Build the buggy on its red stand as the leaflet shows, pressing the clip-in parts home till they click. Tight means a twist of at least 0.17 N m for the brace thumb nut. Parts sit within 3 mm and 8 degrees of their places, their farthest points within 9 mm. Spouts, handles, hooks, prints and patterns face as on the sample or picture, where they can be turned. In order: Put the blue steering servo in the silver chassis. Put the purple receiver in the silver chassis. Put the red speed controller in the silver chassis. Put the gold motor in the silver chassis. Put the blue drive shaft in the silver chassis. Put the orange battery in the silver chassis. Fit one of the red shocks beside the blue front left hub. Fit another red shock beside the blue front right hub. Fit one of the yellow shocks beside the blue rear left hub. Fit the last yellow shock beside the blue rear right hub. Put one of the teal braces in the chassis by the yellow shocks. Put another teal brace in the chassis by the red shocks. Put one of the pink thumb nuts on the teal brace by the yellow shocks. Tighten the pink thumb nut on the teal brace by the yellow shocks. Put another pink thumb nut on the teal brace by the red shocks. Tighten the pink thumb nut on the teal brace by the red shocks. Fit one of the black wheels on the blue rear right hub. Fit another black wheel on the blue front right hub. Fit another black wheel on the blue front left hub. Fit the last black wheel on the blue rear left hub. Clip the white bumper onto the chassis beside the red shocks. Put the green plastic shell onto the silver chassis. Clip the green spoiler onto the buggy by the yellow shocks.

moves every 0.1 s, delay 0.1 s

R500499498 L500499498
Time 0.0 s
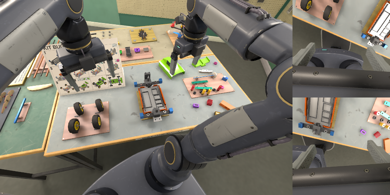C555 R541592353500600500586500550110e560533277 L460581324500600500586500550110e437532250 E469554

B500496497
B501487490
B503474480
L503500501 B504461470
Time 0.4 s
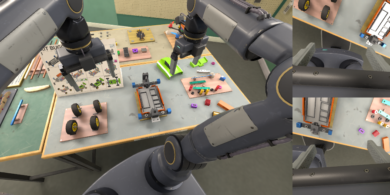C555 R541592353501600500586499550110e560533278 L460581324500600500586500550110e437532250 E469554

B504450461
B504444456
B504439452
B504435449
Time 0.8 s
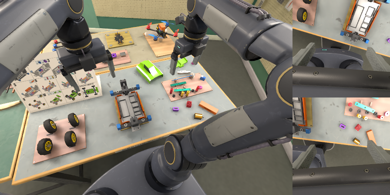C555 R541592353500600500587500550110e557533276 L460581324500600500587500550110e435532247 E469554

B504436450
B504442455
B503449460
B503457466
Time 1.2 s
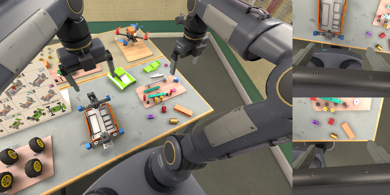C555 R541592353500600500586500550110e557533276 L460581324500600500587500550110e434532247 E469554

B502470476
B502482486
hold
hold
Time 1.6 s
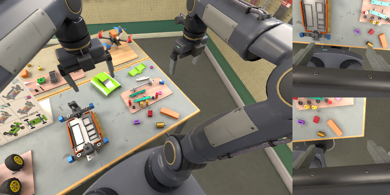C555 R540592353500600500586500550110e559533276 L459581324500600500586500550110e436532249 E469554

hold
hold
hold
hold
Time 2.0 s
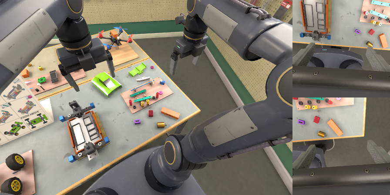C555 R541592353500600500586500550110e560533277 L460581324500600500586500550110e437532250 E469554

hold
E501500
E514501
E541503
E575506
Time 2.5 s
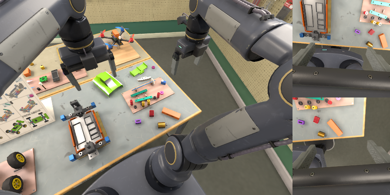C555 R544592352500600500588500548110e562533276 L463581325500600500588500548110e438532252 E471554

E602508
E614509
E605509
E578507
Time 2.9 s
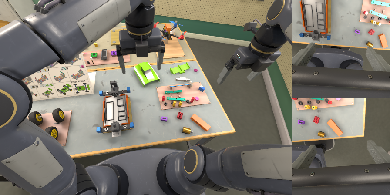C557 R589591325500600500600500508110e574532248 L504580333500600500600500508110e452532276 E495556

hold
hold
hold
hold
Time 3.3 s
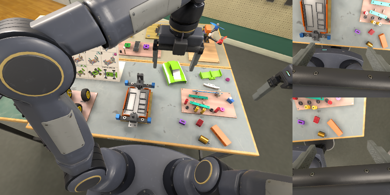C558 R607591305500600500599500487110e576532233 L525580331500600500599500487110e462531286 E507557

hold
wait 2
R499495499 L499496499
R499493500500501500460 L497492499
R501497504500503500460 L489492498
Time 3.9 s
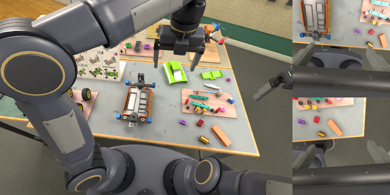C558 R607590304500600500599500487110e576532233 L525579331500600500599500487110e462531286 E507557

R504505510500506500460 L479495498
R507518517500510500460 L465503499
R509531522500514500461 L455512499
R510539525500516500500 L452516498
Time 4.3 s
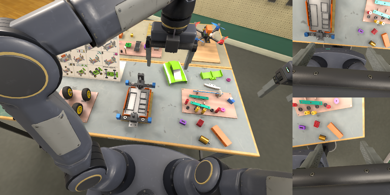C558 R609593309500600500598500478073e578532237 L517578331500600500599500487110e455530284 E507557

R511543526500517499500 L452516498
R512544527501517499500 L451516498
R512544528501517500500 L449517498
R512544528501517500500 L448517498
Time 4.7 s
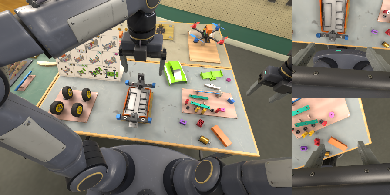C558 R614611320500600499589500455063e586534250 L496586331500600500599500487110e440530276 E507557

R512544528501517499500 L448517498
R512544528500517499500 L448518497
R513544529500517500500 L448518498
R512541528501516500500 L449517498
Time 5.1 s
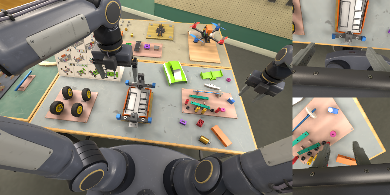C558 R620631333500600499575500434048e594540267 L474594330500600500599500487110e428532267 E507557

R511539525501516499500 L449517498
R509536522501514499500 L448518498
R508533519501511499500 L448518498
R505524512501507500500 L450517498
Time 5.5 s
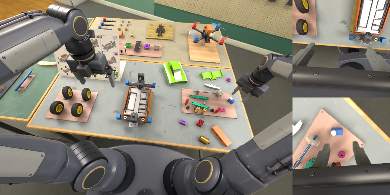C558 R625648344500600499558500419048e600549282 L453601330500600500599500487110e421534259 E507557

R502514505501503500500 L452516498
R501505500 L452516498
L450517498
R500499499500500500500 L452517499
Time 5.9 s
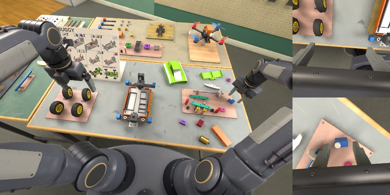C558 R626656347500600500552500415048e601554287 L431609330500600500599500487110e420535254 E507557

L457515499
L468511499
L481505499
L492502498
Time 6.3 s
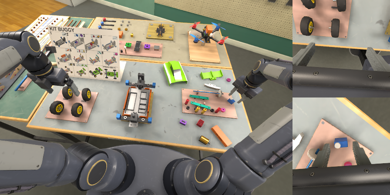C558 R627656347500600500552500415048e602554287 L414616330500600500599500487110e422534255 E507557

L498500499
hold
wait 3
R499498499
L500499498
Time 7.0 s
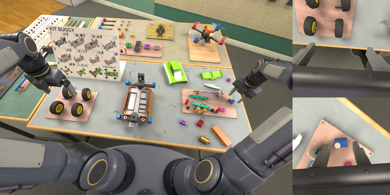C558 R627656347500600500552500415048e602554287 L411616330500600500599500487110e422534256 E507557

hold
R500499498
hold
L500500499
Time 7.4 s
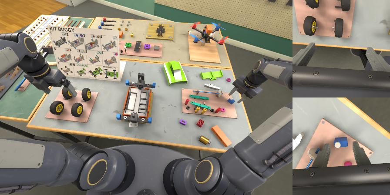C558 R626655347500600500552500415048e601554287 L411616330500600500599500487110e422534256 E507557

R499502499
R499506499500501500500
R499511499
R499515499
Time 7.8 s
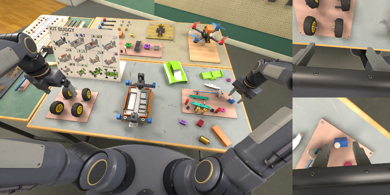C558 R626657347500600500552500415048e602554287 L412616330500600500599500487110e422534256 E507557

R499515499
R499510499
R500505499
hold
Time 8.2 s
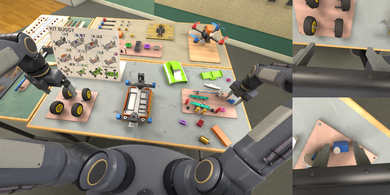C558 R626663347500600500552500414048e603556289 L412616330500600500599500487110e422534255 E507557

hold
R500499499500500499460
R500499499500500499460
R499499499500500500460
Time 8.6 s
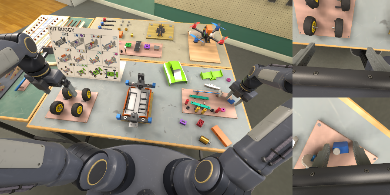C558 R626663347500600500552500414048e602557290 L412616330500600500599500487110e422534256 E507557

R499499499500500500460
R500499499500500500468
hold
hold
hold
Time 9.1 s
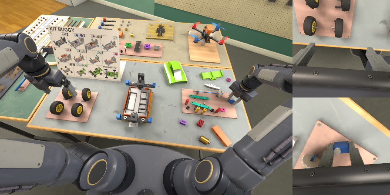C558 R626663347500600500552500414031e602557290 L412616330500600500599500487110e422534256 E507557

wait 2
R499495500
R498491499
R493485498500499500500
R485482497500497500500
R471481495500494500500e491485487
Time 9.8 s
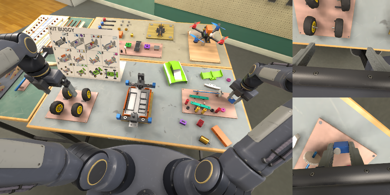C558 R625660347500600500552500415031e601555288 L412616330500600500599500487110e422534255 E507557

R460482493500492500500
R455485492500491500500
R453489492500491501500
R450490491500490501500
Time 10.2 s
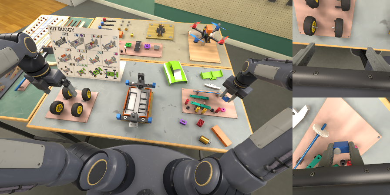C558 R610652345501600500561500421031e596547283 L412616330500600500599500487110e422534256 E507557

R447490491500490500500
R446490491500490500500
R446490491500489500500
R450492491500490501500
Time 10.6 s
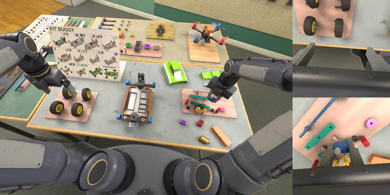C558 R587648341501600500572500431031e589542279 L412616330500600500599500487110e422534256 E507557

R451493492500490501500
R451495492499490501500
R450496491499490500500
R449497491500490500500
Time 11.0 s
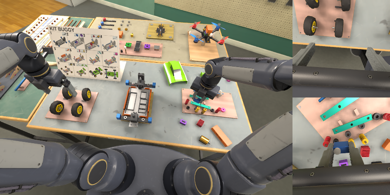C558 R566646338500600500582500443031e584539279 L412616330500600500599500487110e422534256 E507557

R450498491500490500500
R450498491500490501500
R448498491500490501500e485502514
R446498491500490501500
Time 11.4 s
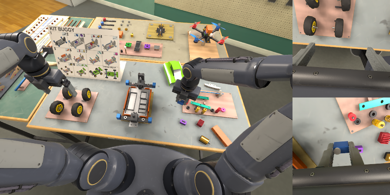C558 R544645335500600500590500456031e577538283 L412616330500600500599500487110e422534256 E507557

R447498491500489500500
R448498491500489500500
R450498492500490501500
R450499491500490501500 L501499499
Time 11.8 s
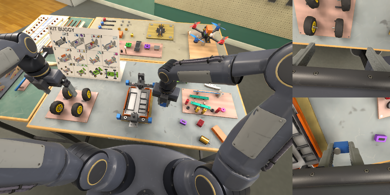C558 R521644332501600500595499470031e568540290 L412616330500600500599500487110e422534256 E507557

R451499491501490501500
R459502493501492500500
R471505495500495500500
R485508497500497501500
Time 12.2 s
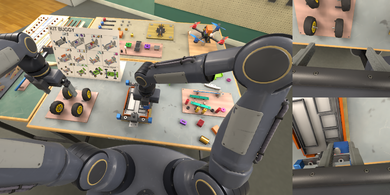C558 R501645329500600500599500484031e556542295 L412616330500600500599500487110e422534256 E507557

R494507498
R500504498
hold
hold
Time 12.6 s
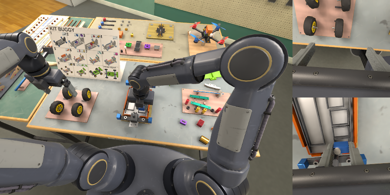C558 R496648328500600500599500486031e553544298 L412616330500600500599500487110e422534256 E507557

hold
hold
hold
R502499500
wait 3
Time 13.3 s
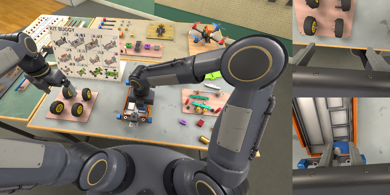C558 R497648328500600500599500486031e553544298 L412616330500600500599500487110e422534256 E507557

hold
R501499498500499500500
R501500497
R501502497
R500503498
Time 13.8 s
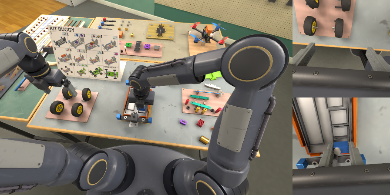C558 R497648328500600500599500487031e553543298 L412616330500600500599500487110e422534256 E507557

R500504499
R501504499
R501505499
R501505499
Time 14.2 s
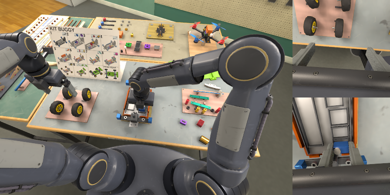C558 R497650328500600500599500487031e552544298 L412616330500600500599500487110e422534256 E507557

R501504499
R501504499
R501505499e500504505
R501505499
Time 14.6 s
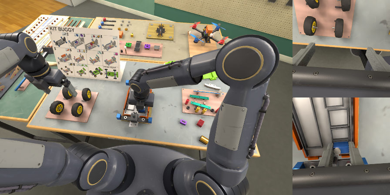C558 R497652328500600500599500487031e552545299 L412616330500600500599500487110e422534256 E507557

R501507499
R501509499
R501512499
R501514499
R501515499
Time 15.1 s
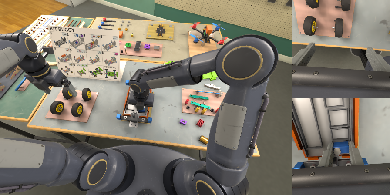C558 R496652328500600500599500487031e552545301 L412616330500600500599500487110e422534256 E507557

R501517499
R500500500
R501500499
hold
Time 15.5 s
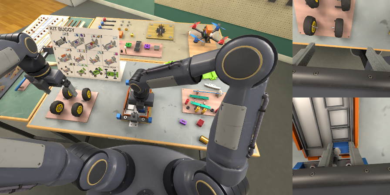C558 R497652328500600500599500487031e552545300 L412616330500600500599500487110e422534256 E507557

hold
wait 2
R501500498500500500510
R501500498500500500508
hold
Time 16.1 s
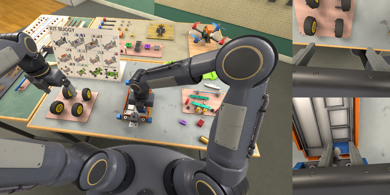C558 R497652328500600500599500487031e552545300 L412616330500600500599500487110e422534256 E507557

hold
hold
hold
R501496499
R501491499
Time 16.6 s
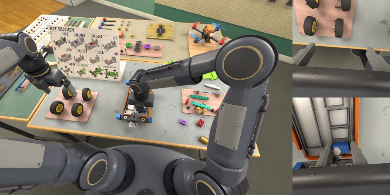C558 R497652328500600500599500487039e552545300 L412616330500600500599500487110e422534256 E507557

R502485499500500500500
R505482498
R517485496500503500500
R529489494500505500510
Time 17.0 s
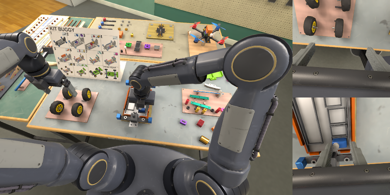C558 R498646327500600500599500487039e554543297 L412616330500600500599500487110e422534256 E507557

R537498491500507500500
R541505490500508500500
R545510490500508500500
R548513490500509499500
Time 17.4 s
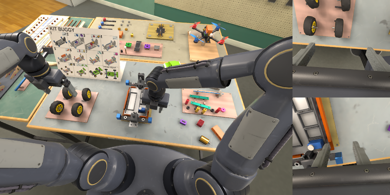C558 R514646324500600500597500476049e564539290 L412616330500600500599500487110e422534256 E507557

R549515489500509499500
R548514489500509500500
R549514489500509500500
R548515489500509500500
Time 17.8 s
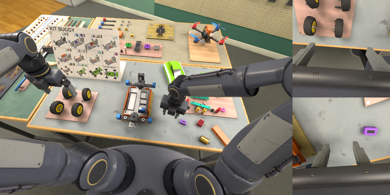C558 R535652320500600500593500463049e573537283 L412616330500600500599500487110e422534256 E507557

R543515490500507499500
R533514493500506499500
R520511495 L500500499
R510508497500502500500e506503504
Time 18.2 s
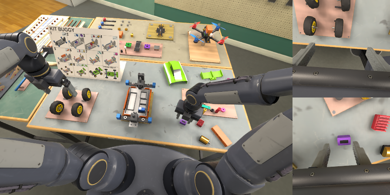C558 R551659316500600500589500454049e579537279 L412616330500600500599500487110e422534256 E507557

hold
R501501499
hold
hold
R499505499
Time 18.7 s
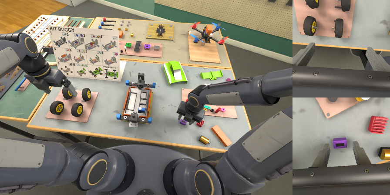C558 R552660316500600500588500453049e580538280 L412616330500600500599500487110e422534256 E507557

R498510499
R498512499
R499509499
R500505499
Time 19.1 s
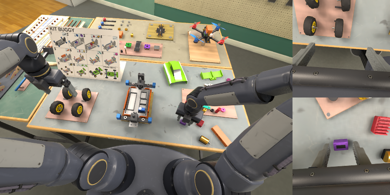C558 R552664316500600500588500453049e579540284 L412616330500600500599500487110e422534256 E507557

hold
hold
R500499499500500500460
R500499500500500500460
R500499499500500500460
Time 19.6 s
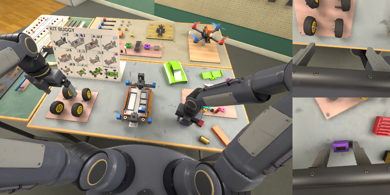C558 R552665316500600500588500453049e579540285 L412616330500600500599500487110e422534256 E507557

hold
R501500499500500500460
R501500499501500500490
R501500499501500500490
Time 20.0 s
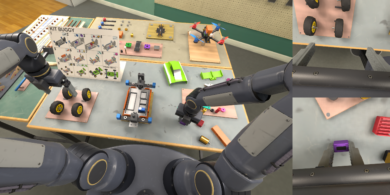C558 R552665316500600500588499453031e579540285 L412616330500600500599500487110e422534256 E507557

R500500499500500500490
hold
hold
hold
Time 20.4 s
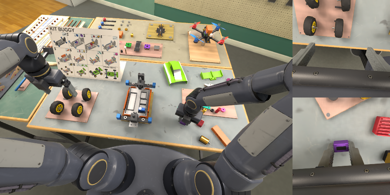C558 R552665316500600500588499453031e578540285 L412616330500600500599500487110e422534256 E507557

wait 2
R500496499
R499491500
R493486501500499500500
R485483504500497500500
R473481508500495500500
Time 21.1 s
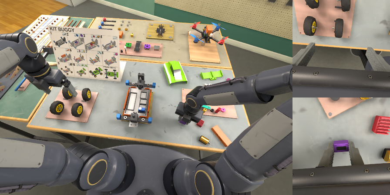C558 R550662317500600500589500454031e579539283 L412616330500600500599500487110e422534256 E507557

R462481512500493501500
R457482513500492501500
R456483513500491500500
R455482513501491500500
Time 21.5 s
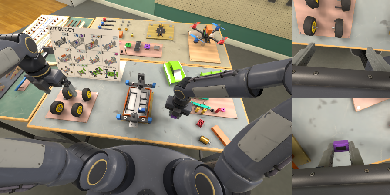C558 R536654322500600500593500462031e574538284 L412616330500600500599500487110e422534256 E507557

R455482514501491501500
R457483513500492501500
R458485513500492500500
R459488513501492500500e480509518
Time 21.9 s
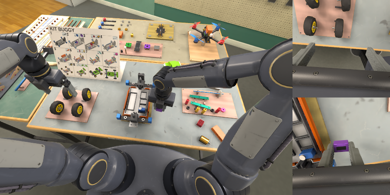C558 R517647328500600500597500475031e565540290 L412616330500600500599500487110e422534256 E507557

R460491512501492501500
R469499509500494501500
R479507506500496500500
R490510503
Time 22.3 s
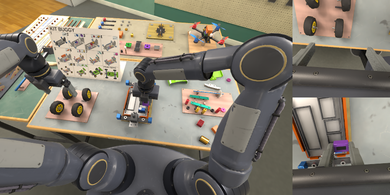C558 R500643333500600500599500485031e557543298 L412616330500600500599500487110e422534256 E507557

R498508501
R501504499
hold
hold
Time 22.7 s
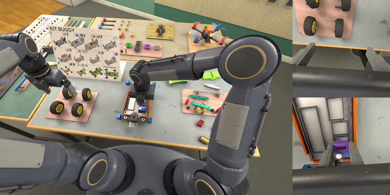C558 R497647334500600500599500487031e554545300 L412616330500600500599500487110e422534256 E507557

hold
R501501499
R501502499
R501504499500499500500
R501504499
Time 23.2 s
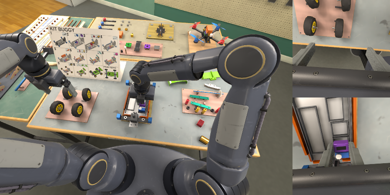C558 R497648334500600500599500487031e554546300 L412616330500600500599500487110e422534256 E507557

R501504499
R501504499
R501504499
R501504499
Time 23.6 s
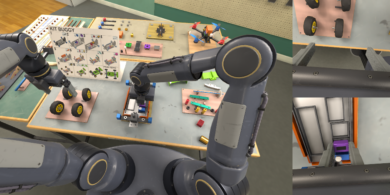C558 R498650334500600500599500487031e553546301 L412616330500600500599500487110e422534256 E507557

R501504499
R501504499
R501504499
R501504499
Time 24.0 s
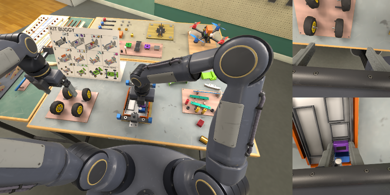C558 R498652334500600500599500488031e552547302 L412616330500600500599500487110e422534256 E507557

R501506499
R501509499
R501511499
R501513499
R501515499
R501518499
R501520499
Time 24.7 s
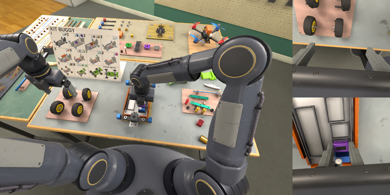C558 R497652335500600501599500488031e552547303 L412617330500600500599500487110e422534257 E507557

R501499500
L500500501
hold
hold
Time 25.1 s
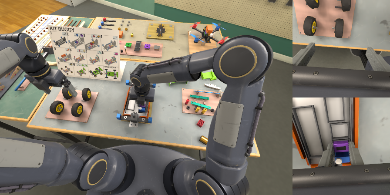C558 R498652334500600500599500487031e552547302 L412616330500600500599500487110e423534256 E507557

hold
hold
R501499499500500500510
R501499499500500500508
hold
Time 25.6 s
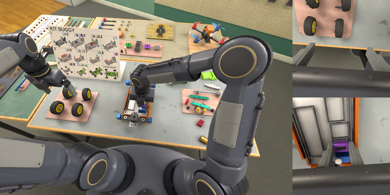C558 R497652334500600500599500487031e552547302 L412616330500600500599500487110e423534256 E507557

hold
hold
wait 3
R501496499
R501492499
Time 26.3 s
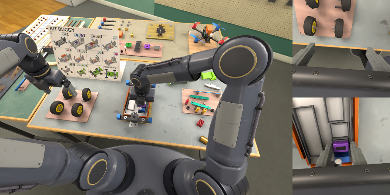C558 R498652334500600500599500487039e552547302 L412616330500600500599500487110e422534256 E507557

R504487498500499500500
R510484496500496500500
R520488494500493500500
R529494492500490501510
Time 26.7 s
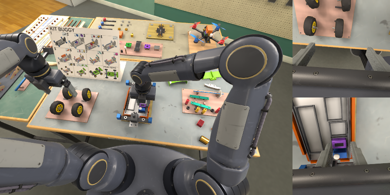C558 R500647334500600500599500490039e555545299 L412617330500600500599500487110e423534256 E507557

R538500490500486501500
R544503488500483500500
R548506487500482500500
R547507487500483500500
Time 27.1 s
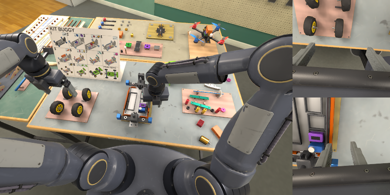C558 R514646330500600500600500510039e567542293 L412616330500600500599500487110e422534256 E507557

R549507486500482500500
R551507486500481499500
R550507486500481499500
R548507487500482500500
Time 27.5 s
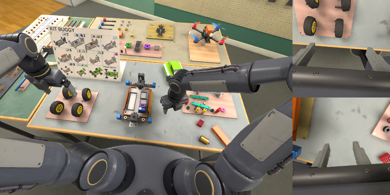C558 R535650324500600500593500536049e580540284 L412616330500600500599500487110e422534256 E507557

R549507487500481500500
R549507487500481500500
R550507487500481500500
R547508487500482499500
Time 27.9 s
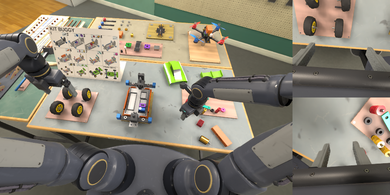C558 R556653319499600500580501560049e589539274 L412616330500600500599500487110e422534256 E507557

R538509490500485499500e513502487
R530511491500488500500
R518510495500493500500
R506507498
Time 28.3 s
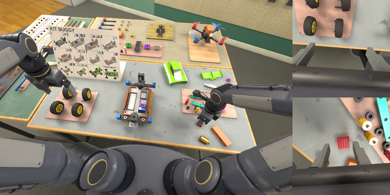C558 R573657315499600500564501577049e594540267 L412616330500600500599500487110e422534256 E507557

R501504499
R500501499
hold
hold
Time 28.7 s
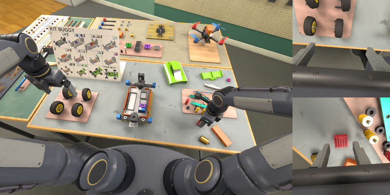C558 R575659314500600500563501578049e595541269 L412617330500600500599500487110e422534256 E507557

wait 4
R499502500
R498506500501500500500
R498511500
R499513500
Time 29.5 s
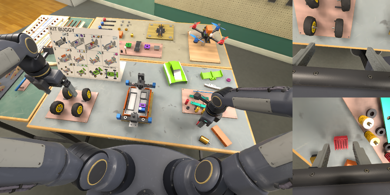C558 R574661314500600500563500578049e595541270 L412617330500600500599500487110e422534256 E507557

R499510500
R500506499
hold
R500500499
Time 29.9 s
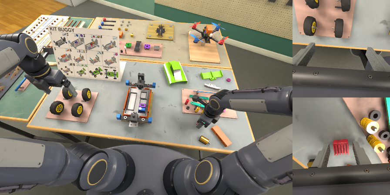C558 R574665315500600500563500578049e596543274 L412617330500600500599500487110e422534256 E507557

R500500499500500500460
R500500499500500500460
R500500499500500500460
R500499499500500500460
R500499499500500500468
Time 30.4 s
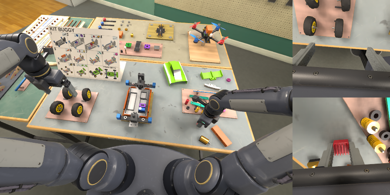C558 R574666315500600500563500578031e596543274 L412617330500600500599500487110e422534256 E507557

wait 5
R500496499
R498491500
R491486502500504500500
R480483506500508500500
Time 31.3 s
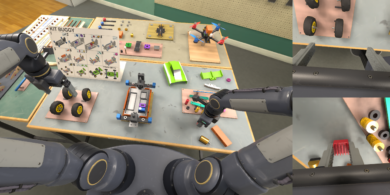C558 R574664315500600500563500578031e596543273 L412617330500600500599500487110e422534256 E507557

R467484511500512500500
R457486515500516500500
R451488517500519500500
R449488517500520500500
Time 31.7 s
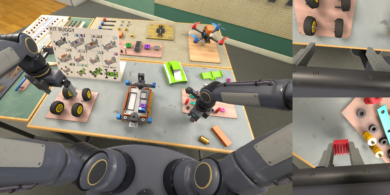C558 R561657320500600500575500566031e591541276 L412617330500600500599500487110e422534256 E507557

R449488517500520500500
R449488517500520500500
R447488518501521500500
R447487518501521501500e471505524
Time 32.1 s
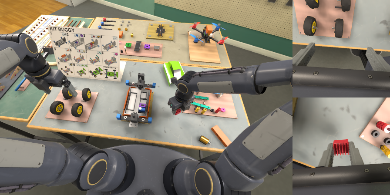C558 R539652328501600500591499541031e580542287 L412617330500600500599500487110e422534256 E507557

R447487518500521501500e470506522
R450488518500520501500e468507520
R453490516501519500500e467507517
R456491515501517500500
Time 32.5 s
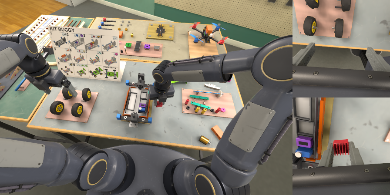C558 R516647336500600500599500511031e567544296 L412617330500600500599500487110e422534256 E507557

R463496512500514501500
R472502509500511501500
R484506505501507500500
R495506502501503500500
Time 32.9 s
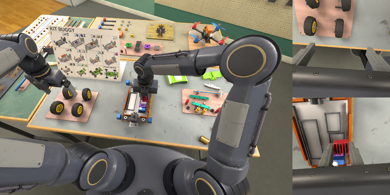C558 R500646342500600500599500489031e555547302 L412617330500600500599500487110e423534256 E507557

R500503500
hold
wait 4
R502499499
hold
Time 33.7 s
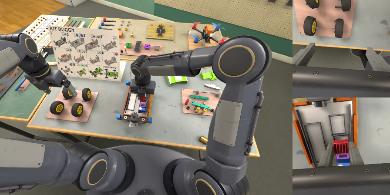C558 R498648342500600501599500487031e553548303 L412617330500600500599500487110e422534256 E507557

hold
hold
R501501499
R501503499
R501504499500500501500
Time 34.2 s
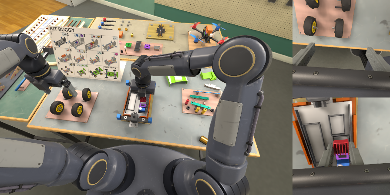C558 R499648342500600501599500487031e553548303 L412617330500600500599500487110e422534256 E507557

R501505499
R501505499
R501505499
R500504499
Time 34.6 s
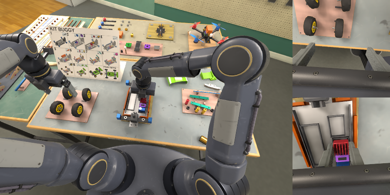C558 R499650342500600500599501487031e553549304 L412617330500600500599500487110e422534256 E507557

R500504499
R501505499
R501505498
R501506498
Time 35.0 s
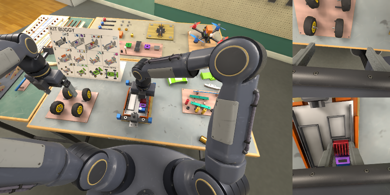C558 R498652343499600501599501487031e552550305 L412617330500600500599500487110e422534256 E507557

R501508499
R501510499
R501512499
R501514499
R501517499
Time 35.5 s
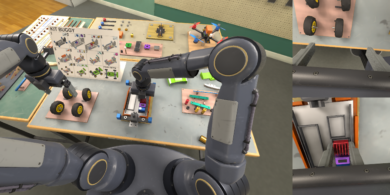C558 R498652343499600501599501487031e552550306 L412617330500600500599500487110e422534257 E507557

R501500500500500500500
hold
hold
hold
hold
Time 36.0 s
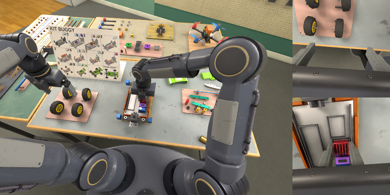C558 R499652343500600501599500487031e552549305 L412617330500600500599500487110e423534256 E507557

hold
R501499499
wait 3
R501499499500500500510
R501499499500500500508
hold
hold
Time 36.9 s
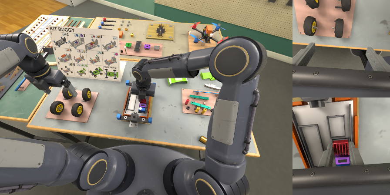C558 R499652342500600501599501487031e552549305 L412617330500600500599500487110e422534256 E507557

hold
hold
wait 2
R500496499
R501491498
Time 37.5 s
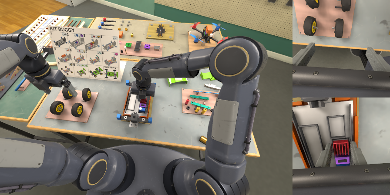C558 R499652342500600501599500487039e552549305 L412617330500600500599500487110e422534256 E507557

R505486496500498500500
R512484492500495500500
R524487484500490500500
R536493476500486500505
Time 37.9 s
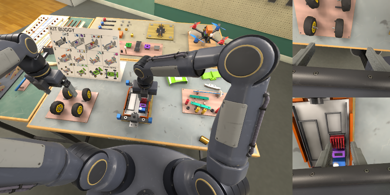C558 R502646340500600501600501492039e555547302 L412617330500600500599500487110e423534256 E507557

R542500472500483500500
R543504472500482500500
R544506472500482500500
R545506470500482500500
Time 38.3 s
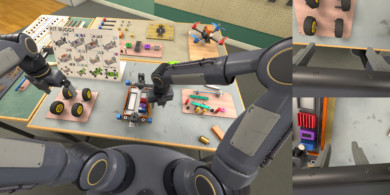C558 R519647329499600501599500517044e568541292 L412617330500600500599500487110e422534256 E507557

R545507469500482500500
R545507470499482500500
R545507470499482499500
R546507470500481499500
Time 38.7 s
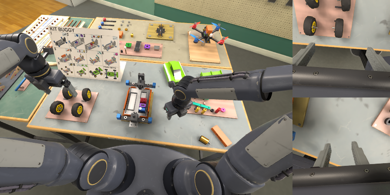C558 R538650316499600500590501543044e580538280 L412617330500600500599500487110e422534256 E507557

R545507470500481500500
R546507470500481500500
R546508470500481499500
R547508469500481499500
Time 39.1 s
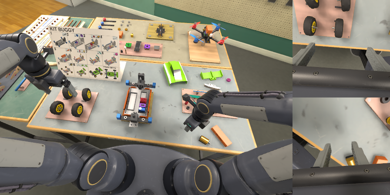C558 R558653304499600500575500566044e587535264 L412617330500600500599500487110e422534256 E507557

R540508473500483500500
R531509479500487499500
R519508487500492499500
R508506495
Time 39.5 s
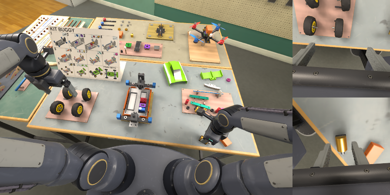C558 R573657293500600500559500581044e587534252 L412617330500600500599500487110e422534256 E507557

R503504498500499500500
R501501499
hold
hold
hold
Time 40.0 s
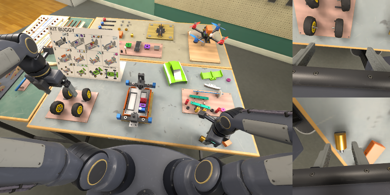C558 R574659293499600500557500582044e587534252 L412617330500600500599500487110e422534256 E507557

hold
R499500500
hold
R500500500
hold
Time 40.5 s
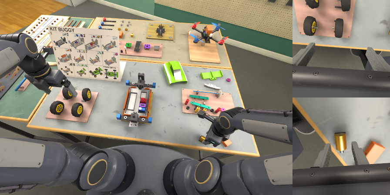C558 R574659293500600500557500582044e587534253 L412617330500600500599500487110e422534256 E507557

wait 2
R499504499
R498508499
R498512500500500499500
R499513500
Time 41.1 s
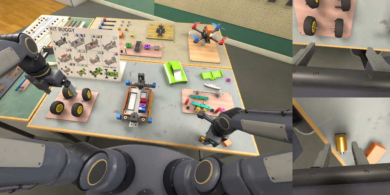C558 R574661293500600500557500582044e588535255 L412617330500600500599500487110e422534256 E507557

R499511499
R500507499
R500504499
hold
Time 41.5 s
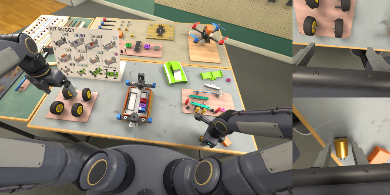C558 R573665293500600500557500582044e591537262 L412617330500600500599500487110e422534256 E507557

hold
R500499500500500500460
R500499500500500500460
R500499499500500500460
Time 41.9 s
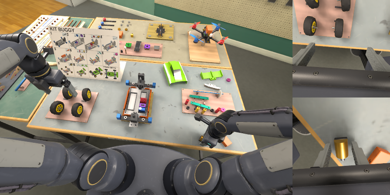C558 R573666293500600500557500582044e591537263 L412617330500600500599500487110e422534256 E507557

hold
R501500499500500500462
hold
hold
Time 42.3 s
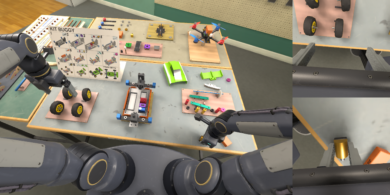C558 R573666293500600500557500582027e591537263 L412617330500600500599500487110e422534256 E507557

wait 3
R500496500
R498492500500499500500
R493487504500495500500
R487485510500489500500
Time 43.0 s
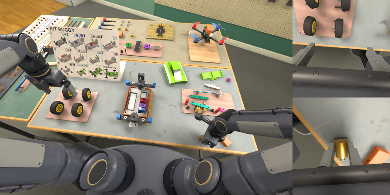C558 R573664293500600500557500582027e590536261 L412617330500600500599500487110e422534256 E507557

R477485518500482500500
R468487525500475501500
R462489529500471501500
R459489532500468500500e502510534
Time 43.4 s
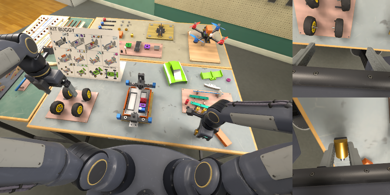C558 R564658301501600500534500594027e589536263 L412617330500600500599500487110e422534256 E507557

R458488532500467500500
R457488533500467501500
R459489531501469501500
R461490530501469501500
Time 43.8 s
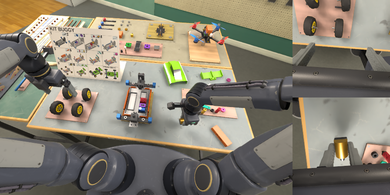C558 R546653315501600499486501599027e589541278 L412616330500600500599500487110e422534256 E507557

R463490529501470500500
R462489530500470500500
R461489530500469500500
R459488532501468501500
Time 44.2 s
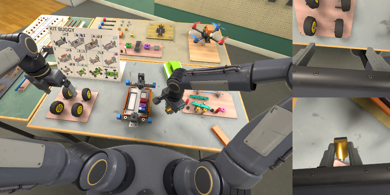C558 R530649328501600500444501583027e584547293 L412616330500600500599500487110e422534256 E507557

R458489532501467501500
R460491531500468501500
R463494529500470500500
R466497526501473500500
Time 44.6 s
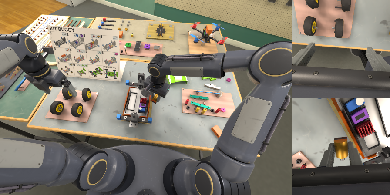C558 R512645342500600500412500548027e575556308 L412616330500600500599500487110e422534256 E507557

R472501521501479501500
R481505515501485501500
R490508508501491501500
R497507503501496500500
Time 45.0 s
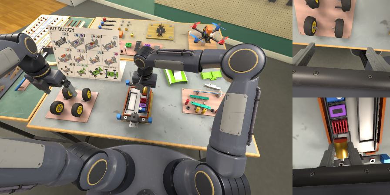C558 R500645352500600500401500517027e566564316 L412616330500600500599500487110e422534256 E507557

R500504500
hold
hold
hold
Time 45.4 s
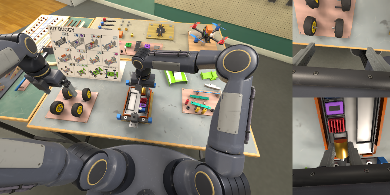C558 R499647353500600501401500513027e565565317 L412616330500600500599500487110e422534256 E507557

hold
hold
R502498498
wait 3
R500500499
R500503498
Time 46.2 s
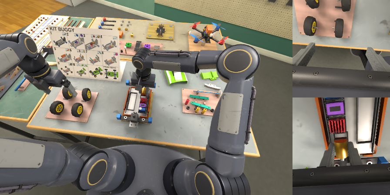C558 R499647353500600501401500513027e565565317 L412616330500600500599500487110e422534256 E507557

R500504497
R501505498
R501504499
R501504499
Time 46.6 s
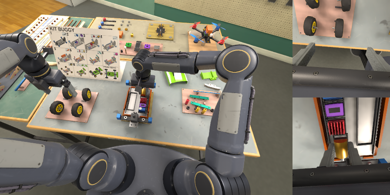C558 R499649352500600501401500513027e565566318 L412616330500600500599500487110e422534256 E507557

R501504499
R501505499
R501505499
R501504499
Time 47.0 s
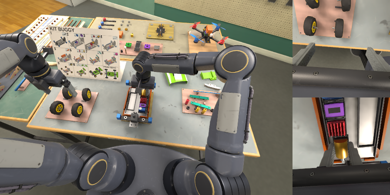C558 R499651352500600501401500513027e564566318 L412616330500600500599500487110e422534256 E507557

R501506499
R501508499
R501510499
R501512499e502509505
R501515499e502510506
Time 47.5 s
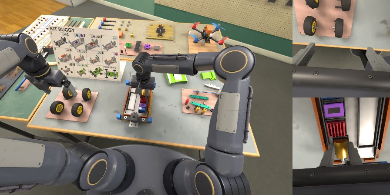C558 R498652353500600501401500513027e564567319 L412617330500600500599500487110e422534256 E507557

R501517499e500509505
R501519499
R500499500500500500500
hold
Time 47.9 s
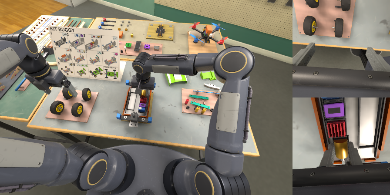C558 R498652353500600501401500513027e564568320 L412617330500600500599500487110e422534257 E507557

hold
hold
hold
hold
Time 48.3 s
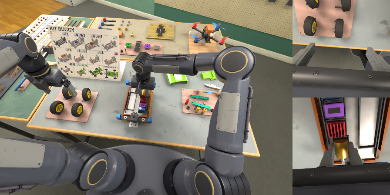C558 R498652352500600501401500513027e565567319 L412616330500600500599500487110e422534256 E507557

R501499499500500500510
R501499499500500501507
hold
hold
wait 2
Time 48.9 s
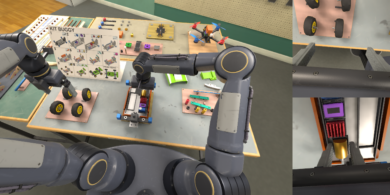C558 R498652352499600501401499513034e565567319 L412616330500600500599500487110e422534256 E507557

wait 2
R501495499
R502490499
R504484499500501500500
R508482500500503500500
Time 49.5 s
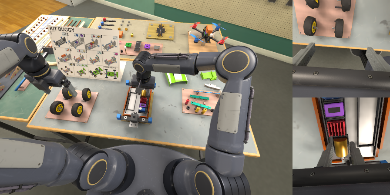C558 R499650352499600501401499513034e565566318 L412616330500600500599500487110e422534256 E507557

R520485501500509499500
R533491502500515499500
R544498503500520500500
R549502504500522500486
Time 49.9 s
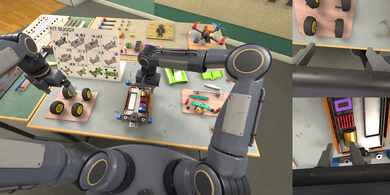C558 R507644353500600501403500526034e571562314 L412616330500600500599500487110e423534256 E507557

R551504504500523500500
R553505504500524500500e529495485
R553505504500524500500
R553505504500524500500
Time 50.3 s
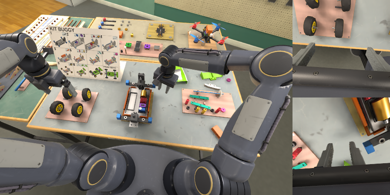C558 R529646355500600501418500557034e583559307 L412617330500600500599500487110e422534256 E507557

R553505504500524500500
R553504504499524500500
R554505505500525499500
R554505505500525499500
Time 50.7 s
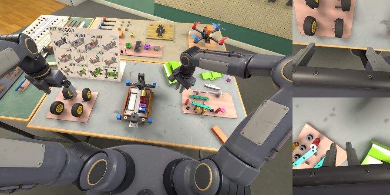C558 R551649357500600500444500583020e593557299 L412617330500600500599500487110e422534256 E507557

R552505504500524500500
R553504505500524500500
R554505504500524500500
R551505504500523500500e514507494
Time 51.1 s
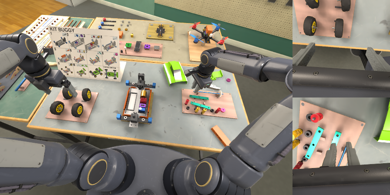C558 R574651359500600500477500597020e599557294 L412617330500600500599500487110e422534256 E507557

R545506504500521499500e513509497
R537508503500517499500e509508499
R523508501500511500500
R510506500500505500500
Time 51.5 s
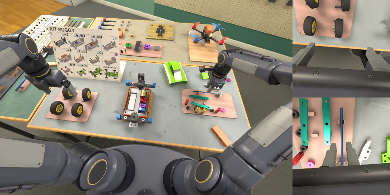C558 R593654361500600499508501600020e604560292 L412617330500600500599500487110e422534256 E507557

hold
R500500499
hold
hold
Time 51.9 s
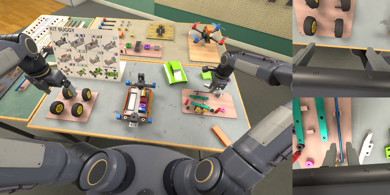C558 R596656361500600499513501599020e605561293 L412617330500600500599500487110e422534256 E507557

hold
hold
R499500499
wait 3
R498503499
R497507499501501500500
R498511499
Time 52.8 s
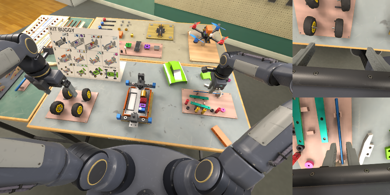C558 R595657361500600499513501599020e604561293 L412617330500600500599500487110e422534256 E507557

R499513499
R499511499
R500506499
R500503498
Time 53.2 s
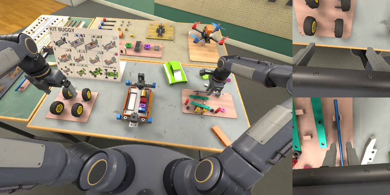C558 R595662361500600500513500599020e605563294 L412617330500600500599500487110e422534256 E507557

hold
hold
R500499500500500500480
hold
hold
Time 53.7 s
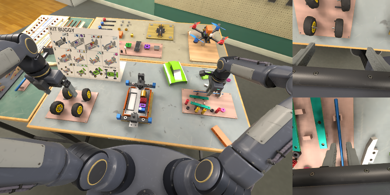C558 R595663361500600500513500599020e605563295 L412617330500600500599500487110e422534256 E507557

hold
hold
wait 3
R500495499
R500490499
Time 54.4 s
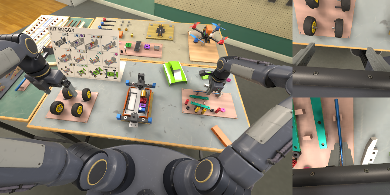C558 R595663361500600500513500599004e605563295 L412617330500600500599500487110e422534256 E507557

R499484499
R496480498500499500500
R486480497500494500500
R474483494500489500500
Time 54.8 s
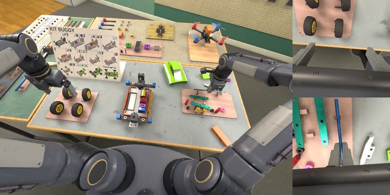C558 R594657361500600500513500599004e604560293 L412617330500600500599500487110e422534256 E507557

R463486493500484500500
R456490491500481500500
R452492490500479500500
R449492490500478500500
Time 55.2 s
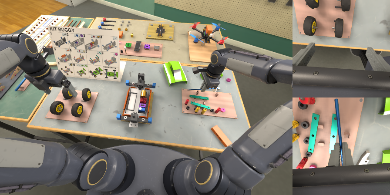C558 R580651358501600500491500600004e600556292 L412617330500600500599500487110e422534256 E507557

R450491491500479501500
R451492490500479501500e490499508
R451492490500478500500e489501510
R449492490500477500500
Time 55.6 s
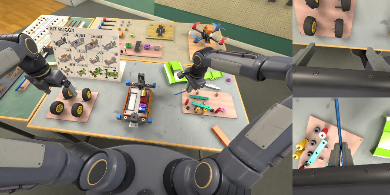C558 R558648355500600501460500592004e595554294 L412617330500600500599500487110e422534256 E507557

R448491490500478500500
R447491489500478501500
R450491490500478501500
R453492491501479500500
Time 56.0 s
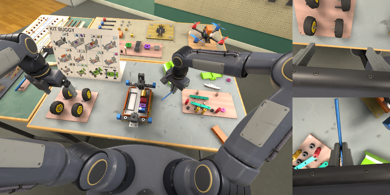C558 R536644351500600501432500573004e587554300 L412617330500600500599500487110e422534256 E507557

R452492491501479500500
R449491490500478501500
R450492490500479501500
R453493490500480500500
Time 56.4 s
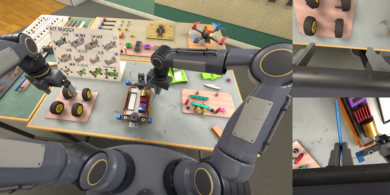C558 R514641347500600501412499547004e577556307 L412617330500600500599500487110e422534256 E507557

R456494491501481500500
R461497492501483501500e474510514
R472505494500487501500
R486511497500493500500
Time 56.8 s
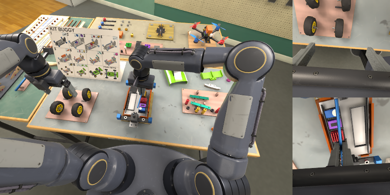C558 R495639344500600501402499520004e565559313 L412617330500600500599500487110e423534256 E507557

R495512498
R499509499
R501505499
hold
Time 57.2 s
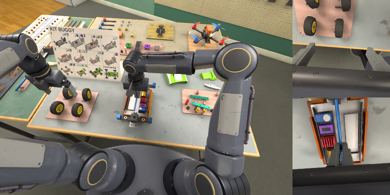C558 R491643343500600501401500514004e561562316 L412617330500600500599500487110e423534256 E507557

hold
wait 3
R502499499
hold
hold
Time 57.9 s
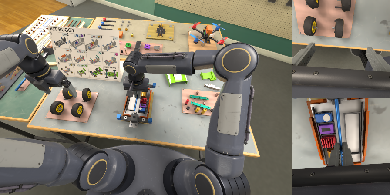C558 R491644343500600501401500514004e561563316 L412617330500600500599500487110e423534256 E507557

hold
R501499498500499500500
hold
R501500498499500500500
R501502498
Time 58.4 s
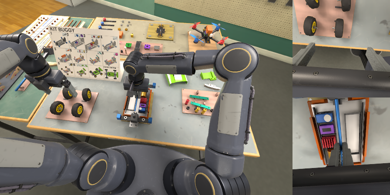C558 R491644343500600501401500513004e561562316 L412617330500600500599500487110e423534256 E507557

R501504499500500500500
R501505499
R501505499
R501504499
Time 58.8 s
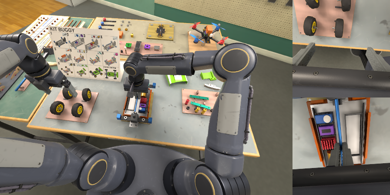C558 R491646343500600500401500513004e561563317 L412617330500600500599500487110e423534256 E507557

R501504499
R501504499
R501504499
R501504499
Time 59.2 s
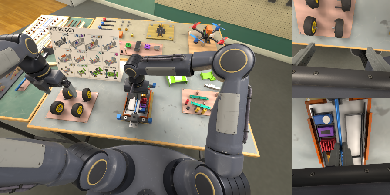C558 R491648343500600500401500513004e561564317 L412617330500600500599500487110e422534256 E507557

R501505499
R500504499
R500504499
R501504499
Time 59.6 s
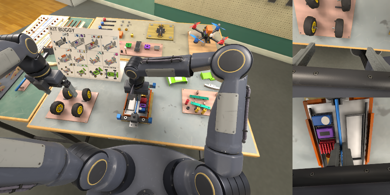C558 R491650343500600500401500513004e561565318 L412617330500600500599500487110e422534256 E507557

R501504499
R501503499
R501503499
R501503499
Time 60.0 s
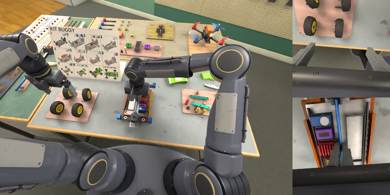C558 R491652343500600500401500513004e560566318 L412617330500600500599500487110e422534256 E507557

R501504498
R501499499500500500500
hold
hold
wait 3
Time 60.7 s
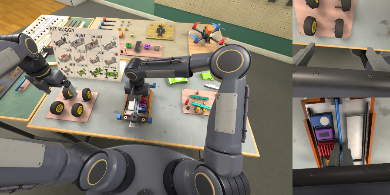C558 R491652343500600500401500513004e560565318 L412617330500600500599500487110e423534256 E507557

R501499499500500500510
R501499499500500500505
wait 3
R501500499
hold
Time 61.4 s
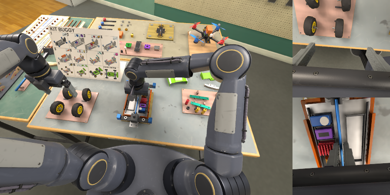C558 R491652343500600500401500513009e560566318 L412617330500600500599500487110e423534256 E507557

R500500499
hold
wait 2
R500497499
R501495499
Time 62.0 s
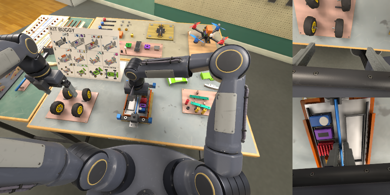C558 R491652343500600500401500513009e560566318 L412617330500600500599500487110e422534256 E507557

R501491499
R502487498500501500500
R508485496500505500500
R517487492501511500500
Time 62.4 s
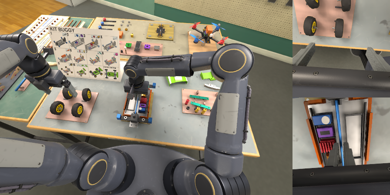C558 R491648343500600500401500515009e560564317 L412617330500600500599500487110e423534256 E507557

R529494487500519500500
R539500483500526500539
R546503480500531500500
R550505478500534500500
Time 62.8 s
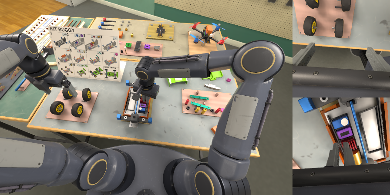C558 R504646337500600501410500544009e569557310 L412617330500600500599500487110e422534256 E507557

R551505478500534500500
R551505478499534500500
R552506478499535500500
R551506478500534500500
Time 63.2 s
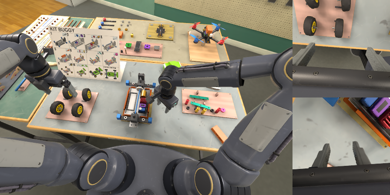C558 R526649328500600501444499583048e581548296 L412617330500600500599500487110e422534256 E507557

R552506478500535500500e520486462
R550506478500534500500e516489463
R551506478499534500500
R551506478499534500500
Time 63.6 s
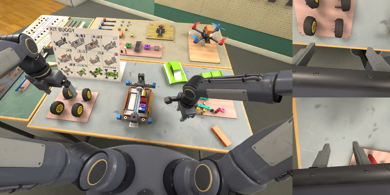C558 R548652319500600501492499600048e589542279 L412617330500600500599500487110e422534256 E507557

R551505478500534499500
R550505478500534499500
R549505479500534500500
R547506480500532500500
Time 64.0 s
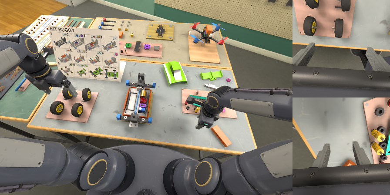C558 R570654310500600500543500590048e591537264 L412617330500600500599500487110e422534256 E507557

R547506480500532500500
R548506479499533500500
R544507481500529499500
R534508485500522499500
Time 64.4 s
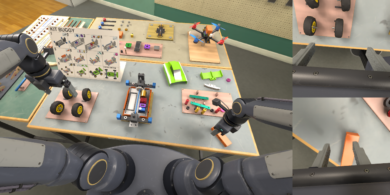C558 R590657301499600500580501560048e590536255 L412617330500600500599500487110e422534256 E507557

R521507491500514499500
R509506496500506500500
R503504498500502500500
hold
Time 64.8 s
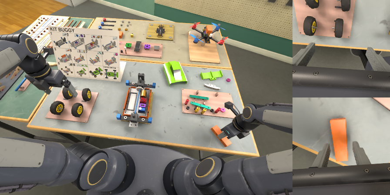C558 R598660298499600501589500545048e591536255 L412617330500600500599500487110e422534256 E507557

hold
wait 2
R499499500
R498500500
hold
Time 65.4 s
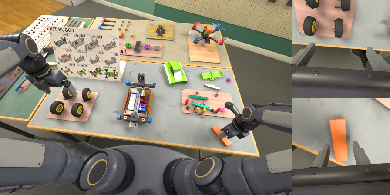C558 R597660298500600501589500545048e592536255 L412617330500600500599500487110e422534256 E507557

hold
hold
R500504499
R499509499499499500500
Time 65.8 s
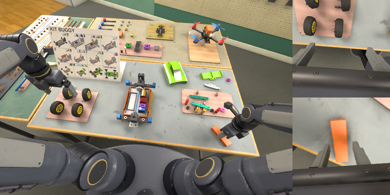C558 R597661298500600501589500545048e592536255 L412617330500600500599500487110e422534256 E507557

R499511499
R500508499
R500504499
hold
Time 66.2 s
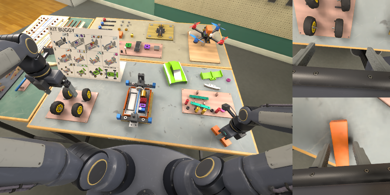C558 R597665298500600500589500545048e594538259 L412617330500600500599500487110e422534256 E507557

R500500499
R500500499500500500460
R500500499500500500460
R500499500500500500460
hold
R500499499500500500462
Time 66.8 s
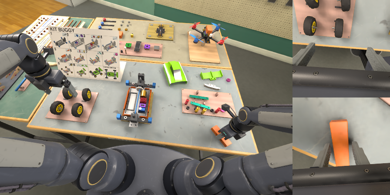C558 R597665298500600499589501545038e595538259 L412617330500600500599500487110e422534256 E507557

R500500499
hold
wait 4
R500496499
R498491500
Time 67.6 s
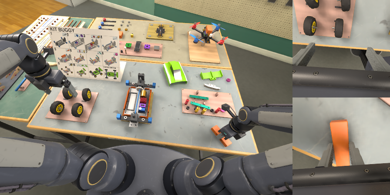C558 R597665298500600499589501545031e595538259 L412617330500600500599500487110e422534256 E507557

R490486503501502499500
R480483507501503499500
R467483512500505500500
R457486516500507501500
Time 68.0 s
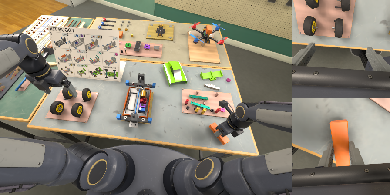C558 R591659300501600500590499543031e591536256 L412617330500600500599500487110e422534256 E507557

R450488519500508501500
R449489519500507500500
R449489519500507500500
R448489520500508500500
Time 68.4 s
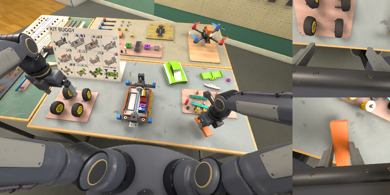C558 R570654308501600500595499533031e589536261 L412617330500600500599500487110e422534256 E507557

R448489520501508501500
R448488520501508501500e491505529
R450488519500508501500e488505530
R449488519500508500500e482505531
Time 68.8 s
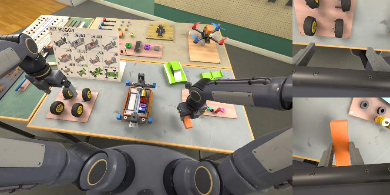C558 R548650317500600500598500521031e585537272 L412617330500600500599500487110e422534256 E507557

R447488520501508500500
R446488520501508500500
R448489520500508501500
R449489520500508501500
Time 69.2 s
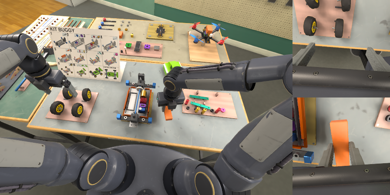C558 R525645326501600500600499509031e576539286 L412617330500600500599500487110e422534256 E507557

R449491519501508500500
R449492519501508500500
R451493518500507500500
R453493518500507501500
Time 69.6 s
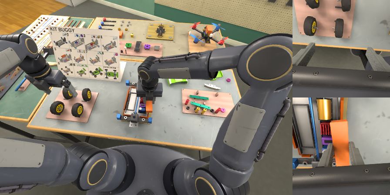C558 R503642335501600500600499497031e561543297 L412617330500600500599500487110e423534256 E507557

R456496517501507501500
R461499515501506500500e470516516
R473507510501504500500
R487513505
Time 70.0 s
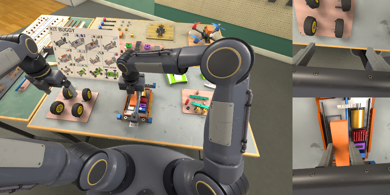C558 R485642342501600500599499488031e547550304 L412617330500600500599500487110e423534256 E507557

R496513501
R500509499
R501504499
hold
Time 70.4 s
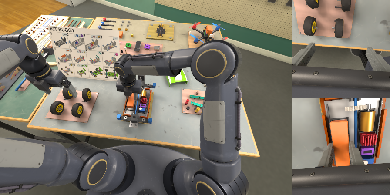C558 R483647343501600501599499487031e543553307 L412617330500600500599500487110e423534256 E507557

hold
R501498499500501500500
hold
hold
hold
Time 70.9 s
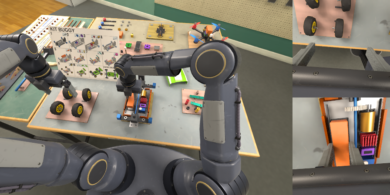C558 R483647343501600501599499486031e543553307 L412617330500600500599500487110e423534256 E507557

hold
R502498498
hold
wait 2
R501500498500499501500
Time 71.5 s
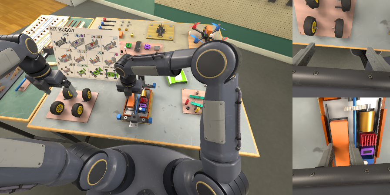C558 R483647343501600501599499486031e543553307 L412617330500600500599500487110e423534256 E507557

R501502498
R501503498499499501500
R501503498
R501503499
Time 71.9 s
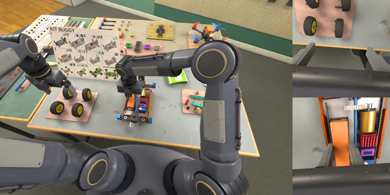C558 R483649343500600500599500488031e543553308 L412617330500600500599500487110e423534256 E507557

R501503499
R501504499
R501504499
R501504499
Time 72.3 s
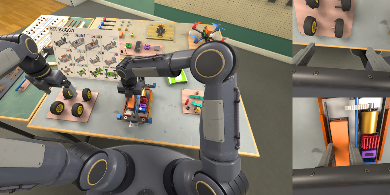C558 R483651343499600499599501488031e543554309 L412617330500600500599500487110e423534256 E507557

R502505499
R502507499
R502507499
R502508499
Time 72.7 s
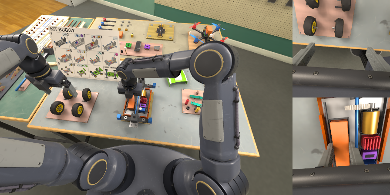C558 R483652343499600500599501488031e543555309 L412617330500600500599500487110e423534256 E507557

R501511499
R501513499
R502515499
R502517499
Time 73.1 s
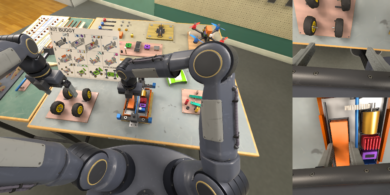C558 R483652343499600500599501488031e542555310 L412617330500600500599500487110e422534257 E507557

R501499500
hold
R501499499500500500500
hold
hold
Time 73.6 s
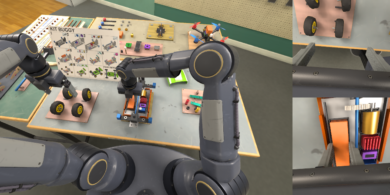C558 R483652343499600500599501488031e543554309 L412617330500600500599500487110e423534256 E507557

hold
R501500499500500500510
R501500499500500500505
hold
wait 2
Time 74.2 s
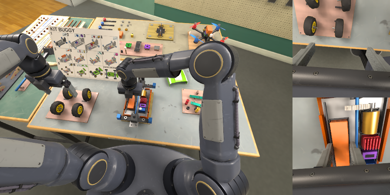C558 R483652343499600500599501488041e542554309 L412617330500600500599500487110e423534256 E507557

hold
hold
R500499499
R499499499
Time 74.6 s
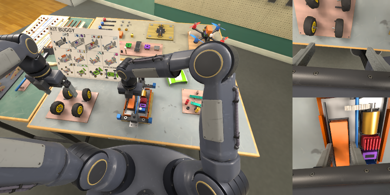C558 R483652343499600499599501488036e543555309 L412617330500600500599500487110e423534256 E507557

hold
hold
hold
R501498499
R501496499
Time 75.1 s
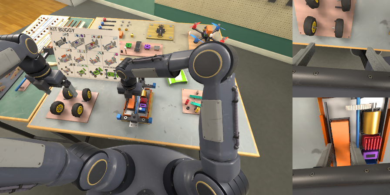C558 R483652343499600499599501488036e542555309 L412617330500600500599500487110e423534256 E507557

R501492499 L501496499
R502488499501500500496 L502492500500500500460
R508485499 L509492504500502500460
R516485499 L517495510500504500460
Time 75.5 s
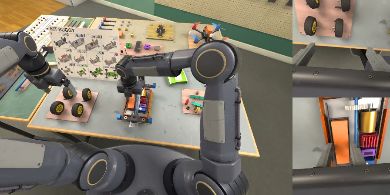C558 R483648343499600500599501488036e543553308 L412615330500600500599500487109e423534256 E507557

R531490499 L526503517500505500460
R543496500 L533512522500507500460
R548499500 L539518525501508500460
R551500500 L542520527501509500460
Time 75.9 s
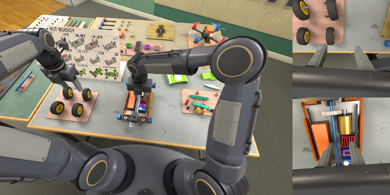C558 R497645343499600500599501488032e552549304 L424618338500600499597500478051e425533263 E507557

R551501499 L541519527500509500460
R553501499500501500500e534494488 L542519528500510500471
R552500500e532496487 L542519528501509500500
R552500500e529496486 L543520528501509500500
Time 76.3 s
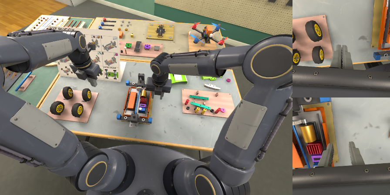C558 R519646343499600500599501487032e566545298 L442627350500600499593500464000e434532279 E507557

R552501499500500499500e527497485 L541520528501509500500
R553501500 L541519528501509499500
R553501500 L539518526501509499500
R552501499 L537518525501509500500
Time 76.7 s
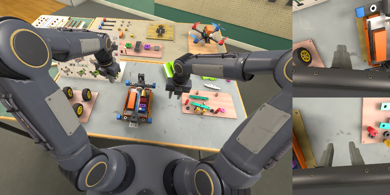C558 R542646343499600500599501487032e578543291 L459636363500600500588500452000e444535296 E507557

R544502499 L534518523500507500500
R533504500 L529518519500506500500
R520505500 L518515512501504500500
R509505499 L507509505501502499500
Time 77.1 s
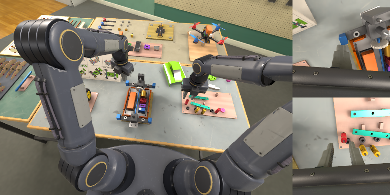C558 R559648343499600500599501487032e585543285 L473644372499600499582500443000e454542308 E507557

R503503498 L502503501
R500501499
hold
L499500499
hold
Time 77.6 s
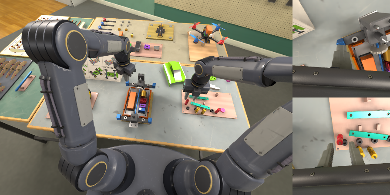C558 R560649343500600500599500487032e586544285 L474646373500600500582500442000e455543310 E507557

hold
L499499498
R498500499
L499499499
hold
R500499499
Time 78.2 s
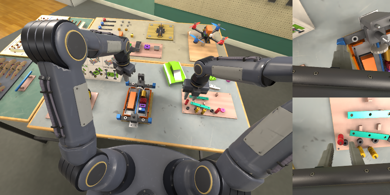C558 R560649343500600500599500487032e586544286 L474646373500600500582500442000e455543310 E507557

hold
R500501500
R500504500
R500509500
R499516500
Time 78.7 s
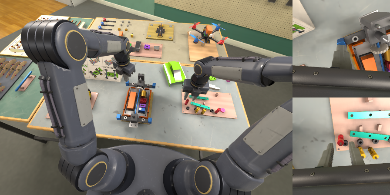C558 R560650343500600500599500487032e586544286 L474646373500600500582500442000e455543310 E507557

R499520500
R499521500
R500516499
R500509499
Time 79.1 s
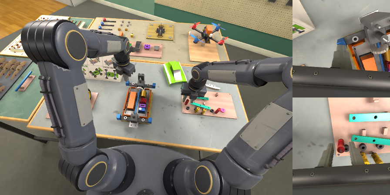C558 R560658344500600500599500487032e586547291 L474646373500600500582500442000e455543310 E507557

R500504499
hold
hold
R500499499500501500468
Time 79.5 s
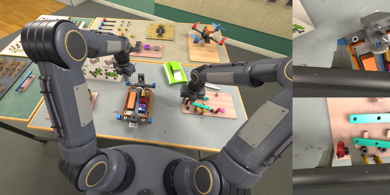C558 R560661344500600500599500487032e586548293 L474646373500600500582500442000e455543310 E507557

hold
hold
hold
hold
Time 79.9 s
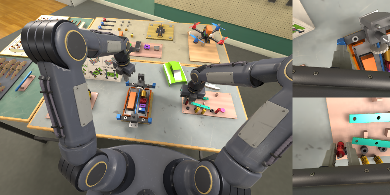C558 R560661344500600500599500486015e586548293 L474646373500600500582500442000e455543310 E507557

hold
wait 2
R499495499
R498491499
R491486495
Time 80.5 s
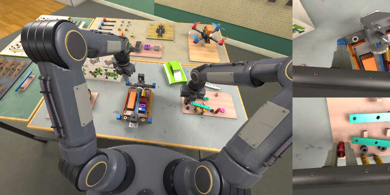C558 R560660344500600500599500486014e586548293 L474646373500600500582500442000e455543310 E507557

R481483490
R466481483 L499502499
R456483477 L499504499
R451484475500499499500 L499506499
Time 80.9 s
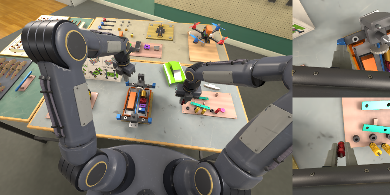C558 R549653339500600500599500486014e583544289 L474647373500600500582500442000e455543310 E507557

R451485475e483493498 L500507499
R452485476 L500506499
R454486477
R453486476 L500501499
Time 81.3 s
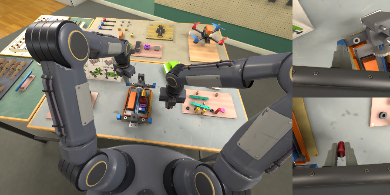C558 R529647329501600501599499487014e575540287 L474649373500600500582500442000e455544312 E507557

R452487476
R453488476
R453489476
R462495481
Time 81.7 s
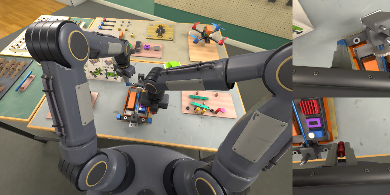C558 R508641319501600500599499487014e565538287 L474649373500600500582500443000e456544312 E507557

R474502486
R487506493
R495506497
R499504499
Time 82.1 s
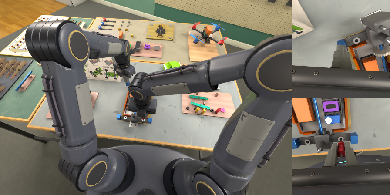C558 R498642314501600500599499487014e557538289 L474649373500600500582500443000e456544312 E507557

hold
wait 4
R501499499
hold
R501500499
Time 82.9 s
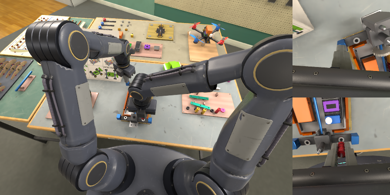C558 R498643314500600500599500487014e556538290 L474649373500600500582500443000e456544312 E507557

hold
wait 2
R500501500
R500504500
R500505500
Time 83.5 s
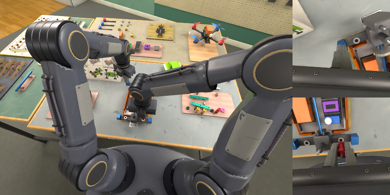C558 R498643314500600500599500487014e556539290 L474649373500600500582500443000e456544312 E507557

R500505499
R500505499
R500505499501499501500
R500505499
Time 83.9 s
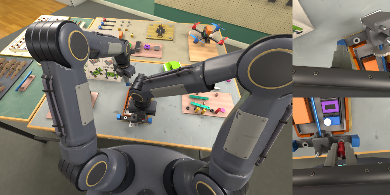C558 R498646314500600500599500487014e555539291 L474649373500600500582500443000e456544312 E507557

R501505499500500500500
R500505499
R500504499
R500506499
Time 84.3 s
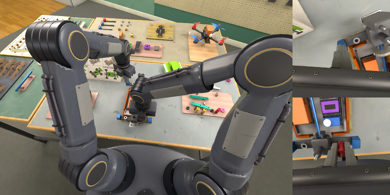C558 R498648315500600501599500487014e555540292 L474649373500600500582500443000e456544312 E507557

R500509499
R500511499
R501512499
R501514499
R501517499
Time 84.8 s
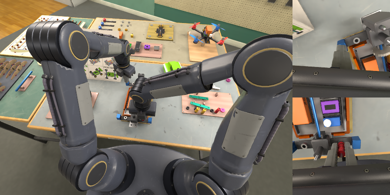C558 R498648315500600501599500487014e554540293 L474649373500600500582500443000e455545312 E507557

R501519499
R501518499
R500498500500500500500 L500500500
hold
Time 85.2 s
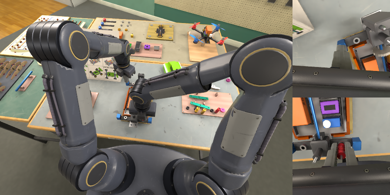C558 R498650315500600501599500487015e553540294 L474649373500600500582500443000e456545313 E507557

hold
R500499499
hold
hold
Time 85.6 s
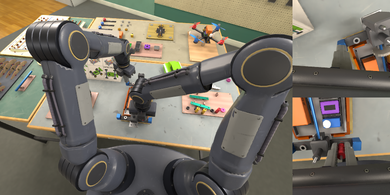C558 R498649315500600501599500487014e554540293 L474649373500600500582500442000e456544312 E507557

R500498499500500500512
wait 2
R500499499
hold
L500500499
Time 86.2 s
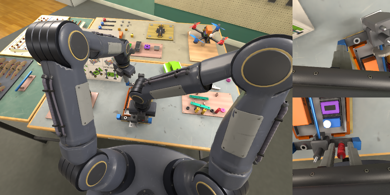C558 R498649315500600501599500487026e554540292 L474649373500600500582500443000e456544312 E507557

hold
hold
hold
hold
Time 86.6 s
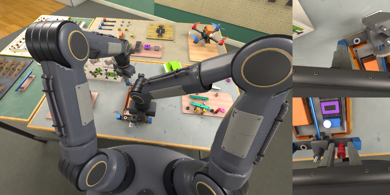C558 R498649315500600501599500487026e554540292 L474649373500600500582500442000e456544312 E507557

hold
hold
hold
hold
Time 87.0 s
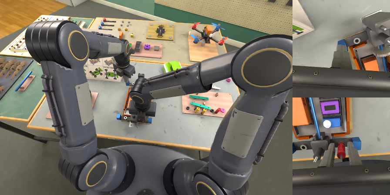C558 R498649315500600501599500487026e554540292 L474649373500600500582500442000e456544312 E507557

hold
hold
hold
hold
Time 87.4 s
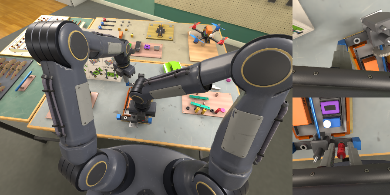C558 R498649315500600501599500487026e554540292 L474649373500600500582500442000e456544312 E507557

R500494499
R500487499
R501479499
R503474500
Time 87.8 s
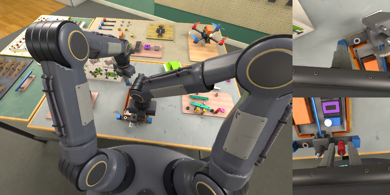C558 R498645315500600501599500487026e555539291 L474649373500600500582500442000e456544312 E507557

R512475501
R523481502
R535492504
R543501506500500500506
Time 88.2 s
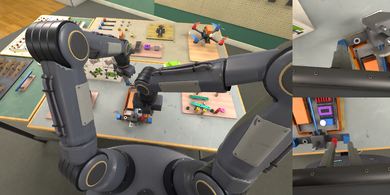C558 R505636316500600501599500487026e562536285 L474649373500600500582500442000e456544312 E507557

R550505508
R553505508
R553505507
R553505507
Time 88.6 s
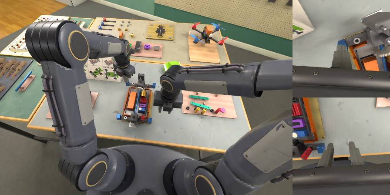C558 R526638319500600501599500487032e573535277 L474649373500600500582500442000e455544312 E507557

R550505507
R549505506
R550505506
R552505507
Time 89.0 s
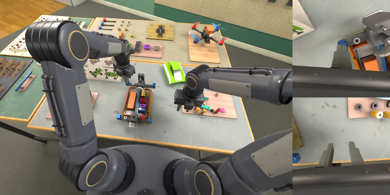C558 R548641322500600500599500487032e581535270 L474649373500600500582500442000e455544312 E507557

R553506508
R552506508
R551505507
R550504507
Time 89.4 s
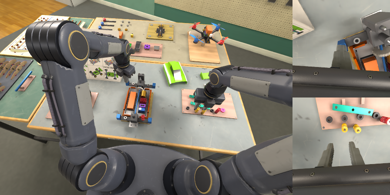C558 R571643326500600500599500487032e586536266 L474649373500600500582500442000e455544312 E507557

R549504507
R549506507
R544507506
R533507505
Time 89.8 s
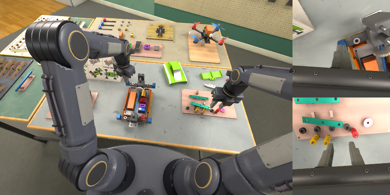C558 R592646329500600500599500487032e590538267 L474649373500600500582500442000e455544312 E507557

R519507503
R510506501e507505504
R503503499
hold
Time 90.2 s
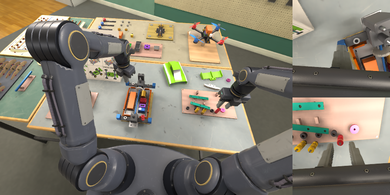C558 R600649330500600500599500487032e593540269 L474649373500600500582500442000e455544312 E507557

hold
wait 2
R498499499
hold
hold
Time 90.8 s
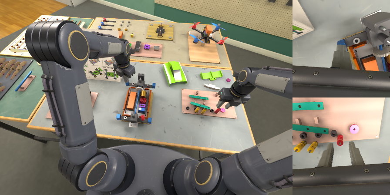C558 R600649330500600500599500487032e593540269 L474649373500600500582500442000e455544312 E507557

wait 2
R499502499500501500500
R498507499
R498514500
R498520500
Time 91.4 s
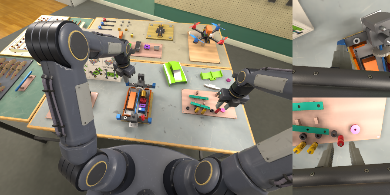C558 R599651330500600500599500486032e594541270 L474649373500600500582500442000e455544312 E507557

R499521499
R499519499
R500513499500500500500
R500507499
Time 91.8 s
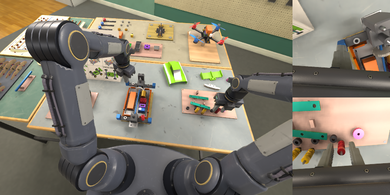C558 R599660330500600500599500486032e596544275 L474649373500600500582500442000e455544312 E507557

hold
hold
R499499499500500500468
hold
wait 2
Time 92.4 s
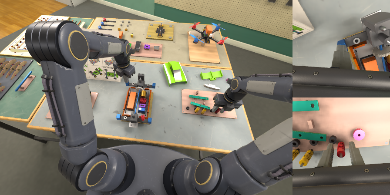C558 R599661330500600500599500486032e596545277 L474649373500600500582500442000e455544312 E507557

hold
hold
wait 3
R500495499
R499490499
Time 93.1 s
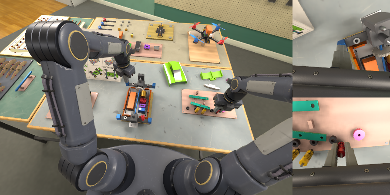C558 R599661330500600500599500486015e596545277 L474649373500600500582500442000e455544312 E507557

R494482499
R488475498
R477469497
R468468496
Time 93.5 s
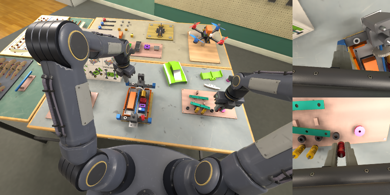C558 R597654330500600500599500486015e594542272 L474649373500600500582500442000e455544312 E507557

R459471495
R452475494
R449483493
R448489493
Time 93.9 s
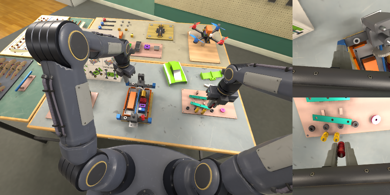C558 R580642328500600500599500486015e588536265 L474649373500600500582500442000e455544312 E507557

R448491494
R447491494
R447492493
R447492493
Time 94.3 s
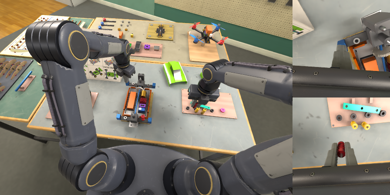C558 R558637326500600500599500486015e584535266 L474649373500600500582500442000e455544312 E507557

R447491494
R446491494
R446491493
R446491493e482502522
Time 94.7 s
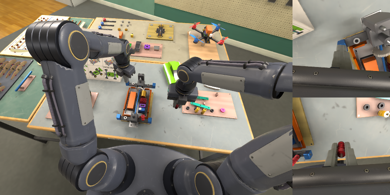C558 R535634324500600500599500486015e578535272 L474649373500600500582500443000e455544312 E507557

R447492493
R448492494
R447491494
R446491493
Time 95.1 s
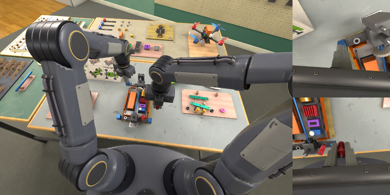C558 R512631321500600500599500486015e568536281 L474649373500600500582500443000e455544312 E507557

R448494493
R450498494
R455508495
R464520495
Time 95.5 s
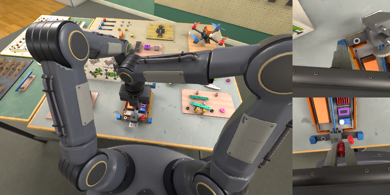C558 R489628319500600500599500486015e554538289 L474649373500600500582500443000e456544312 E507557

R474529496
R482531497501499500500
R491524499
R497514499
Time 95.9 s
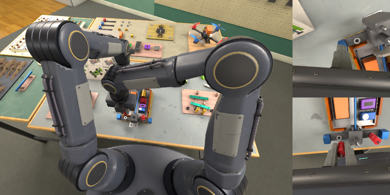C558 R477639318500600500599500487015e541543295 L474649373500600500582500443000e456544312 E507557

R500505499
hold
hold
hold
hold
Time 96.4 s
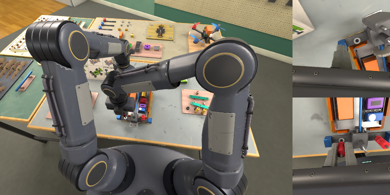C558 R476643318500600501599500487014e539544296 L474649373500600500582500442000e456544312 E507557

R502500499
hold
hold
R501499499
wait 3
R500501499
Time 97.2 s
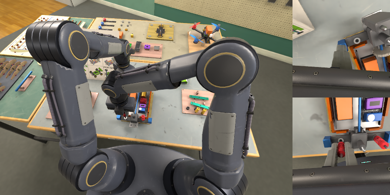C558 R476643318500600501599500487014e539544296 L474649373500600500582500442000e456544312 E507557

R499504498
R500505498
R500505499
R501505499e501504505
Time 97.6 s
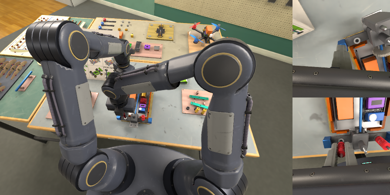C558 R476645317500600501599500487014e539544296 L474649373500600500582500442000e456544312 E507557

R501505499
R501505499
R500505499
R500505499
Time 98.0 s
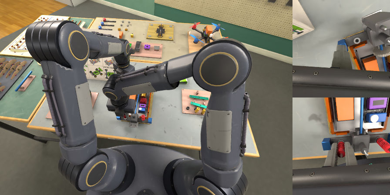C558 R476647317500600501599500487014e539545298 L474649373500600500582500442000e456544312 E507557

R500504499
R501506499
R501508499
R501510499
R501512499
R501515499
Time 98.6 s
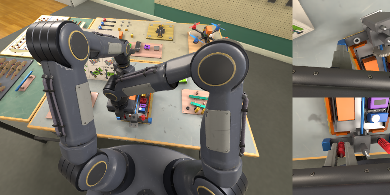C558 R476648318500600501599500487014e538546298 L474649373500600500582500442000e456545312 E507557

R501517499
R500499499
hold
hold
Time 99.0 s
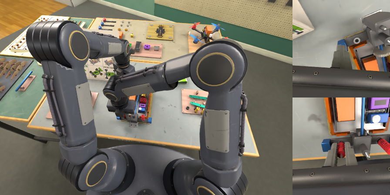C558 R476648318500600501599500487015e538546298 L474649373500600500582500442000e456545312 E507557

hold
hold
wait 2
R501498499500500500512
hold
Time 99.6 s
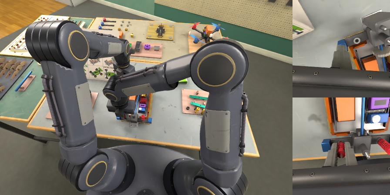C558 R476648317500600501599500487014e538546298 L474649373500600500582500442000e456544312 E507557

hold
hold
hold
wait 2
R501494499
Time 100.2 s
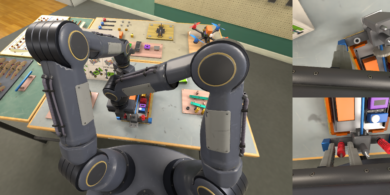C558 R476648317500600501599500487026e538546298 L474649373500600500582500443000e456544312 E507557

R501487499
R501478499
R505471499499499500500
R516472501499496501500
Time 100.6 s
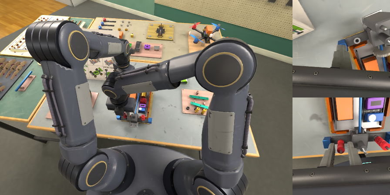C558 R476643318500600501599500487026e540544296 L474649373500600500582500442000e456544312 E507557

R529479503500494501500
R539490504500492500500
R543497505500490500506 L500499499
R546502506500489500500 L500496499
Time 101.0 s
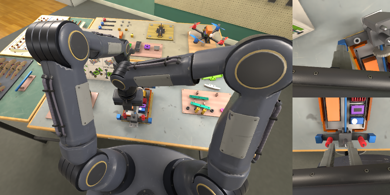C558 R487634319499600500600501495026e552540292 L474649373500600500582500442000e456544312 E507557

R548504506500489500500 L500492497
R551506506500488499500 L500487488500503500500
R553508506500488499500e535500490 L498485475500506500500
R556509507500487500500 L495487461500510500500
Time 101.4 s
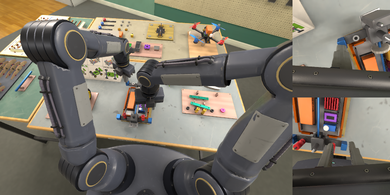C558 R507636322499600500599501512032e566538287 L474646371500600500581500441000e454543309 E507557

R554509507500487500500 L494492451500512500500
R554509507500487500500 L494494444500514501500
R554509506500488500500 L494494441500515501500
R553509506501488500500 L493494443500514500500
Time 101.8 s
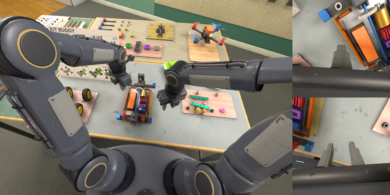C558 R531640325499600500595501531032e580538281 L471642352500600500570500428000e446535295 E507557

R554509507501487499500 L493495445499513500500
R554509508500487499500 L494496448499513500500
R554509508500487500500 L495498453499512500500
R547510506500489500500 L496506466500508500500
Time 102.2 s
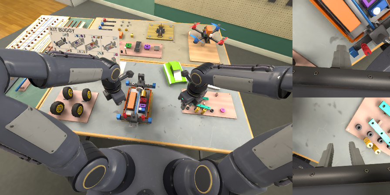C558 R555644328499600500588501548032e588539275 L468640328500600500554500416000e435531278 E507557

R540511505500491499500 L497513479500505500500
R525510503500494499500 L499514491
R511507501 L500510497
R503503500501499500500 L499505498
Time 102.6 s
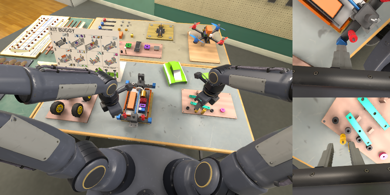C558 R571649331499600499580501560032e593541274 L467644319500600501546500411000e432531274 E507557

hold
L500500499500500500500
hold
hold
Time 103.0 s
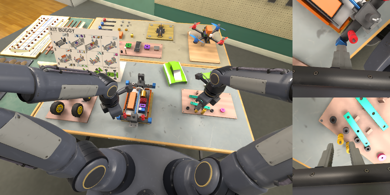C558 R572650331499600500580501560032e593541274 L467646318500600500546500411000e433531275 E507557

hold
R499500499 L500499500
R498500499
hold
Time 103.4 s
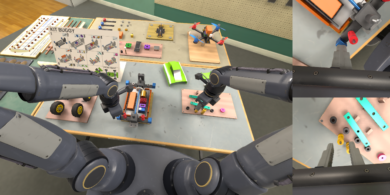C558 R572650331499600500580501560032e593541274 L467646318500600500546500411000e433531275 E507557

hold
hold
R499505500500500499500
R498512500
R499520500
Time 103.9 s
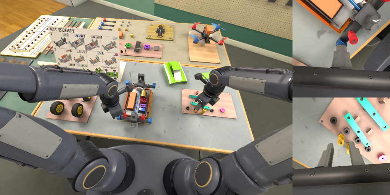C558 R572651331500600500580500560032e593542275 L467646318500600500546500411000e433531275 E507557

R500524500
R500519499
R500512499
R499505499
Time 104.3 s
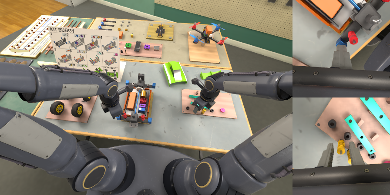C558 R571660331500600500580500560032e594545281 L467646318500600500546500411000e433531275 E507557

hold
hold
R500499500500499499468
hold
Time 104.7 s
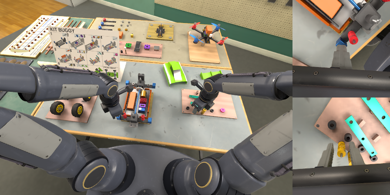C558 R571661331500600500580500560032e594546282 L467646318500600500546500411000e433531275 E507557

R500500499500500500500
hold
R500499499
hold
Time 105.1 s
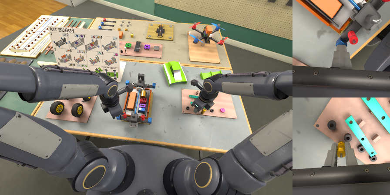C558 R571661331500600500579500561015e594546282 L467646318500600500546500411000e433531275 E507557

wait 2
R500495499
R500491499
R499485500
R496481501
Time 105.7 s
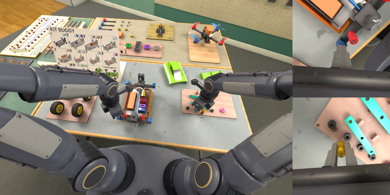C558 R571659331500600500579500561015e594545281 L467646318500600500546500411000e433531275 E507557

R487480506
R477482511
R467485518e493503515
R461489521
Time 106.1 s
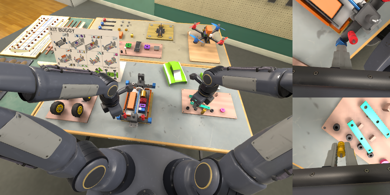C558 R566652334500600500579500561015e591543280 L467646318500600500546500411000e433531275 E507557

R457491524 L500502500
R455490524 L499505499
R455490524501500500500 L499507499
R458490523 L499507499
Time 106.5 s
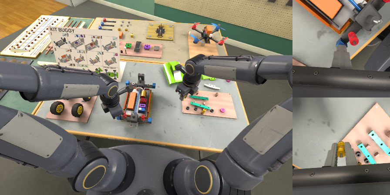C558 R548647344501600499580500561015e585546291 L467647319500600500546500411000e434531276 E507557

R457490524 L500505499
R455490524 L500502499
R457491523 L500501499
R459492522
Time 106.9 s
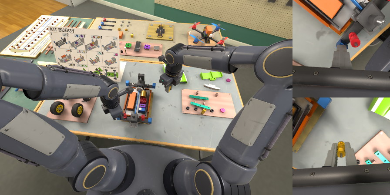C558 R530643355501600500580500561015e575550302 L467649318500600500546500411000e435531278 E507557

R461493522
R462494521501500501500
R468498518e478516517
R477503512
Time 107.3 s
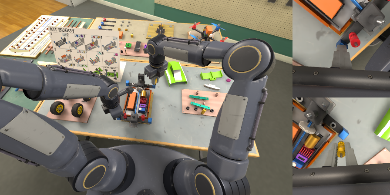C558 R512640365500600500580500561015e562556311 L467649318500600500546500411000e435531278 E507557

R487506507
R495506502
R500504500
hold
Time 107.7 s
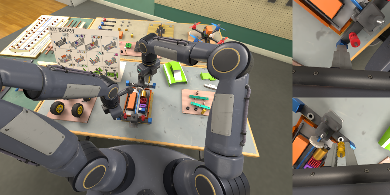C558 R506642369500600500580500561015e557560315 L467649318500600500546500411000e435531278 E507557

hold
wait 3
R501499498
hold
R501499499
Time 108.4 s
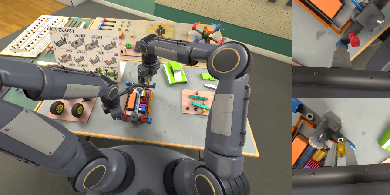C558 R506643369500600501580500561015e557560315 L467649318500600500546500411000e435531278 E507557

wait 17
R500500499
R499502499
R499504498499500500500
R500504498
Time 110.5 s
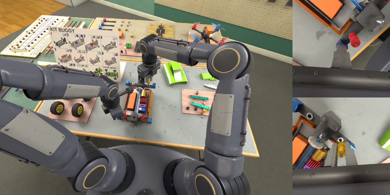C558 R506643369500600501580500561015e557561315 L467649318500600500546500411000e435531278 E507557

R500504499
R500504499
R500504499
R500504499
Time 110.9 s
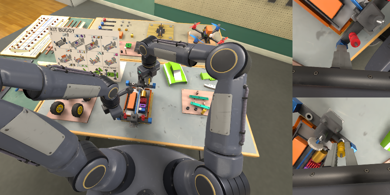C558 R505645369500600500580500561015e557562316 L467649318500600500546500411000e435531278 E507557

R500504499
R500504499
R501504499
R501505499
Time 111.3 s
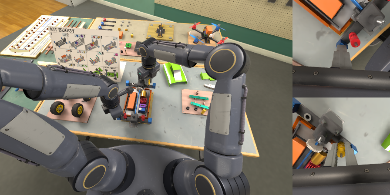C558 R505647369500600500580500561015e557562316 L467649318500600500546500411000e435531278 E507557

R500505499
R500507499
R500509499
R500511499
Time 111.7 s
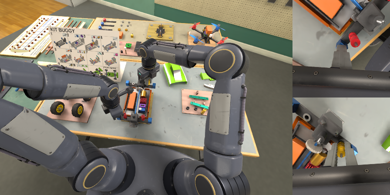C558 R505648369500600500580500560015e557563317 L467649319500600500546500411000e435531278 E507557

R501513499
R501515499
R501517499
R501520499
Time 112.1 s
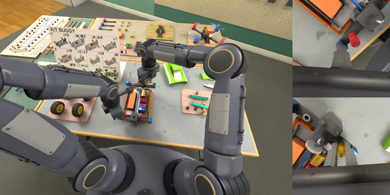C558 R505648370500600500580500561015e556563317 L467649319500600501546500411000e436531279 E507557

R500500500500500500500 L500500500
hold
hold
hold
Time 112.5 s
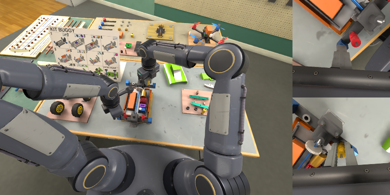C558 R505648369500600501580500561015e556562316 L467649319500600500546500411000e435531278 E507557

hold
hold
hold
R501498500500500500511
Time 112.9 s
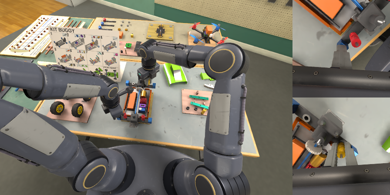C558 R505649369500600501580500561015e557562316 L467649319500600500546500411000e435531278 E507557

hold
hold
R500499499
hold
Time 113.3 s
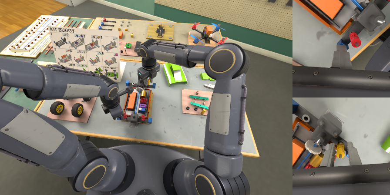C558 R505648369500600501580500561026e557562316 L467649319500600500546500411000e435531278 E507557

hold
hold
R501493499
R501486498
R502478497
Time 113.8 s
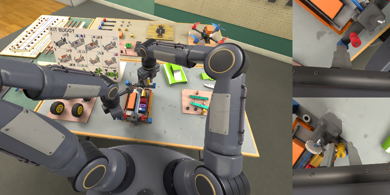C558 R505648369500600501580500561026e557562316 L467649319500600500546500411000e435531278 E507557

R506473496
R514478492
R524488487
R535497481
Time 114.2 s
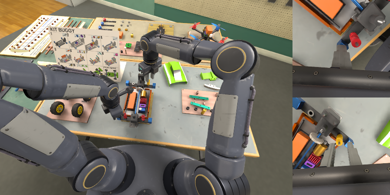C558 R508638368500600501580500561026e559557312 L467649319500600500546500411000e435531278 E507557

R542502477499500500507
R546505474
R547506474
R547505474e531489474
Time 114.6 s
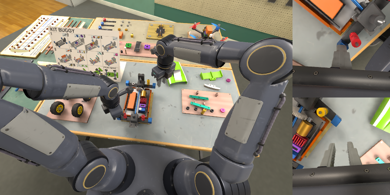C558 R525638358500600500579500561031e572550303 L467649319500600500546500411000e435531278 E507557

R548505473e530490473
R548506474
R549506473
R548506473
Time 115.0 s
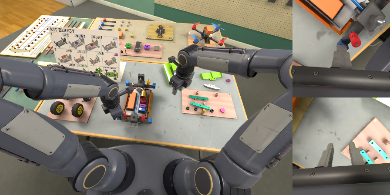C558 R545641348500600500579500561033e584546291 L467649319500600500546500411000e435531278 E507557

R546506474
R545506475
R544505476
R539507479
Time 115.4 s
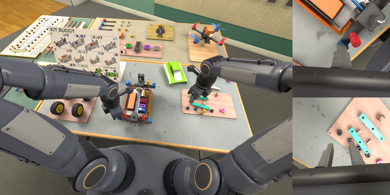C558 R566644336500600500579500561033e591542277 L467649319500600500546500411000e435531278 E507557

R533508482
R521508488
R510506493
R503503497
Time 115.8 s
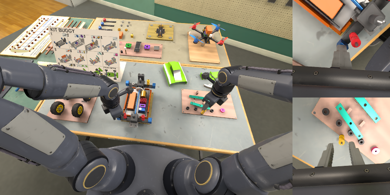C558 R579648329500600500579500561033e594540270 L467649319500600500546500411000e435531279 E507557

R500501499
hold
hold
hold
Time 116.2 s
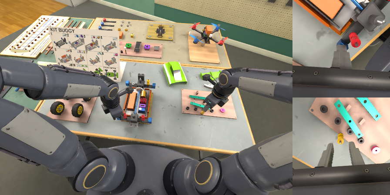C558 R580649328500600500579500561033e594541270 L467649319500600500546500411000e435531279 E507557

hold
R499499500
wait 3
R499503500
R498508500
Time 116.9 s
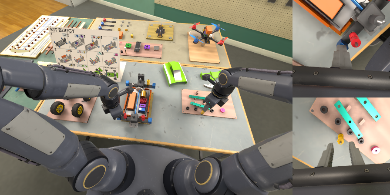C558 R580649329500600500579500561033e594541270 L467649319500600500546500411000e435531279 E507557

R498515500
R498521499
R499522499
R500518499
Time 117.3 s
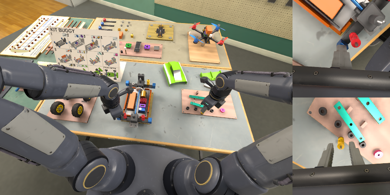C558 R579655329500600499579500561033e595543274 L467649319500600500546500411000e435531279 E507557

R500512499
R500508499
hold
hold
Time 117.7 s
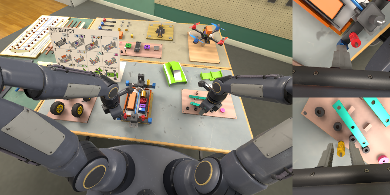C558 R580661329500600500579500561033e596545278 L467649319500600500546500411000e435531278 E507557

R499499499
R499499499500500499467
hold
R500500499
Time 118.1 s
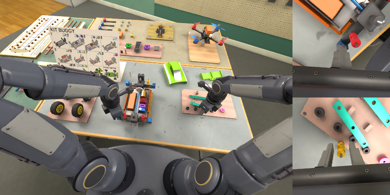C558 R579661329500600500579500561033e596545279 L467649319500600500546500411000e435531278 E507557

hold
hold
hold
hold
hold
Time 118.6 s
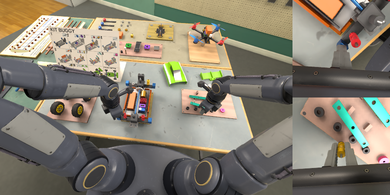C558 R579662329501600500579500561014e596545279 L467649319500600500546500411000e435531278 E507557

R499495499
R498491500
R491486503
R482482508
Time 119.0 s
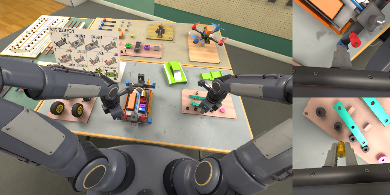C558 R579659329501600500580500561014e596545278 L467649319500600500546500411000e435531278 E507557

R468481513
R457482518
R452483520e488503519
R452484519500500501500
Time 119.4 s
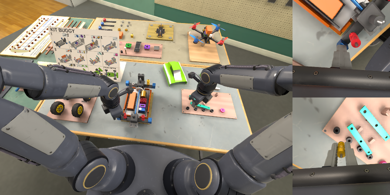C558 R564651336501600499579500561014e591543281 L467649319500600500546500411000e435531279 E507557

R453484519
R454484519
R454484520501500500500
R454485520
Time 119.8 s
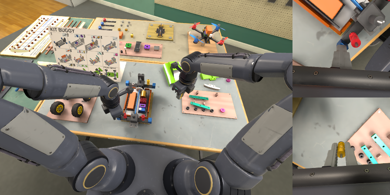C558 R544644345500600500580500561014e584545290 L467649319500600500546500411000e435531278 E507557

R452484520
R450483521
R451483520
R452484520
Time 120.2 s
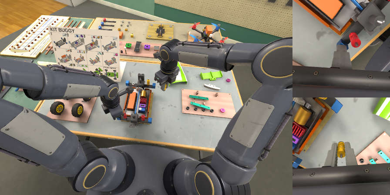C558 R523637354500600500580500561014e573548300 L467649319500600500546500411000e435531278 E507557

R453484520
R454485519e468515520
R455487519
R458491518
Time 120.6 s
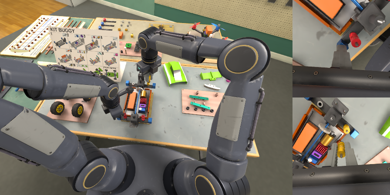C558 R503631363500600500580500561014e559553308 L467649319500600500546500411000e436531278 E507557

R460502516501500501500
R464515515
R473525512
R482529508
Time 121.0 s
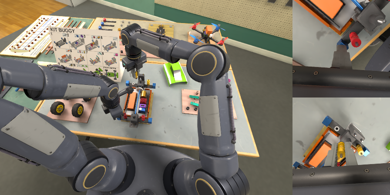C558 R487634370500600500580500561014e544562315 L467649319500600500546500411000e436531278 E507557

R491522503
R497513501
R500505499
hold
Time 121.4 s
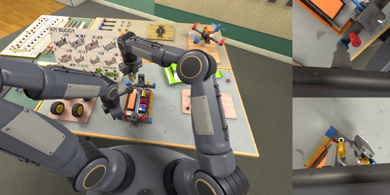C558 R483643372500600501580500561014e539568318 L467649319500600500546500411000e436531278 E507557

R501499499
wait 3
R501499499
R502499499
hold
hold
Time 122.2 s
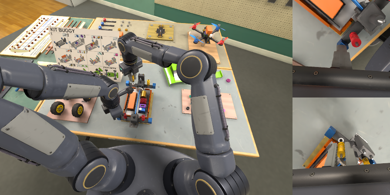C558 R483643372499600501580500561014e539568318 L467649319500600500546500411000e436531278 E507557

hold
R500500498
R500502498499500499500
R500504498
R500504498
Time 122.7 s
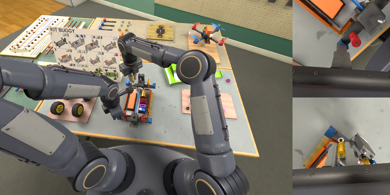C558 R483644372500600500580500561014e539569319 L467649319500600500546500411000e436531278 E507557

R500504498
R501504499
R501504499
R501504499
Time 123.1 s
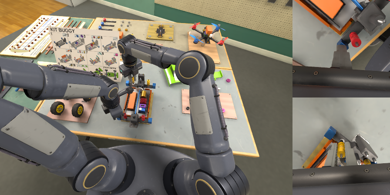C558 R483646372500600500580500561014e538570319 L467649319500600500546500411000e436531278 E507557

R501504499
R501504499
R501504499
R501505499
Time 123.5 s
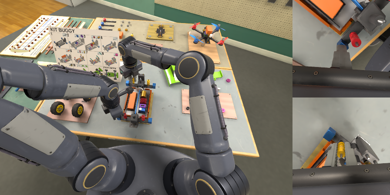C558 R483648372500600500580500561014e538570319 L467649319500600500546500411000e436531278 E507557

R500505498
R500507498
R501509499
R501511499
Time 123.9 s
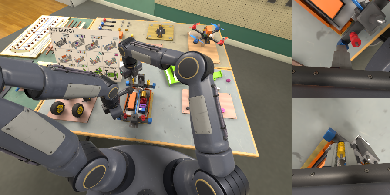C558 R483648372500600500580500560014e538571320 L467650319500600500546500411000e436531279 E507557

R501514499
R501515498
R501517498
R501520498
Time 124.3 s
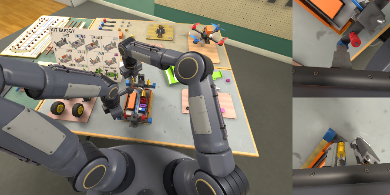C558 R483649373500600500580500560014e538571320 L467650319500600500546500411000e436531279 E507557

R500500500500500500500 L500500500
hold
hold
hold
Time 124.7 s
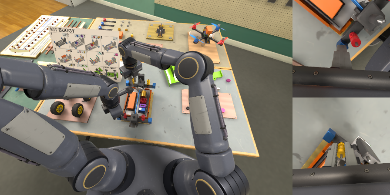C558 R483649372500600501580500560014e538570320 L467649319500600500546500411000e436531278 E507557

hold
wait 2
R501499499500500500512
hold
hold
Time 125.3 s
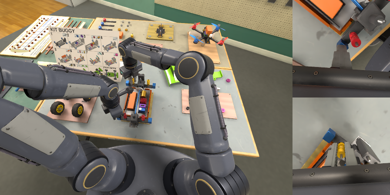C558 R483649372500600501580500560014e538570320 L467649319500600500546500411000e436531278 E507557

hold
hold
R500499499
R500499499
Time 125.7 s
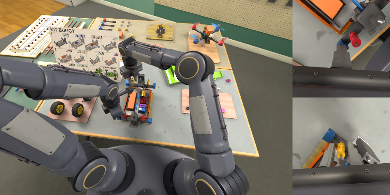C558 R483649372500600501580500560026e538570320 L467649319500600500546500411000e436531278 E507557

hold
hold
R501494499 L501494499
R501486499 L500487499
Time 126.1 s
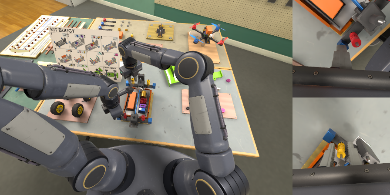C558 R483648372500600500580500560026e538570319 L467649319500600500546500411000e436531278 E507557

R501476498 L497479499500498500500
R504469497500499500500 L491473500500495500500
R514470495500498500500 L478472503500489500500
R524477492500496500500 L466475506500482500500
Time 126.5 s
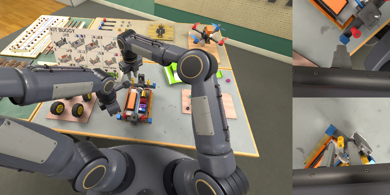C558 R484638372500600500579500561026e539567317 L464640319500600500551500414000e430531271 E507557

R535488489500494500500 L459479507500479501500
R542496486500493500500 L455480508500477501500
R546503484499493500500 L452480508500475501500
R547508484499492500500 L450479508500474500500
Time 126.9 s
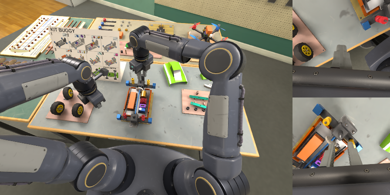C558 R499634367500600501573500568026e551558313 L445631323500600500575500434000e423533260 E507557

R547511484500492500500e540491489 L450479509500475500500
R550513483500492500500e540492487 L450479509500475501500
R549513483500492500500 L455481508500477501500
R549514484500492500500 L460484507500479501500
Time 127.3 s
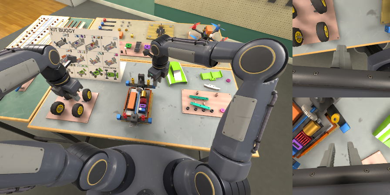C558 R520639360500600500565500576026e568553307 L424622327500600500594500466000e422534254 E507557

R550514483500492500500 L470488505500485501500
R551514483499492500500 L481492503500490501500
R550514483499492500500 L492495500
R549515483500492500500
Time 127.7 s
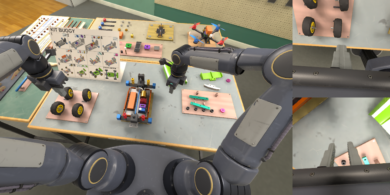C558 R541646353500600500555500583026e581550299 L412618330500600500599500486000e423533256 E507557

R549514484500492500500
R550514484500492499500
R548514484500491499500
R547514484500492500500
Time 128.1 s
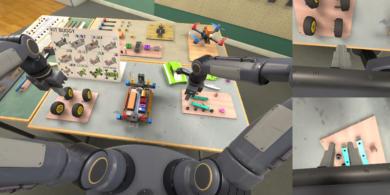C558 R562652346500600500544500590026e592549291 L412617330500600500599500486000e423533256 E507557

R542514485500493500500
R536515487500494500500e517505489
R523512492500496500500e512506495
R511508496e506504499
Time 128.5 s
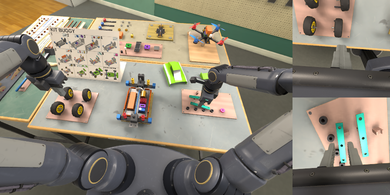C558 R579659341500600500535500594026e599550284 L412617330500600500599500486000e423533256 E507557

hold
R500501499
hold
hold
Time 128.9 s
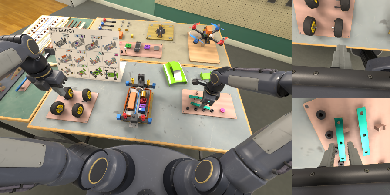C558 R580660340500600499534501594026e601552284 L412617330500600500599500486000e423533256 E507557

R500499499
hold
R499501499
R498505500501499500500
R498507500
R499508500
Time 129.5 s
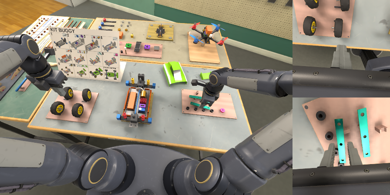C558 R580662340500600500533500594026e601552285 L412617330500600500599500486000e423533256 E507557

R499506499
R500503499
hold
hold
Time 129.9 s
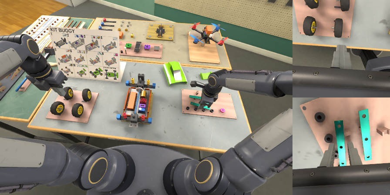C558 R579664341500600500534500594026e601553286 L412617330500600500599500486000e423533256 E507557

R500499499500500500474
hold
hold
hold
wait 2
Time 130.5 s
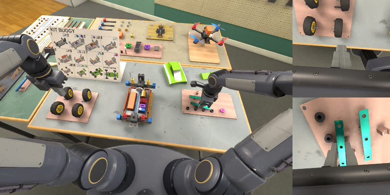C558 R579664340500600500534500594015e601553286 L412617330500600500599500486000e423533256 E507557

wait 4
R499500499
hold
hold
hold
R500496500
R499491500
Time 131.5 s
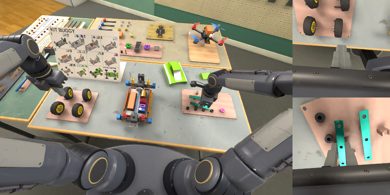C558 R579664340500600500534500594015e601553286 L412617330500600500599500486000e423533256 E507557

R493486502
R485482504500499500500
R474481508500498500500
R464481512500497500500
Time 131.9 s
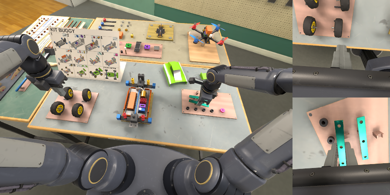C558 R575658342500600500533500595015e599551285 L412617330500600500599500486000e423533256 E507557

R457482514500497500500
R454482515500497500500
R452481515500497500500
R453481515500497500500
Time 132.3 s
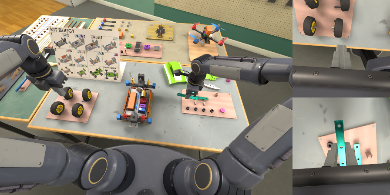C558 R556650349500600500528500596015e593550291 L412617330500600500599500486000e423533256 E507557

R456483514500497500500
R457483513500497500500e481506519
R458483513501497501500
R459483514501497501500
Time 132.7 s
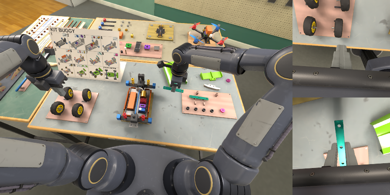C558 R537642355500600500524500597015e584552300 L412617330500600500599500486000e423533256 E507557

R458484514500496500500
R456485514500496500500
R454487515501497500500
R454488515501497500500
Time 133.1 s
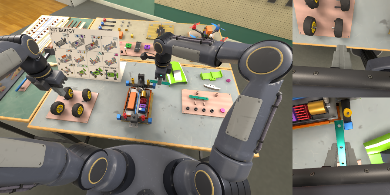C558 R518636362500600500519500598015e572555307 L412617330500600500599500486000e423533256 E507557

R455489515500497500500
R459491514500497500500
R467496511
R477501507501498501500
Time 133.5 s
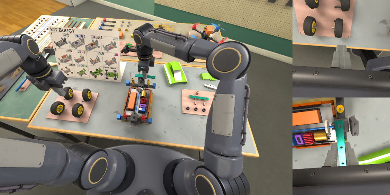C558 R499632369501600500515500599015e556560315 L412617329500600500599500486000e423533256 E507557

R487505504 L501499499
R496506501
R500504499
hold
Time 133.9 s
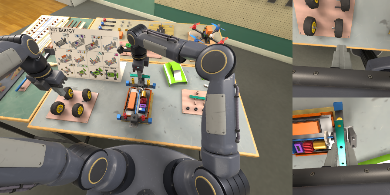C558 R494634371500600500513500599015e551564317 L412617330500600500599500486000e423533256 E507557

hold
hold
hold
R502499499
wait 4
R502502498500500499500
R502504498
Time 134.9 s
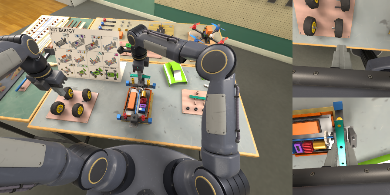C558 R494634371500600500513500599015e551564317 L412617330500600500599500486000e423533256 E507557

R501504498
R501504499
R501504499
R501504499
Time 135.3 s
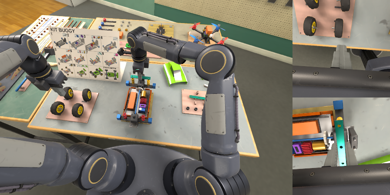C558 R495637370501600500513500599015e551564317 L412617330500600500599500486000e423533256 E507557

R501504499
R501504499
R501504499
R501505499
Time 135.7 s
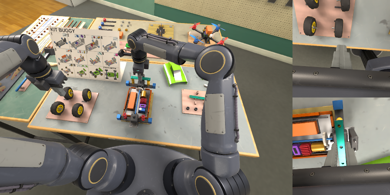C558 R495639370501600500513500599015e551565318 L412617330500600500599500486000e423533256 E507557

R501505499
R501504499
R501503499
R501503499
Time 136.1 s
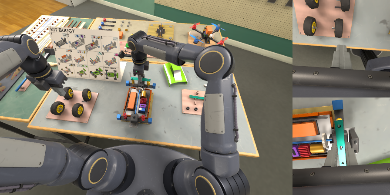C558 R495641371501600500513500599015e551565318 L412617330500600500599500486000e423533256 E507557

R501499499
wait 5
R501499499500500500510
R501499499500500500506
hold
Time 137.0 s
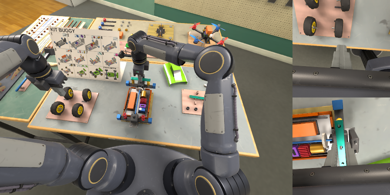C558 R495641370501600500513500599018e551565318 L412617330500600500599500486000e423533256 E507557

hold
hold
hold
hold
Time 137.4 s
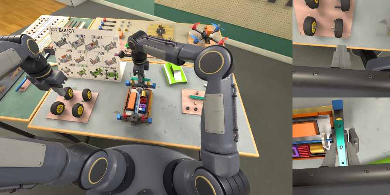C558 R495641370501600500513500599021e551565318 L412617330500600500599500486000e423533256 E507557

hold
hold
hold
hold
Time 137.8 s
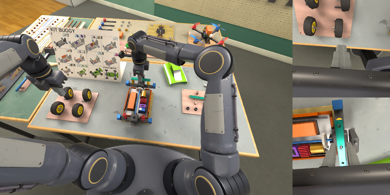C558 R495641370501600500513500599021e551565318 L412617330500600500599500486000e423533256 E507557

hold
hold
hold
hold
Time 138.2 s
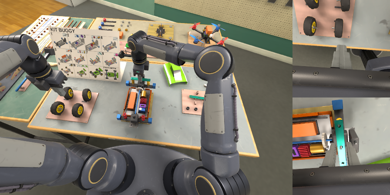C558 R495641370501600500513500599021e551565318 L412617330500600500599500486000e423533256 E507557

hold
hold
hold
R501495498
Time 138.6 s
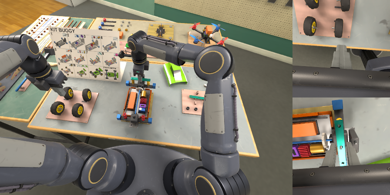C558 R495641370501600500513500599021e551565318 L412617330500600500599500486000e423533256 E507557

R501491498
R504485498
R509483498
R519487496500501500500
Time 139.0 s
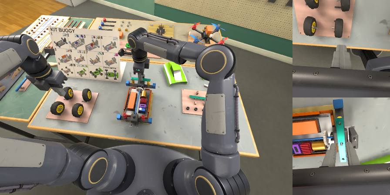C558 R496636370501600500513500599021e551564317 L412617330500600500599500486000e423533256 E507557

R530496493
R541504492
R548509490500501501507
R551513489
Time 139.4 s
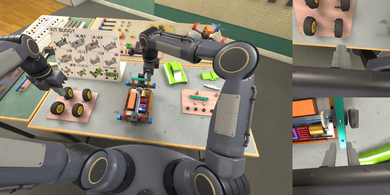C558 R509636368501600500514500599021e560559314 L412617330500600500599500486000e423533256 E507557

R552514489500501500500
R549513490
R548513490500501500500e531498487
R549514490
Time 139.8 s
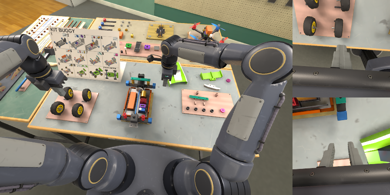C558 R530642363500600500516500599028e575555307 L412617330500600500599500486000e423533256 E507557

R550514490500501500500
R550513490500501500500
R551514489
R551514489500501500500
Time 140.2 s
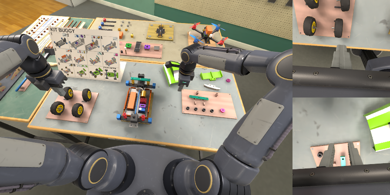C558 R552648359500600500517500599028e587554300 L412617330500600500599500486000e423533256 E507557

R551514490
R550514490500501500500
R549514490
R540514491500501500500
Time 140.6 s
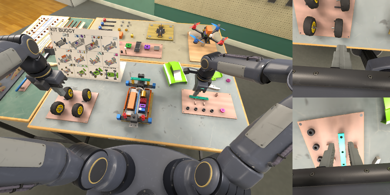C558 R574654355500600500518500598028e597555293 L412617330500600500599500486000e423533256 E507557

R531513493
R518511496
R508508498
R503504499
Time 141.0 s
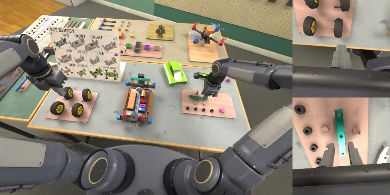C558 R585660353499600500519500598028e602557290 L412617330500600500599500486000e423533256 E507557

hold
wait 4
R499500499
hold
hold
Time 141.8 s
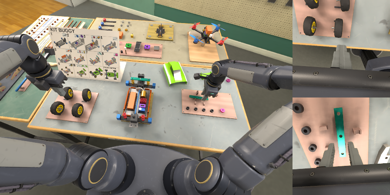C558 R585661353500600500519500598028e602557291 L412617330500600500599500486000e423533256 E507557

hold
R498502500
R498506501
R499507501
R500506500e504506504
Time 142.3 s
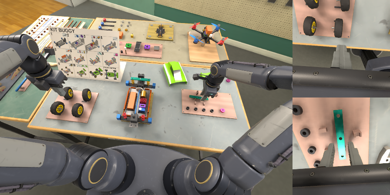C558 R585663353500600500519500598028e602558292 L412617330500600500599500486000e423533256 E507557

hold
R500501499
hold
R499499499500500500472
R500499499
hold
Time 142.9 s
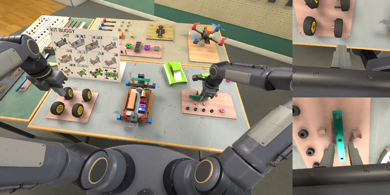C558 R584664353500600500519500598028e603560293 L412618330500600500599500486000e423533256 E507557

hold
hold
hold
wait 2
R500495499
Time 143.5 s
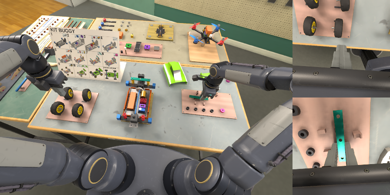C558 R585664353500600500519500598015e603560293 L412618330500600500599500486000e423533256 E507557

R498491498
R491486495
R481483491
R469481486500499500500
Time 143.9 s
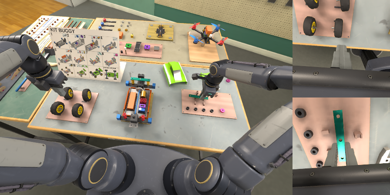C558 R582660352500600500519500598015e602558291 L412618330500600500599500486000e423533256 E507557

R459483482
R453484480500499500500
R453485479
R453485479500499500500
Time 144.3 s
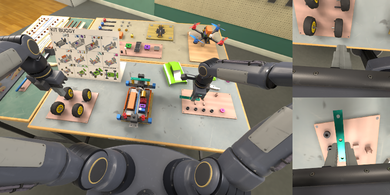C558 R564653345500600501518499598015e596551288 L412618330500600500599500486000e423533256 E507557

R452485479
R453485479499499500500
R452485479
R453485479500499501500
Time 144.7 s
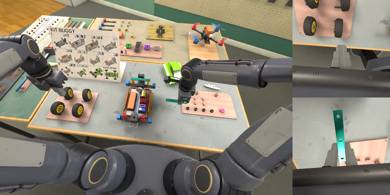C558 R543647336501600500516500599015e588545288 L412618330500600500599500486000e423533256 E507557

R453485479
R452485479e482497506
R453485479500499500500
R453485479
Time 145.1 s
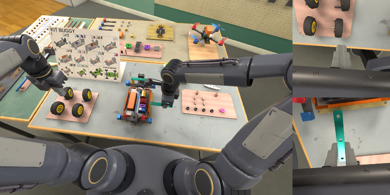C558 R523640328500600500516500599015e580543289 L412617330500600500599500486000e423533256 E507557

R453485479500499500500
R452485479
R454486480500499501500
R461492483500499501500
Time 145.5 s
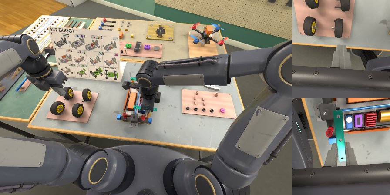C558 R502634319500600501514499599015e569542293 L412617330500600500599500486000e423533256 E507557

R472498486
R485503492
R495505497
R499503499
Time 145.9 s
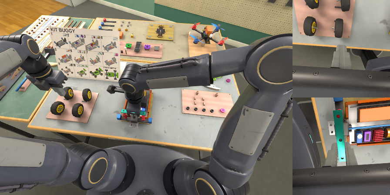C558 R491634315500600500513500599015e560542295 L412617330500600500599500486000e423533256 E507557

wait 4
R502500499
hold
R502500498
hold
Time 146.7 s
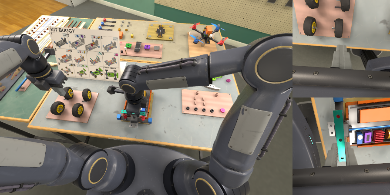C558 R491634315500600500513500599015e560542296 L412617330500600500599500486000e423533256 E507557

hold
R501499499
R501500500
R500502501
R500504500
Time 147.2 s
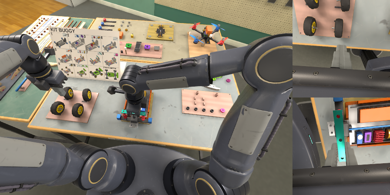C558 R492635315500600500513500599015e560542296 L412617330500600500599500486000e423533256 E507557

R501504499
R501504499
R501504499
R501505499
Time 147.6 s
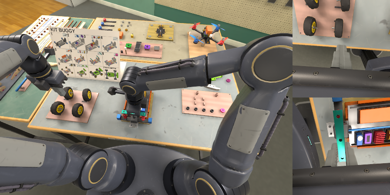C558 R491637316500600500514500599015e559543297 L412617330500600500599500486000e423533256 E507557

R501504499
R501504498
R501504498
R500504499
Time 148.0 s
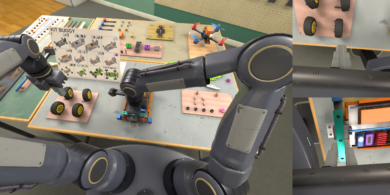C558 R492639315500600500513500599015e559543297 L412617330500600500599500486000e423533256 E507557

R500504499
R501504499
R502504499
R501504499
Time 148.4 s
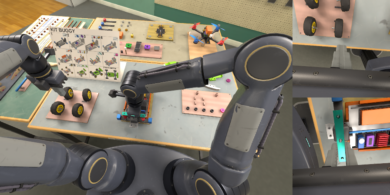C558 R491641315500600500513500599015e558544298 L412617330500600500599500486000e423533256 E507557

R501499499
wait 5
R501500499500500500510
R501500499500500500506
hold
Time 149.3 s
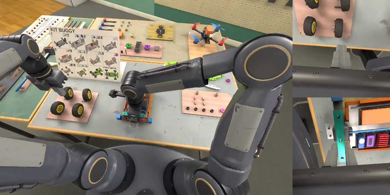C558 R491641316500600500513500599015e558544298 L412617330500600500599500486000e423533256 E507557

hold
hold
hold
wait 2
R500495499
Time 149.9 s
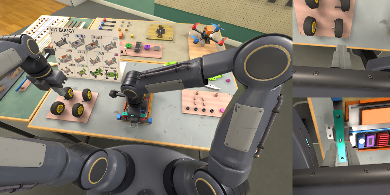C558 R492641316500600500513500599021e558544299 L412617330500600500599500486000e423533256 E507557

R502491499
R507488500
R515488501
R529493503
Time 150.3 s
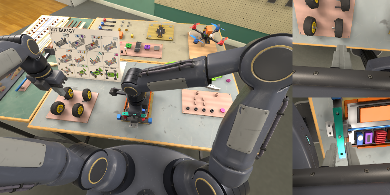C558 R493638316500600500513500599021e559543297 L412617330500600500599500486000e423533256 E507557

R542499505500500500520
R549505507
R549507507
R550509507
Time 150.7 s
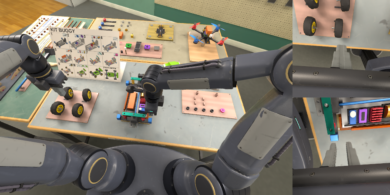C558 R511638319500600500513500599025e571541291 L412617330500600500599500486000e423533256 E507557

R549509506
R550510506
R552510507
R553510508
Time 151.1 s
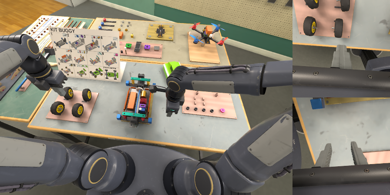C558 R532642322500600500513500599041e582540283 L412617330500600500599500486000e423533256 E507557

R553510508
R552510507
R548509506
R549509507
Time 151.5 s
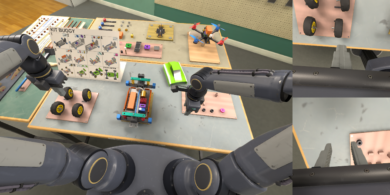C558 R554647325500600500513500599041e590540275 L412617330500600500599500486000e423533256 E507557

R552510507
R552510507
R548510507e516508497
R550510507
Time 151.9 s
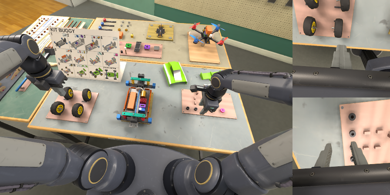C558 R576651328500600500513500599041e595542272 L412617330500600500599500486000e423533256 E507557

R552510508
R552510508
R551510507
R544511505
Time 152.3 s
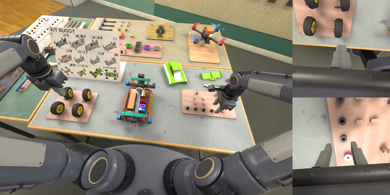C558 R598656332500600500513500599041e602547272 L412617330500600500599500486000e423533256 E507557

R533511504
R520509503
R509506501
R503503500
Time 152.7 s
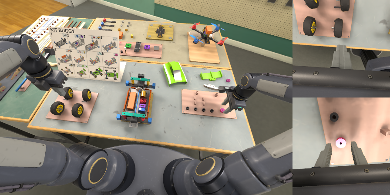C558 R610661334500600500513500599041e607551273 L412617330500600500599500486000e423533256 E507557

hold
hold
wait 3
R498499499
hold
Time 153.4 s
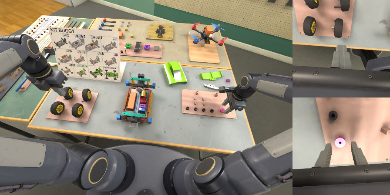C558 R611661334500600500513500599041e608552274 L412617330500600500599500486000e423533256 E507557

hold
hold
R499502499500499500500
R498506499
R498510499
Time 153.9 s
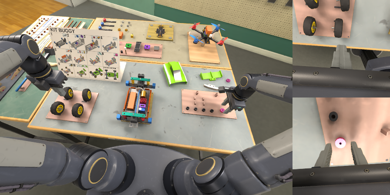C558 R610661334500600500513500599041e608552274 L412617330500600500599500486000e423533256 E507557

R498511499
R499509498
R500506499
R500502499
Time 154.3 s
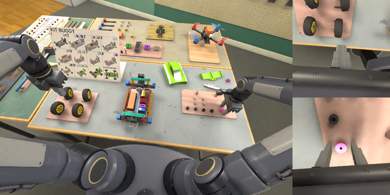C558 R610666333500600500512500599041e609554276 L412617330500600500599500486000e423533256 E507557

hold
R499499499500500500460
hold
hold
hold
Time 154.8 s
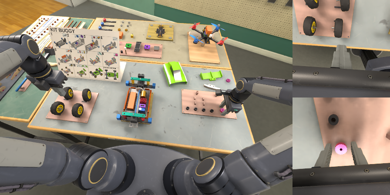C558 R609667333500600500512500599041e609554277 L412617330500600500599500486000e423533256 E507557

hold
hold
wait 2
R500495499
R499491500
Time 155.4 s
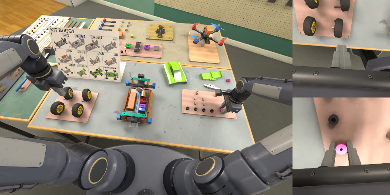C558 R609667333500600500513500599024e609554277 L412617330500600500599500486000e423533256 E507557

R491486502500496500500
R481483505500491500500
R468482509500485500500
R458484513500480500500
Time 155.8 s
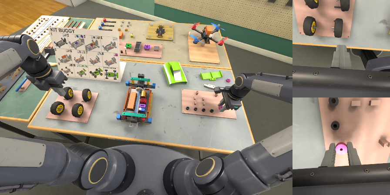C558 R604661335500600500504500600024e607552275 L412617330500600500599500486000e423533256 E507557

R453485514500478500500
R451486515500477501500
R451486514500477501500
R451486514500477500500
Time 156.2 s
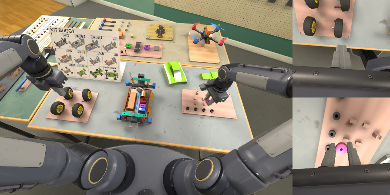C558 R584654342500600500471500596024e603550280 L412617330500600500599500486000e423533256 E507557

R451486515501478500500e491505519
R452486515501478500500
R452486514500477500500
R452486515500477501500
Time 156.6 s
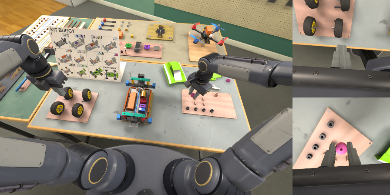C558 R563648349501600500440500580024e598552288 L412617330500600500599500486000e423533256 E507557

R452486514500478501500
R451485514500477500500
R451486515501477500500
R451486515501477501500
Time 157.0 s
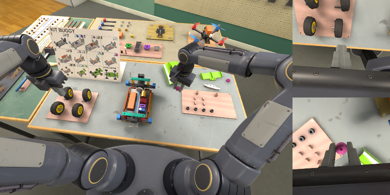C558 R542642355500600500417501555024e591555299 L412617330500600500599500486000e423533256 E507557

R453486514500478501500
R452486514500477500500
R451486515501477500500
R452486514501478500500
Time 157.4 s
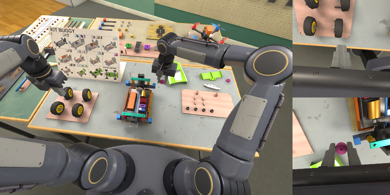C558 R521637362500600500403500524024e579560310 L412617330500600500599500486000e423533256 E507557

R453486514501478501500
R455487514501478501500
R461492512500481500500
R471499508500486500500e473515511
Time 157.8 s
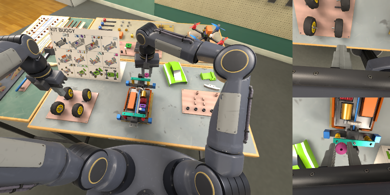C558 R501631369500600500400500491024e563565318 L412617330500600500599500486000e423533256 E507557

R483503504501492501500e486512508
R494505502501497501500
hold
hold
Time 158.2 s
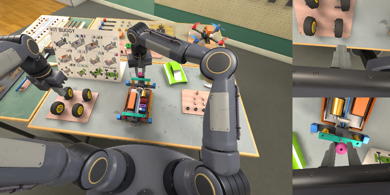C558 R494633371499600500402499481024e555570321 L412617330500600500599500486000e423533256 E507557

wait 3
R502500498
R503499498
hold
hold
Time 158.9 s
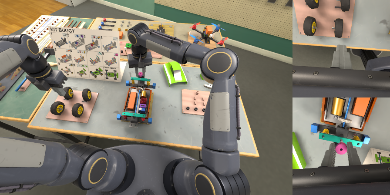C558 R495633371499600500402499481024e556570321 L412617330500600500599500486000e423533256 E507557

hold
R500501498500500499500
R500503497
R500504497
R500504497
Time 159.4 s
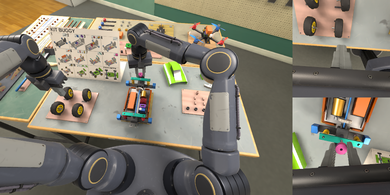C558 R495633370500600500402500481024e556570321 L412617330500600500599500486000e423533256 E507557

R500504498
R501505498
R501505499
R501504499
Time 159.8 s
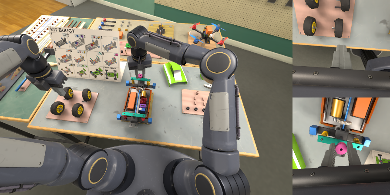C558 R494636370500600500402500481024e556571321 L412617330500600500599500486000e423533256 E507557

R501504499
R501505499
R501499499
hold
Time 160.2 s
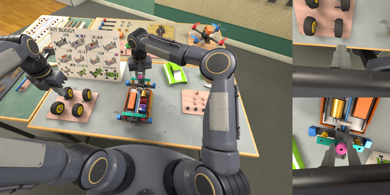C558 R494638370500600500402500481024e556571322 L412617330500600500599500486000e423533256 E507557

hold
hold
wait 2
R501498499
R501497499
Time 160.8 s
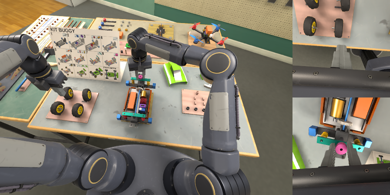C558 R495637370500600500402500481024e556571322 L412617330500600500599500486000e423533256 E507557

R501494499
R500493499
R500494499
R501496499
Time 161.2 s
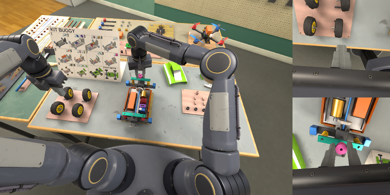C558 R494635370500600500402500481024e556570321 L412617330500600500599500486000e423533256 E507557

hold
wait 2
R501500498
R501502498
R501503499
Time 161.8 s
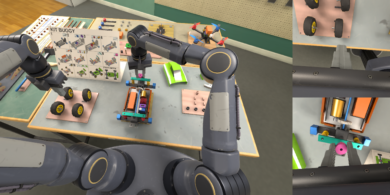C558 R495635370500600500402500481024e556570321 L412617330500600500599500486000e423533256 E507557

R501503499
R501503499
R501504499
R501504499
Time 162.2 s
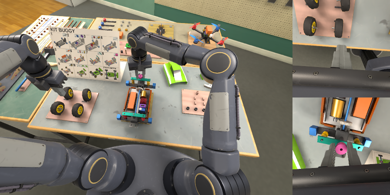C558 R495636370500600500402500481024e556571321 L412617330500600500599500486000e423533256 E507557

R501504499
R501504499
R501497499
hold
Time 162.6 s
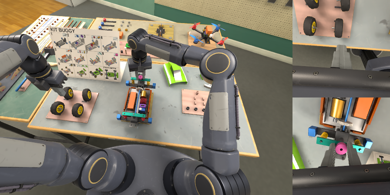C558 R495638370500600500402500481024e556571322 L412617330500600500599500486000e423533256 E507557

hold
hold
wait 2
R501498498
R501497498
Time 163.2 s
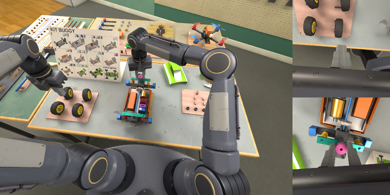C558 R495637370500600500402500481024e556571322 L412617330500600500599500486000e423533256 E507557

R501495499
R501494499
R500494499
R500496499
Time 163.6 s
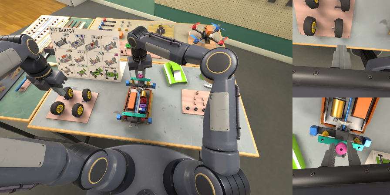C558 R495635370500600500402500481024e556570321 L412617330500600500599500486000e423533256 E507557

R501498499
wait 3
R501500499
R501502499
R501504499501500501500
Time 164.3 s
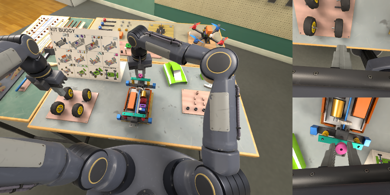C558 R495635370500600500402500481024e556570321 L412617330500600500599500486000e423533256 E507557

R501505499
R501505499
R500505499
R500504499
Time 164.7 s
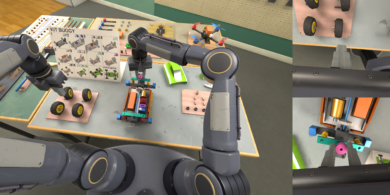C558 R495637370499600501402500481024e557571321 L412617330500600500599500486000e423533256 E507557

R501503499
R501504499
R501499499
hold
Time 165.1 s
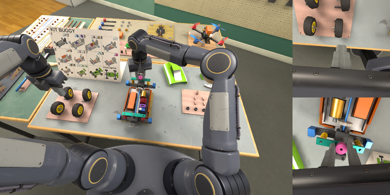C558 R494639370500600501402500481023e556571322 L412617330500600500599500486000e423533256 E507557

hold
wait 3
R501499499500504500500
R501499499500523500500
R501499499500544500500
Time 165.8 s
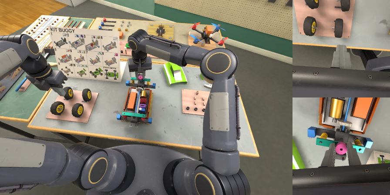C558 R494639370500600501401500488023e556571322 L412617330500600500599500486000e423533256 E507557

R501499499499554500500
R502499499499557501500
R502499499500557501500
R501499499500555500500e495494496
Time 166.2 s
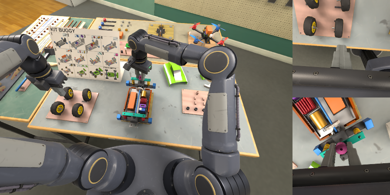C558 R495639370499600501421499561023e554567320 L412617330500600500599500486000e423533256 E507557

R501499499500556500500
R502499499500555500500
R502499499500557500500
R502499499500557501500
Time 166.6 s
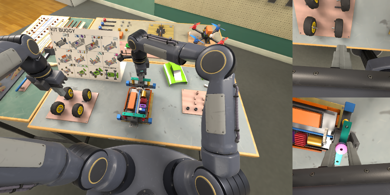C558 R494639370500600501491499600023e551564317 L412617330500600500599500486000e423533256 E507557

R502499498500557501500
R502499498500555500500
R502499498499555500500
R502499498499557500500e491496495
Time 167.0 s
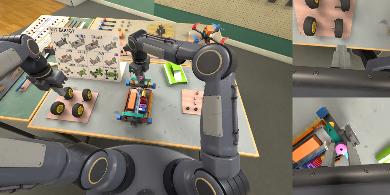C558 R494639370499600502568499574023e548560314 L412617329500600500599500486000e423533256 E507557

R502499498499557500500
R501499497499555501500
R501499497499556501500
R501499497499557501500
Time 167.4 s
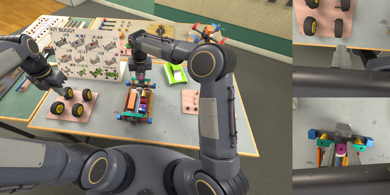C558 R495639370500600502600500499023e543558312 L412617330500600500599500486000e423533256 E507557

R501499497499556501500
R500499498499556501500
R500499498499557501500
R500499498500555501500e491498495
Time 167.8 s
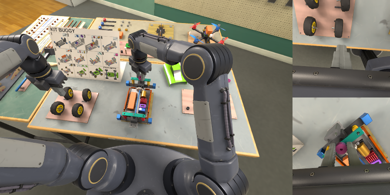C558 R495639370500600501566501425023e538556309 L412617330500600500599500486000e423533256 E507557

R500499498500555501500
R500499498500552501500
R500499499500533501500
hold
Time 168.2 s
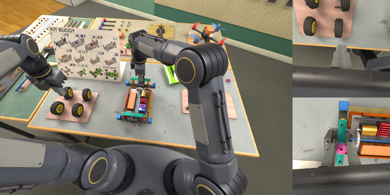C558 R495639370500600501496501400023e534555306 L412617330500600500599500486000e423533256 E507557

hold
hold
R501499499500499500510
R501499499500495500507
R500499499501477500500
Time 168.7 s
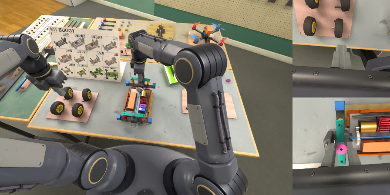C558 R495639370500600501493501400023e533554306 L412617330500600500599500486000e423533256 E507557

R500499499501457500500
R501499499500447500500
R502499499500445500500
R502500499500444499500
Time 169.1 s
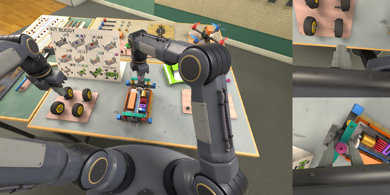C558 R495638370499600501553501415030e536555308 L412617330500600500599500486000e423533256 E507557

R501500498500444499500
R500499498500444500500
R501499499500445500500
R501499499501445500500
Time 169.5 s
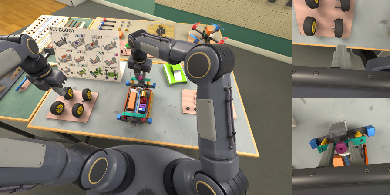C558 R495638370500600501598500481030e541557310 L412617330500600500599500486000e423533256 E507557

R501500499501443500500e513507509
R501499499500444500500
R501500499500444500500
R500499499500443500500
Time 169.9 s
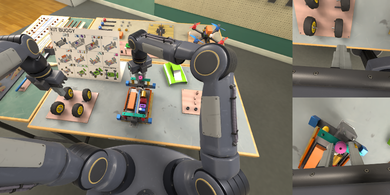C558 R495639370499600501580500560030e546560314 L412617330500600500599500486000e423533256 E507557

R501499498501445499500
R501499499501445500500
R501499499500443500500
R501500499500444500500
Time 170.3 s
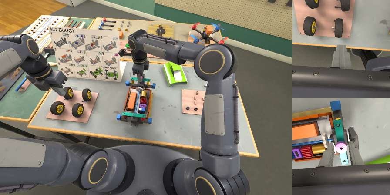C558 R495639370499600501510499600030e550562316 L412617330500600500599500486000e423533256 E507557

R501500498501443500500
R501499499501445500500e509510507
R501499499501444500500
R501500499500445499500
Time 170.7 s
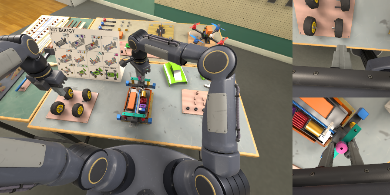C558 R495639370499600501432499573030e553566319 L412617330500600500599500486000e423533256 E507557

R500499499500445499500
R501499499501445500500
R501499499501448500470
R501499498500468500500
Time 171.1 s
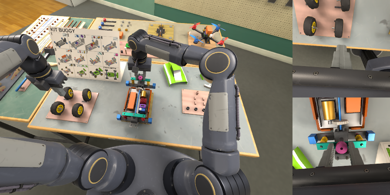C558 R495639370500600501400500501030e555570321 L412617330500600500599500486000e423533256 E507557

hold
R501499499500498500500
hold
hold
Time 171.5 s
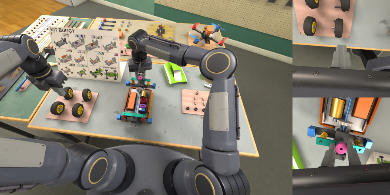C558 R495639370500600501402500481024e556571321 L412617330500600500599500486000e423533256 E507557

hold
hold
R501499499500523500500
R501499499500546500500e497496498
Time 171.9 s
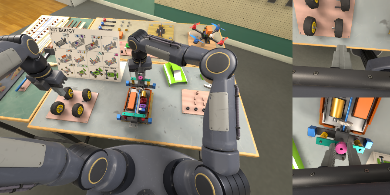C558 R494639370500600501401500484024e556571321 L412617330500600500599500486000e423533256 E507557

R501499499500556501500
R501499499500557501500
R501499499500556501500
R501499499500556501500
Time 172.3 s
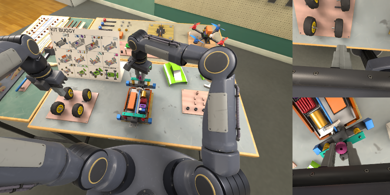C558 R495639370500600501420499561024e554568320 L412618330500600500599500486000e423533256 E507557

R501499499500557501500
R501499499500557500500
R501499499500556500500
R501499499500556500500e494495496
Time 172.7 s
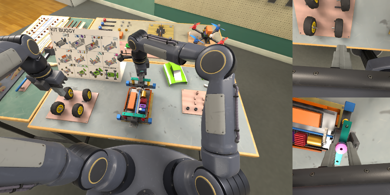C558 R494639370500600501492499600024e551564317 L412618330500600500599500486000e423533256 E507557

R501499499500556500500
R501499498500556501500
R501499498500557501500
R501499498499557501500
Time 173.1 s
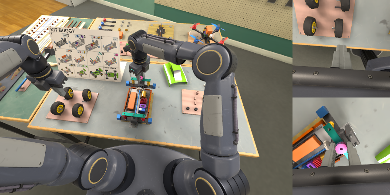C558 R495639370500600501568499573024e548561315 L412618330500600500599500486000e423533256 E507557

R501499498499555501500
R501499498499556501500
R501499498499557501500
R501499498500556501500
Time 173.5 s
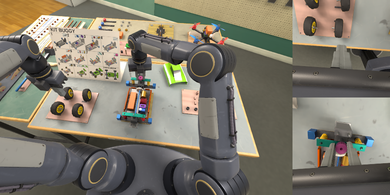C558 R495639370500600501600500498024e543558312 L412618330500600500599500486000e423533256 E507557

R501499498500555501500
R500499498500555501500e491498495
R500499498500556501500
R500499498500556501500
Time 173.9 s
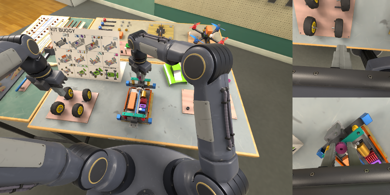C558 R495639370500600501567500426024e538556309 L412617330500600500599500486000e423533256 E507557

R500499499500556501500
R501499499500552501500
R501499499500534501500
hold
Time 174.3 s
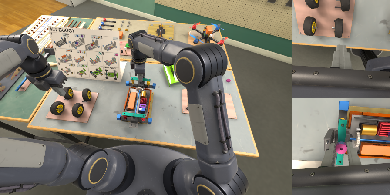C558 R495639370500600501496501400024e533555306 L412617330500600500599500486000e423533256 E507557

hold
hold
R501499499500500500510
R501499499500496500507
R501499499500477500500
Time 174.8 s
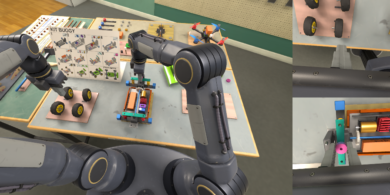C558 R495639370500600501492501400024e533555306 L412617330500600500599500486000e423533256 E507557

R501499499501456500500
R501499499501446500500
R501499499500445500500
R501500499500445500500
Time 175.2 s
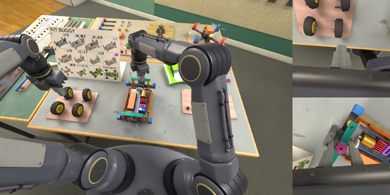C558 R495639370500600501553501415031e536555308 L412617330500600500599500486000e423533256 E507557

R501500499500444500500
R500499498500443499500e513507509
R501499498501444499500
R501500499501445500500
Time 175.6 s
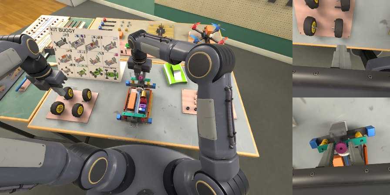C558 R495639370500600501598500482031e541557311 L412617330500600500599500486000e423533256 E507557

R501499499500444500500
R500499499500444500500
R501499499500445500500
R501500499500445500500
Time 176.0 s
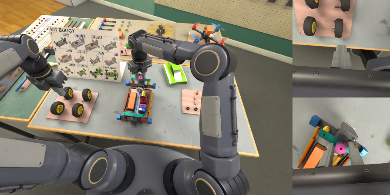C558 R494639370499600501580500560031e546560314 L412617330500600500599500486000e423533256 E507557

R501500499501444500500
R501499498501444499500
R501499498500445499500
R501500499500445500500
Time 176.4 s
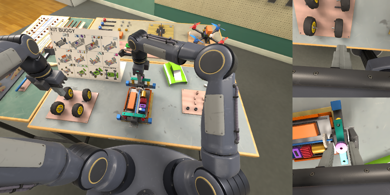C558 R494639370500600501509499600031e550562316 L412617330500600500599500486000e423533256 E507557

R501499499500443500500e510511508
R501499499501445500500
R501499499501444500500
R500499499500443500500
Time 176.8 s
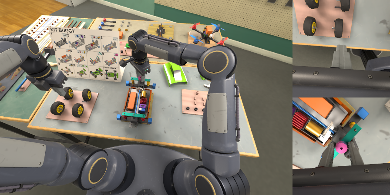C558 R495639370500600501432499574031e553567319 L412617330500600500599500486000e423533256 E507557

R500499499500445500500
R501500499501445500500
R501500498501447500469
R501499499500467500500
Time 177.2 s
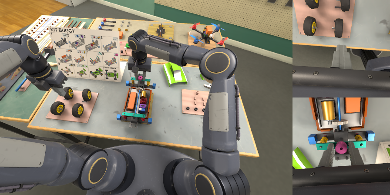C558 R495639370500600501400500500031e555570321 L412618330500600500599500486000e423533256 E507557

R501499499
hold
R501499498500500500500
hold
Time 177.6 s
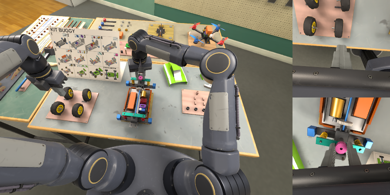C558 R495639370500600501402500482023e556571322 L412618330500600500599500486000e423533256 E507557

hold
hold
hold
hold
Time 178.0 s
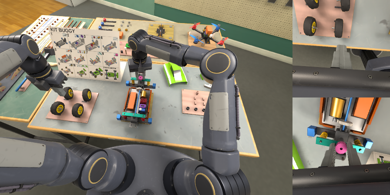C558 R495639370500600501402500481023e556571322 L412617330500600500599500486000e423533256 E507557

R501499499500523500500e499500500
R501499499500546500500
R501499499500555500500
R501499499500555500500
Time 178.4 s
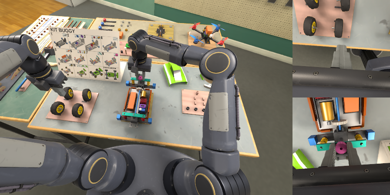C558 R495639370500600501403499524023e556570321 L412618330500600500599500486000e423533256 E507557

R501499499500556500500
R501499499500554500500
R501499499500541500500
R501499499500527501500
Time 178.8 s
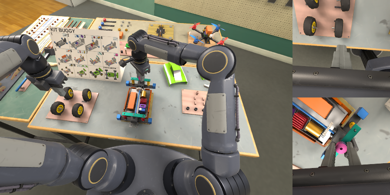C558 R495639370500600501449499586023e553566319 L412618330500600500599500486000e423533256 E507557

R501499499500520501500
R501499499500518500500e499501500
R501499499500518500500
R501499499500521500500
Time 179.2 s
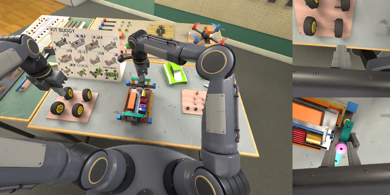C558 R495639370500600501477499597023e552565318 L412617330500600500599500486000e423533256 E507557

R501499499500534500500
R501499499500548500500
R501499499500554501500
R501499499500553501500
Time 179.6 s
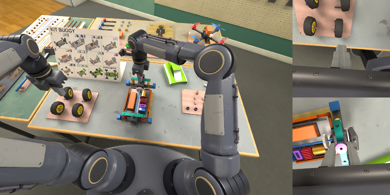C558 R495639370500600501533499595023e550563316 L412617330500600500599500486000e423533256 E507557

R501499499500541500500
R501499499500527500500
R501499499500520500500
R501499499500519500500
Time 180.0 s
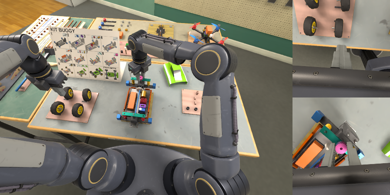C558 R495639370500600501577499564023e547560314 L412617330500600500599500486000e423533256 E507557

R501499499500518500500
R501499499500521500500
R501499499500534501500e497499499
R501499499499545501500
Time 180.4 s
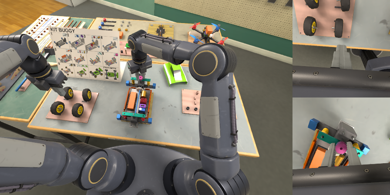C558 R495639370500600501593500537023e545559313 L412617330500600500599500486000e423533256 E507557

R501499499499540501500
R501499499500526501500
R501499499500520501500
R501499499500519501500
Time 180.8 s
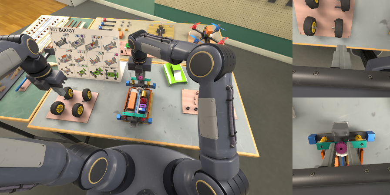C558 R495639370500600501599500486023e543558312 L412617330500600500599500486000e423533256 E507557

R501499499500518501500
R501499499500520500500
R501499499500533501500
R501499499500545501500
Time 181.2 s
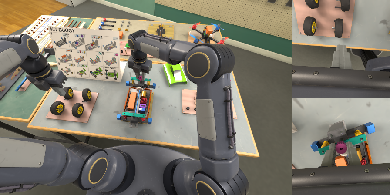C558 R495639370500600501590500456023e541557311 L412617330500600500599500486000e423533256 E507557

R501499499500540500500
R501499499500527500500
R501499499500520500500
R501499499500518500500
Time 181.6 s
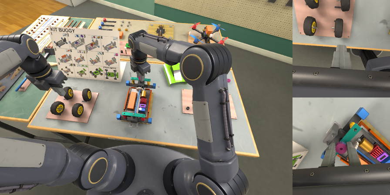C558 R495639370500600501556501417023e537556309 L412617330500600500599500486000e423533256 E507557

R501499499500518500500
R501499499500493500500
hold
hold
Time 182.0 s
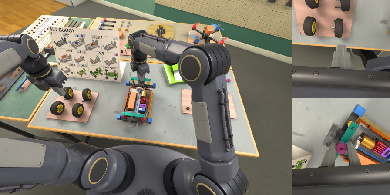C558 R495639370500600501552501415023e536555308 L412617330500600500599500486000e423533256 E507557

hold
hold
R501499499500509500500
R501499499500517500500
R501499499500513500500
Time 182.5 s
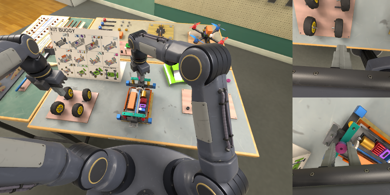C558 R495639370500600501548501413023e536555308 L412617330500600500599500486000e423533256 E507557

hold
hold
R501499499500509500500
R501499499500516500500
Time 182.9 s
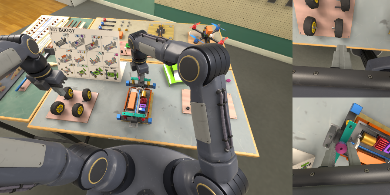C558 R495639370500600501538501408023e536555308 L412617330500600500599500486000e423533256 E507557

R501499499500513500500
hold
hold
R501499499500509500500
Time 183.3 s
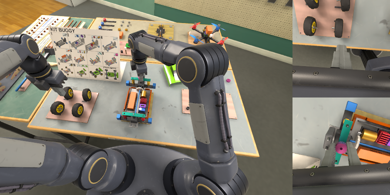C558 R495639370500600501523501403023e535555307 L412617330500600500599500486000e423533256 E507557

R501499499500516500500
R501499499500512500500
R501499499500505500500
hold
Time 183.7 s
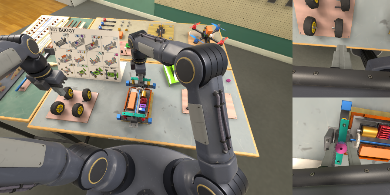C558 R495639370500600501508501400023e533555306 L412617330500600500599500486000e423533256 E507557

hold
R501499499500499500510
R501499499500495500507
R501499499500477500500
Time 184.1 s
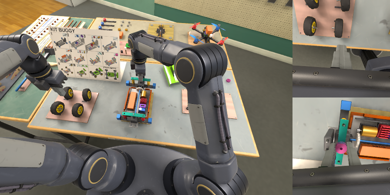C558 R495639370500600501509501400023e533555306 L412617330500600500599500486000e423533256 E507557

R501499499500458500500
R501499499500449500500
R501499499500446500500
R500499498500445500500
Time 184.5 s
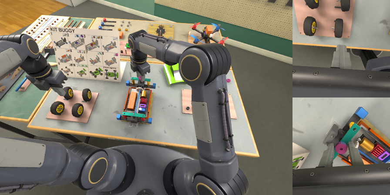C558 R495639370500600501564501423030e537555308 L412617330500600500599500486000e423533256 E507557

R501500498500446500500
R501500498500445500500
R501500499500445500500e513507509
R501499499500447500500
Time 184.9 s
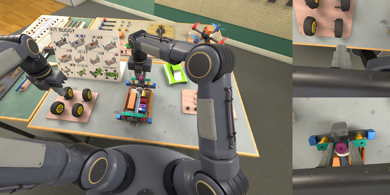C558 R495639370500600501600500493030e541557311 L412617330500600500599500486000e423533256 E507557

R501499499501446500500
R500499499501446500500
R501499499500446500500
R500499501500446500500
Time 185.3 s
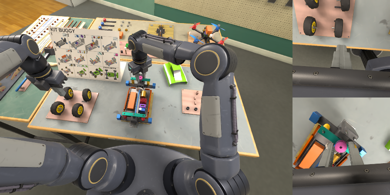C558 R495639370500600500574500567030e546560314 L412617330500600500599500486000e423533256 E507557

R497499503501445501500
R496499503502445502500
R495499502502444502500
R493500501501445502500e507511508
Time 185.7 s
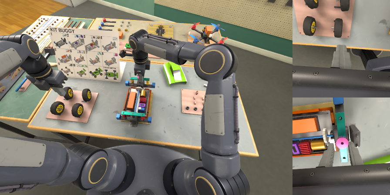C558 R496639370501600500505500600029e549563317 L412617330500600500599500486000e423533257 E507557

R494502500500444501500e507513508
R501500500501445500500e509510506
R501500498501445500500
R501499498500445500500
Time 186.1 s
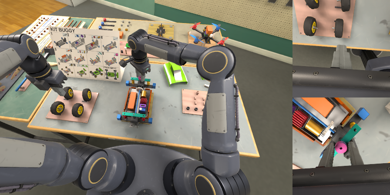C558 R495639370500600501431500572030e553567319 L412617330500600500599500486000e423533256 E507557

R500499498500445500500
R501499499500446500500
R501500499500450500470
R501499499500469501500
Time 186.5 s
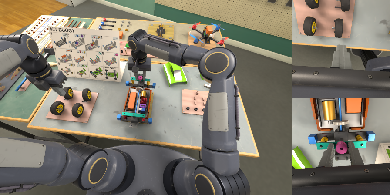C558 R494639370500600500400500499030e555570321 L412617330500600500599500486000e423533256 E507557

hold
hold
R501499498500500500500
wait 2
R501499498500523500500
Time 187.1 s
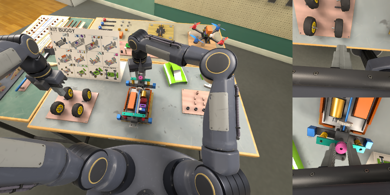C558 R495639370500600500402500481023e556571321 L412617330500600500599500486000e423533256 E507557

R501499499500546500500e496495497
R501499499500556500500
R501499499500557500500
R501499499500556500500
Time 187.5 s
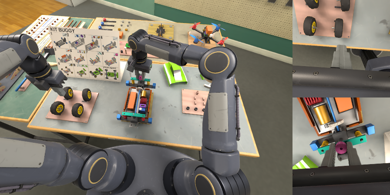C558 R495639370500600501410499544023e555569320 L412617330500600500599500486000e423533256 E507557

R501499499500556500500
R501499499500556500500e494494496
R501499499500556500500
R501500499499556500500
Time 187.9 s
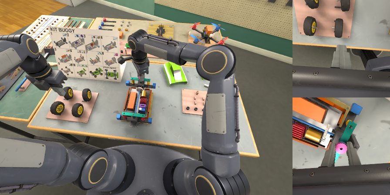C558 R495639370500600501471499596023e552565318 L412617330500600500599500486000e423533256 E507557

R501500499499555501500
R501499499500498500500
hold
hold
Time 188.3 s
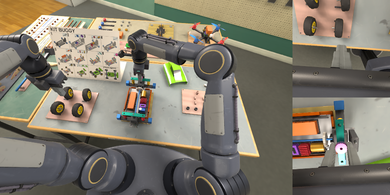C558 R495639370500600501502499600023e550563316 L412617330500600500599500486000e423533256 E507557

hold
hold
R501499499500509500500
R501499499500516500500
R501499499500512500500
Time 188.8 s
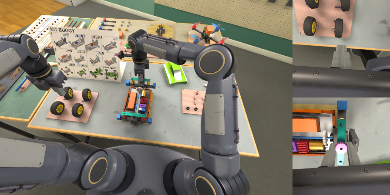C558 R495639370500600501505499600023e550563317 L412617330500600500599500486000e423533256 E507557

hold
hold
R501499499500509500500
R501499499500516500500
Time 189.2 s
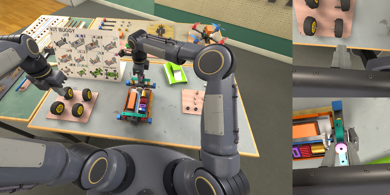C558 R495639370500600501516499599023e549563316 L412617330500600500599500486000e423533256 E507557

R501499499500513500500
hold
hold
R501499499500508500500
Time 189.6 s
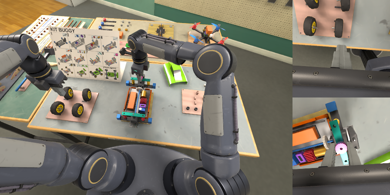C558 R495639370500600501532499595023e549562316 L412617330500600500599500486000e423533256 E507557

R501499499500516500500
R501499499500512500500
R501499499500505500500
hold
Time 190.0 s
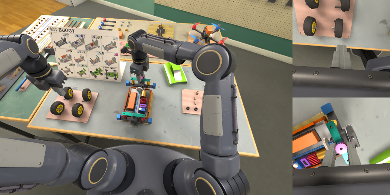C558 R495639370500600501545499589023e548561315 L412617330500600500599500486000e423533256 E507557

hold
R501499499500521500500
R501499499500543501500
R501499499500553501500
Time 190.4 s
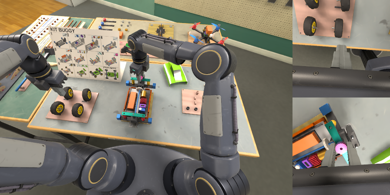C558 R495639370500600501556499583023e547561315 L412617330500600500599500486000e423533256 E507557

R501499499500550500500e493496496
R501499499500538500500
R501499499500525500500
R501499499500519500500
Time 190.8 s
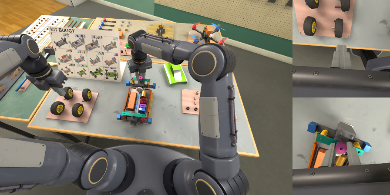C558 R495639370500600501596500528023e544559313 L412617330500600500599500486000e423533256 E507557

R501499499500517500500
R501499499500517500500
R501499499500520501500
R501499499500532501500
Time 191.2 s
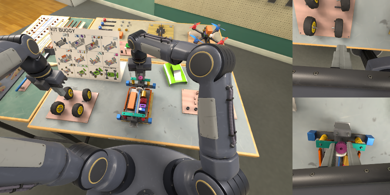C558 R495639370500600501600500501023e542558312 L412617330500600500599500486000e423533256 E507557

R501499499500545501500
R501499499500551501500
R501499499500553501500
R501499499500552501500
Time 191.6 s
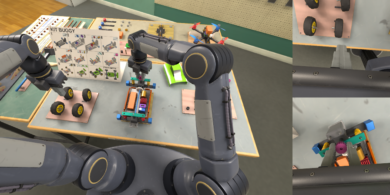C558 R495639370500600501583500444023e539556310 L412617330500600500599500486000e423533256 E507557

R501499499501552500500
R501499499500500500500
hold
hold
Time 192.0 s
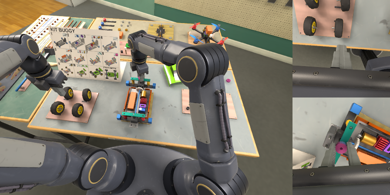C558 R495639370500600501547501412023e536555308 L412617330500600500599500486000e423533256 E507557

hold
hold
R501499499500501500500
R501499499500508500500
R501499499500515500500
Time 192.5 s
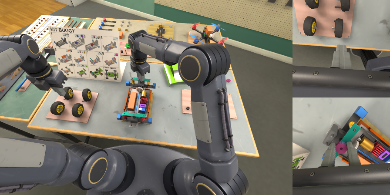C558 R495639370500600500554500416023e536556308 L412617330500600500599500486000e423533256 E507557

R501499499500513500500
hold
hold
R501499499500502500510
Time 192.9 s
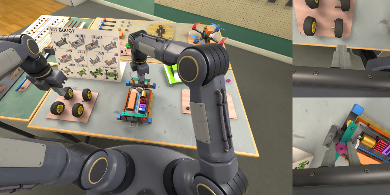C558 R495639370500600500543500410023e535555308 L412617330500600500599500486000e423533256 E507557

hold
hold
hold
hold
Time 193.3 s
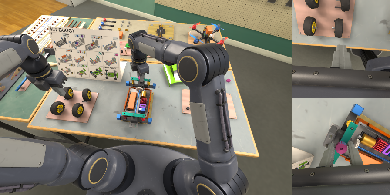C558 R495639370500600500542500409033e535555308 L412617330500600500599500486000e423533256 E507557

hold
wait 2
R501496499
R501492499
R500488499
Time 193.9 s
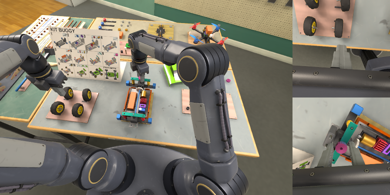C558 R495639370500600500541500409033e535555307 L412617330500600500599500486000e423533256 E507557

R500485498
R501487498
R501490499
hold
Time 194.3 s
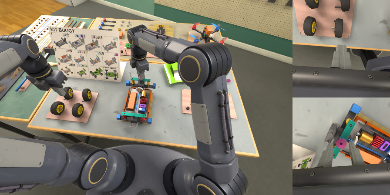C558 R495633370500600500541500409033e535554306 L412617330500600500599500486000e423533256 E507557

R501498499
hold
hold
B500499500
R501499499 B500491500
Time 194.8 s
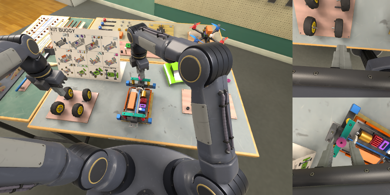C558 R495632370500600500541500409033e536554306 L412617330500600500599500486000e423533256 E507557

B500476500
B499461501
B499450501
B499448501
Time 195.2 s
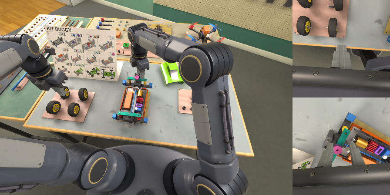C558 R496632370500600500541500409033e538553305 L413618330500600500599500486000e425533255 E507557

B499453500
B499465500
B500480500
hold
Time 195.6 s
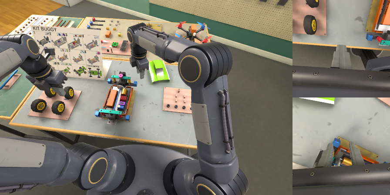C558 R494632370500600500541500409033e534554306 L412617330499600500599501486000e422533256 E507557

hold
hold
hold
hold
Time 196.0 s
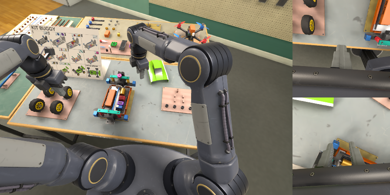C558 R495632370500600500541500409033e536554306 L412617330500600500599500486000e424533256 E507557

hold
hold
hold
R501495499 L501495499
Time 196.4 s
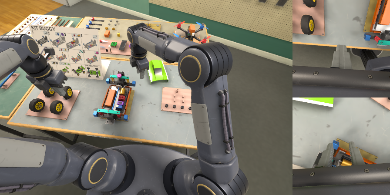C558 R495632370500600500541500409033e536554306 L412617330500600500599500486000e423533256 E507557

R503492499 L499491499
R509491500500497500500 L491490500
R517493502500495500500 L481492501
R530500506500491500500 L466498504
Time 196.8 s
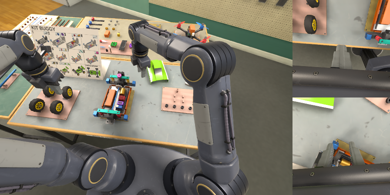C558 R497629371500600500544500410033e537553306 L409614330500600500599500486000e423533256 E507557

R542507508500487500507 L453503506
R549512510500485500500 L449506507
R550514509500484500500 L454507506
R549514509500484500500 L467505504
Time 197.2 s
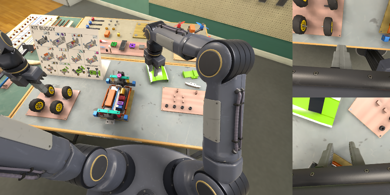C558 R515633374500600500560500420033e546552306 L390616333500600500599500486000e426532266 E507557

R548513509500485500500 L480502502
R548512508500485500500 L491500500
R550513509500485500500
R551514509500484500500
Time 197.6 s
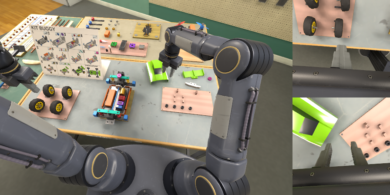C558 R535639378500600500577500436040e558553308 L382617334500600500599500486000e427533275 E507557

R550514510500484500500
R549513510501485500500
R547512509501486500500
R548513508500485500500
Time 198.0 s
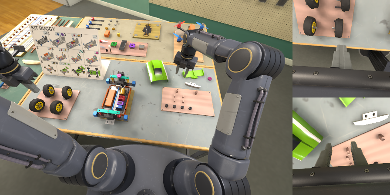C558 R556645383500600500589500455040e569557311 L382617334500600500599500486000e427533275 E507557

R550514509500484500500
R548513509500485500500
R546513509500485500500
R546513509500485500500
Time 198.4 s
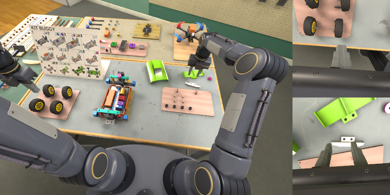C558 R577651387500600500597500476040e578564313 L382617334500600500599500486000e427533275 E507557

R549514509501485500500
R551514510501484500500
R549514510500484499500
R540514508500487499500
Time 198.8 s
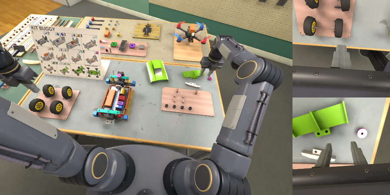C558 R598657391499600500600501499040e587575316 L382617334500600500599500486000e427533275 E507557

R532513505501490500500
R519510503501494500500
R509507501500497500500
R502503500
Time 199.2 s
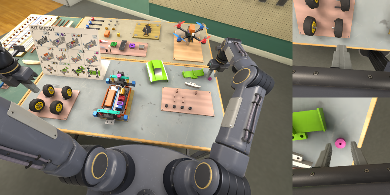C558 R609663394500600500599500512040e591587319 L382617334500600500599500486000e427533275 E507557

R501501499
hold
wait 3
R499499499
hold
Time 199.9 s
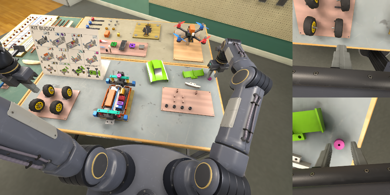C558 R610663394500600500599500512040e591588320 L382617334500600500599500486000e427533275 E507557

R499499499
hold
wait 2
R499502499
R498505499501500500500
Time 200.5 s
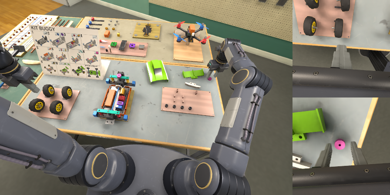C558 R610663394500600500599500512040e591588320 L382617334500600500599500486000e427533275 E507557

R498509498
R499510498
R499509499
R500505499500500499500
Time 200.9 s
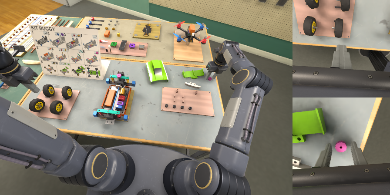C558 R609667394500600500599500513040e591588320 L382617334500600500599500486000e427533275 E507557

hold
R500500499
hold
R500499499500500500460
hold
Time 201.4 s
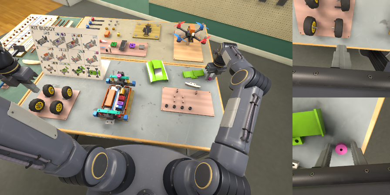C558 R609669394501600500599499513040e591589320 L382617334500600500599500486000e427533275 E507557

hold
hold
hold
hold
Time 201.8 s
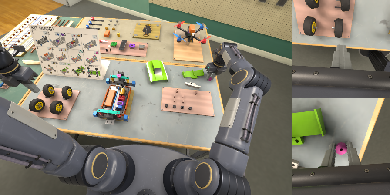C558 R609668394501600500599499513023e591589320 L382617334500600500599500486000e427533275 E507557

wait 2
R500496499
R498491498500499500500
R491486494500493500500
R482483489500487500500
R471484484500480501500e502470486
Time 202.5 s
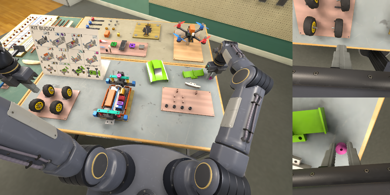C558 R607665393501600500599499517023e591586319 L382617334500600500599500486000e427533275 E507557

R462487480500474501500
R457489477500469500500
R452489475500467500500
R452488474500466500500
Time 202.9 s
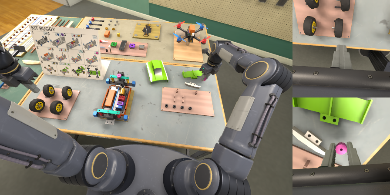C558 R592660386500600501586499551023e591572312 L382617334500600500599500486000e427533275 E507557

R452488475500466501500
R452488475500467501500
R453489475500468500500
R455489476500468500500
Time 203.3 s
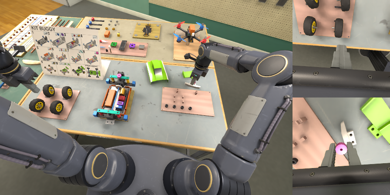C558 R571655375500600501550499586023e588561307 L382618334500600500599500486000e427533275 E507557

R456489477500469500500
R456489477499469500500
R453489475499467500500
R452488475500466500500
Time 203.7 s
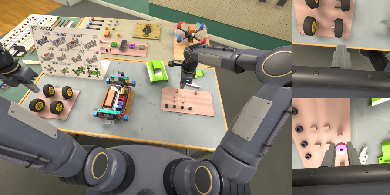C558 R552651366500600501505499600023e584556304 L382618334500600500599500486000e427533275 E507557

R453488475500467500500
R453488475500467501500e490499502
R453489475500466501500
R452489474500466500500
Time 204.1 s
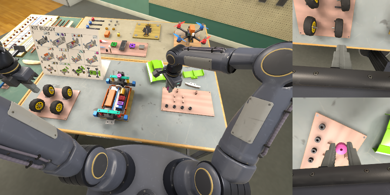C558 R531646356500600501456499590023e579553303 L382617334500600500599500486000e427533275 E507557

R453489475500467500500
R455489476500469500500
R456489477500469500500
R456489477500469501500
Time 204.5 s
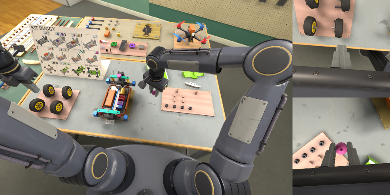C558 R510641345500600501418500558023e571553306 L382617334500600500599500486000e427533275 E507557

R455489476500467501500
R453489474500466500500
R452488475500467500500
R452488475500467500500
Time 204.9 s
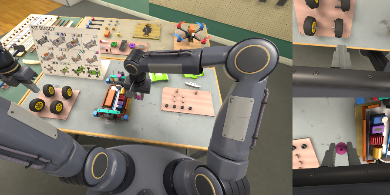C558 R490637336500600500401500513023e561554309 L382617334500600500599500486000e427533275 E507557

R454489475500467500500
R456489476500468501500
R460491478500471501500
R466495481501475501500
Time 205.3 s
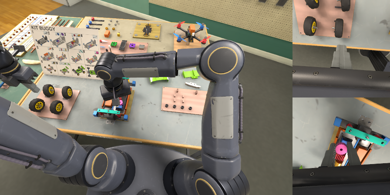C558 R470632325500600500407500464023e546558312 L382617334500600500599500486000e427533275 E507557

R473500485501480500500
R485504491500489500500
R494506495
R500504499500499501500
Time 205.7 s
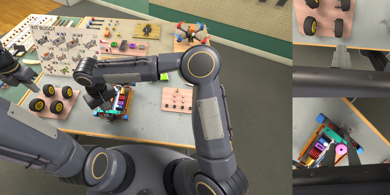C558 R458632319500600500421500438023e535561313 L382617334500600500599500486000e427533275 E507557

R501501499
hold
hold
hold
hold
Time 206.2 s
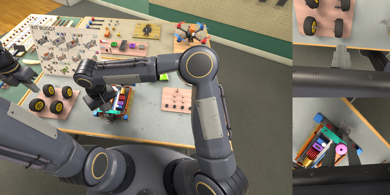C558 R458633319499600500422500438023e535562313 L382617334500600500599500486000e427533275 E507557

R502500499
hold
R502499499
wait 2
R501500499
R500501500
R500503501
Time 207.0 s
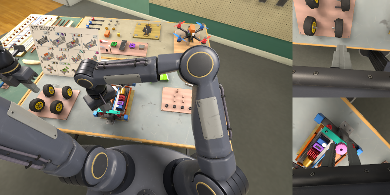C558 R458633319499600500422500438023e535562313 L382617334500600500599500486000e427533275 E507557

R500504501
R500504501e498506504
R500504500
R501504499
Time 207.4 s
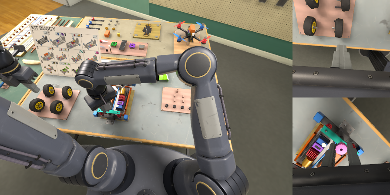C558 R457635320500600500422500438023e535563314 L382617334500600500599500486000e427533275 E507557

R501504499
R501504499
R501504499
R501504499
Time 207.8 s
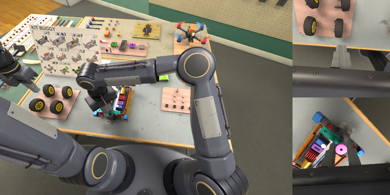C558 R457637320499600500422500438023e535564314 L382617334500600500599500486000e427533275 E507557

R501499499
hold
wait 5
R500498498
R500497498
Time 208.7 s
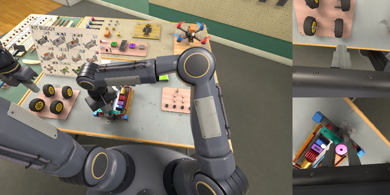C558 R457637320499600500422500438023e535564314 L382617334500600500599500486000e427533275 E507557

R501495499
R501494499
R501494499
R501496499
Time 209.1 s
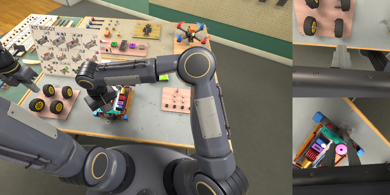C558 R457635320499600500422500438023e535563314 L382617334500600500599500486000e427533275 E507557

hold
hold
hold
R501501499501500499500
R501503499
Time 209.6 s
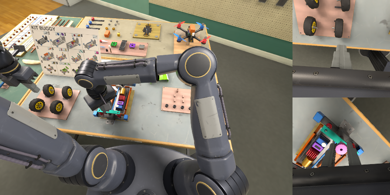C558 R457635320500600500422500438023e535563314 L382617334500600500599500486000e427533275 E507557

R501505499
R501505499
R501505499
R501505499
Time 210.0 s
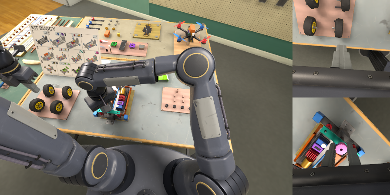C558 R457637320500600501422501438023e534564314 L382617334500600500599500486000e427533275 E507557

R501499499
hold
hold
hold
hold
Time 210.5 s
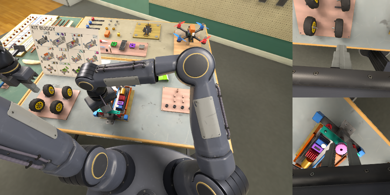C558 R457637320500600501422501438023e534564314 L382617334500600500599500486000e427533275 E507557

hold
R501498499
R501497499
R501495499
R500494498
R500494498
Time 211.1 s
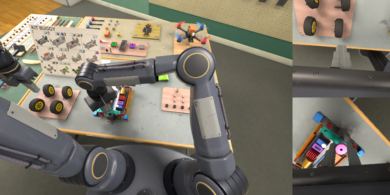C558 R457636320500600501422501438023e534563314 L382617334500600500599500486000e427533275 E507557

R501496499
hold
hold
R501499499
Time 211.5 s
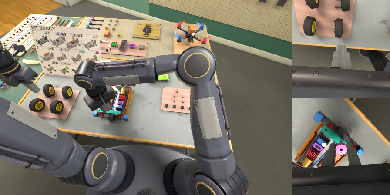C558 R457635320500600501422501438023e534563313 L382617334500600500599500486000e427533275 E507557

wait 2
R501501499
R501503499500500501500
R501505499
R501505499
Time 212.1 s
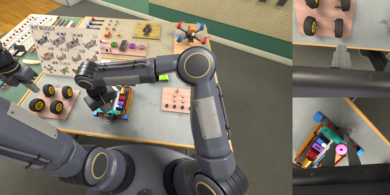C558 R457635320500600501422500438023e534563314 L382617334500600500599500486000e427533275 E507557

R501505498
R501505498
R501499499
hold
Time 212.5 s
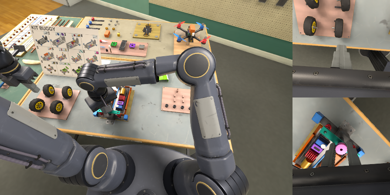C558 R457637320500600501422500438023e534564314 L382617334500600500599500486000e427533275 E507557

hold
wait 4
R501498499
R501497499
R500495499
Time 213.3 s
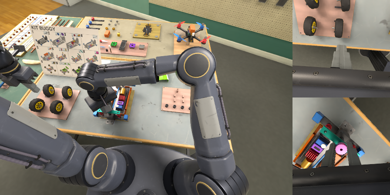C558 R457637320500600501422500438023e534563314 L382617334500600500599500486000e427533275 E507557

R500494499
R501495499
R501496499
hold
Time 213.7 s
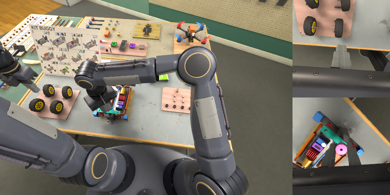C558 R457635320500600501422500438023e535563314 L382617334500600500599500486000e427533275 E507557

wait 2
R501499498
hold
R501500498500500499500
R501502498
R501504498
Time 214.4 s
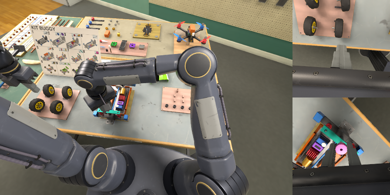C558 R457635320500600501422501438023e534563313 L382617334500600500599500486000e427533275 E507557

R502504499
R502504499
R501504499
R501505499
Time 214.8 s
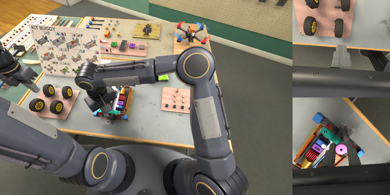C558 R457636320501600501422501438023e534563314 L382617334500600500599500486000e427533275 E507557

R501504499
R501504499
R501504499
R501504498
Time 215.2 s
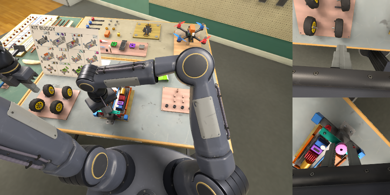C558 R457639320501600501422501438023e534564314 L382617334500600500599500486000e427533275 E507557

R501499499
hold
hold
hold
hold
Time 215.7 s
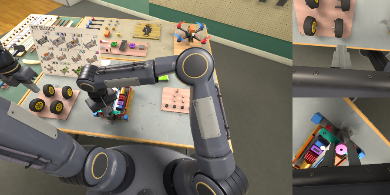C558 R457639320500600501422501438023e534564314 L382617334500600500599500486000e427533275 E507557

hold
R500499498500523500500
R500499498500546500500
R499499498500555500500
R499499498500556500500
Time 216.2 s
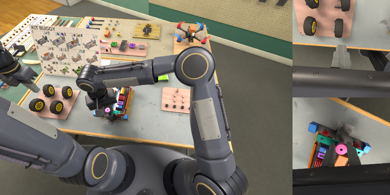C558 R457639320500600501403501476023e533562312 L382617334500600500599500486000e427533275 E507557

R499499499500556500500
R499499499501556500500
R499499499501557500500e494491489
R499499499500556500500
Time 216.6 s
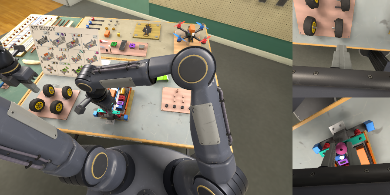C558 R457639320501600501417500556023e530556307 L382617334500600500599500486000e427533275 E507557

R499499500500557500500
R500499500501555500500
R500499500501557500500
R500499500501556500500
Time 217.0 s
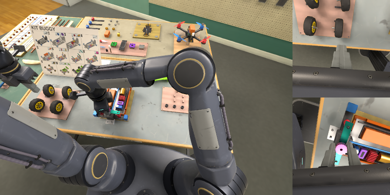C558 R456639320501600500486500599023e527553302 L382617334500600500599500486000e427533275 E507557

R500499500501555500500
R500499500501556500500
R501499500501557500500
R501499500501556500500
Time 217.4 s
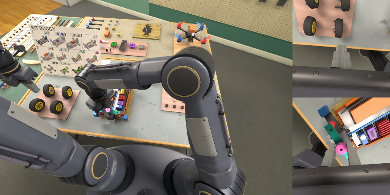C558 R457639321500600500564500577023e524549295 L382617334500600500599500486000e427533275 E507557

R501499500501555500500
R501499500501555500500
R501499500501556500500
R501499499501556499500
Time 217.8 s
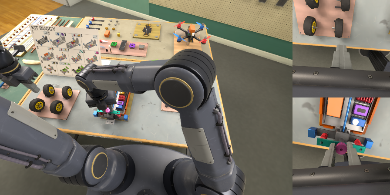C558 R457639321500600500600500505023e520546289 L382617334500600500599500486000e427533275 E507557

R501499499501556499500
R502499499501557500500
R502499499501557500500
R501499499501552500500
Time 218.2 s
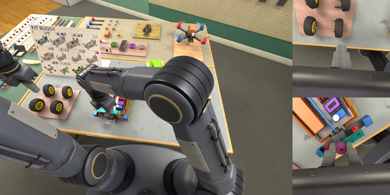C558 R457639321500600500571500429023e516545282 L382617335500600500599500486000e427533275 E507557

R501499499501533500500
R501499499500512500500
hold
hold
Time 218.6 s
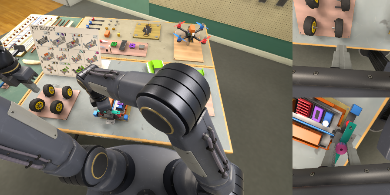C558 R458639321500600500538500407023e513545277 L382617335500600500599500486000e427533275 E507557

R500499500500499500510
R500499499500499500507
R499498499500498500500
R500497498500494500500
R500497498500477500500
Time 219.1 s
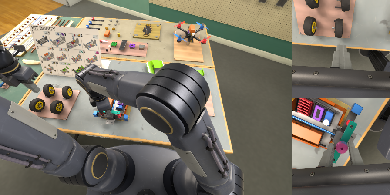C558 R457638321500600500540500408030e513545277 L382617335500600500599500486000e427533275 E507557

R501499498500458500500
R501500499500447500500
R501499499500444500500e513503519
R501499499500445500500
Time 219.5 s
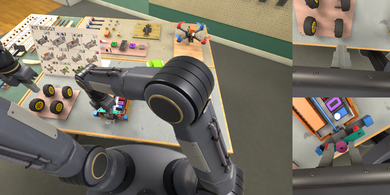C558 R457638320500600500586500449030e516545281 L382617335500600500599500486000e427533275 E507557

R501499499500445500500
R501500499500443500500
R501500498500444500500
R501500498500444500500
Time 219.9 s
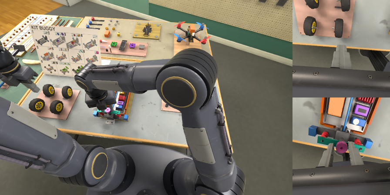C558 R457638321500600500596500528030e521546289 L382617334500600500599500486000e427533275 E507557

R501499499500443500500
R501499499500444500500
R501499499500445500500
R501500499500445500500
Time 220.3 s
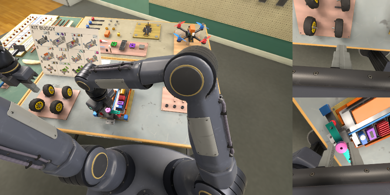C558 R457638320500600500543500590030e525549295 L382617334500600500599500486000e427533275 E507557

R501500499500445500500
R501499499500445500500
R501499499500445500500
R501499498500445500500
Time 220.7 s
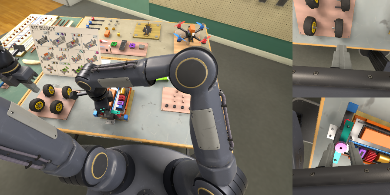C558 R457638320500600500463500593030e528552301 L382617334500600500599500486000e427533275 E507557

R501500498500443500500
R501500499500444500500
R501500499500444500500e505514515
R501499499500444500500
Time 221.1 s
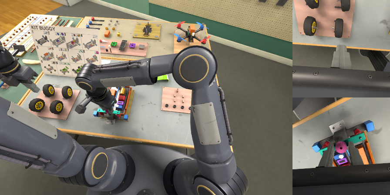C558 R457638320500600500407500536030e531556307 L382617334500600500599500486000e427533275 E507557

R501499499500444500500
R501499499500444500500
R500499499500447501470
R501500499500468500500
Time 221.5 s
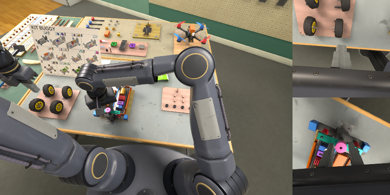C558 R457638320501600501411501455030e533562312 L382617334500600500599500486000e427533275 E507557

R501500499500489500500
hold
R501499498500499500500
hold
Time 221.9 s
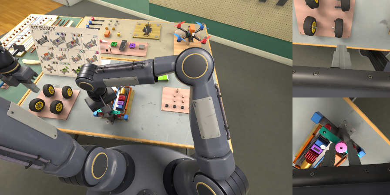C558 R457638320500600501421501439024e533564314 L382617334500600500599500486000e427533275 E507557

hold
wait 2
R501499499500523500500
R501499499500547500500
R501499498500556500500e496490491
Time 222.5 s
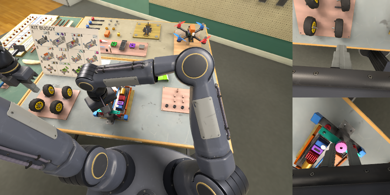C558 R457638320500600500414501448024e533563313 L382617334500600500599500486000e427533275 E507557

R500499498500557500500
R500499498501556500500
R500499498501555500500
R500499499501555500500
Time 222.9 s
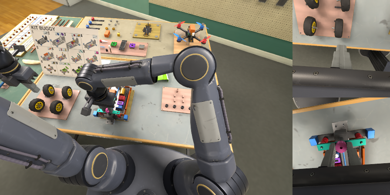C558 R457638320500600500404500529024e531558308 L382617334500600500599500486000e427533275 E507557

R500499499500556500500
R500499499500556501500
R500499499501556500500
R500499499501557500500e493492488
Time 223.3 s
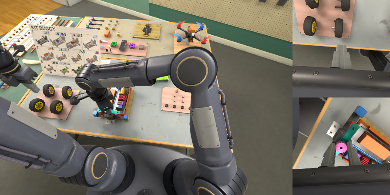C558 R457638320500600500456500590024e529553303 L382617334500600500599500486000e427533275 E507557

R500499499501556501500
R500499499501555501500
R500499499501556500500
R500499499501556500500
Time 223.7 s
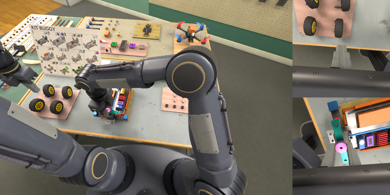C558 R457638320500600500538500593024e525549297 L382617334500600500599500486000e427533275 E507557

R500499499501556500500
R500499499501555500500
R500499500501556500500
R500499500501556500500
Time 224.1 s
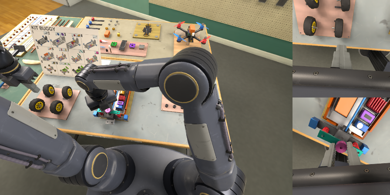C558 R457638320500600500594500535024e522547290 L382617334500600500599500486000e427533275 E507557

R500499500501555500500
R500499500501556500500
R500499500501556500500
R501499500501556500500
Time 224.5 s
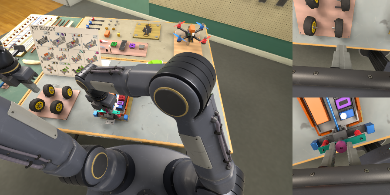C558 R457638320500600500589500454024e517545284 L382617335500600500599500486000e427533275 E507557

R501499500501553500500
R501499500500534500500
hold
hold
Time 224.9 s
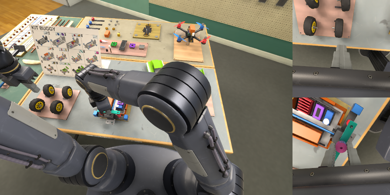C558 R457638320500600500539500408024e513545278 L382617335500600500599500486000e427533275 E507557

hold
R501499499500499500510
R501499499500495500507
R501499499500476500500
R501499499500456500500
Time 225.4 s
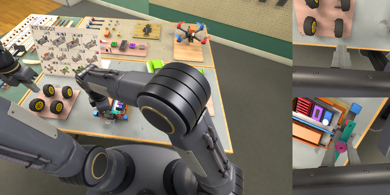C558 R457638320500600500539500408024e513544278 L382617335500600500599500486000e427533275 E507557

R501499499500447500500
R501499499500445500500
R501500499500444500500
R501500499500444500500
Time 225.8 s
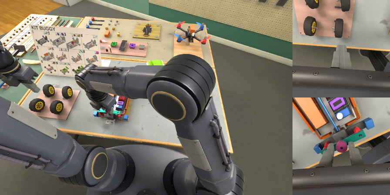C558 R457638320500600500590500457031e517545283 L382617335500600500599500486000e427533275 E507557

R501500499500444500500
R501499498500444500500
R501499498500444500500
R501500499500445500500
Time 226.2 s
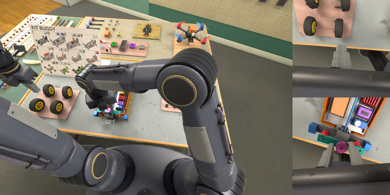C558 R457638320500600500592500539031e522547290 L382617334500600500599500486000e427533275 E507557

R501500499500445500500e509509518
R501499499500444500500
R501499499500443500500
R501499499500443500500
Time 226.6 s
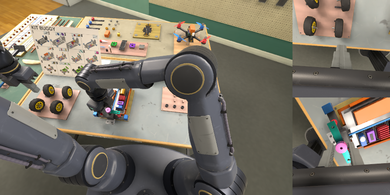C558 R457638320500600500535500594031e526550297 L382617334500600500599500486000e427533275 E507557

R501499499500444500500
R501499499500445500500
R501500499500445500500
R500500499500444500500
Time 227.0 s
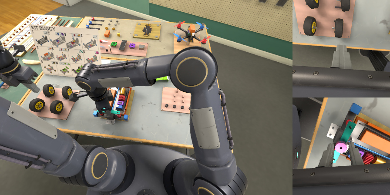C558 R457638320500600500453500588031e529553303 L382617334500600500599500486000e427533275 E507557

R501499499500443500500
R501499498500444501500
R501500498500445501500
R501500499500443500500e505515514
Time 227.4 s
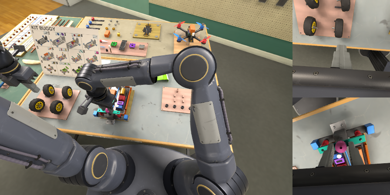C558 R457638320500600500403500525031e532558309 L382617334500600500599500486000e427533275 E507557

R501500499500445500500
R501499499500449500469
R501499499500468500500
hold
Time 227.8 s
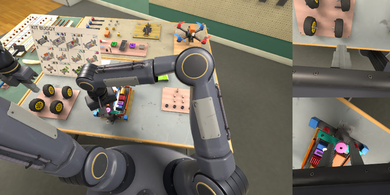C558 R457638320500600500415501447031e533563314 L382617334500600500599500486000e427533275 E507557

hold
R501500498500500500500
hold
hold
R501500498500523500500
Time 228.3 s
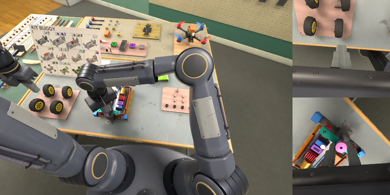C558 R457638320500600500421500438023e534564314 L382617334500600500599500486000e427533275 E507557

R501500498500546500500
R501500498501556500500
R500500498501554500500e496490491
R500500499500540500500
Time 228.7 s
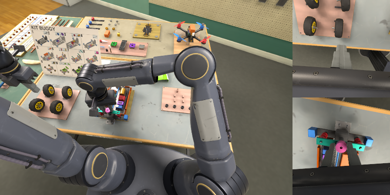C558 R457638320500600501400500498023e532560311 L382617334500600500599500486000e427533275 E507557

R500500499500526500500
R500500499500520500500
R500500499500518500500
R500500499500519500500
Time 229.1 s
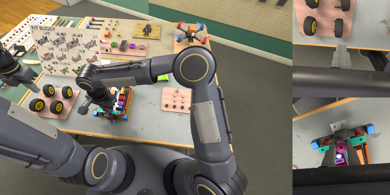C558 R457638320500600500407500537023e531558309 L382617334500600500599500486000e427533275 E507557

R500500499500521500500
R500500499500533500500
R500500499500547500500
R500500499500555500500
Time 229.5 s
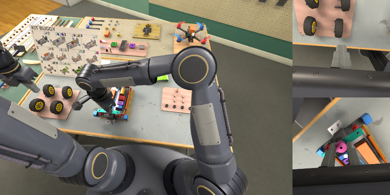C558 R457638320500600500431500572023e530556306 L382617334500600500599500486000e427533275 E507557

R500500499501554500500
R500500499501541500500
R500500499500526500500
R500500499500520500500
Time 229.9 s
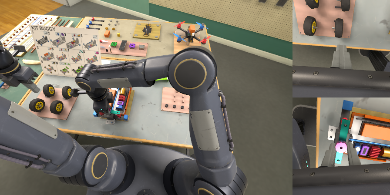C558 R457638320501600500492500600023e527552301 L382617334500600500599500486000e427533275 E507557

R500500499501519500500
R500500499501518501500
R500500499501521501500
R500500499501533500500
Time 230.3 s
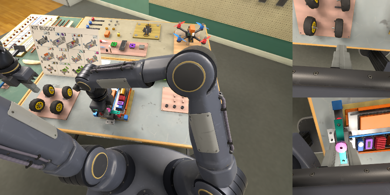C558 R457638320500600500520500598023e526550298 L382617334500600500599500486000e427533275 E507557

R500500499500547500500
R500500499501555500500
R500500499501555500500e491496487
R500500499501557500500
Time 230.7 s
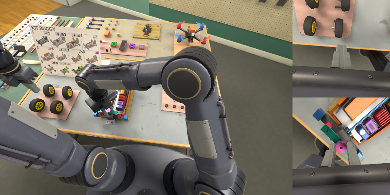C558 R457638320500600500578500562023e523548294 L382617334500600500599500486000e427533275 E507557

R500500500501556500500
R500500500501556500500
R500500500501556500500
R500500500501556500500
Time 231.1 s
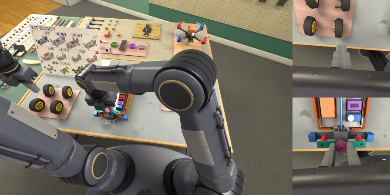C558 R457638320500600500599500485023e520546287 L382617335500600500599500486000e427533275 E507557

R500500500500555500500
R500500500500541500500
R500500500501527500500
R501500500501520500500
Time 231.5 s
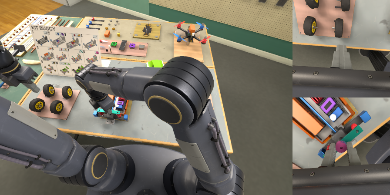C558 R457638320500600500567500426023e515545281 L382617335500600500599500486000e427533275 E507557

R501499500501519500500
R501499500500518500500
R500499500501517500500
R500499499501511500500
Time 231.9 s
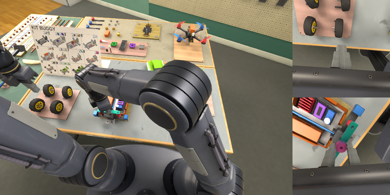C558 R457638320500600500544500410023e514545279 L382617335500600500599500486000e427533275 E507557

hold
hold
R501499499500499500510
R501499500500495500507
R501500499500476500500
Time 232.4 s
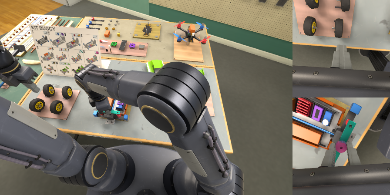C558 R457638320500600500537500407023e513545278 L382617335500600500599500486000e427533275 E507557

R501500499500456500500
R501500500500446500500
R501499499500444500500
R501499498500444500500
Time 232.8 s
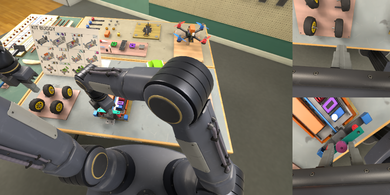C558 R457638321501600500580500440030e516545282 L382617335500600500599500486000e427533275 E507557

R501499498500445500500
R501499499500444500500
R501500499500443500500
R501500499500443500500
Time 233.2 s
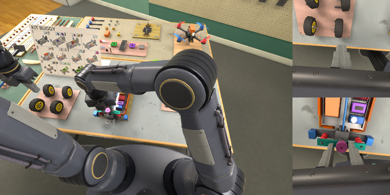C558 R457638320500600501598500518030e521546289 L382617334500600500599500486000e427533275 E507557

R501500498500445500500
R501499499500445500500
R501499499500443499500
R501499499500444499500
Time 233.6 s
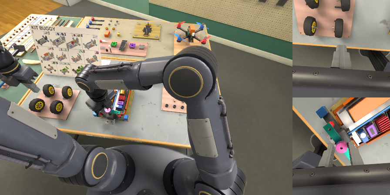C558 R457638320500600501552499585030e525548295 L382617334500600500599500486000e427533275 E507557

R501500499500445500500e508511518
R501500499499444500500
R501499499500443500500
R501499498500445500500
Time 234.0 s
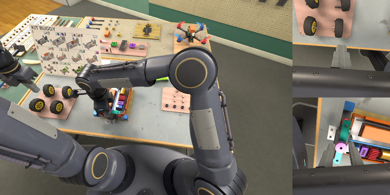C558 R457638321500600500472500596030e528553302 L382617334500600500599500486000e427533275 E507557

R501499498500444500500
R501500499500444500500
R501500499500445500500
R501499499500445500500
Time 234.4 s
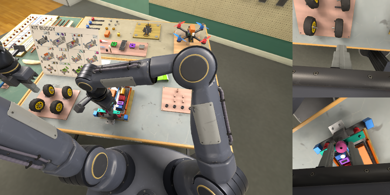C558 R457638320500600501410500543030e531557308 L382617334500600500599500486000e427533275 E507557

R500499499500444500500
R501500499500444500500
R501500498500447500470e504515512
R501500499500468500500
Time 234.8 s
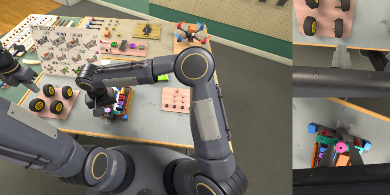C558 R457638320500600501407501463030e533562312 L382617334500600500599500486000e427533275 E507557

R500499499500489500500
R500499498500498500500
hold
hold
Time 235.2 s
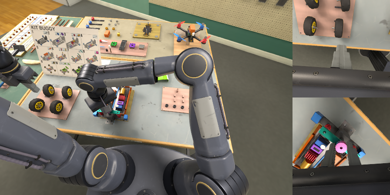C558 R457638320500600501422501438023e533564314 L382617334500600500599500486000e427533275 E507557

R501499499500523500500
R501499499500546500500
R501499499500556500500
R500499498500556500500
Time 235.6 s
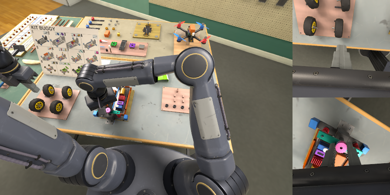C558 R457638320501600501406501466023e533562313 L382617334500600500599500486000e427533275 E507557

R500499498501556500500
R500499499501554500500
R500499499500541500500
R500499499500526500500e498497497
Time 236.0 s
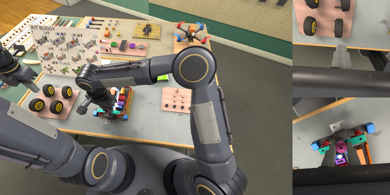C558 R457638320501600501412500547023e531557307 L382617334500600500599500486000e427533275 E507557

R500499499500520500500
R500499499500518500500
R500499499500519500500
R500499499500521500500
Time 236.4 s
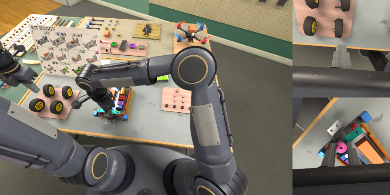C558 R457638320501600500432500574023e530555306 L382617334500600500599500486000e427533275 E507557

R500499499501533500500
R500499499501547500500
R500499499501554501500
R500499499501557501500
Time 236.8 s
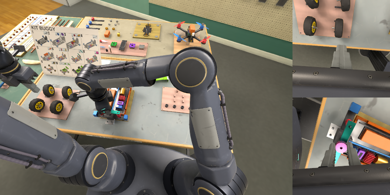C558 R457638320501600500475500597023e528553302 L382617334500600500599500486000e427533275 E507557

R500499499501557501500
R500499499501557500500
R500499499501555500500
R500499499501553500500
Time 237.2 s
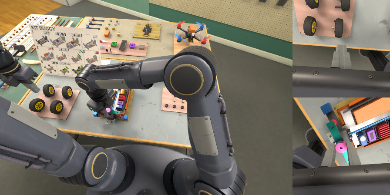C558 R457638320500600500555500583023e524549295 L382617334500600500599500486000e427533275 E507557

R500499499501541500500
R500499499501527500500e497498495
R500499499501520500500
R500499499501518500500
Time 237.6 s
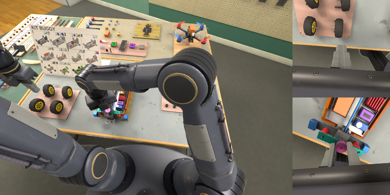C558 R457639320500600500593500536023e522547291 L382617334500600500599500486000e427533275 E507557

R500499499501518500500
R500499499501521500500
R500499499500533500500
R500499499500545500500
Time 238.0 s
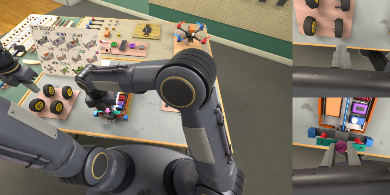C558 R457639320500600500600500507023e520546289 L382617334500600500599500486000e427533275 E507557

R500499499501539500500
R501499499500485500500
hold
hold
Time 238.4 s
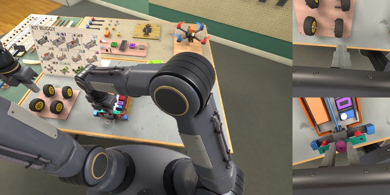C558 R457639320501600500597500477023e519546286 L382617335500600500599500486000e427533275 E507557

hold
hold
R501499499500509500500
R501499499500516500500
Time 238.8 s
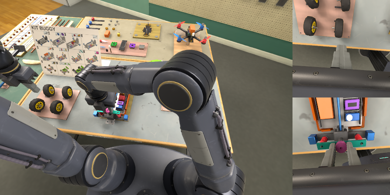C558 R457639320500600500599500486023e519546287 L382617334500600500599500486000e427533275 E507557

R501499499500512500500
R501499499500505500500
hold
hold
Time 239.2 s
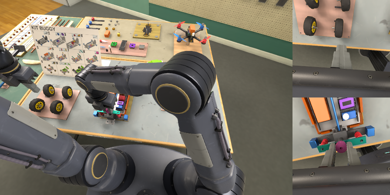C558 R457639320500600500596500473023e518545286 L382617334500600500599500486000e427533275 E507557

R501499499500505500500
R501499499500508500500
hold
hold
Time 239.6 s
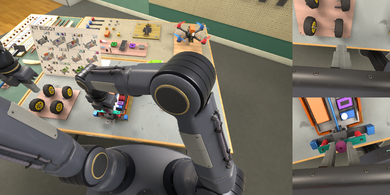C558 R457639320500600500594500467023e518545285 L382617334500600500599500486000e427533275 E507557

R501499499500505500500
R501499499500508500500
R501499499501507500500
hold
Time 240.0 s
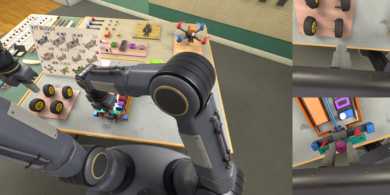C558 R457639320500600500592500460023e518545285 L382617334500600500599500486000e427533275 E507557

R501499499500501500500
hold
R501499499500501500500
R501499499500504500500
R501499499500507500500
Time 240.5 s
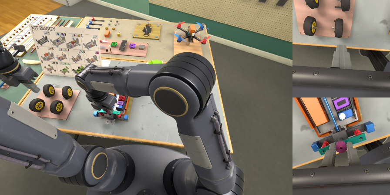C558 R457639320500600500591500459023e518545285 L382617334500600500599500486000e427533275 E507557

R501499499500506500500
hold
hold
R501499499500501500510
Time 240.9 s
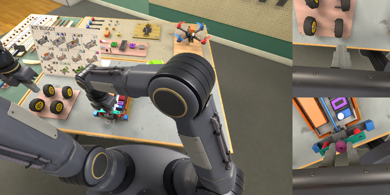C558 R457639320500600500589500454023e517545284 L382617334500600500599500486000e427533275 E507557

hold
hold
hold
hold
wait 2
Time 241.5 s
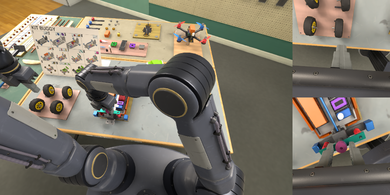C558 R457638320500600500588500453033e517545284 L382617334500600500599500486000e427533275 E507557

hold
R501495499
R502490498
R509485498
R518483497500498500500
R533485496500497500500
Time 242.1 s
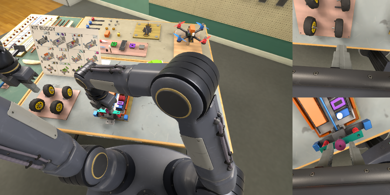C558 R459635320500600500588500453033e519544283 L382617334500600500599500486000e427533275 E507557

R544489495500496500500 L501499499500499500540
R551491494500495500500 L502500501500496500540
R554491494500495500500 L502503503500491500540
R554491494500495500500 L503506508500481500540
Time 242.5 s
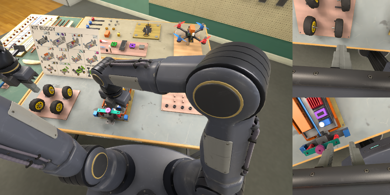C558 R475630318500600500591500458033e534536279 L382618335500600500599500489000e427533276 E507557

R553491494500495500500 L504509512500473500540
R552492494500495500500 L504511514500469500540
R554492494500495499500 L504512515501466500540
R554492494500495499500 L504511516501466501533
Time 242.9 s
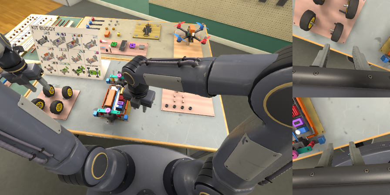C558 R498626316499600500594501465033e552531272 L383622340500600499597500524055e428534282 E507557

R553491494500495500500 L505511515500466500500
R553491494500495500500 L505511514500468500500
R554491494500495499500 L504511514501468500500
R553492494500496499500 L504511515501468500500
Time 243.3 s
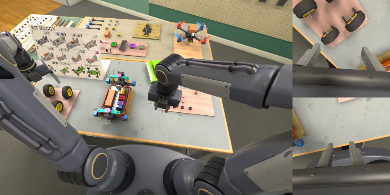C558 R521623314499600500596501473033e569530261 L385627347500600499573500568088e431537292 E507557

R554492494500496500500 L504512516500466500500
R553492494500495500500 L504511515500466500500e511510525
R554492494500495499500 L504511515501466501500
R551492494500495499500 L504511514501469501500
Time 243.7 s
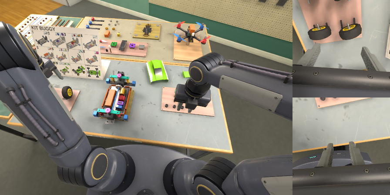C558 R544620311499600501598501479033e580531248 L386632354500600500532500595088e434540302 E507557

R547492494500496499500 L504510513500471500500
R534494496500497500500 L502507509500479500500
R522496498500498500500 L501504505500487500500
R509498499500499499500 L500501502501494500500
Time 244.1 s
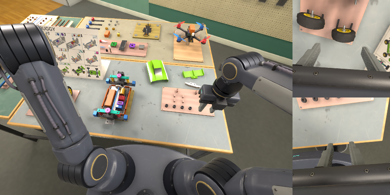C558 R563617309499600500599501485033e585534238 L388637360500600500491500600088e438545309 E507557

R503499499 L500500500
hold
hold
L501499499
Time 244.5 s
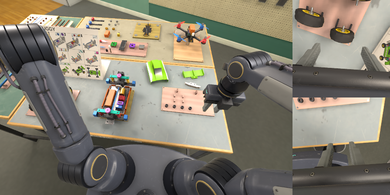C558 R565617309500600500599500486033e586534237 L388637360500600500486500599088e438545310 E507557

hold
R499500499
L501499498
hold
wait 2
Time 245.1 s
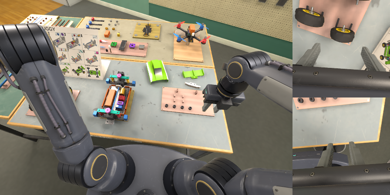C558 R565617309500600500599500486033e586534237 L388637360500600500486500599088e438545310 E507557

B500504500
B500516500
B500532500
B500545500
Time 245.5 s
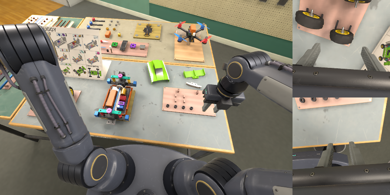C558 R564617309499600500599501486033e586534237 L387637360499600501486499599088e438545310 E507557

B500551500
B500551500
B500542500
B500528500
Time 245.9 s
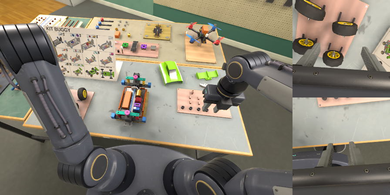C558 R565617309500600500599500486033e589534237 L388637360500600500486500599088e441545309 E507557

hold
hold
hold
hold
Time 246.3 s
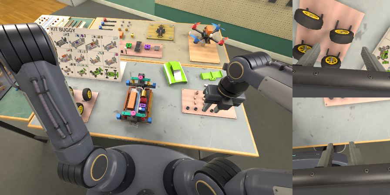C558 R565617309500600500599500486033e585534237 L388637360500600500486499599088e438544309 E507557

hold
hold
hold
hold
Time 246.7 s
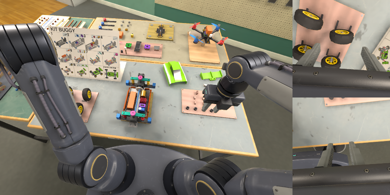C558 R565617309500600500599500486033e586534237 L388637360500600500486500599088e438545310 E507557

L500502499
L500507499
L500513499
L500516500
L500513500
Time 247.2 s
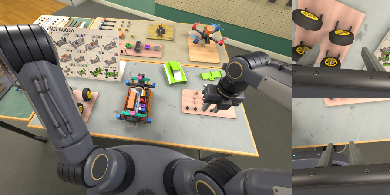C558 R565617309500600500599500486033e586534237 L388640360500600500486500599088e438546311 E507557

L500509499
hold
L501500499500500500500
hold
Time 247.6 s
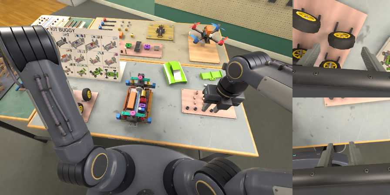C558 R565617309500600500599500486033e586534237 L388645360500600500486500599088e437547313 E507557

hold
L499504500
L499510500
L499518499
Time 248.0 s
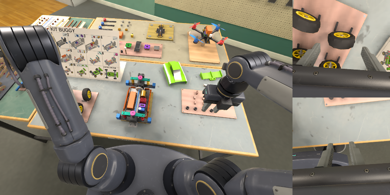C558 R565617309500600500599500486033e586534237 L388645360500600500486500599088e437548313 E507557

L499524498499500500500
L500526499
L500524499
L500517499
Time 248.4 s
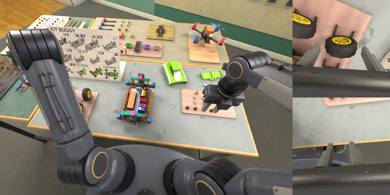C558 R565617309500600500599500486033e586534237 L387655360500600499486501599088e436552318 E507557

L500510499
hold
hold
hold
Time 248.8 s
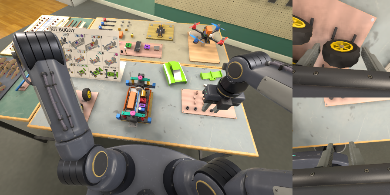C558 R565617309500600500599500486033e586534237 L387661360500600499486501599088e435555320 E507557

L501499499501500500460
L500499499501500500460
L500499499500500500460
hold
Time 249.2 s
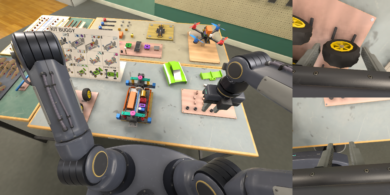C558 R565617309500600500599500486033e586534237 L387661360500600500486500599088e435554320 E507557

L501499499500500500460
L501499499500500500460
L500499499500500500490
L500499499500500500490
L500499499500500500490
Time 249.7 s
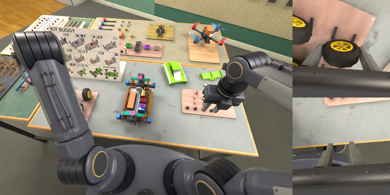C558 R565617309500600500599500486033e586534237 L387661360500600500486500599074e435554320 E507557

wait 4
L500495499
L501490500
L506481501
L512473501500501500500
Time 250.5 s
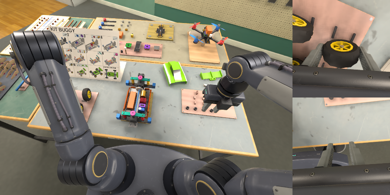C558 R565617309500600500599500486033e586534237 L388658361500600500486500599074e435554319 E507557

L523469503500503500500
L533468505500504500500
L539471507500504500500
L541476508500504500500
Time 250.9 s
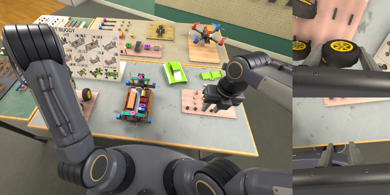C558 R565617309500600500599500486033e586534237 L399645363500600500490500600074e441546313 E507557

L543484508500504500500
L544492508500505500500e522494495
L547499509500505500500e523497498
L549503509500505500500e523500500
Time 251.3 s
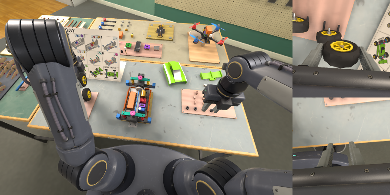C558 R565617309500600500599500486033e585534237 L417640366499600500497500600074e450542308 E507557

L550507509500505499500
L551510510500506499500
L551512510500506499500
L551512510501505500500
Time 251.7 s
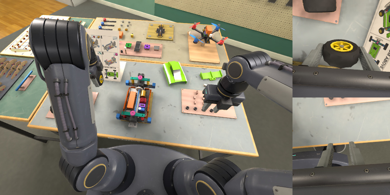C558 R565617309500600500599500486033e585534237 L439643371500600500505500600074e460542308 E507557

L549512509501505500500
L545513509500505500500
L532516506500503499500
L520519503500502499500
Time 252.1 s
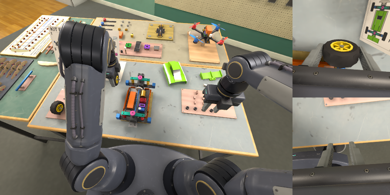C558 R565617309500600500599500486033e585534237 L459649375500600500512500599074e469545311 E507557

L508516501
L502511500
L499504499501500500500
hold
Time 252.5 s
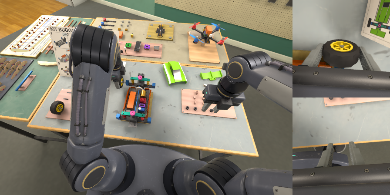C558 R565617309500600500599500486033e585534237 L463655375500600500513500599074e472549314 E507557

hold
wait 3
L499500499
L498500500
hold
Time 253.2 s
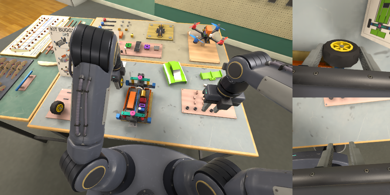C558 R565617309500600500599500486033e585534237 L462655375500600500513500599074e472549314 E507557

hold
hold
L501499498
L503499498500501500500
L505499498
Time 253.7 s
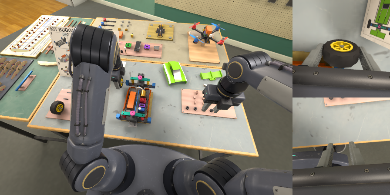C558 R565617309500600500599500486033e585534237 L462655375500600500513500599074e472549314 E507557

L505499497
L505499497
L505499498
L505500499
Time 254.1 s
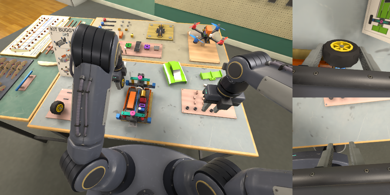C558 R565617309500600500599500486033e585534237 L464655375500600500514500599074e473548313 E507557

L505500499
L506499498
L507499498
L505499498
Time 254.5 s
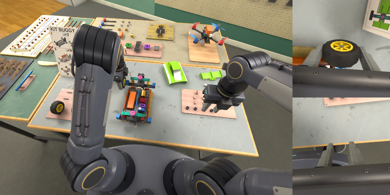C558 R565617309500600500599500486033e585534237 L467655375500600500514500599074e475548313 E507557

L504500498
L507500498
L509500497
L511500497
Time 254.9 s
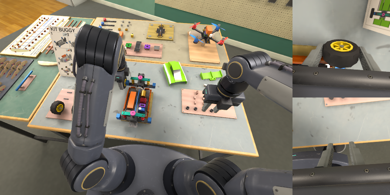C558 R565617309500600500599500486033e586534237 L468655374499600501514500599074e476548313 E507557

L513500497
L515500496
L517500496
L519500496
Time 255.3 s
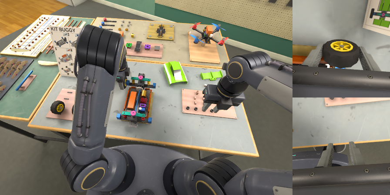C558 R565616309500600500599500486033e586534237 L469655374498600501514499599074e477548312 E507557

L521500496
L502499499500500500500
hold
hold
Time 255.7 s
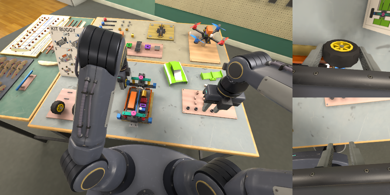C558 R565616309500600500599500486033e586534237 L469655374498600501513499599074e478549312 E507557

hold
hold
hold
L504499499500500500512
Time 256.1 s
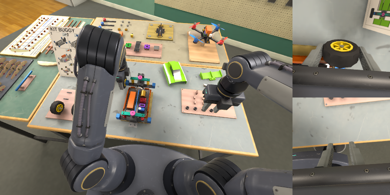C558 R565617309500600500599500486033e586534237 L468655375498600501513499599074e477548312 E507557

L503499499
L502499499
hold
hold
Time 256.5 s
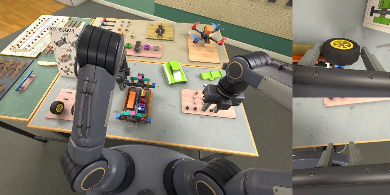C558 R565617309500600500599500486033e585534237 L468655374498600501513499599086e476549312 E507557

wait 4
L499499499
L498499499
hold
hold
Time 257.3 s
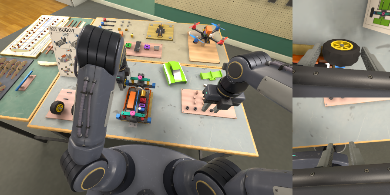C558 R565617309500600500599500486033e585534237 L468655374498600501513500599086e476548312 E507557

hold
L500494499
L499486499
L497477498
L494471496
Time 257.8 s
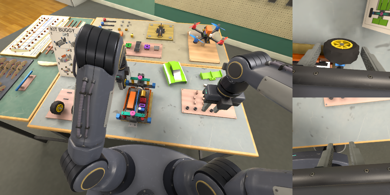C558 R565617309500600500599500486033e585534237 L468652374498600501513500599086e476547311 E507557

L484473492500501500500
L473480487
L464490483500501500500
L459496481500502500503
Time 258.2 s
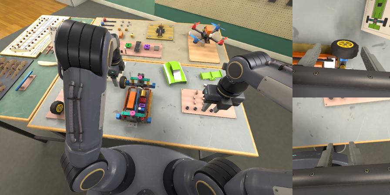C558 R565617309500600500599500486033e585534237 L461642371498600501514499599086e471542305 E507557

L454499479500502500500
L452500477500502500500
L452500477
L450500477499502500503
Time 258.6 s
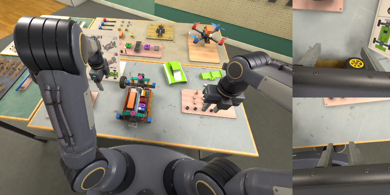C558 R565617309500600500599500486033e585534237 L443641363498600501517499599086e460537300 E507557

L451500477
L451501477500502500500
L451501477500502500500
L451500477500502500500
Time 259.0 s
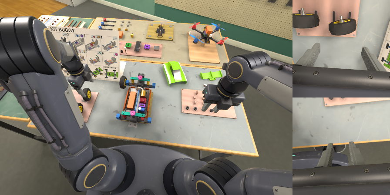C558 R565617309500600500599500486033e585534237 L421641354499600501520499598089e448535296 E507557

L453500478500502500500
L455500478
L454500478499501500500
L454500479499502500500
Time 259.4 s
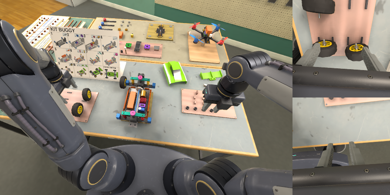C558 R565617309500600500599500486033e586534237 L401642345499600501522499598089e438536294 E507557

L458502480500502500500
L468504484
L480505490
L491506495
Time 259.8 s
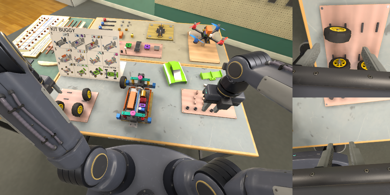C558 R565617309500600500599500486033e586534238 L384643337500600500524500597089e431538295 E507557

L498503498
hold
L500499499
hold
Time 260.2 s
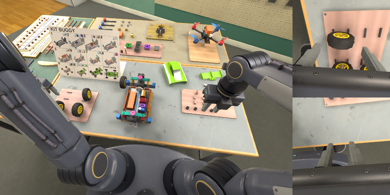C558 R565617309500600500599500486033e586534238 L381645336500600500524500597089e430539296 E507557

hold
hold
L501499499500501500500
L502499498
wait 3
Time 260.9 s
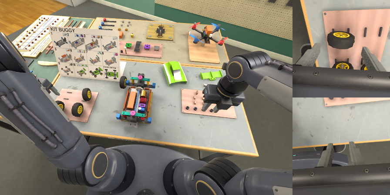C558 R565617309500600500599500486033e586534238 L381645336500600500525500597089e430539296 E507557

L499504499
L499510499
L499518499
L500524499
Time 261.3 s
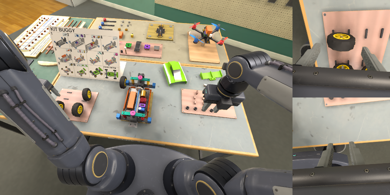C558 R565617309500600500599500486033e586534238 L381648336500600500525500597089e430540298 E507557

L500526499
L500525499e496512517
L500518499
L500510499
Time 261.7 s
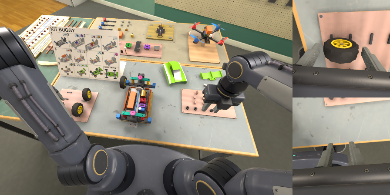C558 R565617309500600500599500486033e586534237 L381659336500600500525500597089e428544304 E507557

hold
L501501499
hold
L500499499500500500460
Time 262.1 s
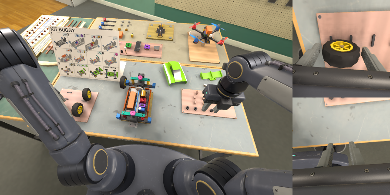C558 R565617309500600500599500486033e586534237 L381661336500600500525500597089e427546306 E507557

L500498499500500500460
L500499499500500500460
hold
L500499499500500500460
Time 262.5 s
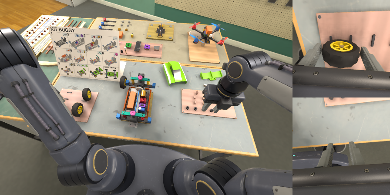C558 R565617309500600500599500486033e586534237 L381661336500600500525500597076e427546306 E507557

L501499499500500500490
L501499499500500500490
L500499499500500500490
hold
hold
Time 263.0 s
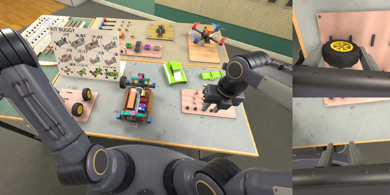C558 R565617309500600500599500486033e586534237 L381661336500600500525500597074e427546306 E507557

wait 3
L501495498
L502490498
L507483498501499500500
L514477496
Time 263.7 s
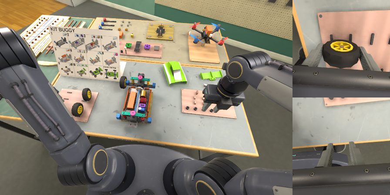C558 R565617309500600500599500486033e586534237 L381658336500600500525500597074e428545305 E507557

L524469494500499500500
L534466493
L540469492500498499500
L543474491
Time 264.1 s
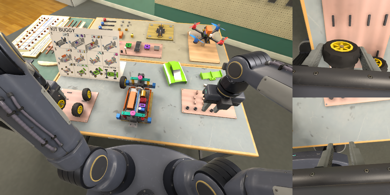C558 R565617309500600500599500486033e586534237 L393645333500600501523499597074e433536293 E507557

L546484490499498500500
L549493490499498500500
L548500490500498500500
L547504491500498499500
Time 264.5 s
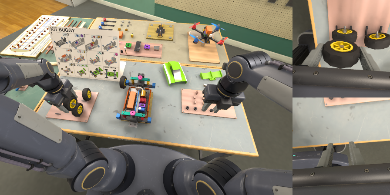C558 R565617309500600500599500486033e585534238 L413640330500600500520500598074e433531274 E507557

L549507490500497499500
L551510490
L552511490500498500500e513497504
L550511490500497500500e523495509
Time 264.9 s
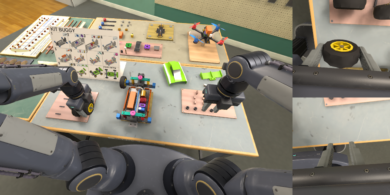C558 R565617309500600500599500486033e586534238 L434643325500600500517500598074e430531268 E507557

L547513491e529494513
L540514492501498499500e531496515
L527516494
L515516497500499499500
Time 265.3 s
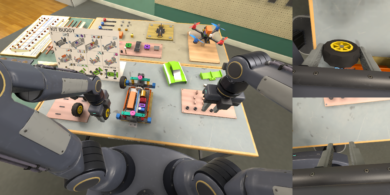C558 R565617309500600500599500486033e585534238 L452649322499600501514499599074e442529274 E507557

L505514499
L501510499
L500506499
hold
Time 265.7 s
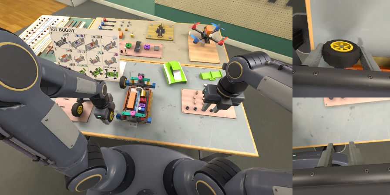C558 R565617309500600500599500486033e585534238 L455655321500600500513500599074e450530280 E507557

hold
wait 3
L499499500
hold
hold
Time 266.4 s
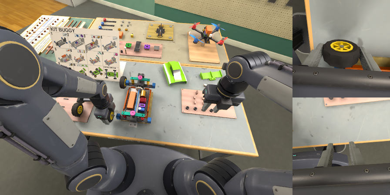C558 R565617309500600500599500486033e585534238 L455655321500600500514500599074e450530281 E507557

hold
L501500499
L503500498
L504501497
L505500497
L505500498
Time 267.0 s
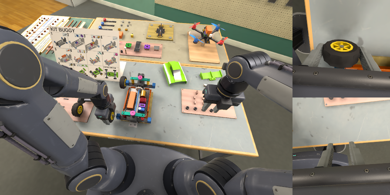C558 R565617309500600500599500486033e585534238 L456656321500600500514500599074e451530281 E507557

L505499499
L505499499
L505499498
L505500498
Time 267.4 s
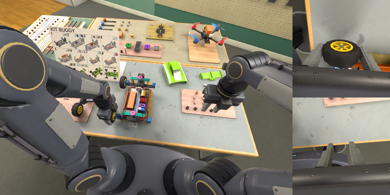C558 R565617309500600500599500486033e585534238 L458656321500600500514500599074e452530281 E507557

L505500499
L505500499
L505500499
L505500498
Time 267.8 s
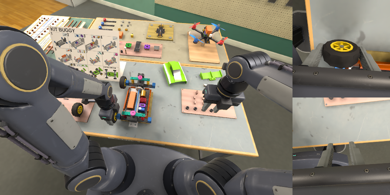C558 R565617309500600500599500486033e585534238 L460656320500600500513500599074e453530281 E507557

L507500498
L509500498
L511500499
L513500498
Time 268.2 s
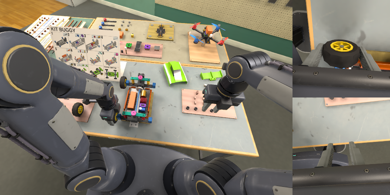C558 R565617309500600500599500486033e586534238 L461655320499600500513500599074e455529280 E507557

L515500498
L502499499500500500500
L502500500500501499500
hold
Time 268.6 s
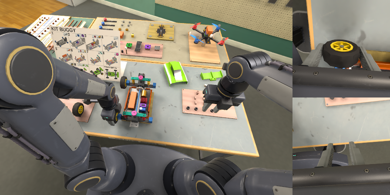C558 R565617309500600500599500486033e587534237 L462655320499600500513500599074e456529280 E507557

hold
hold
hold
L502499500501501499512
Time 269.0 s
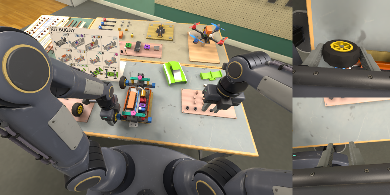C558 R565617309500600500599500486033e586534238 L461655320499600500513500599074e454529281 E507557

L501499500
hold
hold
hold
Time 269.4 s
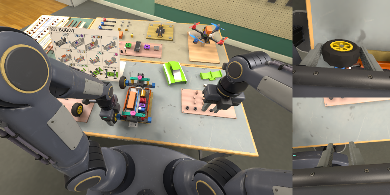C558 R565617309500600500599500486033e585534238 L461655320500600500513500599086e454529280 E507557

L499499499500501500500
hold
L500500500
hold
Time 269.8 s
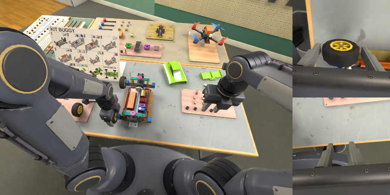C558 R565617309500600500599500486033e585534238 L461655320500600500514500599086e453529280 E507557

hold
hold
L499493499
L499486499
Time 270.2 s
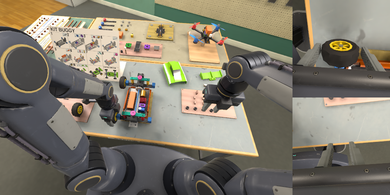C558 R565617309500600500599500486033e585534238 L461655320500600500514500599086e454529280 E507557

L499477499500501500500
L498472500500504500497
L494474504500511500500
L489482508500519500500
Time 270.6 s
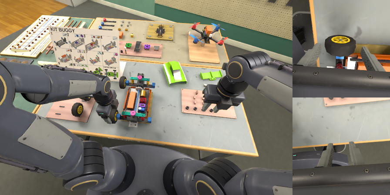C558 R565617309500600500599500486033e585534238 L460645321500600500519499598086e445528272 E507557

L485491511500526500500
L483497513500531500500
L482500514500533500500
L482500514500534501500
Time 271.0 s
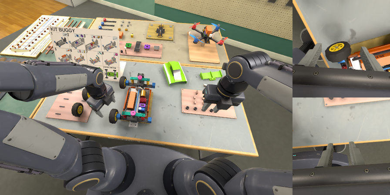C558 R565617309500600500599500486033e585534238 L454642326501600500556500583083e438529270 E507557

L482500513501535501500
L481500514501535500500
L481500514500534500500
L481500514500535500500
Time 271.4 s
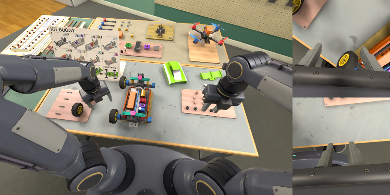C558 R565617309500600500599500486033e585534238 L446642332501600500589499545083e438530274 E507557

L483500513500533500500
L483499513500532500500
L482499513501533501500
L482500513501534500500
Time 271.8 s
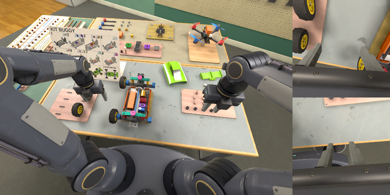C558 R565617309500600500599500486033e585534238 L438642338501600500600499498083e438531280 E507557

L482500514500535500500
L481500514500535500500
L481499514501535501500
L482499514501535501500
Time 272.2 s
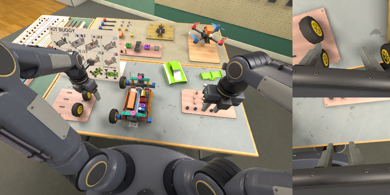C558 R565617309500600500599500486033e585534237 L430642345501600500586499448083e436533285 E507557

L482500514500535500500
L482500514500535500500
L482500514501534500500
L482499513501534500500e496506512
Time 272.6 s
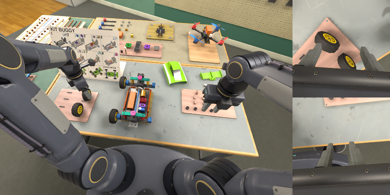C558 R565617309500600500599500486033e585534237 L423642351500600500549500413083e434535290 E507557

L484501511500530500500
L487504510500525501500
L491506506501516500500
L496505502501507500500
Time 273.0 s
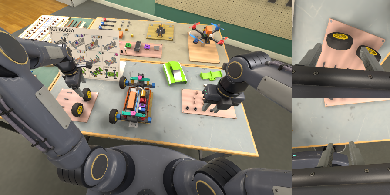C558 R565617309500600500599500486033e586534237 L416644356500600500510500401083e432538295 E507557

hold
hold
L500499499500500500500
L500500499
hold
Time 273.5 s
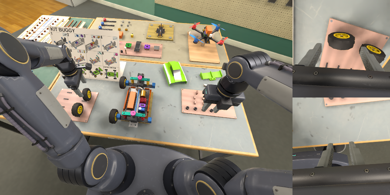C558 R565617309500600500599500486033e585534237 L416645357500600500507500400083e432538296 E507557

hold
hold
L500504499
L500510499
L500518499
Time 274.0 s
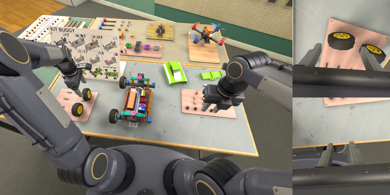C558 R565617309500600500599500486033e585534237 L416646357500600500507500400083e432539297 E507557

L500523499
L500526498
L500524498
L500517499500500501500
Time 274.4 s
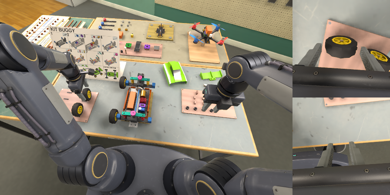C558 R565617309500600500599500486033e586534237 L416655357500600500507500400083e431542303 E507557

L500510499
L500504499
hold
hold
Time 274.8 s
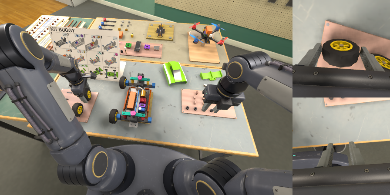C558 R565617309500600500599500486033e586534237 L416660357499600500507500400083e431544306 E507557

L500499499500500500460
L500499499500500500460
L500499499500500500460
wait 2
L500500499500500500460
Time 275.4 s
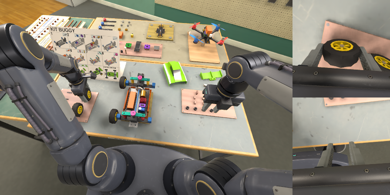C558 R565617309500600500599500486033e586534237 L416660357499600500507500400074e431544306 E507557

L500500499500500500490
L500500499500500500490
L500500499500500500490
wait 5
L500495499
L501490499
L502483499
L505477498
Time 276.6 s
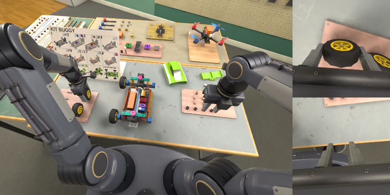C558 R565617309500600500599500486033e586534237 L416659356499600500507500400074e431543305 E507557

L516474492500501500500
L529475486500502500500
L540478482500503500500
L546480480500503499500
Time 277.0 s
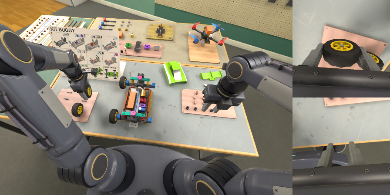C558 R565617309500600500599500486033e586534237 L422649354499600500505500400074e433538296 E507557

L547481479500503499500
L547481479
L548481478500502500500
L547482478500503500500
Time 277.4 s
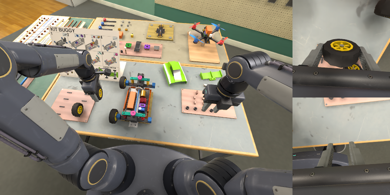C558 R565617309500600500599500486033e585534238 L442641345500600500501500400074e434533284 E507557

L547482478500503500500
L548483479500503499500
L550483478499503499500
L549484478499503499500
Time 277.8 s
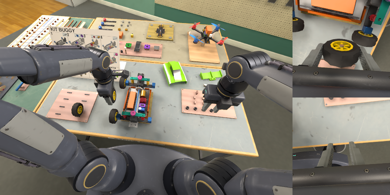C558 R565617309500600500599500486033e585534238 L463633336500600501497501400074e434531277 E507557

L546488479500503500500
L543492480500503500500e514497501
L542496481
L541499482500502499500
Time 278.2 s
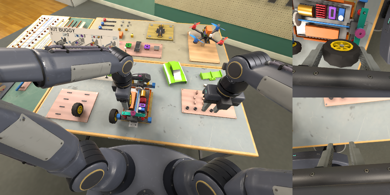C558 R565617309500600500599500486033e585534238 L483628327499600500493500400074e438530276 E507557

L542503481500503499500
L544508481500503499500
L543518481
L538528483500502499500
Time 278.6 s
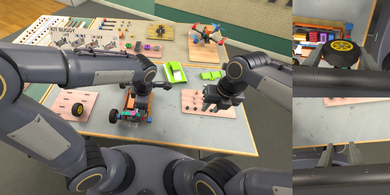C558 R565617309500600500599500486033e585534238 L501629319500600500489500401074e448529280 E507557

L531537486500502499500
L524542489500502499500
L516541492
L508533495
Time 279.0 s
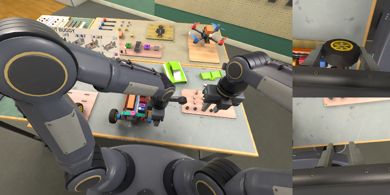C558 R565617309500600500599500486033e585534238 L515644313500600500486500401074e465532287 E507557

L502520498
L499512499500500500500
L498505499
hold
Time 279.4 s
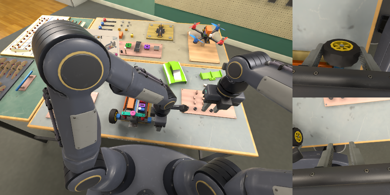C558 R565617309500600500599500486033e585534238 L518655312501600500486500401074e473535291 E507557

hold
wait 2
L499500500
L497500502500499501500
L495500502
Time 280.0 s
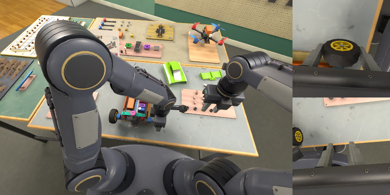C558 R565617309500600500599500486033e585534238 L517655312500600500486500401074e473535291 E507557

L494499501
L494499500
L494500500
L494500500
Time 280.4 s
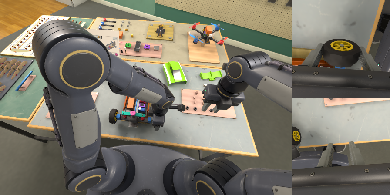C558 R565617309500600500599500486033e585534238 L515655313499600500487500401074e472535291 E507557

L494499500
L494500500
L492500500
L492500500
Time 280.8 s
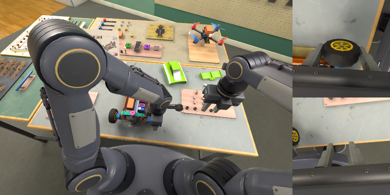C558 R565617309500600500599500486033e585534238 L513655313499600500487500401074e471535291 E507557

L493500500
L494500500e499499497
L492500501
L490500501
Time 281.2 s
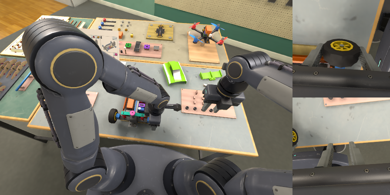C558 R565617309500600500599500486033e585534238 L512655313500600500487500401074e469534291 E507557

L487500501
L485500501
L484501502
L482502503
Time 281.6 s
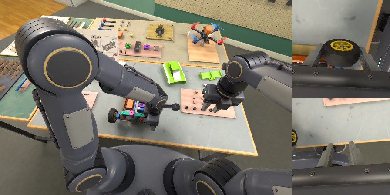C558 R564617310500600500599500486033e584534238 L511654313502600500486500401074e467534291 E507557

L498500500500500500500
hold
hold
hold
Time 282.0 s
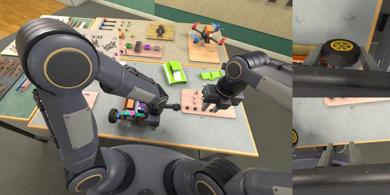C558 R564617309500600500599500486033e585534238 L512654313502600500486500401074e468534290 E507557

hold
hold
L497500500500500500512
L498500500
hold
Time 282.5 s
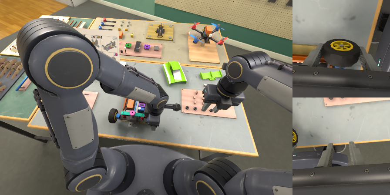C558 R565617309500600500599500486033e585534238 L512655313502600500486500401074e468534290 E507557

hold
L499499499500500499500
hold
hold
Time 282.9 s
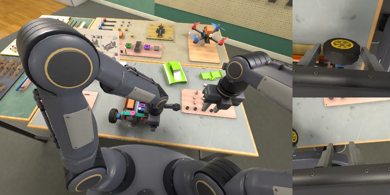C558 R565617309500600500599500486033e585534238 L511655313502600500486500401086e468534290 E507557

hold
hold
L500499499
L501499499
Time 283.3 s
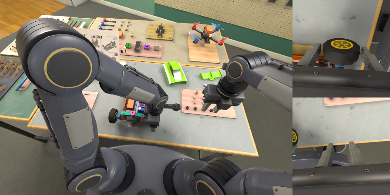C558 R565617309500600500599500486033e585534238 L512655313502600500486500401086e468534290 E507557

hold
L500500499
hold
hold
L499494499
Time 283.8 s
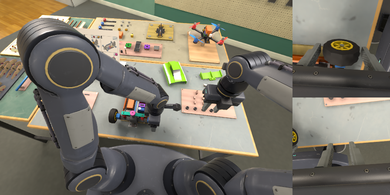C558 R565617309500600500599500486033e585534238 L512655313502600500486500401086e468534290 E507557

L499487499
L498479499
L494475500
L483477502
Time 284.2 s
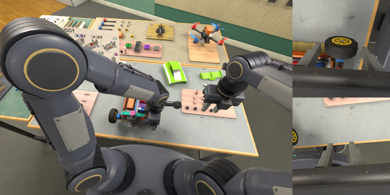C558 R565617309500600500599500486033e585534238 L511648313502600500486500401086e465532288 E507557

L470483504
L459490506
L453496508500500501503
L448498509
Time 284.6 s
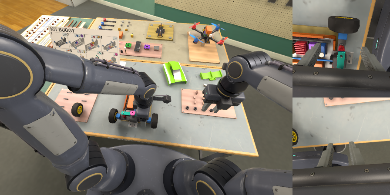C558 R565617309500600500599500486033e585534238 L498642316502600500486500401086e451530283 E507557

L446498509
L446498509
L446498509
L451499508
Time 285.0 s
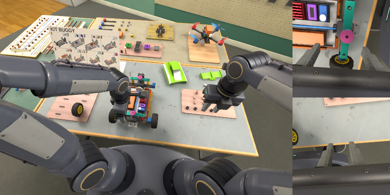C558 R565617309500600500599500486033e585534238 L476641320502600500486500401089e437531277 E507557

L453499508
L453499508
L452500508
L450501509500500502500
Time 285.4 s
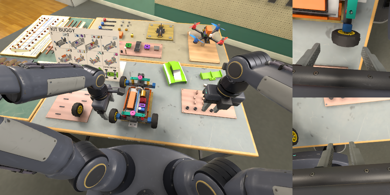C558 R565617309500600500599500486033e585534238 L455641324502600500486500401089e429532270 E507557

L448501509
L448500509
L450500509
L450501509
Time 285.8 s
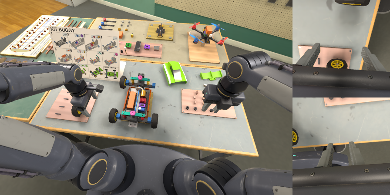C558 R565617309500600500599500486033e585534238 L433642328501600500486500401089e427532269 E507557

L449502509
L456503508
L466505506
L479506503
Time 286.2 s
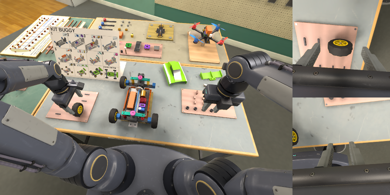C558 R565617309500600500599500486033e586534238 L413643332501600500486500401089e428533274 E507557

L490505501
L497502500
L499500499
hold
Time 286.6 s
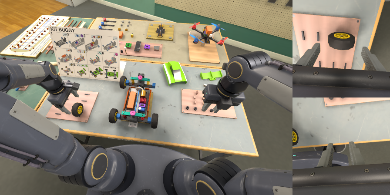C558 R565617309500600500599500486033e586534238 L409645333501600500486500401089e428533278 E507557

hold
L501500499
hold
L501502499500499501500e504499504
L501506499
L501513499
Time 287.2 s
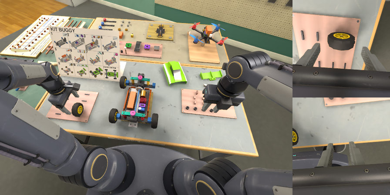C558 R565617309500600500599500486033e586534238 L409646333500600500487500401089e428533279 E507557

L500521499
L500526499500499500500
L500527499
L500521499
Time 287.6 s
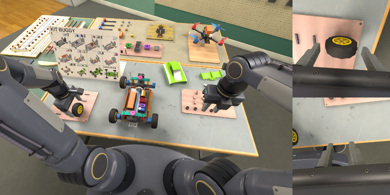C558 R565617309500600500599500486033e585534238 L409655333500600500488500401089e429535286 E507557

L500514499
L500507499
hold
hold
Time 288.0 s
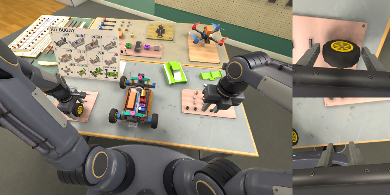C558 R565617309500600500599500486033e586534238 L409661333500600500488500401089e429538293 E507557

L500499499500500500460
L500499499500500500460
L500499499500500500460
L500499499500500500460
L500499499501500500490
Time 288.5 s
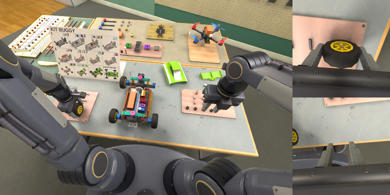C558 R565617309500600500599500486033e585534238 L409661333500600500488499401074e429538293 E507557

L500500499501500500490
L500500499500500500490
hold
hold
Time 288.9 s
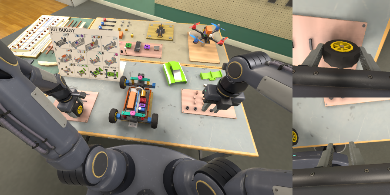C558 R565617309500600500599500486033e585534238 L409661333500600500488500401074e429538293 E507557

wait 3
L501496499
L502491499
L508486501
L516483504
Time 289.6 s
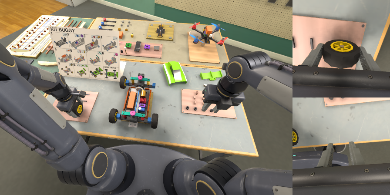C558 R565617309500600500599500486033e586534238 L410659333500600500488500401074e429537291 E507557

L529481508
L541481511
L546482513
L549482514
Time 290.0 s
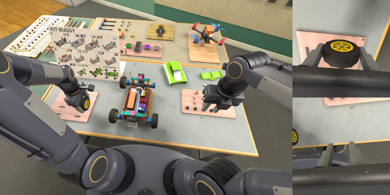C558 R565617309500600500599500486033e586534238 L424651337499600500488500401074e432534286 E507557

L546483513
L546484513e515497501
L547484513e518498504
L549483514
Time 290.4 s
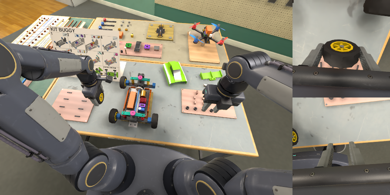C558 R565617309500600500599500486033e585534238 L444644343499600500488500401074e437532285 E507557

L548482514
L548483513
L549483513
L548483514
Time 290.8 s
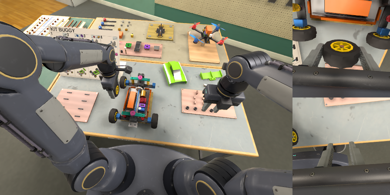C558 R565617309500600500599500486033e585534238 L465636349499600500488500401074e445532288 E507557

L545483513
L544484512
L544487512
L545490513e530506512
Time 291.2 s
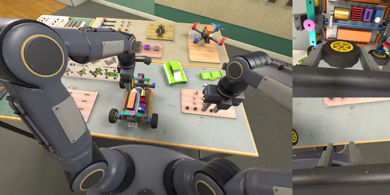C558 R565617309500600500599500486033e585534237 L485630355499600500488500401074e454533292 E507557

L545496513
L546501513
L542508512
L540513512501501499500
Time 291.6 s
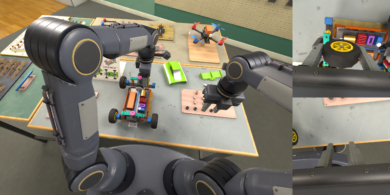C558 R565617309500600500599500486033e585534237 L504629360499600500488499401074e467537298 E507557

L536522511
L534530510
L528536508
L522538506
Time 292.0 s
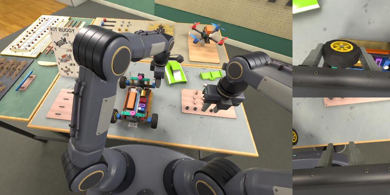C558 R565617309500600500599500486033e585534237 L520640365500600500487500401074e480545305 E507557

L513534503
L506526501e513514508
L501518500
L499511499500500500500
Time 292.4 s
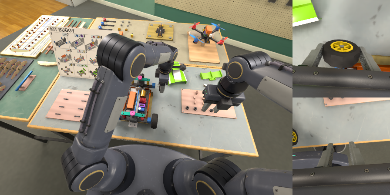C558 R565617309500600500599500486033e585534237 L525653366500600500487500401074e487552311 E507557

L498505499
hold
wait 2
L498498500
L496498500
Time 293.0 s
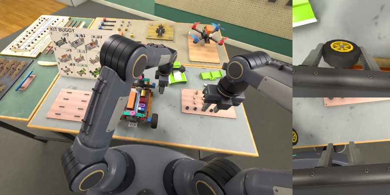C558 R565617309500600500599500486033e585534237 L525655366500600500487500401074e488554312 E507557

L494499500
L494499500
L494499500
L494499500
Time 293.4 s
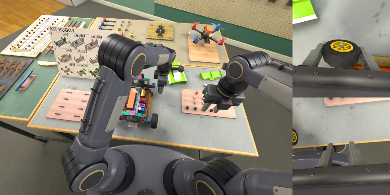C558 R565617309500600500599500486033e585534237 L524655367500600500487500401074e487553312 E507557

L494499500
L494499500
L493499500
L492499500
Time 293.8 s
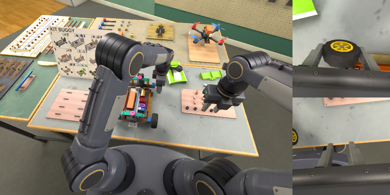C558 R565617309500600500599500486033e585534237 L522655367500600500487500401074e486553312 E507557

L493499500
L494499500
L493499500
L491499500
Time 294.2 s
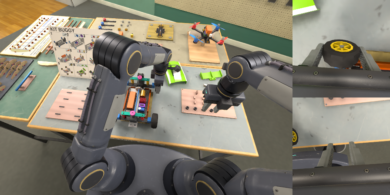C558 R565617309500600500599500486033e585534237 L520655367500600500487500401074e485552312 E507557

L489499500
L487499500
L485500501
L483500501
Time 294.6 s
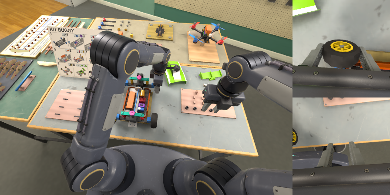C558 R564617309500600500599500486033e584534237 L519655367502600500487500401074e483552312 E507557

L481501501
L479501501
L479501501
L478502501500499504500
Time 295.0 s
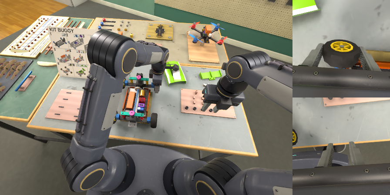C558 R564617309500600500599500486033e584534237 L518655368503600500487501401074e481551313 E507557

L480502501
L498499499500500500500 B500500500
hold
hold
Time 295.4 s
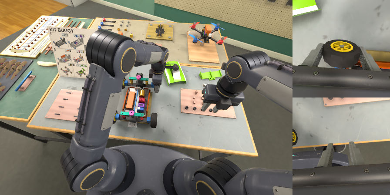C558 R564617309500600500599500486033e584534237 L518654368504600500487501401074e481551313 E507557

hold
hold
hold
L497500499500500500512
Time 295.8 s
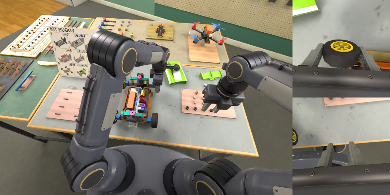C558 R565617309500600500599500486033e585534237 L519654367504600500487501401074e482551313 E507557

hold
hold
hold
hold
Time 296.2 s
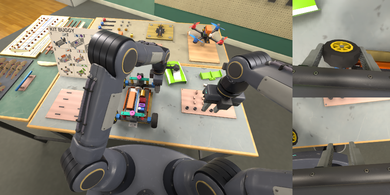C558 R565617309500600500599500486033e585534237 L519654367503600500487501401074e482551313 E507557

hold
hold
L500499500
hold
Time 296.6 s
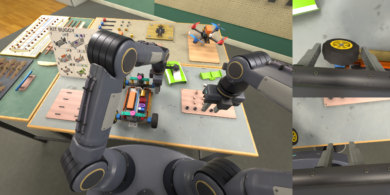C558 R565617309500600500599500486033e585534237 L519654367503600500487501401086e482551313 E507557

hold
hold
hold
hold
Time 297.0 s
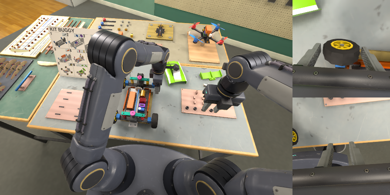C558 R565617309500600500599500486033e585534237 L519654368504600500487501401086e482551313 E507557

L498500499
hold
hold
hold
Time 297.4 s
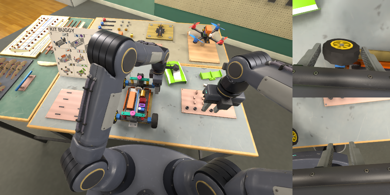C558 R565617309500600500599500486033e585534237 L519655368504600500487500401086e482551313 E507557

hold
R499496499 L499493499
R500492500500499500495 L499485499
R503493505500496500500 L499475499
R507498512500493500500 L497468499500499500460
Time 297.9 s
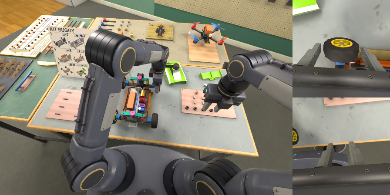C558 R565615309500600500599500487033e585534237 L519652368504600500487501401086e481550312 E507557

R513508523500487500500 L489464501500493500460
R519519532500481500500 L478466502500486500460
R522525536501478499500 L466473503500479500500
R522526537501478499500 L457481504500473501460
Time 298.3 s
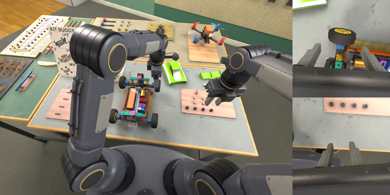C558 R570618319499600500600501505028e581532247 L514638368504600501497501400083e476545307 E507557

R522526537501478500500 L454489504499471501460e488492492
R523526538501478500500 L456494505499472501460e491495495
R524527538501477500500 L454498505499471501460e490496497
R522526537501478499500 L452500505499470501460
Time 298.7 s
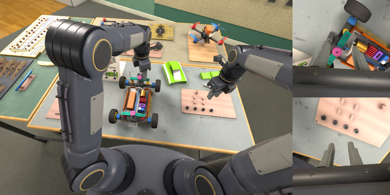C558 R581630335499600500593501537028e577533267 L496632370502600501537500407045e470540303 E507557

R521526537501478499500 L452503504499469501470
R523527538501477500500 L452504504500469501500
R523527538501478500500 L460509503500475501500
R522526537501479500500 L472513502499482500500
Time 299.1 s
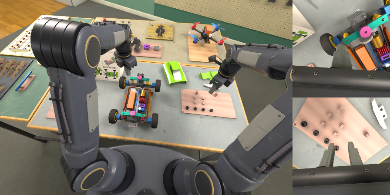C558 R591642351500600499575500566028e579541286 L475633373501600501575500434000e465539303 E507557

R522526537501478500500 L485513501499491500500
R523526537501477500500 L494510500500497500500
R520525533501480499500 L499505499
R515522525501485499500
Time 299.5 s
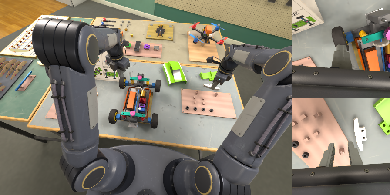C558 R601653367500600500550501587028e585555301 L468639374501600500585499447000e464541305 E507557

R509516516501490500500
R504509507
R501504502500499500500
hold
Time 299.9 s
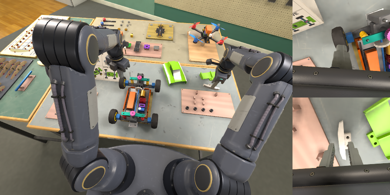C558 R606661375500600500536500593028e588564308 L467639374501600500585500447000e464541305 E507557

hold
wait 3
R498498499
hold
hold
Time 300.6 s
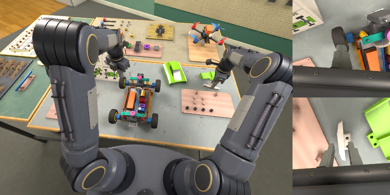C558 R606661375500600500536500593028e588565309 L467639374501600500585500447000e464541306 E507557

hold
R501505499501500500500
R502511498
R501512498
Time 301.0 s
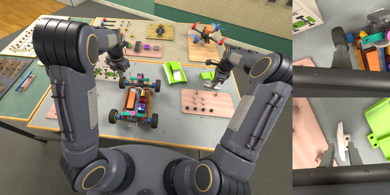C558 R606663375500600500536500593028e588565309 L467639374501600500585500447000e464541306 E507557

R500509499
R500504499
hold
hold
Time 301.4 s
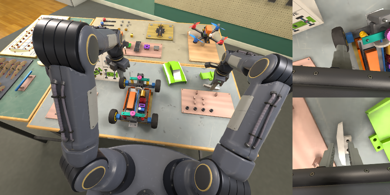C558 R606666375500600500536500593028e589567310 L467639374501600500585500447000e464541306 E507557

R499499499500500499472
hold
hold
hold
hold
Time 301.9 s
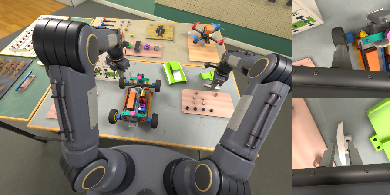C558 R606666375501600500536500593028e589567310 L467639374501600500585500447000e464541306 E507557

hold
hold
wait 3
R500495499
R499490499
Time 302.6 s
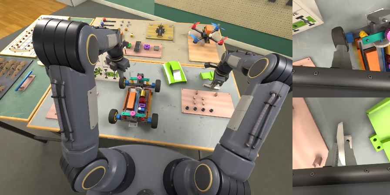C558 R606666375501600500536500593013e589567310 L467639374501600500585500447000e464541306 E507557

R494483496
R488478492500499500500
R477475486
R467476480500498500500
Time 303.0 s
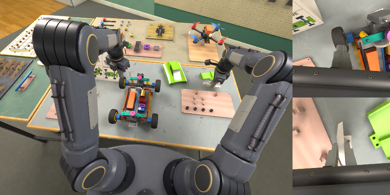C558 R603659373501600500535499594013e587562307 L467639374501600500585500447000e464541305 E507557

R459480476500498500500
R456484474500498501500
R455486472499497501500
R454486472
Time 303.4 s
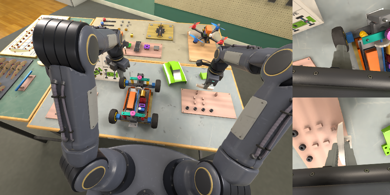C558 R585651363500600501532499595013e582550298 L467639374501600500585500447000e464541306 E507557

R453487472500498500500
R453487472500497500500
R452487471500497500500
R453487471500497500500e483486482
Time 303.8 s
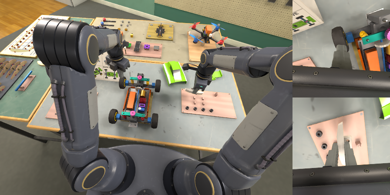C558 R565646351500600501528499596013e575541289 L468639374501600500585500447000e464541306 E507557

R454487472499498500500
R453487472499498500500
R455488473500498500500
R457488474500497501500
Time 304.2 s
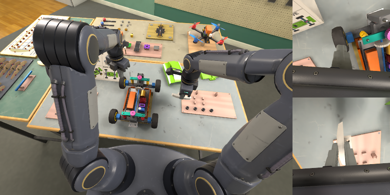C558 R545640340501600501525499597013e569536281 L468639374501600500585500447000e464541306 E507557

R456487474
R454487472499498500500
R454488472500497500500 L500502499
R454488472500497500500 L500505499
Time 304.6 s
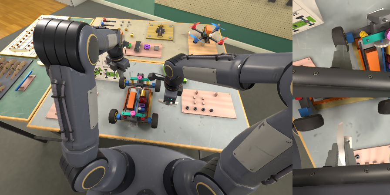C558 R526635329501600501521499598013e564533276 L468639374501600500585500447000e464541306 E507557

R454488472500498501500 L499507498
R455489473500498501500 L499507498
R458491474500497500500 L500506499
R459494476
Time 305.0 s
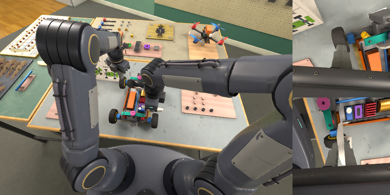C558 R506631317500600501518499598013e558531273 L467642374501600500585499447000e464542307 E507557

R461497476499498500500 L500501499
R464500477499498501500
R469507480500498501500
R475514485
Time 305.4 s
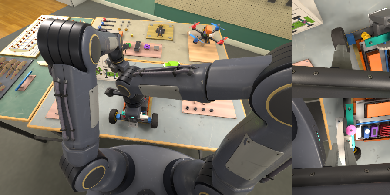C558 R490630308500600500515500599013e549531274 L467643374501600500585499447000e464542308 E507557

R485523491500499500500
R495529496
R500525498
R501517499
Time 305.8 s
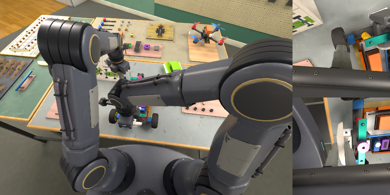C558 R485641305501600500514500599013e541534277 L467643374501600500585499447000e465542308 E507557

R501507499
R501502499
hold
hold
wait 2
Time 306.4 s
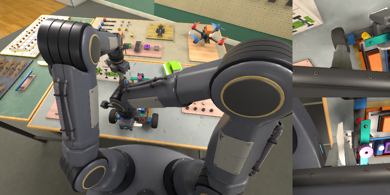C558 R485644305500600500514500599013e539535279 L467643374501600500585499447000e464542307 E507557

R501500499 L502499499
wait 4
R501500499
R502500499500499500500
R502502499
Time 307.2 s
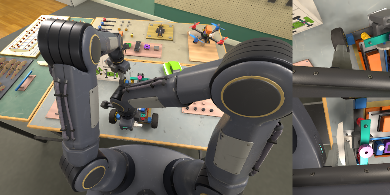C558 R485644305500600500514500599013e539535279 L468643374501600500585499447000e465542307 E507557

R501503499e496500500
R500505499e495501500
R500505499e496502501
R501505499
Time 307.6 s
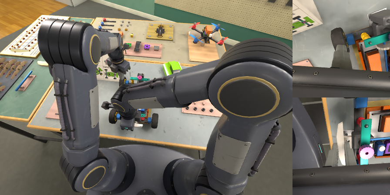C558 R485646305500600500513500599013e538535279 L468643374501600500585499447000e465542308 E507557

R501504499
R500504499
R500504499
R500505499
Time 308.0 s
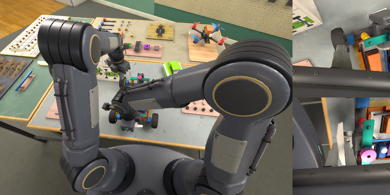C558 R485648305500600500513500599013e536536280 L468643374501600500585499447000e465542307 E507557

R501505499
R501505499
R501505499
R500505499
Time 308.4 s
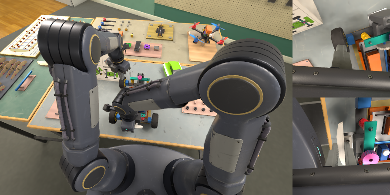C558 R485650305500600500513500599013e535536281 L468643374501600500585499447000e465542307 E507557

R500504499
R501504499
R501505499
R500505499
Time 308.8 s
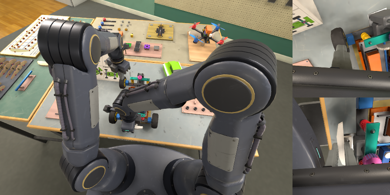C558 R485652305500600500513500599013e534537281 L468643374501600500585499447000e465542307 E507557

R500505499
R501506499
R501508499 L500500499
R501510499
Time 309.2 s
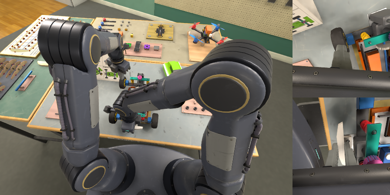C558 R485653305500600501513499599013e533537282 L468643374501600500585500447000e465542308 E507557

R501513499
R501515499
R501517499
R500500500500500500500 L500500500
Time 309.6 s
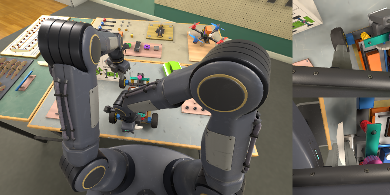C558 R485654306500600501513499599013e533538283 L468642374501600501585500447000e464542308 E507557

hold
hold
hold
R501501499
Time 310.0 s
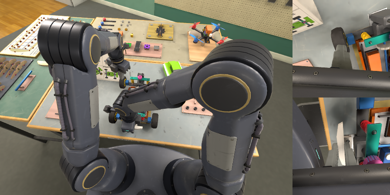C558 R485653305500600500513500599013e533537282 L468642374501600500585499447000e465542308 E507557

hold
R501501499500500500510
R502500498500500499506
R502499498
hold
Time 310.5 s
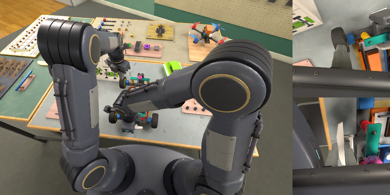C558 R485653305500600500513500599015e533537282 L468642374501600500585499447000e465542307 E507557

R500498499500500500500
hold
hold
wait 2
R501494499 L500496499
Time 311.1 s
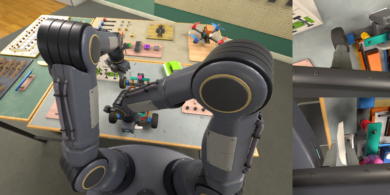C558 R485653305501600500513500599019e533537282 L468642374501600500585499447000e465542307 E507557

R501486499 L499491498
R500476499 L493485493500498500500
R500468499 L485482487500496500500
R501464500 L476482479500495500500
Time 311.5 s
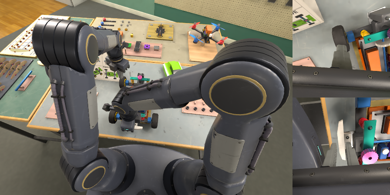C558 R485647305501600500513500599019e537535279 L466639373501600500585499448000e463540305 E507557

R503465503500501500500 L468484473500493500500
R509473512500505500500 L463485470500492500500
R515482522500508500500 L460484468500492501500
R521491531500512500500 L459483467500491501500
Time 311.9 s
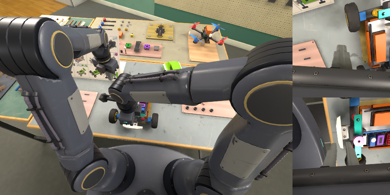C558 R487633307500600500516499599019e544532275 L454632363501600501590499456000e454534295 E507557

R524497536500514500540 L459484466500491501500
R525501537500514500540 L460485467499491500500
R525501537500514500540 L461484467499491500500
R527503540500515500540 L461484468500491501500
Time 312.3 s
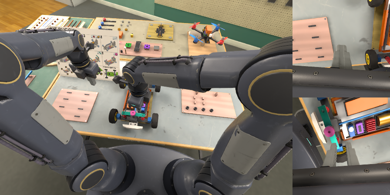C558 R496631322500600500534500594019e548533279 L436625349501600501595500469000e441530280 E507557

R528504541500515500540 L463485469500492501500
R530505545500516500531 L464485471499493500500
R531505546501517500500 L467487473499493500500
R532506548501518500500 L475490479500494501500
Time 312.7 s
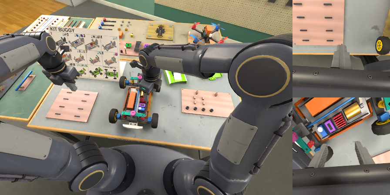C558 R508633340500600499555501584059e550537286 L419619337501600501598500480000e424533263 E507557

R530505544501517500500 L486493487500497501500
R530505545500517500500 L494496493e492503494
R530506545500517500500 L499498497e496501499
R530506544501517500500 Le500500501
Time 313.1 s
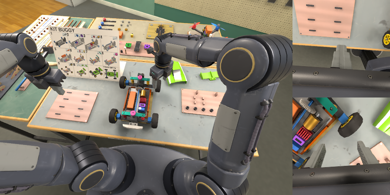C558 R521635361500600499575501567068e551543297 L411617331500600501599500486000e416537255 E507557

R530506543501517500500
R530507544501516500500 L501499499500499500500
R529509544501516500500 L501499499
R529511543501516500500
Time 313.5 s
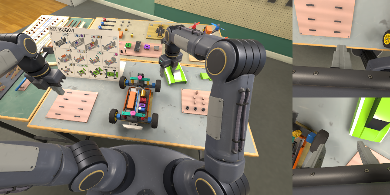C558 R534638380500600499589500546068e552553309 L411617330500600500599500486000e416537255 E507557

R528512542500516500500
R525512537500514500500
R520512530501511500500
R513510519501507500500
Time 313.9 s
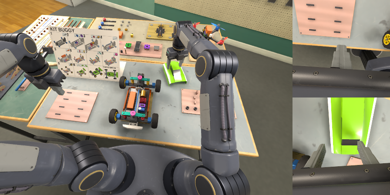C558 R546644398500600499597501524068e553571322 L411616330500600500599500487000e416537254 E507557

R506507508501503500500
hold
hold
R501499499
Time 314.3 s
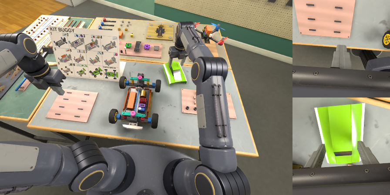C558 R549647403500600499598500517068e554580326 L411616330500600500599500487000e416537254 E507557

hold
R501500499
R501504498
R502510497501501500500
R502517498
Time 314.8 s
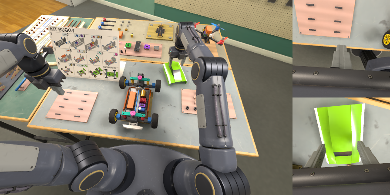C558 R550648403500600500598500518068e554580326 L411617330500600500599500487000e416537254 E507557

R502521498
R501519499
R501511499
R500504499
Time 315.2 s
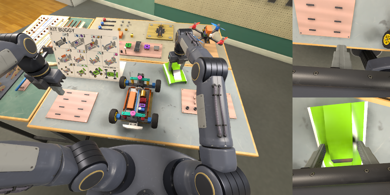C558 R550656403500600500599500517068e554581326 L411616330500600500599500487000e416537254 E507557

hold
hold
R501499499500500500496
hold
hold
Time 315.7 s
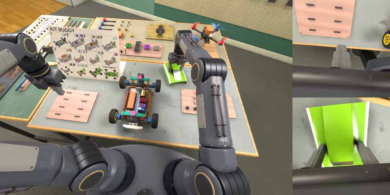C558 R550657403500600500599500517068e554581326 L411617330500600500599500487000e416537254 E507557

hold
R500499499500500500496
hold
R501499498500500500496
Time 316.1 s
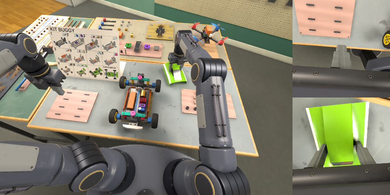C558 R550657403500600500599500517060e554582326 L411616330500600500599500487000e416537254 E507557

R501499498
R501499499500500500496
hold
R501500499500500500496
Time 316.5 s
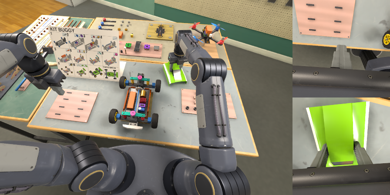C558 R550657403500600500599500517052e554582326 L411616330500600500599500487000e416537254 E507557

hold
R500499498500500500496
hold
hold
hold
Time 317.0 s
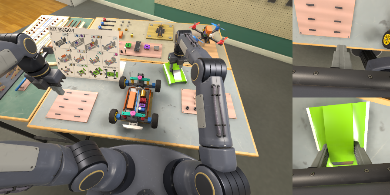C558 R550657403500600500599500517051e554582326 L411617330500600500599500487000e416537254 E507557

R501496499
R500490499
R497479495
R492470490500501500500
R487461484500502500500
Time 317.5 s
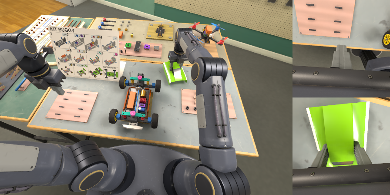C558 R549653402500600500599500517051e554579325 L411617330500600500599500487000e416537254 E507557

R482457480500503500500
R478456476500504500500
R474460472500504500500e486466476
R471470469500504500500
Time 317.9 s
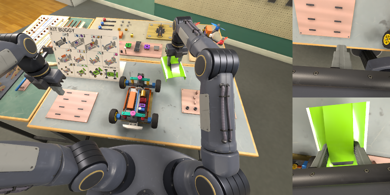C558 R542635395500600501599500512051e551565318 L411617330500600500599500487000e416537254 E507557

R468479466500504500500
R467486465500505500500
R465488463499505500500
R465490463499505500500
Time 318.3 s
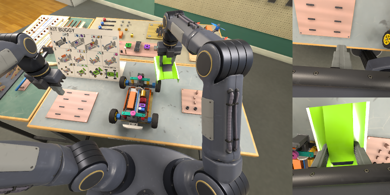C558 R528626381501600501600499506051e545551306 L411616330500600500599500487000e416537255 E507557

R467492465500505501500
R467494466500505501500
R466497464500505500500
R464499462500505500500
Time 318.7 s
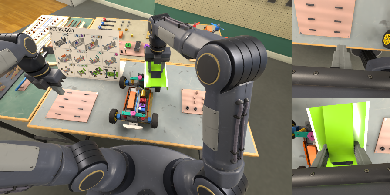C558 R512622366500600501600500498051e540543296 L411616330500600500599500487000e416537255 E507557

R462499460500505500500
R464502462500505500500
R470506468500505500500
R480515478
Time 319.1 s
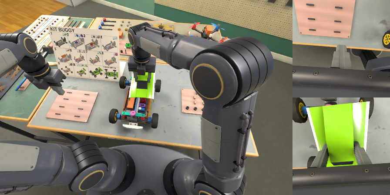C558 R497623351501600501600499491051e535539286 L411616331500600500599500487000e416537255 E507557

R490523488500501501500
R497522495
R500516498
R501507499
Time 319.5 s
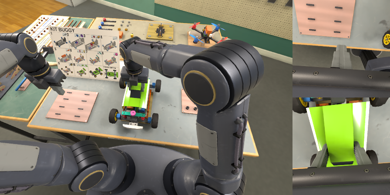C558 R490631345500600501599500488051e531540285 L411616331500600500599500487000e416537255 E507557

hold
R501499499
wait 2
R501499500500501500500
R501500500
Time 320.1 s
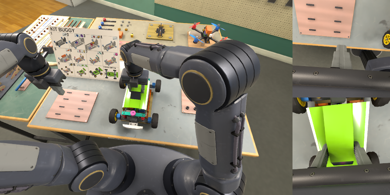C558 R490633345500600501599500488051e531540286 L411616331500600500599500487000e416537255 E507557

R501502500
R501504499
R501505499
R501505499
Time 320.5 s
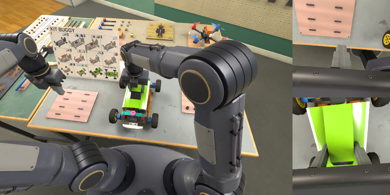C558 R491634345500600501599500487051e530541286 L411616331500600500599500487000e416537255 E507557

R501504499
R501504499
R501505499
R501505499
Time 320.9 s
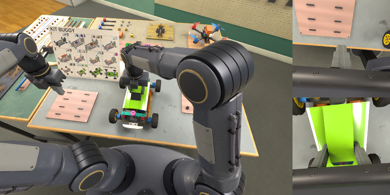C558 R491636345500600501599500487051e530541287 L411616331500600500599500487000e416537255 E507557

R501504499
R501505499
R501505499
R501505499
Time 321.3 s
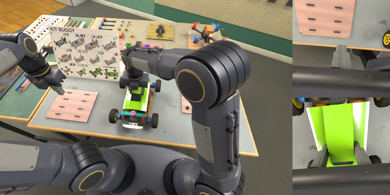C558 R491639345500600501599500487051e529542288 L411616331500600500599500487000e416537255 E507557

R501505498
R501505498
R501504499
R501504500
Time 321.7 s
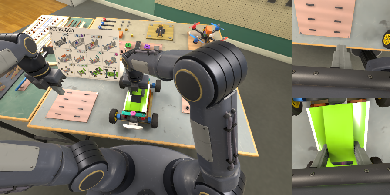C558 R491641345500600501599500487051e528543289 L411616331500600500599500487000e416537255 E507557

R501505499
R501505499
R501504499
R501504499
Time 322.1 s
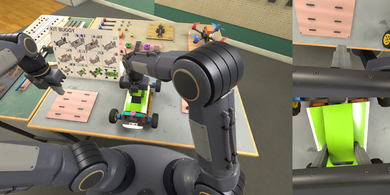C558 R491644345500600501599500487051e528543290 L411616331500600500599500487000e416537255 E507557

R501506499
R501508499
R501511499
R501513499
R501515499
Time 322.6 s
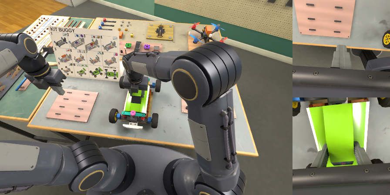C558 R490644346500600501599500487051e527544290 L411617331500600500599500487000e416537256 E507557

R501516499
R501518499
R501519499
R501500501
hold
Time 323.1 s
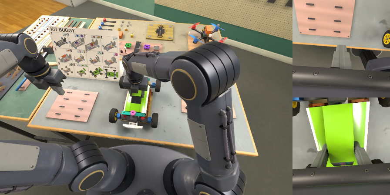C558 R490645346500600501599500487051e527544291 L411616331500600501599500487000e416537256 E507557

hold
hold
hold
hold
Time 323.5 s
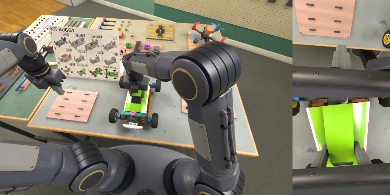C558 R490644345500600500599500487051e528544290 L411616331500600500599500487000e416537255 E507557

R501500500501500500510 L501500499
R501499499501500500509
hold
hold
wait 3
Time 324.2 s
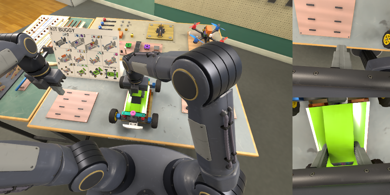C558 R491644345500600500599500487051e528544290 L411617331500600500599500487000e416537255 E507557

hold
hold
hold
hold
R501494499
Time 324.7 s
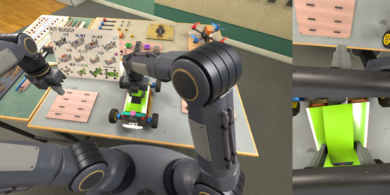C558 R491644345500600501599500487060e528543290 L411617330500600500599500487000e416537255 E507557

R501486499
R502477500
R504472501
R511476503500499500500
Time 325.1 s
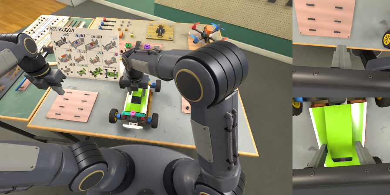C558 R491639345500600501599500487060e529542288 L411617330500600500599500487000e416537255 E507557

R519482506500498500500
R529491511500498500500
R537497514500498500496
R542501516500498500500
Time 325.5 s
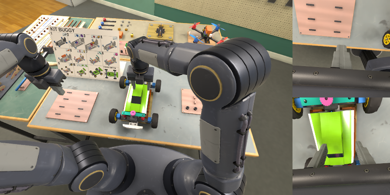C558 R498631348500600501599500489060e535539287 L411617331500600500599500487000e416537255 E507557

R542503516501497500500
R544506517501497500500
R545508517501497500496
R547510518500497500500
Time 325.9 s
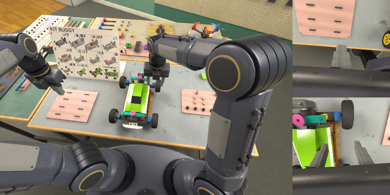C558 R516633356500600502600500493056e544539290 L411617331500600500599500487000e416537255 E507557

R549511519500497500496
R551511520501497500500
R551511520501497500496 L501498499
R550511520501497500500 L501495499
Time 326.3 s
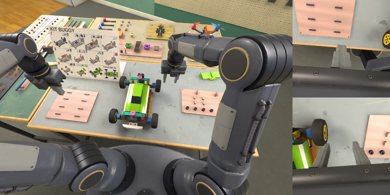C558 R537637364500600502600500497048e553542295 L411617330500600500599500487000e416537255 E507557

R551512520501497500496 L502492498
R550511519501497500500 L508493497500502500500
R549511519501497499496 L516496495500504500500
R549511519500497499500 L529506493500507500500
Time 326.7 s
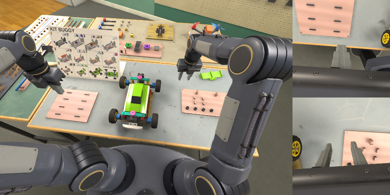C558 R558642373499600503600501502040e562547302 L412614330500600500599500486000e415537254 E507557

R546510518500497500496 L539515491500509500500
R547511519501497500500 L543520490500510500500
R549512519501497500496 L544521490500510500500
R549511520501497500500 L545522489500511500500
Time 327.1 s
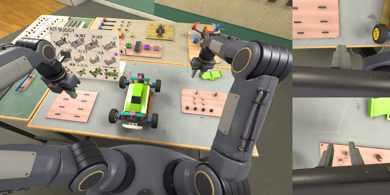C558 R579647381500600503600500507032e571556309 L427620327500600500596500474000e414538253 E507557

R550511520501497500496 L547522489500511500500
R548511519501497500500 L547523489500511499500
R544511517501497500496 L545523489500511499500
R537513515501497500500 L539522490500510500500
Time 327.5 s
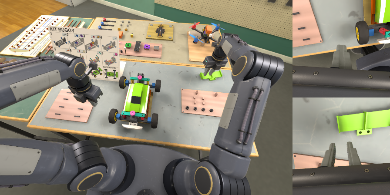C558 R600653390499600503599500511024e580570316 L446630323499600500591500459000e418535259 E507557

R529514512 L530519493500507500500
R517511507 L518514495500504499500
R507508502 L509509497500502499500
L502504498
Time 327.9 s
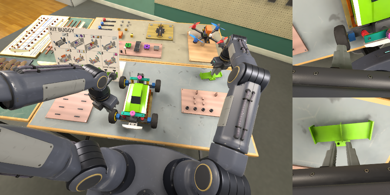C558 R612658395499600504599501514020e586584320 L460638319499600500586501449000e428532266 E507557

hold
R499499499
hold
hold
hold
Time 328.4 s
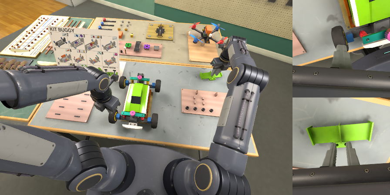C558 R613659395499600504599500514020e586585321 L460639319500600500586500448000e429531267 E507557

hold
R499499499
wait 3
R500502498500499500500
R500506497
R500511497500500499500
R499514497
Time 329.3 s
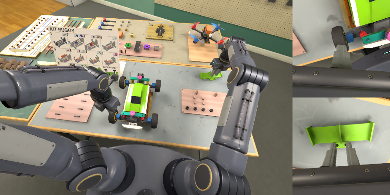C558 R613661395499600504599500515020e587585321 L460639319500600500586500448000e429531267 E507557

R499511498
R500507498
R500502499
hold
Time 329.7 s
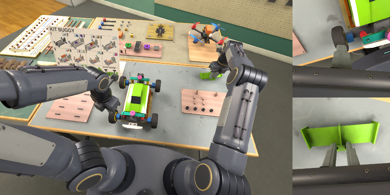C558 R613666394500600504599500515020e587586321 L460639319500600500586500448000e429531267 E507557

R499499499500500500480
hold
hold
hold
hold
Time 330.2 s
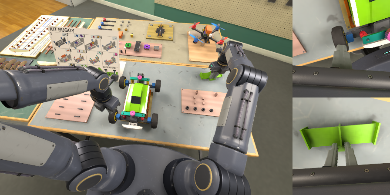C558 R613666394500600504599500515007e586586321 L460639319500600500586500448000e429531267 E507557

hold
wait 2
R500495499
R498490499
R490484498
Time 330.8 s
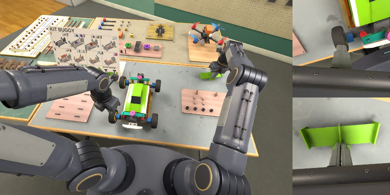C558 R613665394500600504599500514002e586586321 L460639319500600500586500448000e429531267 E507557

R480482496500501500500 L499499499
R469481495500502500500
R459484494500503500500
R453485493500503500500
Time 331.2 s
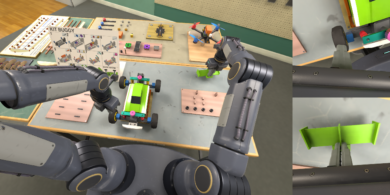C558 R603658393500600504599499513002e583578319 L460639319500600500586500448000e429531267 E507557

R449484492499503501500e472474494
R448484491499504501500e471477494
R448484492500504500500e473479493 L500500499
R449484492500503500500
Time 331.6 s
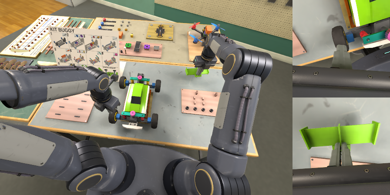C558 R581652390500600503600500507002e572566316 L460639319500600500586500448000e429531267 E507557

R449484492500503500500
R451485492500503500500
R452485493500503500500
R453485493500503500500 L500502499
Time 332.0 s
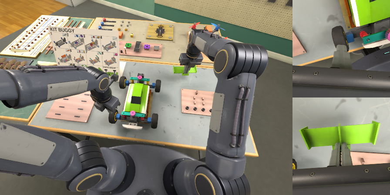C558 R560646388500600504600499503002e561558313 L460640319500600500586500448000e430531267 E507557

R449485492500504501500 L500504500
R449485492500504501500 L499506500
R450485492500503500500 L499507499
R448484492500503500500 L500506499
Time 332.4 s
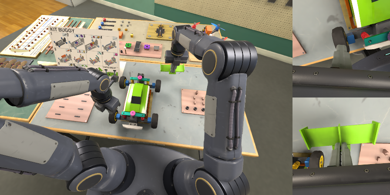C558 R538639385500600504600500497002e551555310 L460642320500600500586500448000e431531269 E507557

R448484492500503500500 L500503499
R450485492500503501500
R451485493500504501500
R451485493500503500500
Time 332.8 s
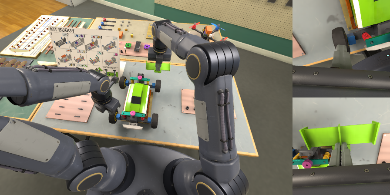C558 R516633382500600504600500492002e540554308 L460643320500600500586500448000e433531270 E507557

R455487493500503500500
R462492493
R472498494500502500500
R484503497
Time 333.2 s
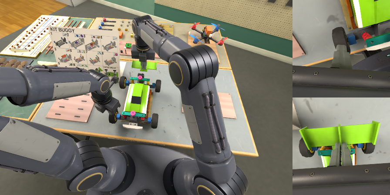C558 R498629380501600503599500488002e530557307 L460643320500600500586500448000e433531270 E507557

R494505498
R500503499501500501500
hold
hold
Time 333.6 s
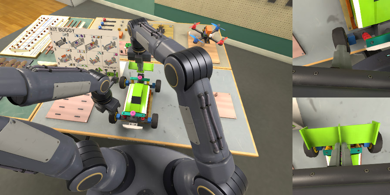C558 R495631379500600504599500487002e527558307 L460643320500600500586500448000e433531270 E507557

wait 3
R502499499 L502499499
hold
R502499499
hold
hold
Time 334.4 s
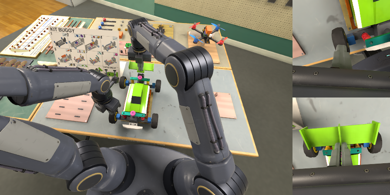C558 R495631380500600504599500487002e527558307 L460643320500600500586500448000e433531270 E507557

R501500499
R501502499
R500504499499501500500
R500504498
R501504499500500500500
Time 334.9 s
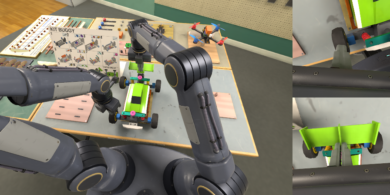C558 R495632380500600503599500486002e527559307 L460643320500600500586500448000e433530270 E507557

R501504499
R501504499
R501505498
R501505499
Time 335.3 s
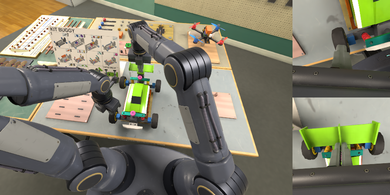C558 R495634380500600503599500487002e527559308 L460643320500600500586500448000e433531270 E507557

R501504499
R501504499
R501505498
R501505499
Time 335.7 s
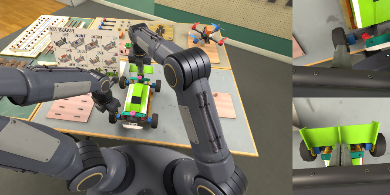C558 R495636380500600504599500487002e527560308 L460643320500600500586500448000e433531270 E507557

R501507499
R501509499
R501511499
R501513498
R501516498
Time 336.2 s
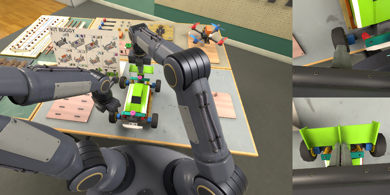C558 R495636380500600504599500487002e527560309 L460643320500600500586500448000e433530271 E507557

R501518498
R501520498
R501521498
R501521497
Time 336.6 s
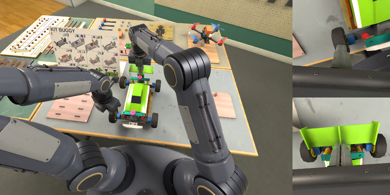C558 R495637381500600505599501487002e527560309 L460643321500600500586500448000e433531271 E507557

R500500500500500500500 L500500500
hold
hold
hold
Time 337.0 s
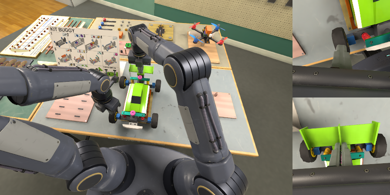C558 R495636380501600505599500487002e527559308 L460643320500600500586500448000e433531270 E507557

hold
hold
R501500500500500501512
R501499500
hold
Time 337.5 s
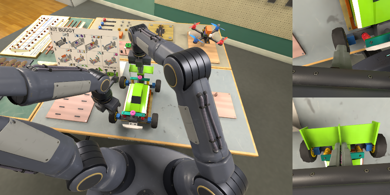C558 R495636380500600505599500487002e527559308 L460643320500600500586500448000e433531270 E507557

L501500499
hold
hold
hold
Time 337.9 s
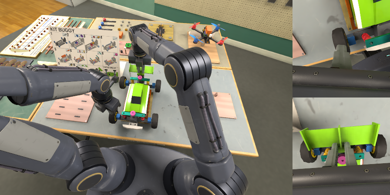C558 R495636380500600505599501487014e527559308 L460643320500600500586500448000e433531270 E507557

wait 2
R501495498 L501495499
R501490498 L499490499500500500540
R502484498 L493483501501498500540
R504481496 L485477502500496500540
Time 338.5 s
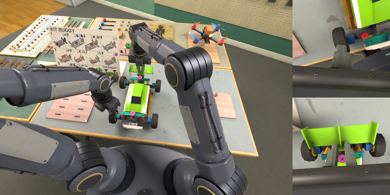C558 R495635380500600505599501487014e527558307 L460641320500600500586500448000e431531268 E507557

R513481488 L472476505500493500540
R523485480 L460478507500490500540
R531489473499500500500 L453479508500488500540
R537492469499500500540 L449478509500488501540
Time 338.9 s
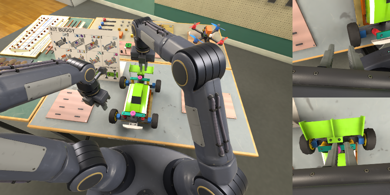C558 R500627375500600505599501487014e532552302 L449632323500600500590500457036e421534260 E507557

R541494466499500499540 L449479509500488501529
R542494465499500499540 L452480509500488501500
R542494464499500500540 L453480509500488501500
R542493464499500500540 L455480509500489501500
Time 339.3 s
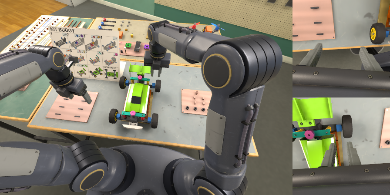C558 R517625362500600504599500487031e544540291 L427623327500600500597500474080e417536254 E507557

R541494466499500500535 L468486506501492501500e501499503
R540494467 L481492503501495501500
R540494466 L492496501
R541494465499500499500
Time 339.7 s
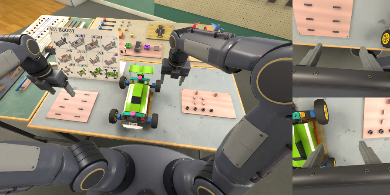C558 R534622347500600504599501487080e557532277 L412617330500600501599500486080e417536255 E507557

R543494463498500499500
R541494464
R540494466
R540494466499500500500
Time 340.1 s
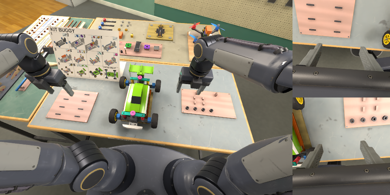C558 R551620332500600502599500487080e570530262 L411617331500600500599500487080e418536255 E507557

R540494466
R541494465
R538495467499500499500
R534495471
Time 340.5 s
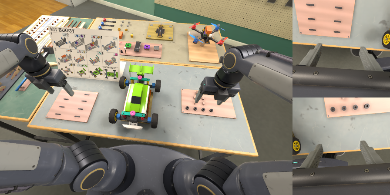C558 R568618318500600502599500487080e583532245 L411617331500600501599501487080e417536255 E507557

R525496478
R516497486499500500500
R508499494
hold
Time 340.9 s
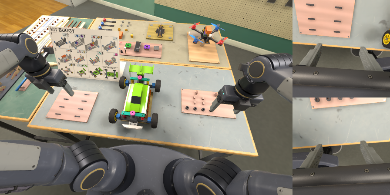C558 R579616308500600501599500487080e588536233 L411616331499600501599501487080e417536255 E507557

hold
hold
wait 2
R499500499
L499500500
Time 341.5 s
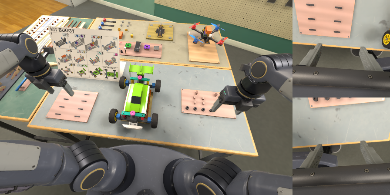C558 R580616308500600500599500487080e588536233 L411616331499600501599501487080e417536255 E507557

hold
hold
hold
hold
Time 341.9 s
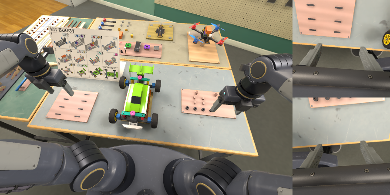C558 R580617308500600500599500487080e588536233 L411617331499600501599501487080e418536256 E507557

hold
hold
hold
hold
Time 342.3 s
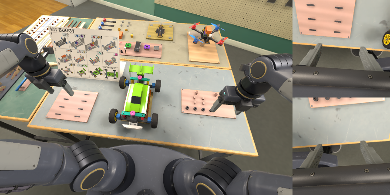C558 R580617308500600500599500487080e588536233 L411617331499600501599501487080e418536256 E507557

hold
hold
hold
hold
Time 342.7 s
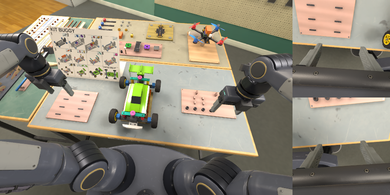C558 R580617308500600500599500487080e588536233 L411617331499600501599501487080e418536256 E507557

done
